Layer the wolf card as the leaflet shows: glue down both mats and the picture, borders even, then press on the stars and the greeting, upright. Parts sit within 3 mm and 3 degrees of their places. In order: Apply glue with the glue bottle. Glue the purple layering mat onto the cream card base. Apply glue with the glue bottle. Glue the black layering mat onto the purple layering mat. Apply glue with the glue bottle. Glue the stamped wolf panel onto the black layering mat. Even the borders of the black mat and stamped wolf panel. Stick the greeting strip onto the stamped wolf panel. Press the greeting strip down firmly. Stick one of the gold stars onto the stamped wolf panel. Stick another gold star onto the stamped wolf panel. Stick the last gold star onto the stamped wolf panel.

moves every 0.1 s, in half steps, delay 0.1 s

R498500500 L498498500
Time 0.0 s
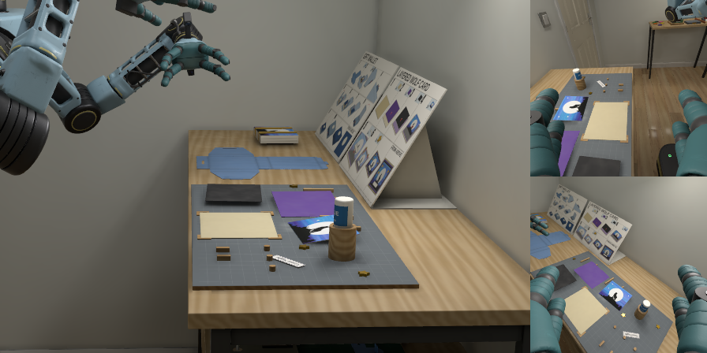C513 R467518618568533565573479435112t519434631i519566631m481566631r481434631e416558534 L464558723519528406402509483111t519566631i519434631m481434631r481566631e391586764

B504502499
B515507496
B528513492
B539518489
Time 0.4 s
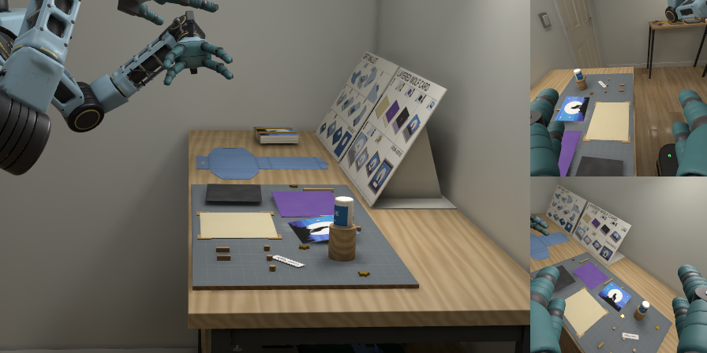C513 R469518619569533565572479434112t519434631i519566631m481566631r481434631e418558535 L467557723519528406402510483111t519566631i519434631m481434631r481566631e394586765

B546521488
R505500505 L505504505 B548521488
B543519489
B534515491
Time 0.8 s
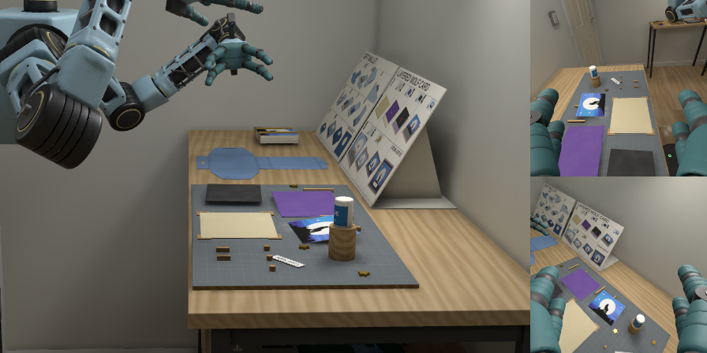C513 R488518628571534562570479432112t519434631i519566631m481566631r481434631e431557544 L490559732515528405401509487111t519566631i519434631m481434631r481566631e415586775

B522510494
hold
hold
hold
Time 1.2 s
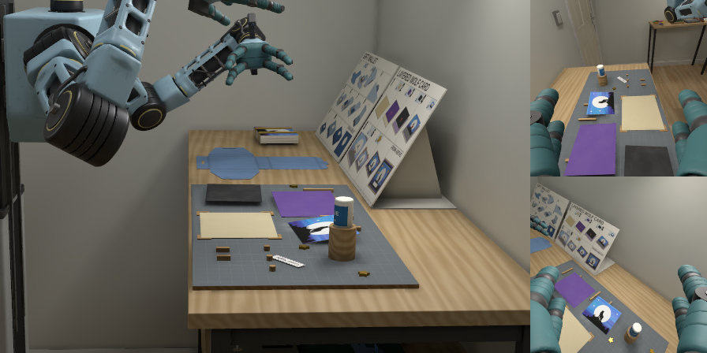C513 R494518631572534561569479431112t519434631i519566631m481566631r481434631e439558549 L497558735514528405401509488111t519566631i519434631m481434631r481566631e426586780

hold
hold
hold
hold
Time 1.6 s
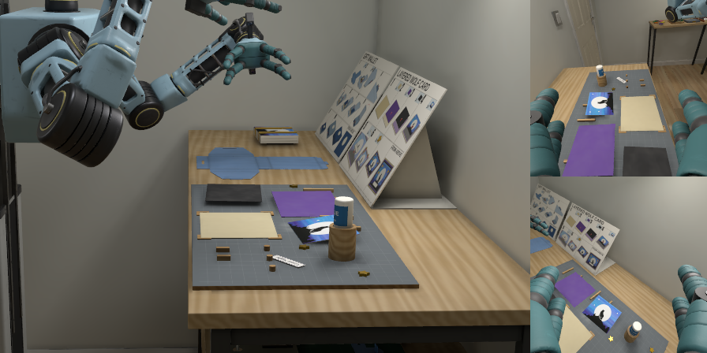C513 R494518630572533561569479431112t519434631i519566631m481566631r481434631e439557549 L497558734514528405401509488111t519566631i519434631m481434631r481566631e427586779

hold
hold
hold
hold
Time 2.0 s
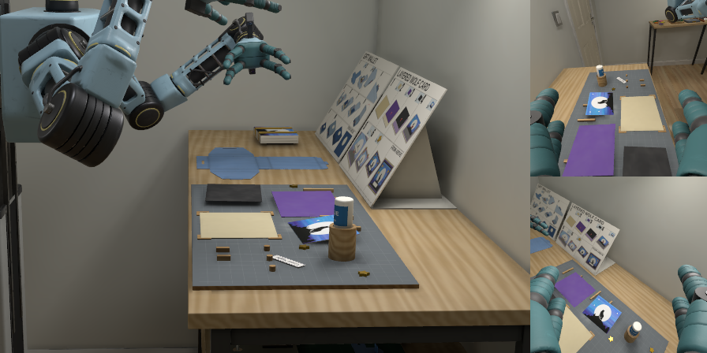C513 R494518630572533561569479431112t519434631i519566631m481566631r481434631e439557549 L497558734514528405401509488111t519566631i519434631m481434631r481566631e426586779

R507520495497500504500t500508500i500492500m500492500r500508500 L504510490502500500500t500492500i500508500m500508500r500492500
R516544491497500508500t500512500i500488500m500488500r500512500 L506520479506500501500t500488500i500512500m500512500r500488500
R531578485493498515500t500511500i500489500m500489500r500511500 L513538462512500502500t500488500i500512500m500512500r500488500
R544604479493498519500t500511499i500489499m500489499r500511499 L521550451517498505500t500489500i500511500m500511500r500489500
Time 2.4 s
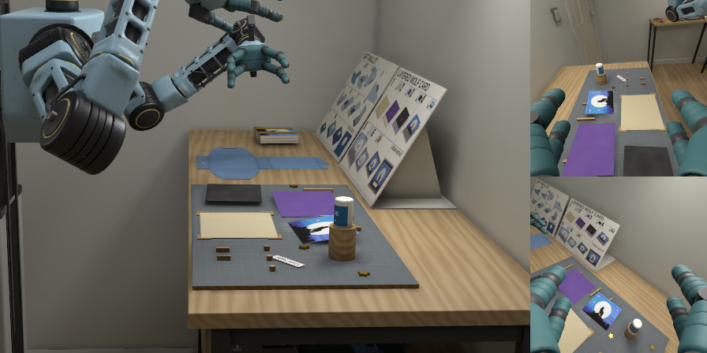C513 R496523629570536561570480431098t519443631i519557632m481557632r481443632e439560550 L498561732514530406401509489098t519557631i519442631m481442631r481558631e427586779

R553620475490500523500t500511500i500489500m500489500r500511500 L527562440519498505500t500489500i500511500m500511500r500489500
R555626473488500524500t500511500i500489500m500489500r500511500 L530568434521498506500t500489500i500511500m500511500r500489500
R553628473488500524500t500512500i500488500m500488500r500512500 L528572432523498506500t500489500i500511500m500511500r500489500
R553628475488500524500t500512500i500489500m500489500r500511500 L528574430523498506500t500489500i500511500m500511500r500489500
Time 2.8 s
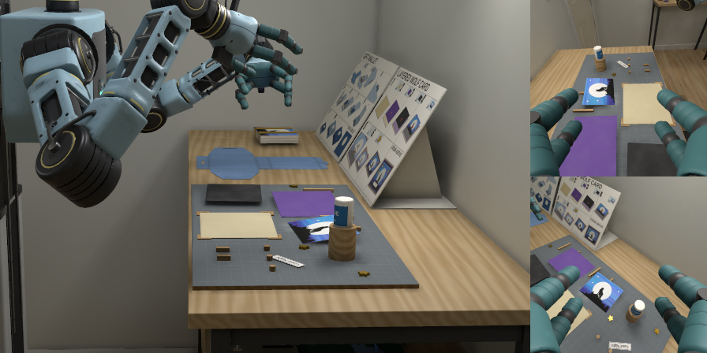C513 R506544625564549559573486433072t519456631i519545631m481545631r481455631e436573553 L503572721513541410401507489072t519544631i519455631m481455631r481545631e429587777

R553630475488500524500t500501500i500499500m500499500r500501500 L528574430524498504500t500489500i500511500m500511500r500489500
R555630473486500524500t500509498i500485498m500485498r500515498 L530574430524498504500t500488500i500511500m500511500r500489500
R555630473486498524500t500503500i500496500m500496500r500504500 L530574430524498504500t500495500i500512500m500512500r500488500
R555630473486498524500t500503500i500496500m500496500r500504500e515506509 L530572430523498506500t500495500i500505500m500505500r500495500
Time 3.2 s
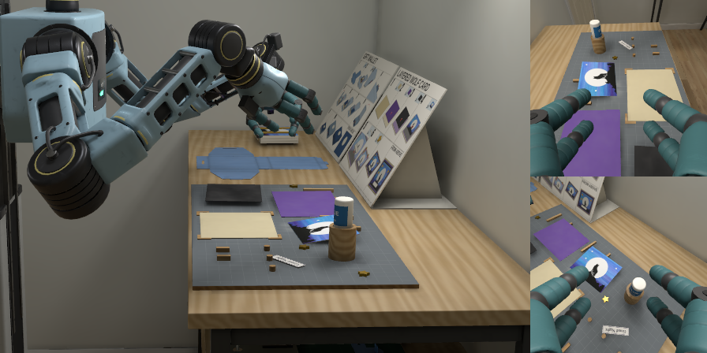C513 R516568620555562556575492435052t519466630i519534631m481534631r481466631e433577555 L509586709511554417401505490046t519530631i519467632m481467632r481533632e434589773

R555626475488500524500 L530572430523496506500i500505500m500505500r500495500
R551616476488500522500 L530574430523496506500t500492499i500509498m500509498r500491498
R540592481489500516500 L530574430524498504500t500498499i500502499m500502499r500498499
R527564486492500511500 L530572432522498504500i500501500m500501500r500499500e542506444
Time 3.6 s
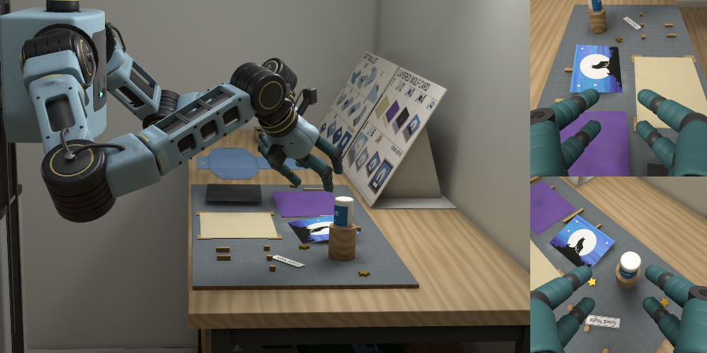C513 R525591616544573552577499436051t519467631i519534631m481534631r481466631e436579557 L515600696509566425401502489033t519524631i519475631m481475631r481525631e442589766

R514534492 L527566438520498503500e538504444
L522558445518498503500
R498502500 L515544458516498503500
L511528471
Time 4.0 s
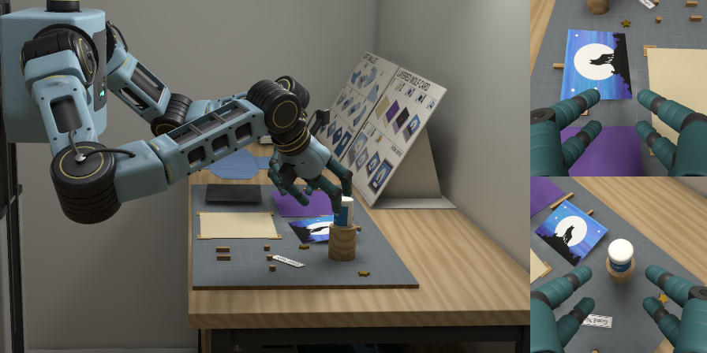C513 R528597614542576550577500436051t519467631i519534631m481534631r481466631e438580558 L520612686507574433401500489035t519525631i519474631m481474631r481526631e448590757

L506514487506498499500
hold
hold
hold
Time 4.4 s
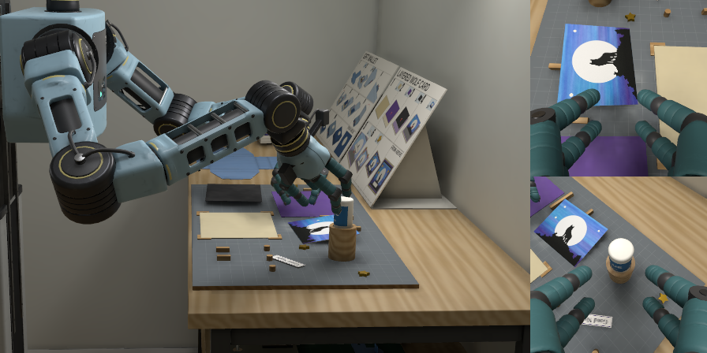C513 R528597614542576550577500436051t519467631i519534631m481534631r481466631e438580558 L521614683508577436401500488035t519526631i519474631m481474631r481526631e451590754

hold
hold
hold
R496496501 L495498503
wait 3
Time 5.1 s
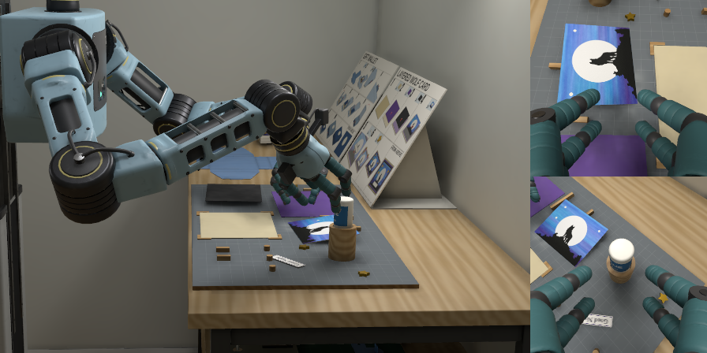C513 R528597614542576550577500436051t519467631i519534631m481534631r481466631e438580558 L521614683508577436401501488035t519526631i519474631m481474631r481526631e451590754

hold
L500512500
L500526500
L498534498500500502500
L498534500
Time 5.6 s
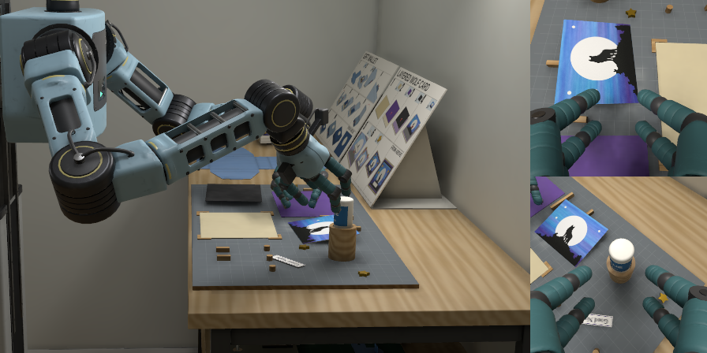C513 R528597614542576550577500436051t519467631i519534631m481534631r481466631e438580558 L521617683508577436401500488035t519526631i519474631m481474631r481526631e450590754

L498528500
L498518502
hold
L497504504
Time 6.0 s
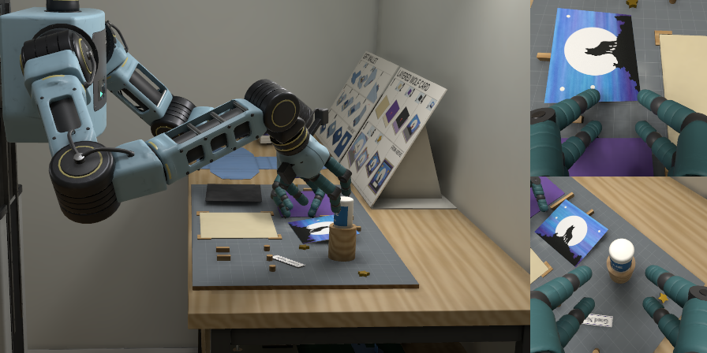C513 R528597614542576550577500436051t519467631i519534631m481534631r481466631e438580558 L521621683507577436401500488035t519526631i519474631m481474631r481526631e450591753

R500500502
Lr500501500
Lm500499500
hold
L500504514
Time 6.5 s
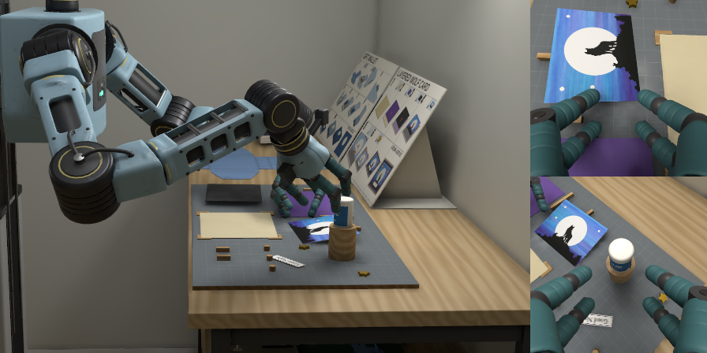C513 R528597614542576550577500436051t519467631i519534631m481534631r481466631e438580558 L521621683507577436401500488035t519526631i519474631m481474631r481526631e450591753

L502502525r500501500
L504502533
L506502536
L506502534
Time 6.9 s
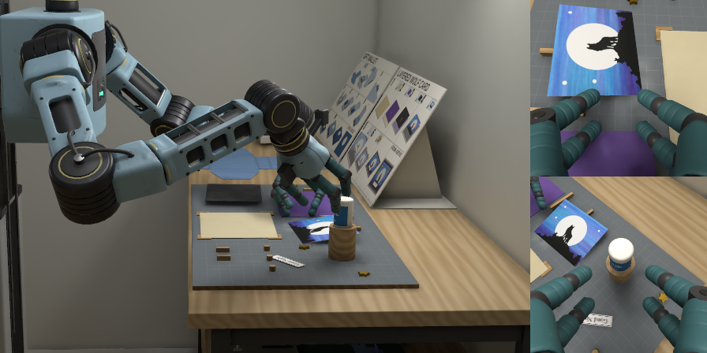C513 R528597614542576550577500436051t519467631i519534631m481534631r481466631e438580558 L521621685507577436401500488035t519526631i519474631m481474631r481526631e449591754

L506502534
L508502536
L508502536
L508502536
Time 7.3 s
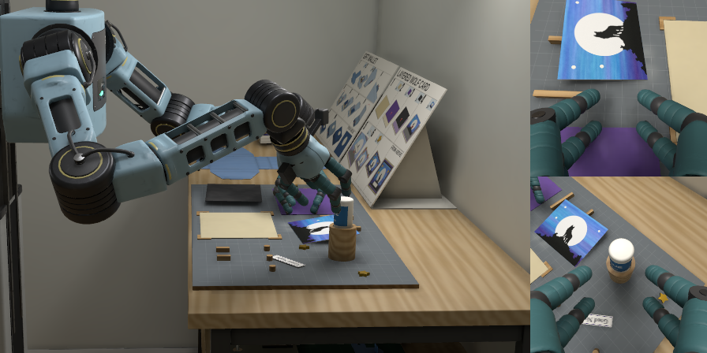C513 R528597614542576550577500436051t519467631i519534631m481534631r481466631e438580558 L523621691507576436401500488035t519526631i519474631m481475631r481527631e449590756

L506502534r500499500
L506502534m500498501e499500504
L507502530
L506498513
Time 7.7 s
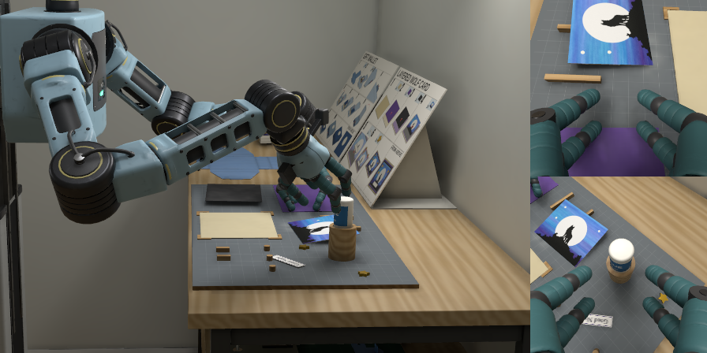C513 R528597614542576550577500436051t519467631i519534631m481534631r481466631e438580558 L524621696507576436401500488035t519526631i519474631m481475631r481527631e449589758

L503492496r500499500
L502474488
L500458490m500499500
L499454494
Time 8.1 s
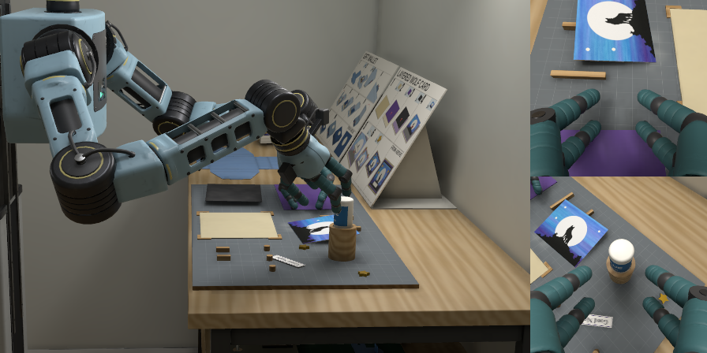C513 R528597615542576550577500436051t519467631i519534631m481534631r481466631e438580558 L525620697507577436401499488035t519526631i519474631m481473632r481526631e450589758

R496498501 L496462499m500501500
L498476502
L498488502
hold
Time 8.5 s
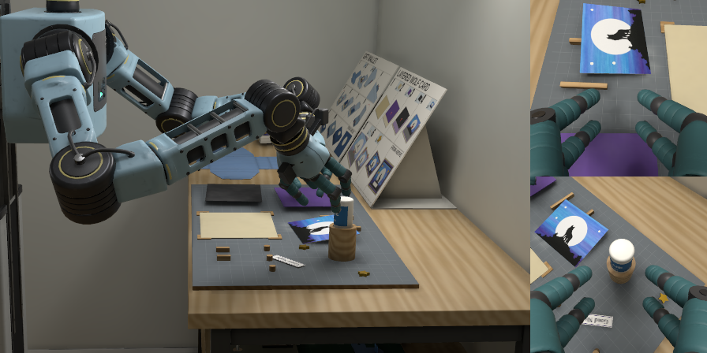C513 R528597615542576550577500436051t519467631i519534631m481534631r481466631e438580558 L525613696507577436401500488035t519526631i519474631m481474632r481526631e451587758

hold
R508510510 L498500524504500501500t500506501i500494500m500494500r500506500
R521524520 L499500551510500500500t500512501i500489500m500489500r500511500
R528534527 L503500588518500501500
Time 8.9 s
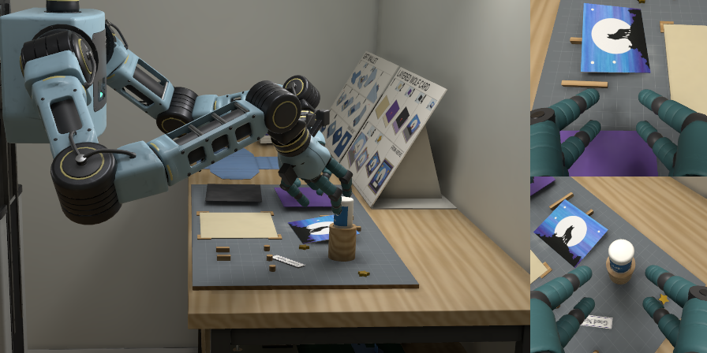C513 R529598615542576550577500436051t519467631i519534631m481534631r481466631e438580558 L525613698507578437401500488040t519528631i519472631m481472632r481528631e451586759

R527538529 L504500614524500502500t500506500
R522534526 L506500631528500503500e500468536
R516530523 L505500637530500503500e500466535
R510518514 L505500635530500505500e501466529
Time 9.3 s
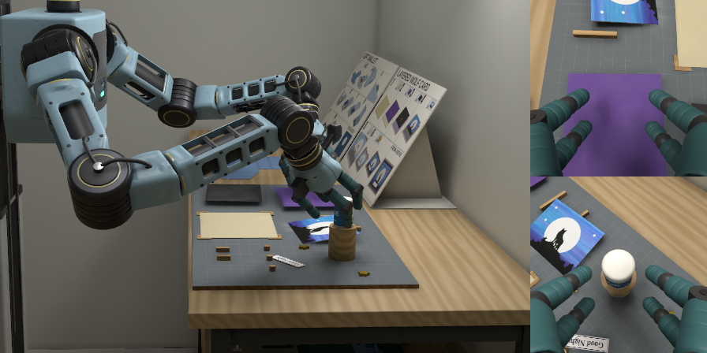C513 R534605620542576550577500436051t519467631i519534631m481534631r481466631e443583563 L527614718506586449401500488057t519537631i519464631m481464632r481536631e450582765

L504500629530500505500i500499500
L503500602524500502500
L501500573518500501500
L499500538
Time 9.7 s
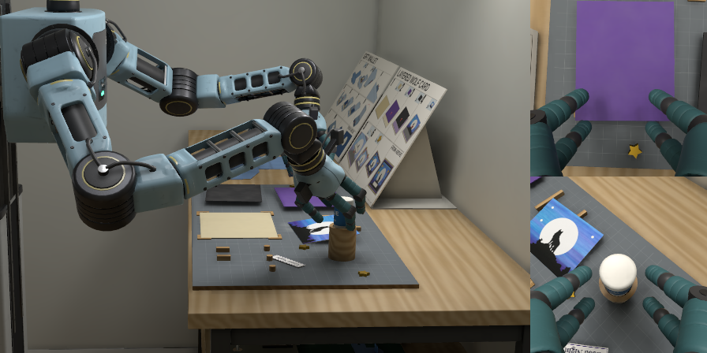C513 R535606621542576550577500436051t519467631i519534631m481534631r481466631e444584564 L527614740504593463401500488057t519537631i519463631m481463632r481537631e450576771

hold
L497500504
hold
L498498500
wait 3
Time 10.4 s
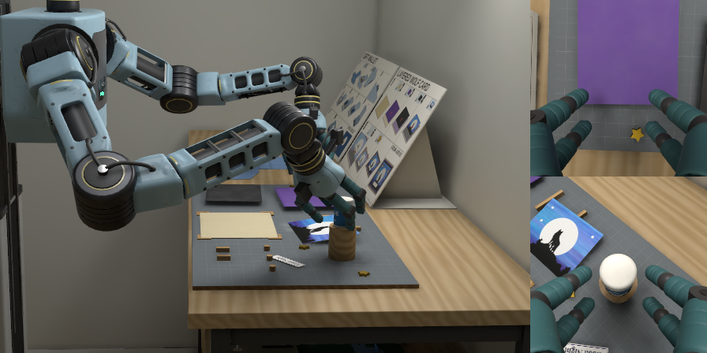C513 R535606621542576550577500436051t519467631i519534631m481534631r481466631e444584564 L528614743504594466401500488057t519537631i519463631m481463632r481537631e450575772

L498498498
hold
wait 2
Rt500506500i500494500m500494500r500506500
Rt500512500i500488500m500488500r500512500
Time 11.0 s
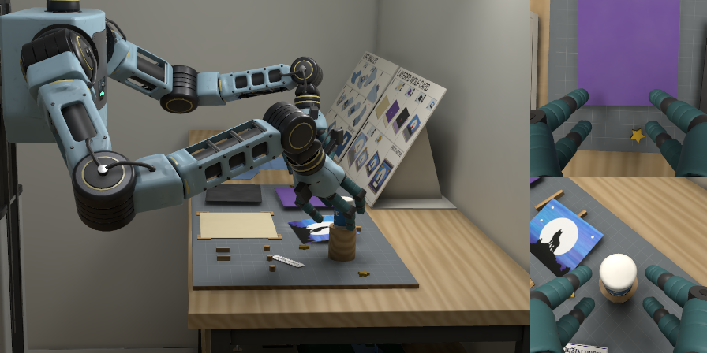C513 R535606621542576550577500436050t519467631i519534631m481534631r481466631e444584564 L528614743504594466401500488057t519537631i519463631m481463632r481537631e450575772

Rt500512500i500488500m500488500r500512500
Rt500502499i500496499m500496499r500504499
Rt500505499i500491498m500491498r500509498
Rt500508498i500486496m500487496r500513496
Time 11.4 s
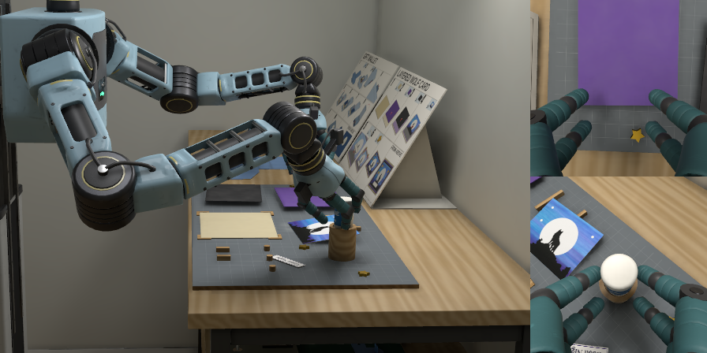C513 R535606621542576550577500436032t519476631i519524631m481523631r481477631e444584564 L528614743504594466401500488057t519537631i519463631m481463632r481537631e450575772

Rt500510498i500486496m500487496r500513496
Ri500487496m500491497r500509497
Rt500509498i500486496m500495499r500505499
hold
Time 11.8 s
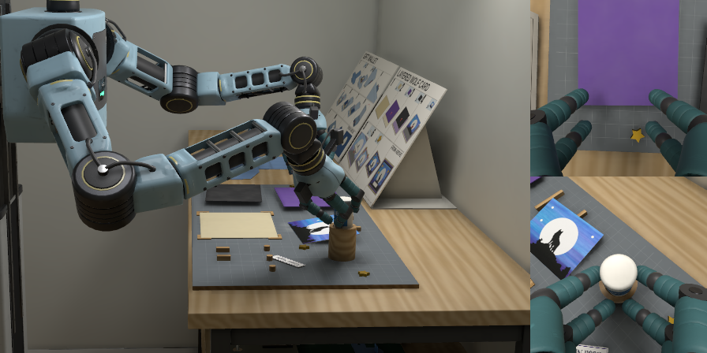C513 R535606621542576550577500436027t519478631i519522631m481510627r481490627e444584564 L528614743504594466401500488057t519537631i519463631m481463632r481537631e450575772

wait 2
R498474500
R496448501i500487496m500501500r500499500
R491424505500496500500t500507498i500488497m500502501r500498501
R482420511500490500500i500489497m500503501r500497501e526482502
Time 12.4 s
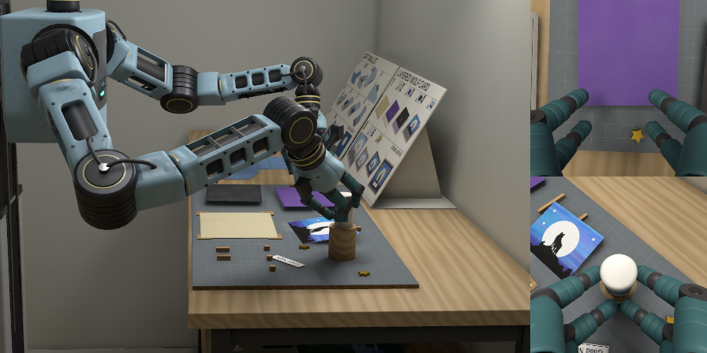C513 R535603621542576550577500436027t519479631i519522631m481509627r481491627e444583564 L528614743504594466401500488057t519537631i519463631m481463632r481537631e450575772

R467440525500476500500
R453470538500464500500i500488497m500501500r500499500
R443496547500456500500t500508498i500487496m500499500r500501500
R438508550500454502500i500486496m500498499r500502499
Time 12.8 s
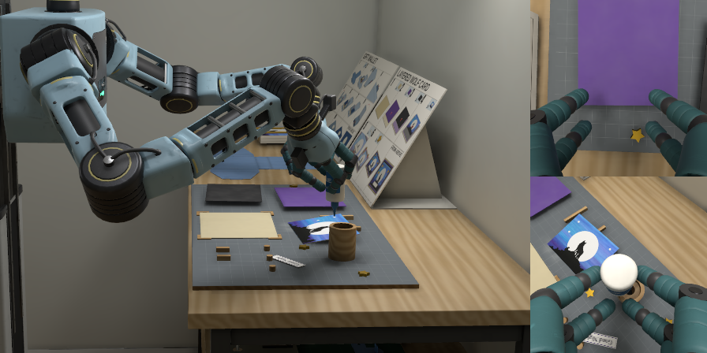C513 R530592625536576554584500445028t519479631i519522631m481511628r481489628e447581564 L528614743504594466401500488057t519537631i519463631m481463632r481537631e450575772

R436516552500452502500t500509497
R436522552500452502500
R436526552502452500500t500508498i500487496
R434528551502454500500i500486496
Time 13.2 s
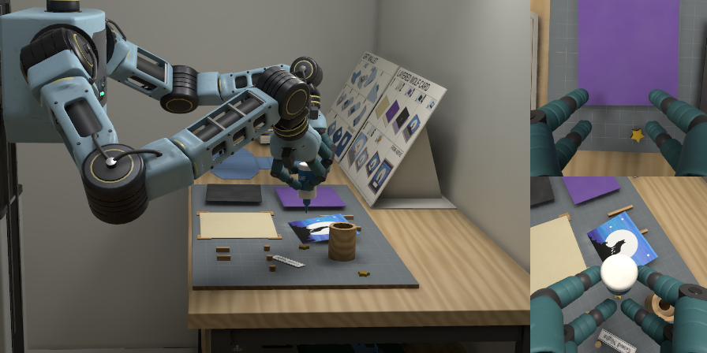C513 R519594634519576562596500471027t519479631i519522631m481510627r481490627e447582565 L528614743504594466401500488057t519537631i519463631m481463632r481537631e450575772

R434528553502454500500
R436528554500454500500
R438530552500454502500
R441530549500458502500e511522530
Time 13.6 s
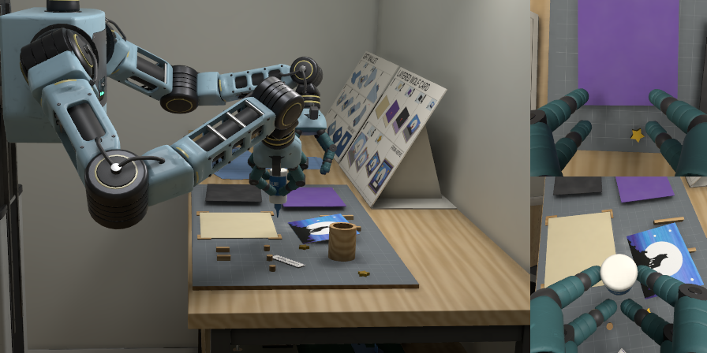C513 R507599644501576565600500499027t519479631i519522631m481510627r481490627e448585567 L528614743504594466401500488057t519537631i519463631m481463632r481537631e450575772

R453532536500468500500
R470532523500478500500
R484522511
hold
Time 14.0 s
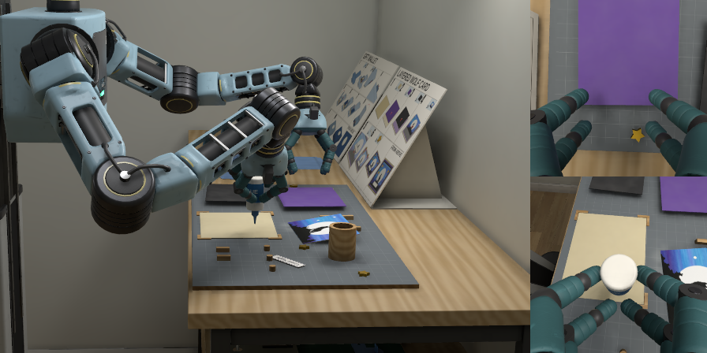C513 R499605651487576563598500521027t519479631i519522631m481510627r481490627e449588571 L528614743504594466401500488057t519537631i519463631m481463632r481537631e450575772

Ri500487496m500501500r500499500
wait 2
Ri500486496m500499500r500501500
hold
R498500498
Rt500509497
Ri500487496
hold
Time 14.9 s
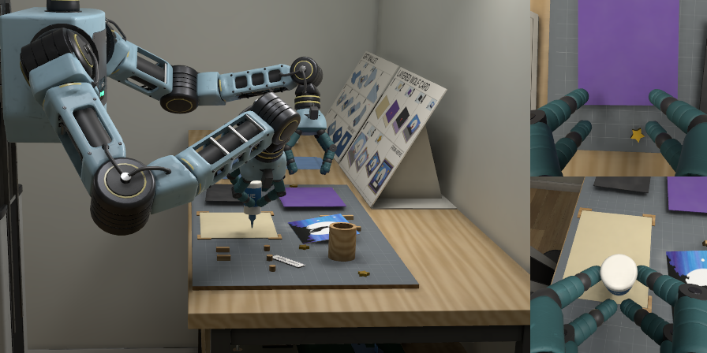C513 R498607651485576563597500522027t519479631i519522631m481509627r481491627e448588571 L528614743504594466401500488057t519537631i519463631m481463632r481537631e450575772

Rt500507498i500488496m500501500r500499500
hold
R496500499
R492508499t500508498i500486496
R484514497m500499500r500501500
R460514495i500485496
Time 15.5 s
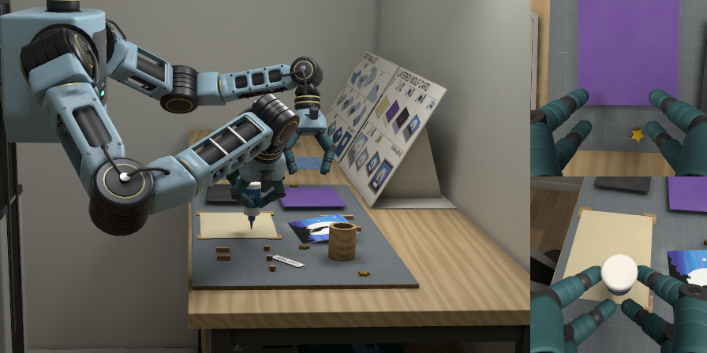C513 R497608651486576563598500522027t519479631i519522631m481510627r481490627e448588571 L528614743504594466401500488057t519537631i519463631m481463632r481537631e450575772

R438506493
R422500494
R421498500
R435500523t500508498i500488496m500501501r500499501
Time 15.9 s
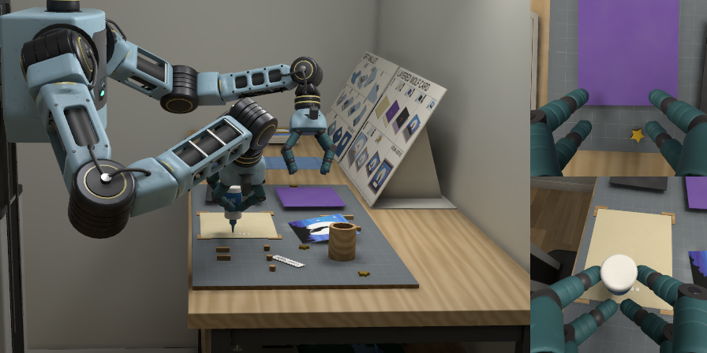C513 R487609650486576563598500522027t519479631i519522631m481509627r481491627e441588566 L528614743504594466401500488057t519537631i519463631m481463632r481537631e450575772

R453500547t500507498m500502501r500498501
R472498568i500489497m500503501r500497501
R485498576t500506498i500490497m500503501r500497501e531534554
R490498579
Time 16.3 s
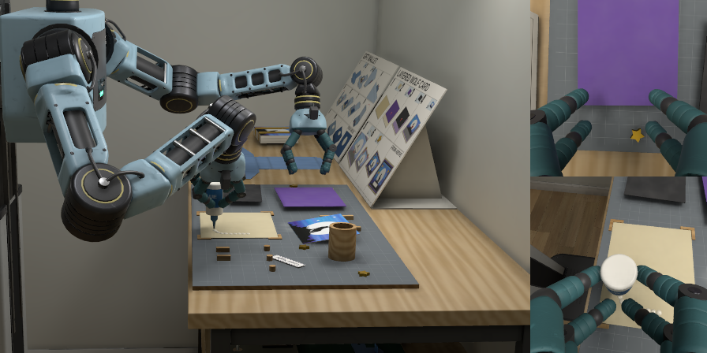C513 R479609659486576563598500522027t519479631i519522631m481511628r481489628e440590567 L528614743504594466401500488057t519537631i519463631m481463632r481537631e450575772

R490498579t500507498i500489497m500501500r500499500
R490498579t500508498i500486496m500498499r500502499
R497498577t500509498m500497499r500503499
R520498562m500497499r500503499
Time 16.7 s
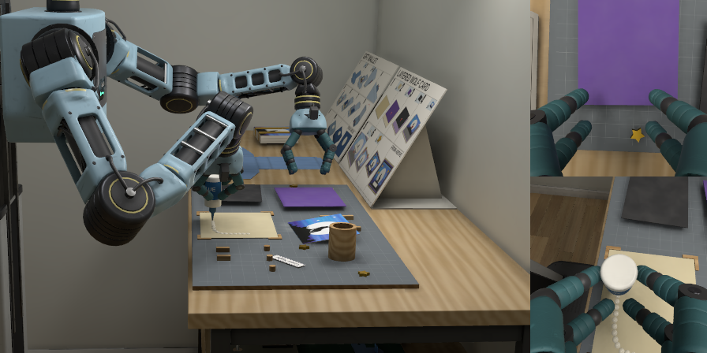C513 R478609673485576563597501522027t519479631i519522631m481512628r481488628e446595578 L528614743504594466401500488057t519537631i519463631m481463632r481537631e450575772

R545498544i500486495
R565498525e537496543
R575498513t500507498i500488497m500502501r500498501e534492538
R578498506t500506498i500490497m500503501r500497501
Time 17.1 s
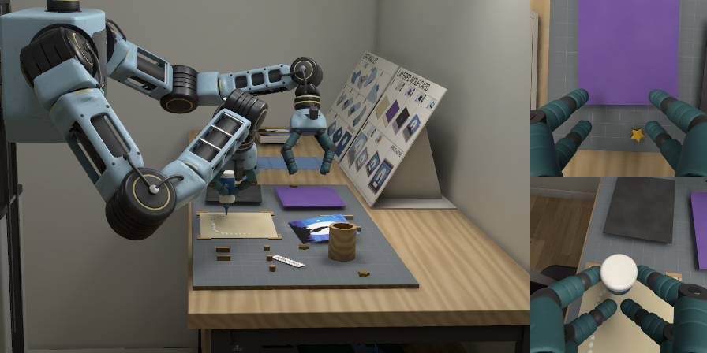C513 R486609682485576563597501523027t519479631i519522631m481509628r481491628e453596587 L528614743504594466401500488057t519537631i519463631m481463632r481537631e450575772

R578498497i500491497m500504501r500496501
R563498476t500505499
R547498451t500507498i500489497m500501500r500499500
R527498430t500508498i500486496m500497499r500503499
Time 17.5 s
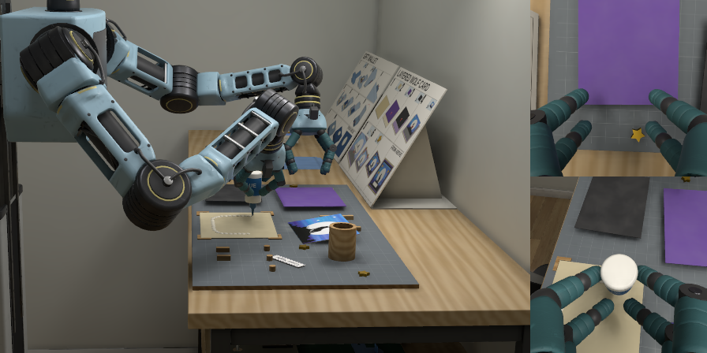C513 R499609680485576563597501523028t519478631i519522631m481513629r481487629e459593592 L528614743504594466401500488057t519537631i519463631m481463632r481537631e450575772

R514498421m500496499r500504499
R506498418t500510497i500484495m500495498r500505498
R504500418r500503499e475494455
R506500420i500486496m500499500
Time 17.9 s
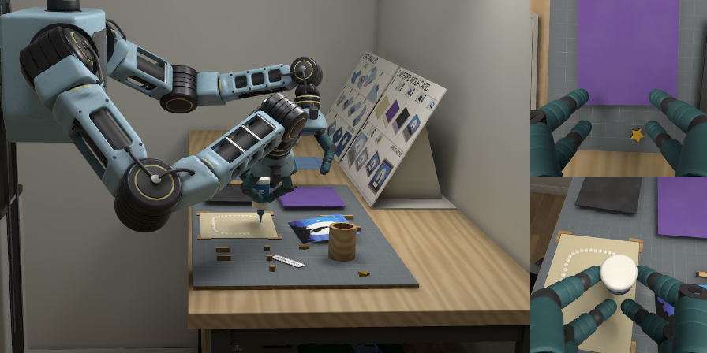C513 R502609667486576563598500522027t519479631i519522631m481509627r481491627e456591584 L528614743504594466401500488057t519537631i519463631m481463632r481537631e450575772

R506496422t500509498r500499501
R507470436500504500500t500508498i500487496m500502501
R513446449500510500500i500488497m500502501r500498501
R524440453500522500500t500506498i500490497m500504501r500497501
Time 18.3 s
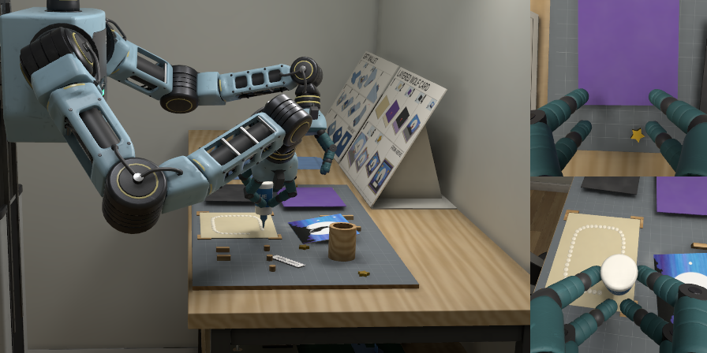C513 R504606654487576564598500521027t519479631i519522631m481509628r481491628e452589576 L528614743504594466401500488057t519537631i519463631m481463632r481537631e450575772

R535452449500534500500t500505499i500491498m500504502r500496502
R542466446500542500500i500492498m500504501r500495501
R546474445500546500500t500506499i500490498m500502501r500498501
R546474443500546500500e487492480
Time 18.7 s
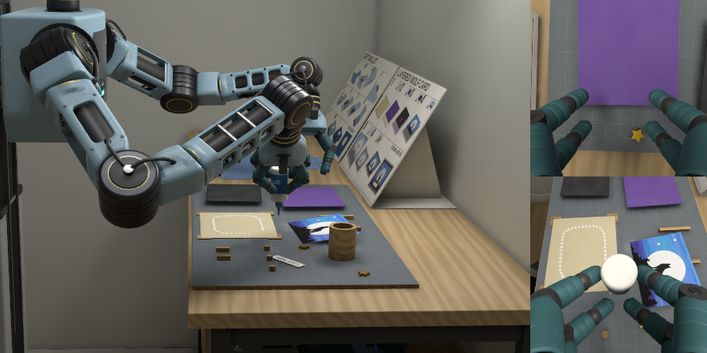C513 R511598645500576565600500500028t519478631i519523631m481513629r481487629e451585571 L528614743504594466401500488057t519537631i519463631m481463632r481537631e450575772

R546474443500546500500t500507498i500489497m500499499r500501499
R546476445500546500500t500506498i500490497
R548478445500546500500t500505498i500491497m500501500r500499500
R550484448500546498500i500492498r500498501
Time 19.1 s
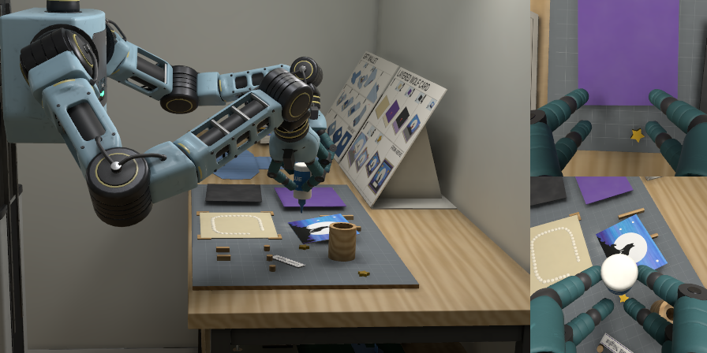C513 R520594635518576563596501472028t519479631i519523632m481513628r481487629e449583567 L528614743504594466401500488057t519537631i519463631m481463632r481537631e450575772

R552488448498546498500t500506498i500489497m500500501r500500501
R551496450498546498500t500509498i500485496m500495499r500505499
R551502454500542498500i500484495m500494498r500506498
R538516466500534500500
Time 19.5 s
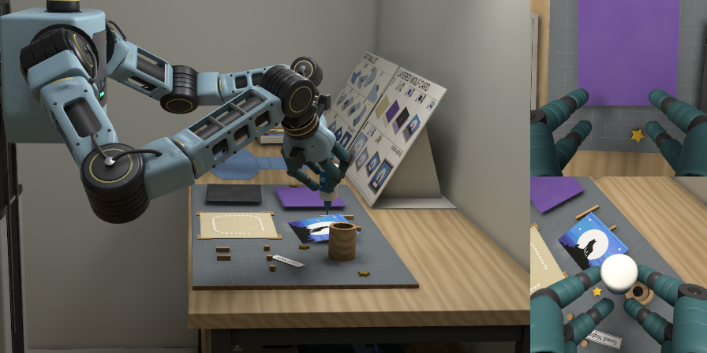C513 R530592625535576555584500446027t519479631i519522632m481512629r481488629e448581564 L528614743504594466401500488057t519537631i519463631m481463632r481537631e450575772

R526530478500522500500t500508498i500487496m500500499r500500499
R512546490t500506498i500490497m500504501r500496501
R503554496t500505499i500492498m500506502r500494502
R498552500t500504499i500493498m500506502r500494502e484520507
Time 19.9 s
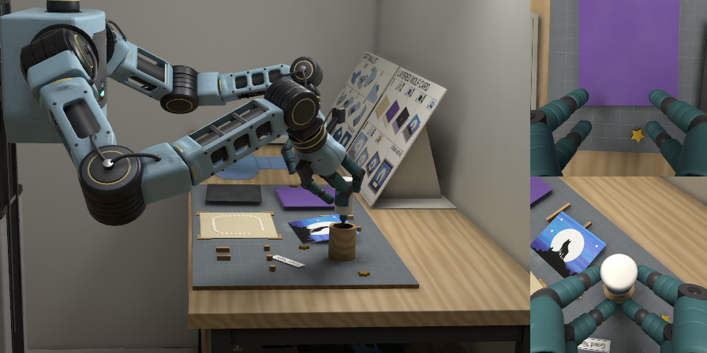C513 R535598621541576550577501436028t519479631i519522632m481511628r481489628e446582564 L528614743504594466401500488057t519537631i519463631m481463632r481537631e450575772

R496546499t500506499i500491498m500502501r500498501e486520510
R496530499t500507498i500489497m500499500r500501500
Rt500508498i500487496m500496499r500504499
Rt500507498i500488496m500497499r500503499
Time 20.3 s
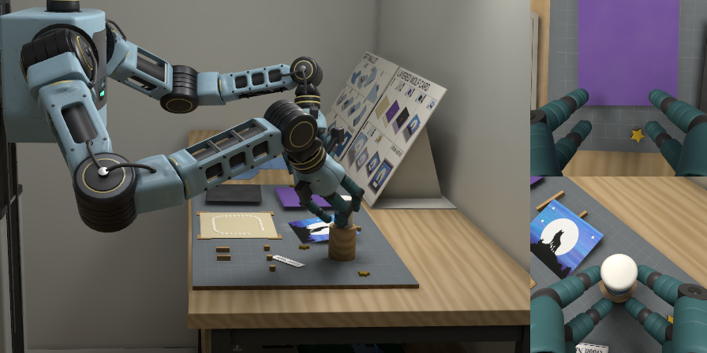C513 R535606621541576550577500436028t519479631i519523632m481514629r481486629e444585565 L528614743504594466401500488057t519537631i519463631m481463632r481537631e450575772

Ri500489497m500499500r500501499
Rt500505498i500491497m500502500r500498500
Rt500504499i500494499m500502501 L496498499
Rt500501499i500498499m500501500r500500501 L486498500
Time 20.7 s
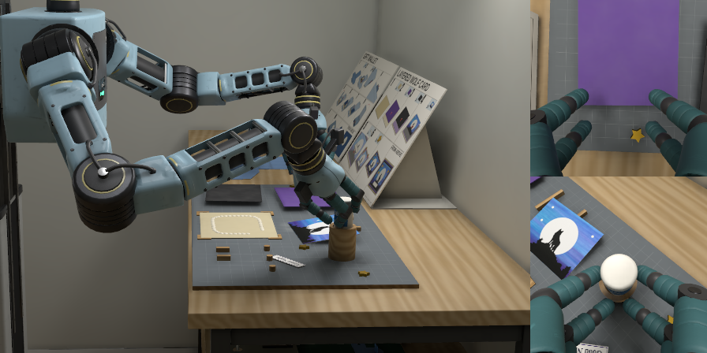C513 R535606621541576550577500436028t519478631i519523631m481513629r481487629e444585565 L528614743504594466401500488057t519537631i519463631m481463632r481537631e450575772

Rt500499500i500501500r500500501 L476498498500498500500
Rt500497500i500503500m500502500r500498500 L478500498
R496496499t500495500i500505500m500504500r500495500
R490482490t500484500i500516499m500520502r500480501
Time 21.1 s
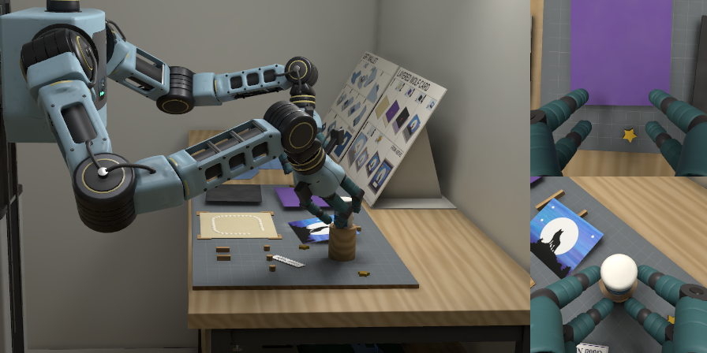C513 R535606621541576550577500436032t519476631i519525632m481514629r481486629e444585565 L525614742505594466401500487057t519537631i519463631m481463632r481537631e448576773

R477466480t500487500i500512500m500521502r500479502
R459452481500496500500
R440446498500492500500t500498500m500510501r500490501 L496498499
R421460533500482500500m500505500r500495500
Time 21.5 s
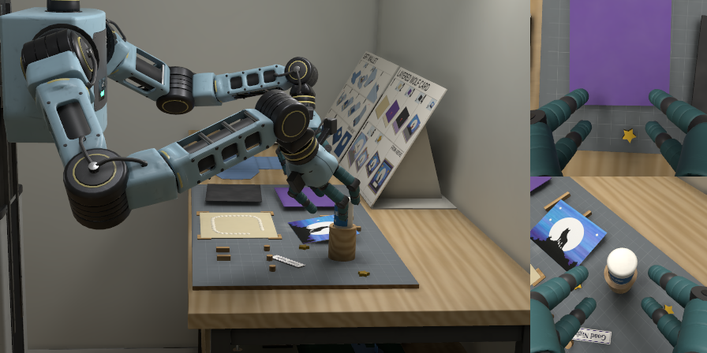C513 R530600618541576550577500437058t519463631i519537632m481533631r481467631e441583562 L525614742504594466401500487057t519537631i519463631m481463632r481537631e448576774

R410478572500474500500
R415496603500466500500
R428506619500462502500e527528533
R451512631500460502500e551536556
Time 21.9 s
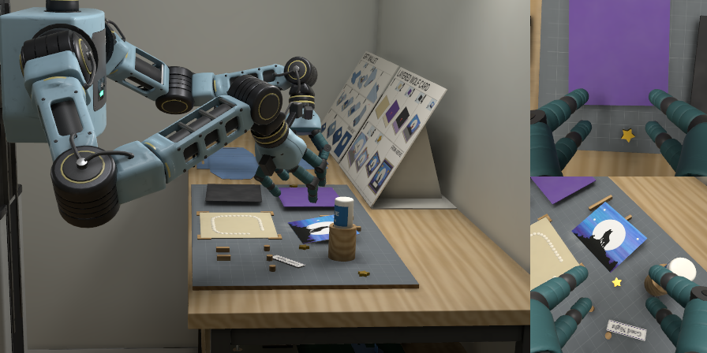C513 R516597631533576556586499449058t519463631i519537632m481537631r481463631e438582559 L524614742504594466401500487057t519537631i519463631m481463632r481537631e448576774

R468516637500460502500e566538574
R485520642500460500500e574534588
R498524642502458500500e576528599
R514528641502460500500e579518607
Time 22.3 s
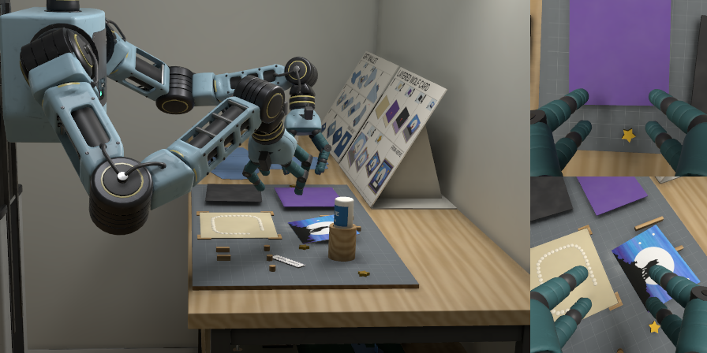C513 R510600655518577561596500471058t519463631i519537632m481537631r481463631e448588571 L525614742504594466401500487057t519537631i519463631m481463632r481537631e448576774

R529530637500462500500e578506613
R546534632500464498500e575492619
R558534624500466498500e570480624
R568536611500470498500
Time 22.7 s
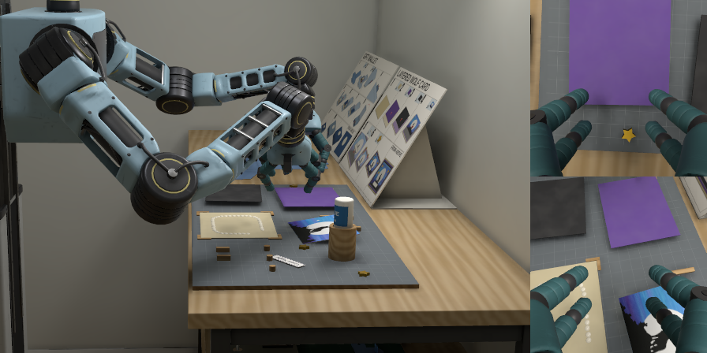C513 R516606679502577564600501495058t519463631i519537632m481537631r481463631e462590590 L525614743504594466401500487057t519537631i519463631m481463632r481537631e448576774

R572534598500474498500
R562526576501482496500
R544518552501488496500
R524508526
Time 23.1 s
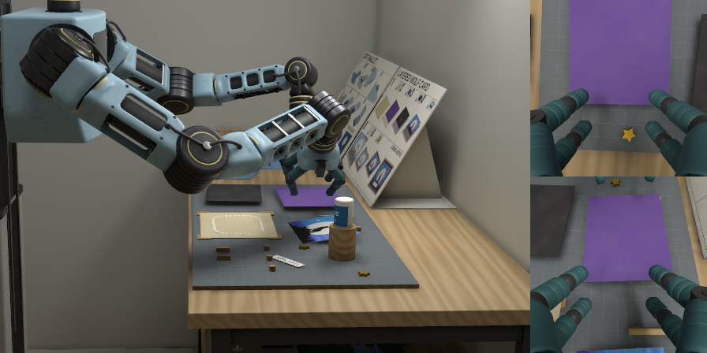C513 R528612696492577564599501511058t519463631i519537632m481537631r481463631e472582612 L525614743504594466401500487057t519537631i519463631m481463632r481537631e447576774

R508504510
R500500500500500498500
hold
hold
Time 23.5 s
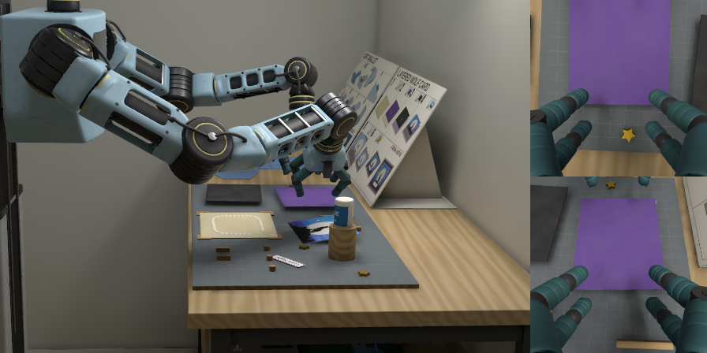C513 R530613699492577564599500513058t519463631i519537632m481537631r481463631e474579617 L525614743504594466401500487057t519537631i519463631m481463632r481537631e447576774

R497520504 L499516496
R496540510 L497532493
R496548511 L497542491
R496538510 L499540492
R497522508 L497528491
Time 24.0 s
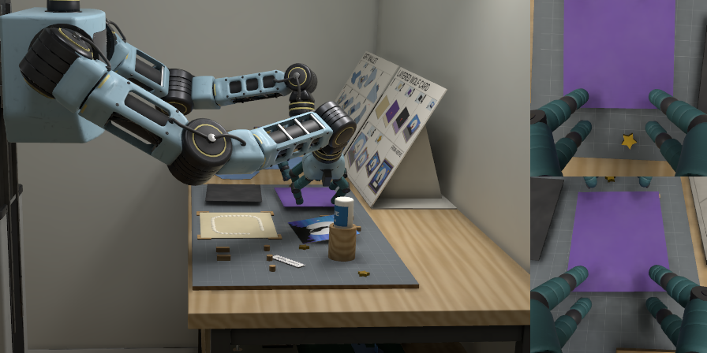C513 R530618700492577564599500513058t519463631i519537632m481537631r481463631e473580618 L525619742504594466401500487057t519537631i519463631m481463632r481537631e447577773

R497508508 L498514489
R496500510 L498502487
R496498511 L500500488
L500498490500502500500
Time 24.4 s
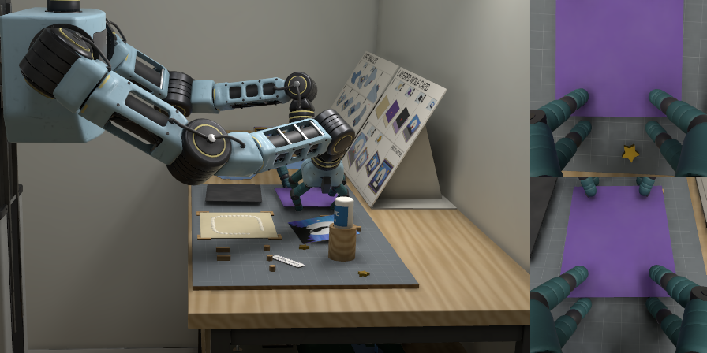C513 R530621702492577564599500512058t519463631i519537632m481537631r481463631e473581620 L525622741504594466401500487057t519537631i519463631m481463632r481537631e447578772

L499498494m500500499
hold
Lm500499499
hold
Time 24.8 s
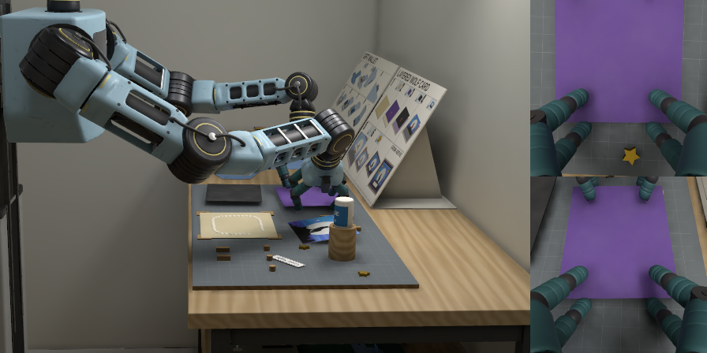C513 R530621703492577564599500512058t519463631i519537632m481537631r481463631e473580621 L525623740504594466401500488057t519537631i519463631m481463631r481537631e447578772

R496494501 L497496493
R492480497m500501501 L494480489r500501500
R484464485 L487464480m500500501
R464466459 L467466454
R443478433502502500500e469546420 L448478426e482520501
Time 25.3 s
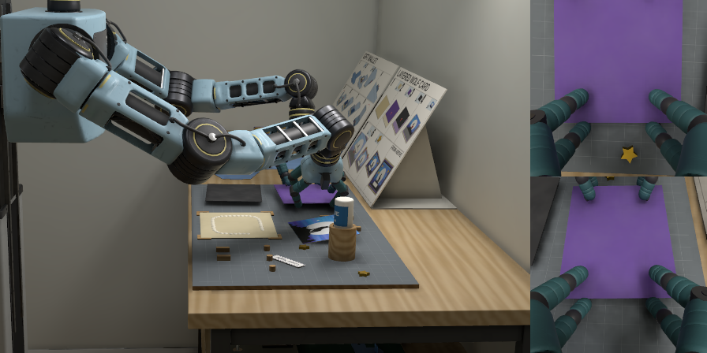C513 R529619702492577563599500512058t519463631i519537632m481537631r481463631e473581619 L524620739504594466401500488057t519537631i519463631m481463630r481537631e447578772

R428492414 L433492407500502500500e476530498
R423498407 L428496400e479530494
R423500405500500502500r500500501 L426498400e481526491
R423500407500500502500 L426498400498504502500e486526487
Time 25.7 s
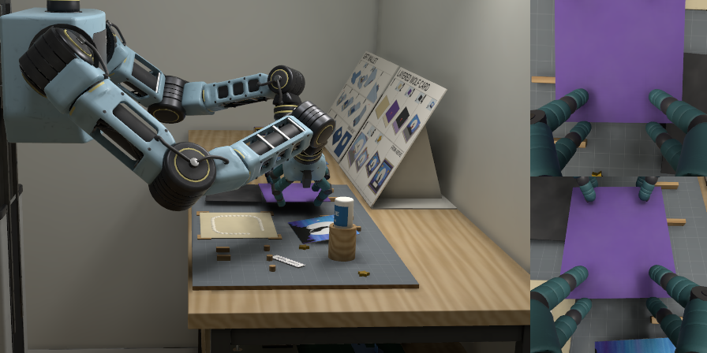C513 R519616688494577564599499511058t519463631i519537632m481537632r481463631e466589602 L514617726505594467401501488057t519537631i519463631m481463631r481537631e443582773

R423500407 L428500400
R423500407502500502500m500500499r500499500 L428500400
R423500407 L426498400
R423502407502500502500 L426498400498502500500
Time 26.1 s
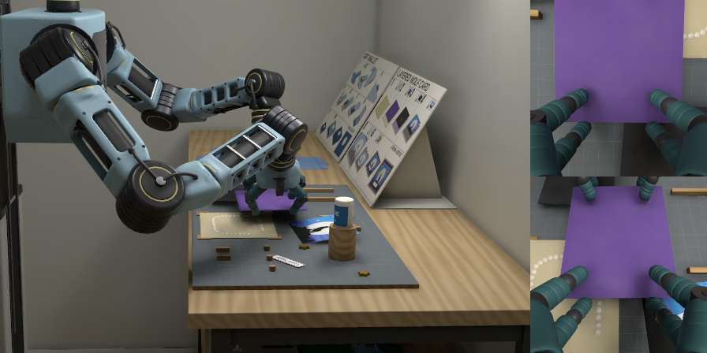C513 R506616671495577564600499510058t519463631i519537632m481537631r481463631e455592584 L502618709504594467401500490057t519537631i519463631m481463631r481537631e441586771

R426504412 L429502406
R433510421500500502500 L438508414498504502500r500501501
R452518447 L456518439498502502500e497524471
R474524473e467496480 L475524467
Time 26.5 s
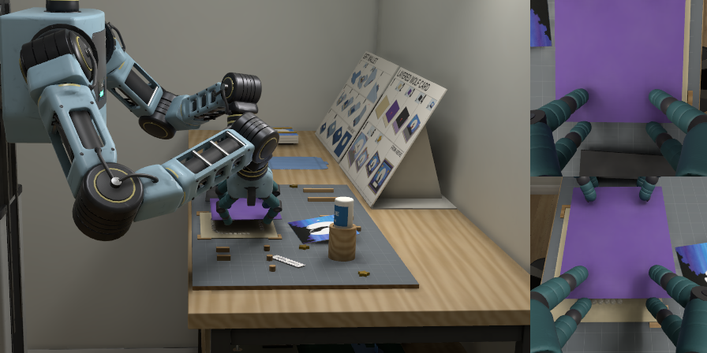C513 R493617655495577564600499509058t519463631i519537632m481537631r481463631e442589568 L490618692504594467400501491057t519537631i519463631m481463631r481537631e441590766

R489520494 L490520488
Rm500501501 Lm500499500
hold
L496500497r500500499
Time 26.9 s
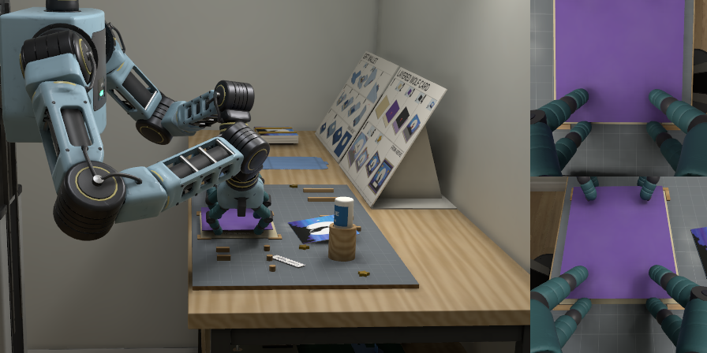C513 R491620651495577564600500509058t519463631i519537632m481537631r481463631e438588565 L487621689503594467400500491057t519537631i519463631m481463631r481538632e440592764

hold
hold
R499502504 L501502496
R501504504502502500500 L505504497r500499500
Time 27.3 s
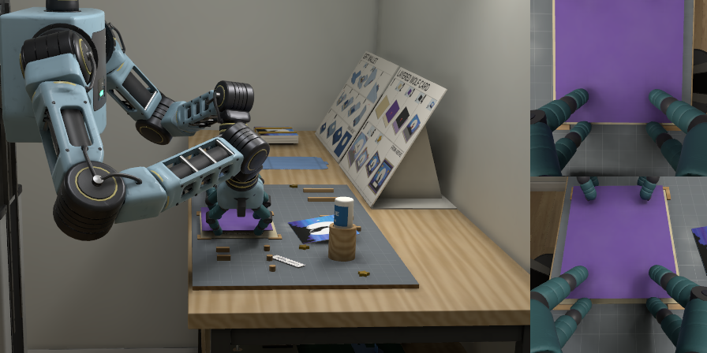C513 R490620651495577563600500509058t519463631i519537632m481537631r481463631e437588565 L487621688503594466400500491057t519537631i519463631m481463631r481537631e440592764

R501504504 L505504497
R500502502 L502502500
R500498488 L498498512
R500494476 L496494526498502500500
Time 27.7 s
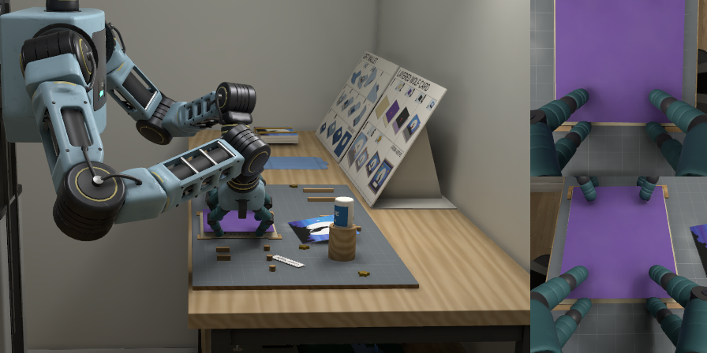C513 R491621651495577564600500508058t519463631i519537632m481537631r481463631e437589565 L488622689503594466400500491057t519537631i519463631m481463631r481537631e440592764

R499484480 L496488526494500499500
R497476493m500499500 L495482515486500498500
R495480517 L499480496476500498500
R496488534500498500500r500501500 L499482480466500498500
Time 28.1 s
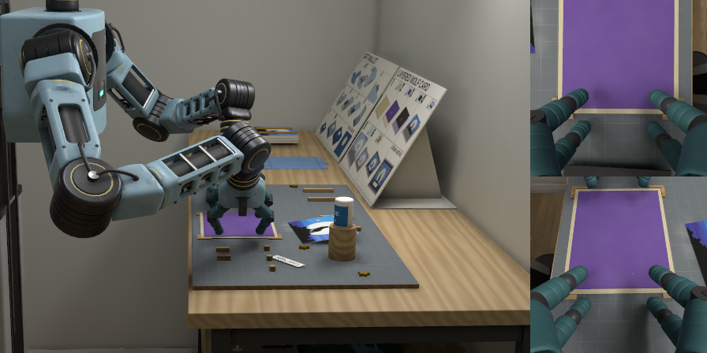C513 R491618648495577564600500508058t519463631i519537632m481538631r481462631e437587563 L487620692504592461400500491057t519537631i519463631m481463631r481536631e437591768

R496496546 L502488464462500497500r500501500
R494500546 L504494456462500497500
R495500542 L501498460468500496500e478524486
R494500533 L499500469478500496500
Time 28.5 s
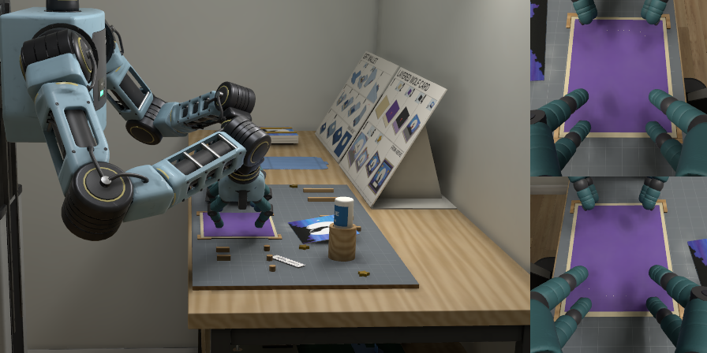C513 R491618656494577564600500509058t519463631i519537632m481537631r481463631e440589567 L488618685504581442400500492057t519537631i519463631m481463631r481537631e433593768

R496500522 L499500484488498498500
L499498494494498499500
hold
L498500500
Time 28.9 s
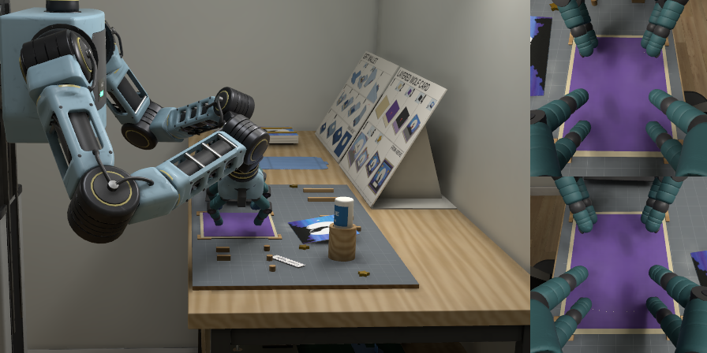C513 R490618659494577564600500509058t519463631i519537632m481537631r481463631e442591570 L488618682506577436400500491057t519537631i519463631m481463631r481537631e431596767

hold
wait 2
R498508500 L498508500
R500518500 L498518500
R500522500 L498522500
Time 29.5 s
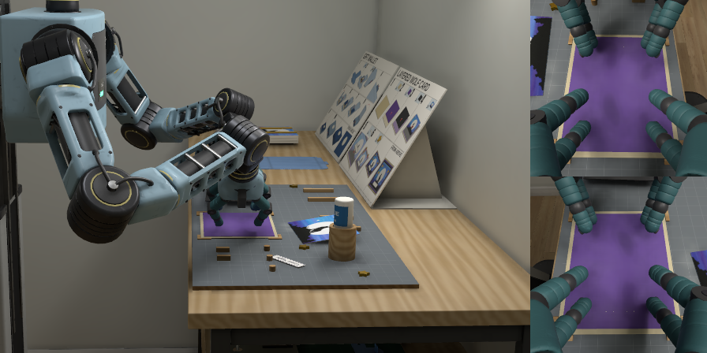C513 R490619659494576564600500509058t519463631i519537632m481537631r481463631e442591570 L488619682506577436400500491057t519537631i519463631m481463631r481537631e431596767

R498516500 L500516500
R496508499
L498506500m500501500
Rr500499500 Lm500501500
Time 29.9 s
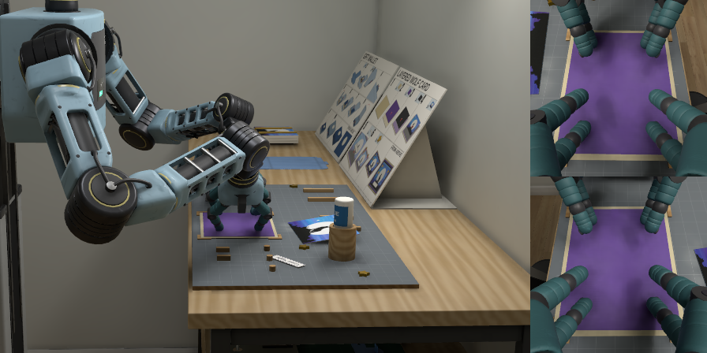C513 R490621659495576564600500509058t519463631i519537632m481538631r481464631e441592570 L488621682506576436400500491057t519537631i519463631m481463631r481537631e430596767

R500506500
Lr500500501
hold
Rm500499500r500499501
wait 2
R501484496500502500500t500502500i500497499m500497500r500503500 L499486506
R508460487500506500500t500505499i500492499m500492499r500508499 L497470516502500500500
R531436461500520498500t500509499i500487498m500487498r500514498 L497464552506502499500
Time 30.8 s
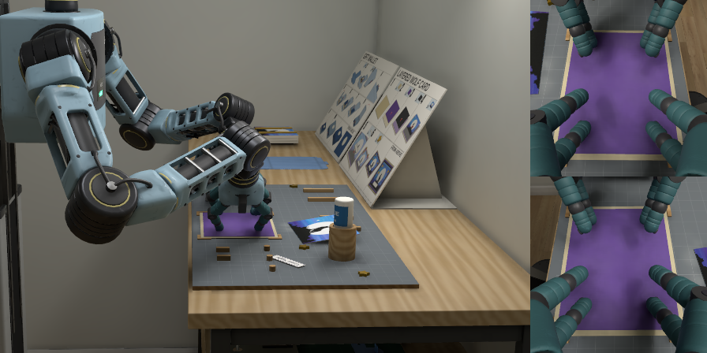C513 R491620659494577564600500508057t519463631i519537631m481537631r481463631e441592570 L488621682505577436400500491057t519537631i519463631m481463631r481537631e430596767

R554426432500534498500t500510499i500485498m500485498r500515498e496468467 L492474590510504500500
R572426411500546500500t500499501i500503501m500503501r500497501e490464464 L489484620512504500500m500499500
R582432403500550500500i500507501 L489490634514504502500e456452565
R587442397500554500500i500509501m500509501 L490492638516504503500
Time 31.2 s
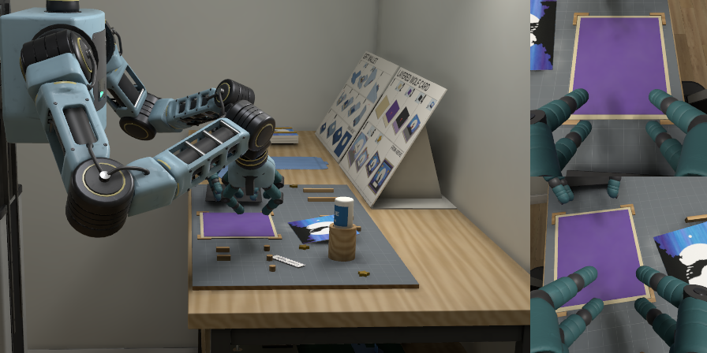C513 R499609649506576564600500491036t519472630i519525630m481525630r481476630e441586564 L488616695505580440400501492057t519537631i519463631m481463631r481537632e427590775

R589452396500554498500r500495500 L492494639516504503500
R592462392500556498500 L492494639516504501500
R592472392500556498500 L490494638516504501500
R587492410500550498500 L491494634516504501500
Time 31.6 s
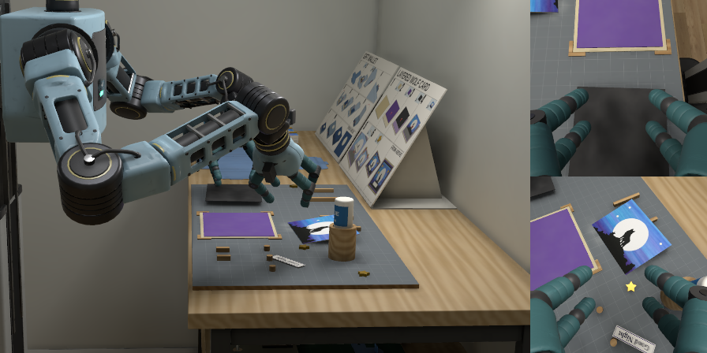C513 R516599631526576559591500459050t519467631i519533631m481533631r481467631e439580559 L486614720503585447400500494057t519537631i519463631m481463631r481537632e419580786

R578510436500542500500 L490494626514502502500e466444533
R559528474500526500500 L493494600512502502500
R540536503 L494496570510502502500
R526538517498506498500 L495498538
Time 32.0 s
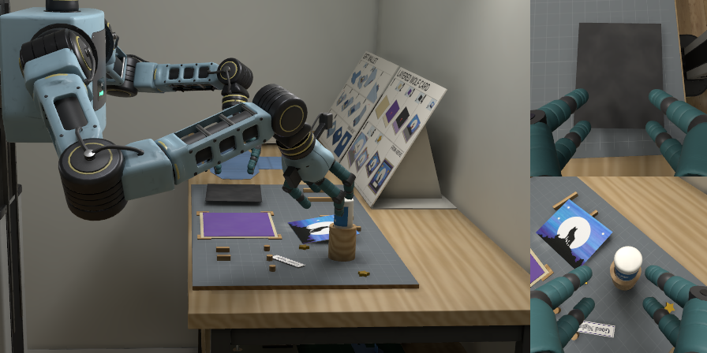C513 R530600618540576551578501437050t519467631i519533631m481534631r481466631e441579559 L485614742502589454400500496057t519537631i519463631m481463631r481537632e412570793

R519534520
R510522514 L497498506
hold
hold
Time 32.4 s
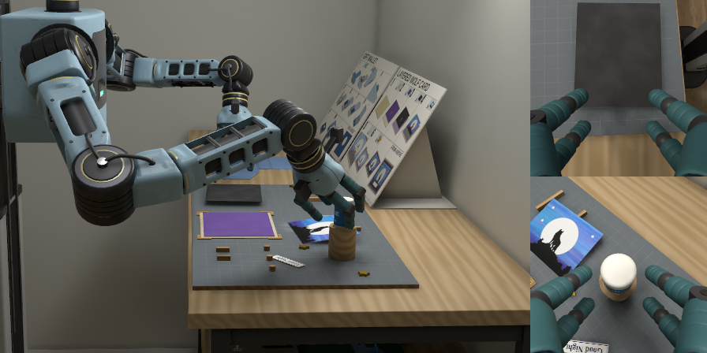C513 R535606621542576550576500436050t519467631i519533631m481534631r481466631e444582563 L485613747501590456400500497057t519537631i519463631m481463631r481537632e411567794

hold
Rt500506500i500494500m500494500r500506500
Rt500512500i500488500m500488500r500512500
Rt500513500i500488500m500488500r500512500
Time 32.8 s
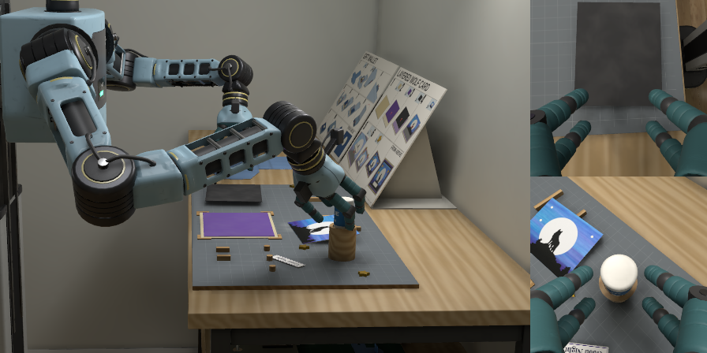C513 R535606621542576550576500435045t519470632i519531631m481531631r481469631e444582563 L485613747501590456400500497057t519537631i519463631m481463631r481537632e411567794

Rt500506500i500495500m500494500r500507500
Rt500504500i500495500m500495500r500505500
Rt500504499i500495499m500497499r500503499
Rt500507498i500490498m500492498r500507498
Rt500510496i500486495m500488496r500511496
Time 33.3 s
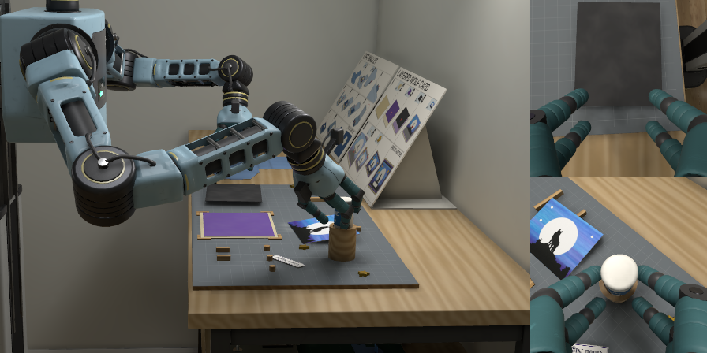C513 R535606621542576550576500435029t519478632i519524631m481521631r481479631e444582563 L485613747501590456400500497057t519537631i519463631m481463631r481537632e411567794

Rm500490497
Rt500510497i500484495m500492498r500508498
Rm500496499
hold
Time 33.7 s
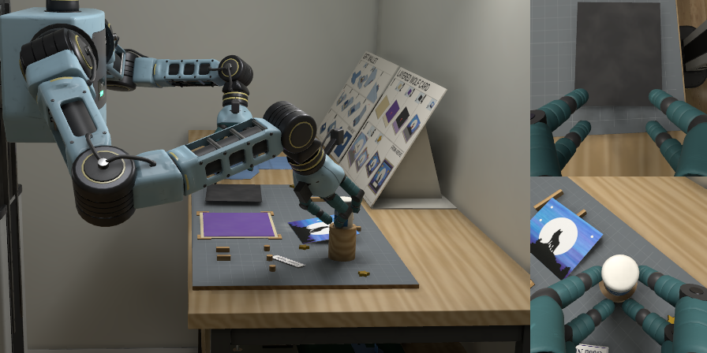C513 R535606621542576549576500435027t519480631i519523631m481511628r481489628e444582563 L485613747501590456400500497057t519537631i519463631m481463631r481537632e411567794

Rt500509498i500486496m500501500r500499500
Rt500508498i500488497m500503501r500497501
R498496500t500506499i500491498m500506502r500494502
R498474500t500505499i500493498m500507502r500493502
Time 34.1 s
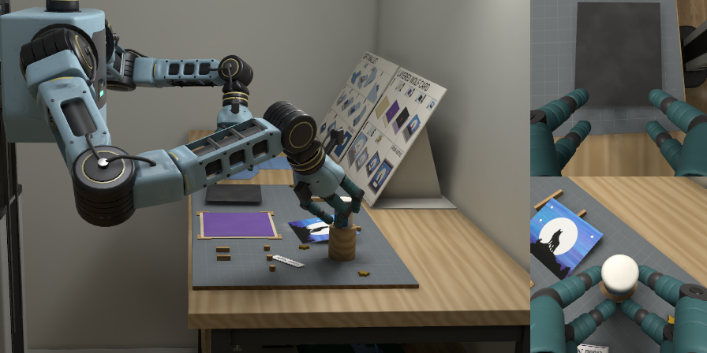C513 R535606621542576550576500435027t519480631i519523631m481510628r481489628e444582563 L485613747501590456400500497057t519537631i519463631m481463631r481537632e411567794

R498450500500498500500t500504499
R491426503500494500500i500493498m500504501r500496501e520484501
R484420511500488500500t500506498i500490497m500500501r500501500
R467442525500476500500t500508497i500486496m500495498r500505498
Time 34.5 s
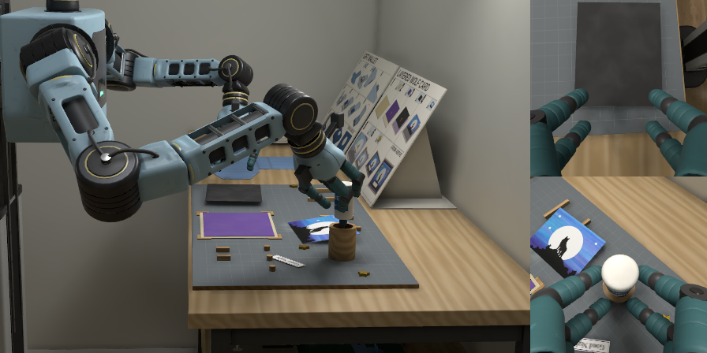C513 R534597622541576550578500437028t519479631i519524631m481516629r481483629e446580562 L485613747501590456400500497057t519537631i519463631m481463631r481537632e411567794

R453472538500466500500t500510497i500484495m500493497r500507497
R441496545500458500500r500506498
R436508550502454500500m500497499
R434516551502452500500t500508498i500485496r500501500
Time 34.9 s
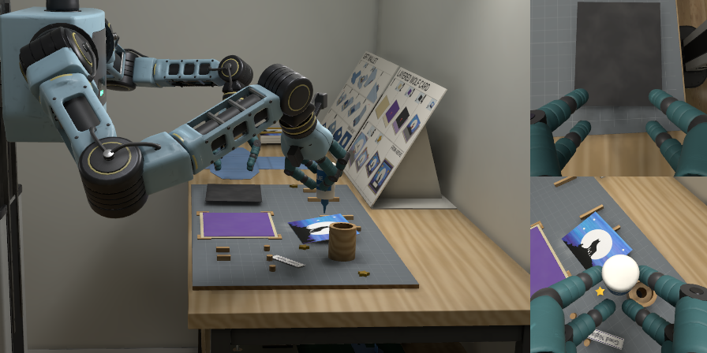C513 R526592628530576557589499454027t519480631i519523631m481510627r481490627e447579562 L485613747501590456400500497057t519537631i519463631m481463631r481537632e411567794

R434522553502452500500i500487496m500501501r500499501
R433526555500452500500t500507498i500488497m500503501r500497501
R432526555500454502500t500506498i500490497m500504501r500496501
R432528555500454502500t500505499i500491498m500504502r500495502
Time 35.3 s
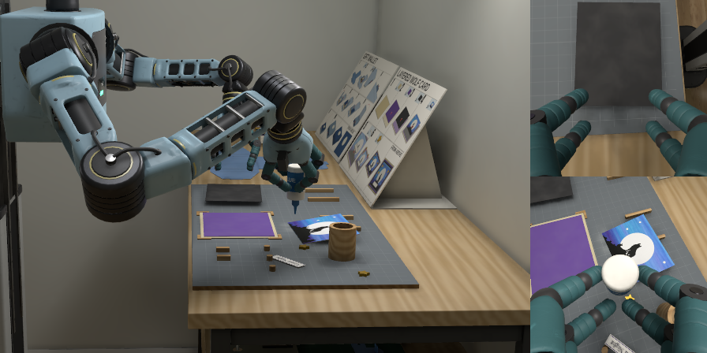C513 R514596638512576564598499482027t519480631i519523631m481511628r481489628e447581564 L485613747501590456400500497057t519537631i519463631m481463631r481537632e411567794

R432528555500454502500
R433528555502454500500t500507498i500488497m500499500r500501500
R436528550502456500500e511524528
R451530538500466500500i500489497m500499499r500501499
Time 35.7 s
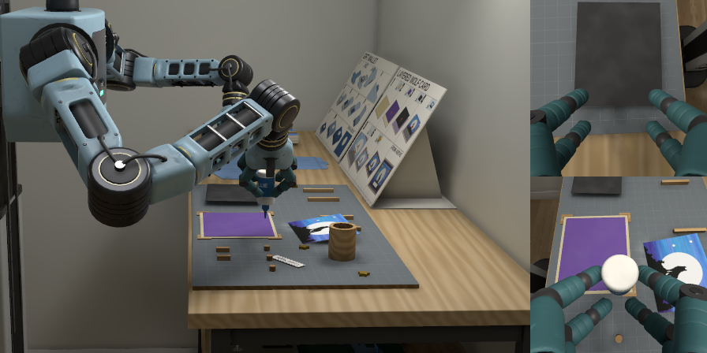C513 R502601648494576565600500510028t519479631i519523631m481514629r481486629e448584567 L485613747501590456400500497057t519537631i519463631m481463631r481537632e411567794

R468530523500478500500t500506498i500490497m500501500r500499500
R484522511t500506499i500491498m500502501r500498501
hold
Rt500507498i500488497m500499500r500501500
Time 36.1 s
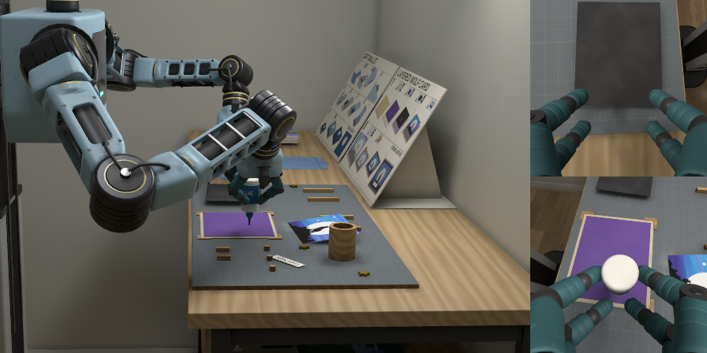C513 R496606653486576563597500522028t519479631i519523631m481514629r481486629e449587570 L485613747501590456400500497057t519537631i519463631m481463631r481537632e411567794

Ri500489497m500499500r500501500
Rt500505499i500491498m500501500r500499500
R498500498t500503499i500494498m500504501r500496501
R494508497m500505501r500495501
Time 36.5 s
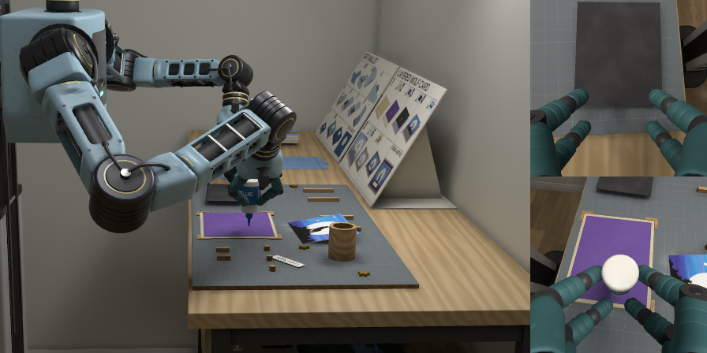C513 R496606653486576563597500522028t519479631i519523631m481514629r481486629e449587570 L485613747501590456400500497057t519537631i519463631m481463631r481537632e411567794

R486516498t500503499i500495499
R462516495t500505499i500492498m500499500r500500499
R440508496t500508498i500487496m500494498r500506498
R426502503t500510497i500484495m500491497r500509497
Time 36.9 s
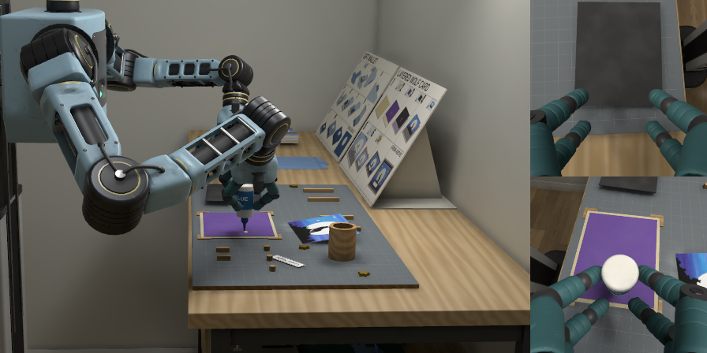C513 R493609652486576563598500522028t519479631i519524631m481517630r481483630e446587569 L485613747501590456400500497057t519537631i519463631m481463631r481537632e411567794

R426498516t500510497i500483495
R446498539t500509497i500485496m500496499r500504499
R469498562t500508498i500488497m500501501r500499501
R485498576t500506499i500490498m500505502r500495502
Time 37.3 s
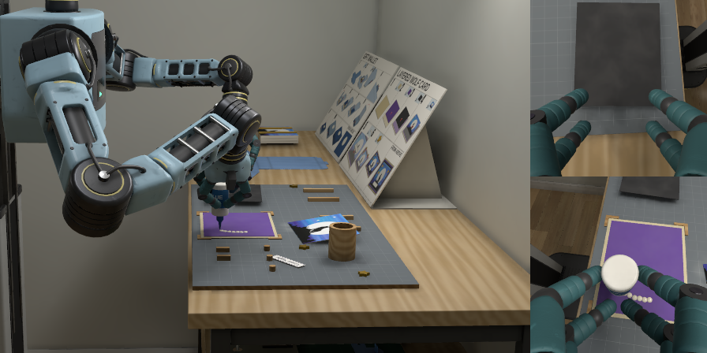C513 R482609656486576563598499522027t519480631i519523631m481510627r481490627e441587565 L485613747501590456400500497057t519537631i519463631m481463631r481537632e411567794

R490498581t500505499i500492498m500506502r500494502e536534563
R490498581t500504499i500493498m500506502r500494502
R494498578t500503499i500494498m500505501r500495501
R515498566i500495499m500504501r500496501
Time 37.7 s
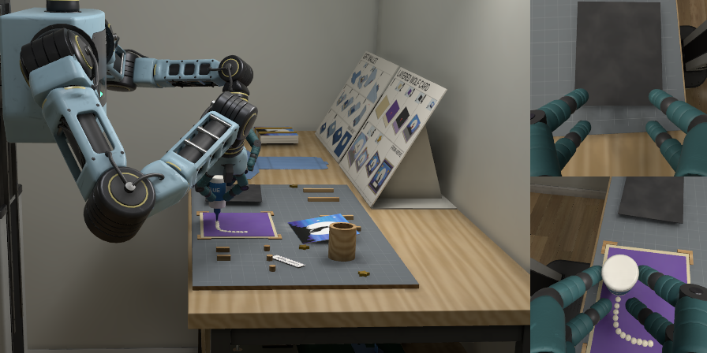C513 R480609671485576563597500522028t519479632i519524631m481515630r481484630e447593575 L485613747501590456400500497057t519537631i519463631m481463631r481537632e411567794

R540498550
R562498531t500506498i500490497m500498499r500502499
R575498515t500509498i500486496m500493498r500507498
R579498500t500509497i500484495m500492497r500508497
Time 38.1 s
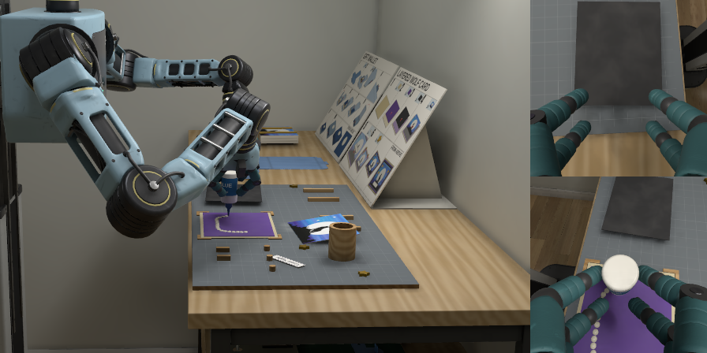C513 R487609680485576563597500523028t519479631i519524631m481517630r481483630e454594585 L485613747501590456400500497057t519537631i519463631m481463631r481537632e411567794

R574498484t500510497m500493498r500507498
R554498461t500508497i500487496m500498499r500502499e509490495
R531498436t500506498i500489497m500502501r500498501e490492474
R514500421t500505499i500491498m500505502r500495502
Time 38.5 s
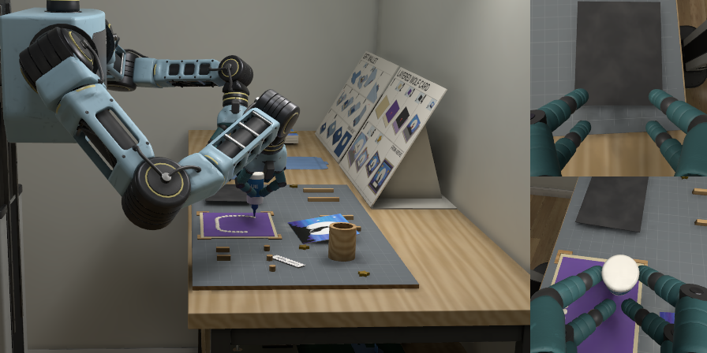C513 R499609677485576563597500523027t519480631i519523631m481510628r481489628e459591588 L485613747501590456400500497057t519537631i519463631m481463631r481537632e411567794

R509498416500500500500t500504499i500492498m500506502r500494502
R507500416m500504501r500496501
R506494420 L498500498
R506476432500502500500t500506498i500489497m500499499r500501499
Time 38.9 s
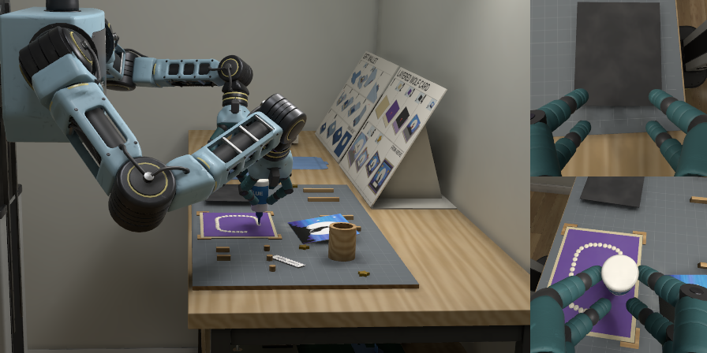C513 R501609662485576564597500522028t519479631i519523631m481516630r481484629e455590580 L485613747501590456400500497057t519537631i519463631m481463631r481537632e411567794

R508454444500506500500t500509497i500486496m500495498r500505498
R521446449500518500500t500510497i500485495m500493498r500507498
R536450445500532500500i500484495m500494498
R547462441500542500500e488486474
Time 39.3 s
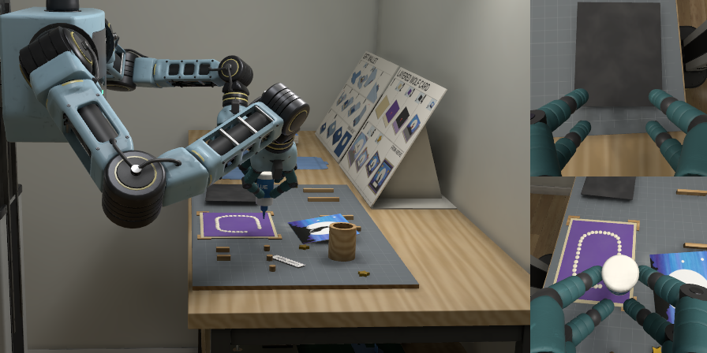C513 R504602652490576564599500516027t519480631i519523631m481511628r481488628e453586573 L485613747501590456400500497057t519537631i519463631m481463631r481537632e411567794

R551470438500546500500t500508498i500486496m500500501r500501500
R551474438500546500500t500507498i500488497m500503501r500497501
R551476440500546500500t500506499i500490498m500505502r500495502
R551476440500548500500t500505499i500492498m500506502r500494502
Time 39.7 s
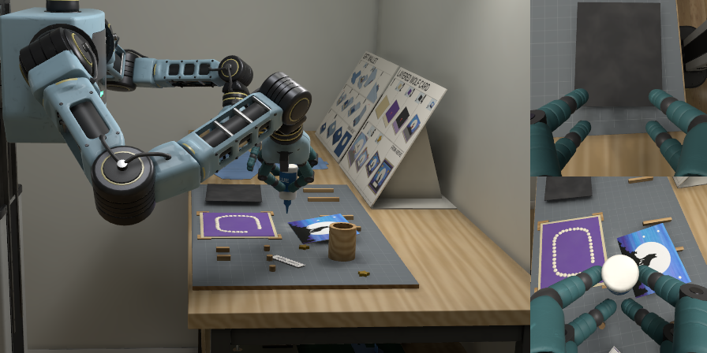C513 R514596641508576565599500488027t519480631i519523631m481511628r481489628e450583567 L485613747501590456400500497057t519537631i519463631m481463631r481537632e411567794

R551478442500548500500t500504499i500492498r500495501
R553482442500546498500t500504499i500493498m500504501r500496501
R554488445498546498500r500497501
R554494446498546500500t500505499i500491498m500500499r500500501
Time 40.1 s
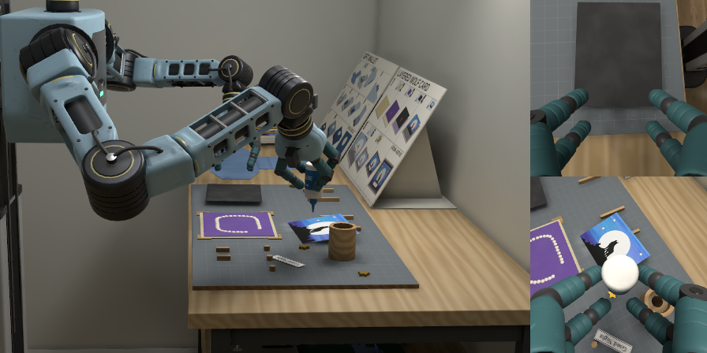C513 R524593630526576560592501460028t519479631i519524631m481516630r481484630e448580564 L485613747501590456400500497057t519537631i519463631m481463631r481537632e411567794

R553502452500544500500t500507498i500488497m500497499r500503499
R541516462500536498500t500508498i500487496m500495498r500505498
R527530474500524498500m500496499
R513544486t500507498i500489497m500499500r500501500e489518506
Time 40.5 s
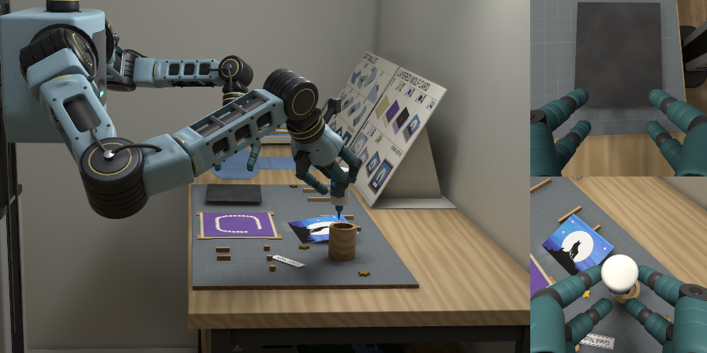C513 R534594622540576552579501439027t519479631i519523631m481514629r481486629e447579563 L485613747501590456400500497057t519537631i519463631m481463631r481537632e411567794

R503552494498506500500i500490498m500501501r500499501
R500554500t500505499i500492498m500503501r500497501
R498548502i500493498m500504501r500497501
R498532500t500504499i500494498m500504501r500496501
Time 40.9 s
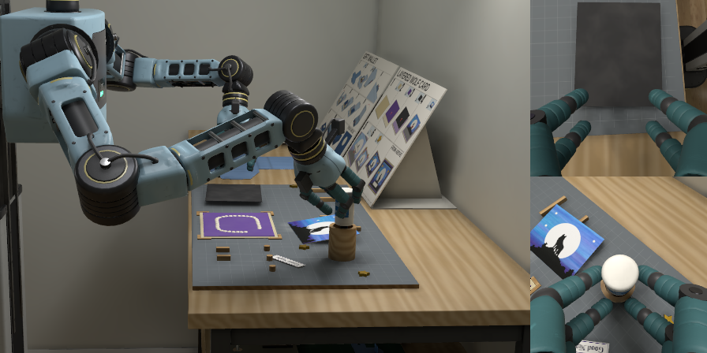C513 R535603621542576550576500436028t519479631i519523631m481514629r481486629e445582563 L485613747501590456400500497057t519537631i519463631m481463631r481537632e411567794

Rt500504499m500504501r500496501
R496504499m500502500r500498500
Rt500506498i500490497m500498499r500502499
Rt500508498i500487497m500494499r500506499
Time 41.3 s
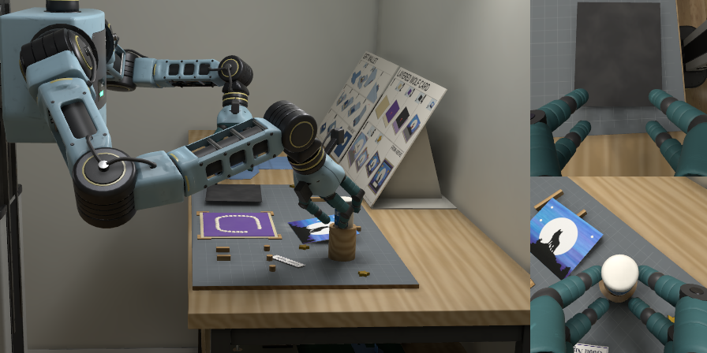C513 R535606621542576550576500435028t519479632i519524631m481518630r481482630e444583563 L485613747501590456400500497057t519537631i519463631m481463631r481537632e411567794

Rt500506499i500490498m500495499r500505499
Rt500502499i500497499m500501500r500499500
Rt500499500i500502500m500505501r500495501
Rt500496500i500504500m500508501r500492501
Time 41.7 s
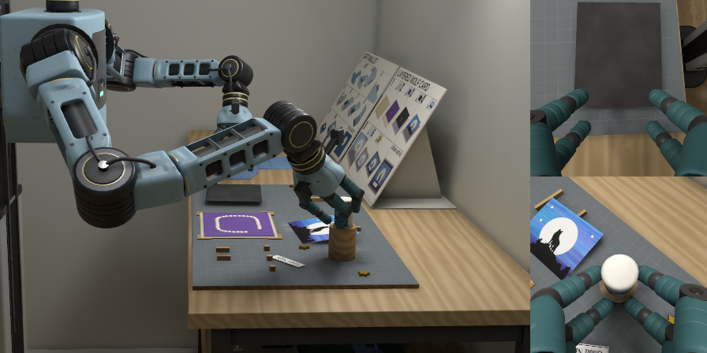C513 R535606621542576549576500436029t519479632i519524631m481514629r481485629e444583563 L485613747501590456400500497057t519537631i519463631m481463631r481537632e411567794

Rt500495500i500505500m500508501r500492501
Rt500483500i500515500m500518501r500482501
Rt500486500i500511500m500516501r500484501
Rt500491500i500507500m500513501r500487501
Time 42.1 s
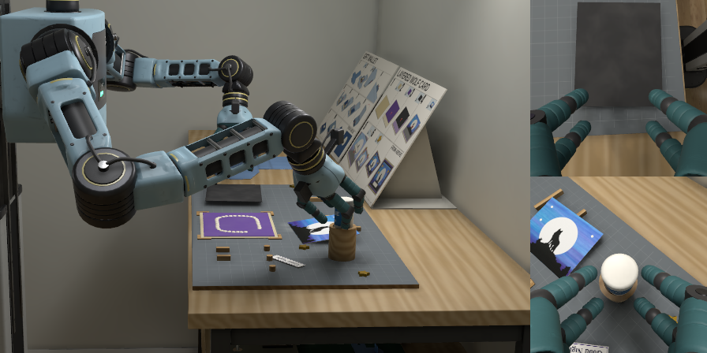C513 R535606621542576549576500435049t519468632i519533632m481527631r481473631e444583563 L485613747501590456400500497057t519537631i519463631m481463631r481537632e411567794

Rt500498499
Rr500497500
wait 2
R496496497
R488480488
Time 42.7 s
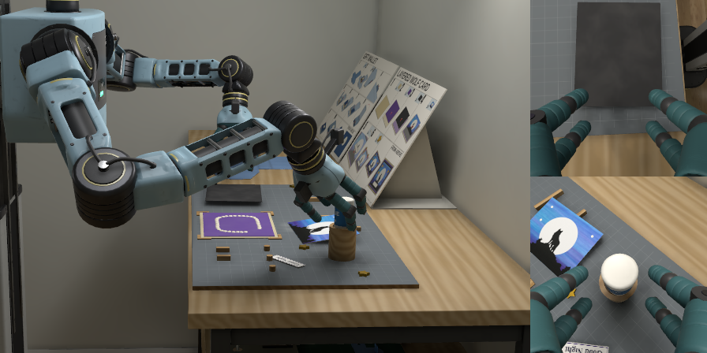C513 R535606621542576549576500436057t519463631i519537631m481536631r481463631e444583563 L485613747501590456400500497057t519537631i519463631m481463631r481537632e411567794

R477460480
R461442489500494500500
R449434513500488500500
R441438557500480500500
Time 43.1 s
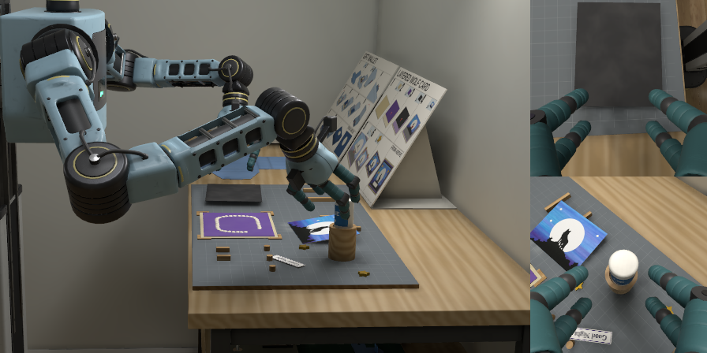C513 R530599619541576550577500437057t519463631i519537631m481536631r481463631e442580560 L485613747501590456400500497057t519537631i519463631m481463631r481537632e411567794

R438448597500474500500e527506519
R436466625502470500500e540520537
R434480635502468502500e546526549
R434496637502466502500e547528555
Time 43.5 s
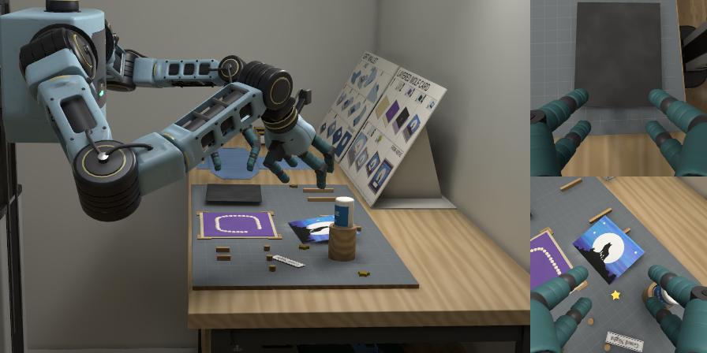C513 R519591636533576555586500449057t519463631i519537631m481536631r481463631e445580562 L485613747501590456400500497057t519537631i519463631m481463631r481537632e411567794

R434506637500466500500e546530563
R434516637500466500500
R434522637502468500500
R434528637502468500500
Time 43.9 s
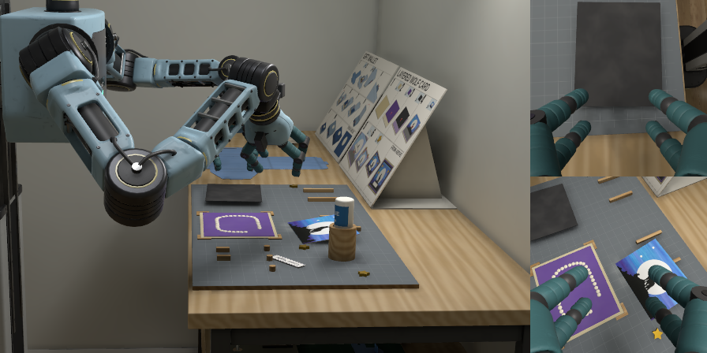C513 R508593660521577560595500467057t519463631i519537631m481536631r481463631e453585572 L485613747501590456400500497057t519537631i519463631m481463631r481537632e411567794

R434536635502468500500
R435544631502468500500e523532587
R438554625502470500500e515532588
R441562620500472498500e508530585
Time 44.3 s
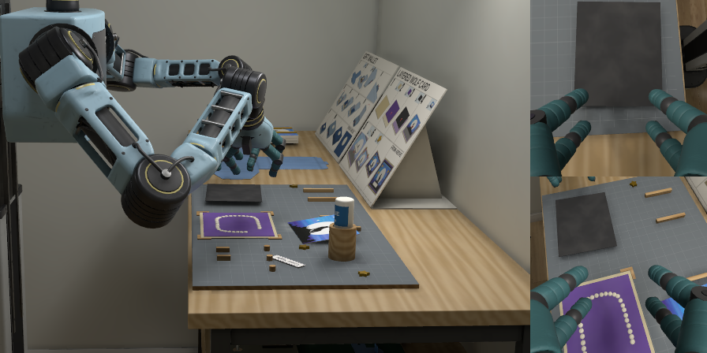C513 R497600684509577564599501486057t519463631i519537631m481536631r481463631e459590586 L485614747501590456400500497057t519537631i519463631m481463631r481537632e411567794

R445566608500474498500e503524576
R457556586502478498500e500518561
R467542559502484500500
R482524531
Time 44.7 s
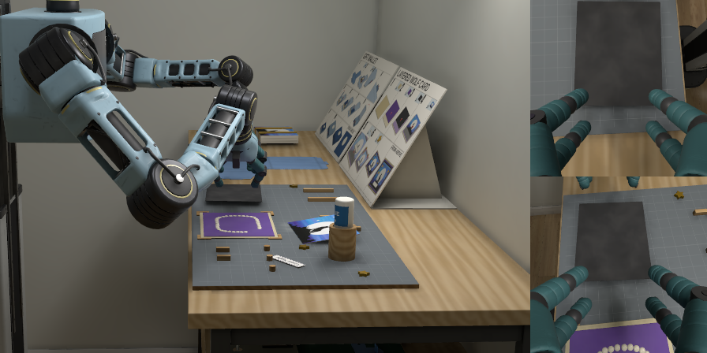C513 R488610702499577564600500501057t519463631i519537631m481536631r481463631e460595600 L485614747501590456400500497057t519537631i519463631m481463631r481537632e411567794

hold
R495502503
hold
hold
R498516502 L497516493
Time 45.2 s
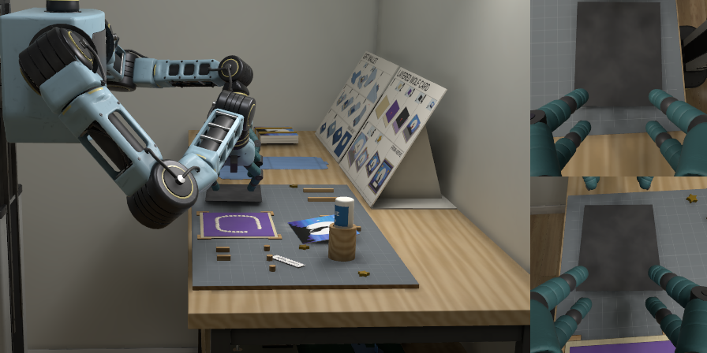C513 R486613705498577564600500503057t519463631i519537631m481536631r481463631e460595603 L485613747501590456400500497057t519537631i519463631m481463631r481537632e411567794

R499534504 L498532487
R499544506 L498544486
R499540504 L498542487
R497528506 L498528487
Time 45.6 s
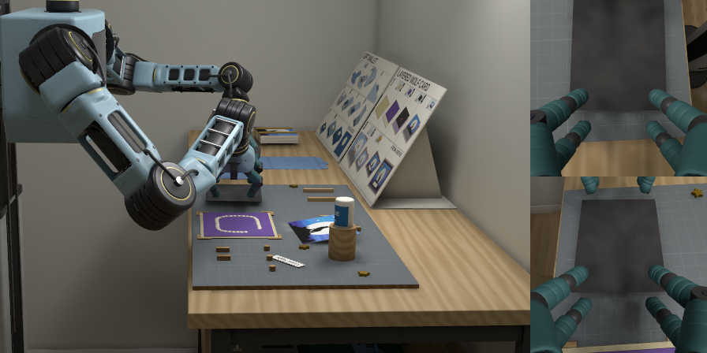C513 R486617706497577564600500503057t519463631i519537631m481536631r481463631e459596603 L485618746501590456400500497057t519537631i519463631m481463631r481537632e411570793

R497514506 L498514489
R499506508 L498504487
R499500508 L498500487
hold
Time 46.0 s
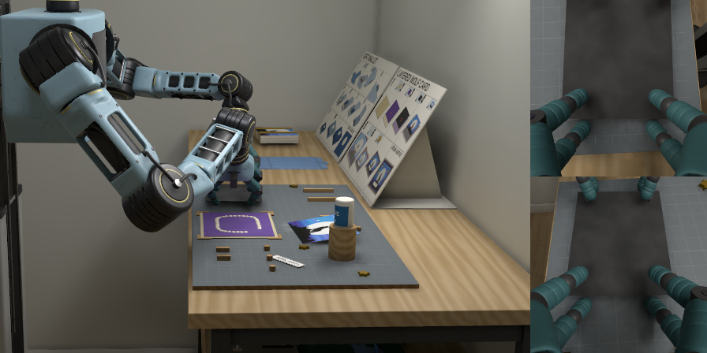C513 R486621708498577564600500503057t519463631i519537631m481536631r481463631e458597604 L485622744501590456400500497057t519537631i519463631m481463631r481537632e411572792

Rm500501500
R498498502 Lr500500499
hold
Rr500499500
R498496500 L497496493m500501500
R499480494 L498480489
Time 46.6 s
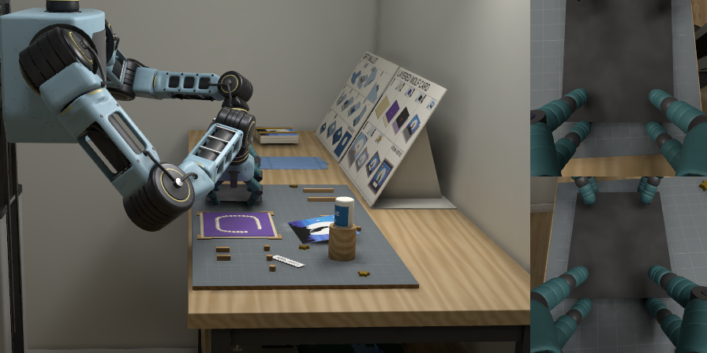C513 R486621708498577564600500503057t519463631i519537631m481537631r481463631e458597604 L485622743501590457400500497057t519537631i519463631m481463631r481537631e412572792

R499464482500498498500 L498464477
R503464450e498494463 L502466443500498500500
R505478414500496500500e485494432 L504480409
R507492388e475492410 L504492383498496500500r500500501
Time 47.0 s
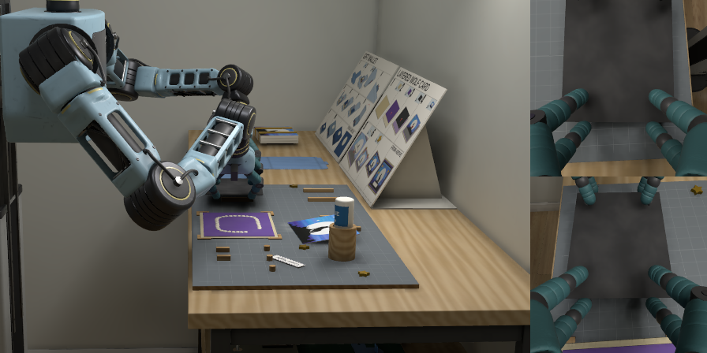C513 R487617703498577564600500504057t519463631i519537631m481537631r481463631e459596602 L485618738502590457400500496057t519537631i519463631m481463631r481537631e413572792

R509498380e468486403 L504496373
R509500378500496500500e464480402 L504496373498496500500
R507500379e462474406 L504496375
R507500379500496500500m500501499e459468408 L504498375r500499500
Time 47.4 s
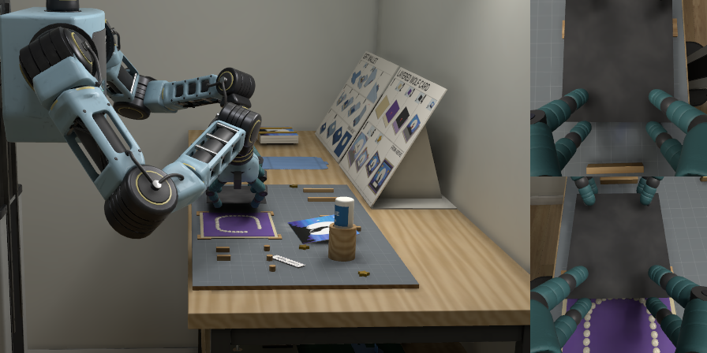C513 R489616682497577564600499505057t519463631i519537631m481537631r481463631e454594585 L486617717502590457400500494057t519537631i519463631m481463631r481537631e422582784

R509500380500496502500e458464414 L504498375498498498500
R508502384500496502500 L505500379498496498500
R506506394500496502500m500501500 L503504387
R503516425 L502514419
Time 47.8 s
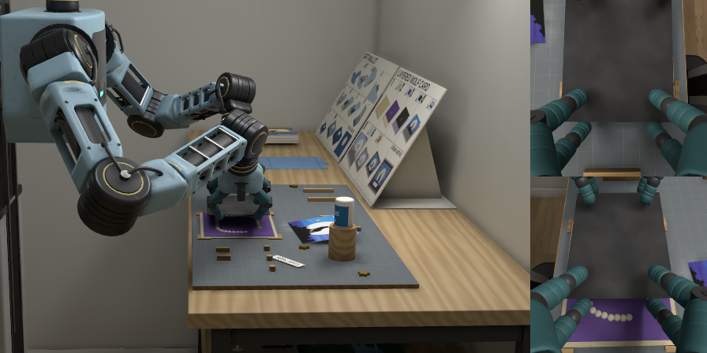C513 R491616661495577564600500507057t519463631i519537631m481537630r481463631e446588569 L488617695503590457400500492057t519537631i519463631m481463631r481537631e433590773

R501522460500498500500m500501501 L500522453
R498518487 L499520484498498500500
R498510500
Rr500499501
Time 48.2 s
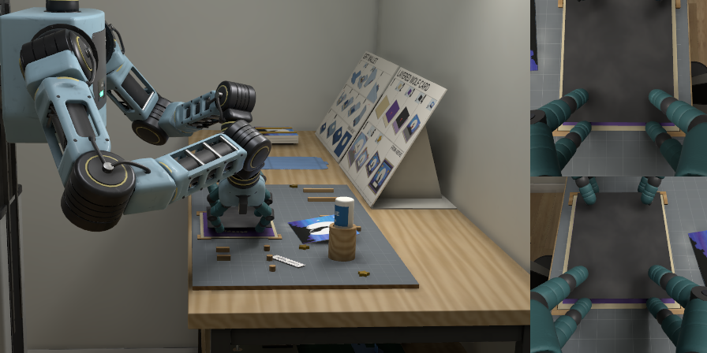C513 R491620652495577564600500508057t519463631i519537631m481537631r481463631e441584563 L488620687504590457400500491057t519537631i519463631m481463631r481537631e437593766

Lm500500501
hold
L498500498
R497502504 L498502498r500501500
R498504502 L497504495
Rr500499500 Lm500500499
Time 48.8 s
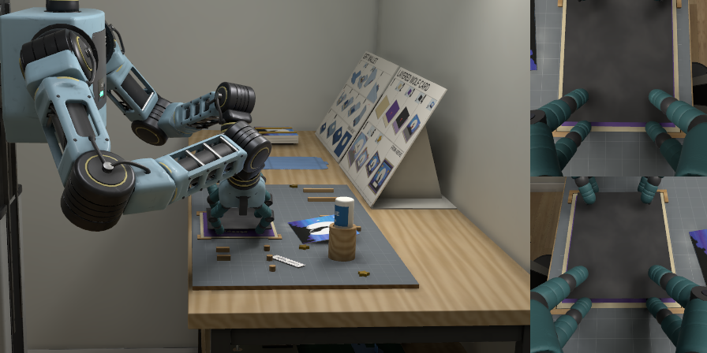C513 R491620652495577563600500509057t519463631i519537631m481537631r481463632e441584562 L488621687504590457400500491057t519537631i519463631m481463632r481537631e437593766

R496500499 L498502500
R498498489 L498500514
R498494477 L497496528
R499486480 L495488528496500499500e483496517
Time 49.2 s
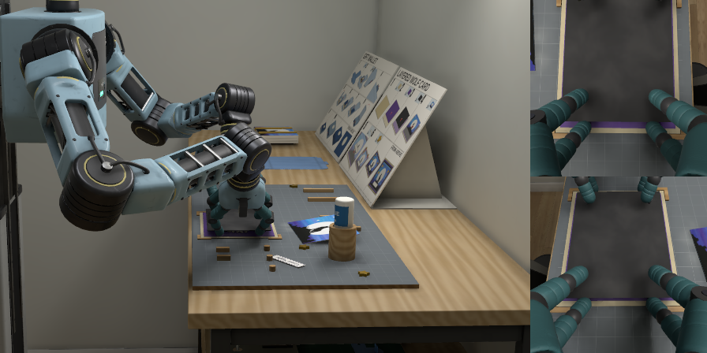C513 R491620651495577564600500509057t519463631i519537631m481537631r481463632e441584562 L488621687504590456400500491057t519537631i519463631m481463631r481537631e437593766

R497478491m500499500r500500499 L495482515490500500500
R498478514 L499480496482500499500
R497486530r500501500 L501484480476500498500
R495494540 L504490468474500498500
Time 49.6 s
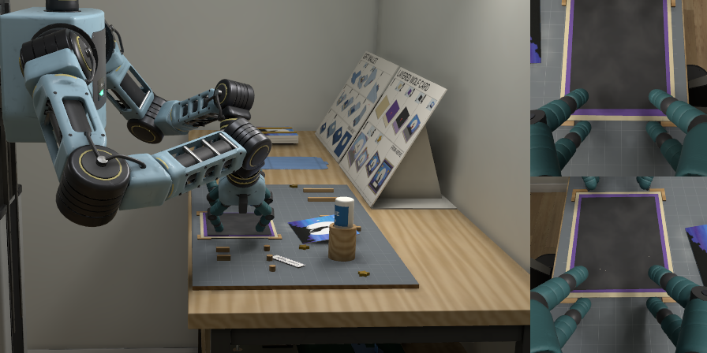C513 R491618650495577564600500508057t519463631i519537631m481537631r481462631e440582560 L488619690504587451400500491057t519537631i519463631m481463631r481537631e434593769

R494498544 L503496462474500498500
R495502538 L502500466478500498500
R496502532 L501500474484500497500
R497500520
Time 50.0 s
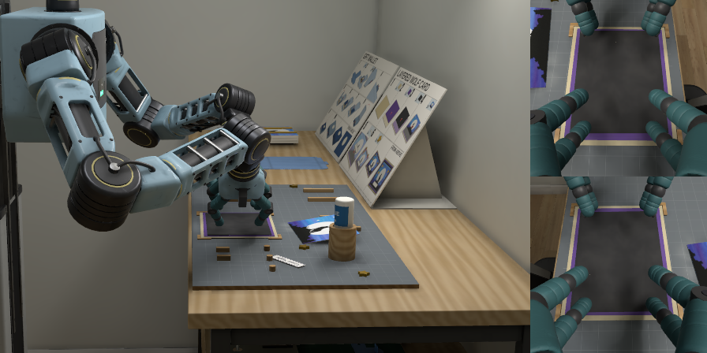C513 R491617657494577564600500509057t519463631i519537631m481537631r481463631e444585565 L488617684505579439400500491057t519537631i519463631m481463631r481537631e432595767

hold
hold
hold
hold
hold
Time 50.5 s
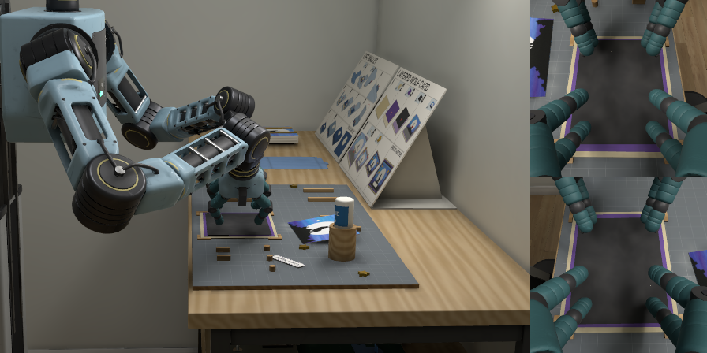C513 R491617659494577564600500509057t519463631i519537631m481537631r481463631e445586566 L489617682506577436400500491057t519537631i519463631m481463631r481537631e431596767

hold
L498500502
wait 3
R498510500 L498510500
R498520500 L498520500
R498522502 L498522500
R498516502 L498516500
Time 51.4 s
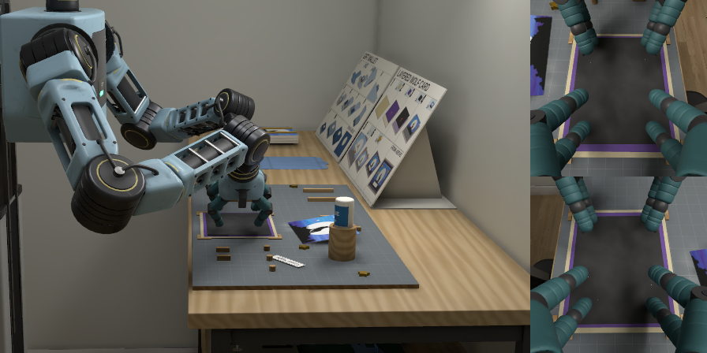C513 R491619659494577564600500509057t519463631i519537631m481537631r481463631e444586566 L489619682506577436400500491057t519537631i519463631m481463631r481537631e430596767

R498508500
hold
Rr500499500 L498506502500500500500
hold
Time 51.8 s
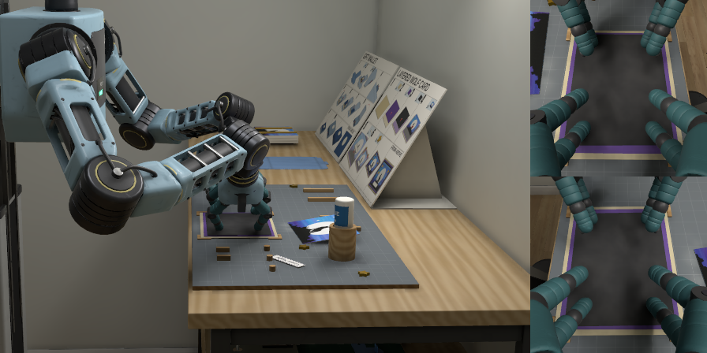C513 R490620659494577564600500509057t519463631i519537631m481537631r481463631e444587567 L488620682506577436400500491057t519537631i519463631m481462631r481537631e430596767

hold
R501488496r500501500 L505488495t500494500i500506500m500506501r500494501
R506466491500504500500t500504500i500494499m500494500r500506500 L515472484t500497499i500505499m500505500r500495500
R526444468502516500500t500508500i500489499m500489499r500512499 L545466453496498497500t500486497i500522496m500522496r500478496e547506453
R546434443502530500500t500510499i500485498m500485498r500515498 L572476423494494497500t500474492i500539486m500539486r500461485e566508424
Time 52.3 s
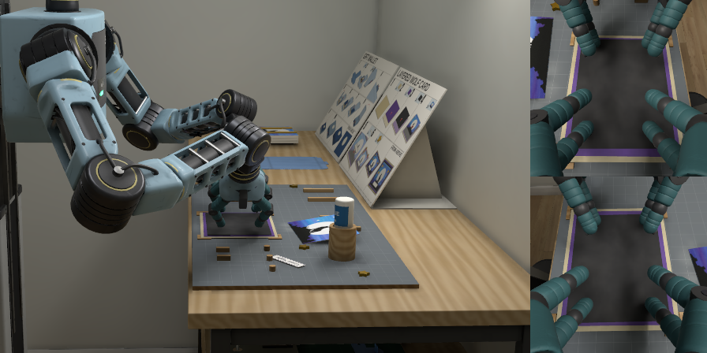C513 R492617658495577564600500507053t519465631i519534631m481535631r481466631e444586566 L490618680506577436400500491049t519533631i519467631m481467631r481532631e432596766

R565434420500540498500t500500501i500501500m500501500r500498500 L591486400492494497500t500497501i500502501m500503501r500497501e578502404
R574436411500544498500t500497501r500494501 L600490392493492495500t500496501i500504500m500505500r500496500e579490398
R577442408500546500500i500508501 L602492390493492495500t500510504i500483506m500484506r500517506e575478395
R579450408500548500500 L602492392493492495500e570470392
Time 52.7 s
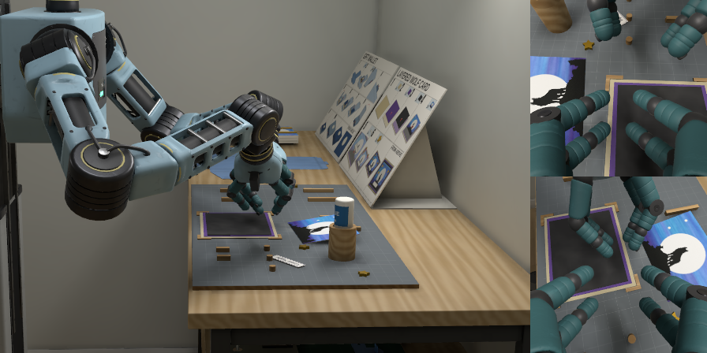C513 R504606644511576564599500483047t519468632i519531631m481531631r481469631e442579559 L507616663509574433401501488021t519521630i519484629m481484629r481516629e445596750

R579458406500550500500 L599492396493492493500m500491502e564460391
R582466405500552498500t500499499 L594490401493492493500
R579476406500550498500 L575492420493492493500
R572484415500546498500 L552494444
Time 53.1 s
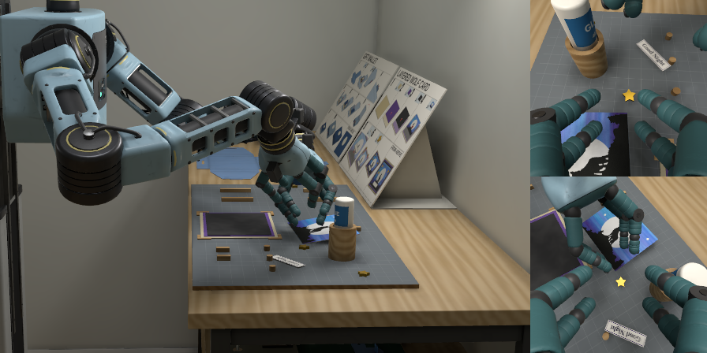C513 R519598627529576558589501454050t519467631i519533631m481533631r481467631e440572554 L525614644512571430401502484035t519526631i519475631m481475631r481525631e457589731

R556490435500536498500 L527496472r500501500
R538492458498524498500
R518496479498514498500e503506505
hold
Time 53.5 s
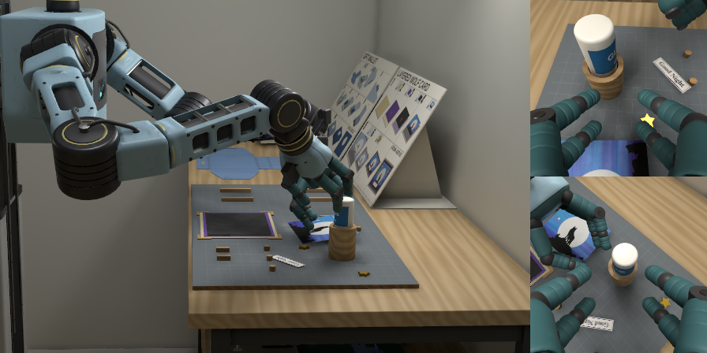C513 R529597615541576551578500437051t519466631i519533631m481533631r481467631e440569553 L530614639515570430402503483035t519526631i519474631m481474631r481526631e461584723

hold
R498500502
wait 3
R497498504
L499498504
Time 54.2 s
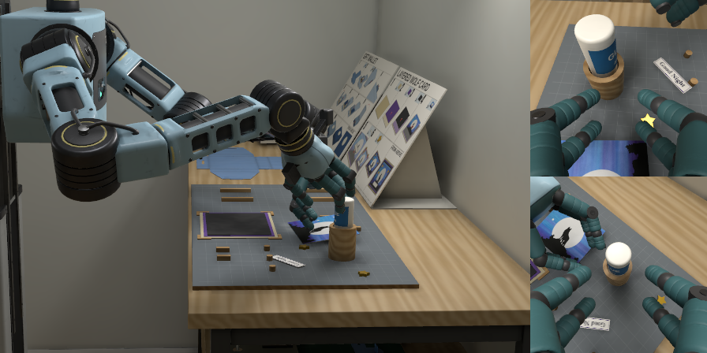C513 R530597615542576550576500435051t519466631i519533631m481533631r481467631e439570553 L530614639515570430402504482035t519526631i519474631m481474631r481526631e461584723

R497498504
hold
L498498502
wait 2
L498516498
L501534496
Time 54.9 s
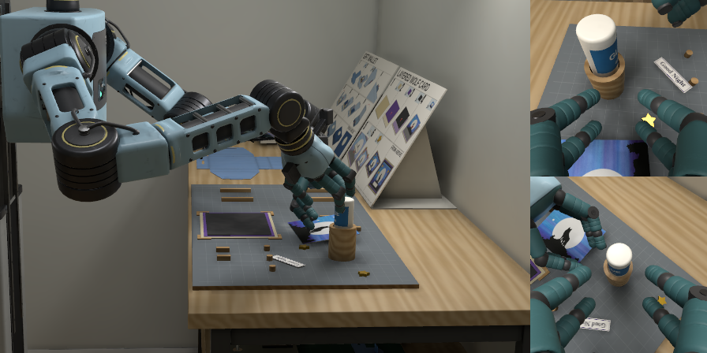C513 R530597615542576550576500435051t519466631i519533631m481533631r481467631e439570553 L531614639515570430402504482035t519526631i519474631m481474631r481526631e461584723

L500540500
L499532508
L497520518
L498508526
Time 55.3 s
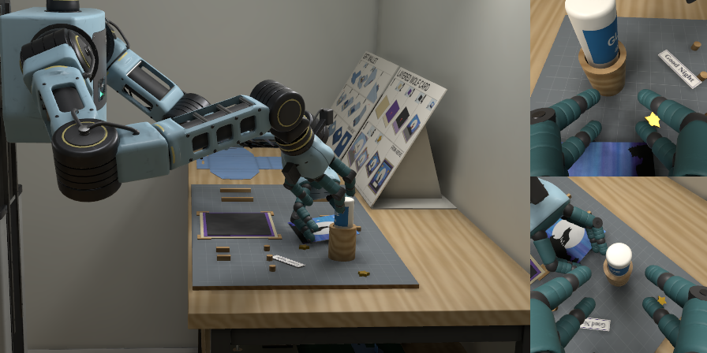C513 R530597615542576550576500435051t519466631i519533631m481533631r481467631e439570553 L531620638515570430402504482035t519526631i519474631m481474631r481526631e460585722

L499500530
L502500533
L506500534
L508500534
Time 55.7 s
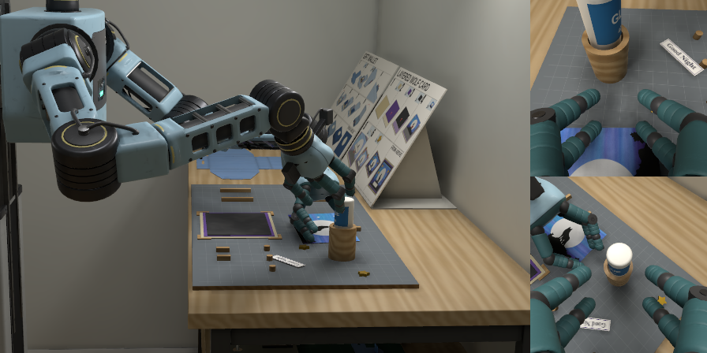C513 R530597615542576550576500435051t519466631i519533631m481533631r481467631e439570553 L531621643516569430402504482035t519526631i519474631m481474631r481526631e459586725

L510500536
L508500536500500500500
L510500536
L510500536r500498500e498502510
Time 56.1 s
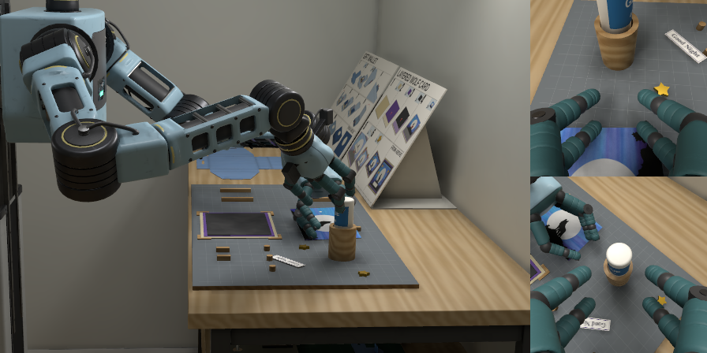C513 R530597615542576550576500435051t519466631i519533631m481533631r481467631e440570553 L533621649515569430402503482035t519526631i519474631m481474631r481527631e459586728

L508500534
L507498530
L506494513
L505486497
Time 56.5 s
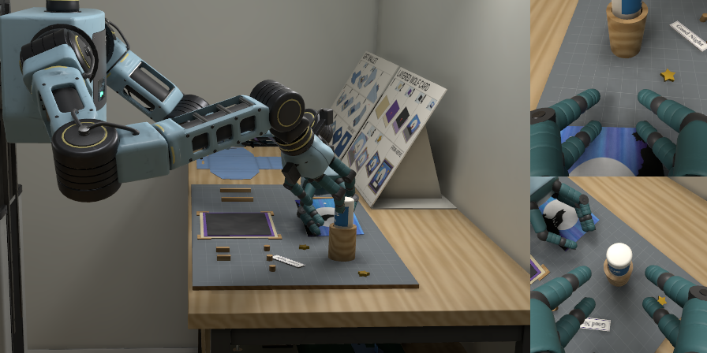C513 R530597615542576550576500435051t519466631i519533631m481533631r481467631e440570553 L535621654515569430402503482035t519526631i519474631m481474631r481526631e459587731

L502472488
L500460488r500501500
L499458494
L496464497
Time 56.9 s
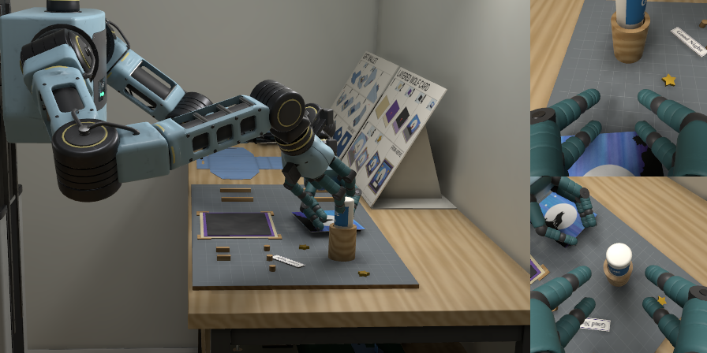C513 R530597615542576550576500435051t519466631i519533631m481533631r481467631e439570553 L536617653515570430402503482035t519526631i519474631m481474631r481525631e461585730

L498476502
hold
hold
hold
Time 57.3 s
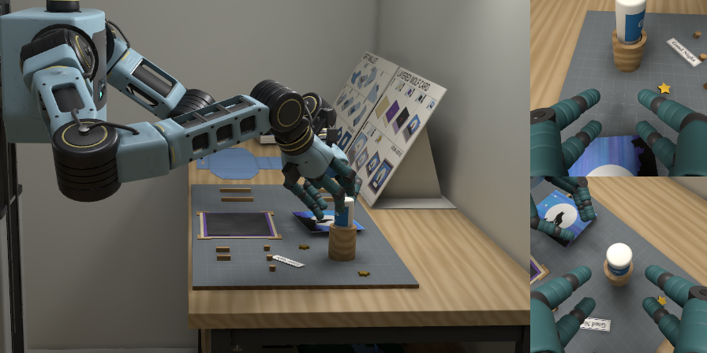C513 R530597615542576550576500435051t519466631i519533631m481533631r481467631e440570553 L536613653515569430402503482035t519526631i519474631m481474631r481526631e462583730

R504514511 L490498523500498500500t500506500i500494500m500494500r500505500
R513528520 L479498549502494500500t500511500i500489500m500489500r500511500
R518536527 L468498588504488503500e466534567
R519534530 L460500613505486505500i500493500m500493500
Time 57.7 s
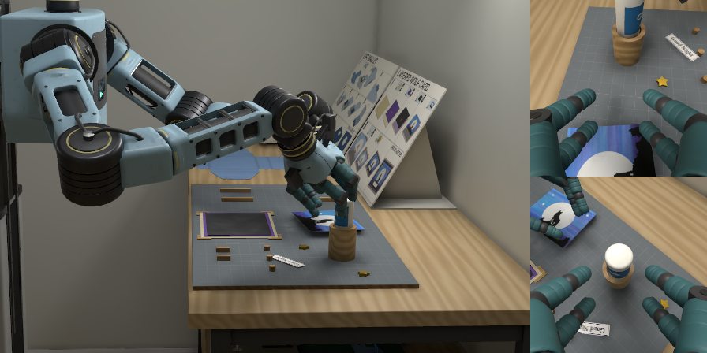C513 R531600617542576550576500436051t519466631i519533631m481533631r481467631e441572555 L534612658517570431402504480049t519533631i519468631m481468631r481532631e460585734

R516532525 L453500630505484505500
R513526520500500500500 L450500635505484505500
R508516514 L450498637505484505500e436516597
L450498637505484505500e434508590
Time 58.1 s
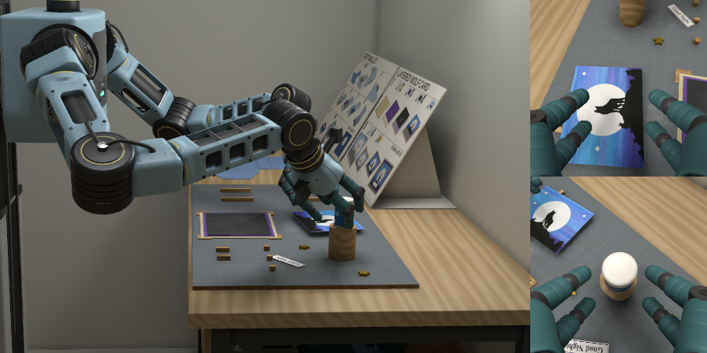C513 R535606621542576550577500436051t519466631i519533631m481533631r481467631e444576559 L526612680523573435405502469057t519537631i519464631m481464631r481537631e451591751

L452500636507484507500e433500584
L455500628507486507500e436492576
L464500601505488505500
L473500572503492505500
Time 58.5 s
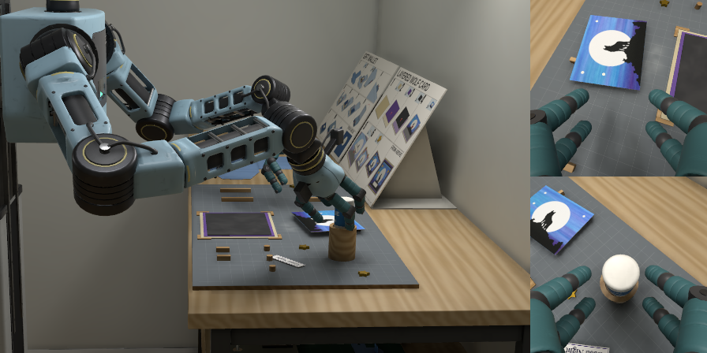C513 R535606622542576550577500436051t519466631i519533631m481533631r481467631e444577559 L518612704527576440408501460057t519537631i519463631m481463631r481537631e438592766

L485500540
hold
hold
L498498500500500500500
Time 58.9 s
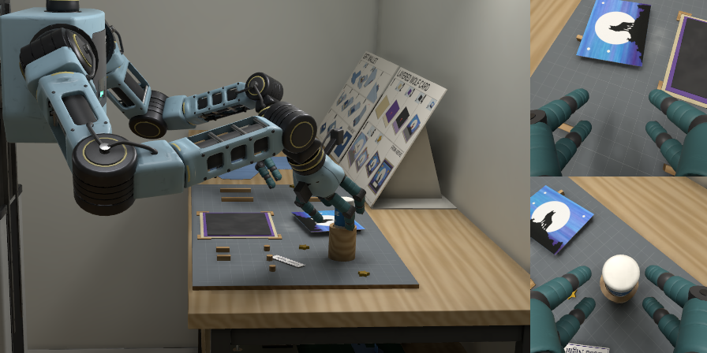C513 R535606622542576550576500436051t519466631i519533631m481533631r481467631e444577559 L516612711527577442409500458057t519537631i519463631m481463631r481537631e433590772

hold
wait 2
R498498498 L498500500
hold
hold
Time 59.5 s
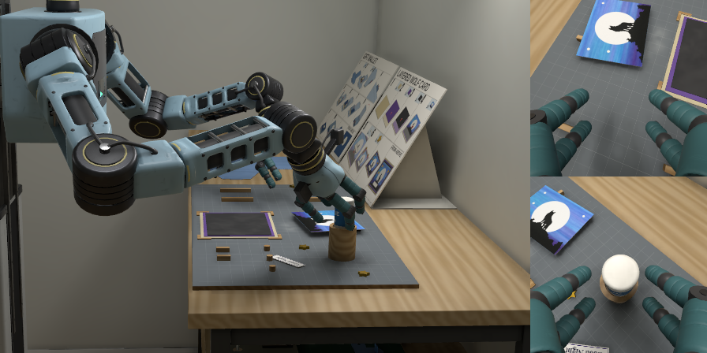C513 R535606621542576550576500436051t519466631i519533631m481533631r481467631e444577559 L516612711527577442409500458057t519537631i519463631m481463631r481537631e433590772

hold
Rt500506500i500494500m500494500r500506500
Rt500512500i500488500m500488500r500512500
Rt500512500i500488500m500488500r500512500
Rt500501500i500497499m500497499r500503499
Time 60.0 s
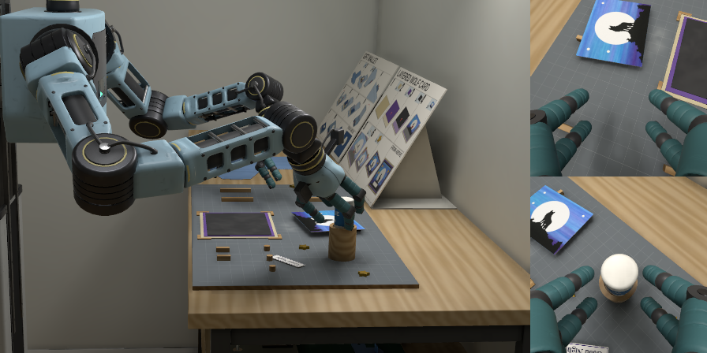C513 R535606621542576550576500436041t519471631i519529631m481529631r481471631e444577559 L516612711527577442409500458057t519537631i519463631m481463631r481537631e433590772

Rt500504499i500492498m500492498r500509498
Rt500508498i500487496m500488497r500512496
Rt500510498i500486496m500487497r500514496
Ri500487496m500490497
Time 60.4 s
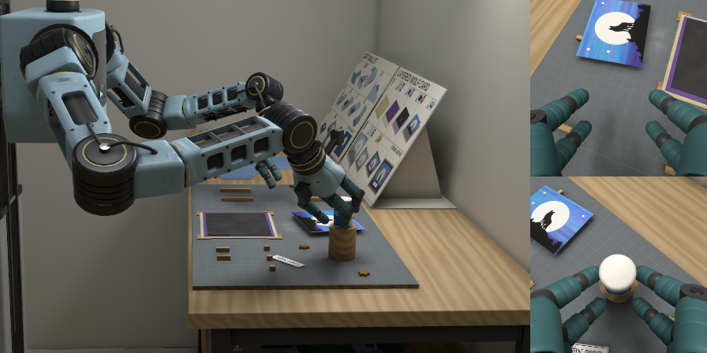C513 R535606621542576550576500436028t519477630i519522630m481519630r481482630e444577559 L516612711527577442409500458057t519537631i519463631m481463631r481537631e433590772

Rt500509498i500486496
hold
Rm500499500r500501500
hold
R498496500
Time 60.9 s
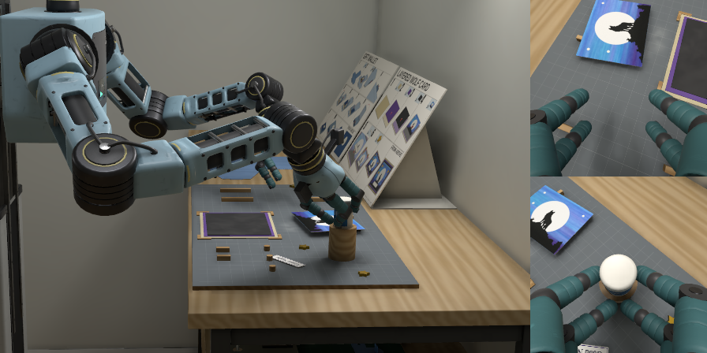C513 R535606621542576550576500436027t519478631i519522631m481509627r481491627e444577559 L516612711527577442409500458057t519537631i519463631m481463631r481537631e433590772

R498474500
R496450501
R491426507500496500500
R481420513500488500500
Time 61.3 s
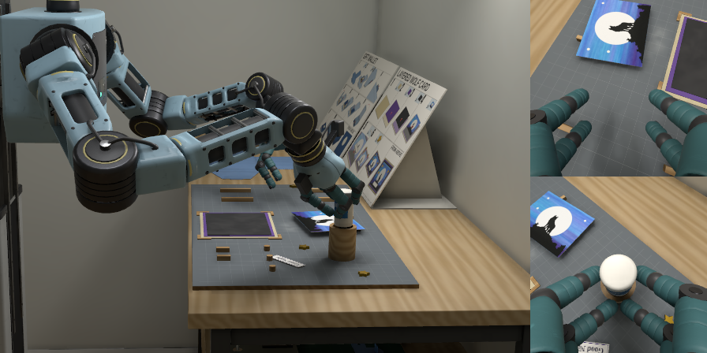C513 R535601621542576550577500436027t519478631i519522631m481509627r481491627e445576559 L516612711527577442409500458057t519537631i519463631m481463631r481537631e433590772

R467440525500476500500
R453470538500464500500
R441496549500456500500
R436508552500454500500
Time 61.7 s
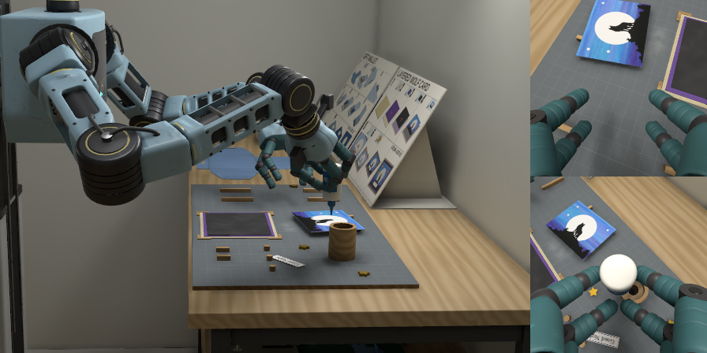C513 R529592626534576555586500448027t519478631i519522631m481509627r481491627e447573558 L516612711527577442409500458057t519537631i519463631m481463631r481537631e433590772

R432514555502452500500
R429520557502452502500
R429524559502452502500
R429526561500454500500
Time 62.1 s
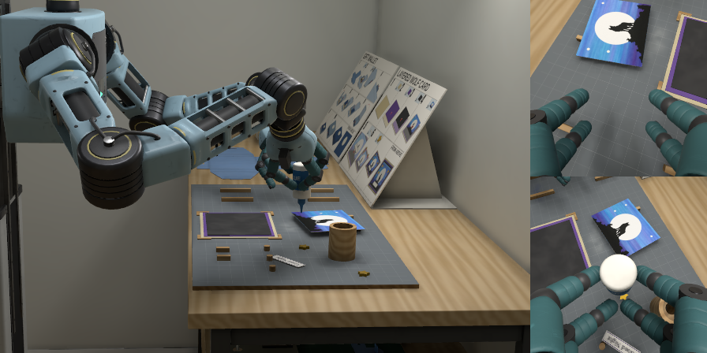C513 R517595636517576563597500475027t519478631i519522631m481509627r481491627e447575559 L516612711527577442409500458057t519537631i519463631m481463631r481537631e433590772

R427526560500454500500
R427526560500454500500
R429528559500454502500
R434528553500456500500
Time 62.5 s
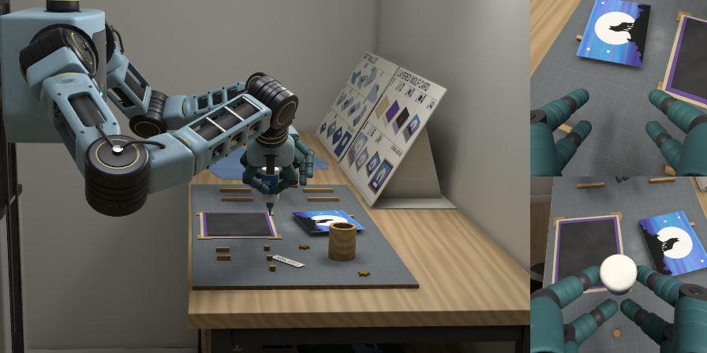C513 R504600647499576565600500503027t519478631i519522631m481509627r481491627e448578562 L516612711527577442409500458057t519537631i519463631m481463631r481537631e433590772

R450530542500466500500
R467530527502478500500
R482522511
hold
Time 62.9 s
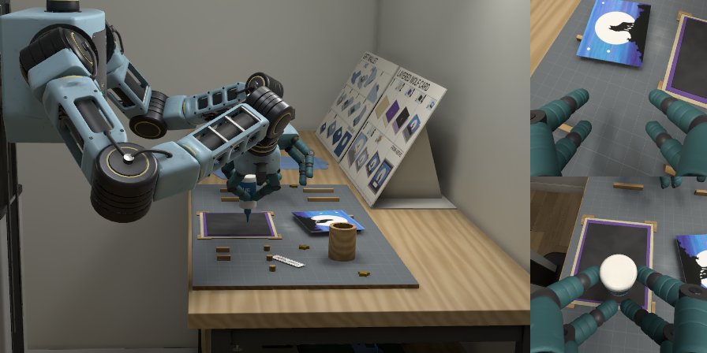C513 R495605654486576564598500522027t519478631i519522631m481509627r481491627e450582566 L516612711527577442409500458057t519537631i519463631m481463631r481537631e433590772

R496502499
hold
hold
R496508501
R488518500
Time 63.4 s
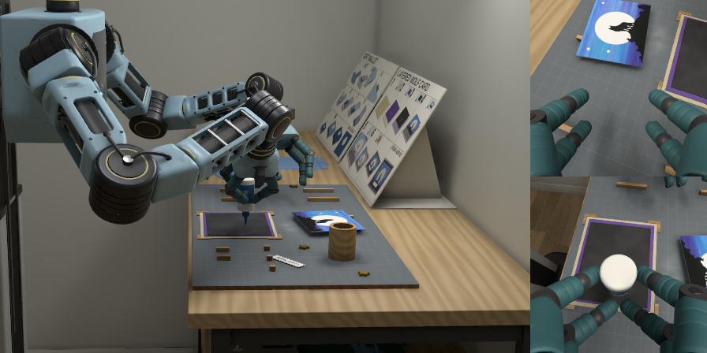C513 R495606654486576564597500522027t519478631i519522631m481509627r481491627e450582566 L516612711527577442409500458057t519537631i519463631m481463631r481537631e433590772

R466516498
R443508498
R435500513
R442498532
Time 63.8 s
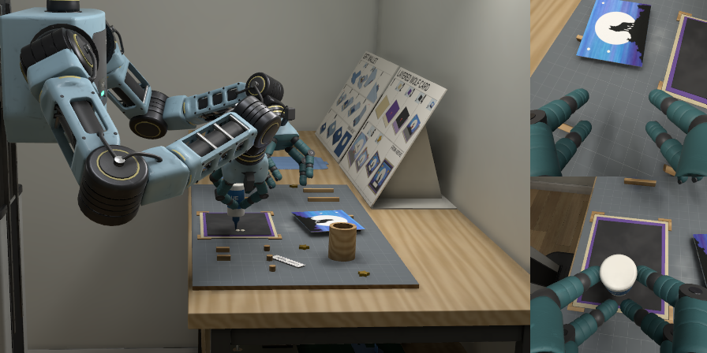C513 R489609654486576564598500522027t519478631i519522631m481509627r481491627e446582564 L516612711527577442409500458057t519537631i519463631m481463631r481537631e433590772

R460498554e511526530
R477498571
R489498577
R493498578 L498500500
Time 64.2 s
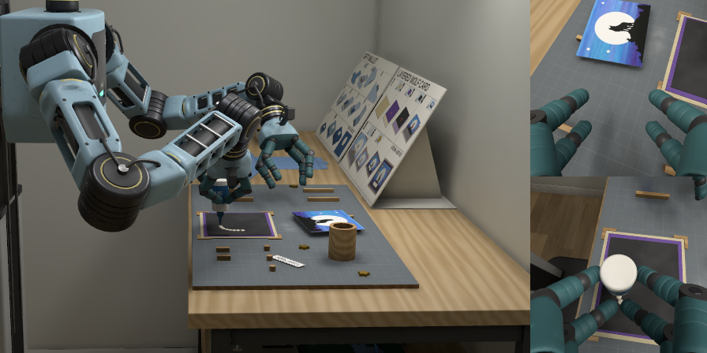C513 R482609664486576564597500522027t519478631i519522631m481509627r481491627e446585567 L516612711527577442409500458057t519537631i519463631m481463631r481537631e433590772

R503500574500500500500
R517498568
R542498548
R561498525
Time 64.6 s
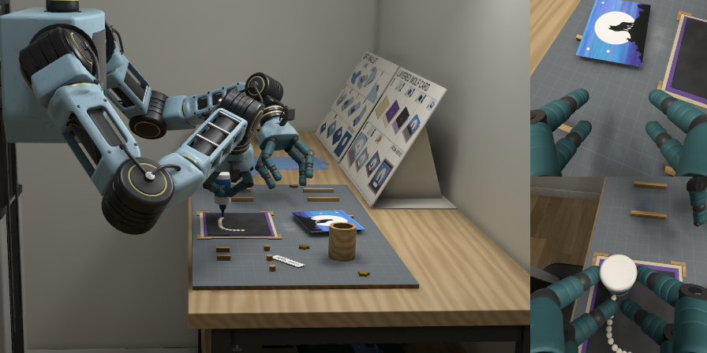C513 R483609677485576563597500523027t519478631i519522631m481509627r481491627e453590578 L516612711527577442409500458057t519537631i519463631m481463631r481537631e433590772

R575498503
R571498488
R553498465
R531498440
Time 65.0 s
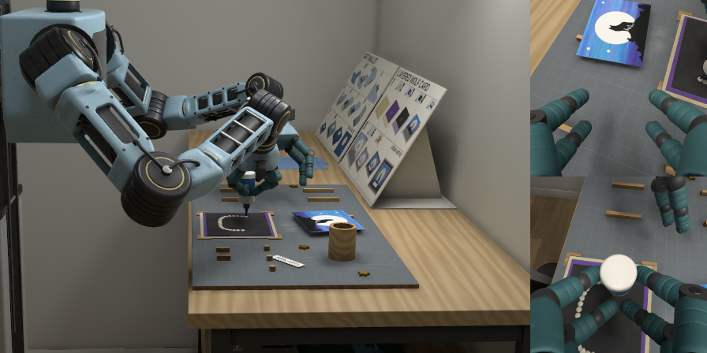C513 R496609678485576563597501523027t519478631i519522631m481509627r481491627e459588584 L516612711527577442409500458057t519537631i519463631m481463631r481537631e433590772

R515498424
R508500418e473490455
R504500419
R505494424
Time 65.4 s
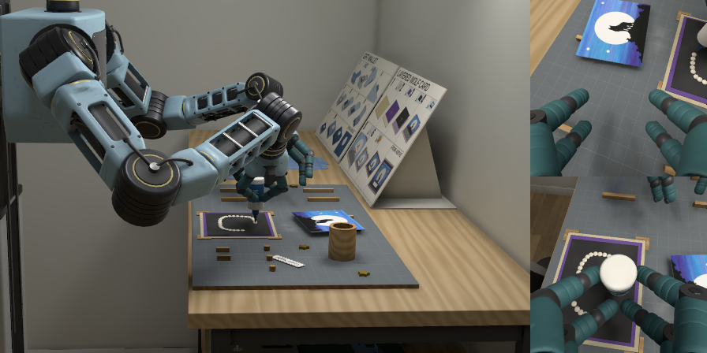C513 R500608665486576564597500522027t519478631i519522631m481509627r481491627e457586577 L516612711527577442409500458057t519537631i519463631m481463631r481537631e433590772

R511468437498506500500
R516444452498512500500
R530440455500524500500
R541454448500536500500
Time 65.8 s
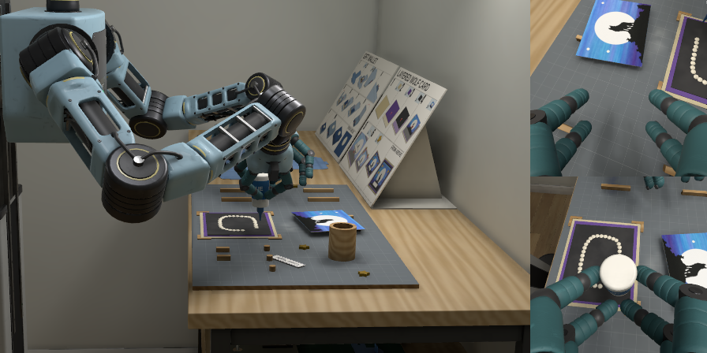C513 R502603654489576564598500518027t519478631i519522631m481509627r481491627e453583570 L516612711527577442409500458057t519537631i519463631m481463631r481537631e433590772

R551468440500542500500
R551474438500544500500
R553476438500546500500
R553478440500546500500
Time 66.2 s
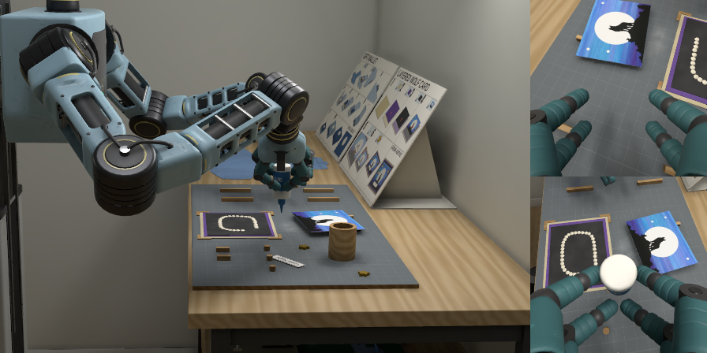C513 R512597643505576565600500492027t519478631i519522631m481509627r481491627e451578564 L516612711527577442409500458057t519537631i519463631m481463631r481537631e433590772

R553478440500546500500
R555480441500546498500
R555484443500546498500
R554490446500544498500
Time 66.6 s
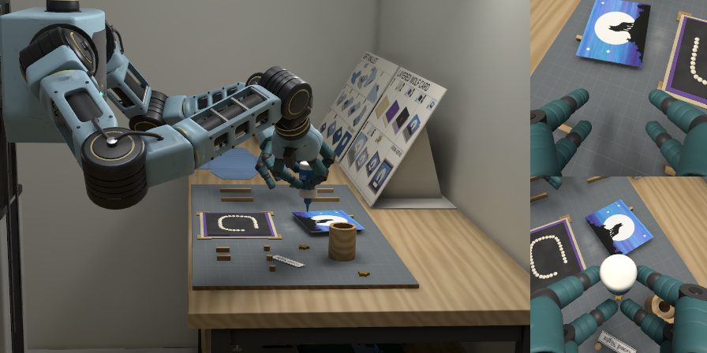C513 R522593632523576561593500464027t519478631i519522631m481509627r481491627e448575560 L516612711527577442409500458057t519537631i519463631m481463631r481537631e433590772

R553496450500544500500
R551502454498542500500
R538516466498534500500
R524532478498522498500e493514505
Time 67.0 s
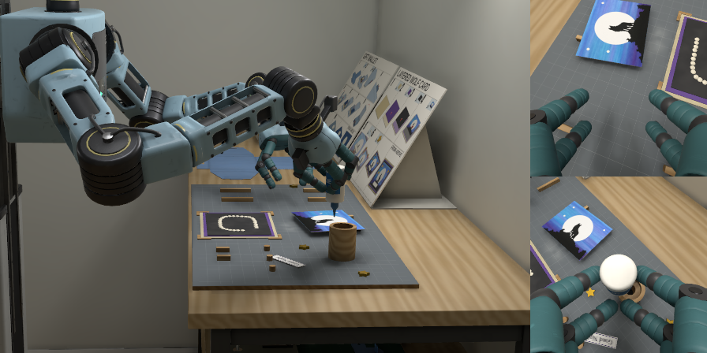C513 R532593623538576553581501441027t519478631i519522631m481509627r481491627e447573559 L516612711527577442409500458057t519537631i519463631m481463631r481537631e433590772

R510546490
R501552496
R498552500
R498546502
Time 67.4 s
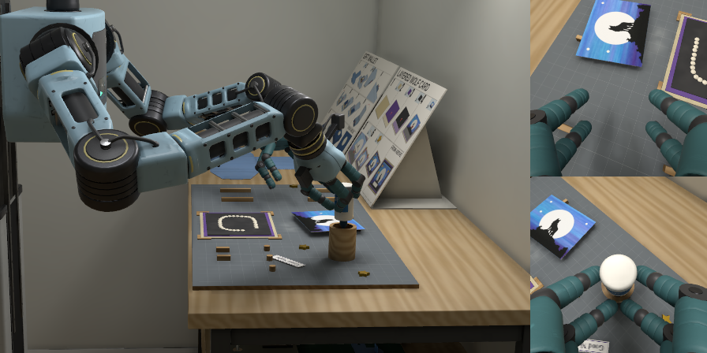C513 R535601621542576550577500436027t519478631i519522631m481509627r481491627e446575559 L516612711527577442409500458057t519537631i519463631m481463631r481537631e433590772

R498530502
R496514501
hold
hold
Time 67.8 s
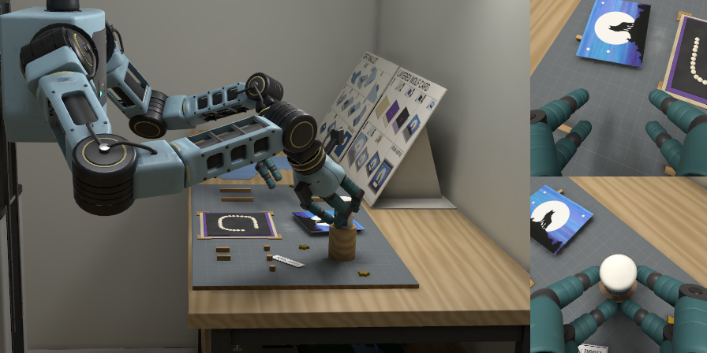C513 R535606621542576550577500436027t519478631i519522631m481509627r481491627e444577559 L516612711527577442409500458057t519537631i519463631m481463631r481537631e433590772

hold
Rt500506498i500490497 L511500482500506500500
Rt500502499i500496499 L527500462500512500500
Rt500499500i500501500m500501500r500499500 L548500435500518500500
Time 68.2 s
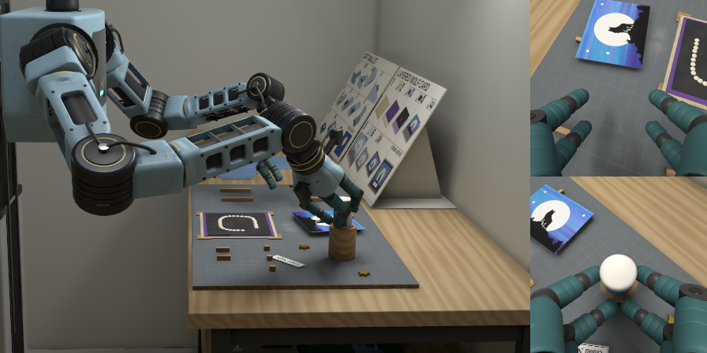C513 R535606621542576550577500436028t519478631i519522631m481509627r481491627e444577559 L517613709526577441408500460057t519537631i519463631m481463631r481537631e434590771

R498496498t500497500i500503500m500503500r500497500 L559500419500522500500
R490482490t500495500i500505500m500506500r500494500 L554498424500520498500
R481464480t500483500i500517500m500522503r500477503 L538498444500516498500
R473444479498494502500t500487500i500513500m500523503r500477503 L520498469
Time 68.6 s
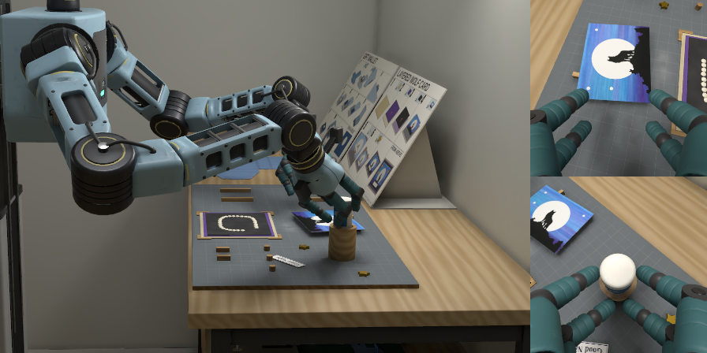C513 R534605620542576550577500436036t519474631i519526631m481513627r481488627e444577559 L527613696518577438404499471057t519537631i519463631m481463631r481537631e447589761

R473432489495486503500t500492500i500509500m500520503r500480503
R488434522491470507500r500489501
R506444556486454510500m500506501r500494501
R520468585482442511500
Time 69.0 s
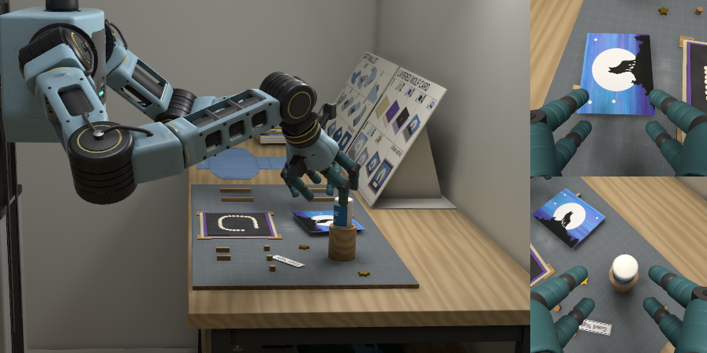C513 R531594620535579551583499445058t519463631i519537631m481535631r481466631e445572557 L528613693517577438403500474057t519537631i519463631m481463631r481537631e451587757

R524492594478438508500
R519512591477442504500r500499500
R516526584479446502500
R515546586479446502500
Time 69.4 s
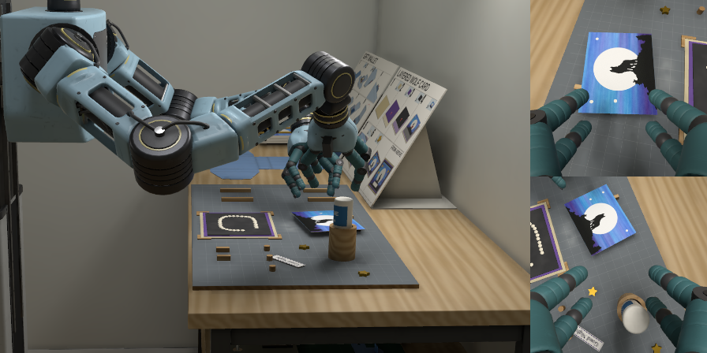C513 R535594636511586549598499479058t519463631i519537631m481537631r481464631e463572572 L529613693517577438404500474057t519537631i519463631m481463631r481537631e451587757

R519566589477444502500
R518580584480446501500
R514582571482454497500
R509568552487466496500
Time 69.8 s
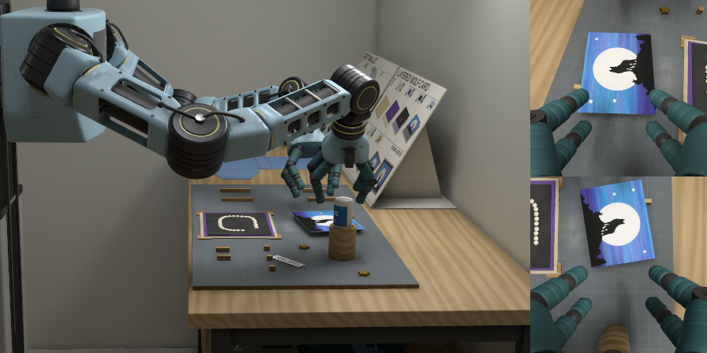C513 R538606651494592539599501513058t519463631i519537631m481537631r481463631e475570589 L529613693517577438404500474057t519537631i519463631m481463631r481537631e451587757

R504548533490478496500
R501526516
hold
hold
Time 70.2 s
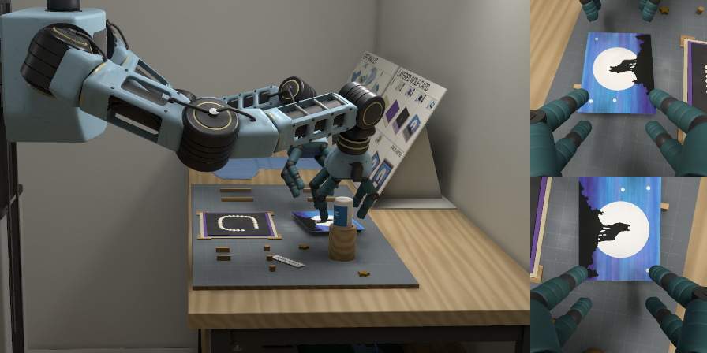C513 R539614656490594533597501526058t519463631i519537631m481537631r481463631e478569599 L529613693517576438404500474057t519537631i519463631m481463631r481537631e450587757

hold
hold
R495516503 L501516496500502500500
R495532507500502500500 L501532492500504500500
R494544509 L504544490e501512480
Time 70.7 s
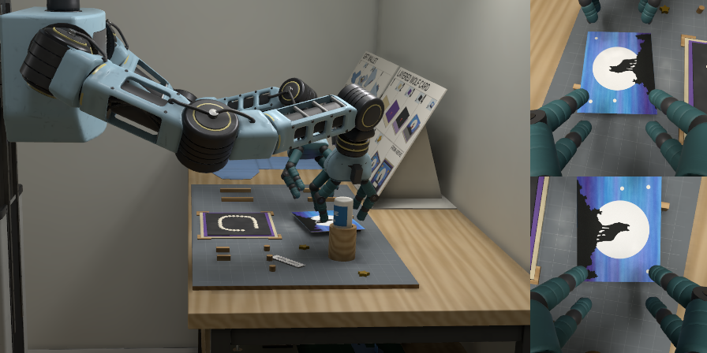C513 R539616657491594533597500526058t519463631i519537631m481537631r481463631e478570599 L529614693516577438403500474057t519537631i519463631m481463631r481537631e451587757

R494540509500502498500 L501540492e499514482
R495528507 L501530492
R494514509 L500514490
R494504509 L500504490
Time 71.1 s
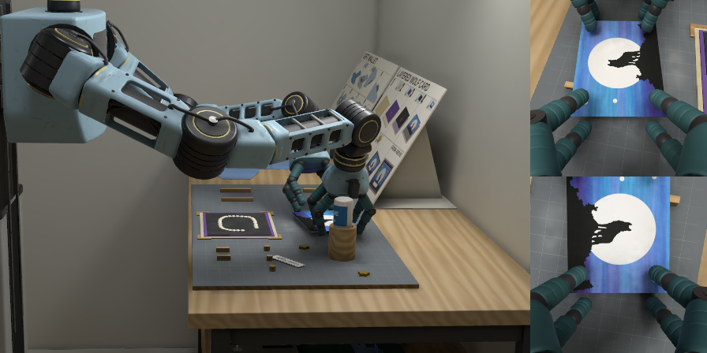C513 R538622659492594533597500525058t519463631i519537631m481537631r481463631e477573600 L530621691515576437403500476057t519537631i519463631m481463631r481537631e450590754

R494500509 L500500490
hold
R497498504
hold
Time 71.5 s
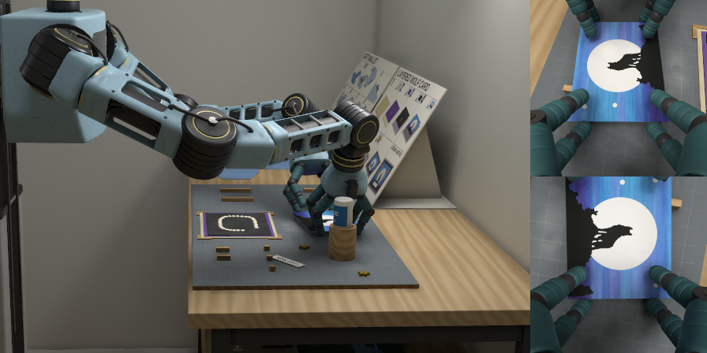C513 R538623660492594533597500525058t519463631i519537631m481537631r481463631e477573601 L530621690516577438403500475057t519537631i519463631m481464631r481537631e451590753

Rr500499500 Lm500499500
hold
R495496503 L498496498
R489480502 L492480497
R478464500502502500500 L483464495500502500500
R443466498502506500500e481520458 L450464493500506498500
R408478494502510500500e462536437 L419478490500510500500
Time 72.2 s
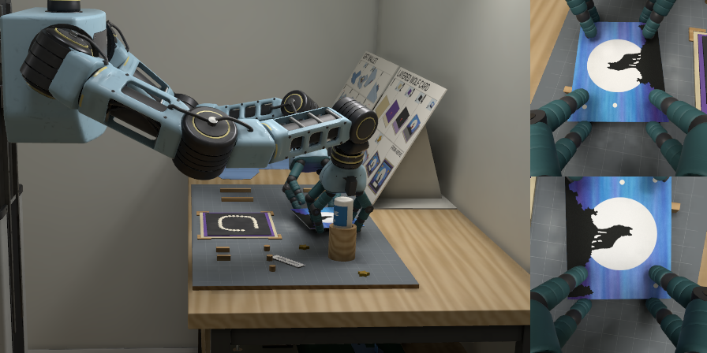C513 R537620660492594533597500524058t519463631i519537631m481537631r481463631e477573599 L529619690516577438403500475057t519537631i519463631m481463631r481537631e451589754

R380492491500512502500e448544424 L394490490498512500500
R370496491500512502500 L386496488498514500500m500499501
R368500491502510502500 L384500488498514502500
R370500491502510502500m500501499 L386500488498514502500
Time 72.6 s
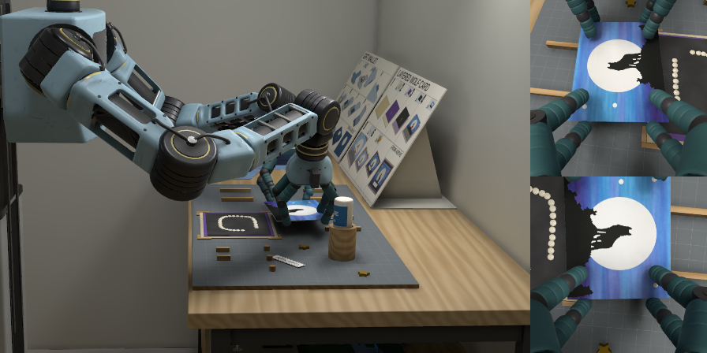C513 R519617658495594533598499517058t519463631i519537631m481537631r481463631e468579586 L513616689513577437402501481057t519537631i519463631m481463631r481537631e442593761

R373500492501510504500 L388502489498514502500m500499500e442514530
R381502494501510504500 L397504488500512502500r500500501e445512525
R414512495502508502500r500499501 L422514491500510502500
R447522499 L454522494
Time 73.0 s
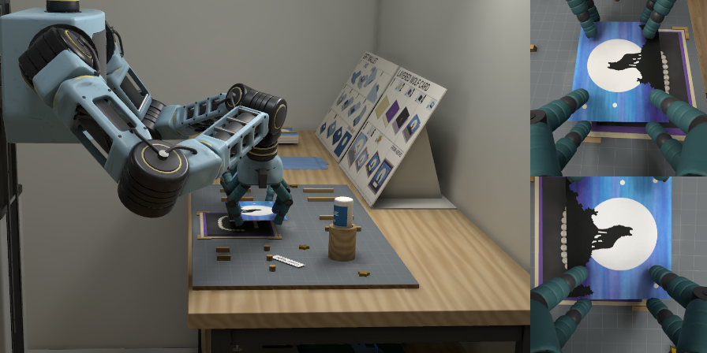C513 R497617656497594534599499511058t519463631i519537631m481537630r481463631e459582575 L494616687508577436401501489057t519537631i519463631m481463631r481537631e431595768

R477520502m500500501 L481520495
R491510503 L492510497
hold
R495500503
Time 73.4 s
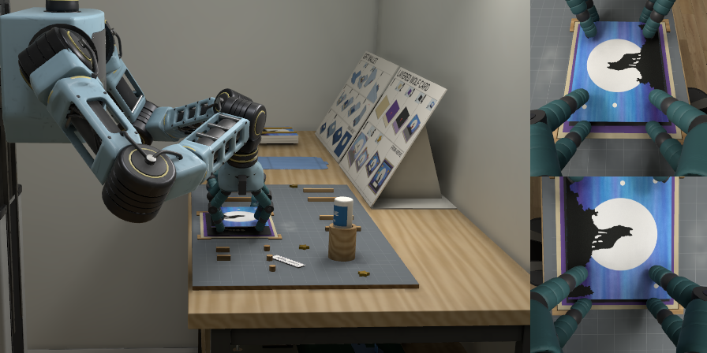C513 R491621656498594534600499509058t519463631i519537631m481537631r481463632e455583572 L488620687506577436400501491057t519537631i519463631m481463631r481537632e428596769

Lr500500499
hold
hold
R498500502r500500499 L499502496
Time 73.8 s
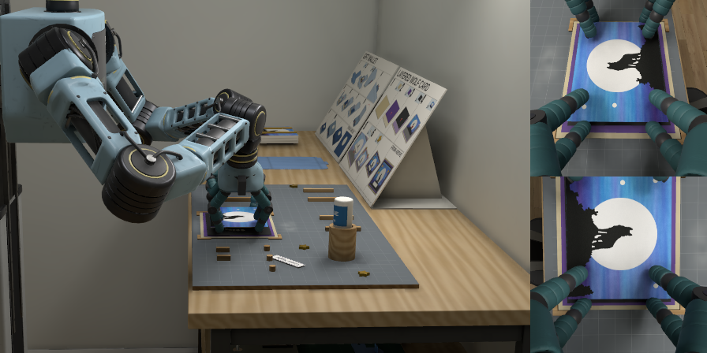C513 R491621656497594534600500509058t519463631i519537631m481537631r481463632e455583572 L488620687506577436400500491057t519537631i519463631m481463631r481537631e427596769

R496504499 L496504497
L496504497
R496502499r500499500
Lr500500501
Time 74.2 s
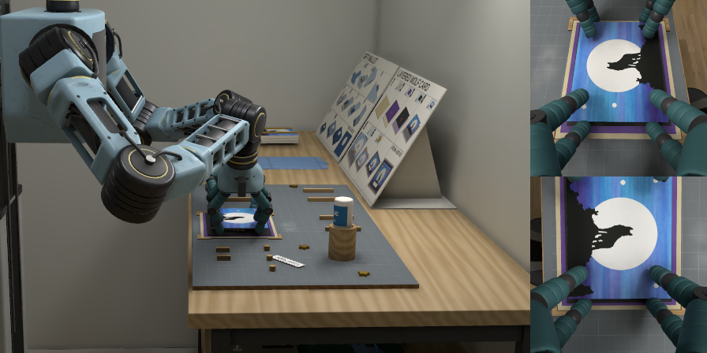C513 R491621655497594534600500509058t519463631i519537631m481537631r481463631e454583571 L488620687506577436400500491057t519537631i519463631m481463631r481537631e427596769

L496500497
R498500502
Lm500500499
L498500500
R498500500 Lr500501500
R498500498 L498500502
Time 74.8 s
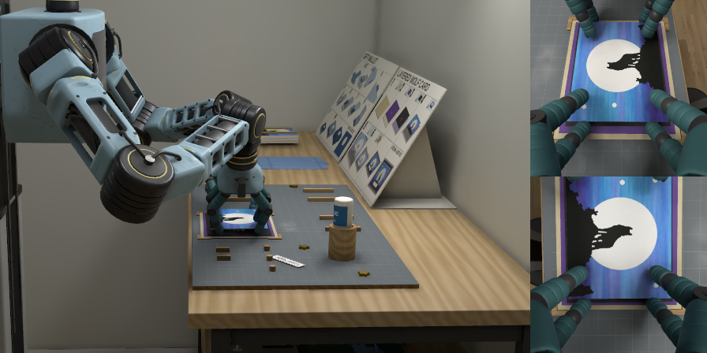C513 R491621655497594534600500509058t519463631i519537631m481537631r481463631e454583571 L488620687506577436400500491057t519537631i519463631m481463630r481537631e427596769

Rm500499500 L497500504
R497498495 L497500506m500500501
R497498491 L499498508
R498498487 L498496512
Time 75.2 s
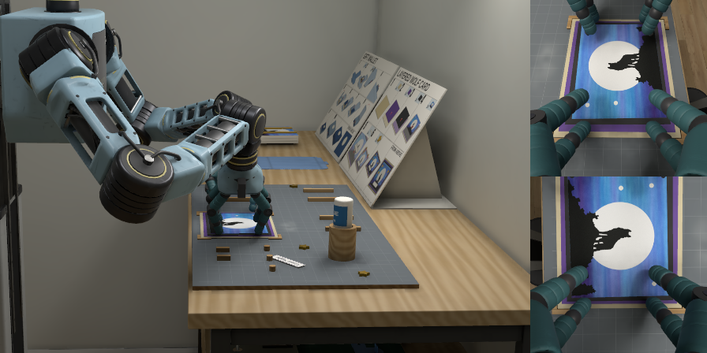C513 R491621655497594534600500509058t519463631i519537631m481537631r481463631e454583571 L488621687506577436400500491057t519537631i519463631m481463631r481537631e427596770

R501496484m500501500 L497496516
R501490484504500501500r500501500 L496490513
R500484490510500502500 L497482508
R498480502520500501500 L499480496
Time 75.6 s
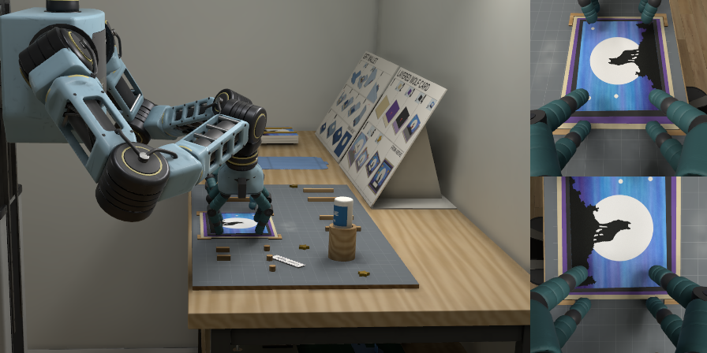C513 R491620652497593536600500509058t519463631i519537631m481537631r481463631e453582569 L487619690506577436400500491057t519537631i519463631m481463631r481537631e426595771

R498480512532500504500e473504483 L501482482
R498484524538500503500 L503490472
R496492532540500503500 L502496466
R496498532534500502500 L502500468
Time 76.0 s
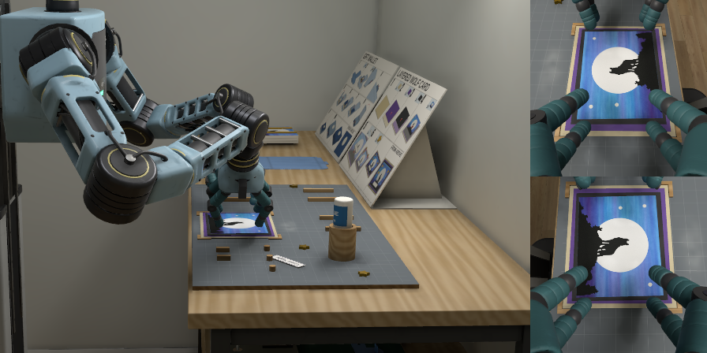C513 R491617655495585552600500509058t519463631i519537631m481537631r481463631e449582566 L488617687506577436400500491057t519537631i519463631m481463631r481537631e428595770

R496500524524500502500 L501500472
R498500514514500500500 L499500482
hold
hold
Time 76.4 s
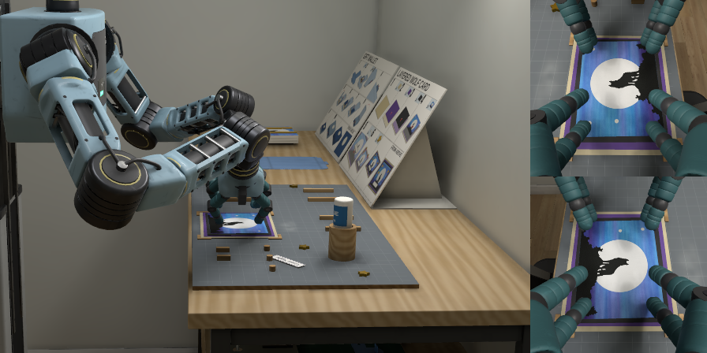C513 R491617659494577564600500509058t519463631i519537631m481537631r481463631e446584565 L488617682506577436400500491057t519537631i519463631m481463631r481537631e431596767

hold
R499500480
R501504460
R501512460
R498520475
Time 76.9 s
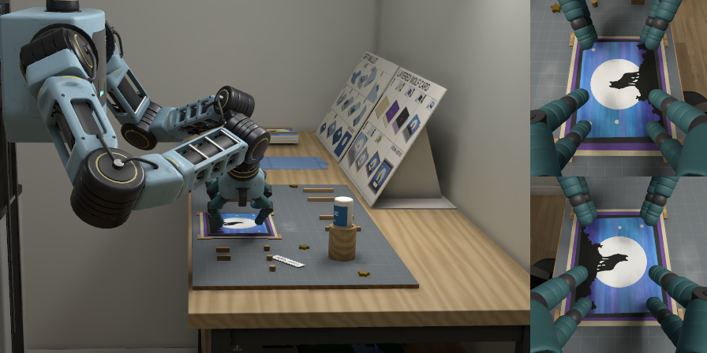C513 R491617656495577564600500509058t519463631i519537631m481537631r481463631e444583563 L488617682506577436400500491057t519537631i519463631m481463631r481537631e431596767

R497518493
R497512504
R499504506
R499500506
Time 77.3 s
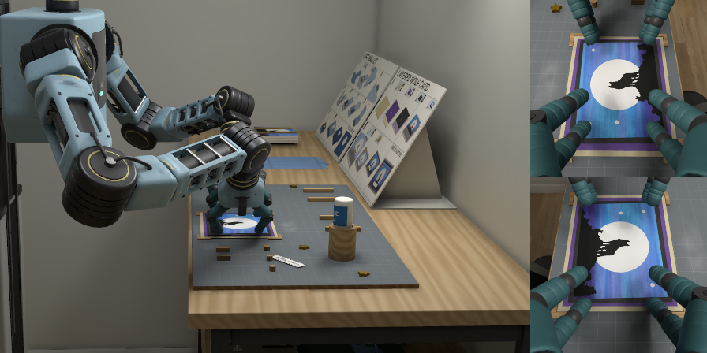C513 R491620653494577564600500509058t519463631i519537631m481537631r481463631e442582562 L488617682506577436400500491057t519537631i519463631m481463631r481537631e431596767

R499500508m500499500
R498500510 L500500500
hold
hold
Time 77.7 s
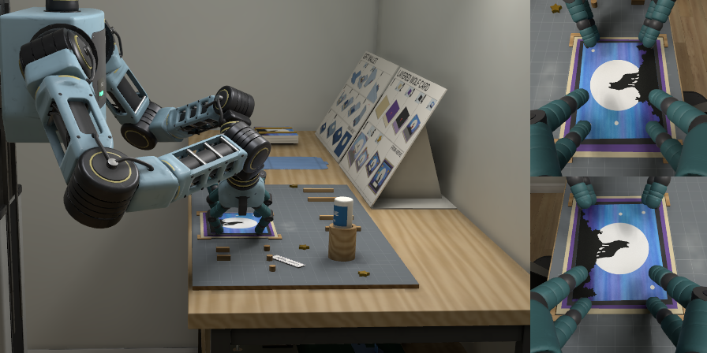C513 R491620654494577564600500509058t519463631i519537631m481537631r481463631e443583562 L488617682506577436400500491057t519537631i519463631m481463631r481537631e431596766

hold
hold
R498496498
R497490493
R498484502
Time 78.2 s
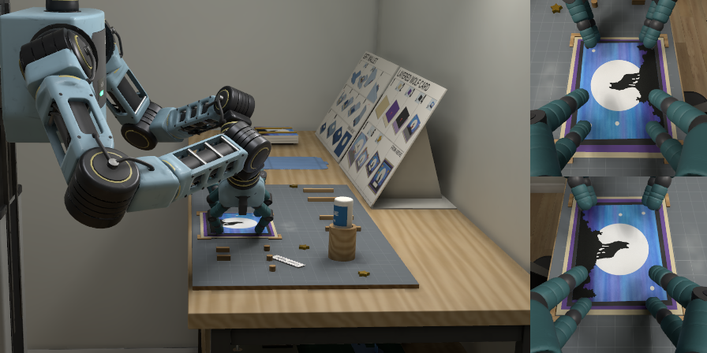C513 R491620654494577564600500509058t519463631i519537631m481537631r481463631e443583562 L489617682506577436400500491057t519537631i519463631m481463631r481537631e431596766

R497480516
R495484530
R496490534
R496496526
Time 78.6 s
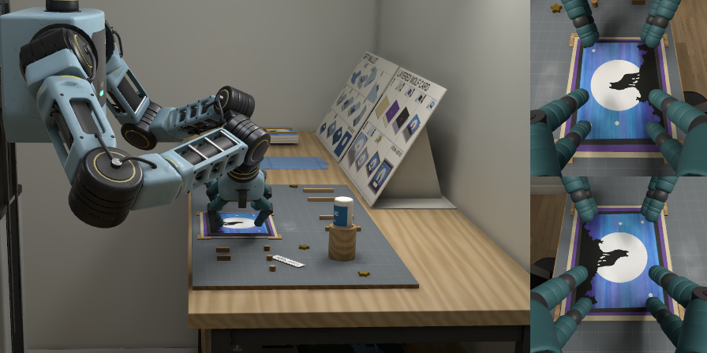C513 R491617657494577564600500509058t519463631i519537631m481537631r481463631e444583563 L489617682506577436400500491057t519537631i519463631m481463631r481537631e431596766

hold
hold
R498498500
hold
R498500500 L498500502
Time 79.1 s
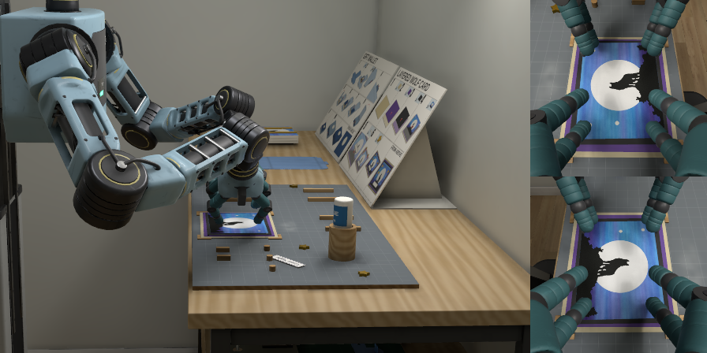C513 R490617659494577564600500509058t519463631i519537631m481537631r481463631e445584565 L489617682506577436400500491057t519537631i519463631m481463631r481537631e431596766

R498510502 L498510502
R498518502 L498518502
R498520502 L498522500
R498516500 L498516500
R498510500 L498510500
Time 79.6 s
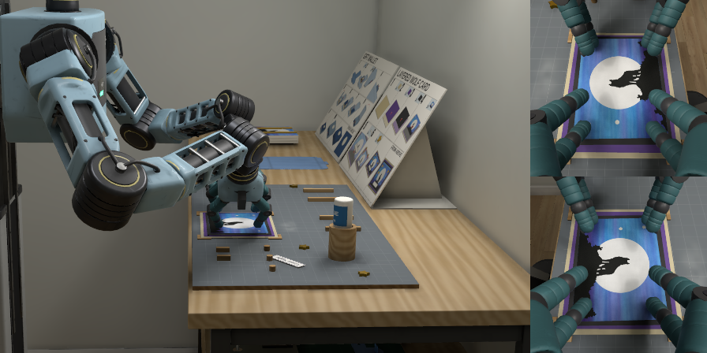C513 R490619659494577564600500509058t519463631i519537631m481537631r481463631e445585565 L489620682506577436400500491057t519537631i519463631m481463631r481537631e430596766

hold
Rr500499500 L498506500
R500504500 L498504500
R500494500 L498494500m500501500e499504496
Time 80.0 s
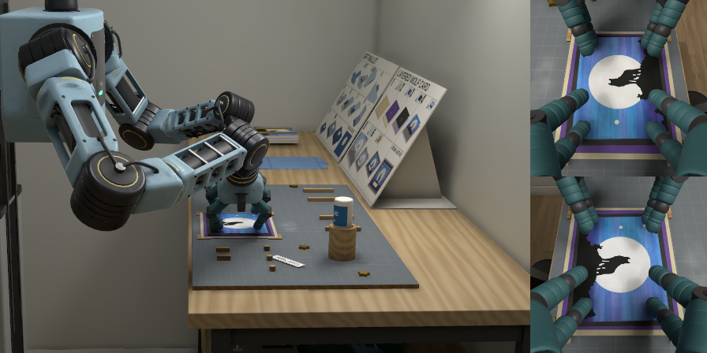C513 R490620659495576564600500509058t519463631i519537631m481537631r481464631e445585566 L488620682506577436400500491057t519537631i519463631m481462631r481537631e430596766

R498480500r500499501 L498480500e503502496
R498470500m500501500 L498470500
R496468499 L496468499
R496478499
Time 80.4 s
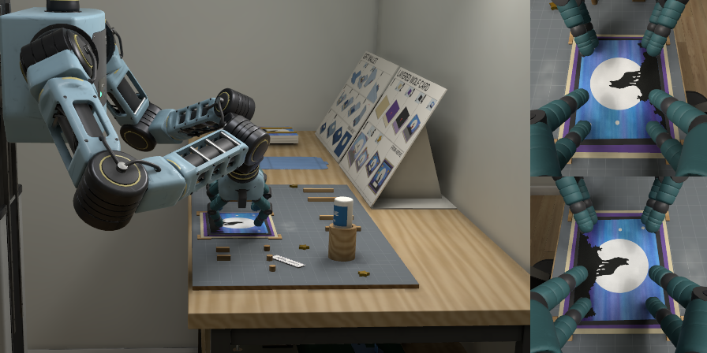C513 R491618659494577564600500509058t519463631i519537631m481537631r481462631e445584565 L489618682506577436400500491057t519537631i519463631m481463631r481537631e430597766

L498490502
hold
hold
hold
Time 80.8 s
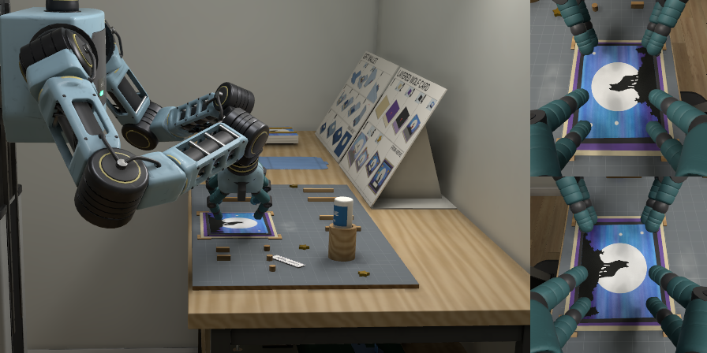C513 R490615659495577564600500509058t519463631i519537631m481537631r481462632e446583565 L488615682506577436400500491057t519537631i519463631m481463631r481538631e431596766

R498500498494500501500t500506500i500494500m500494500r500506499 L497500504
R499500494488500500500t500512500i500488500m500488500r500512499 L497502508
R500502488476500498500t500512500i500488500m500488500r500512500 L498504514
R501502484466500496500t500512500i500488500m500488500r500512500 L497504516
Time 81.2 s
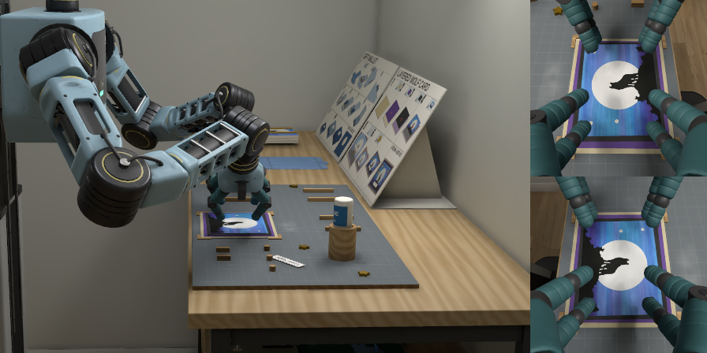C513 R490615658494579560600500509043t519470631i519530631m481530631r481469631e447583565 L488615683506577436400500491057t519537631i519463631m481463631r481538631e431596767

R499504480456502496500t500501500i500498500m500498500r500502500 L497504518
R500504476450502495500t500504499i500493498m500492498r500507498 L497504518
R500504476448500495500t500501500i500499500m500498500r500502500 L497506516
R501504474446500495500t500505500i500493499m500493499r500507499 L498506514
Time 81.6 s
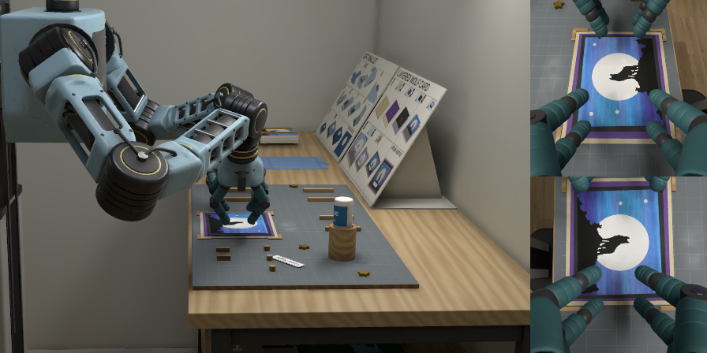C513 R491617654497593538600500508029t519477631i519522630m481522631r481477630e453582568 L488616686506577436400500491057t519537631i519463631m481463631r481538631e429595768

R500504476446500495500i500498501m500498501r500503501 L498508512
R500504476448500495500t500502500i500497500m500497500r500503500 L498508510
R500506478454500496500t500505499i500492498m500492498r500508498e546478538 L497510506
R499508482460500497500t500500501i500500501m500501500r500500501e542472530 L498510502
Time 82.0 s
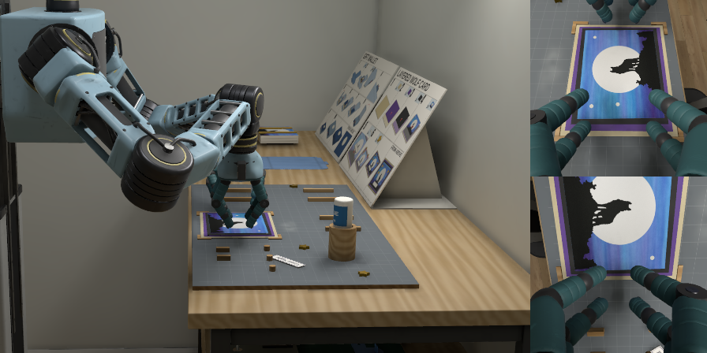C513 R491618649500600507600500509022t519481631i519519631m481518631r481481631e461580576 L488618688506577436400500491057t519537631i519463631m481463631r481538631e428595770

R498516487474500498500t500499501i500501501m500502501r500499501e529474517 L496508499
R499520494486500500500i500504501m500504501e517484509 L496506499
R498516498t500499500
Ri500501500r500499500
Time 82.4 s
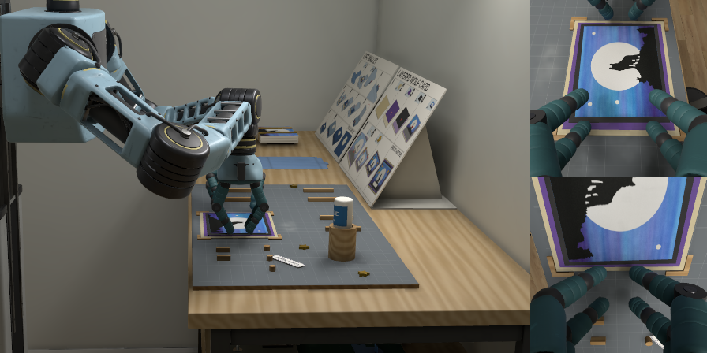C513 R491621647501600491600500509021t519481631i519518631m481519631r481482631e467576579 L488619688506577436400500491057t519537631i519463631m481463631r481538631e427595770

hold
hold
R498502500 L500504500
R498506500e505490497 L500508500
R498508500e507486497 L498510500
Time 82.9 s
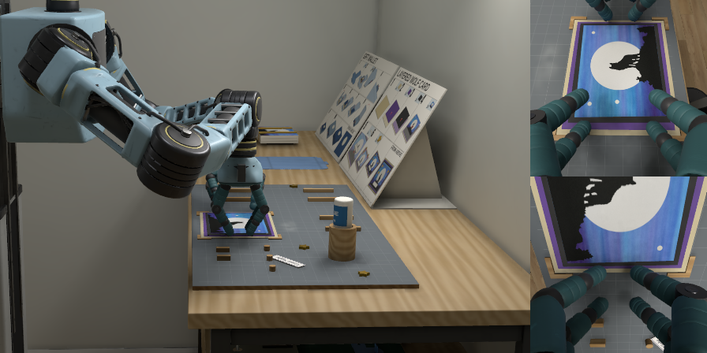C513 R491622647500600491600500509022t519481631i519519631m481519631r481481631e467575579 L488620688506577436400500491057t519537631i519463631m481463631r481538631e427595770

R498508500e507486497 L498508500
R498504502 L498506498
R497502504 L499506496
R499502506 L499506494
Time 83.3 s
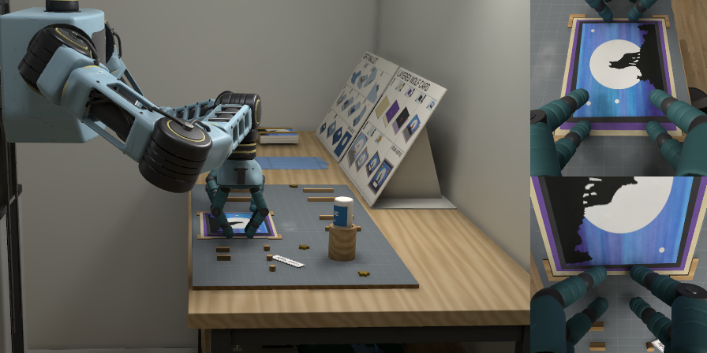C513 R491623647501600491600500508022t519481631i519519631m481519631r481481631e468573579 L488621688506577436400500491057t519537631i519463631m481463631r481537631e427595770

R499502506
R499502506 L499506492
R499502508
L499504494r500499500
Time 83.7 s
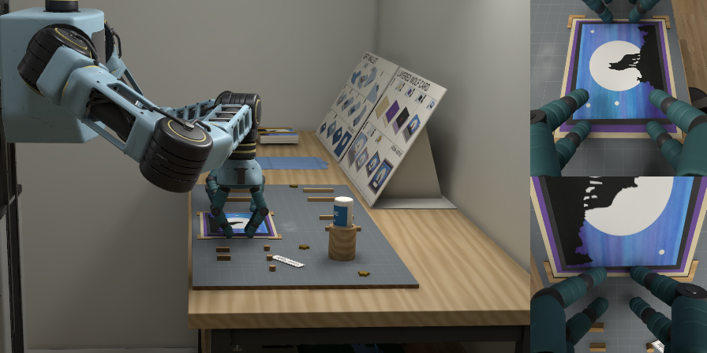C513 R491623647500600491600500509021t518481631i519519631m481519631r481481631e468573579 L488621687506577436400500491057t519537631i519463631m481463631r481538631e427595769

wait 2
R499502508t501500500 L499506494
R498502510
Rt502500500i500501500
R498502512 L499508492r500498501
Ri500501501
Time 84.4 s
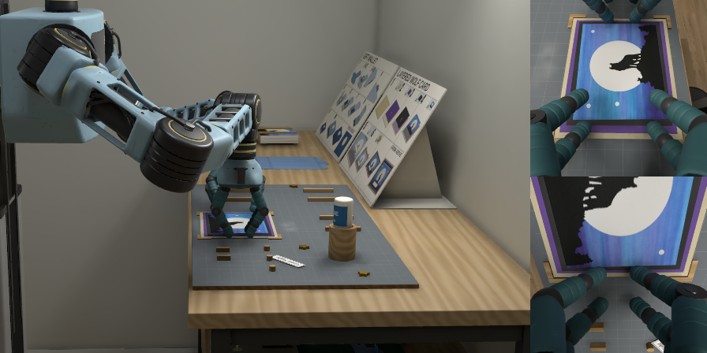C513 R491623647500600490600500508021t518481631i519519631m481519631r481481631e469573580 L488621687506577437400500491057t519537631i519463631m481463631r481538631e427595769

Lm500500501
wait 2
R498502510t503500500 L499506494
R499500508i500502500 Lr500497501
R499498508 L499506496
R499496508
Lm500499501
hold
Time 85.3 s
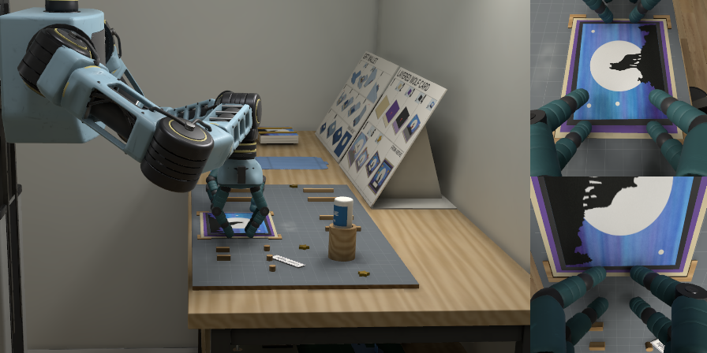C513 R491622647501600490600500509023t518480631i519520631m481519631r481481631e469573580 L488621687506577437400500491057t519537631i519463631m481464631r481538631e428595769

Ri500499500 Lr500496501
Rt503501500
hold
Lr500496500
hold
R497498508t503501499 L499506496t500506500i500494500m500493501r500502500
R498498502 L498504500t500518500i500482500m500478500r500517500
R498496498 L498500502t500523500i500476500m500468498r500527499
R501486496504506499500t502501499 L497492504m500465496r500530498
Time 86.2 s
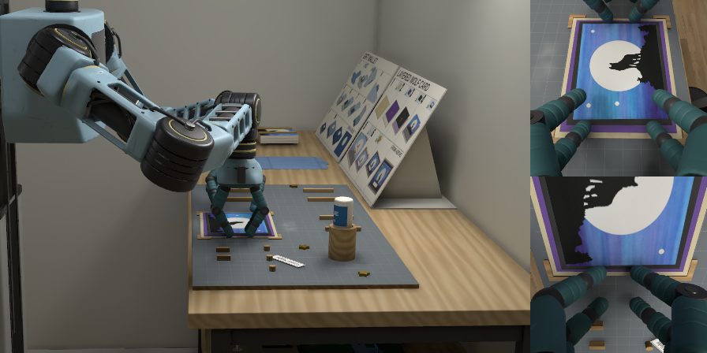C513 R491622647501600490600500509022t519481631i519519631m481519631r481481631e469573580 L488621687506577437400500491069t519543631i519458632m481461632r481539632e427595770

R503474494506514499500 L500484502m500478495r500524496
R506474489509528497500 L499476492i500496499m500498499r500506498
R510484479513542496500t499500500 L498478477m500508502r500496501
R518494469517558493500t498499501 L500484465
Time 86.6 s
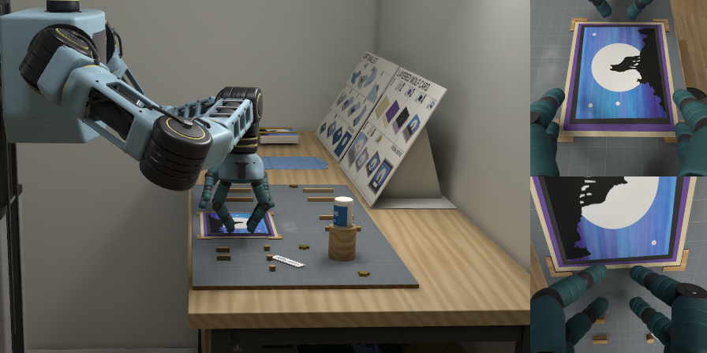C513 R492619646501600493600499502021t521482630i519519631m481519631r481481631e468572577 L488618687506577436400500491105t519561631i519439631m481430629r481569630e428595770

R521498463522568492500 L501492458m500506501r500495501
R523498461524576490500 L500496453e520514465
R523496459522580488500t499500500 L500496453
R523496459521582483500 L500498453
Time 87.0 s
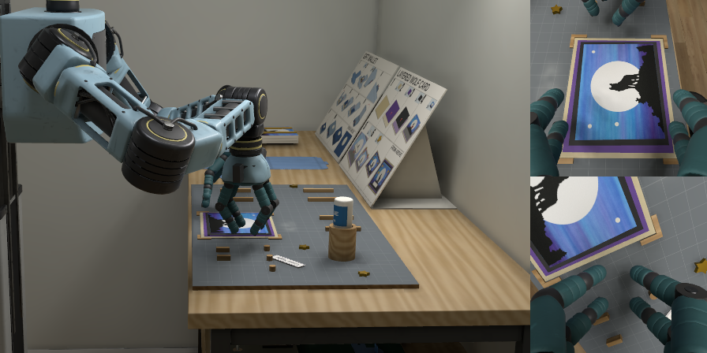C513 R496618640505600505593497463022t519481631i519519631m481519631r481481631e461571569 L489616680506577436400500491105t519561631i519439631m481439631r481562631e432596765

R521496461520580481500 L501500458
R521498463516576480500 L500506465
R520498467514572480500 L500512476
R517498471512568480500 L498516487
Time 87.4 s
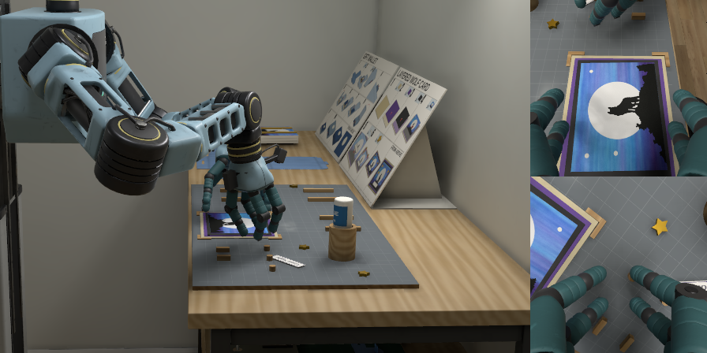C513 R501618633519597511563496422022t518481631i519519631m481519631r481481631e453570561 L489617672506577436400500491105t519561631i519439631m481439631r481561631e435598760

R517496473510564479500 L499514496
R517496471506566479500 L498508502
R520496469504572476500
R522496467502578474500
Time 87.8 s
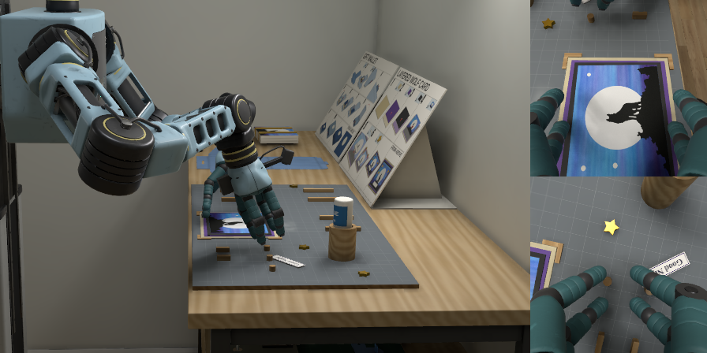C513 R504617628535594506526496403022t518481631i519519631m481519631r481481631e449569557 L489619671506577436400500491105t519561631i519439631m481439631r481561631e435599759

R522498467501582474500
R524498466497582473500
R524498468494582475500e530532540
R522498469492576476500e542514540
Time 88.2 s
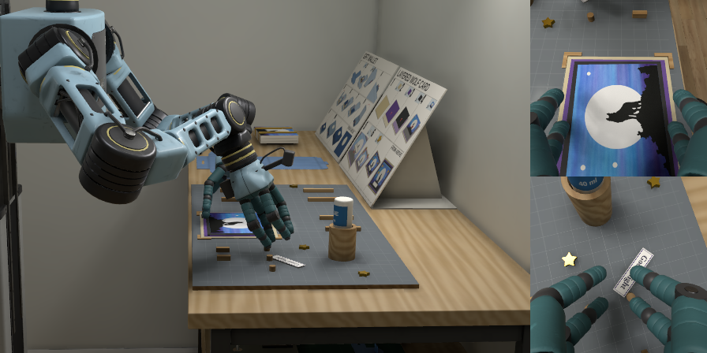C513 R509617621547587486476497403022t518481631i519519631m481519631r481481631e450573560 L489619671506577436400500491105t519561631i519439631m481439631r481561631e435599759

R521496473490570478500e550496537
R516496478491556482500e547486531
R513496484492542486500e538486525
R506498489495526491500e526488517
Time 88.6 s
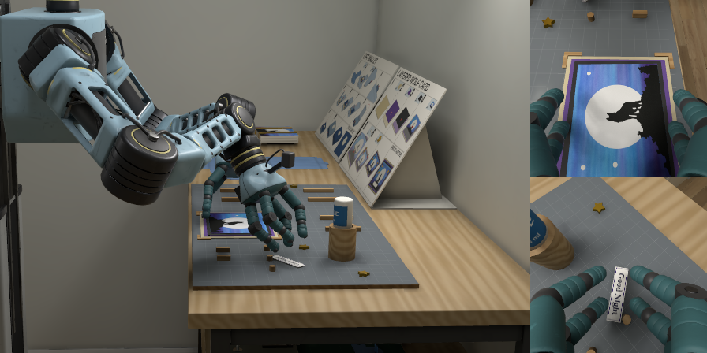C513 R513616615547580461437499422022t518481631i519519631m481519631r481481631e457574566 L489619671506577436400500491105t519561631i519439631m481439631r481561631e435599759

R503498494497516495500e516490511
hold
hold
hold
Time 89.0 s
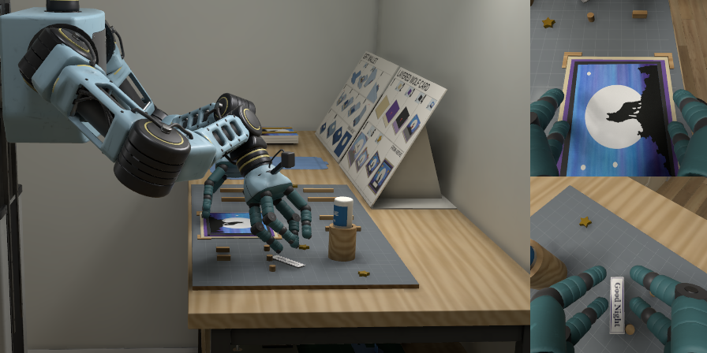C513 R514616613544577454428500431022t518481631i519519631m481519631r481481631e460572569 L489619671506577436400500491105t519561631i519439631m481439631r481561631e435599759

hold
L498502500
L498506500
L498510500
L498510502
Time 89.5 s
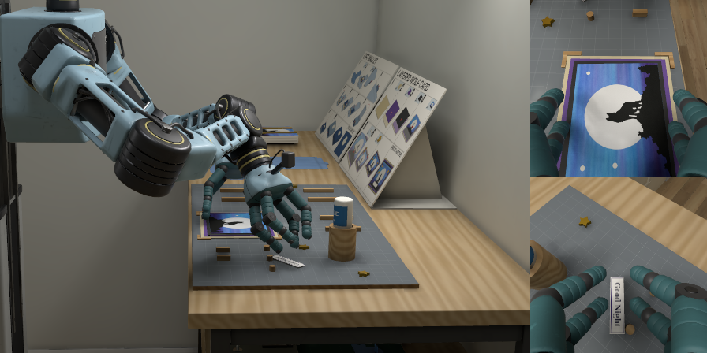C513 R514616613544577454428500431022t518481631i519519631m481519631r481481631e460572569 L489620671506577436400500491105t519561631i519439631m481439631r481561631e435599759

hold
hold
hold
Lt500490500i500505500m500506500r500489500
hold
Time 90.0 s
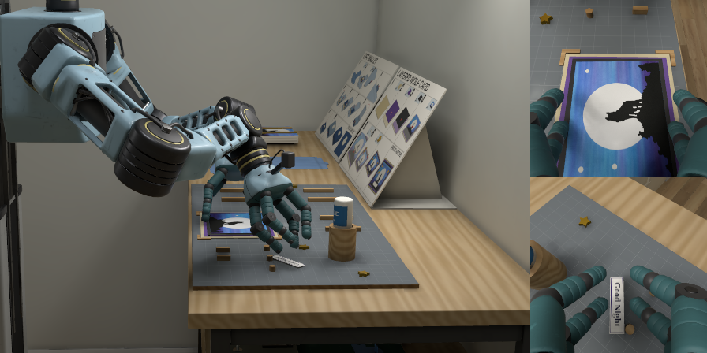C513 R514616613544577454428500431022t518481631i519519631m481519631r481481631e460572569 L489621671506577436400500491105t519560631i519439631m481439631r481561631e434599759

Lt500496499i500505500m500506500r500495500
Lt500497499i500505500m500501500r500501500
Lt500499500i500505500m500500501
Li500502500m500505501r500495501
Lt500494501i500508501m500512502r500487502
Lt500493501i500509502m500514502r500485502
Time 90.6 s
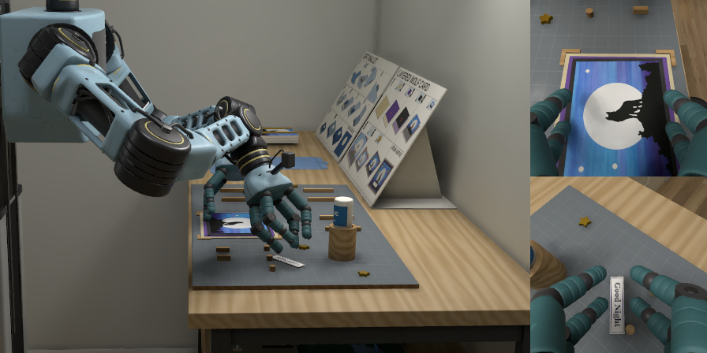C513 R514616613544577454428500431022t518481631i519519631m481519631r481481631e460572569 L489621671506577436400500491087t519551631i519447631m481442631r481558631e434599759

Lt500493501i500510502m500515502r500485502
Lt500504499i500498499m500506500r500496500
L498502500t500506499m500507500r500495500
Lm500508500r500494500
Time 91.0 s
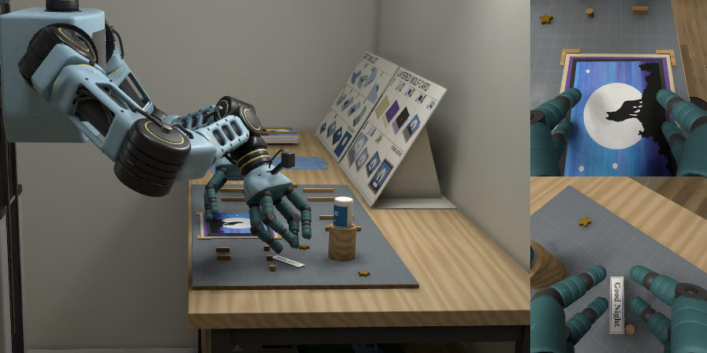C513 R514616613544577454428500431022t518481631i519519631m481519631r481481631e460572569 L489621671506577436400500491073t519545632i519455633m481444631r481555631e434599759

Lt500502500m500509501r500493500
Lm500510501r500492501
Lm500511501r500491501
L497500504m500513501r500490501
Lm500514502r500489502
L497500506m500515502
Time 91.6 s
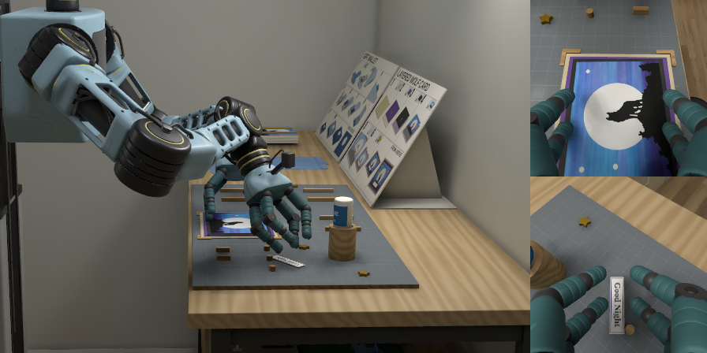C513 R514616613544577454428500431022t518481631i519519631m481519631r481481631e460572569 L489621671506577436400500491084t519551631i519450631m481444630r481555630e434599759

Lm500516502r500488502
Lm500517502r500487502
Lm500518502r500486502
Lm500519502r500485502
Lm500520502r500484502
Lm500521502r500483501
L497502506m500522502r500482501
Lm500523502r500481501
Lt500507500i500493500m500516504r500488503
L497502504r500489503
L498500502m500515504
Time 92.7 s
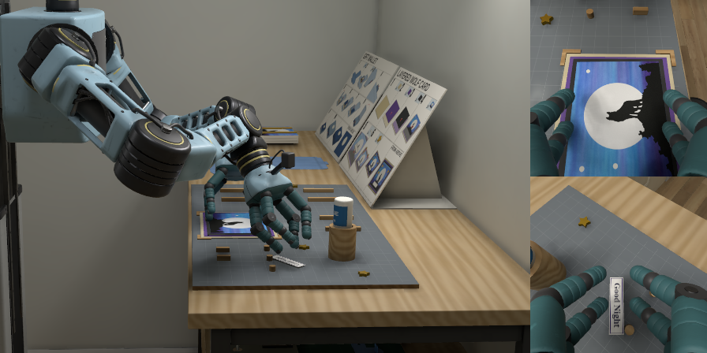C513 R514616613544577454428500431022t518481631i519519631m481519631r481481631e460572569 L489621671506576436400500491087t519552631i519449631m481444631r481555630e434599759

L498496500i500497500r500490503
L498494498
Lm500514502r500491502
R498498500 Lm500512501
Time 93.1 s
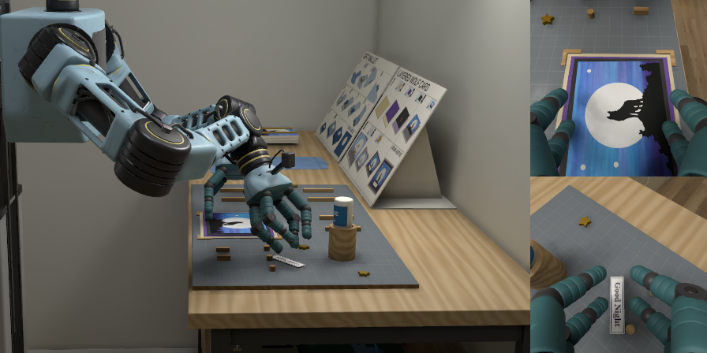C513 R514616614544577454428500431022t518481631i519519631m481519631r481481631e460572569 L489620671506577436400500491098t519557631i519443631m481445633r481556632e434599759

Lm500505500r500496501
Lm500503500r500497500
Lm500501500r500499500
Lt500499500i500502501m500497499r500502499
Lt500495501i500509502m500502499r500497500
Lt500490502i500516502m500509500r500491501
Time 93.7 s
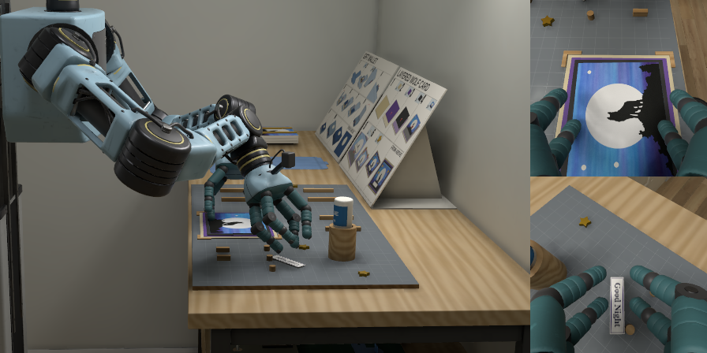C513 R514616613544577454428500431022t518481631i519519631m481519631r481481631e460572569 L489620671506577436400500491098t519557631i519443631m481451633r481551633e435599759

L498500502t500488501i500519501m500514500r500485500
Lt500490500
Lt500495500i500509500
Lt500507498i500487498m500496498r500502498
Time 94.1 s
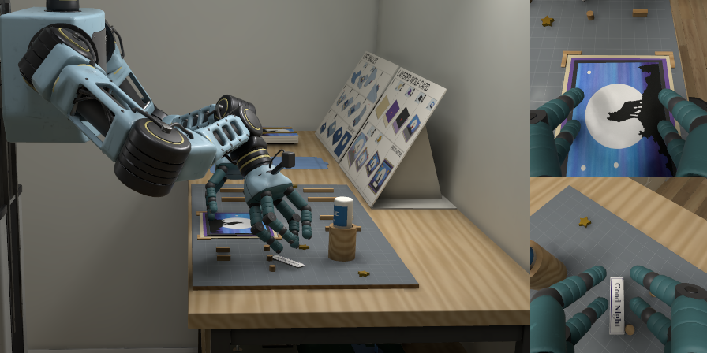C513 R514616613544577454428500431022t518481631i519519631m481519631r481481631e460572569 L489620671506577436400500491069t519545632i519460633m481451633r481551632e434599759

Lt500509499m500495498r500503498
L498502500m500495498
L498504500m500497499
L498504500m500500501
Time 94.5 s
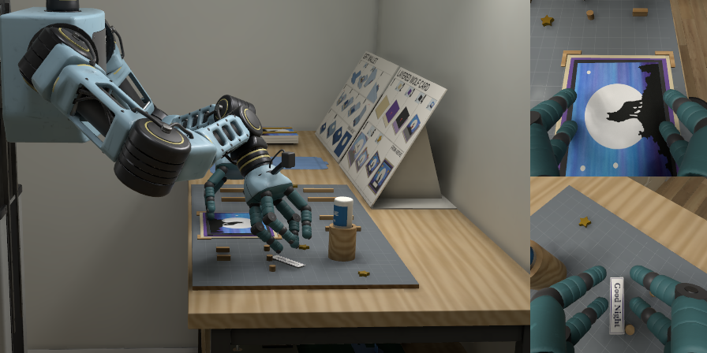C513 R515616613544577454428500431022t518481631i519519631m481519631r481481631e460572569 L489620671506577436400500491086t519552631i519450632m481447631r481552631e434599759

Lm500501501r500500501
L498502502
Lr500499501
Lm500502500
hold
Lt500489500i500511500m500511500r500488500
Lm500512500
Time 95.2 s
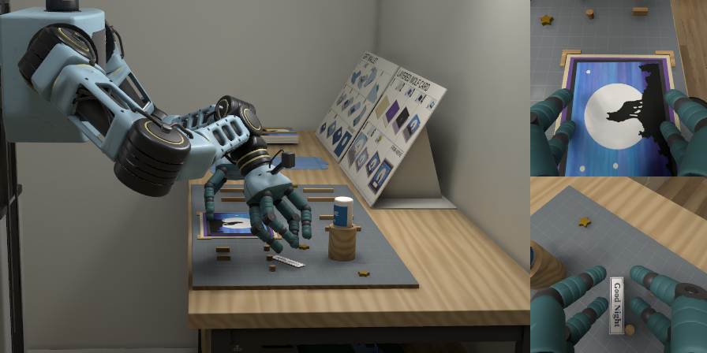C513 R514616613544577454428500431022t518481631i519519631m481519631r481481631e460572569 L489621671506577436400500491089t519553631i519448631m481447631r481553631e434599759

Lt500500499i500502500m500502500r500498500
Lt500499500i500505501m500509501r500491501
Lt500495500i500511500m500516501r500484501
Lt500487500i500520499m500524500r500476500
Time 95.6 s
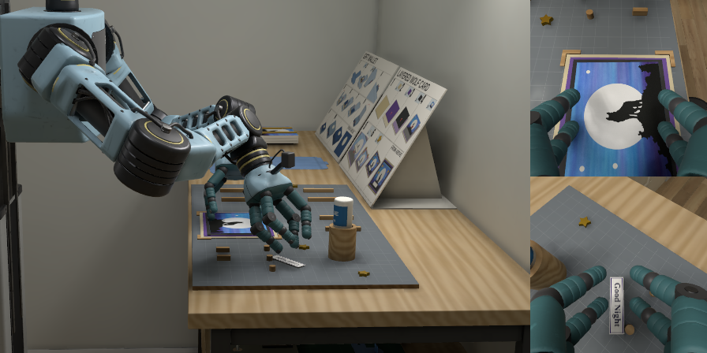C513 R514616613544577454428500431022t518481631i519519631m481519631r481481631e460572569 L489621671506577436400500491076t519547631i519455631m481450631r481550631e434599759

hold
hold
Lt500505500i500489500m500510500r500489500
Lm500512500r500487500
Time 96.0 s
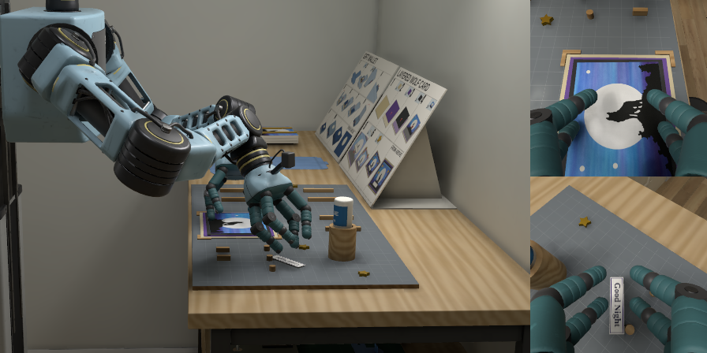C513 R514616613544577454428500431022t518481631i519519631m481519631r481481631e460572569 L489620671506577436400500491045t519534631i519473631m481450631r481550631e434599759

Lm500514500r500485500
Lm500516500r500484500
Lm500517500r500482500
L497502504m500519499r500480499
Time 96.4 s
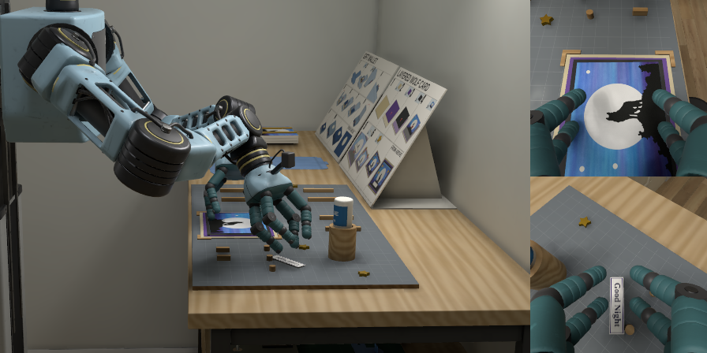C513 R514616613544577454428500431022t518481631i519519631m481519631r481481631e460572569 L489621671506577436400500491064t519541631i519460631m481450631r481550631e434599759

Lm500521499r500478499
L499502506m500523499r500477499
L499500508m500524499r500475499
Lm500526498r500474498
Lm500528498r500472498
Lm500530498r500470498
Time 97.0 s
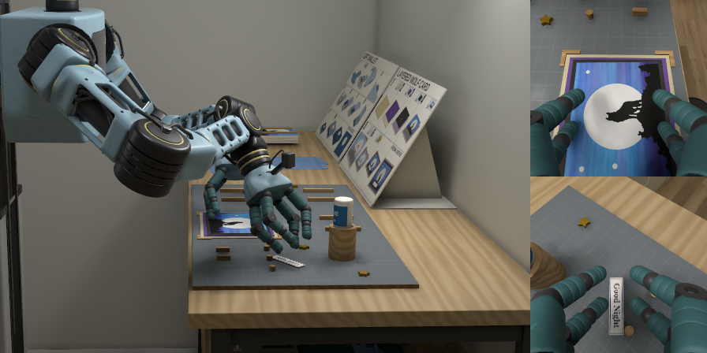C513 R515616613544577454428500431022t518481631i519519631m481519631r481481631e460572569 L489621671506576436400500491065t519541631i519460631m481450630r481550630e434599759

Lm500531497r500469497
Lm500533497r500467497
Lm500535496r500465496
L499498506m500536495r500464496
L499496504m500538495r500462495
Lm500539494r500461494
Lm500541493r500459494
Lm500542493r500458493
Lm500544492r500456492
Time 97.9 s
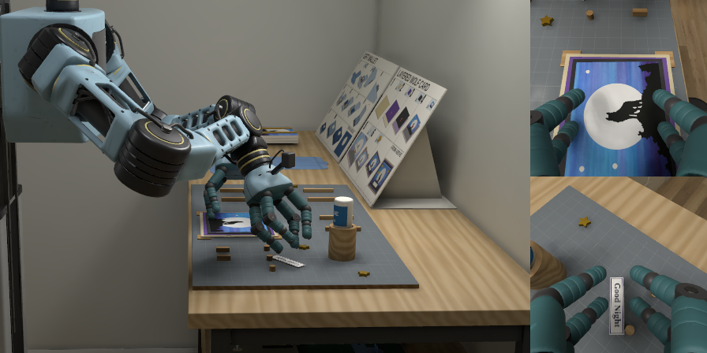C513 R514616613544577454428500431022t518481631i519519631m481519631r481481631e460572569 L489620671506576436400500491065t519541631i519460631m481450630r481550630e434599759

Lm500545492r500455492
Lm500546492r500454492
Lm500547491r500453491
Lt500514500i500486500m500536498r500463498
L498500502m500535499r500464499
L498502500m500534500r500465500
hold
Lm500533499r500466499
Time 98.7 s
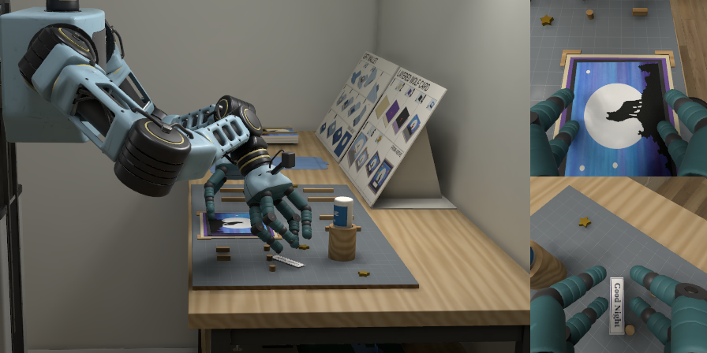C513 R515616613544577454428500431022t518481631i519519631m481519631r481481631e460572569 L489620671506577436400500491089t519553631i519448631m481450632r481550632e434598759

Lm500532499r500468499
Lm500531499
Lm500530499r500469499
L498496500m500529499r500470499
L498484500m500528499r500471499e503502494
L497468506m500527499r500472499
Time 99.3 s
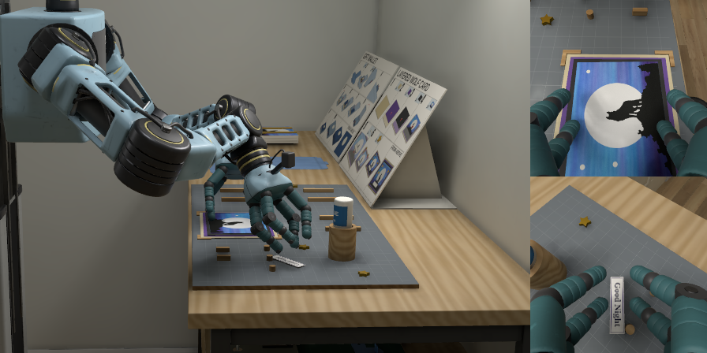C513 R514616613544577454428500431022t518481631i519519631m481519631r481481631e460572569 L489620671505577436400500491092t519554631i519446631m481450633r481550633e435598759

L495454517m500526499r500473499
L496452524m500525499r500474499
L496462524m500524499r500475499
L497474518m500523499r500476499
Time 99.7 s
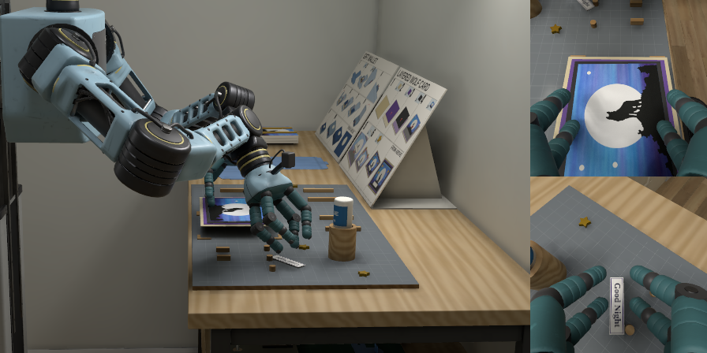C513 R514616613544577454428500431022t518481631i519519631m481519631r481481631e460572569 L489613674506577436400500491092t519554631i519446631m481450633r481550633e435597760

Lm500522499r500477499
Lm500521499r500478499
Lm500521499r500480499
Lm500520500r500481499
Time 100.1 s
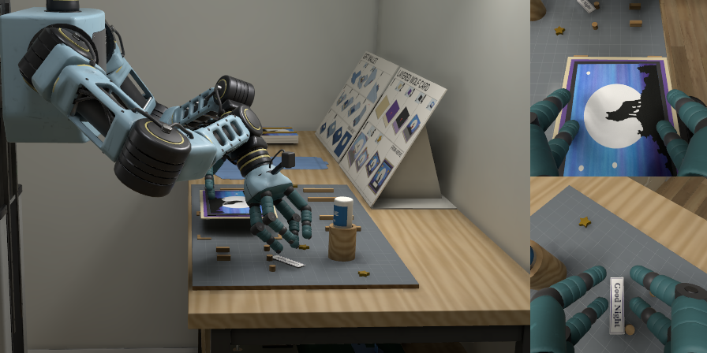C513 R515616613544577454428500431022t518481631i519519631m481519631r481481631e460572569 L489610675506577436400500491092t519554631i519446631m481450632r481549632e436596762

Lm500519500r500482499
L499504496m500518500r500482499
L500512488m500517500r500483500
L501520480m500516500r500484500
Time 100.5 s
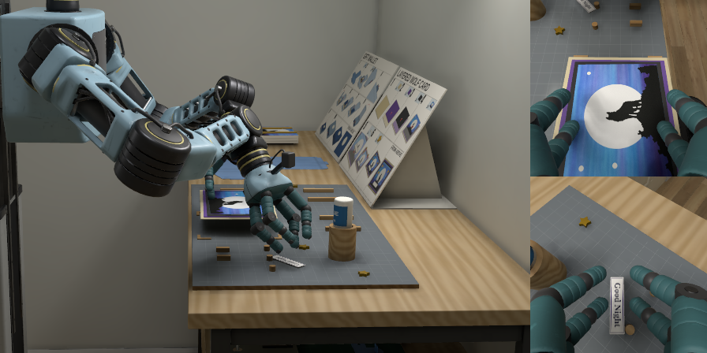C513 R514616613544577454428500431022t518481631i519519631m481519631r481481631e460572569 L489611675506577436400500491092t519554631i519446631m481450632r481550631e436596762

L500524478m500515500r500485500
L499524482m500514500r500486500
L498522489r500487500
L497516495m500513501r500488501
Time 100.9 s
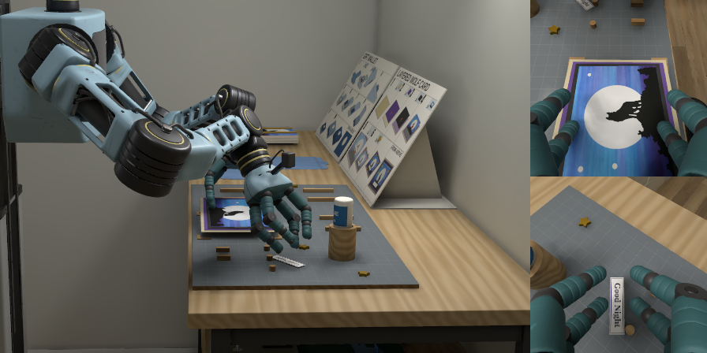C513 R515616613544577454428500431022t518481631i519519631m481519631r481481631e460572569 L489615671506577436400500491092t519554631i519446631m481450632r481550631e436598759

L498508500m500512501r500489501
Lm500511501
Lm500510501r500490501
Lm500509501r500491501
Lm500508501r500492501
L498502500m500507501r500493501
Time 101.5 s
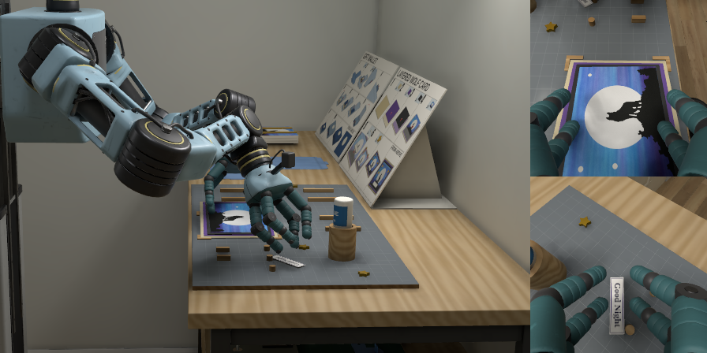C513 R515616613544577454428500431022t518481631i519519631m481519631r481481631e460572569 L489617671506577436400500491092t519554631i519446631m481450632r481550631e436598759

L498506500m500506501r500494501
L498510500m500505500r500495501
L498510500m500504500
L498510502m500503500r500496501
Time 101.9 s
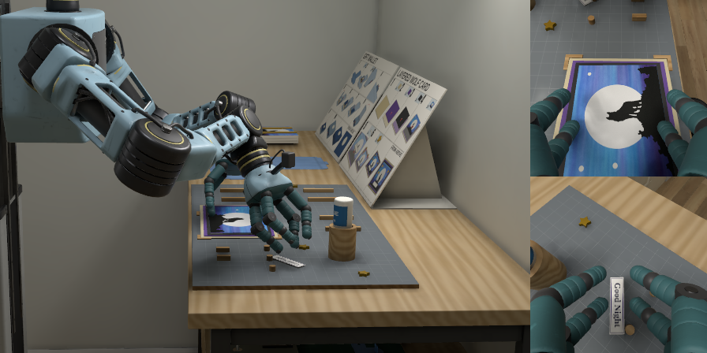C513 R515616613544577454428500431022t518481631i519519631m481519631r481481631e460572569 L489618671506577436400500491092t519554631i519446631m481450632r481550632e435598759

L498512502m500502500r500497501
L498510502m500501500r500498500
Lm500501500r500499500
Lm500499500r500501500
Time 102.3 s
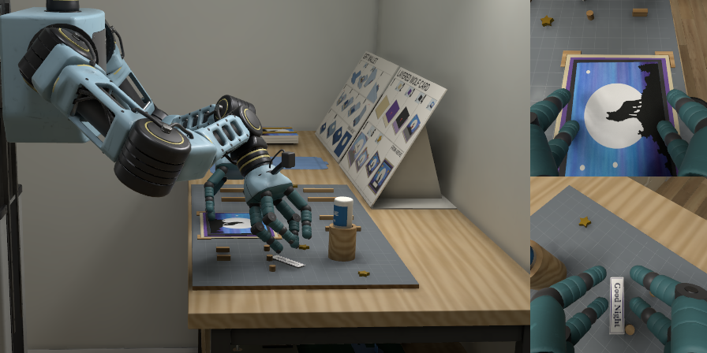C513 R514616613544577454428500431022t518481631i519519631m481519631r481481631e460572569 L489620671506577436400500491092t519554631i519446631m481450632r481550632e435598759

hold
Lm500498500r500502500
Lm500496500r500503500
L498500500t500511500i500488500m500485500r500516499
Lt500512500r500519498e497506493
Lm500489499r500518497
Lr500507499
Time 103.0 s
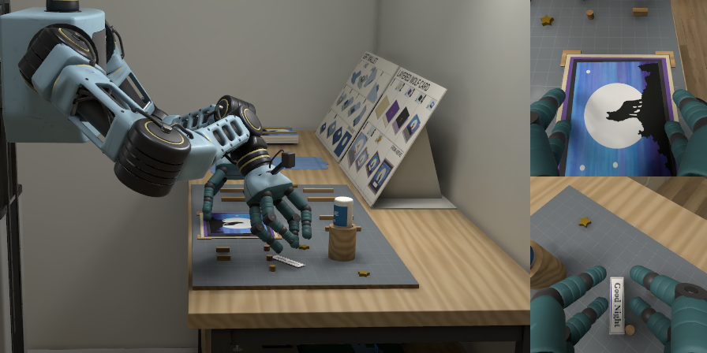C513 R514616613544577454428500431022t518481631i519519631m481519631r481481631e460572569 L489620671506577436400500491109t519563631i519438631m481438632r481562632e434599759

Lr500499500
Lr500496501
hold
hold
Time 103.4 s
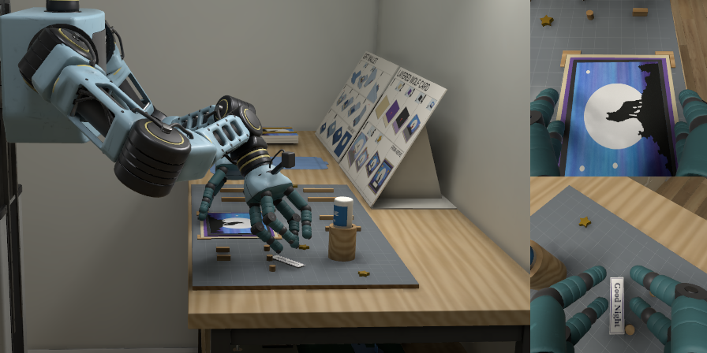C513 R514616613544577454428500431022t518481631i519519631m481519631r481481631e460572569 L489620671506577436400500491111t519566631i519434631m481434631r481567631e434599758

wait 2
L498490502
L498482502
L498476500
L498478500
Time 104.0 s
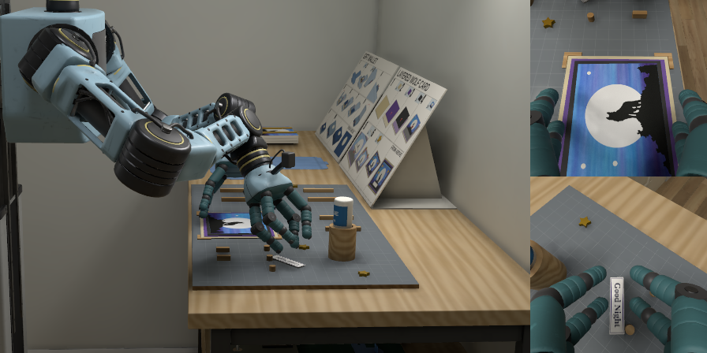C513 R514616613544577454428500431022t518481631i519519631m481519631r481481631e460572569 L489619671506577436400500491111t519566631i519434631m481434631r481566631e435599758

L498484500
hold
hold
hold
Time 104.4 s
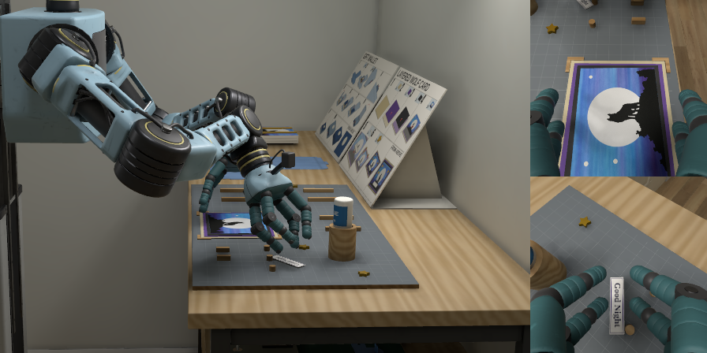C513 R514616613544577454428500431022t518481631i519519631m481519631r481481631e460572569 L489616671506577436400500491111t519566631i519434631m481434631r481566631e436598758

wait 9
L502500511502500500500t500494500i500506500m500506500r500494500
L506500521504500501500t500488500i500512500m500512500r500488500
L512500537508500501500t500489500i500512500m500512500r500488500
L514498547510500500500t500489500i500511500m500511500r500489500
L520498560514500500500t500489500i500511500m500511500r500489500
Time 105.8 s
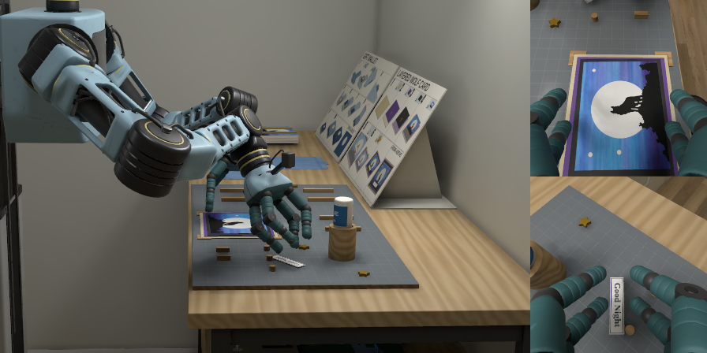C513 R514616613544577454428500431022t518481631i519519631m481519631r481481631e460572569 L490616674505578438400500491096t519556631i519443631m481444631r481556632e436597760

L524500571518500501500t500489497i500511497m500511497r500489497
L527500578520500501500t500489491i500511492m500511492r500489492
L527500580520500501500t500486484i500514486m500513486r500487486e508478522
L527498580520500501500t500485483i500516483m500516483r500485483
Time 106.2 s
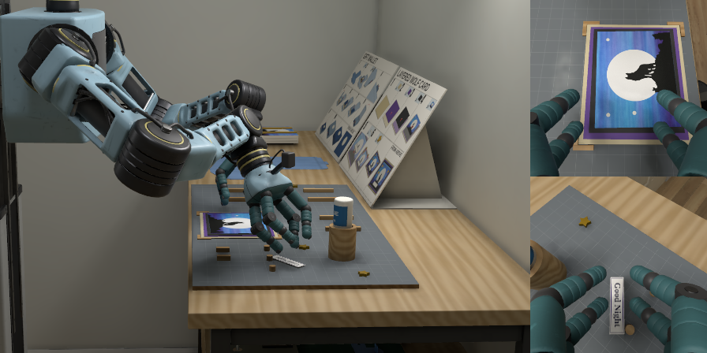C513 R514616613544577454428500431022t518481631i519519631m481519631r481481631e460572569 L495617686505584446400500491070t519542628i519456629m481456629r481543629e438593765

L527498580518500503500t500488487i500513486m500513486r500487486
L527500580520500503500t500491492i500509490m500510490r500490490
L526500582520500501500t500492496i500508494m500508494r500491494
L527500580520500501500t500497499i500507497m500507497r500493497
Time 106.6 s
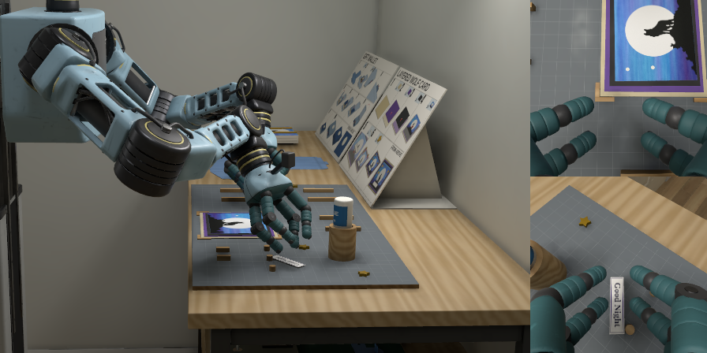C513 R514616613544577454428500431022t518481631i519519631m481519631r481481631e460572569 L500617701504589455400500491037t519526611i519473612m481473612r481528612e439589769

L527500580520500501500t500497499i500503498m500502498r500498498
L527500580520500501500t500499500i500501499m500501499r500499499
L527500580520500501500t500497499i500504498m500504498r500496498
L527498580520500499500t500499500i500501500m500501500r500499500e510482510
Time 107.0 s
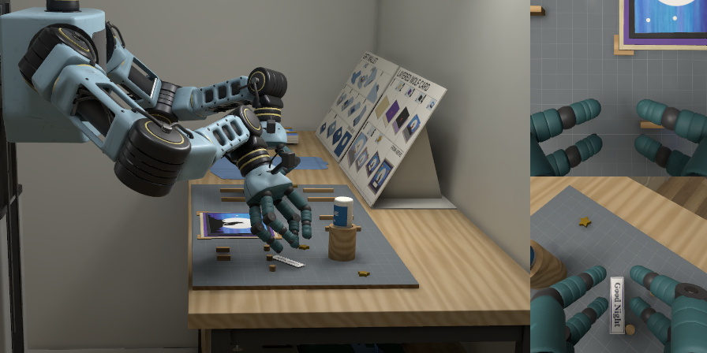C513 R514616613544577454428500431022t518481631i519519631m481519631r481481631e460572569 L505617715502594466400499492027t519521609i519478609m481477609r481522609e440584773

L527500580520500501500t500497498i500505498m500505498r500495498
L527500580520500501500t500500501i500500501m500500501r500500501
L527500578520500501500t500500501
L527500578520500499500t500501501r500501501
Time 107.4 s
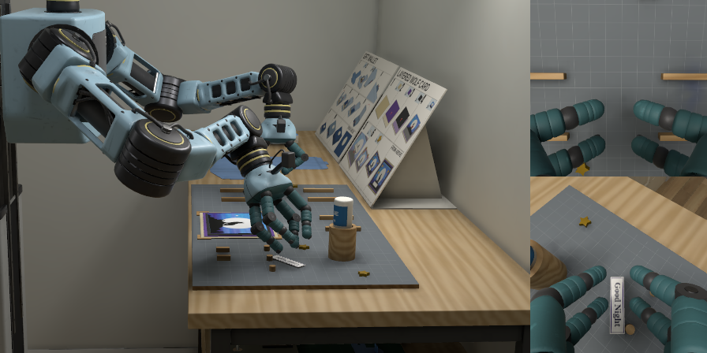C513 R514616613544577454428500431022t518481631i519519631m481519631r481481631e460573568 L510617730501597478400499492022t519519608i519481608m481481608r481519608e442580775

L527500580520500499500
L527500580520500501500
L525500577520500501500
L523506569518500501500
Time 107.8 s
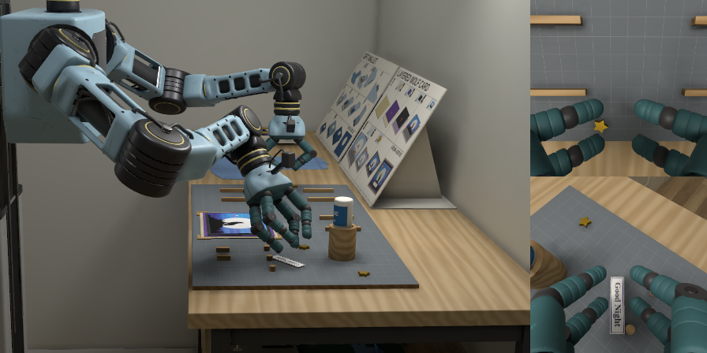C513 R514616614544577454428500431022t518481631i519519631m481519631r481481631e460573568 L515618745500599489400500492024t519520609i519480609m481480609r481520609e444576777

L518512558516500499500
L512522539
L506526521506500499500
L501526508
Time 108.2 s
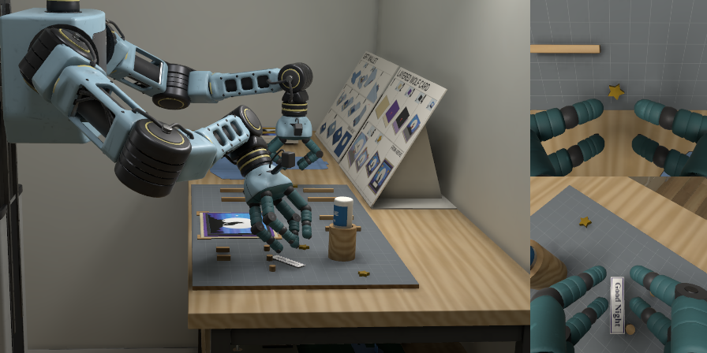C513 R515616614544577454428500431022t518481631i519519631m481519631r481481631e460573568 L519620756500600498400500492024t519520609i519480609m481480609r481520609e445574777

L500520502
hold
L498504498
hold
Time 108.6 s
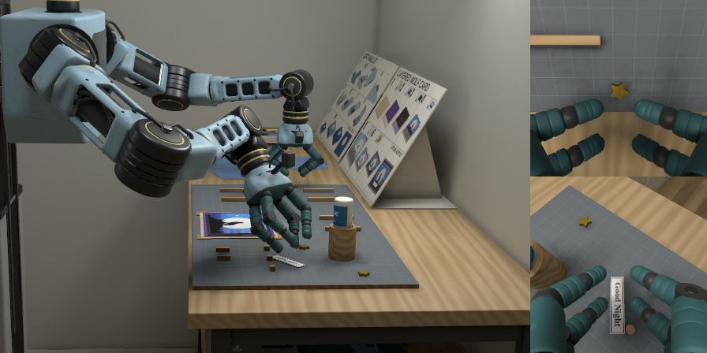C513 R514616614544577454428500431022t518481631i519519631m481519631r481481631e460573568 L520624757500600500400500492024t519520609i519480609m481480609r481520609e445575776

hold
hold
R500516500e504494501
R502530500e508490503
R504532501e510490504 Le501506494
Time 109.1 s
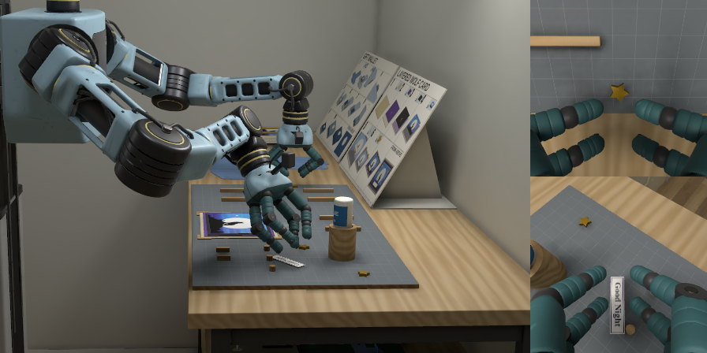C513 R515617614544577453428500431022t518481631i519519631m481519631r481481631e460572569 L519624757500600500400500492024t519520609i519480609m481480609r481520609e445575776

R500522500e508492503
R498512500
hold
hold
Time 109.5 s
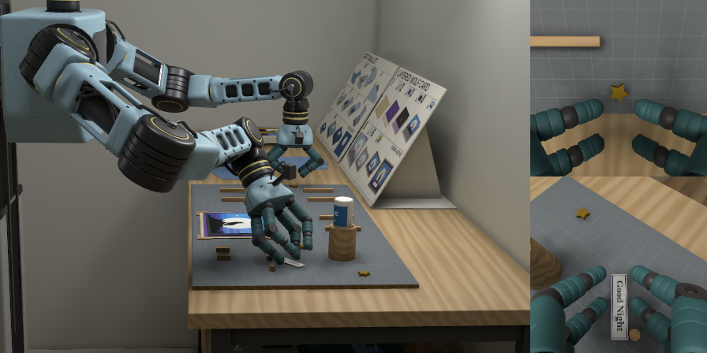C513 R515621614544577453427500431022t518481631i519519631m481519631r481481631e462571569 L519624757500600499400500492024t519520609i519480609m481480609r481520609e445575776

Rt500505500i500495500m500496500r500505500
hold
R498500498t500505500i500495500m500495500e506492501
Rt500505500i500495500m500495500r500506500e506490501
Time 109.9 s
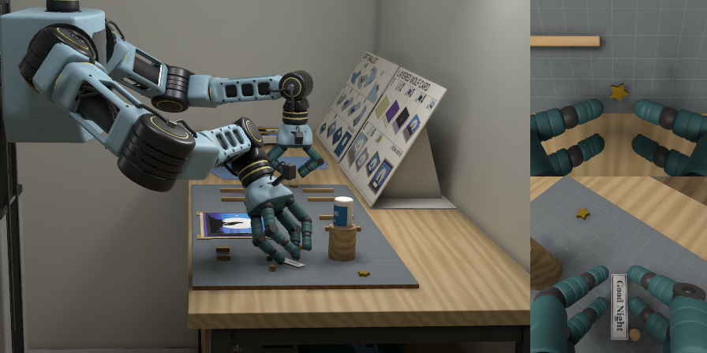C513 R515621614544577454427500431015t518484631i519516631m481517631r481482632e462571569 L519624757500600500400500492024t519520609i519480609m481480609r481520609e445575776

Rt500505500i500495500m500495500r500507499
Rt500505500i500495500m500495500r500507499
Rt500505500i500495500m500495500r500507499
Rt500505500i500495500m500495500r500507499
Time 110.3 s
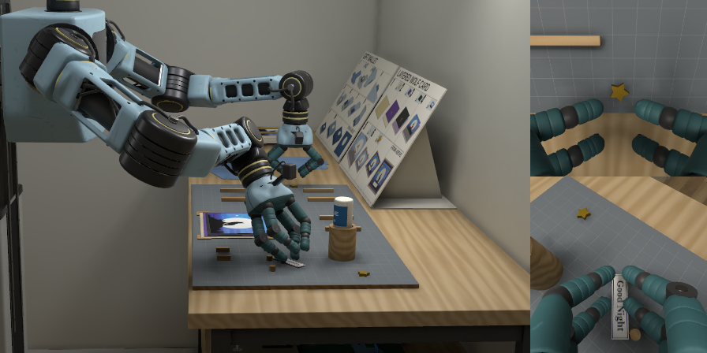C513 R515621614544577454428500431004t518490631i519510631m481512631r481485632e462569569 L519624757500600500400500492024t519520609i519480609m481480609r481520609e445575776

Rt500505500i500495500m500495500r500506500
Rt500503500m500495500r500506500
Rr500506500
Rt500504498i500495498m500496498r500504498
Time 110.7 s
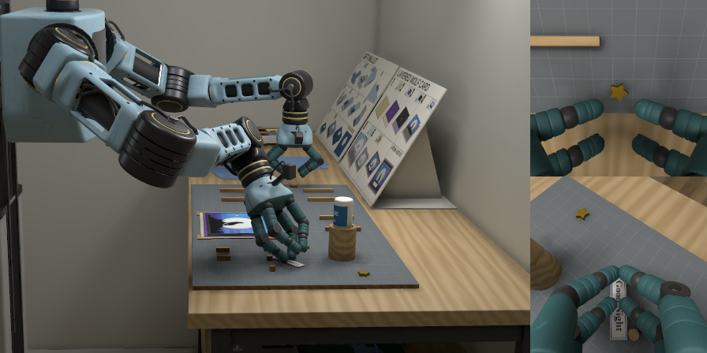C513 R515621614544577454428500431000t518494632i519507632m481508632r481491632e462569569 L519624757500600500400500492024t519520609i519480609m481480609r481520609e445575776

Rt500505498i500493497m500494497r500505497
Rm500494497
Rt500504498
Ri500494497
hold
Rt500503498
hold
Ri500495498
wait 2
R498500500
R498498500t500503499e506492501
R500492500i500496498e508486499
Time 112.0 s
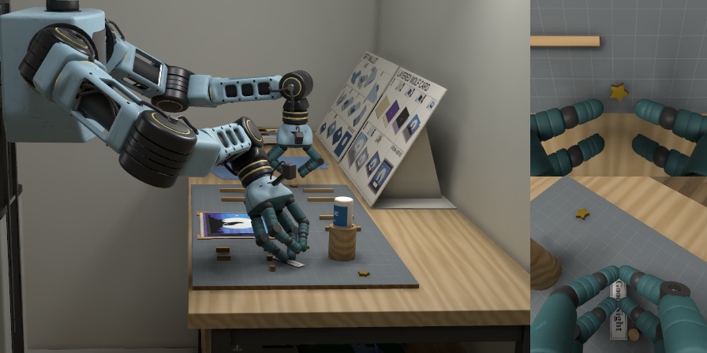C513 R515621614544577453428500431000t518494631i519507631m481508631r481491631e462569569 L519624757500600500400500492024t519520609i519480609m481480609r481520609e445575776

R498484500e509480497
R495470503500496498500e509472495
R490462508500488500500e508464491
R482466521500472500500t500502499
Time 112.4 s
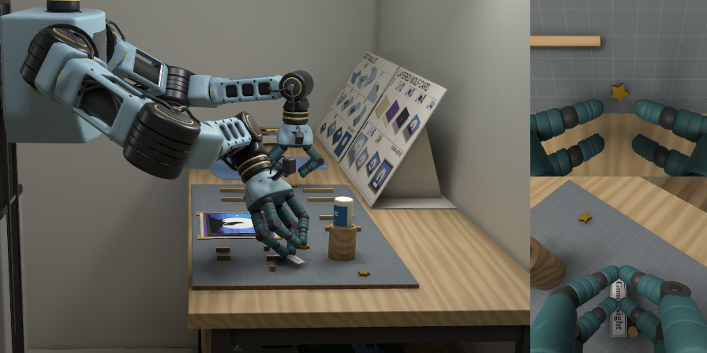C513 R515618614545577454429500430000t518494631i519507631m481508631r481491631e464566568 L520624757500600500400500492024t519520609i519480609m481480609r481520609e445575776

R474480534500456500500
R463492546500438500500
R457498558500426500500i500496498
R453498563500418500500
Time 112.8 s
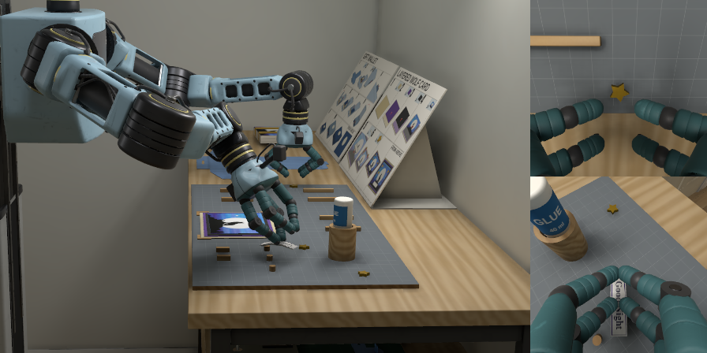C513 R511615621556576469452500412000t518494631i519507631m481508631r481491631e462562565 L519624757500600500400500492024t519520609i519480609m481480609r481520609e445575776

R452498565500414500500
R452498567500412500500
R454500565500412500500
R457500561502418500500
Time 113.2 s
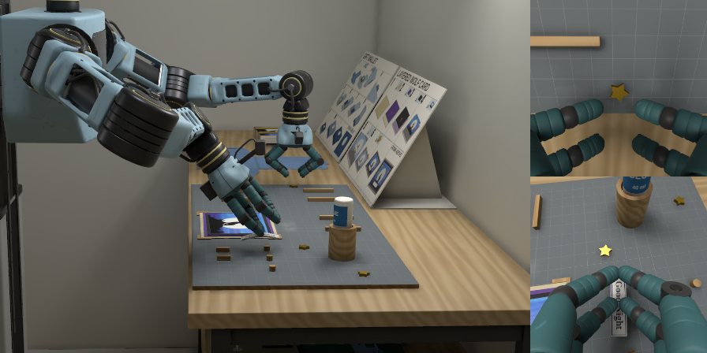C513 R503614633565576501502499400000t518494631i519507631m481508631r481491631e456559559 L519624757500600500400500492024t519520609i519480609m481480609r481520609e445575776

R462500556502424500500i500497498
R466500553502428502500
R464500553502430500500
R461498558502424500500
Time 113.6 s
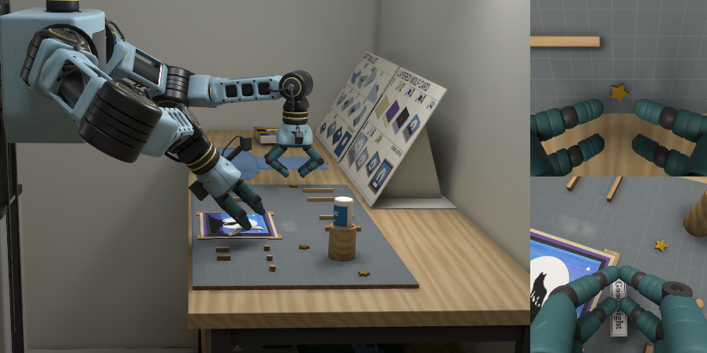C513 R496615644557577530547499412000t518494631i519507631m481508631r481491631e451557555 L519624757500600500400500492024t519520609i519480609m481480609r481520609e445575776

R457498561502418500500t500502499
R458498566502414500500
R460498568502412500500
R460498568502412500500e548476529
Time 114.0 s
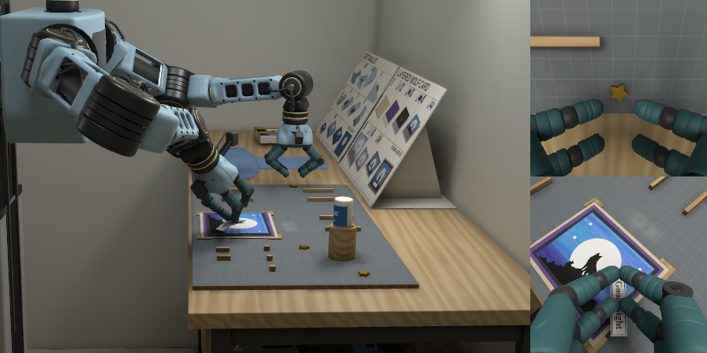C513 R488615656536577553583499445000t518494631i519507630m481508631r481491631e450555554 L519624757500600500400500492024t519520609i519480609m481480609r481520609e445575776

R462498566502416500500
R465498559500426500500
R471502552500438500500
R477510537500454500500
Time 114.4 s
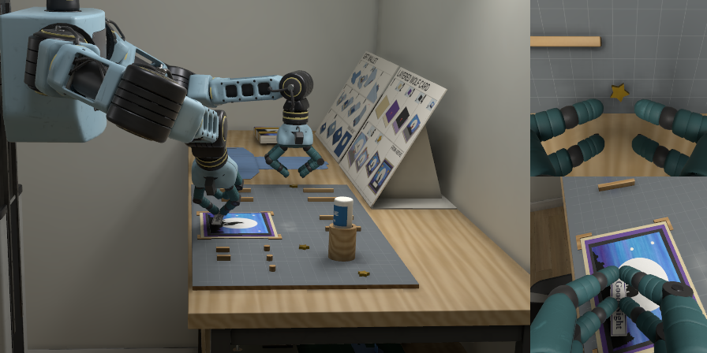C513 R481615667506577564600499491000t518494631i519507630m481508631r481491631e459551560 L520624757500600500400500492024t519520609i519480609m481480609r481520609e445575776

R486518524502470500500
R492522511502484500500
R495522503
hold
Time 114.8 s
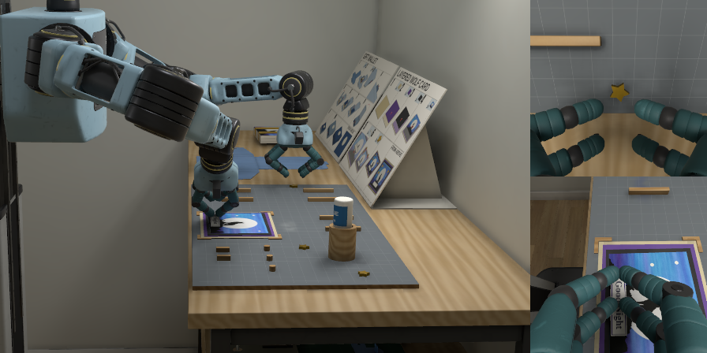C513 R479618672495576564600500509000t518494631i519507630m481508631r481491631e465552565 L519624757500600500400500492024t519520609i519480609m481480609r481520609e445575776

R498506500
hold
hold
hold
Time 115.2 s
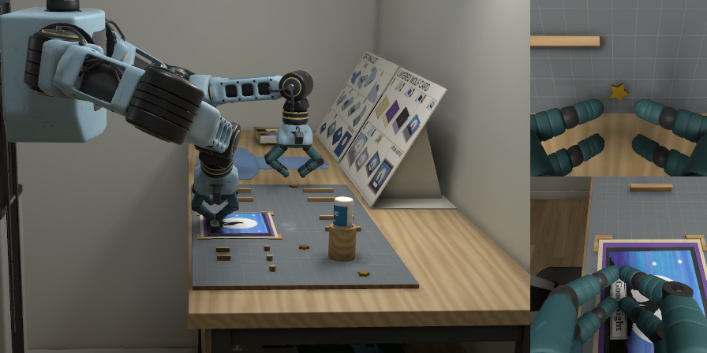C513 R478619672495576564600500509000t518494631i519507630m481508631r481491631e465553565 L519624757500600500400500492024t519520609i519480609m481480609r481520609e445575776

R498500498
R500502498
R500506498
R500508500
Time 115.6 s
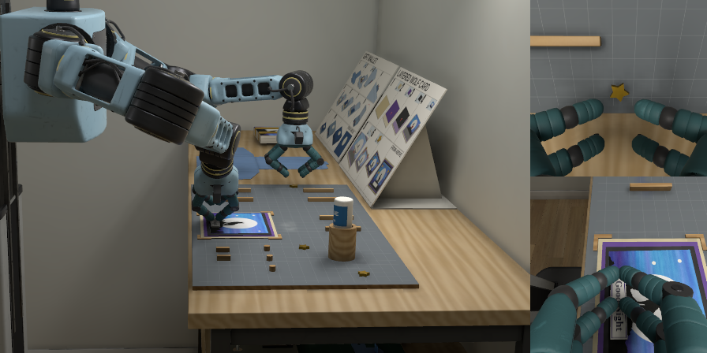C513 R479619672495576564600500509000t518494631i519507630m481508631r481491631e465553565 L519624757500600500400500492024t519520609i519480609m481480609r481520609e445575776

R498506500
hold
hold
R500500500
hold
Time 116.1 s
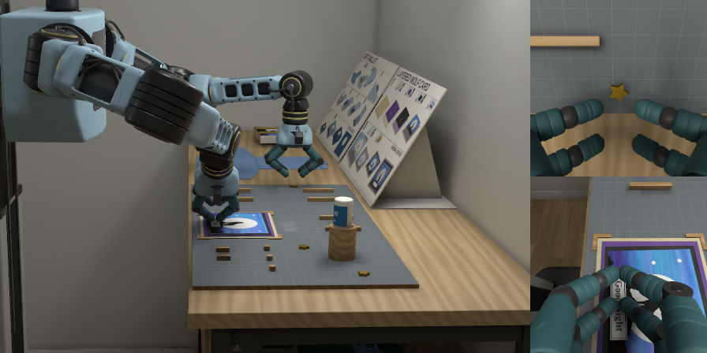C513 R479620672495576564600499509000t518494631i519507630m481508631r481491631e465553565 L519624757500600500400500492024t519520609i519480609m481480609r481520609e445575776

hold
R498500500
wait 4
Rt500501499m500495498r500505498
Rt500497500i500502500m500500499r500501499
Rt500489501i500509501m500507500r500495500
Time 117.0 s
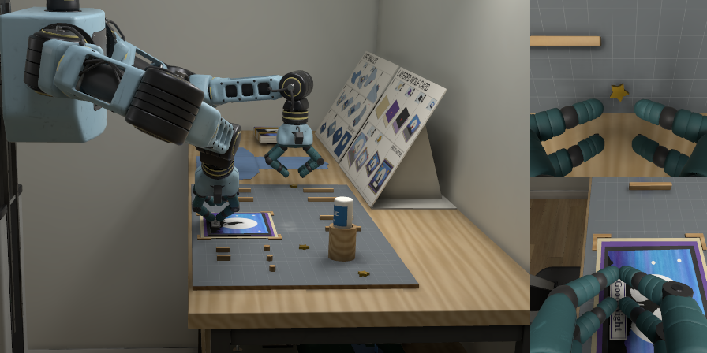C513 R479620672495576564600500509000t518494631i519507630m481508631r481491631e465553565 L519624757500600500400500492024t519520609i519480609m481480609r481520609e445575776

Rt500485501i500514501m500511500r500491500
Rt500488500m500512500r500489500
Rt500494500i500507500m500507500
Rt500499500r500496500
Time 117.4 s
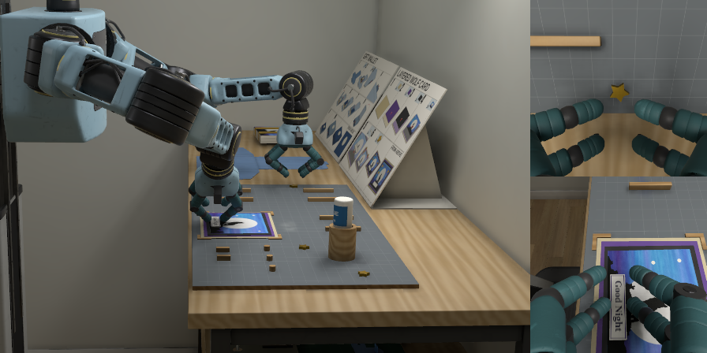C513 R479620672495576564600500509023t518480631i519519631m481517631r481483631e465553566 L519624757500600500400500492024t519520609i519480609m481480609r481520609e445575776

Rr500499500
Rt500501500i500499500
hold
R498498500
Rt500501500i500499500
R496496499
R496494497
R498492498
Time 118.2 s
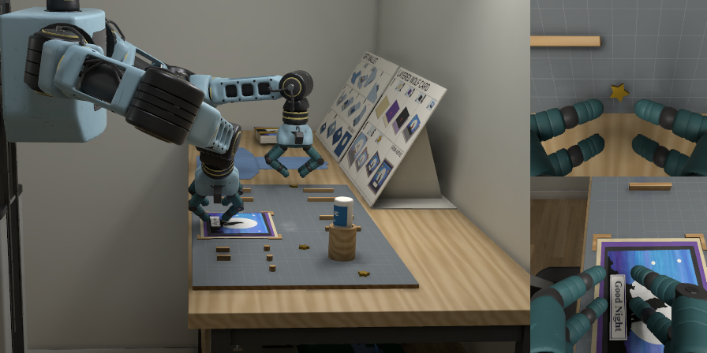C513 R479620672495576564600500509023t518480631i519519631m481519631r481480631e465553565 L519624757500600500400500492024t519520609i519480609m481480609r481520609e445575776

R498488500
R498486500
hold
R498494500
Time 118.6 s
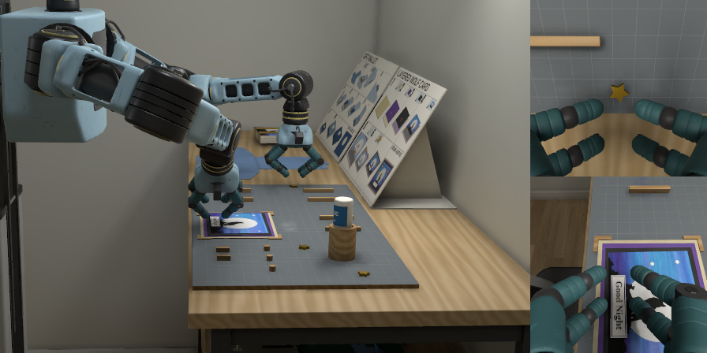C513 R479618671495576564600500509022t518481631i519519631m481519631r481480631e465552565 L519624757500600500400500492024t519520609i519480609m481480609r481520609e445575776

hold
hold
R500500502
R504502511
R512504522
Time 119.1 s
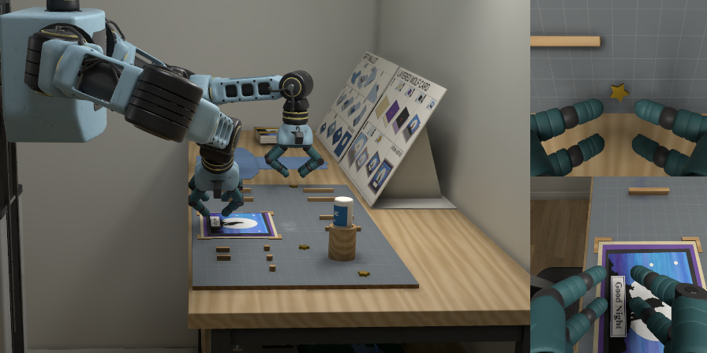C513 R479617672495576564600500509022t518481631i519519631m481519631r481480631e465552565 L519624757500600500400500492024t519520609i519480609m481480609r481520609e445575776

R519506532
R520508536
R514510525
R504512511
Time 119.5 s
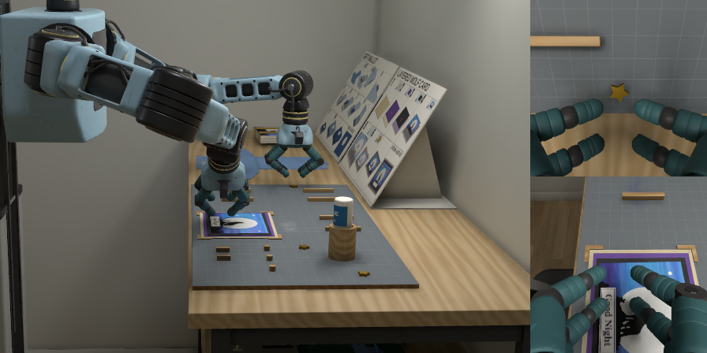C513 R482618677494576564600500509022t518481631i519519631m481519631r481480631e469553570 L519624757500600500400500492024t519520609i519480609m481480609r481520609e445575776

R500510502
R498506498
R500500486r500500501
R504494468
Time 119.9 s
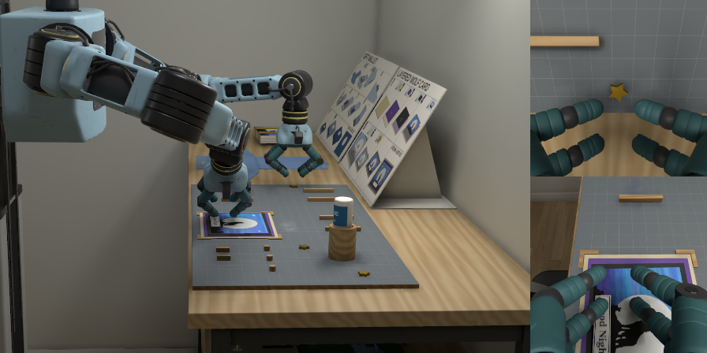C513 R483619678494576564600500509022t518481631i519519631m481519631r481481630e470554571 L519624757500600500400500492024t519520609i519480609m481480609r481520609e445575776

R503492446
R503494434
R501504445
R500512465
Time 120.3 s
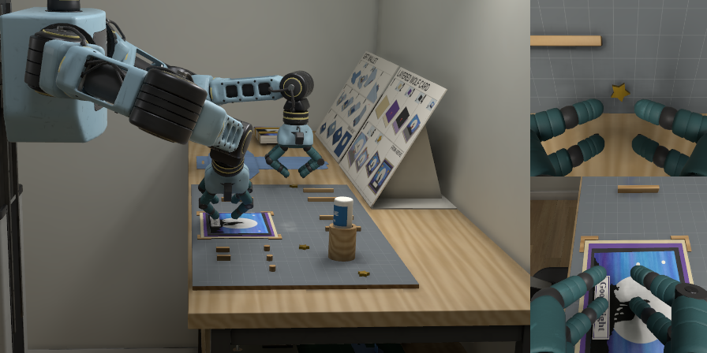C513 R484618670495576564600500509022t518481631i519519631m481519631r481481631e465553565 L520624757500600500400500492024t519520609i519480609m481480609r481520609e445575776

hold
hold
R501494496
R501480496498500500500
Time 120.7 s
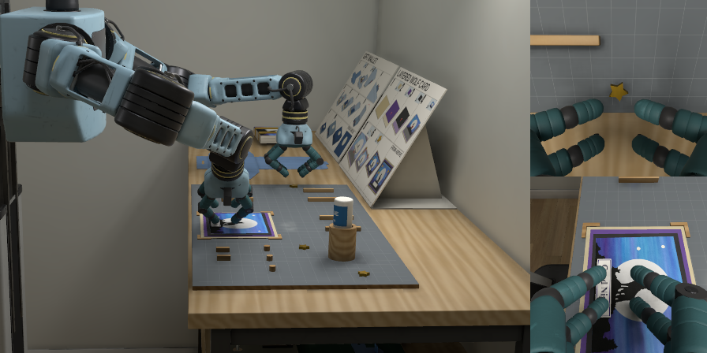C513 R484619667494576565600500509022t518481631i519519631m481519631r481482631e462553562 L519624757500600499400500492024t519520609i519480609m481480609r481520609e445575776

R498468498
R496466499
R496478501
hold
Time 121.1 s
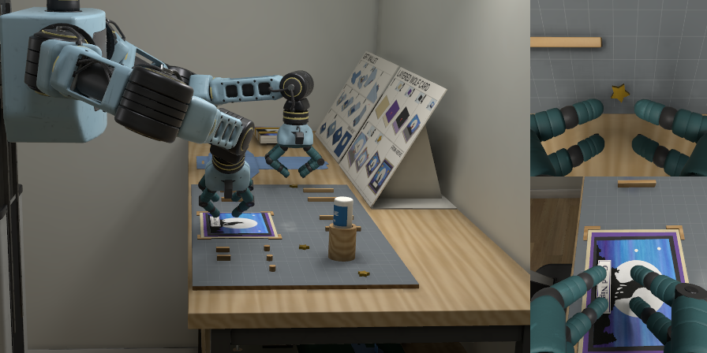C513 R484615666495577564600500509022t518481631i519519631m481519631r481481631e462551562 L520624757500600500400500492024t519520609i519480609m481480609r481520609e445575776

hold
hold
hold
hold
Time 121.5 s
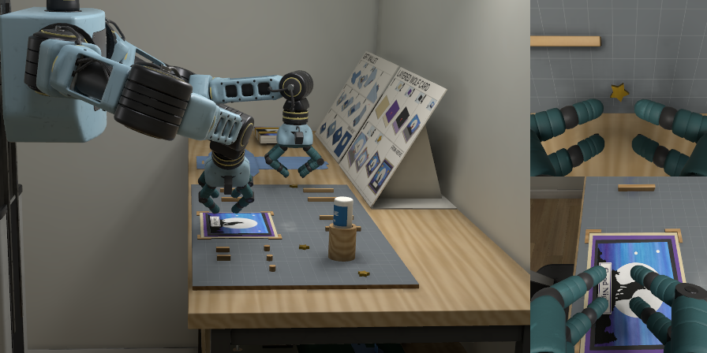C513 R484614666495577564600500509022t518481631i519519631m481519631r481481631e462551561 L519624757500600500400500492024t519520609i519480609m481480609r481520609e445575776

Rt500493502i500507502m500507502r500493502
Rt500478504i500522504m500522504r500478504
Rt500463502i500537502m500537502r500463502
Rt500463498i500540498m500540498r500460498
Rt500474496i500529496m500529496r500471496
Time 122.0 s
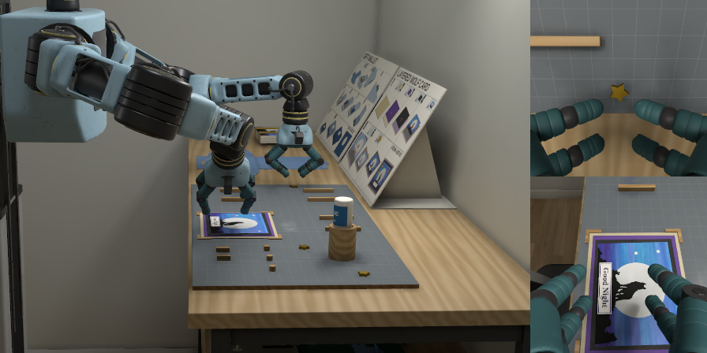C513 R484614666495577564600500509075t518453635i519544635m481544635r481456635e462551561 L519624757500600500400500492024t519520609i519480609m481480609r481520609e445575776

hold
hold
hold
R498498498500502500500t500505500i500495500m500494500r500505500
R499498496498504500500t500511500i500489500m500488500r500511500
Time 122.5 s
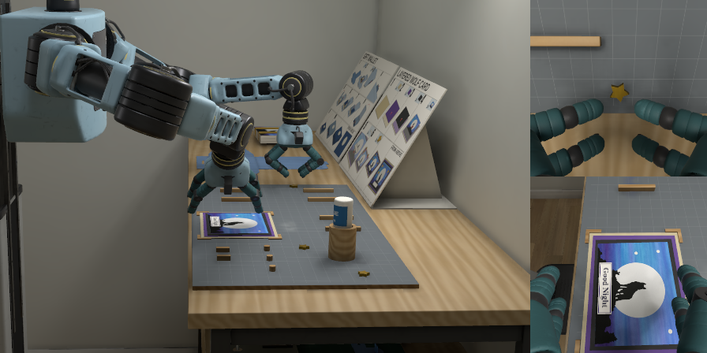C513 R484614666495577564600500509112t518434632i519565631m481565631r481435631e462551562 L519624757500600500400500492024t519520609i519480609m481480609r481520609e445575776

R497500491496508501500t500511500i500489500m500488500r500511500
R498500489494512501500t500510499i500490499m500489499r500510499e499486496
R497502483490516500500t500510499i500490499m500489499r500510499
R498500479487522502500t500510497i500489498m500489495r500511498
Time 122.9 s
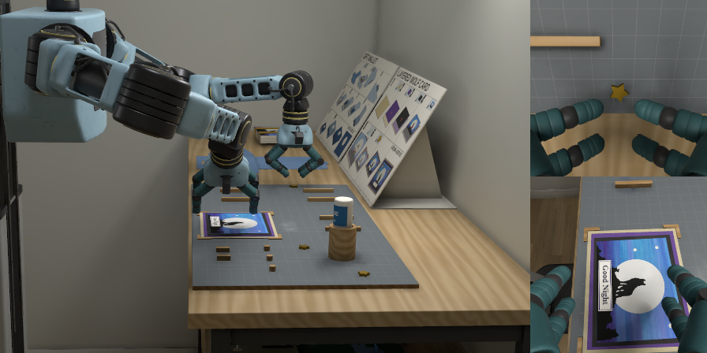C513 R484614665497578562600500505091t518447632i519554632m481553631r481446632e461550561 L519624757500600500400500492024t519520609i519480609m481480609r481520609e445575776

R498502475486526502500t500512489i500488491m500487488r500512491
R501500472483532503500t500516484i500486486m500482483r500514486
R504502468479536504500t500515484i500484483m500485485r500516483
R506502465479540506500t500511488i500487486m500489488r500513486
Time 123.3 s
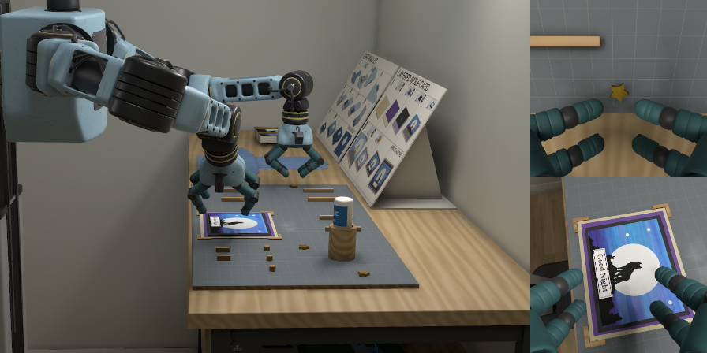C513 R484614661505583556599501489060t518463622i519540625m481537622r481461625e460548559 L519624757500600500400500492024t519520609i519480609m481480609r481520609e445575776

R512504464477542506500t500509493i500490490m500492493r500510490
R516502464477542506500t500508496i500492494m500492495r500508494
R520502467479538506500t500503498i500493497m500498498r500507497
R522502469483534507500t500503500i500497499m500496499r500503499
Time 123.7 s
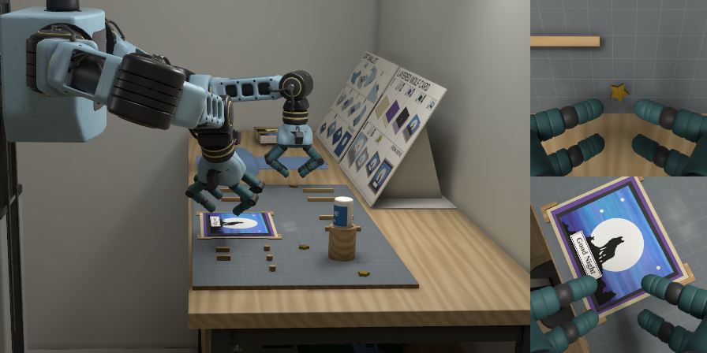C513 R487615654514590541593502464032t518477610i519525610m481524610r481475610e460547559 L519624757500600500400500492024t519520609i519480609m481480609r481520609e445575776

R523502472484532507500t500501499i500499499m500499499r500501499
R525502474484530509500t500503499i500497498m500496498r500503498
R531502475484532509500t500501500i500499500m500499500r500501500
R537502472484534511500t500501500i500497499m500498499r500503499
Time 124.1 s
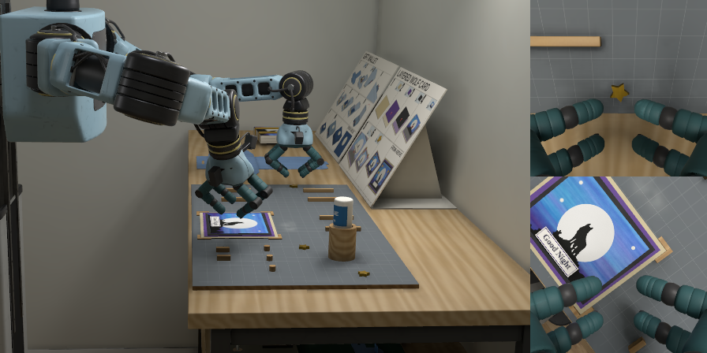C513 R491616648516594529584502446026t518479608i519522609m481521608r481478609e461546561 L519624757500600500400500492024t519520609i519480609m481480609r481520609e445575776

R546502469481538513500t500500501i500500501m500500501r500500501
R553502465481542515500e529486529
R559504466483542515500
R563504466485542516500
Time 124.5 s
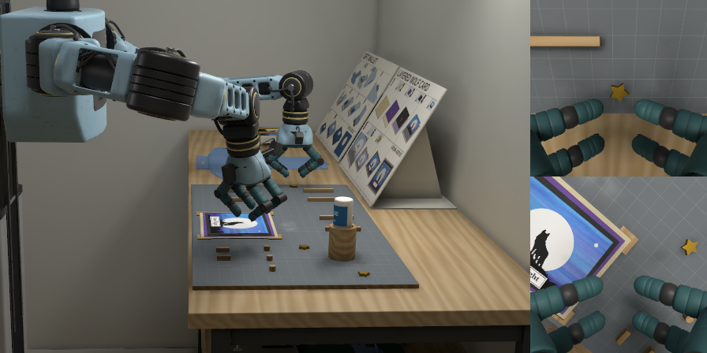C513 R499617643513598515569502428024t518480609i519520609m481520609r481480609e465545565 L519624757500600500400500492024t519520609i519480609m481480609r481520609e445575776

R560502470487538516500
R557502473487534514500
R548508480490526512500
R540514483492522509500
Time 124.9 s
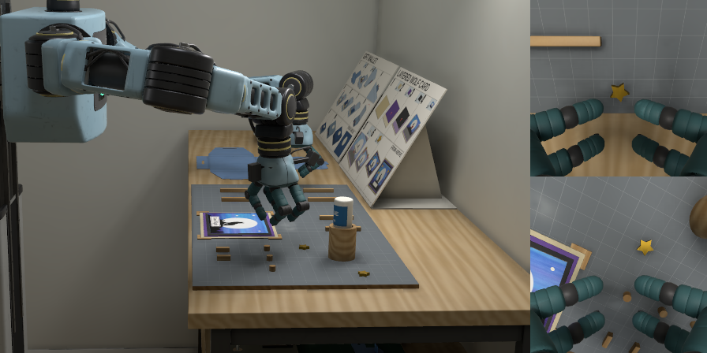C513 R510617637505600504550501413024t518480609i519521609m481520609r481480609e470544570 L519624757500600500400500492024t519520609i519480609m481480609r481520609e445575776

R527522486495516505500
R516526491498510502500
R507526495498504500500
R502522498
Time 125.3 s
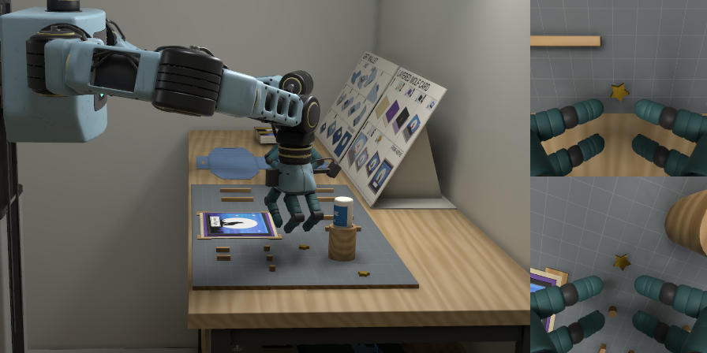C513 R516621635500600500540500408024t518480609i519521609m481520609r481480609e473545574 L519624757500600500400500492024t519520609i519480609m481480609r481520609e445575776

hold
hold
R496500499500500500500
hold
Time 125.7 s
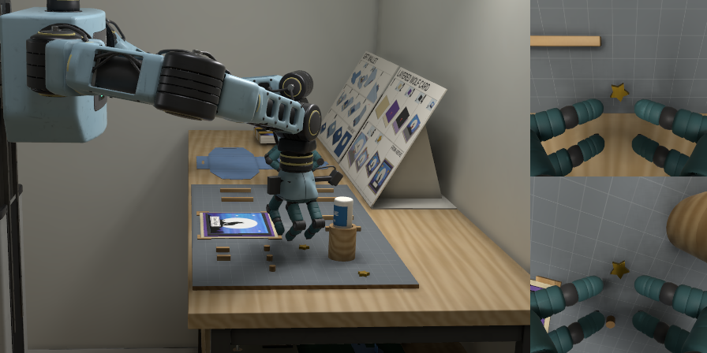C513 R517624634500600500539500408024t518480609i519521609m481520609r481480609e473547575 L519624757500600500400500492024t519520609i519480609m481480609r481520609e445575776

hold
L498504498500504500500
L500510498500510500500
L501520496500518500500
L501526496502520500500
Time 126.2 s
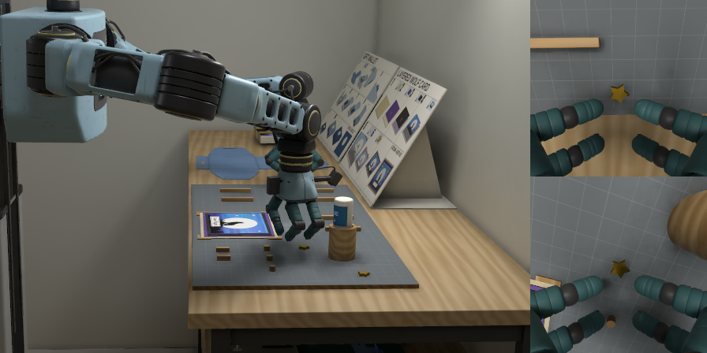C513 R516624634500600500539500408024t518480609i519521609m481520609r481480609e473547575 L520625757500600500400500494024t519520609i519480609m481480609r481520609e445575776

L499526496
L498520498500508498500
L498512500
hold
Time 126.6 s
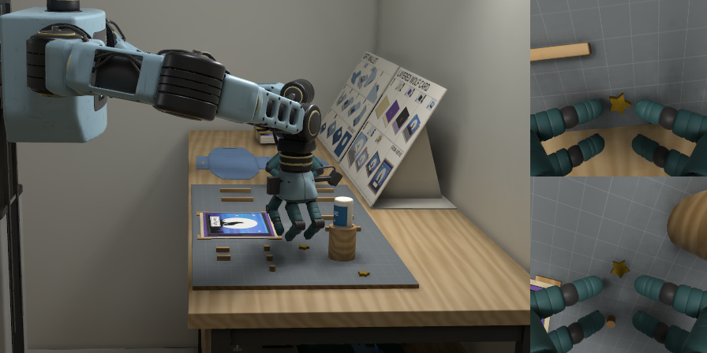C513 R516624634500600500539500408024t518480609i519521609m481520609r481480609e473547575 L520629756500600500400500503024t519520609i519480609m481480609r481520609e446576775

L498502500
hold
hold
L498498500t500495500i500505500m500505500r500495500
L498496498
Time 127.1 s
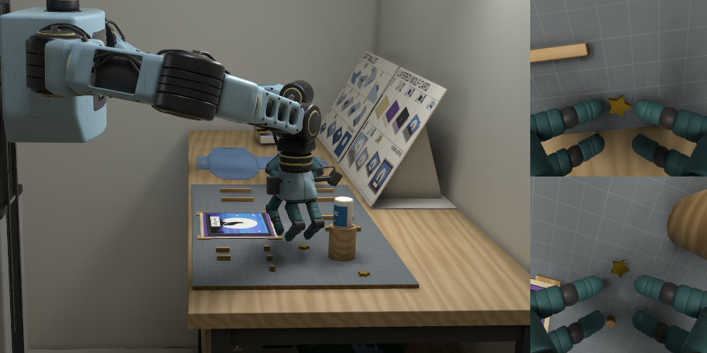C513 R516624634500600500539500408024t518480609i519521609m481520609r481480609e473547575 L520630756500600500400500504023t519520609i519480609m481480609r481520609e445576775

Lt500495500m500505500r500495500
Lt500495500i500505500m500505500r500495500
Lt500495500i500505500m500505500r500495500
Lt500495500i500505500m500505500r500495500
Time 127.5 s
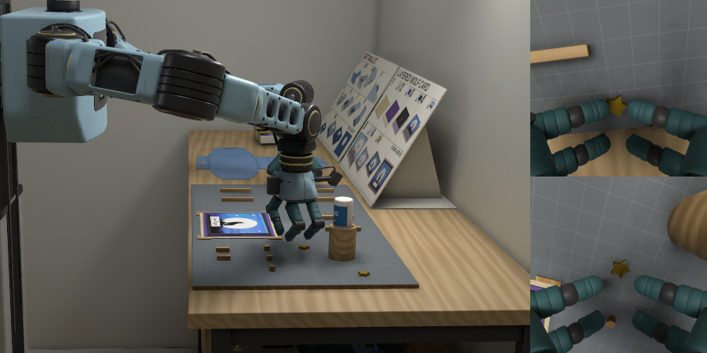C513 R516624634500600500539500408024t518480609i519521609m481520609r481480609e473547575 L520630756500600500400500504011t519513609i519486609m481486609r481514609e445576775

Lt500501500i500499500m500505500r500495500
Lm500505500r500495500
Lm500505500r500495500
Lm500505500r500495500
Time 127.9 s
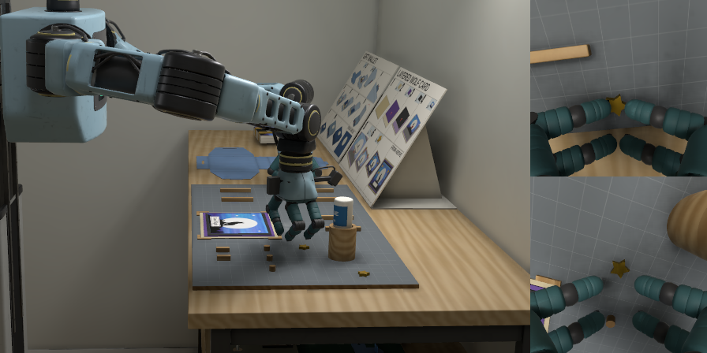C513 R516624634500600500539500408024t518480609i519521609m481520609r481480609e473547575 L520629756500600500400500504011t519513609i519486609m481492609r481508609e445576775

Lt500497499i500504498m500502498r500498498
Li500505498m500502497r500498497
Lt500496499i500505498m500503497r500498497
Lt500497499i500505498
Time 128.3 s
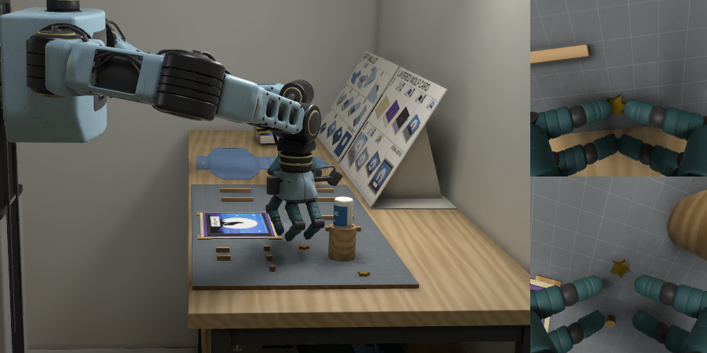C513 R516624634500600500539500408024t518480609i519521609m481520609r481480609e473547575 L520629756500600500400500504008t519511608i519487609m481493609r481506608e445576775

Li500506497m500503498r500497498
Lt500497498i500507496m500504497r500496497
Lt500496498m500505497r500495497
Li500508495m500505496
Lt500495497i500509495m500506496r500495496
hold
L498498500i500510493m500507495r500494495
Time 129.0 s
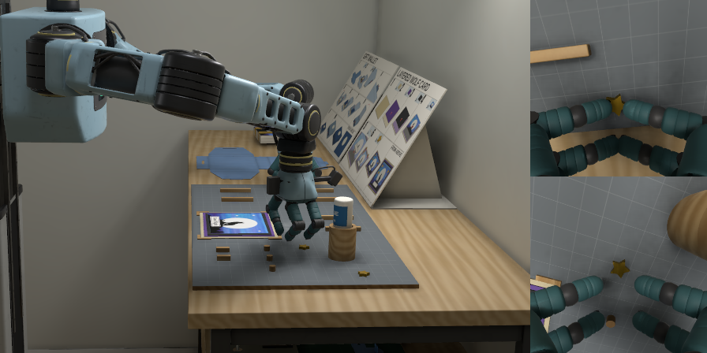C513 R516624634500600500539500408024t518480609i519521609m481520609r481480609e473547575 L520629756500600500400500504008t519511608i519487609m481494608r481506608e445576775

L498496500
L498490500t500494496i500511493r500493495
L496482497
L493468491500496500500t500496497i500508495m500504497r500495497
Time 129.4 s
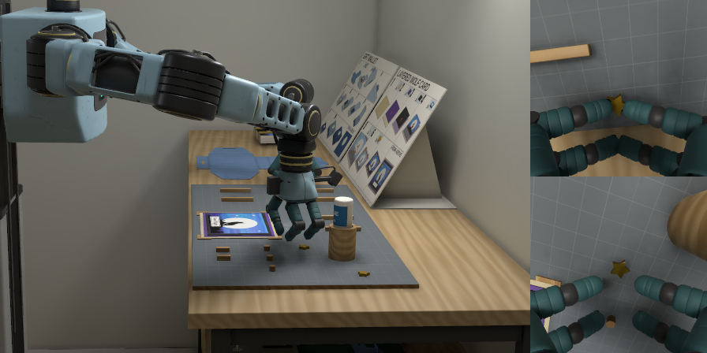C513 R516624634500600500539500408024t518480609i519521609m481520609r481480609e473547575 L520629756500600500400500504008t519511609i519487609m481494608r481506607e445576775

L488458476500492500500t500497499i500505497m500502499r500498499
L475466435500478500500
L460482393500466500500t500497498i500506496m500503498r500497498
L448494365500458502500t500496497i500507495m500505496r500495497e506538465
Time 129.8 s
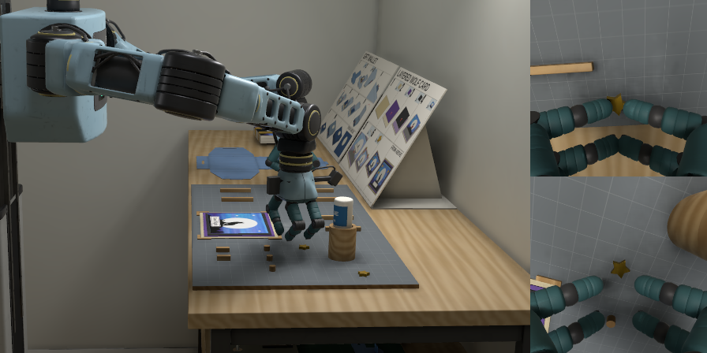C513 R516624634500600500539500408024t518480609i519521609m481520609r481480609e473547575 L518623749501600500400501496008t519511609i519487609m481494608r481506608e445575776

L444498356500454502500i500508495r500494496e513534460
L445500352500454502500t500495496i500509494m500506495r500494495e521520459
L445500352500454500500t500494496i500510493m500507495r500493495e531506461
L445500352498454500500m500508494r500493494e538498456
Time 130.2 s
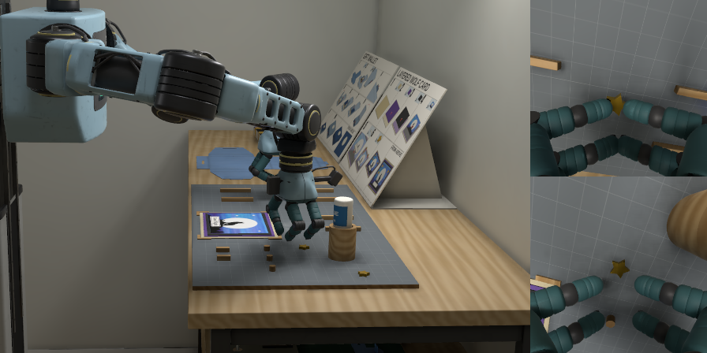C513 R516624634500600500539500408024t518480609i519521609m481520609r481480609e473547575 L508622724500600501405500469008t519511609i519487609m481494608r481505608e447581770

L442500354498454500500e543494451
L445500359498454502500e543498439
L450502369498458502500e542496436
L462512404498470502500e529500448
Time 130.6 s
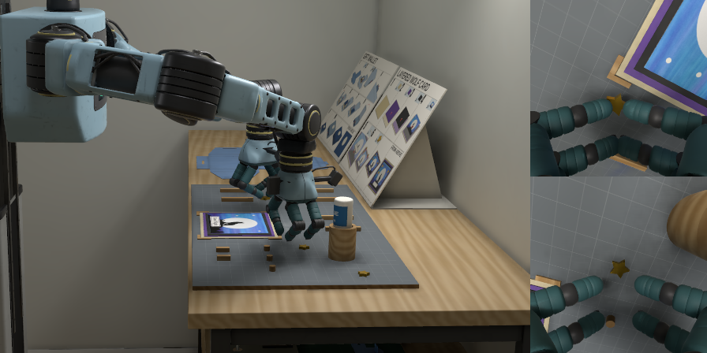C513 R516624634500600500539500408024t518480609i519521609m481520609r481480609e473547575 L499623698500600501418501443007t519511609i519487609m481494608r481505607e454580761

L475520443498482500500
L486518475
Lt500495496i500509493m500506495r500494496
Lt500497498i500506496m500503498r500497498
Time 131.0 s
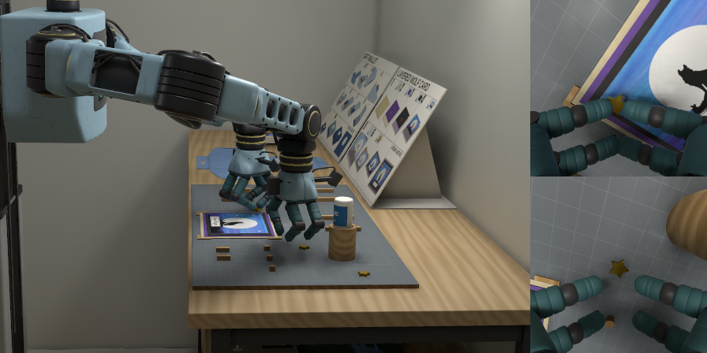C513 R516624634500600500539500408024t518480609i519521609m481520609r481480609e473547575 L495625688500600500425500434007t519511609i519487609m481494608r481505607e458581754

Li500505496m500502498r500498498
Lr500498498
hold
L498502500500494500500
L496504497500490500500
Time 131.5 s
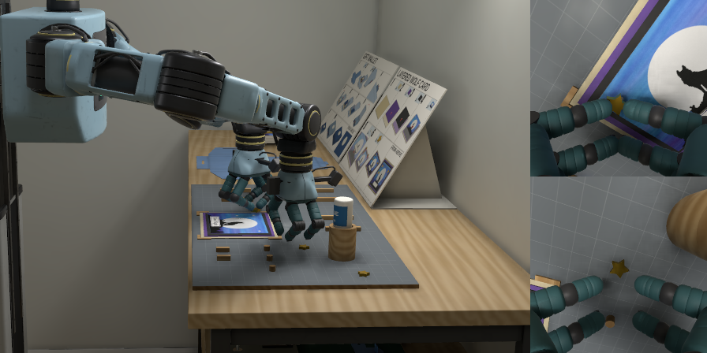C513 R516624634500600500539500408024t518480609i519521609m481520609r481480609e473547575 L495626688500600500424500434008t519511609i519487609m481494608r481506608e458581754

L496508497500488500500
L494510497500488500500
L496510497
L496510499
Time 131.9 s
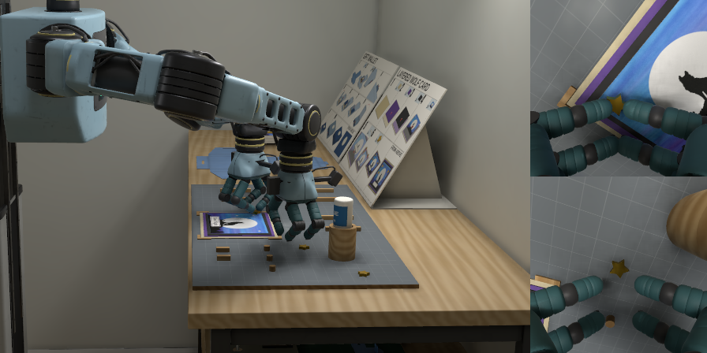C513 R516624634500600500539500408024t518480609i519521609m481520609r481480609e473547575 L495627687500600500429500430008t519511609i519487609m481494608r481506608e457582753

hold
Li500506497m500503498r500497498
Li500507496m500504497r500496497
Lt500496498i500508496m500505497r500495497
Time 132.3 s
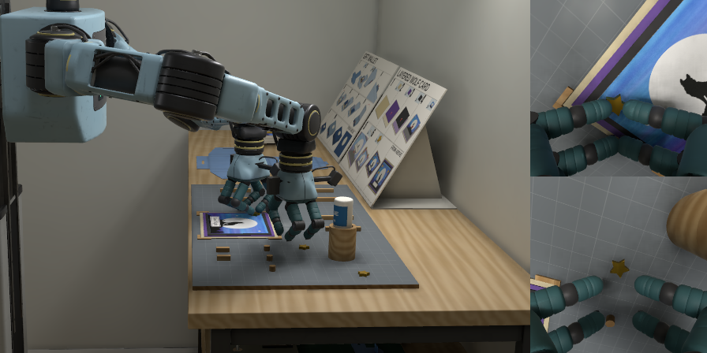C513 R516624634500600500539500408024t518480609i519521609m481520609r481480609e473547575 L494628687500600500430500428008t519511608i519487609m481494608r481506608e457582753

Li500509495m500506496r500494496
Lt500495497i500510494m500507495
Lt500494496i500511493r500493495
L498500502500500500500
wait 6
Lm500506495r500494495
Li500510494
Lt500497499i500505497m500502498r500498498
Lt500501500i500499500m500498500r500502500
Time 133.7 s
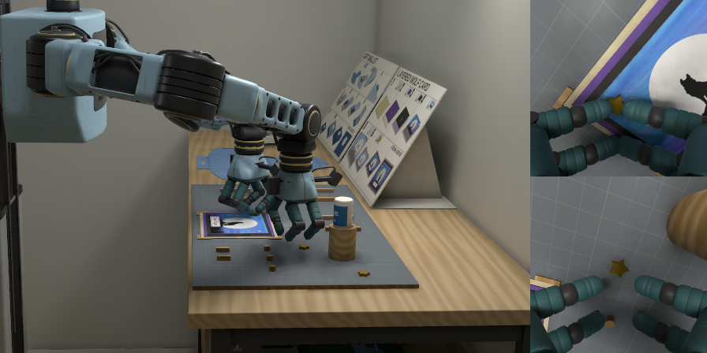C513 R516624634500600500539500408024t518480609i519521609m481520609r481480609e473547575 L494628687500600500430500429008t519511608i519487609m481494608r481505607e457582753

Lt500503500i500497500m500495500r500505500
Lt500505500i500495500m500494500r500507500
Lt500510500i500491500m500487500r500514500
L498498500t500507501i500495500m500488501r500512501
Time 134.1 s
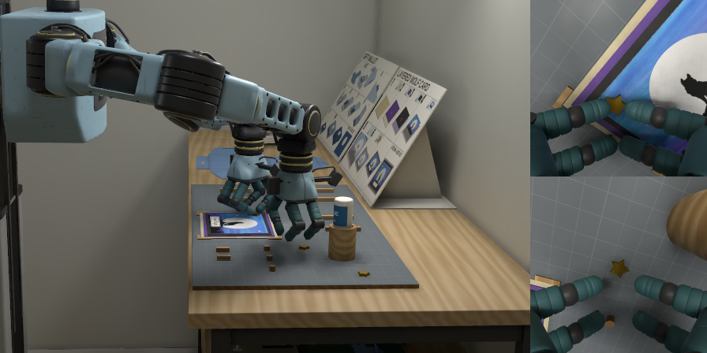C513 R516624634500600500539500408024t518480609i519521609m481520609r481480609e473547575 L494628687500600500430500429012t519514608i519485609m481490608r481509608e457582753

hold
Lm500496501
Lr500501501
hold
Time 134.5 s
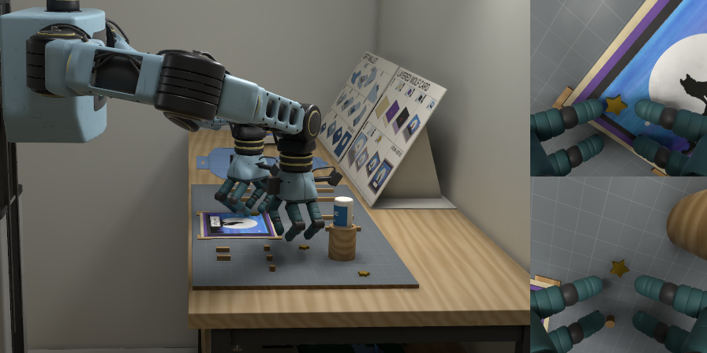C513 R516624634500600500539500408024t518480609i519521609m481520609r481480609e473547575 L494628687500600500430500429024t519520609i519480609m481479609r481521609e457582753

L498498502
Lm500501500r500499500
L498496502
L500492502
L500488500
L498486500
L498488500
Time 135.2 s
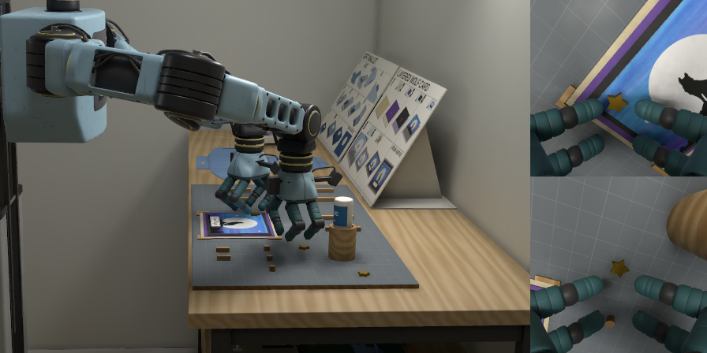C513 R516624634500600500539500408024t518480609i519521609m481520609r481480609e473547575 L494626687500600500430500428024t519520609i519480609m481480609r481520609e457582753

L498492502
hold
hold
L498498502
L500492510495504495500
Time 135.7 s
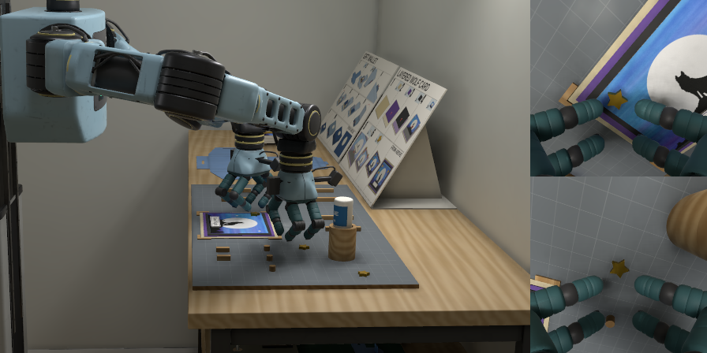C513 R516624634500600500539500408024t518480609i519521609m481520609r481480609e473547575 L494625687500600500430500428024t519520609i519480609m481480609r481520609e458581753

L504482523490508490500
L512474545479514482500
L517468564470520474500
L521466577464524471500
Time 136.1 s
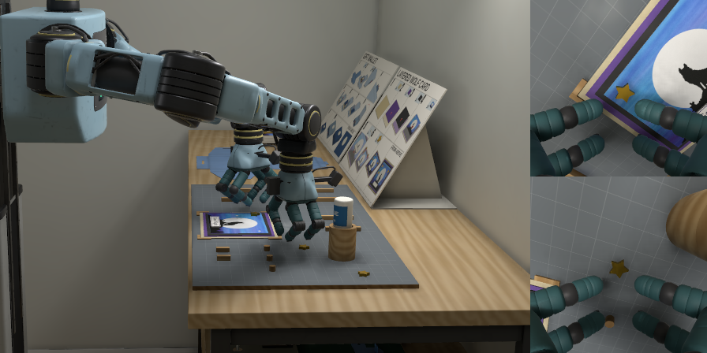C513 R516624634500600500539500408024t518480609i519521609m481520609r481480609e473547575 L496623690505600494427500432024t519520609i519480609m481480609r481520609e455580759

L522464581460524471500
L526464584456526470500
L528462584456526470500
L525464577458526472500
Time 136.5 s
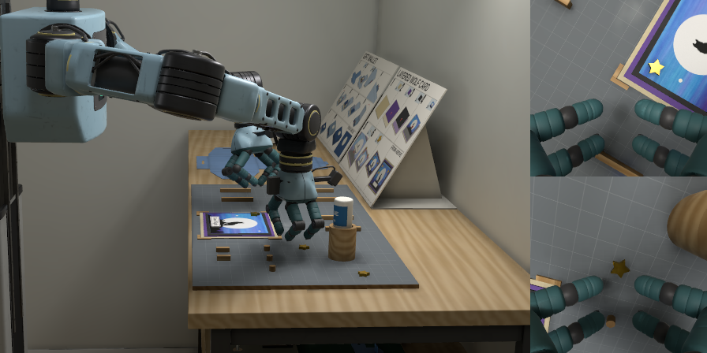C513 R516624634500600500539500408024t518480609i519521609m481520609r481480609e473547575 L500616703520593469417499444024t519520609i519480609m481480609r481520609e441576779

L523468567463522477500
L516478549472514485500
L513486533481508491500
L505494515491504494500
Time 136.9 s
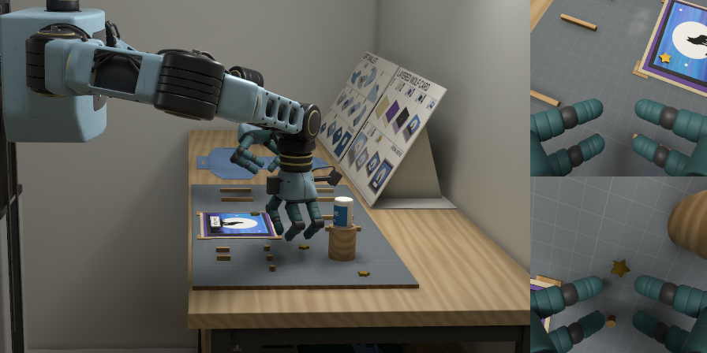C513 R516624634500600500539500408024t518480609i519521609m481520609r481480609e473547575 L505610715527580446410500456024t519520609i519480609m481480609r481520609e427570789

hold
hold
L498498500
hold
hold
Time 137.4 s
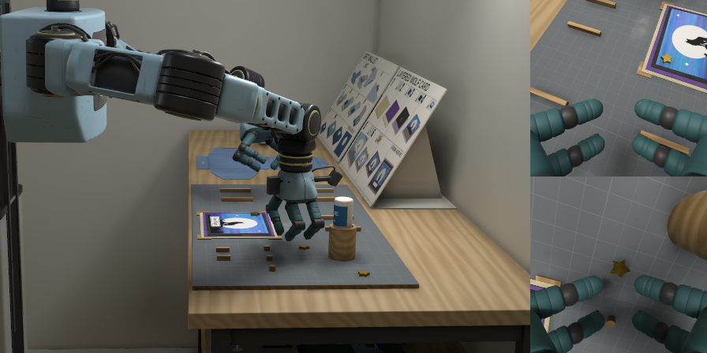C513 R516624634500600500539500408024t518480609i519521609m481520609r481480609e473547575 L506610717527577442410500457024t519520609i519480609m481480609r481520609e426569790

R500502500500504500500
R500506500500510500500
R500512502500520500500
R499516504500528500500
R499520504500528500500
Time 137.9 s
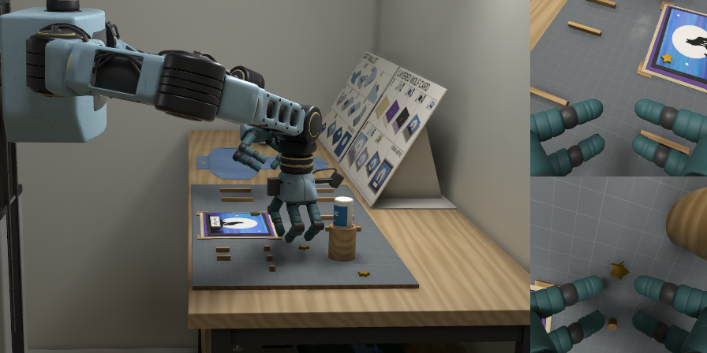C513 R517625635500600500534500406024t518480609i519521609m481520609r481480609e473547575 L506610717527577442410500457024t519520609i519480609m481480609r481520609e426569790

R500524502500522498500
R500522500
R498516500
R498508500
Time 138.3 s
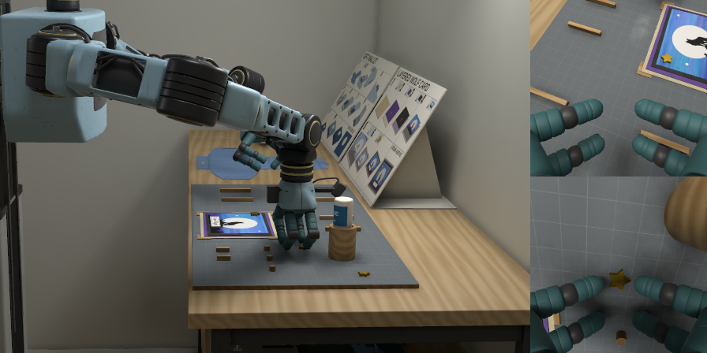C513 R517629635500600500520500402024t518480609i519521609m481520609r481480609e474549576 L506610717527577442410500457024t519520609i519480609m481480609r481520609e426569790

R498504500500500500500
hold
Rt500499500
hold
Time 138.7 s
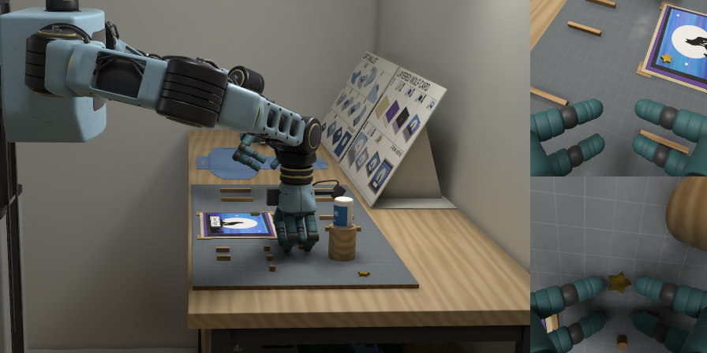C513 R517630635500600500520500402024t518480609i519521609m481520609r481480609e474550577 L505610717527577442410500457024t519520609i519480609m481480609r481520609e426569790

Rt500505500i500495500m500495500r500505500
R498500498t500505500
R496496497
Rt500505500i500495500m500495500r500505500
Rt500505500i500495500m500495500r500505500
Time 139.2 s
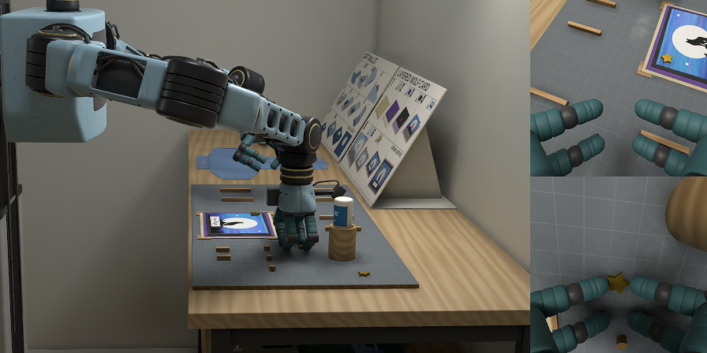C513 R517630635500600500520500402015t518485609i519516609m481516609r481484609e474550576 L506610717527577442410500457024t519520609i519480609m481480609r481520609e426569790

Rt500505500i500495500m500495500r500505500
R498498500t500499500i500501500m500495500r500505500
Ri500501500m500495500r500505500
Rm500495500r500505500
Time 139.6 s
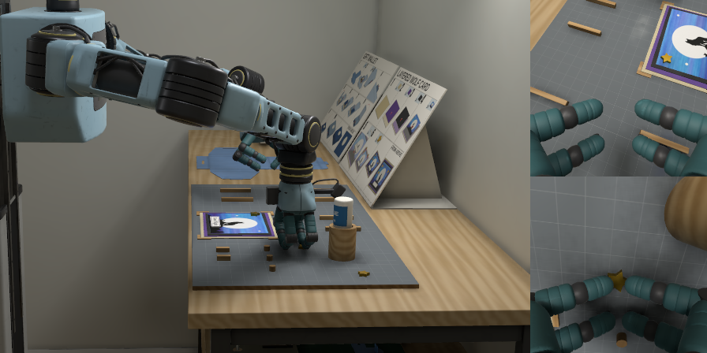C513 R517629635500600500520500402009t518488609i519513609m481510609r481490609e474549576 L505610717527577442410500457024t519520609i519480609m481480609r481520609e426569790

Rm500495500r500505500
Rt500501499i500498499m500499499r500501499
Rt500503498i500496497m500498497r500502497
Ri500496498r500502497
Rt500503499i500496498m500497497
Ri500496498m500497498r500503498
Ri500495498m500496498
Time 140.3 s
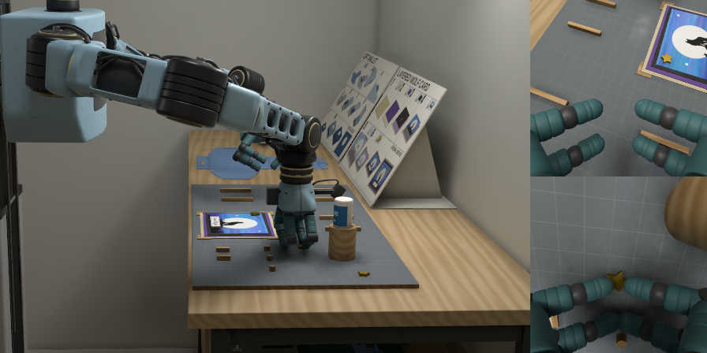C513 R517629635500600500520500402008t518488608i519512608m481506608r481494608e474549576 L506610717527577442410500457024t519520609i519480609m481480609r481520609e426569790

Rt500504498i500494497m500496497r500504497
Rm500495497r500505497
Rt500505497i500493495
Rm500495496r500506496
Ri500492495m500494496
R498498500
R498496500
R498490500
R498482500i500491495r500506496
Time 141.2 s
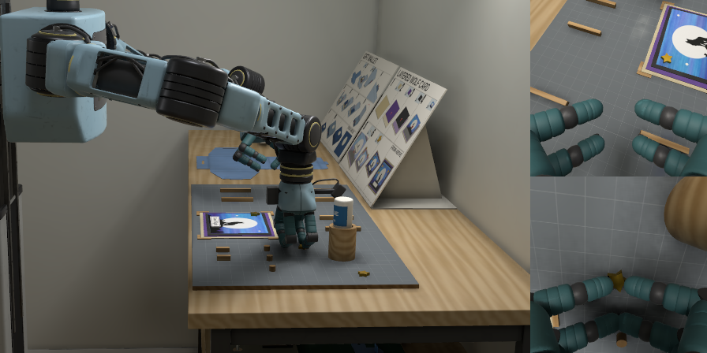C513 R517629635500600500520500402008t518488608i519512608m481506607r481494607e474549576 L506610717527577442410500457024t519520609i519480609m481480609r481520609e426569790

R491470505500498500500
R481460515500496500500t500506496i500491494m500493495
R454466545500488500500r500507495
R426482572500480500500
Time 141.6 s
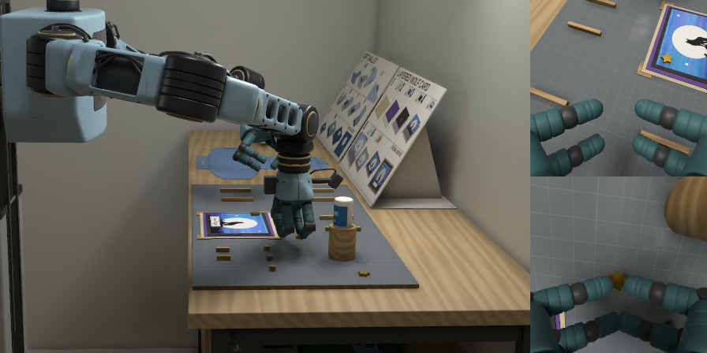C513 R515624637500600500522500402008t518488609i519512609m481505607r481494607e474547576 L506610717527577442410500457024t519520609i519480609m481480609r481520609e426569790

R409496590500474500500
R409502590500474502500
R432514565500480502500
R457522539502488502500e513508529
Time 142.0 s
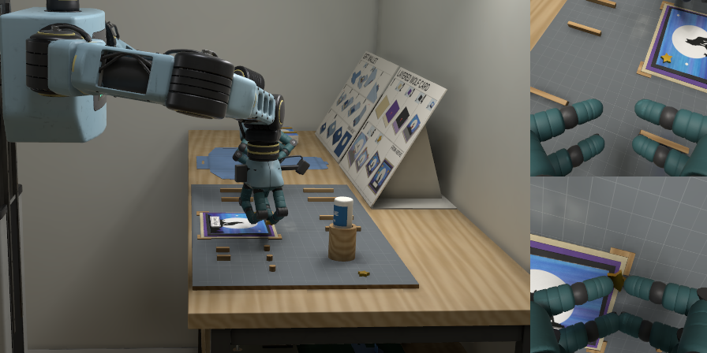C513 R500623652501600499536499407008t519488609i519512609m481505607r481494607e477547581 L505610717527577442410500457024t519520609i519480609m481480609r481520609e426569790

R481520515
R493508503502498500500
hold
hold
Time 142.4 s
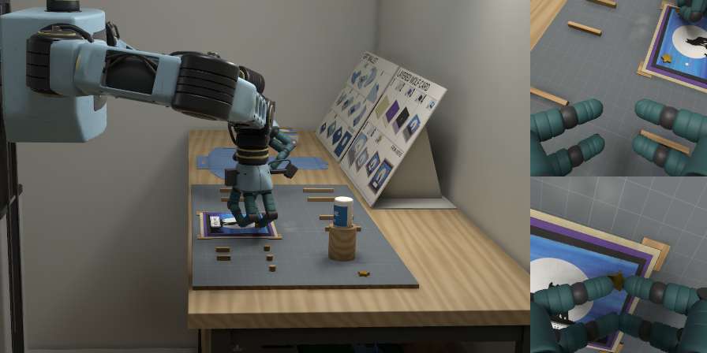C513 R497626655500600500539500408008t519488609i519512609m481505607r481494607e478548584 L506610717527577442410500457024t519520609i519480609m481480609r481520609e426569790

hold
R498500500
hold
R498502498
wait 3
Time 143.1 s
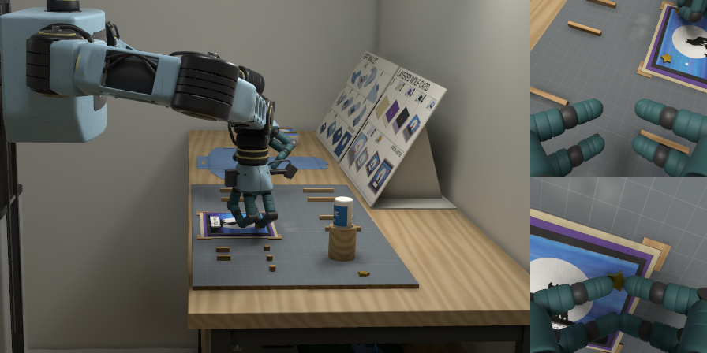C513 R497626655500600500539500408008t519488609i519512609m481505607r481494607e478548584 L506610717527577442410500457024t519520609i519480609m481480609r481520609e426569790

R500500498500496500500
R500502498500494500500i500490492
R500506498500492500500
R498510498500492500500
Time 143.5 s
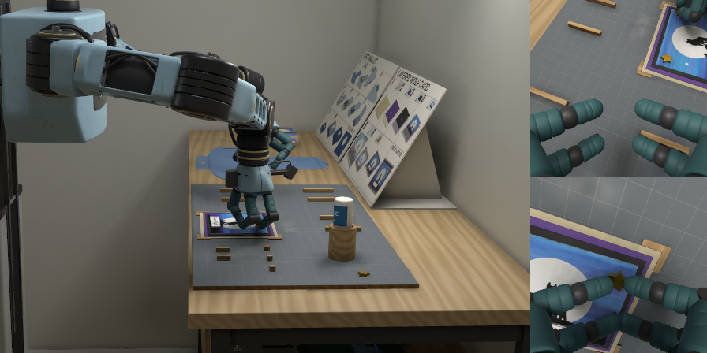C513 R497626655500600500541500409008t519488609i519512609m481505607r481494607e478548584 L506610717527577442410500457024t519520609i519480609m481480609r481520609e426569790

R498510498
R498510498
hold
hold
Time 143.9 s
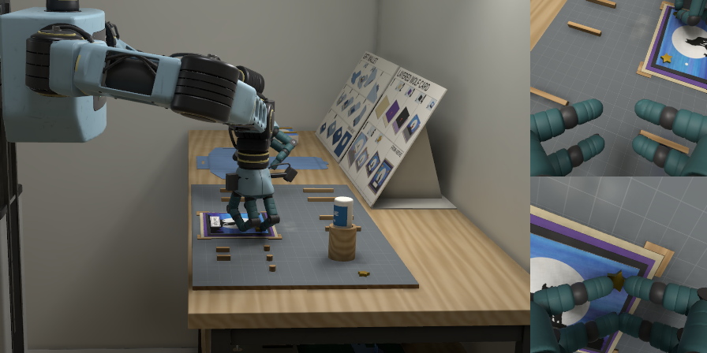C513 R497628655500600500544500410008t519488608i519512608m481505607r481494607e478549585 L505610717527577442410500457024t519520609i519480609m481480609r481520609e426569790

R498506498500500500500
hold
hold
R498500498500500500500
hold
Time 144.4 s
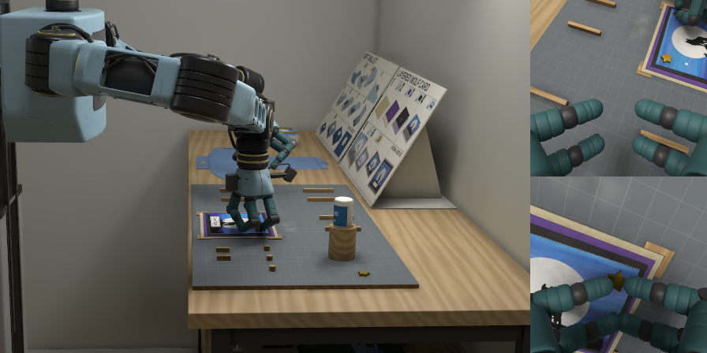C513 R497628655501600500544500410008t519488608i519512608m481505607r481494607e478549584 L505610717527577442410500457024t519520609i519480609m481480609r481520609e426569790

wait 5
Rm500494495r500506495
Rt500506497i500491494m500495495r500505495
Rt500503499i500496498m500498498r500502498
Rt500499500i500501500m500502500r500498500
R498500498t500497500i500503500m500505500r500495500
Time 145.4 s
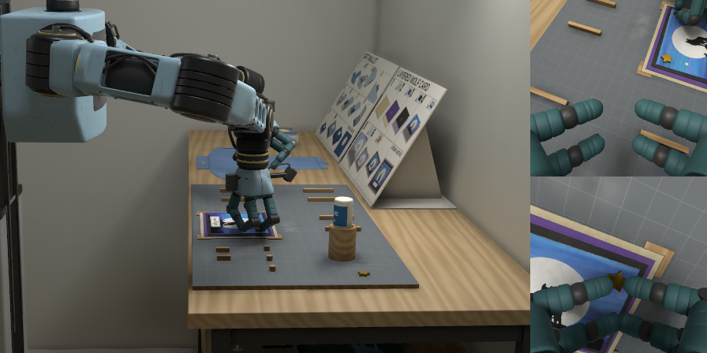C513 R497628655500600500544500410008t519488609i519512608m481506607r481494607e478549584 L505610718527577442410500457024t519520609i519480609m481480609r481520609e426569790

Rt500495500i500505500m500506500r500494500
Rt500492501i500509501m500513501r500487501
Rt500495500i500506500m500512501
R498498500t500497500i500503500m500509501
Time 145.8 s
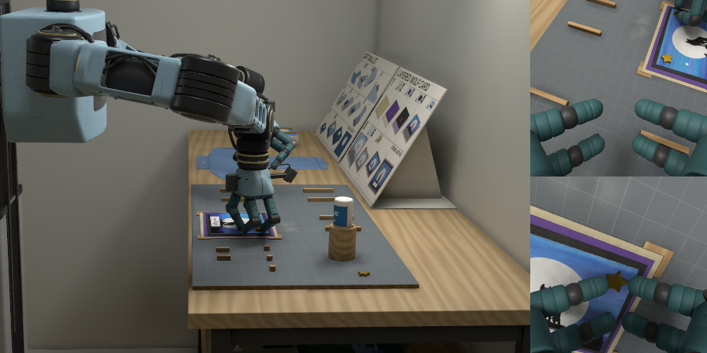C513 R497628655500600500544500410017t518483609i519517608m481512608r481487608e478549584 L506610717527577442410500457024t519520609i519480609m481480609r481520609e426569790

Ri500501500r500496501
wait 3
Rm500499500r500501500
R498496500
R498494500
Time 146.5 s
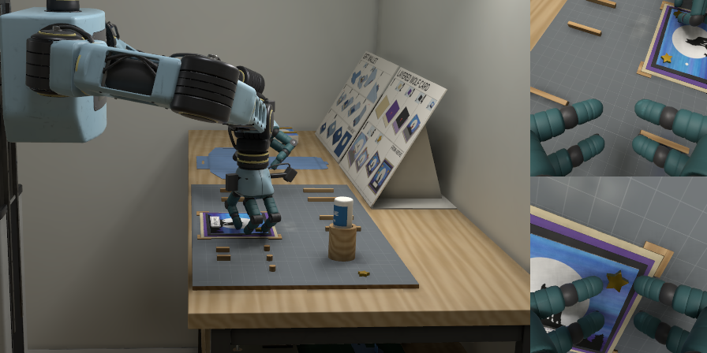C513 R497628655500600500544500410024t518480609i519520609m481521609r481479609e478549584 L506610717527577442410500457024t519520609i519480609m481480609r481520609e426569790

R498490500
R498486498
R498488498
R498492498
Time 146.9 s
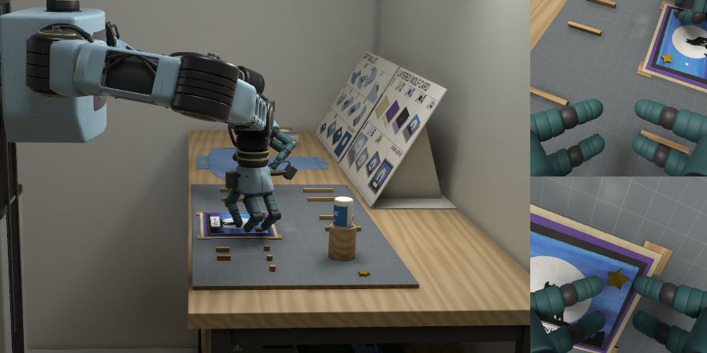C513 R497626655500600500544500410024t518480609i519520609m481520608r481480609e478548584 L506610717527577442410500457024t519520609i519480609m481480609r481520609e426569790

hold
hold
R496496497
R486484489500498500500
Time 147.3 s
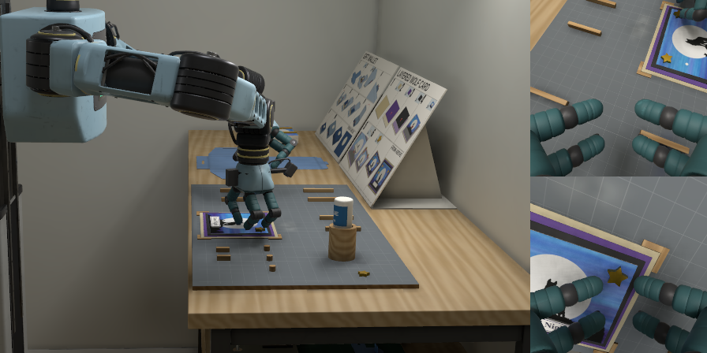C513 R497625655500600500544500410024t518480609i519520609m481520608r481480609e478548584 L506610717527577442410500457024t519520609i519480609m481480609r481520609e426569790

R472468477500494500500
R455450454500488500500
R449438432500484500500
R476442406500476502500
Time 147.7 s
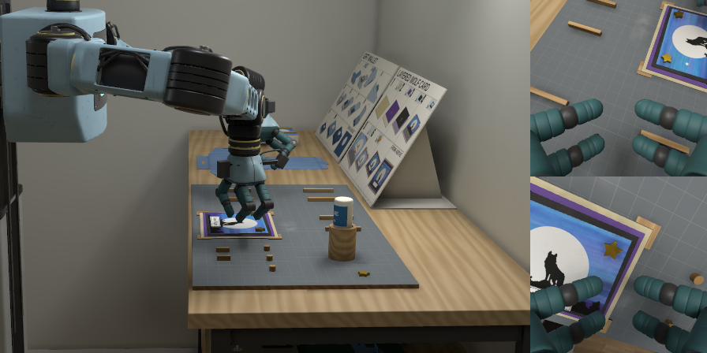C513 R492619650501600500548500412024t518480609i519520609m481520608r481480609e476546579 L506610718527577442410500457024t519520609i519480609m481480609r481520609e426569790

R513456389500470502500
R549476381498468502500
R571488382498468502500
R583496387498468502500
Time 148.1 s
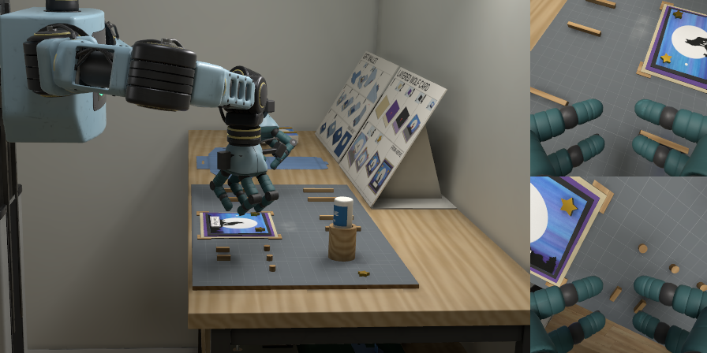C513 R495612631501600501563500422024t518480609i519520609m481520608r481480609e464542564 L505610717527577442410500457024t519520609i519480609m481480609r481520609e426569790

R588502390498468500500
R593510396498470500500e489500492
R602516406498472500500e509498508
R610526418498476500500
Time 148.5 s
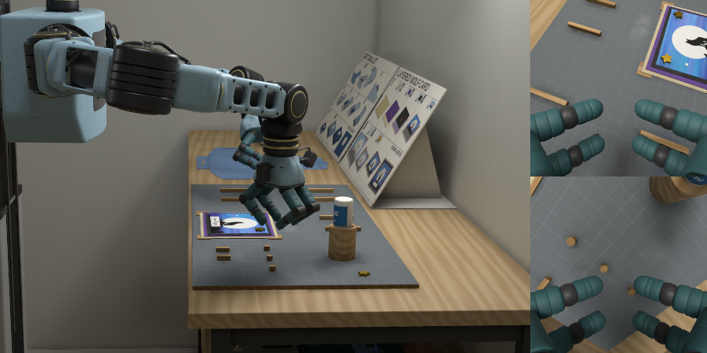C513 R511613612499600501577501436024t518480609i519520609m481520608r481480609e458543558 L505610717527577442410500457024t519520609i519480609m481480609r481520609e426569790

R616534431498480498500
R615542447498484498500
R607544460498486498500
R586538472499490496500
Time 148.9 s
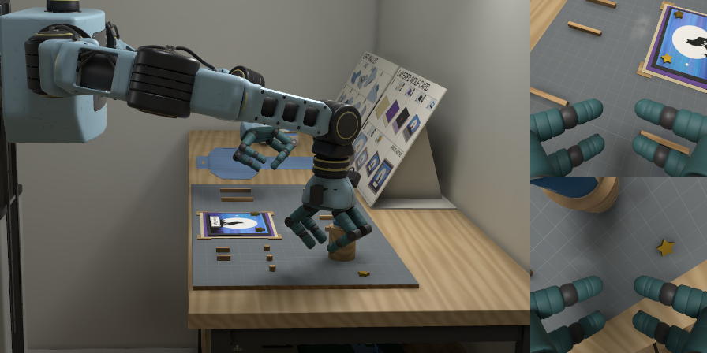C513 R531619601498600501584502445024t518480609i519520609m481520608r481480609e465544564 L506610717527577442410500457024t519520609i519480609m481480609r481520609e426569790

R560528482499494496500
R532514491
hold
hold
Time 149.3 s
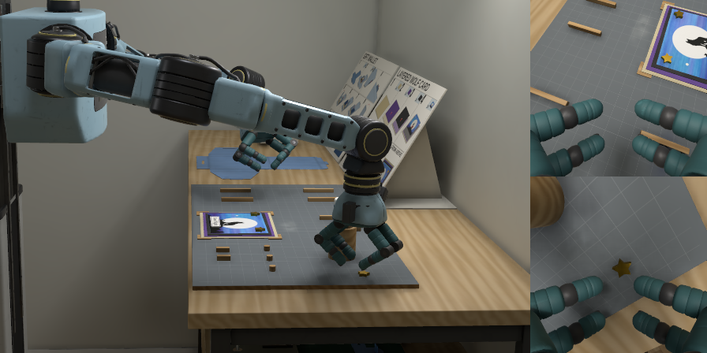C513 R542624598499600500586501448024t518480609i519520609m481520608r481480609e472548573 L506610717527577442410500457024t519520609i519480609m481480609r481520609e426569790

hold
hold
R502518500
R504534501500502500500
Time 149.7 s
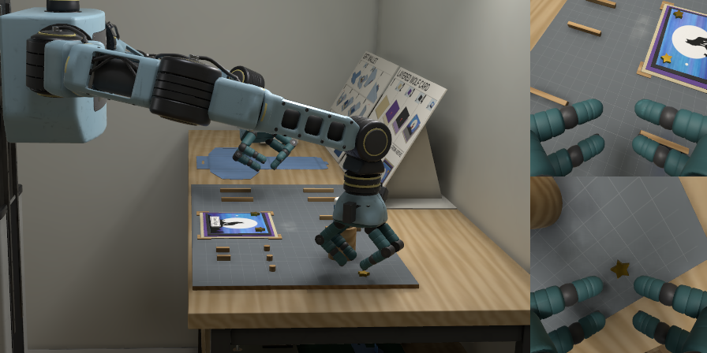C513 R542624598500600500586500448024t518480609i519520609m481520608r481480609e472548573 L506610717527577442410500457024t519520609i519480609m481480609r481520609e426569790

R504536501
R502524500
R498512500
hold
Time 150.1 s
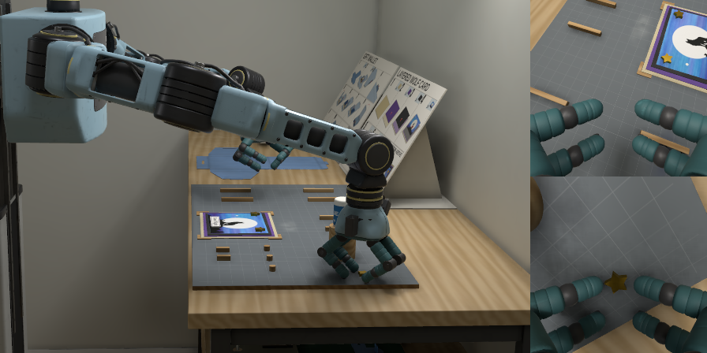C513 R543630598500600500585500448024t518480609i519520609m481520608r481480609e473551575 L506610717527577442410500457024t519520609i519480609m481480609r481520609e426569790

hold
Ri500500501r500499501
Rt500499501
Rt500504501i500496501m500496501r500504501
R496500499
R496498499t500505500i500495500m500495500r500505500
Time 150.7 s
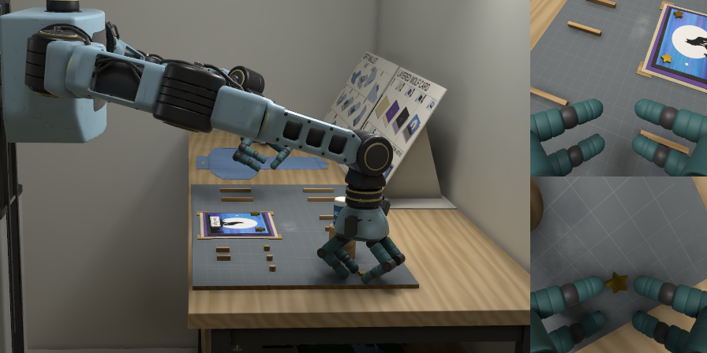C513 R543630598500600500585500448021t518482609i519519609m481519609r481482609e473551575 L505610717527577442410500457024t519520609i519480609m481480609r481520609e426569790

Rt500505500i500495500m500495500r500505500
Rt500505500i500495500m500495500r500505500
Rt500505500i500495500m500495500r500505500
Rt500499500i500501500m500495500r500505500
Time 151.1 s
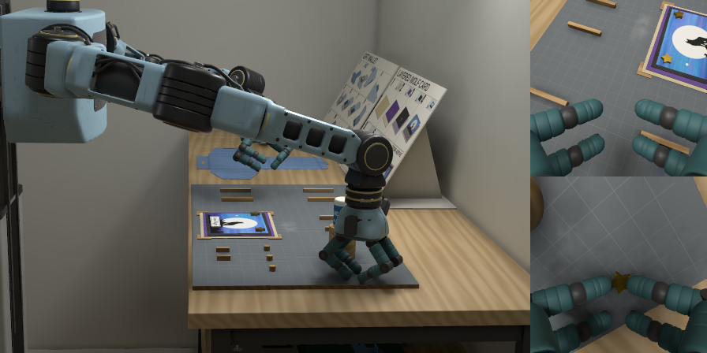C513 R543630598500600500585500448011t518487609i519514609m481513609r481487609e473551575 L506610717527577442410500457024t519520609i519480609m481480609r481520609e426569790

Rm500495500r500505500
Ri500501499m500495500r500505500
Rm500495500r500505500
Rt500502499i500497499m500499499r500501499
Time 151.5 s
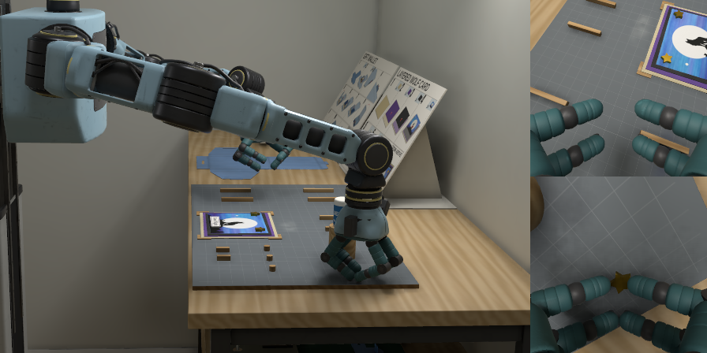C513 R543630598500600500585500448013t518486609i519515609m481508609r481493609e473551575 L506610717527577442410500457024t519520609i519480609m481480609r481520609e426569790

Rt500504498i500495497m500498497r500503497
hold
Ri500496498m500497498
hold
Rt500502499i500495498m500497498r500503498
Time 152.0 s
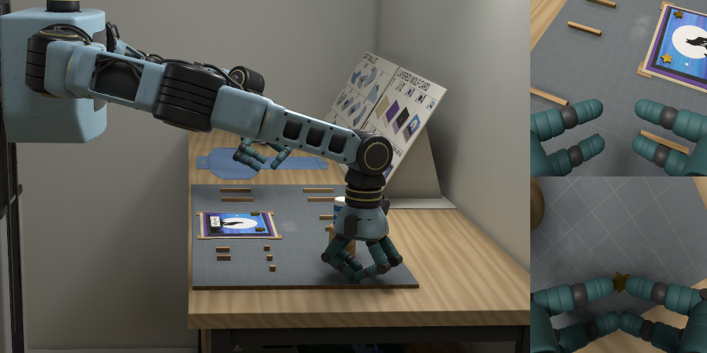C513 R543629598500600500585500448008t518489608i519513608m481507608r481494608e473551575 L506610717527577442410500457024t519520609i519480609m481480609r481520609e426569790

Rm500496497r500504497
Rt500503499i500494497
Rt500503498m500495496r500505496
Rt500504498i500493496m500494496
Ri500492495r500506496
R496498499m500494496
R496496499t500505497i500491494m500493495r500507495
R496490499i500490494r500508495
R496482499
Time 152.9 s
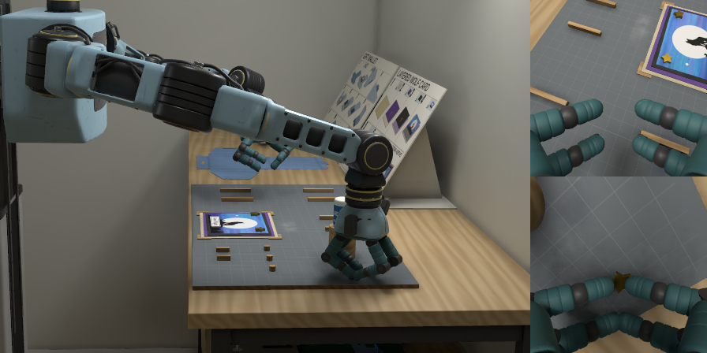C513 R543629598500600500585500448008t518489608i519513609m481506607r481495608e473551575 L506610717527577442410500457024t519520609i519480609m481480609r481520609e426569790

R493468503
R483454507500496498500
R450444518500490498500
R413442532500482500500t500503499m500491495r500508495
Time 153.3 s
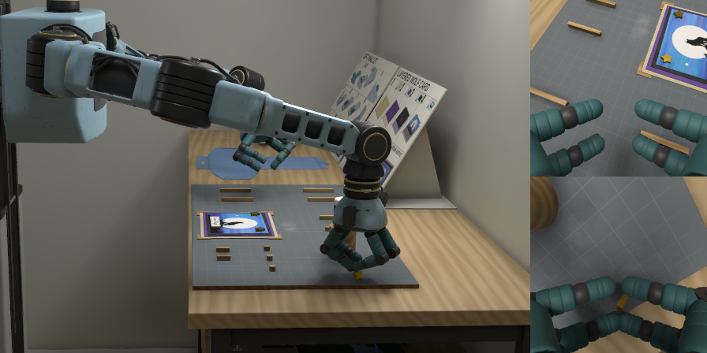C513 R542625598500600500585500448000t518492606i519507606m481506607r481495608e472549573 L506610717527577442410500457024t519520609i519480609m481480609r481520609e426569790

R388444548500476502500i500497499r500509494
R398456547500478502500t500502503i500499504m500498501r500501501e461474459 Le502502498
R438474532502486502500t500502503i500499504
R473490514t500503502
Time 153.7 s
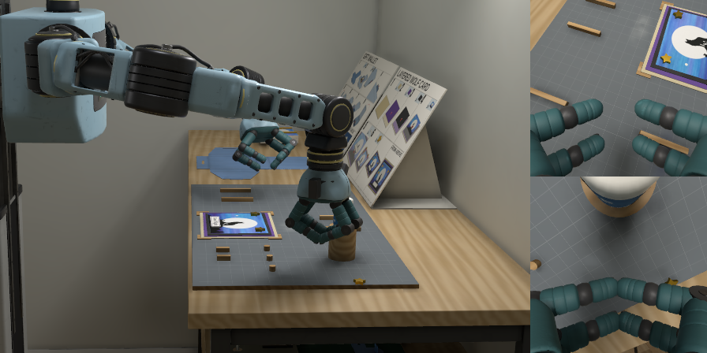C513 R526615605502600499591498459000t518493607i519506606m481506609r481495609e463543562 L505610717527577442410500457024t519520609i519480609m481480609r481520609e426569790

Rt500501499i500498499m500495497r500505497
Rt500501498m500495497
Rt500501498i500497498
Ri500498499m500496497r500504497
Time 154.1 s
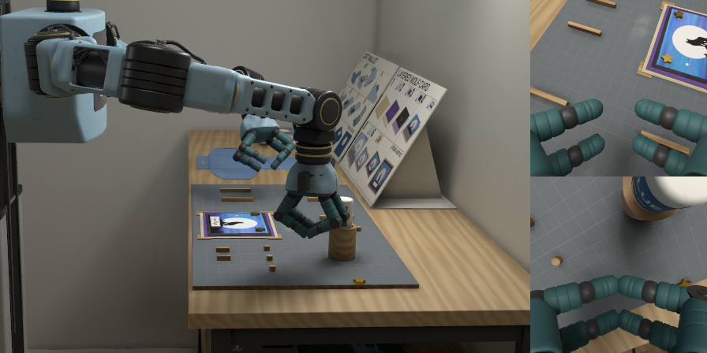C513 R523614607500600500592500461000t518493609i519506609m481506610r481494610e462542561 L506610717527577442410500457024t519520609i519480609m481480609r481520609e426569790

Rt500499500i500500499m500499498r500501498
Rt500493500i500507500m500507499r500493499
Rt500488500i500513500m500514499r500486499
Rt500488500i500513501m500514500r500486500
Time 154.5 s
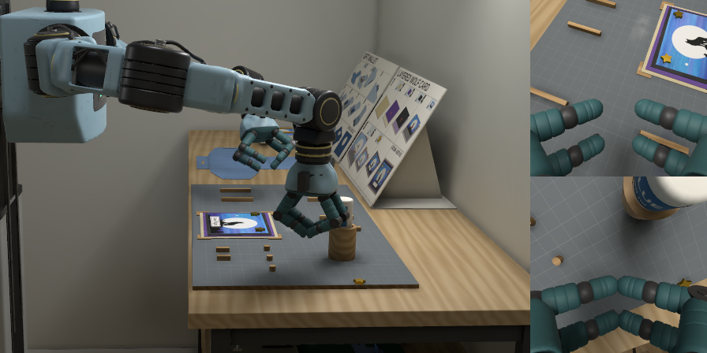C513 R522614607500600500592500461000t519491609i519507608m481507609r481493610e462542561 L505610717527577442410500457024t519520609i519480609m481480609r481520609e426569790

Rr500490500
Rt500497500
Rm500501500
Rr500500499
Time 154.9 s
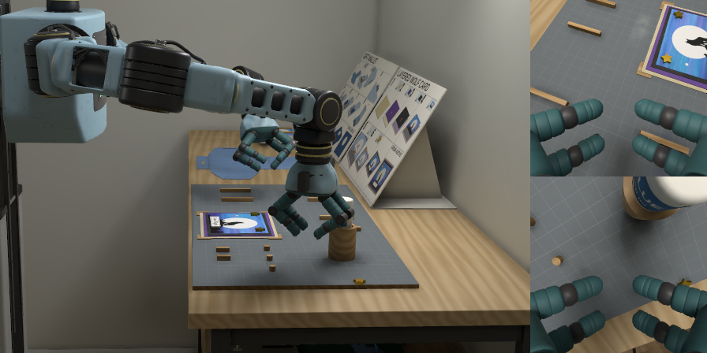C513 R522614607500600500592500461024t518480609i519520609m481521609r481479609e462542561 L506610717527577442410500457024t519520609i519480609m481480609r481520609e426569790

Rr500501500
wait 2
R498480500
R498460500
R498442500
R498436500
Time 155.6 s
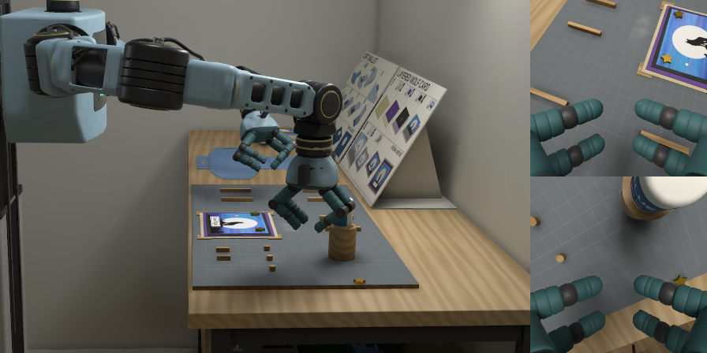C513 R523610607500600500592500461024t518480609i519520609m481521609r481480609e462541561 L506610717527577442410500457024t519520609i519480609m481480609r481520609e426569790

R498440500
R498450502
R498468502
hold
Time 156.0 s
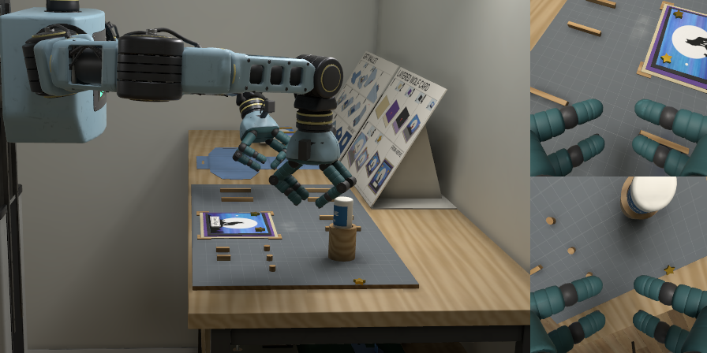C513 R522600607501600501592500461024t518480609i519520609m481521609r481480609e461539560 L506610717527577442410500457024t519520609i519480609m481480609r481520609e426569790

hold
hold
R510516488
R523536472500502500500
R543562451500504500500
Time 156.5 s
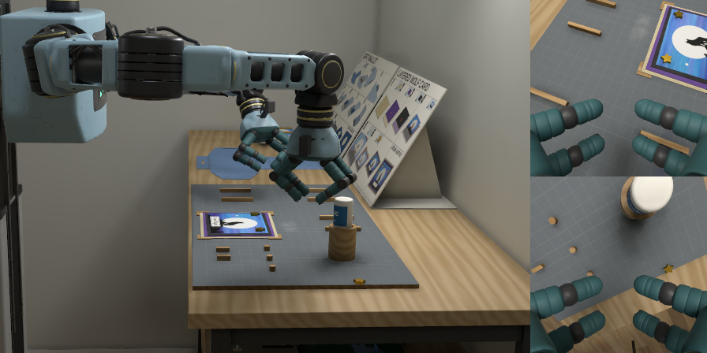C513 R523599606500600500592500461024t518480609i519520609m481521609r481480609e461538561 L506610717527577442410500457024t519520609i519480609m481480609r481520609e426569790

R556580437500506500500
R563592430
R561592429498506498500
R551574442
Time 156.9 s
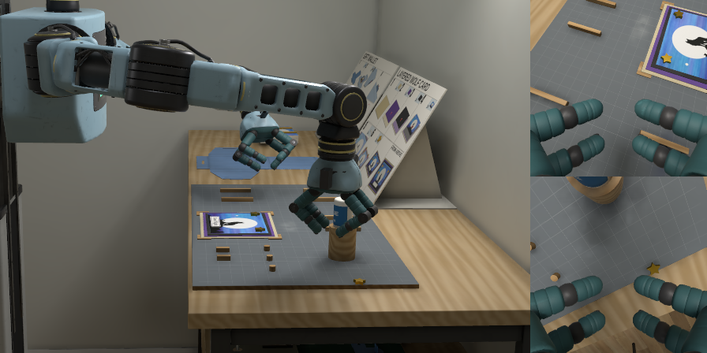C513 R532612596499600501591501459024t518480609i519520609m481521609r481480609e464543564 L506610717527577442410500457024t519520609i519480609m481480609r481520609e426569790

R536552458
R518528477
hold
hold
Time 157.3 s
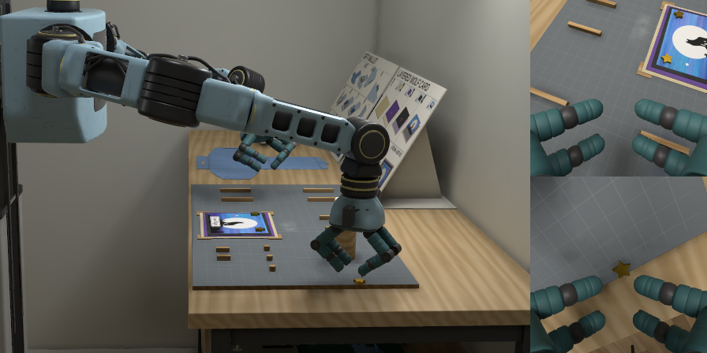C513 R540623588499600500590501457024t518480609i519520609m481521609r481480609e468548568 L506610717527577442410500457024t519520609i519480609m481480609r481520609e426569790

hold
hold
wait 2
R500496502
hold
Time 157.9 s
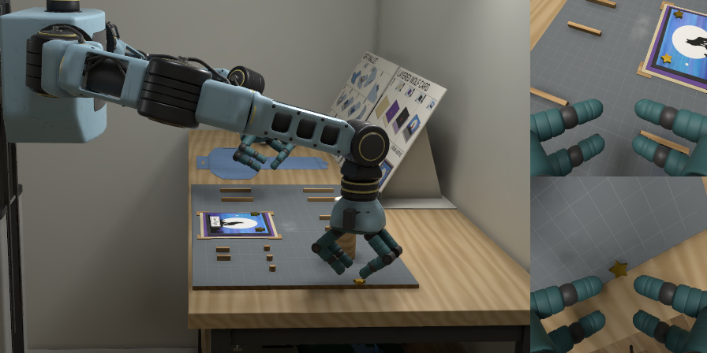C513 R540624588500600500590500457024t518480609i519520609m481521609r481480609e468548568 L506610717527577442410500457024t519520609i519480609m481480609r481520609e426569790

hold
hold
R498518500500502500500
R498536500
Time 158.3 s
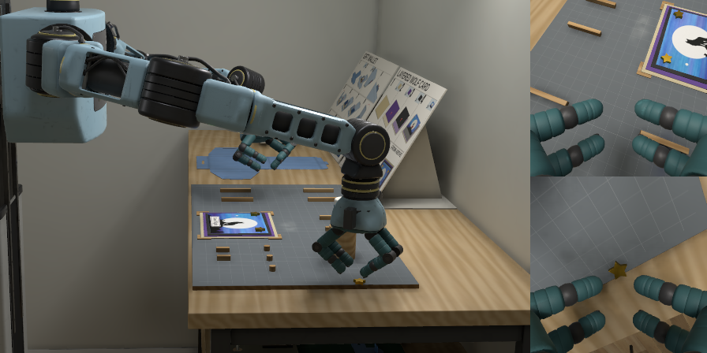C513 R540624588500600500590500457024t518480609i519520609m481521609r481480609e468548568 L506610717527577442410500457024t519520609i519480609m481480609r481520609e426569790

R498538500
R498528500
hold
hold
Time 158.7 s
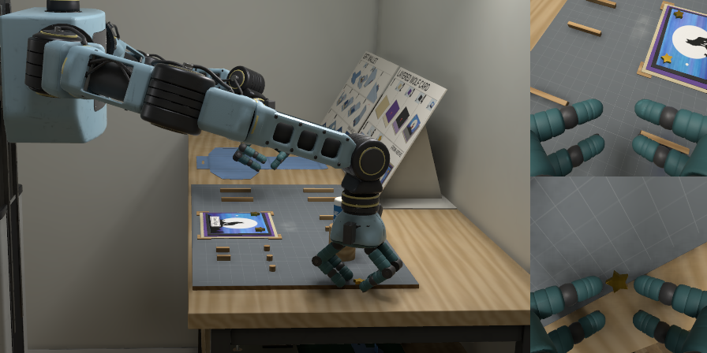C513 R540630588500600500590500456024t518480609i519520609m481521609r481480609e469551570 L506610717527577442410500457024t519520609i519480609m481480609r481520609e426569790

hold
hold
R496498501t500505500i500495500m500495499r500505499
R496496501
Rt500505500m500495500r500505500
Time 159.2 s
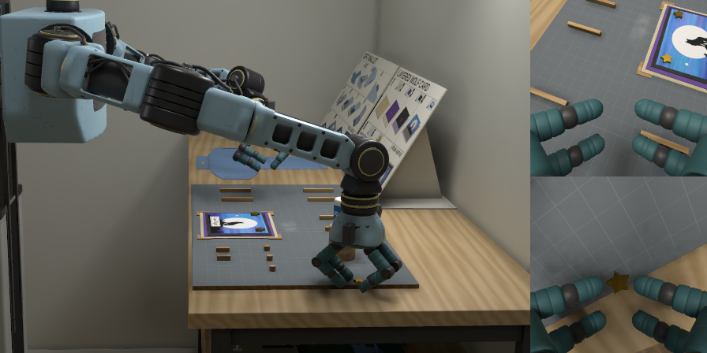C513 R540630588500600500590500456020t518482609i519518609m481519609r481482609e469551570 L506610717527577442410500457024t519520609i519480609m481480609r481520609e426569790

R498496500t500505500i500495500m500495500r500505500
R498496500t500505500i500495500m500495500r500505500
Rt500505500i500495500m500495500r500505500
Rt500499500i500501500m500495500r500505500
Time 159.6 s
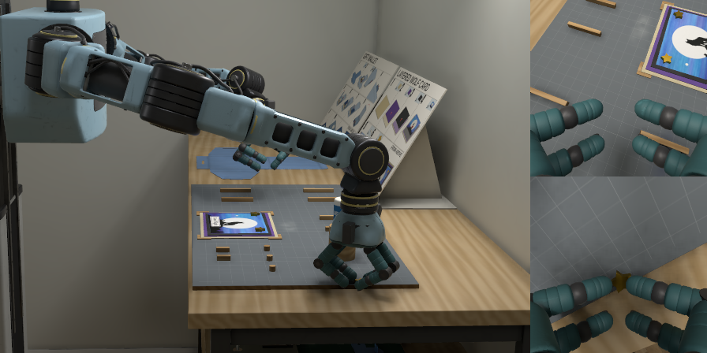C513 R540629588500600500590500456009t519488609i519513609m481513609r481488609e469551570 L506610717527577442410500457024t519520609i519480609m481480609r481520609e426569790

Rm500495500r500505500
Rm500495500r500505500
Rm500495500r500505500
Rt500502499i500498499m500499499r500501499
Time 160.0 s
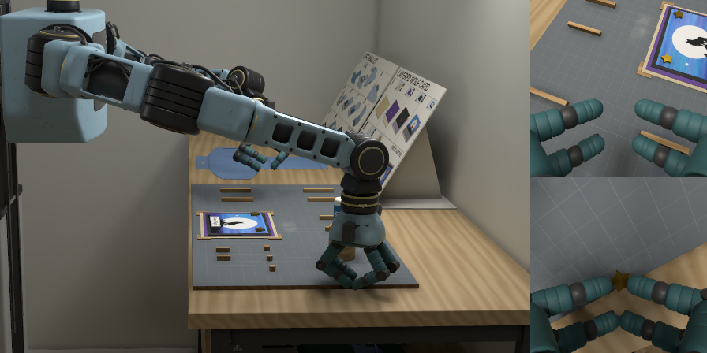C513 R540629588500600500590500456012t518487609i519514609m481508609r481493609e469551570 L506610717527577442410500457024t519520609i519480609m481480609r481520609e426569790

Rt500504497i500493496m500496496r500504496
Rt500507496i500490494m500493493r500507493
Rt500504498i500493496m500494495r500505495
Ri500493496r500505496
Rt500505497i500492495m500494496r500506496
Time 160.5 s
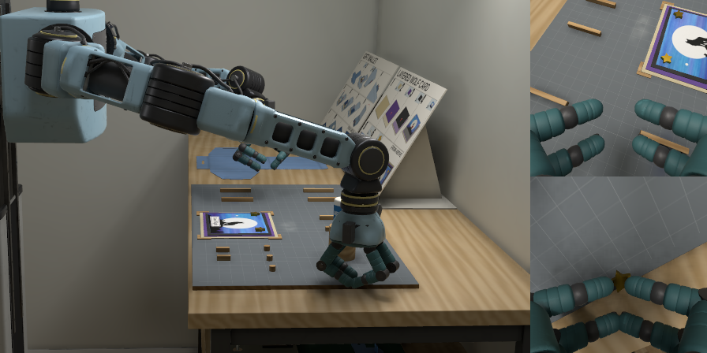C513 R540629588500600500590500456008t519489608i519513609m481506607r481495607e469551570 L506610717527577442410500457024t519520609i519480609m481480609r481520609e426569790

Ri500491495
Ri500491494m500493495r500507495
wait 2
R498498500i500492495m500495496r500505496
R498494500t500504498i500493496m500495497r500504497
R498490500i500494496m500496497
R496482501t500503498m500496498r500504498
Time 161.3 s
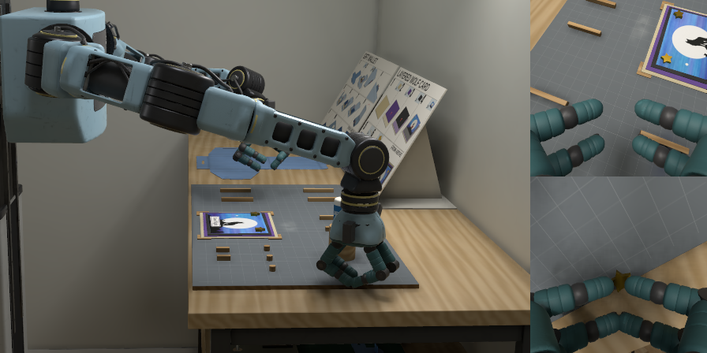C513 R540629588500600500590500456008t519489608i519513609m481506607r481495607e469551569 L506610717527577442410500457024t519520609i519480609m481480609r481520609e426569790

R489468506500498500500i500494496m500497498e499482494
R477456514500494500500t500503498r500503498e491474484
R443456537500486500500i500495497
R406466563500476500500
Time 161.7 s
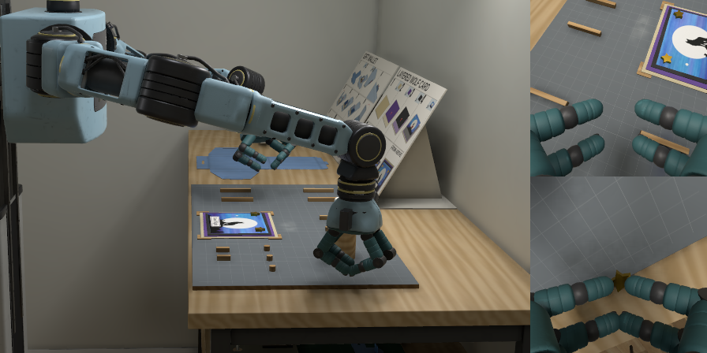C513 R538623590500600500591499458008t519489608i519513609m481506608r481494608e468548568 L506610717527577442410500457024t519520609i519480609m481480609r481520609e426569790

R380476581502468502500
R375480590502464502500
R379484601502462502500
R387488610502458502500
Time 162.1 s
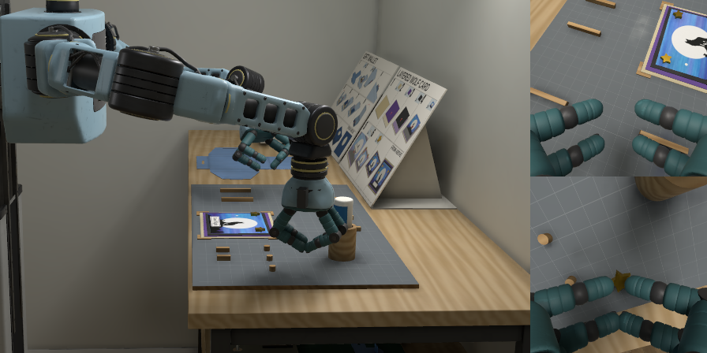C513 R518619604501600500597499476008t519489608i519513609m481506608r481494608e459544559 L505610717527577442410500457024t519520609i519480609m481480609r481520609e426569790

R398490620502456502500e520494514
R407494628502452502500e539494535
R416496634502452502500e556496552
R423500637502450502500e567500571
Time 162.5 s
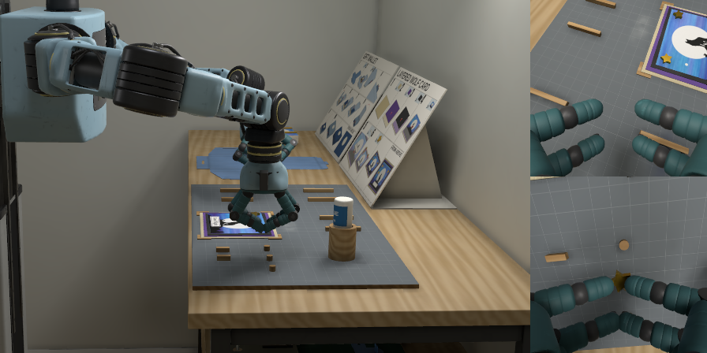C513 R501617625501600500600499504008t519489608i519513609m481506608r481494608e461543560 L506610717527577442410500457024t519520609i519480609m481480609r481520609e426569790

R433500643502448502500e576504590
R442504646502446502500e576504609
R462508650502446502500
R482516651502446500500
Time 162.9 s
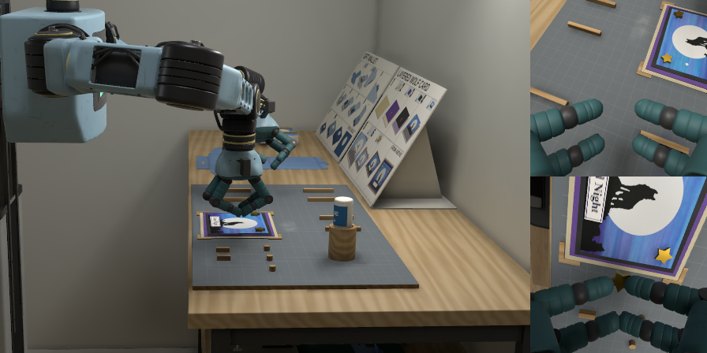C513 R490618650500600499594500535008t519489608i519513609m481506608r481494608e473543575 L506610717527577442410500457024t519520609i519480609m481480609r481520609e426569790

R505522647502450500500
R521526634502454500500
R522530597502466500500
R514532557504480499500
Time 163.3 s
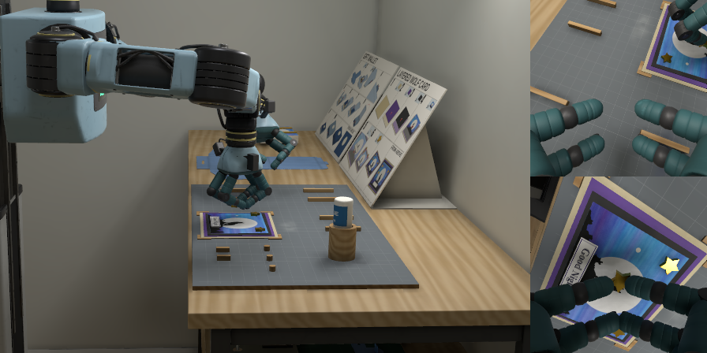C513 R491622675499600499580502561008t519489608i519513609m481506608r481494608e483546599 L506610718527577442410500457024t519520609i519480609m481480609r481520609e426569790

R506522523
R501510506
hold
hold
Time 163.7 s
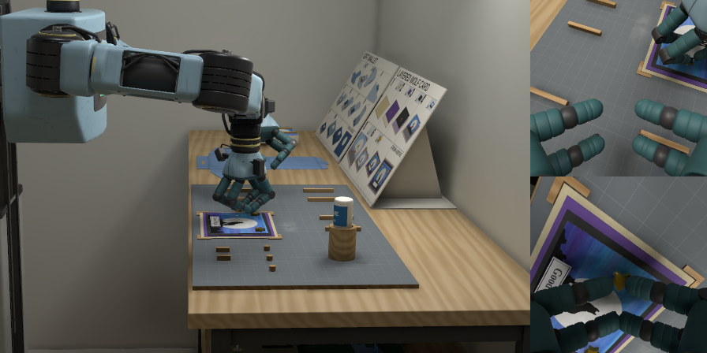C513 R492625680500600500576500565008t519489608i519513609m481506608r481494608e484549606 L505610717527577442410500457024t519520609i519480609m481480609r481520609e426569790

hold
R496504499500502500500
R494506497500504500500
R494508497500506500500
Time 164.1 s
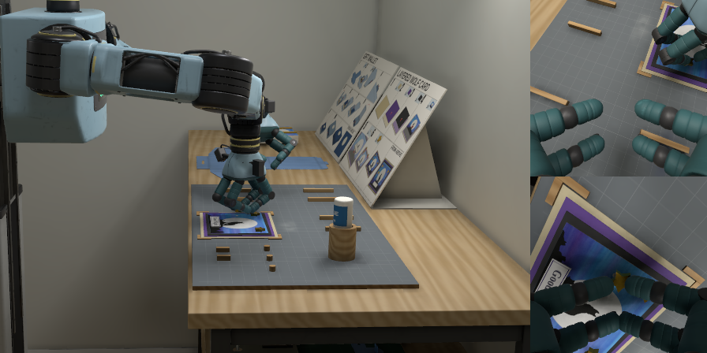C513 R492626680500600500576500565008t519489608i519513609m481506608r481494608e484550606 L506610718527577442410500457024t519520609i519480609m481480609r481520609e426569790

R494508497
R496510497
R498508500
hold
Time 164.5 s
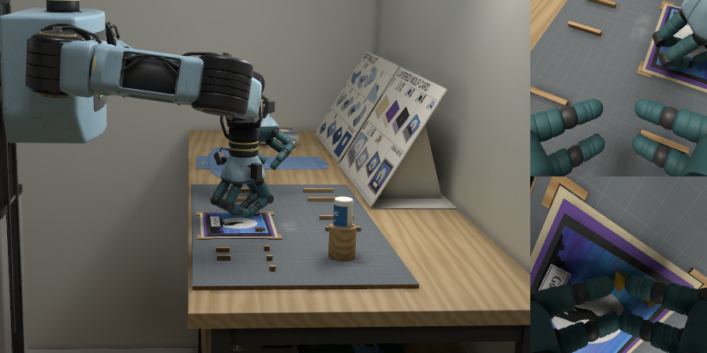C513 R492627680500600500578500563008t519489608i519513609m481506608r481494608e484550607 L506610718527577442410500457024t519520609i519480609m481480609r481520609e426569790

R498502498
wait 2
Rt500501499i500497498m500498499r500502499
Rt500500501i500500501m500499500r500499500
Rt500498500i500502500m500502500r500498500
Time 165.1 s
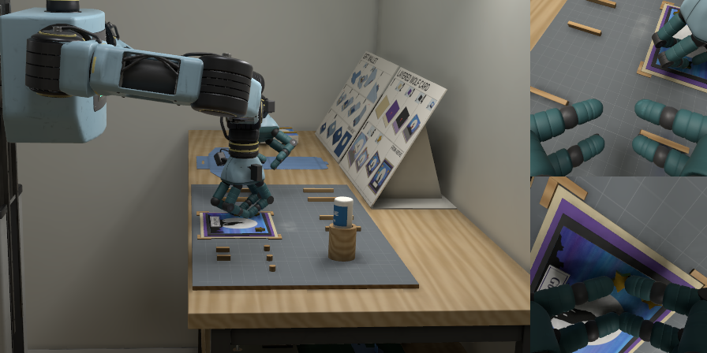C513 R492628680500600500578500563008t519488608i519513609m481506608r481494608e484551607 L505610718527577442410500457024t519520609i519480609m481480609r481520609e426569790

Rt500495500i500505500m500504500r500496500
Rt500490500i500510500m500512500r500488500
Ri500510500m500512500
Rt500496500i500504500r500491500
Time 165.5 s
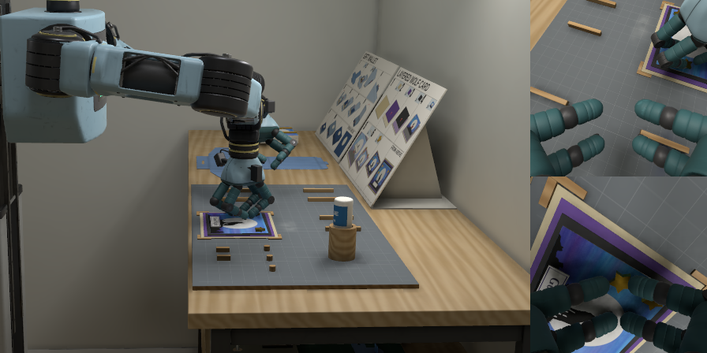C513 R492628680500600500578500563017t518484608i519517609m481511608r481489608e484551607 L506610718527577442410500457024t519520609i519480609m481480609r481520609e426569790

Rt500500501m500505500r500495500
Ri500498500
hold
R498496500
R498494500
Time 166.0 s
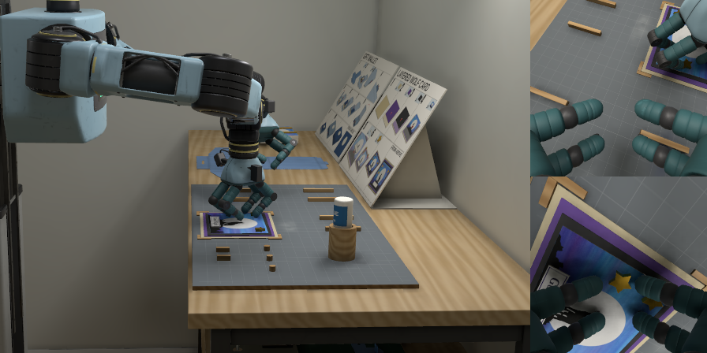C513 R492628680500600500578500563024t519480609i519521609m481520609r481480609e484551607 L506610718527577442410500457024t519520609i519480609m481480609r481520609e426569790

R498492498
R498490498
R498488498
R498486498
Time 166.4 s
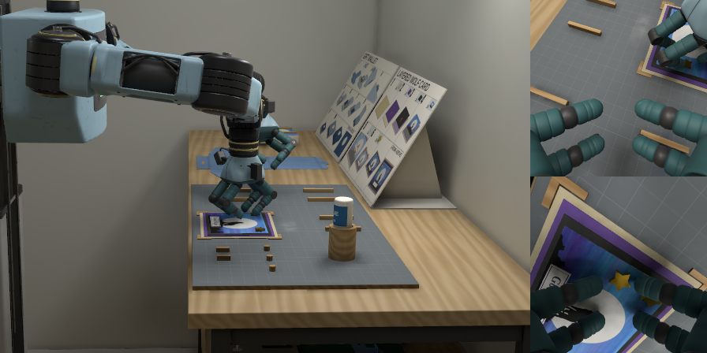C513 R492627680500600500578500563024t519480609i519520609m481520609r481480609e484550607 L506610718527577442410500457024t519520609i519480609m481480609r481520609e426569790

R498488498
hold
hold
hold
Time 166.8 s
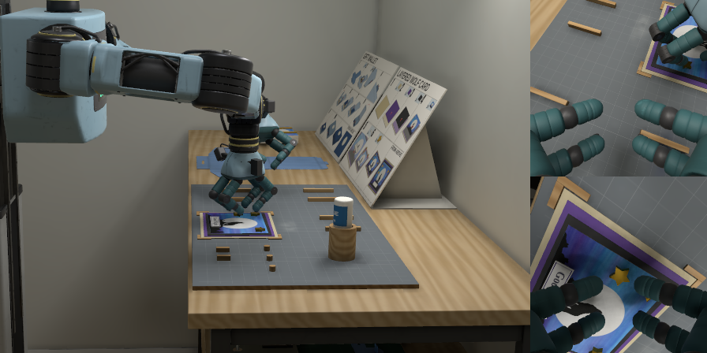C513 R492625680500600500578500563024t519480609i519520609m481520609r481480609e484549606 L506610718527577442410500457024t519520609i519480609m481480609r481520609e426569790

hold
hold
hold
R499500496
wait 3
R498500500500496500500
R500502502500494500500
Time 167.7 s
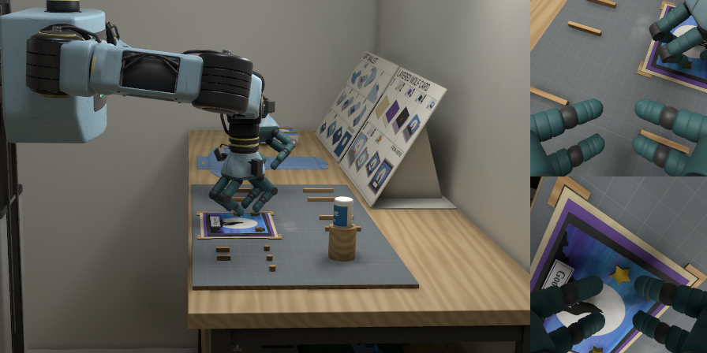C513 R492625680500600500578500563024t519480609i519520609m481520609r481480609e484549606 L506610718527577442410500457024t519520609i519480609m481480609r481520609e426569790

R500510502500492500500
R500516502500492500500
R500516500
R500512500
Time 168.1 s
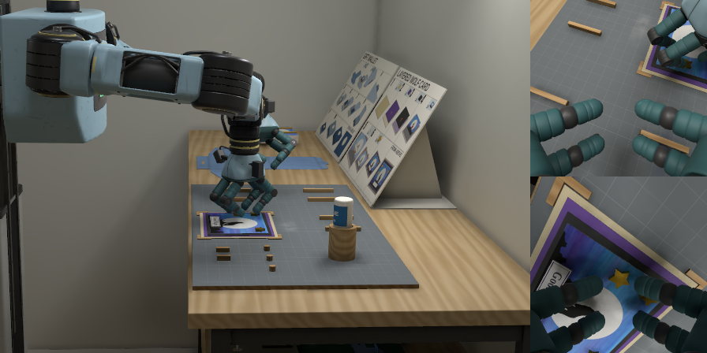C513 R492627680499600500575501566024t519480609i519520609m481520609r481480609e484550607 L506610718527577442410500457024t519520609i519480609m481480609r481520609e426569790

hold
hold
hold
R498498498t500505500i500495500m500496500r500505500
R498496498
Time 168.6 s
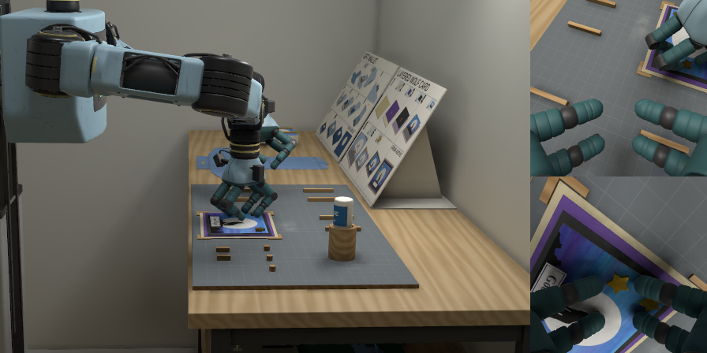C513 R492628680499600500574500567024t519480609i519520609m481520609r481480609e484551607 L505610717527577442410500457024t519520609i519480609m481480609r481520609e426569790

R498494498t500505500m500496500
Rt500505500i500495500m500496500r500505500
Rt500505500i500495500m500496500r500504500
Rt501500500i500495500m500496500r500504500
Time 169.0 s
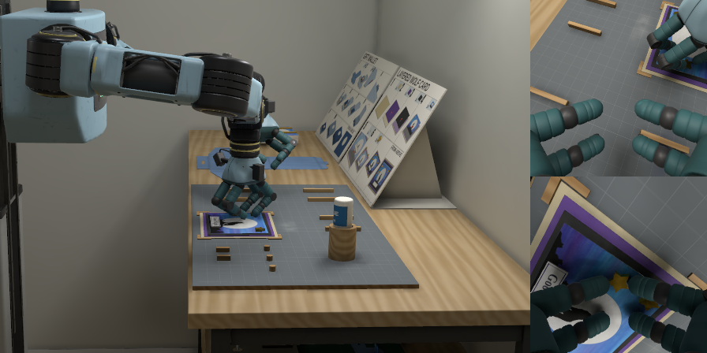C513 R492628680500600500574500567013t519486609i519515609m481516608r481485609e484551607 L506610718527577442410500457024t519520609i519480609m481480609r481520609e426569790

Rt500498500i500495500m500496500r500504500
Ri500501500m500496501r500504501
Ri500501500m500496501r500504501
Rm500495500r500505500
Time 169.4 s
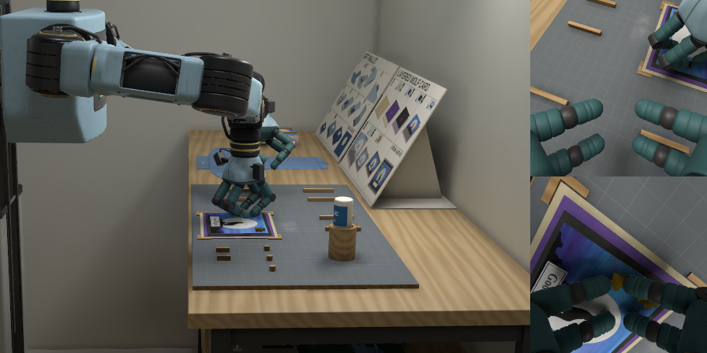C513 R492628680499600500574500567009t519486609i519511609m481511609r481490609e484551607 L506610718527577442410500457024t519520609i519480609m481480609r481520609e426569790

R498500498m500495500r500505500
Ri500499500m500499500r500501500
Rt500503498i500495497m500497497r500503497
hold
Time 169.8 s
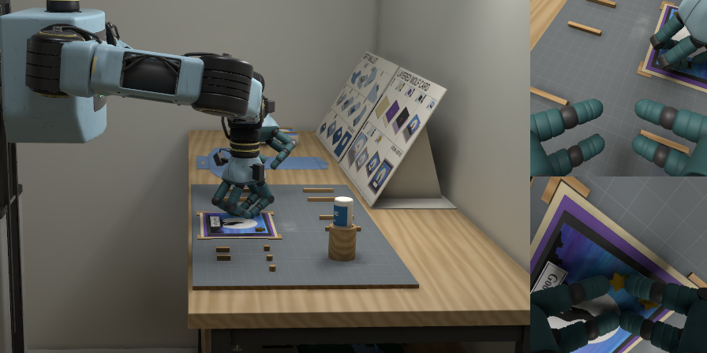C513 R492628680500600500574500567010t519486609i519512609m481508610r481493610e484551607 L505610718527577442410500457024t519520609i519480609m481480609r481520609e426569790

hold
Rt500503499i500495497m500497498r500504498
Rm500496497r500504497
Rt500504498i500494496
Ri500493496m500495497r500505497
Rt500505497i500492495m500494496r500505496
hold
Ri500491493m500493495r500507495
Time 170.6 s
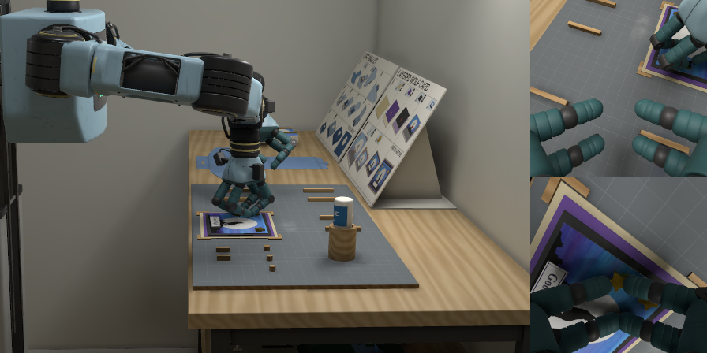C513 R492628680499600500574500567008t519487608i519511609m481506608r481495608e484551607 L506610718527577442410500457024t519520609i519480609m481480609r481520609e426569790

hold
Rt500506496i500490493m500493495
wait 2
R498498500
R498494500t500505497i500492494m500494496r500506496
R498490498
R498486498i500492495m500495497
R499488496500502498500t500504498i500494496m500496497r500504497
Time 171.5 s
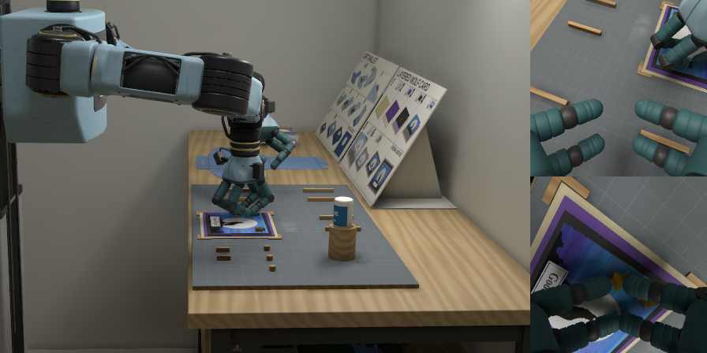C513 R492627680500600500574500567008t519487608i519511609m481506608r481495608e484550607 L506610718527577442410500457024t519520609i519480609m481480609r481520609e426569790

R501494494500504500500t500502499i500496498m500498499r500502499
R501498494500504500500i500497498m500499499r500501499
hold
hold
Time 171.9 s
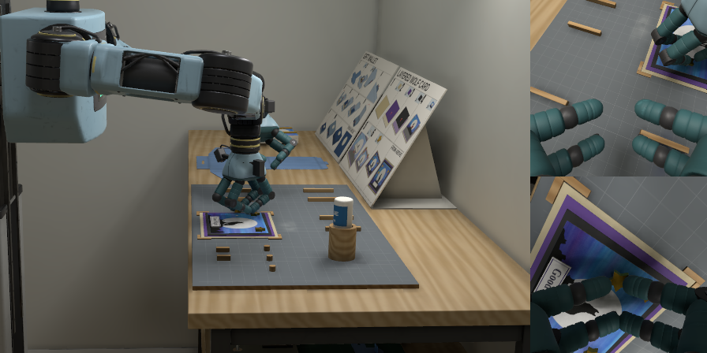C513 R493626680500600500575500566008t519487608i519511609m481507608r481494608e484550607 L505610718527577442410500457024t519520609i519480609m481480609r481520609e426569790

hold
R496504499500502500500
R494510499500506500500
R494514499
R496512497
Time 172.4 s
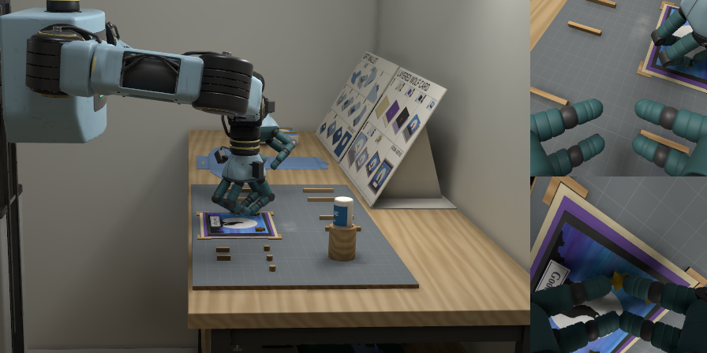C513 R492627680500600500577500564008t519487608i519511609m481507608r481494608e484550607 L505610718527577442410500457024t519520609i519480609m481480609r481520609e426569790

R498508498
hold
Ri500496497m500497498r500503498
Rt500503499i500495497
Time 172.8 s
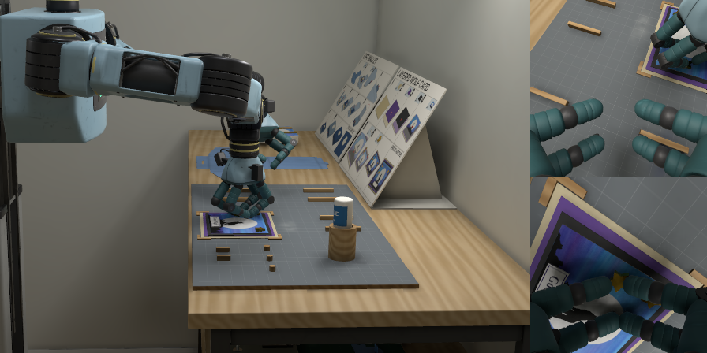C513 R492628680500600500577500563008t519487608i519511609m481507608r481494608e484551607 L505610717527577442410500457024t519520609i519480609m481480609r481520609e426569790

Ri500494497m500496497r500504497
Rm500495497r500505497
Rt500504498i500493496
R498500498500500500500m500495497r500505497
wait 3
R498498498
hold
hold
Rm500496497r500504497
hold
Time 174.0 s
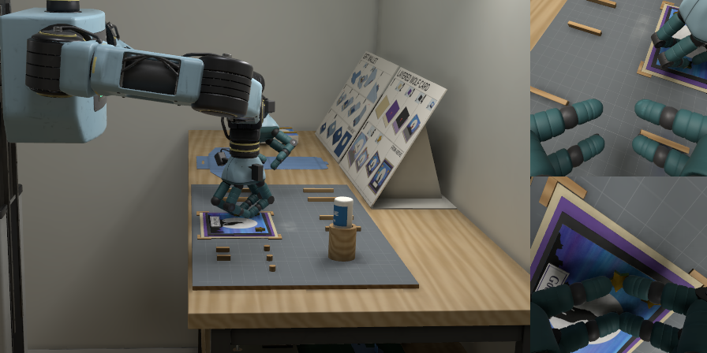C513 R492628680499600500577500564008t519487608i519511609m481507608r481494608e484551607 L505610718527577442410500457024t519520609i519480609m481480609r481520609e426569790

R498500498t500502499i500497498m500499498r500501498
Rt500499500i500501500m500502500r500498500
Rt500497500i500503500m500504500r500496500
Rt500495500i500505500m500506500r500494500
Rt500492500i500508500m500512500r500486500
Rt500496501m500511501r500488501
Rt500498501
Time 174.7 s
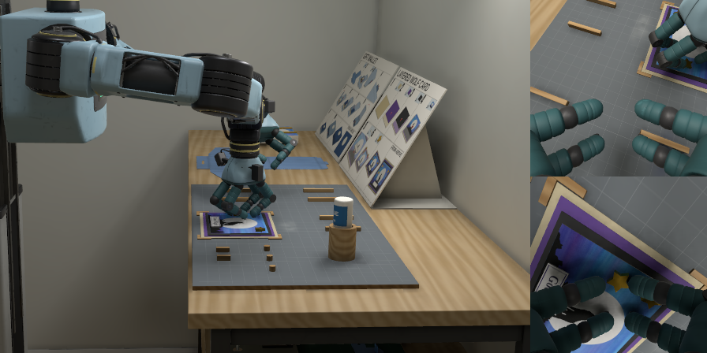C513 R492628680499600500577500563020t519481608i519517609m481515608r481485608e484551607 L506610718527577442410500457024t519520609i519480609m481480609r481520609e426569790

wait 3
R498498498
R498496498
R498494498
R500492500
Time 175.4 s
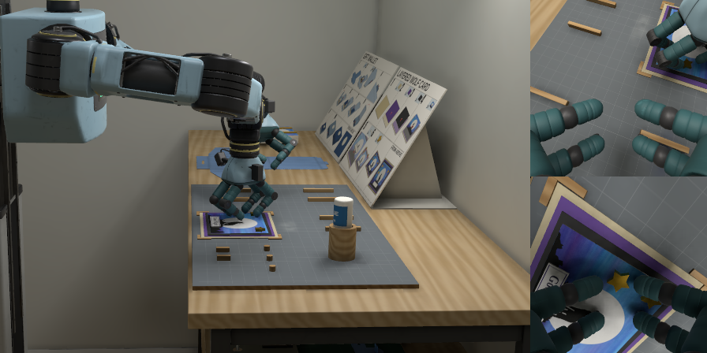C513 R492628680499600500577500564023t519480609i519520609m481521609r481479609e484551607 L506610718527577442410500457024t519520609i519480609m481480609r481520609e426569790

R500488500
R498486498
R498488498
hold
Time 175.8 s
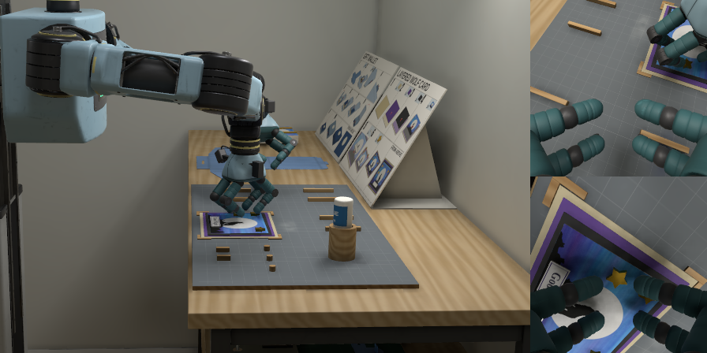C513 R492626680500600500577500564023t519480609i519520609m481521609r481479609e484550607 L506610718527577442410500457024t519520609i519480609m481480609r481520609e426569790

hold
hold
R497478493502502500500t500494501i500506501m500505501r500495501
R496456487506506503500t500484509i500517510m500516510r500484510
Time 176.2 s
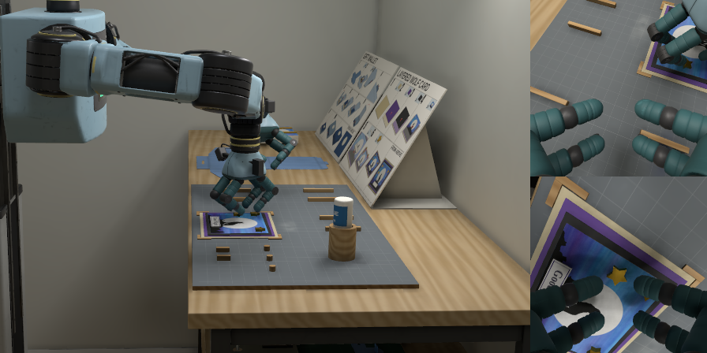C513 R492625680499600500577500563024t519480609i519520609m481521609r481479609e484550606 L506610718527577442410500457024t519520609i519480609m481480609r481520609e426569790

R497442469513516508500
R498440451524528514500t500489507
R496440430533538520500
R496438418541544521500
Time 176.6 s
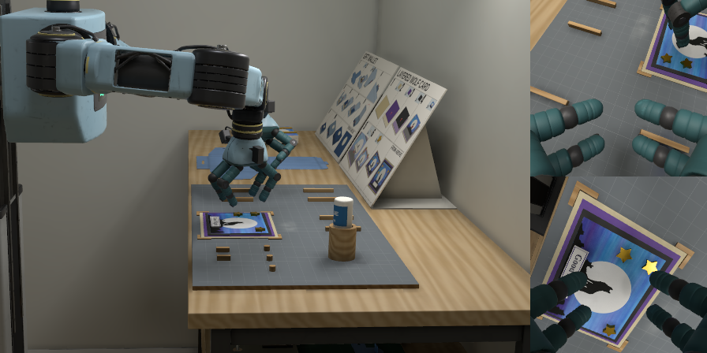C513 R492615675495599510584499554055t519464618i519536619m481535618r481465618e483547597 L505610718527577442410500457024t519520609i519480609m481480609r481520609e426569790

R496440418541544519500
R495444422542542517500
R493444424542542515500
R493444422544544514500
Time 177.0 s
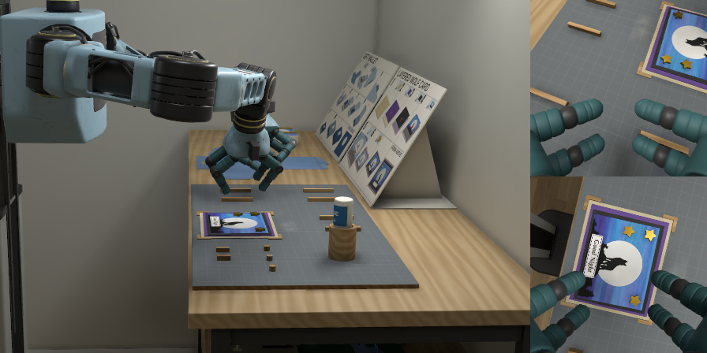C513 R491604661491592537596498530057t519463619i519537619m481536619r481464619e471547572 L506610717527577442410500457024t519520609i519480609m481480609r481520609e426569790

R495448426541542509500
R495454436535536506500
R496468455526526504500
R497480473517516505500
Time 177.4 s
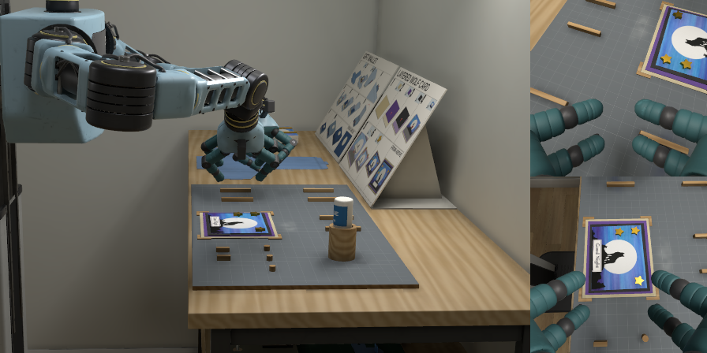C513 R491595649498580560600499505057t519463619i519537619m481536619r481464619e452547554 L505610717527577442410500457024t519520609i519480609m481480609r481520609e426569790

R498490487
hold
hold
hold
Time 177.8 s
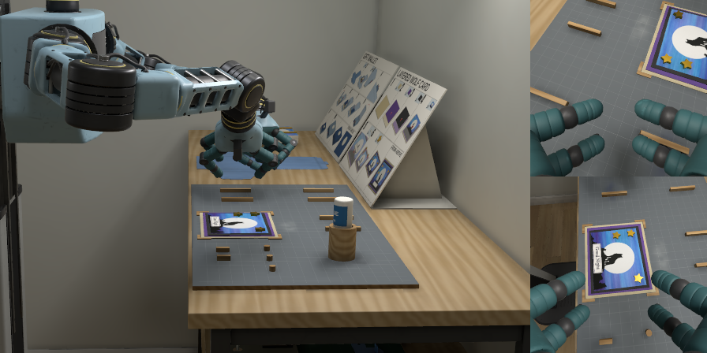C513 R491593647500577564600500500057t519463619i519537619m481536619r481464619e445547550 L506610717527577442410500457024t519520609i519480609m481480609r481520609e426569790

hold
hold
hold
R498500502
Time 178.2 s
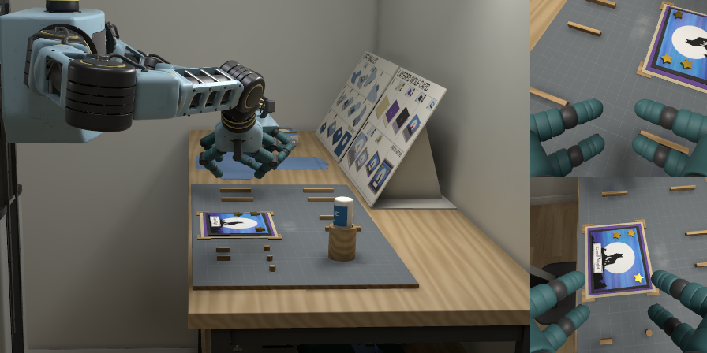C513 R491593647500577564600500500057t519463619i519537619m481536619r481464619e445547550 L506610717527577442410500457024t519520609i519480609m481480609r481520609e426569790

hold
hold
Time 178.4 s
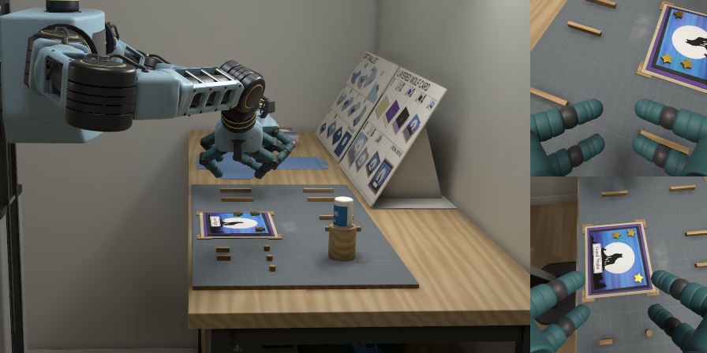C513 R491593647500577564600500500057t519463619i519537619m481536619r481464619e445547550 L506610717527577442410500457024t519520609i519480609m481480609r481520609e426569790

R498498500
hold
hold
hold
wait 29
done
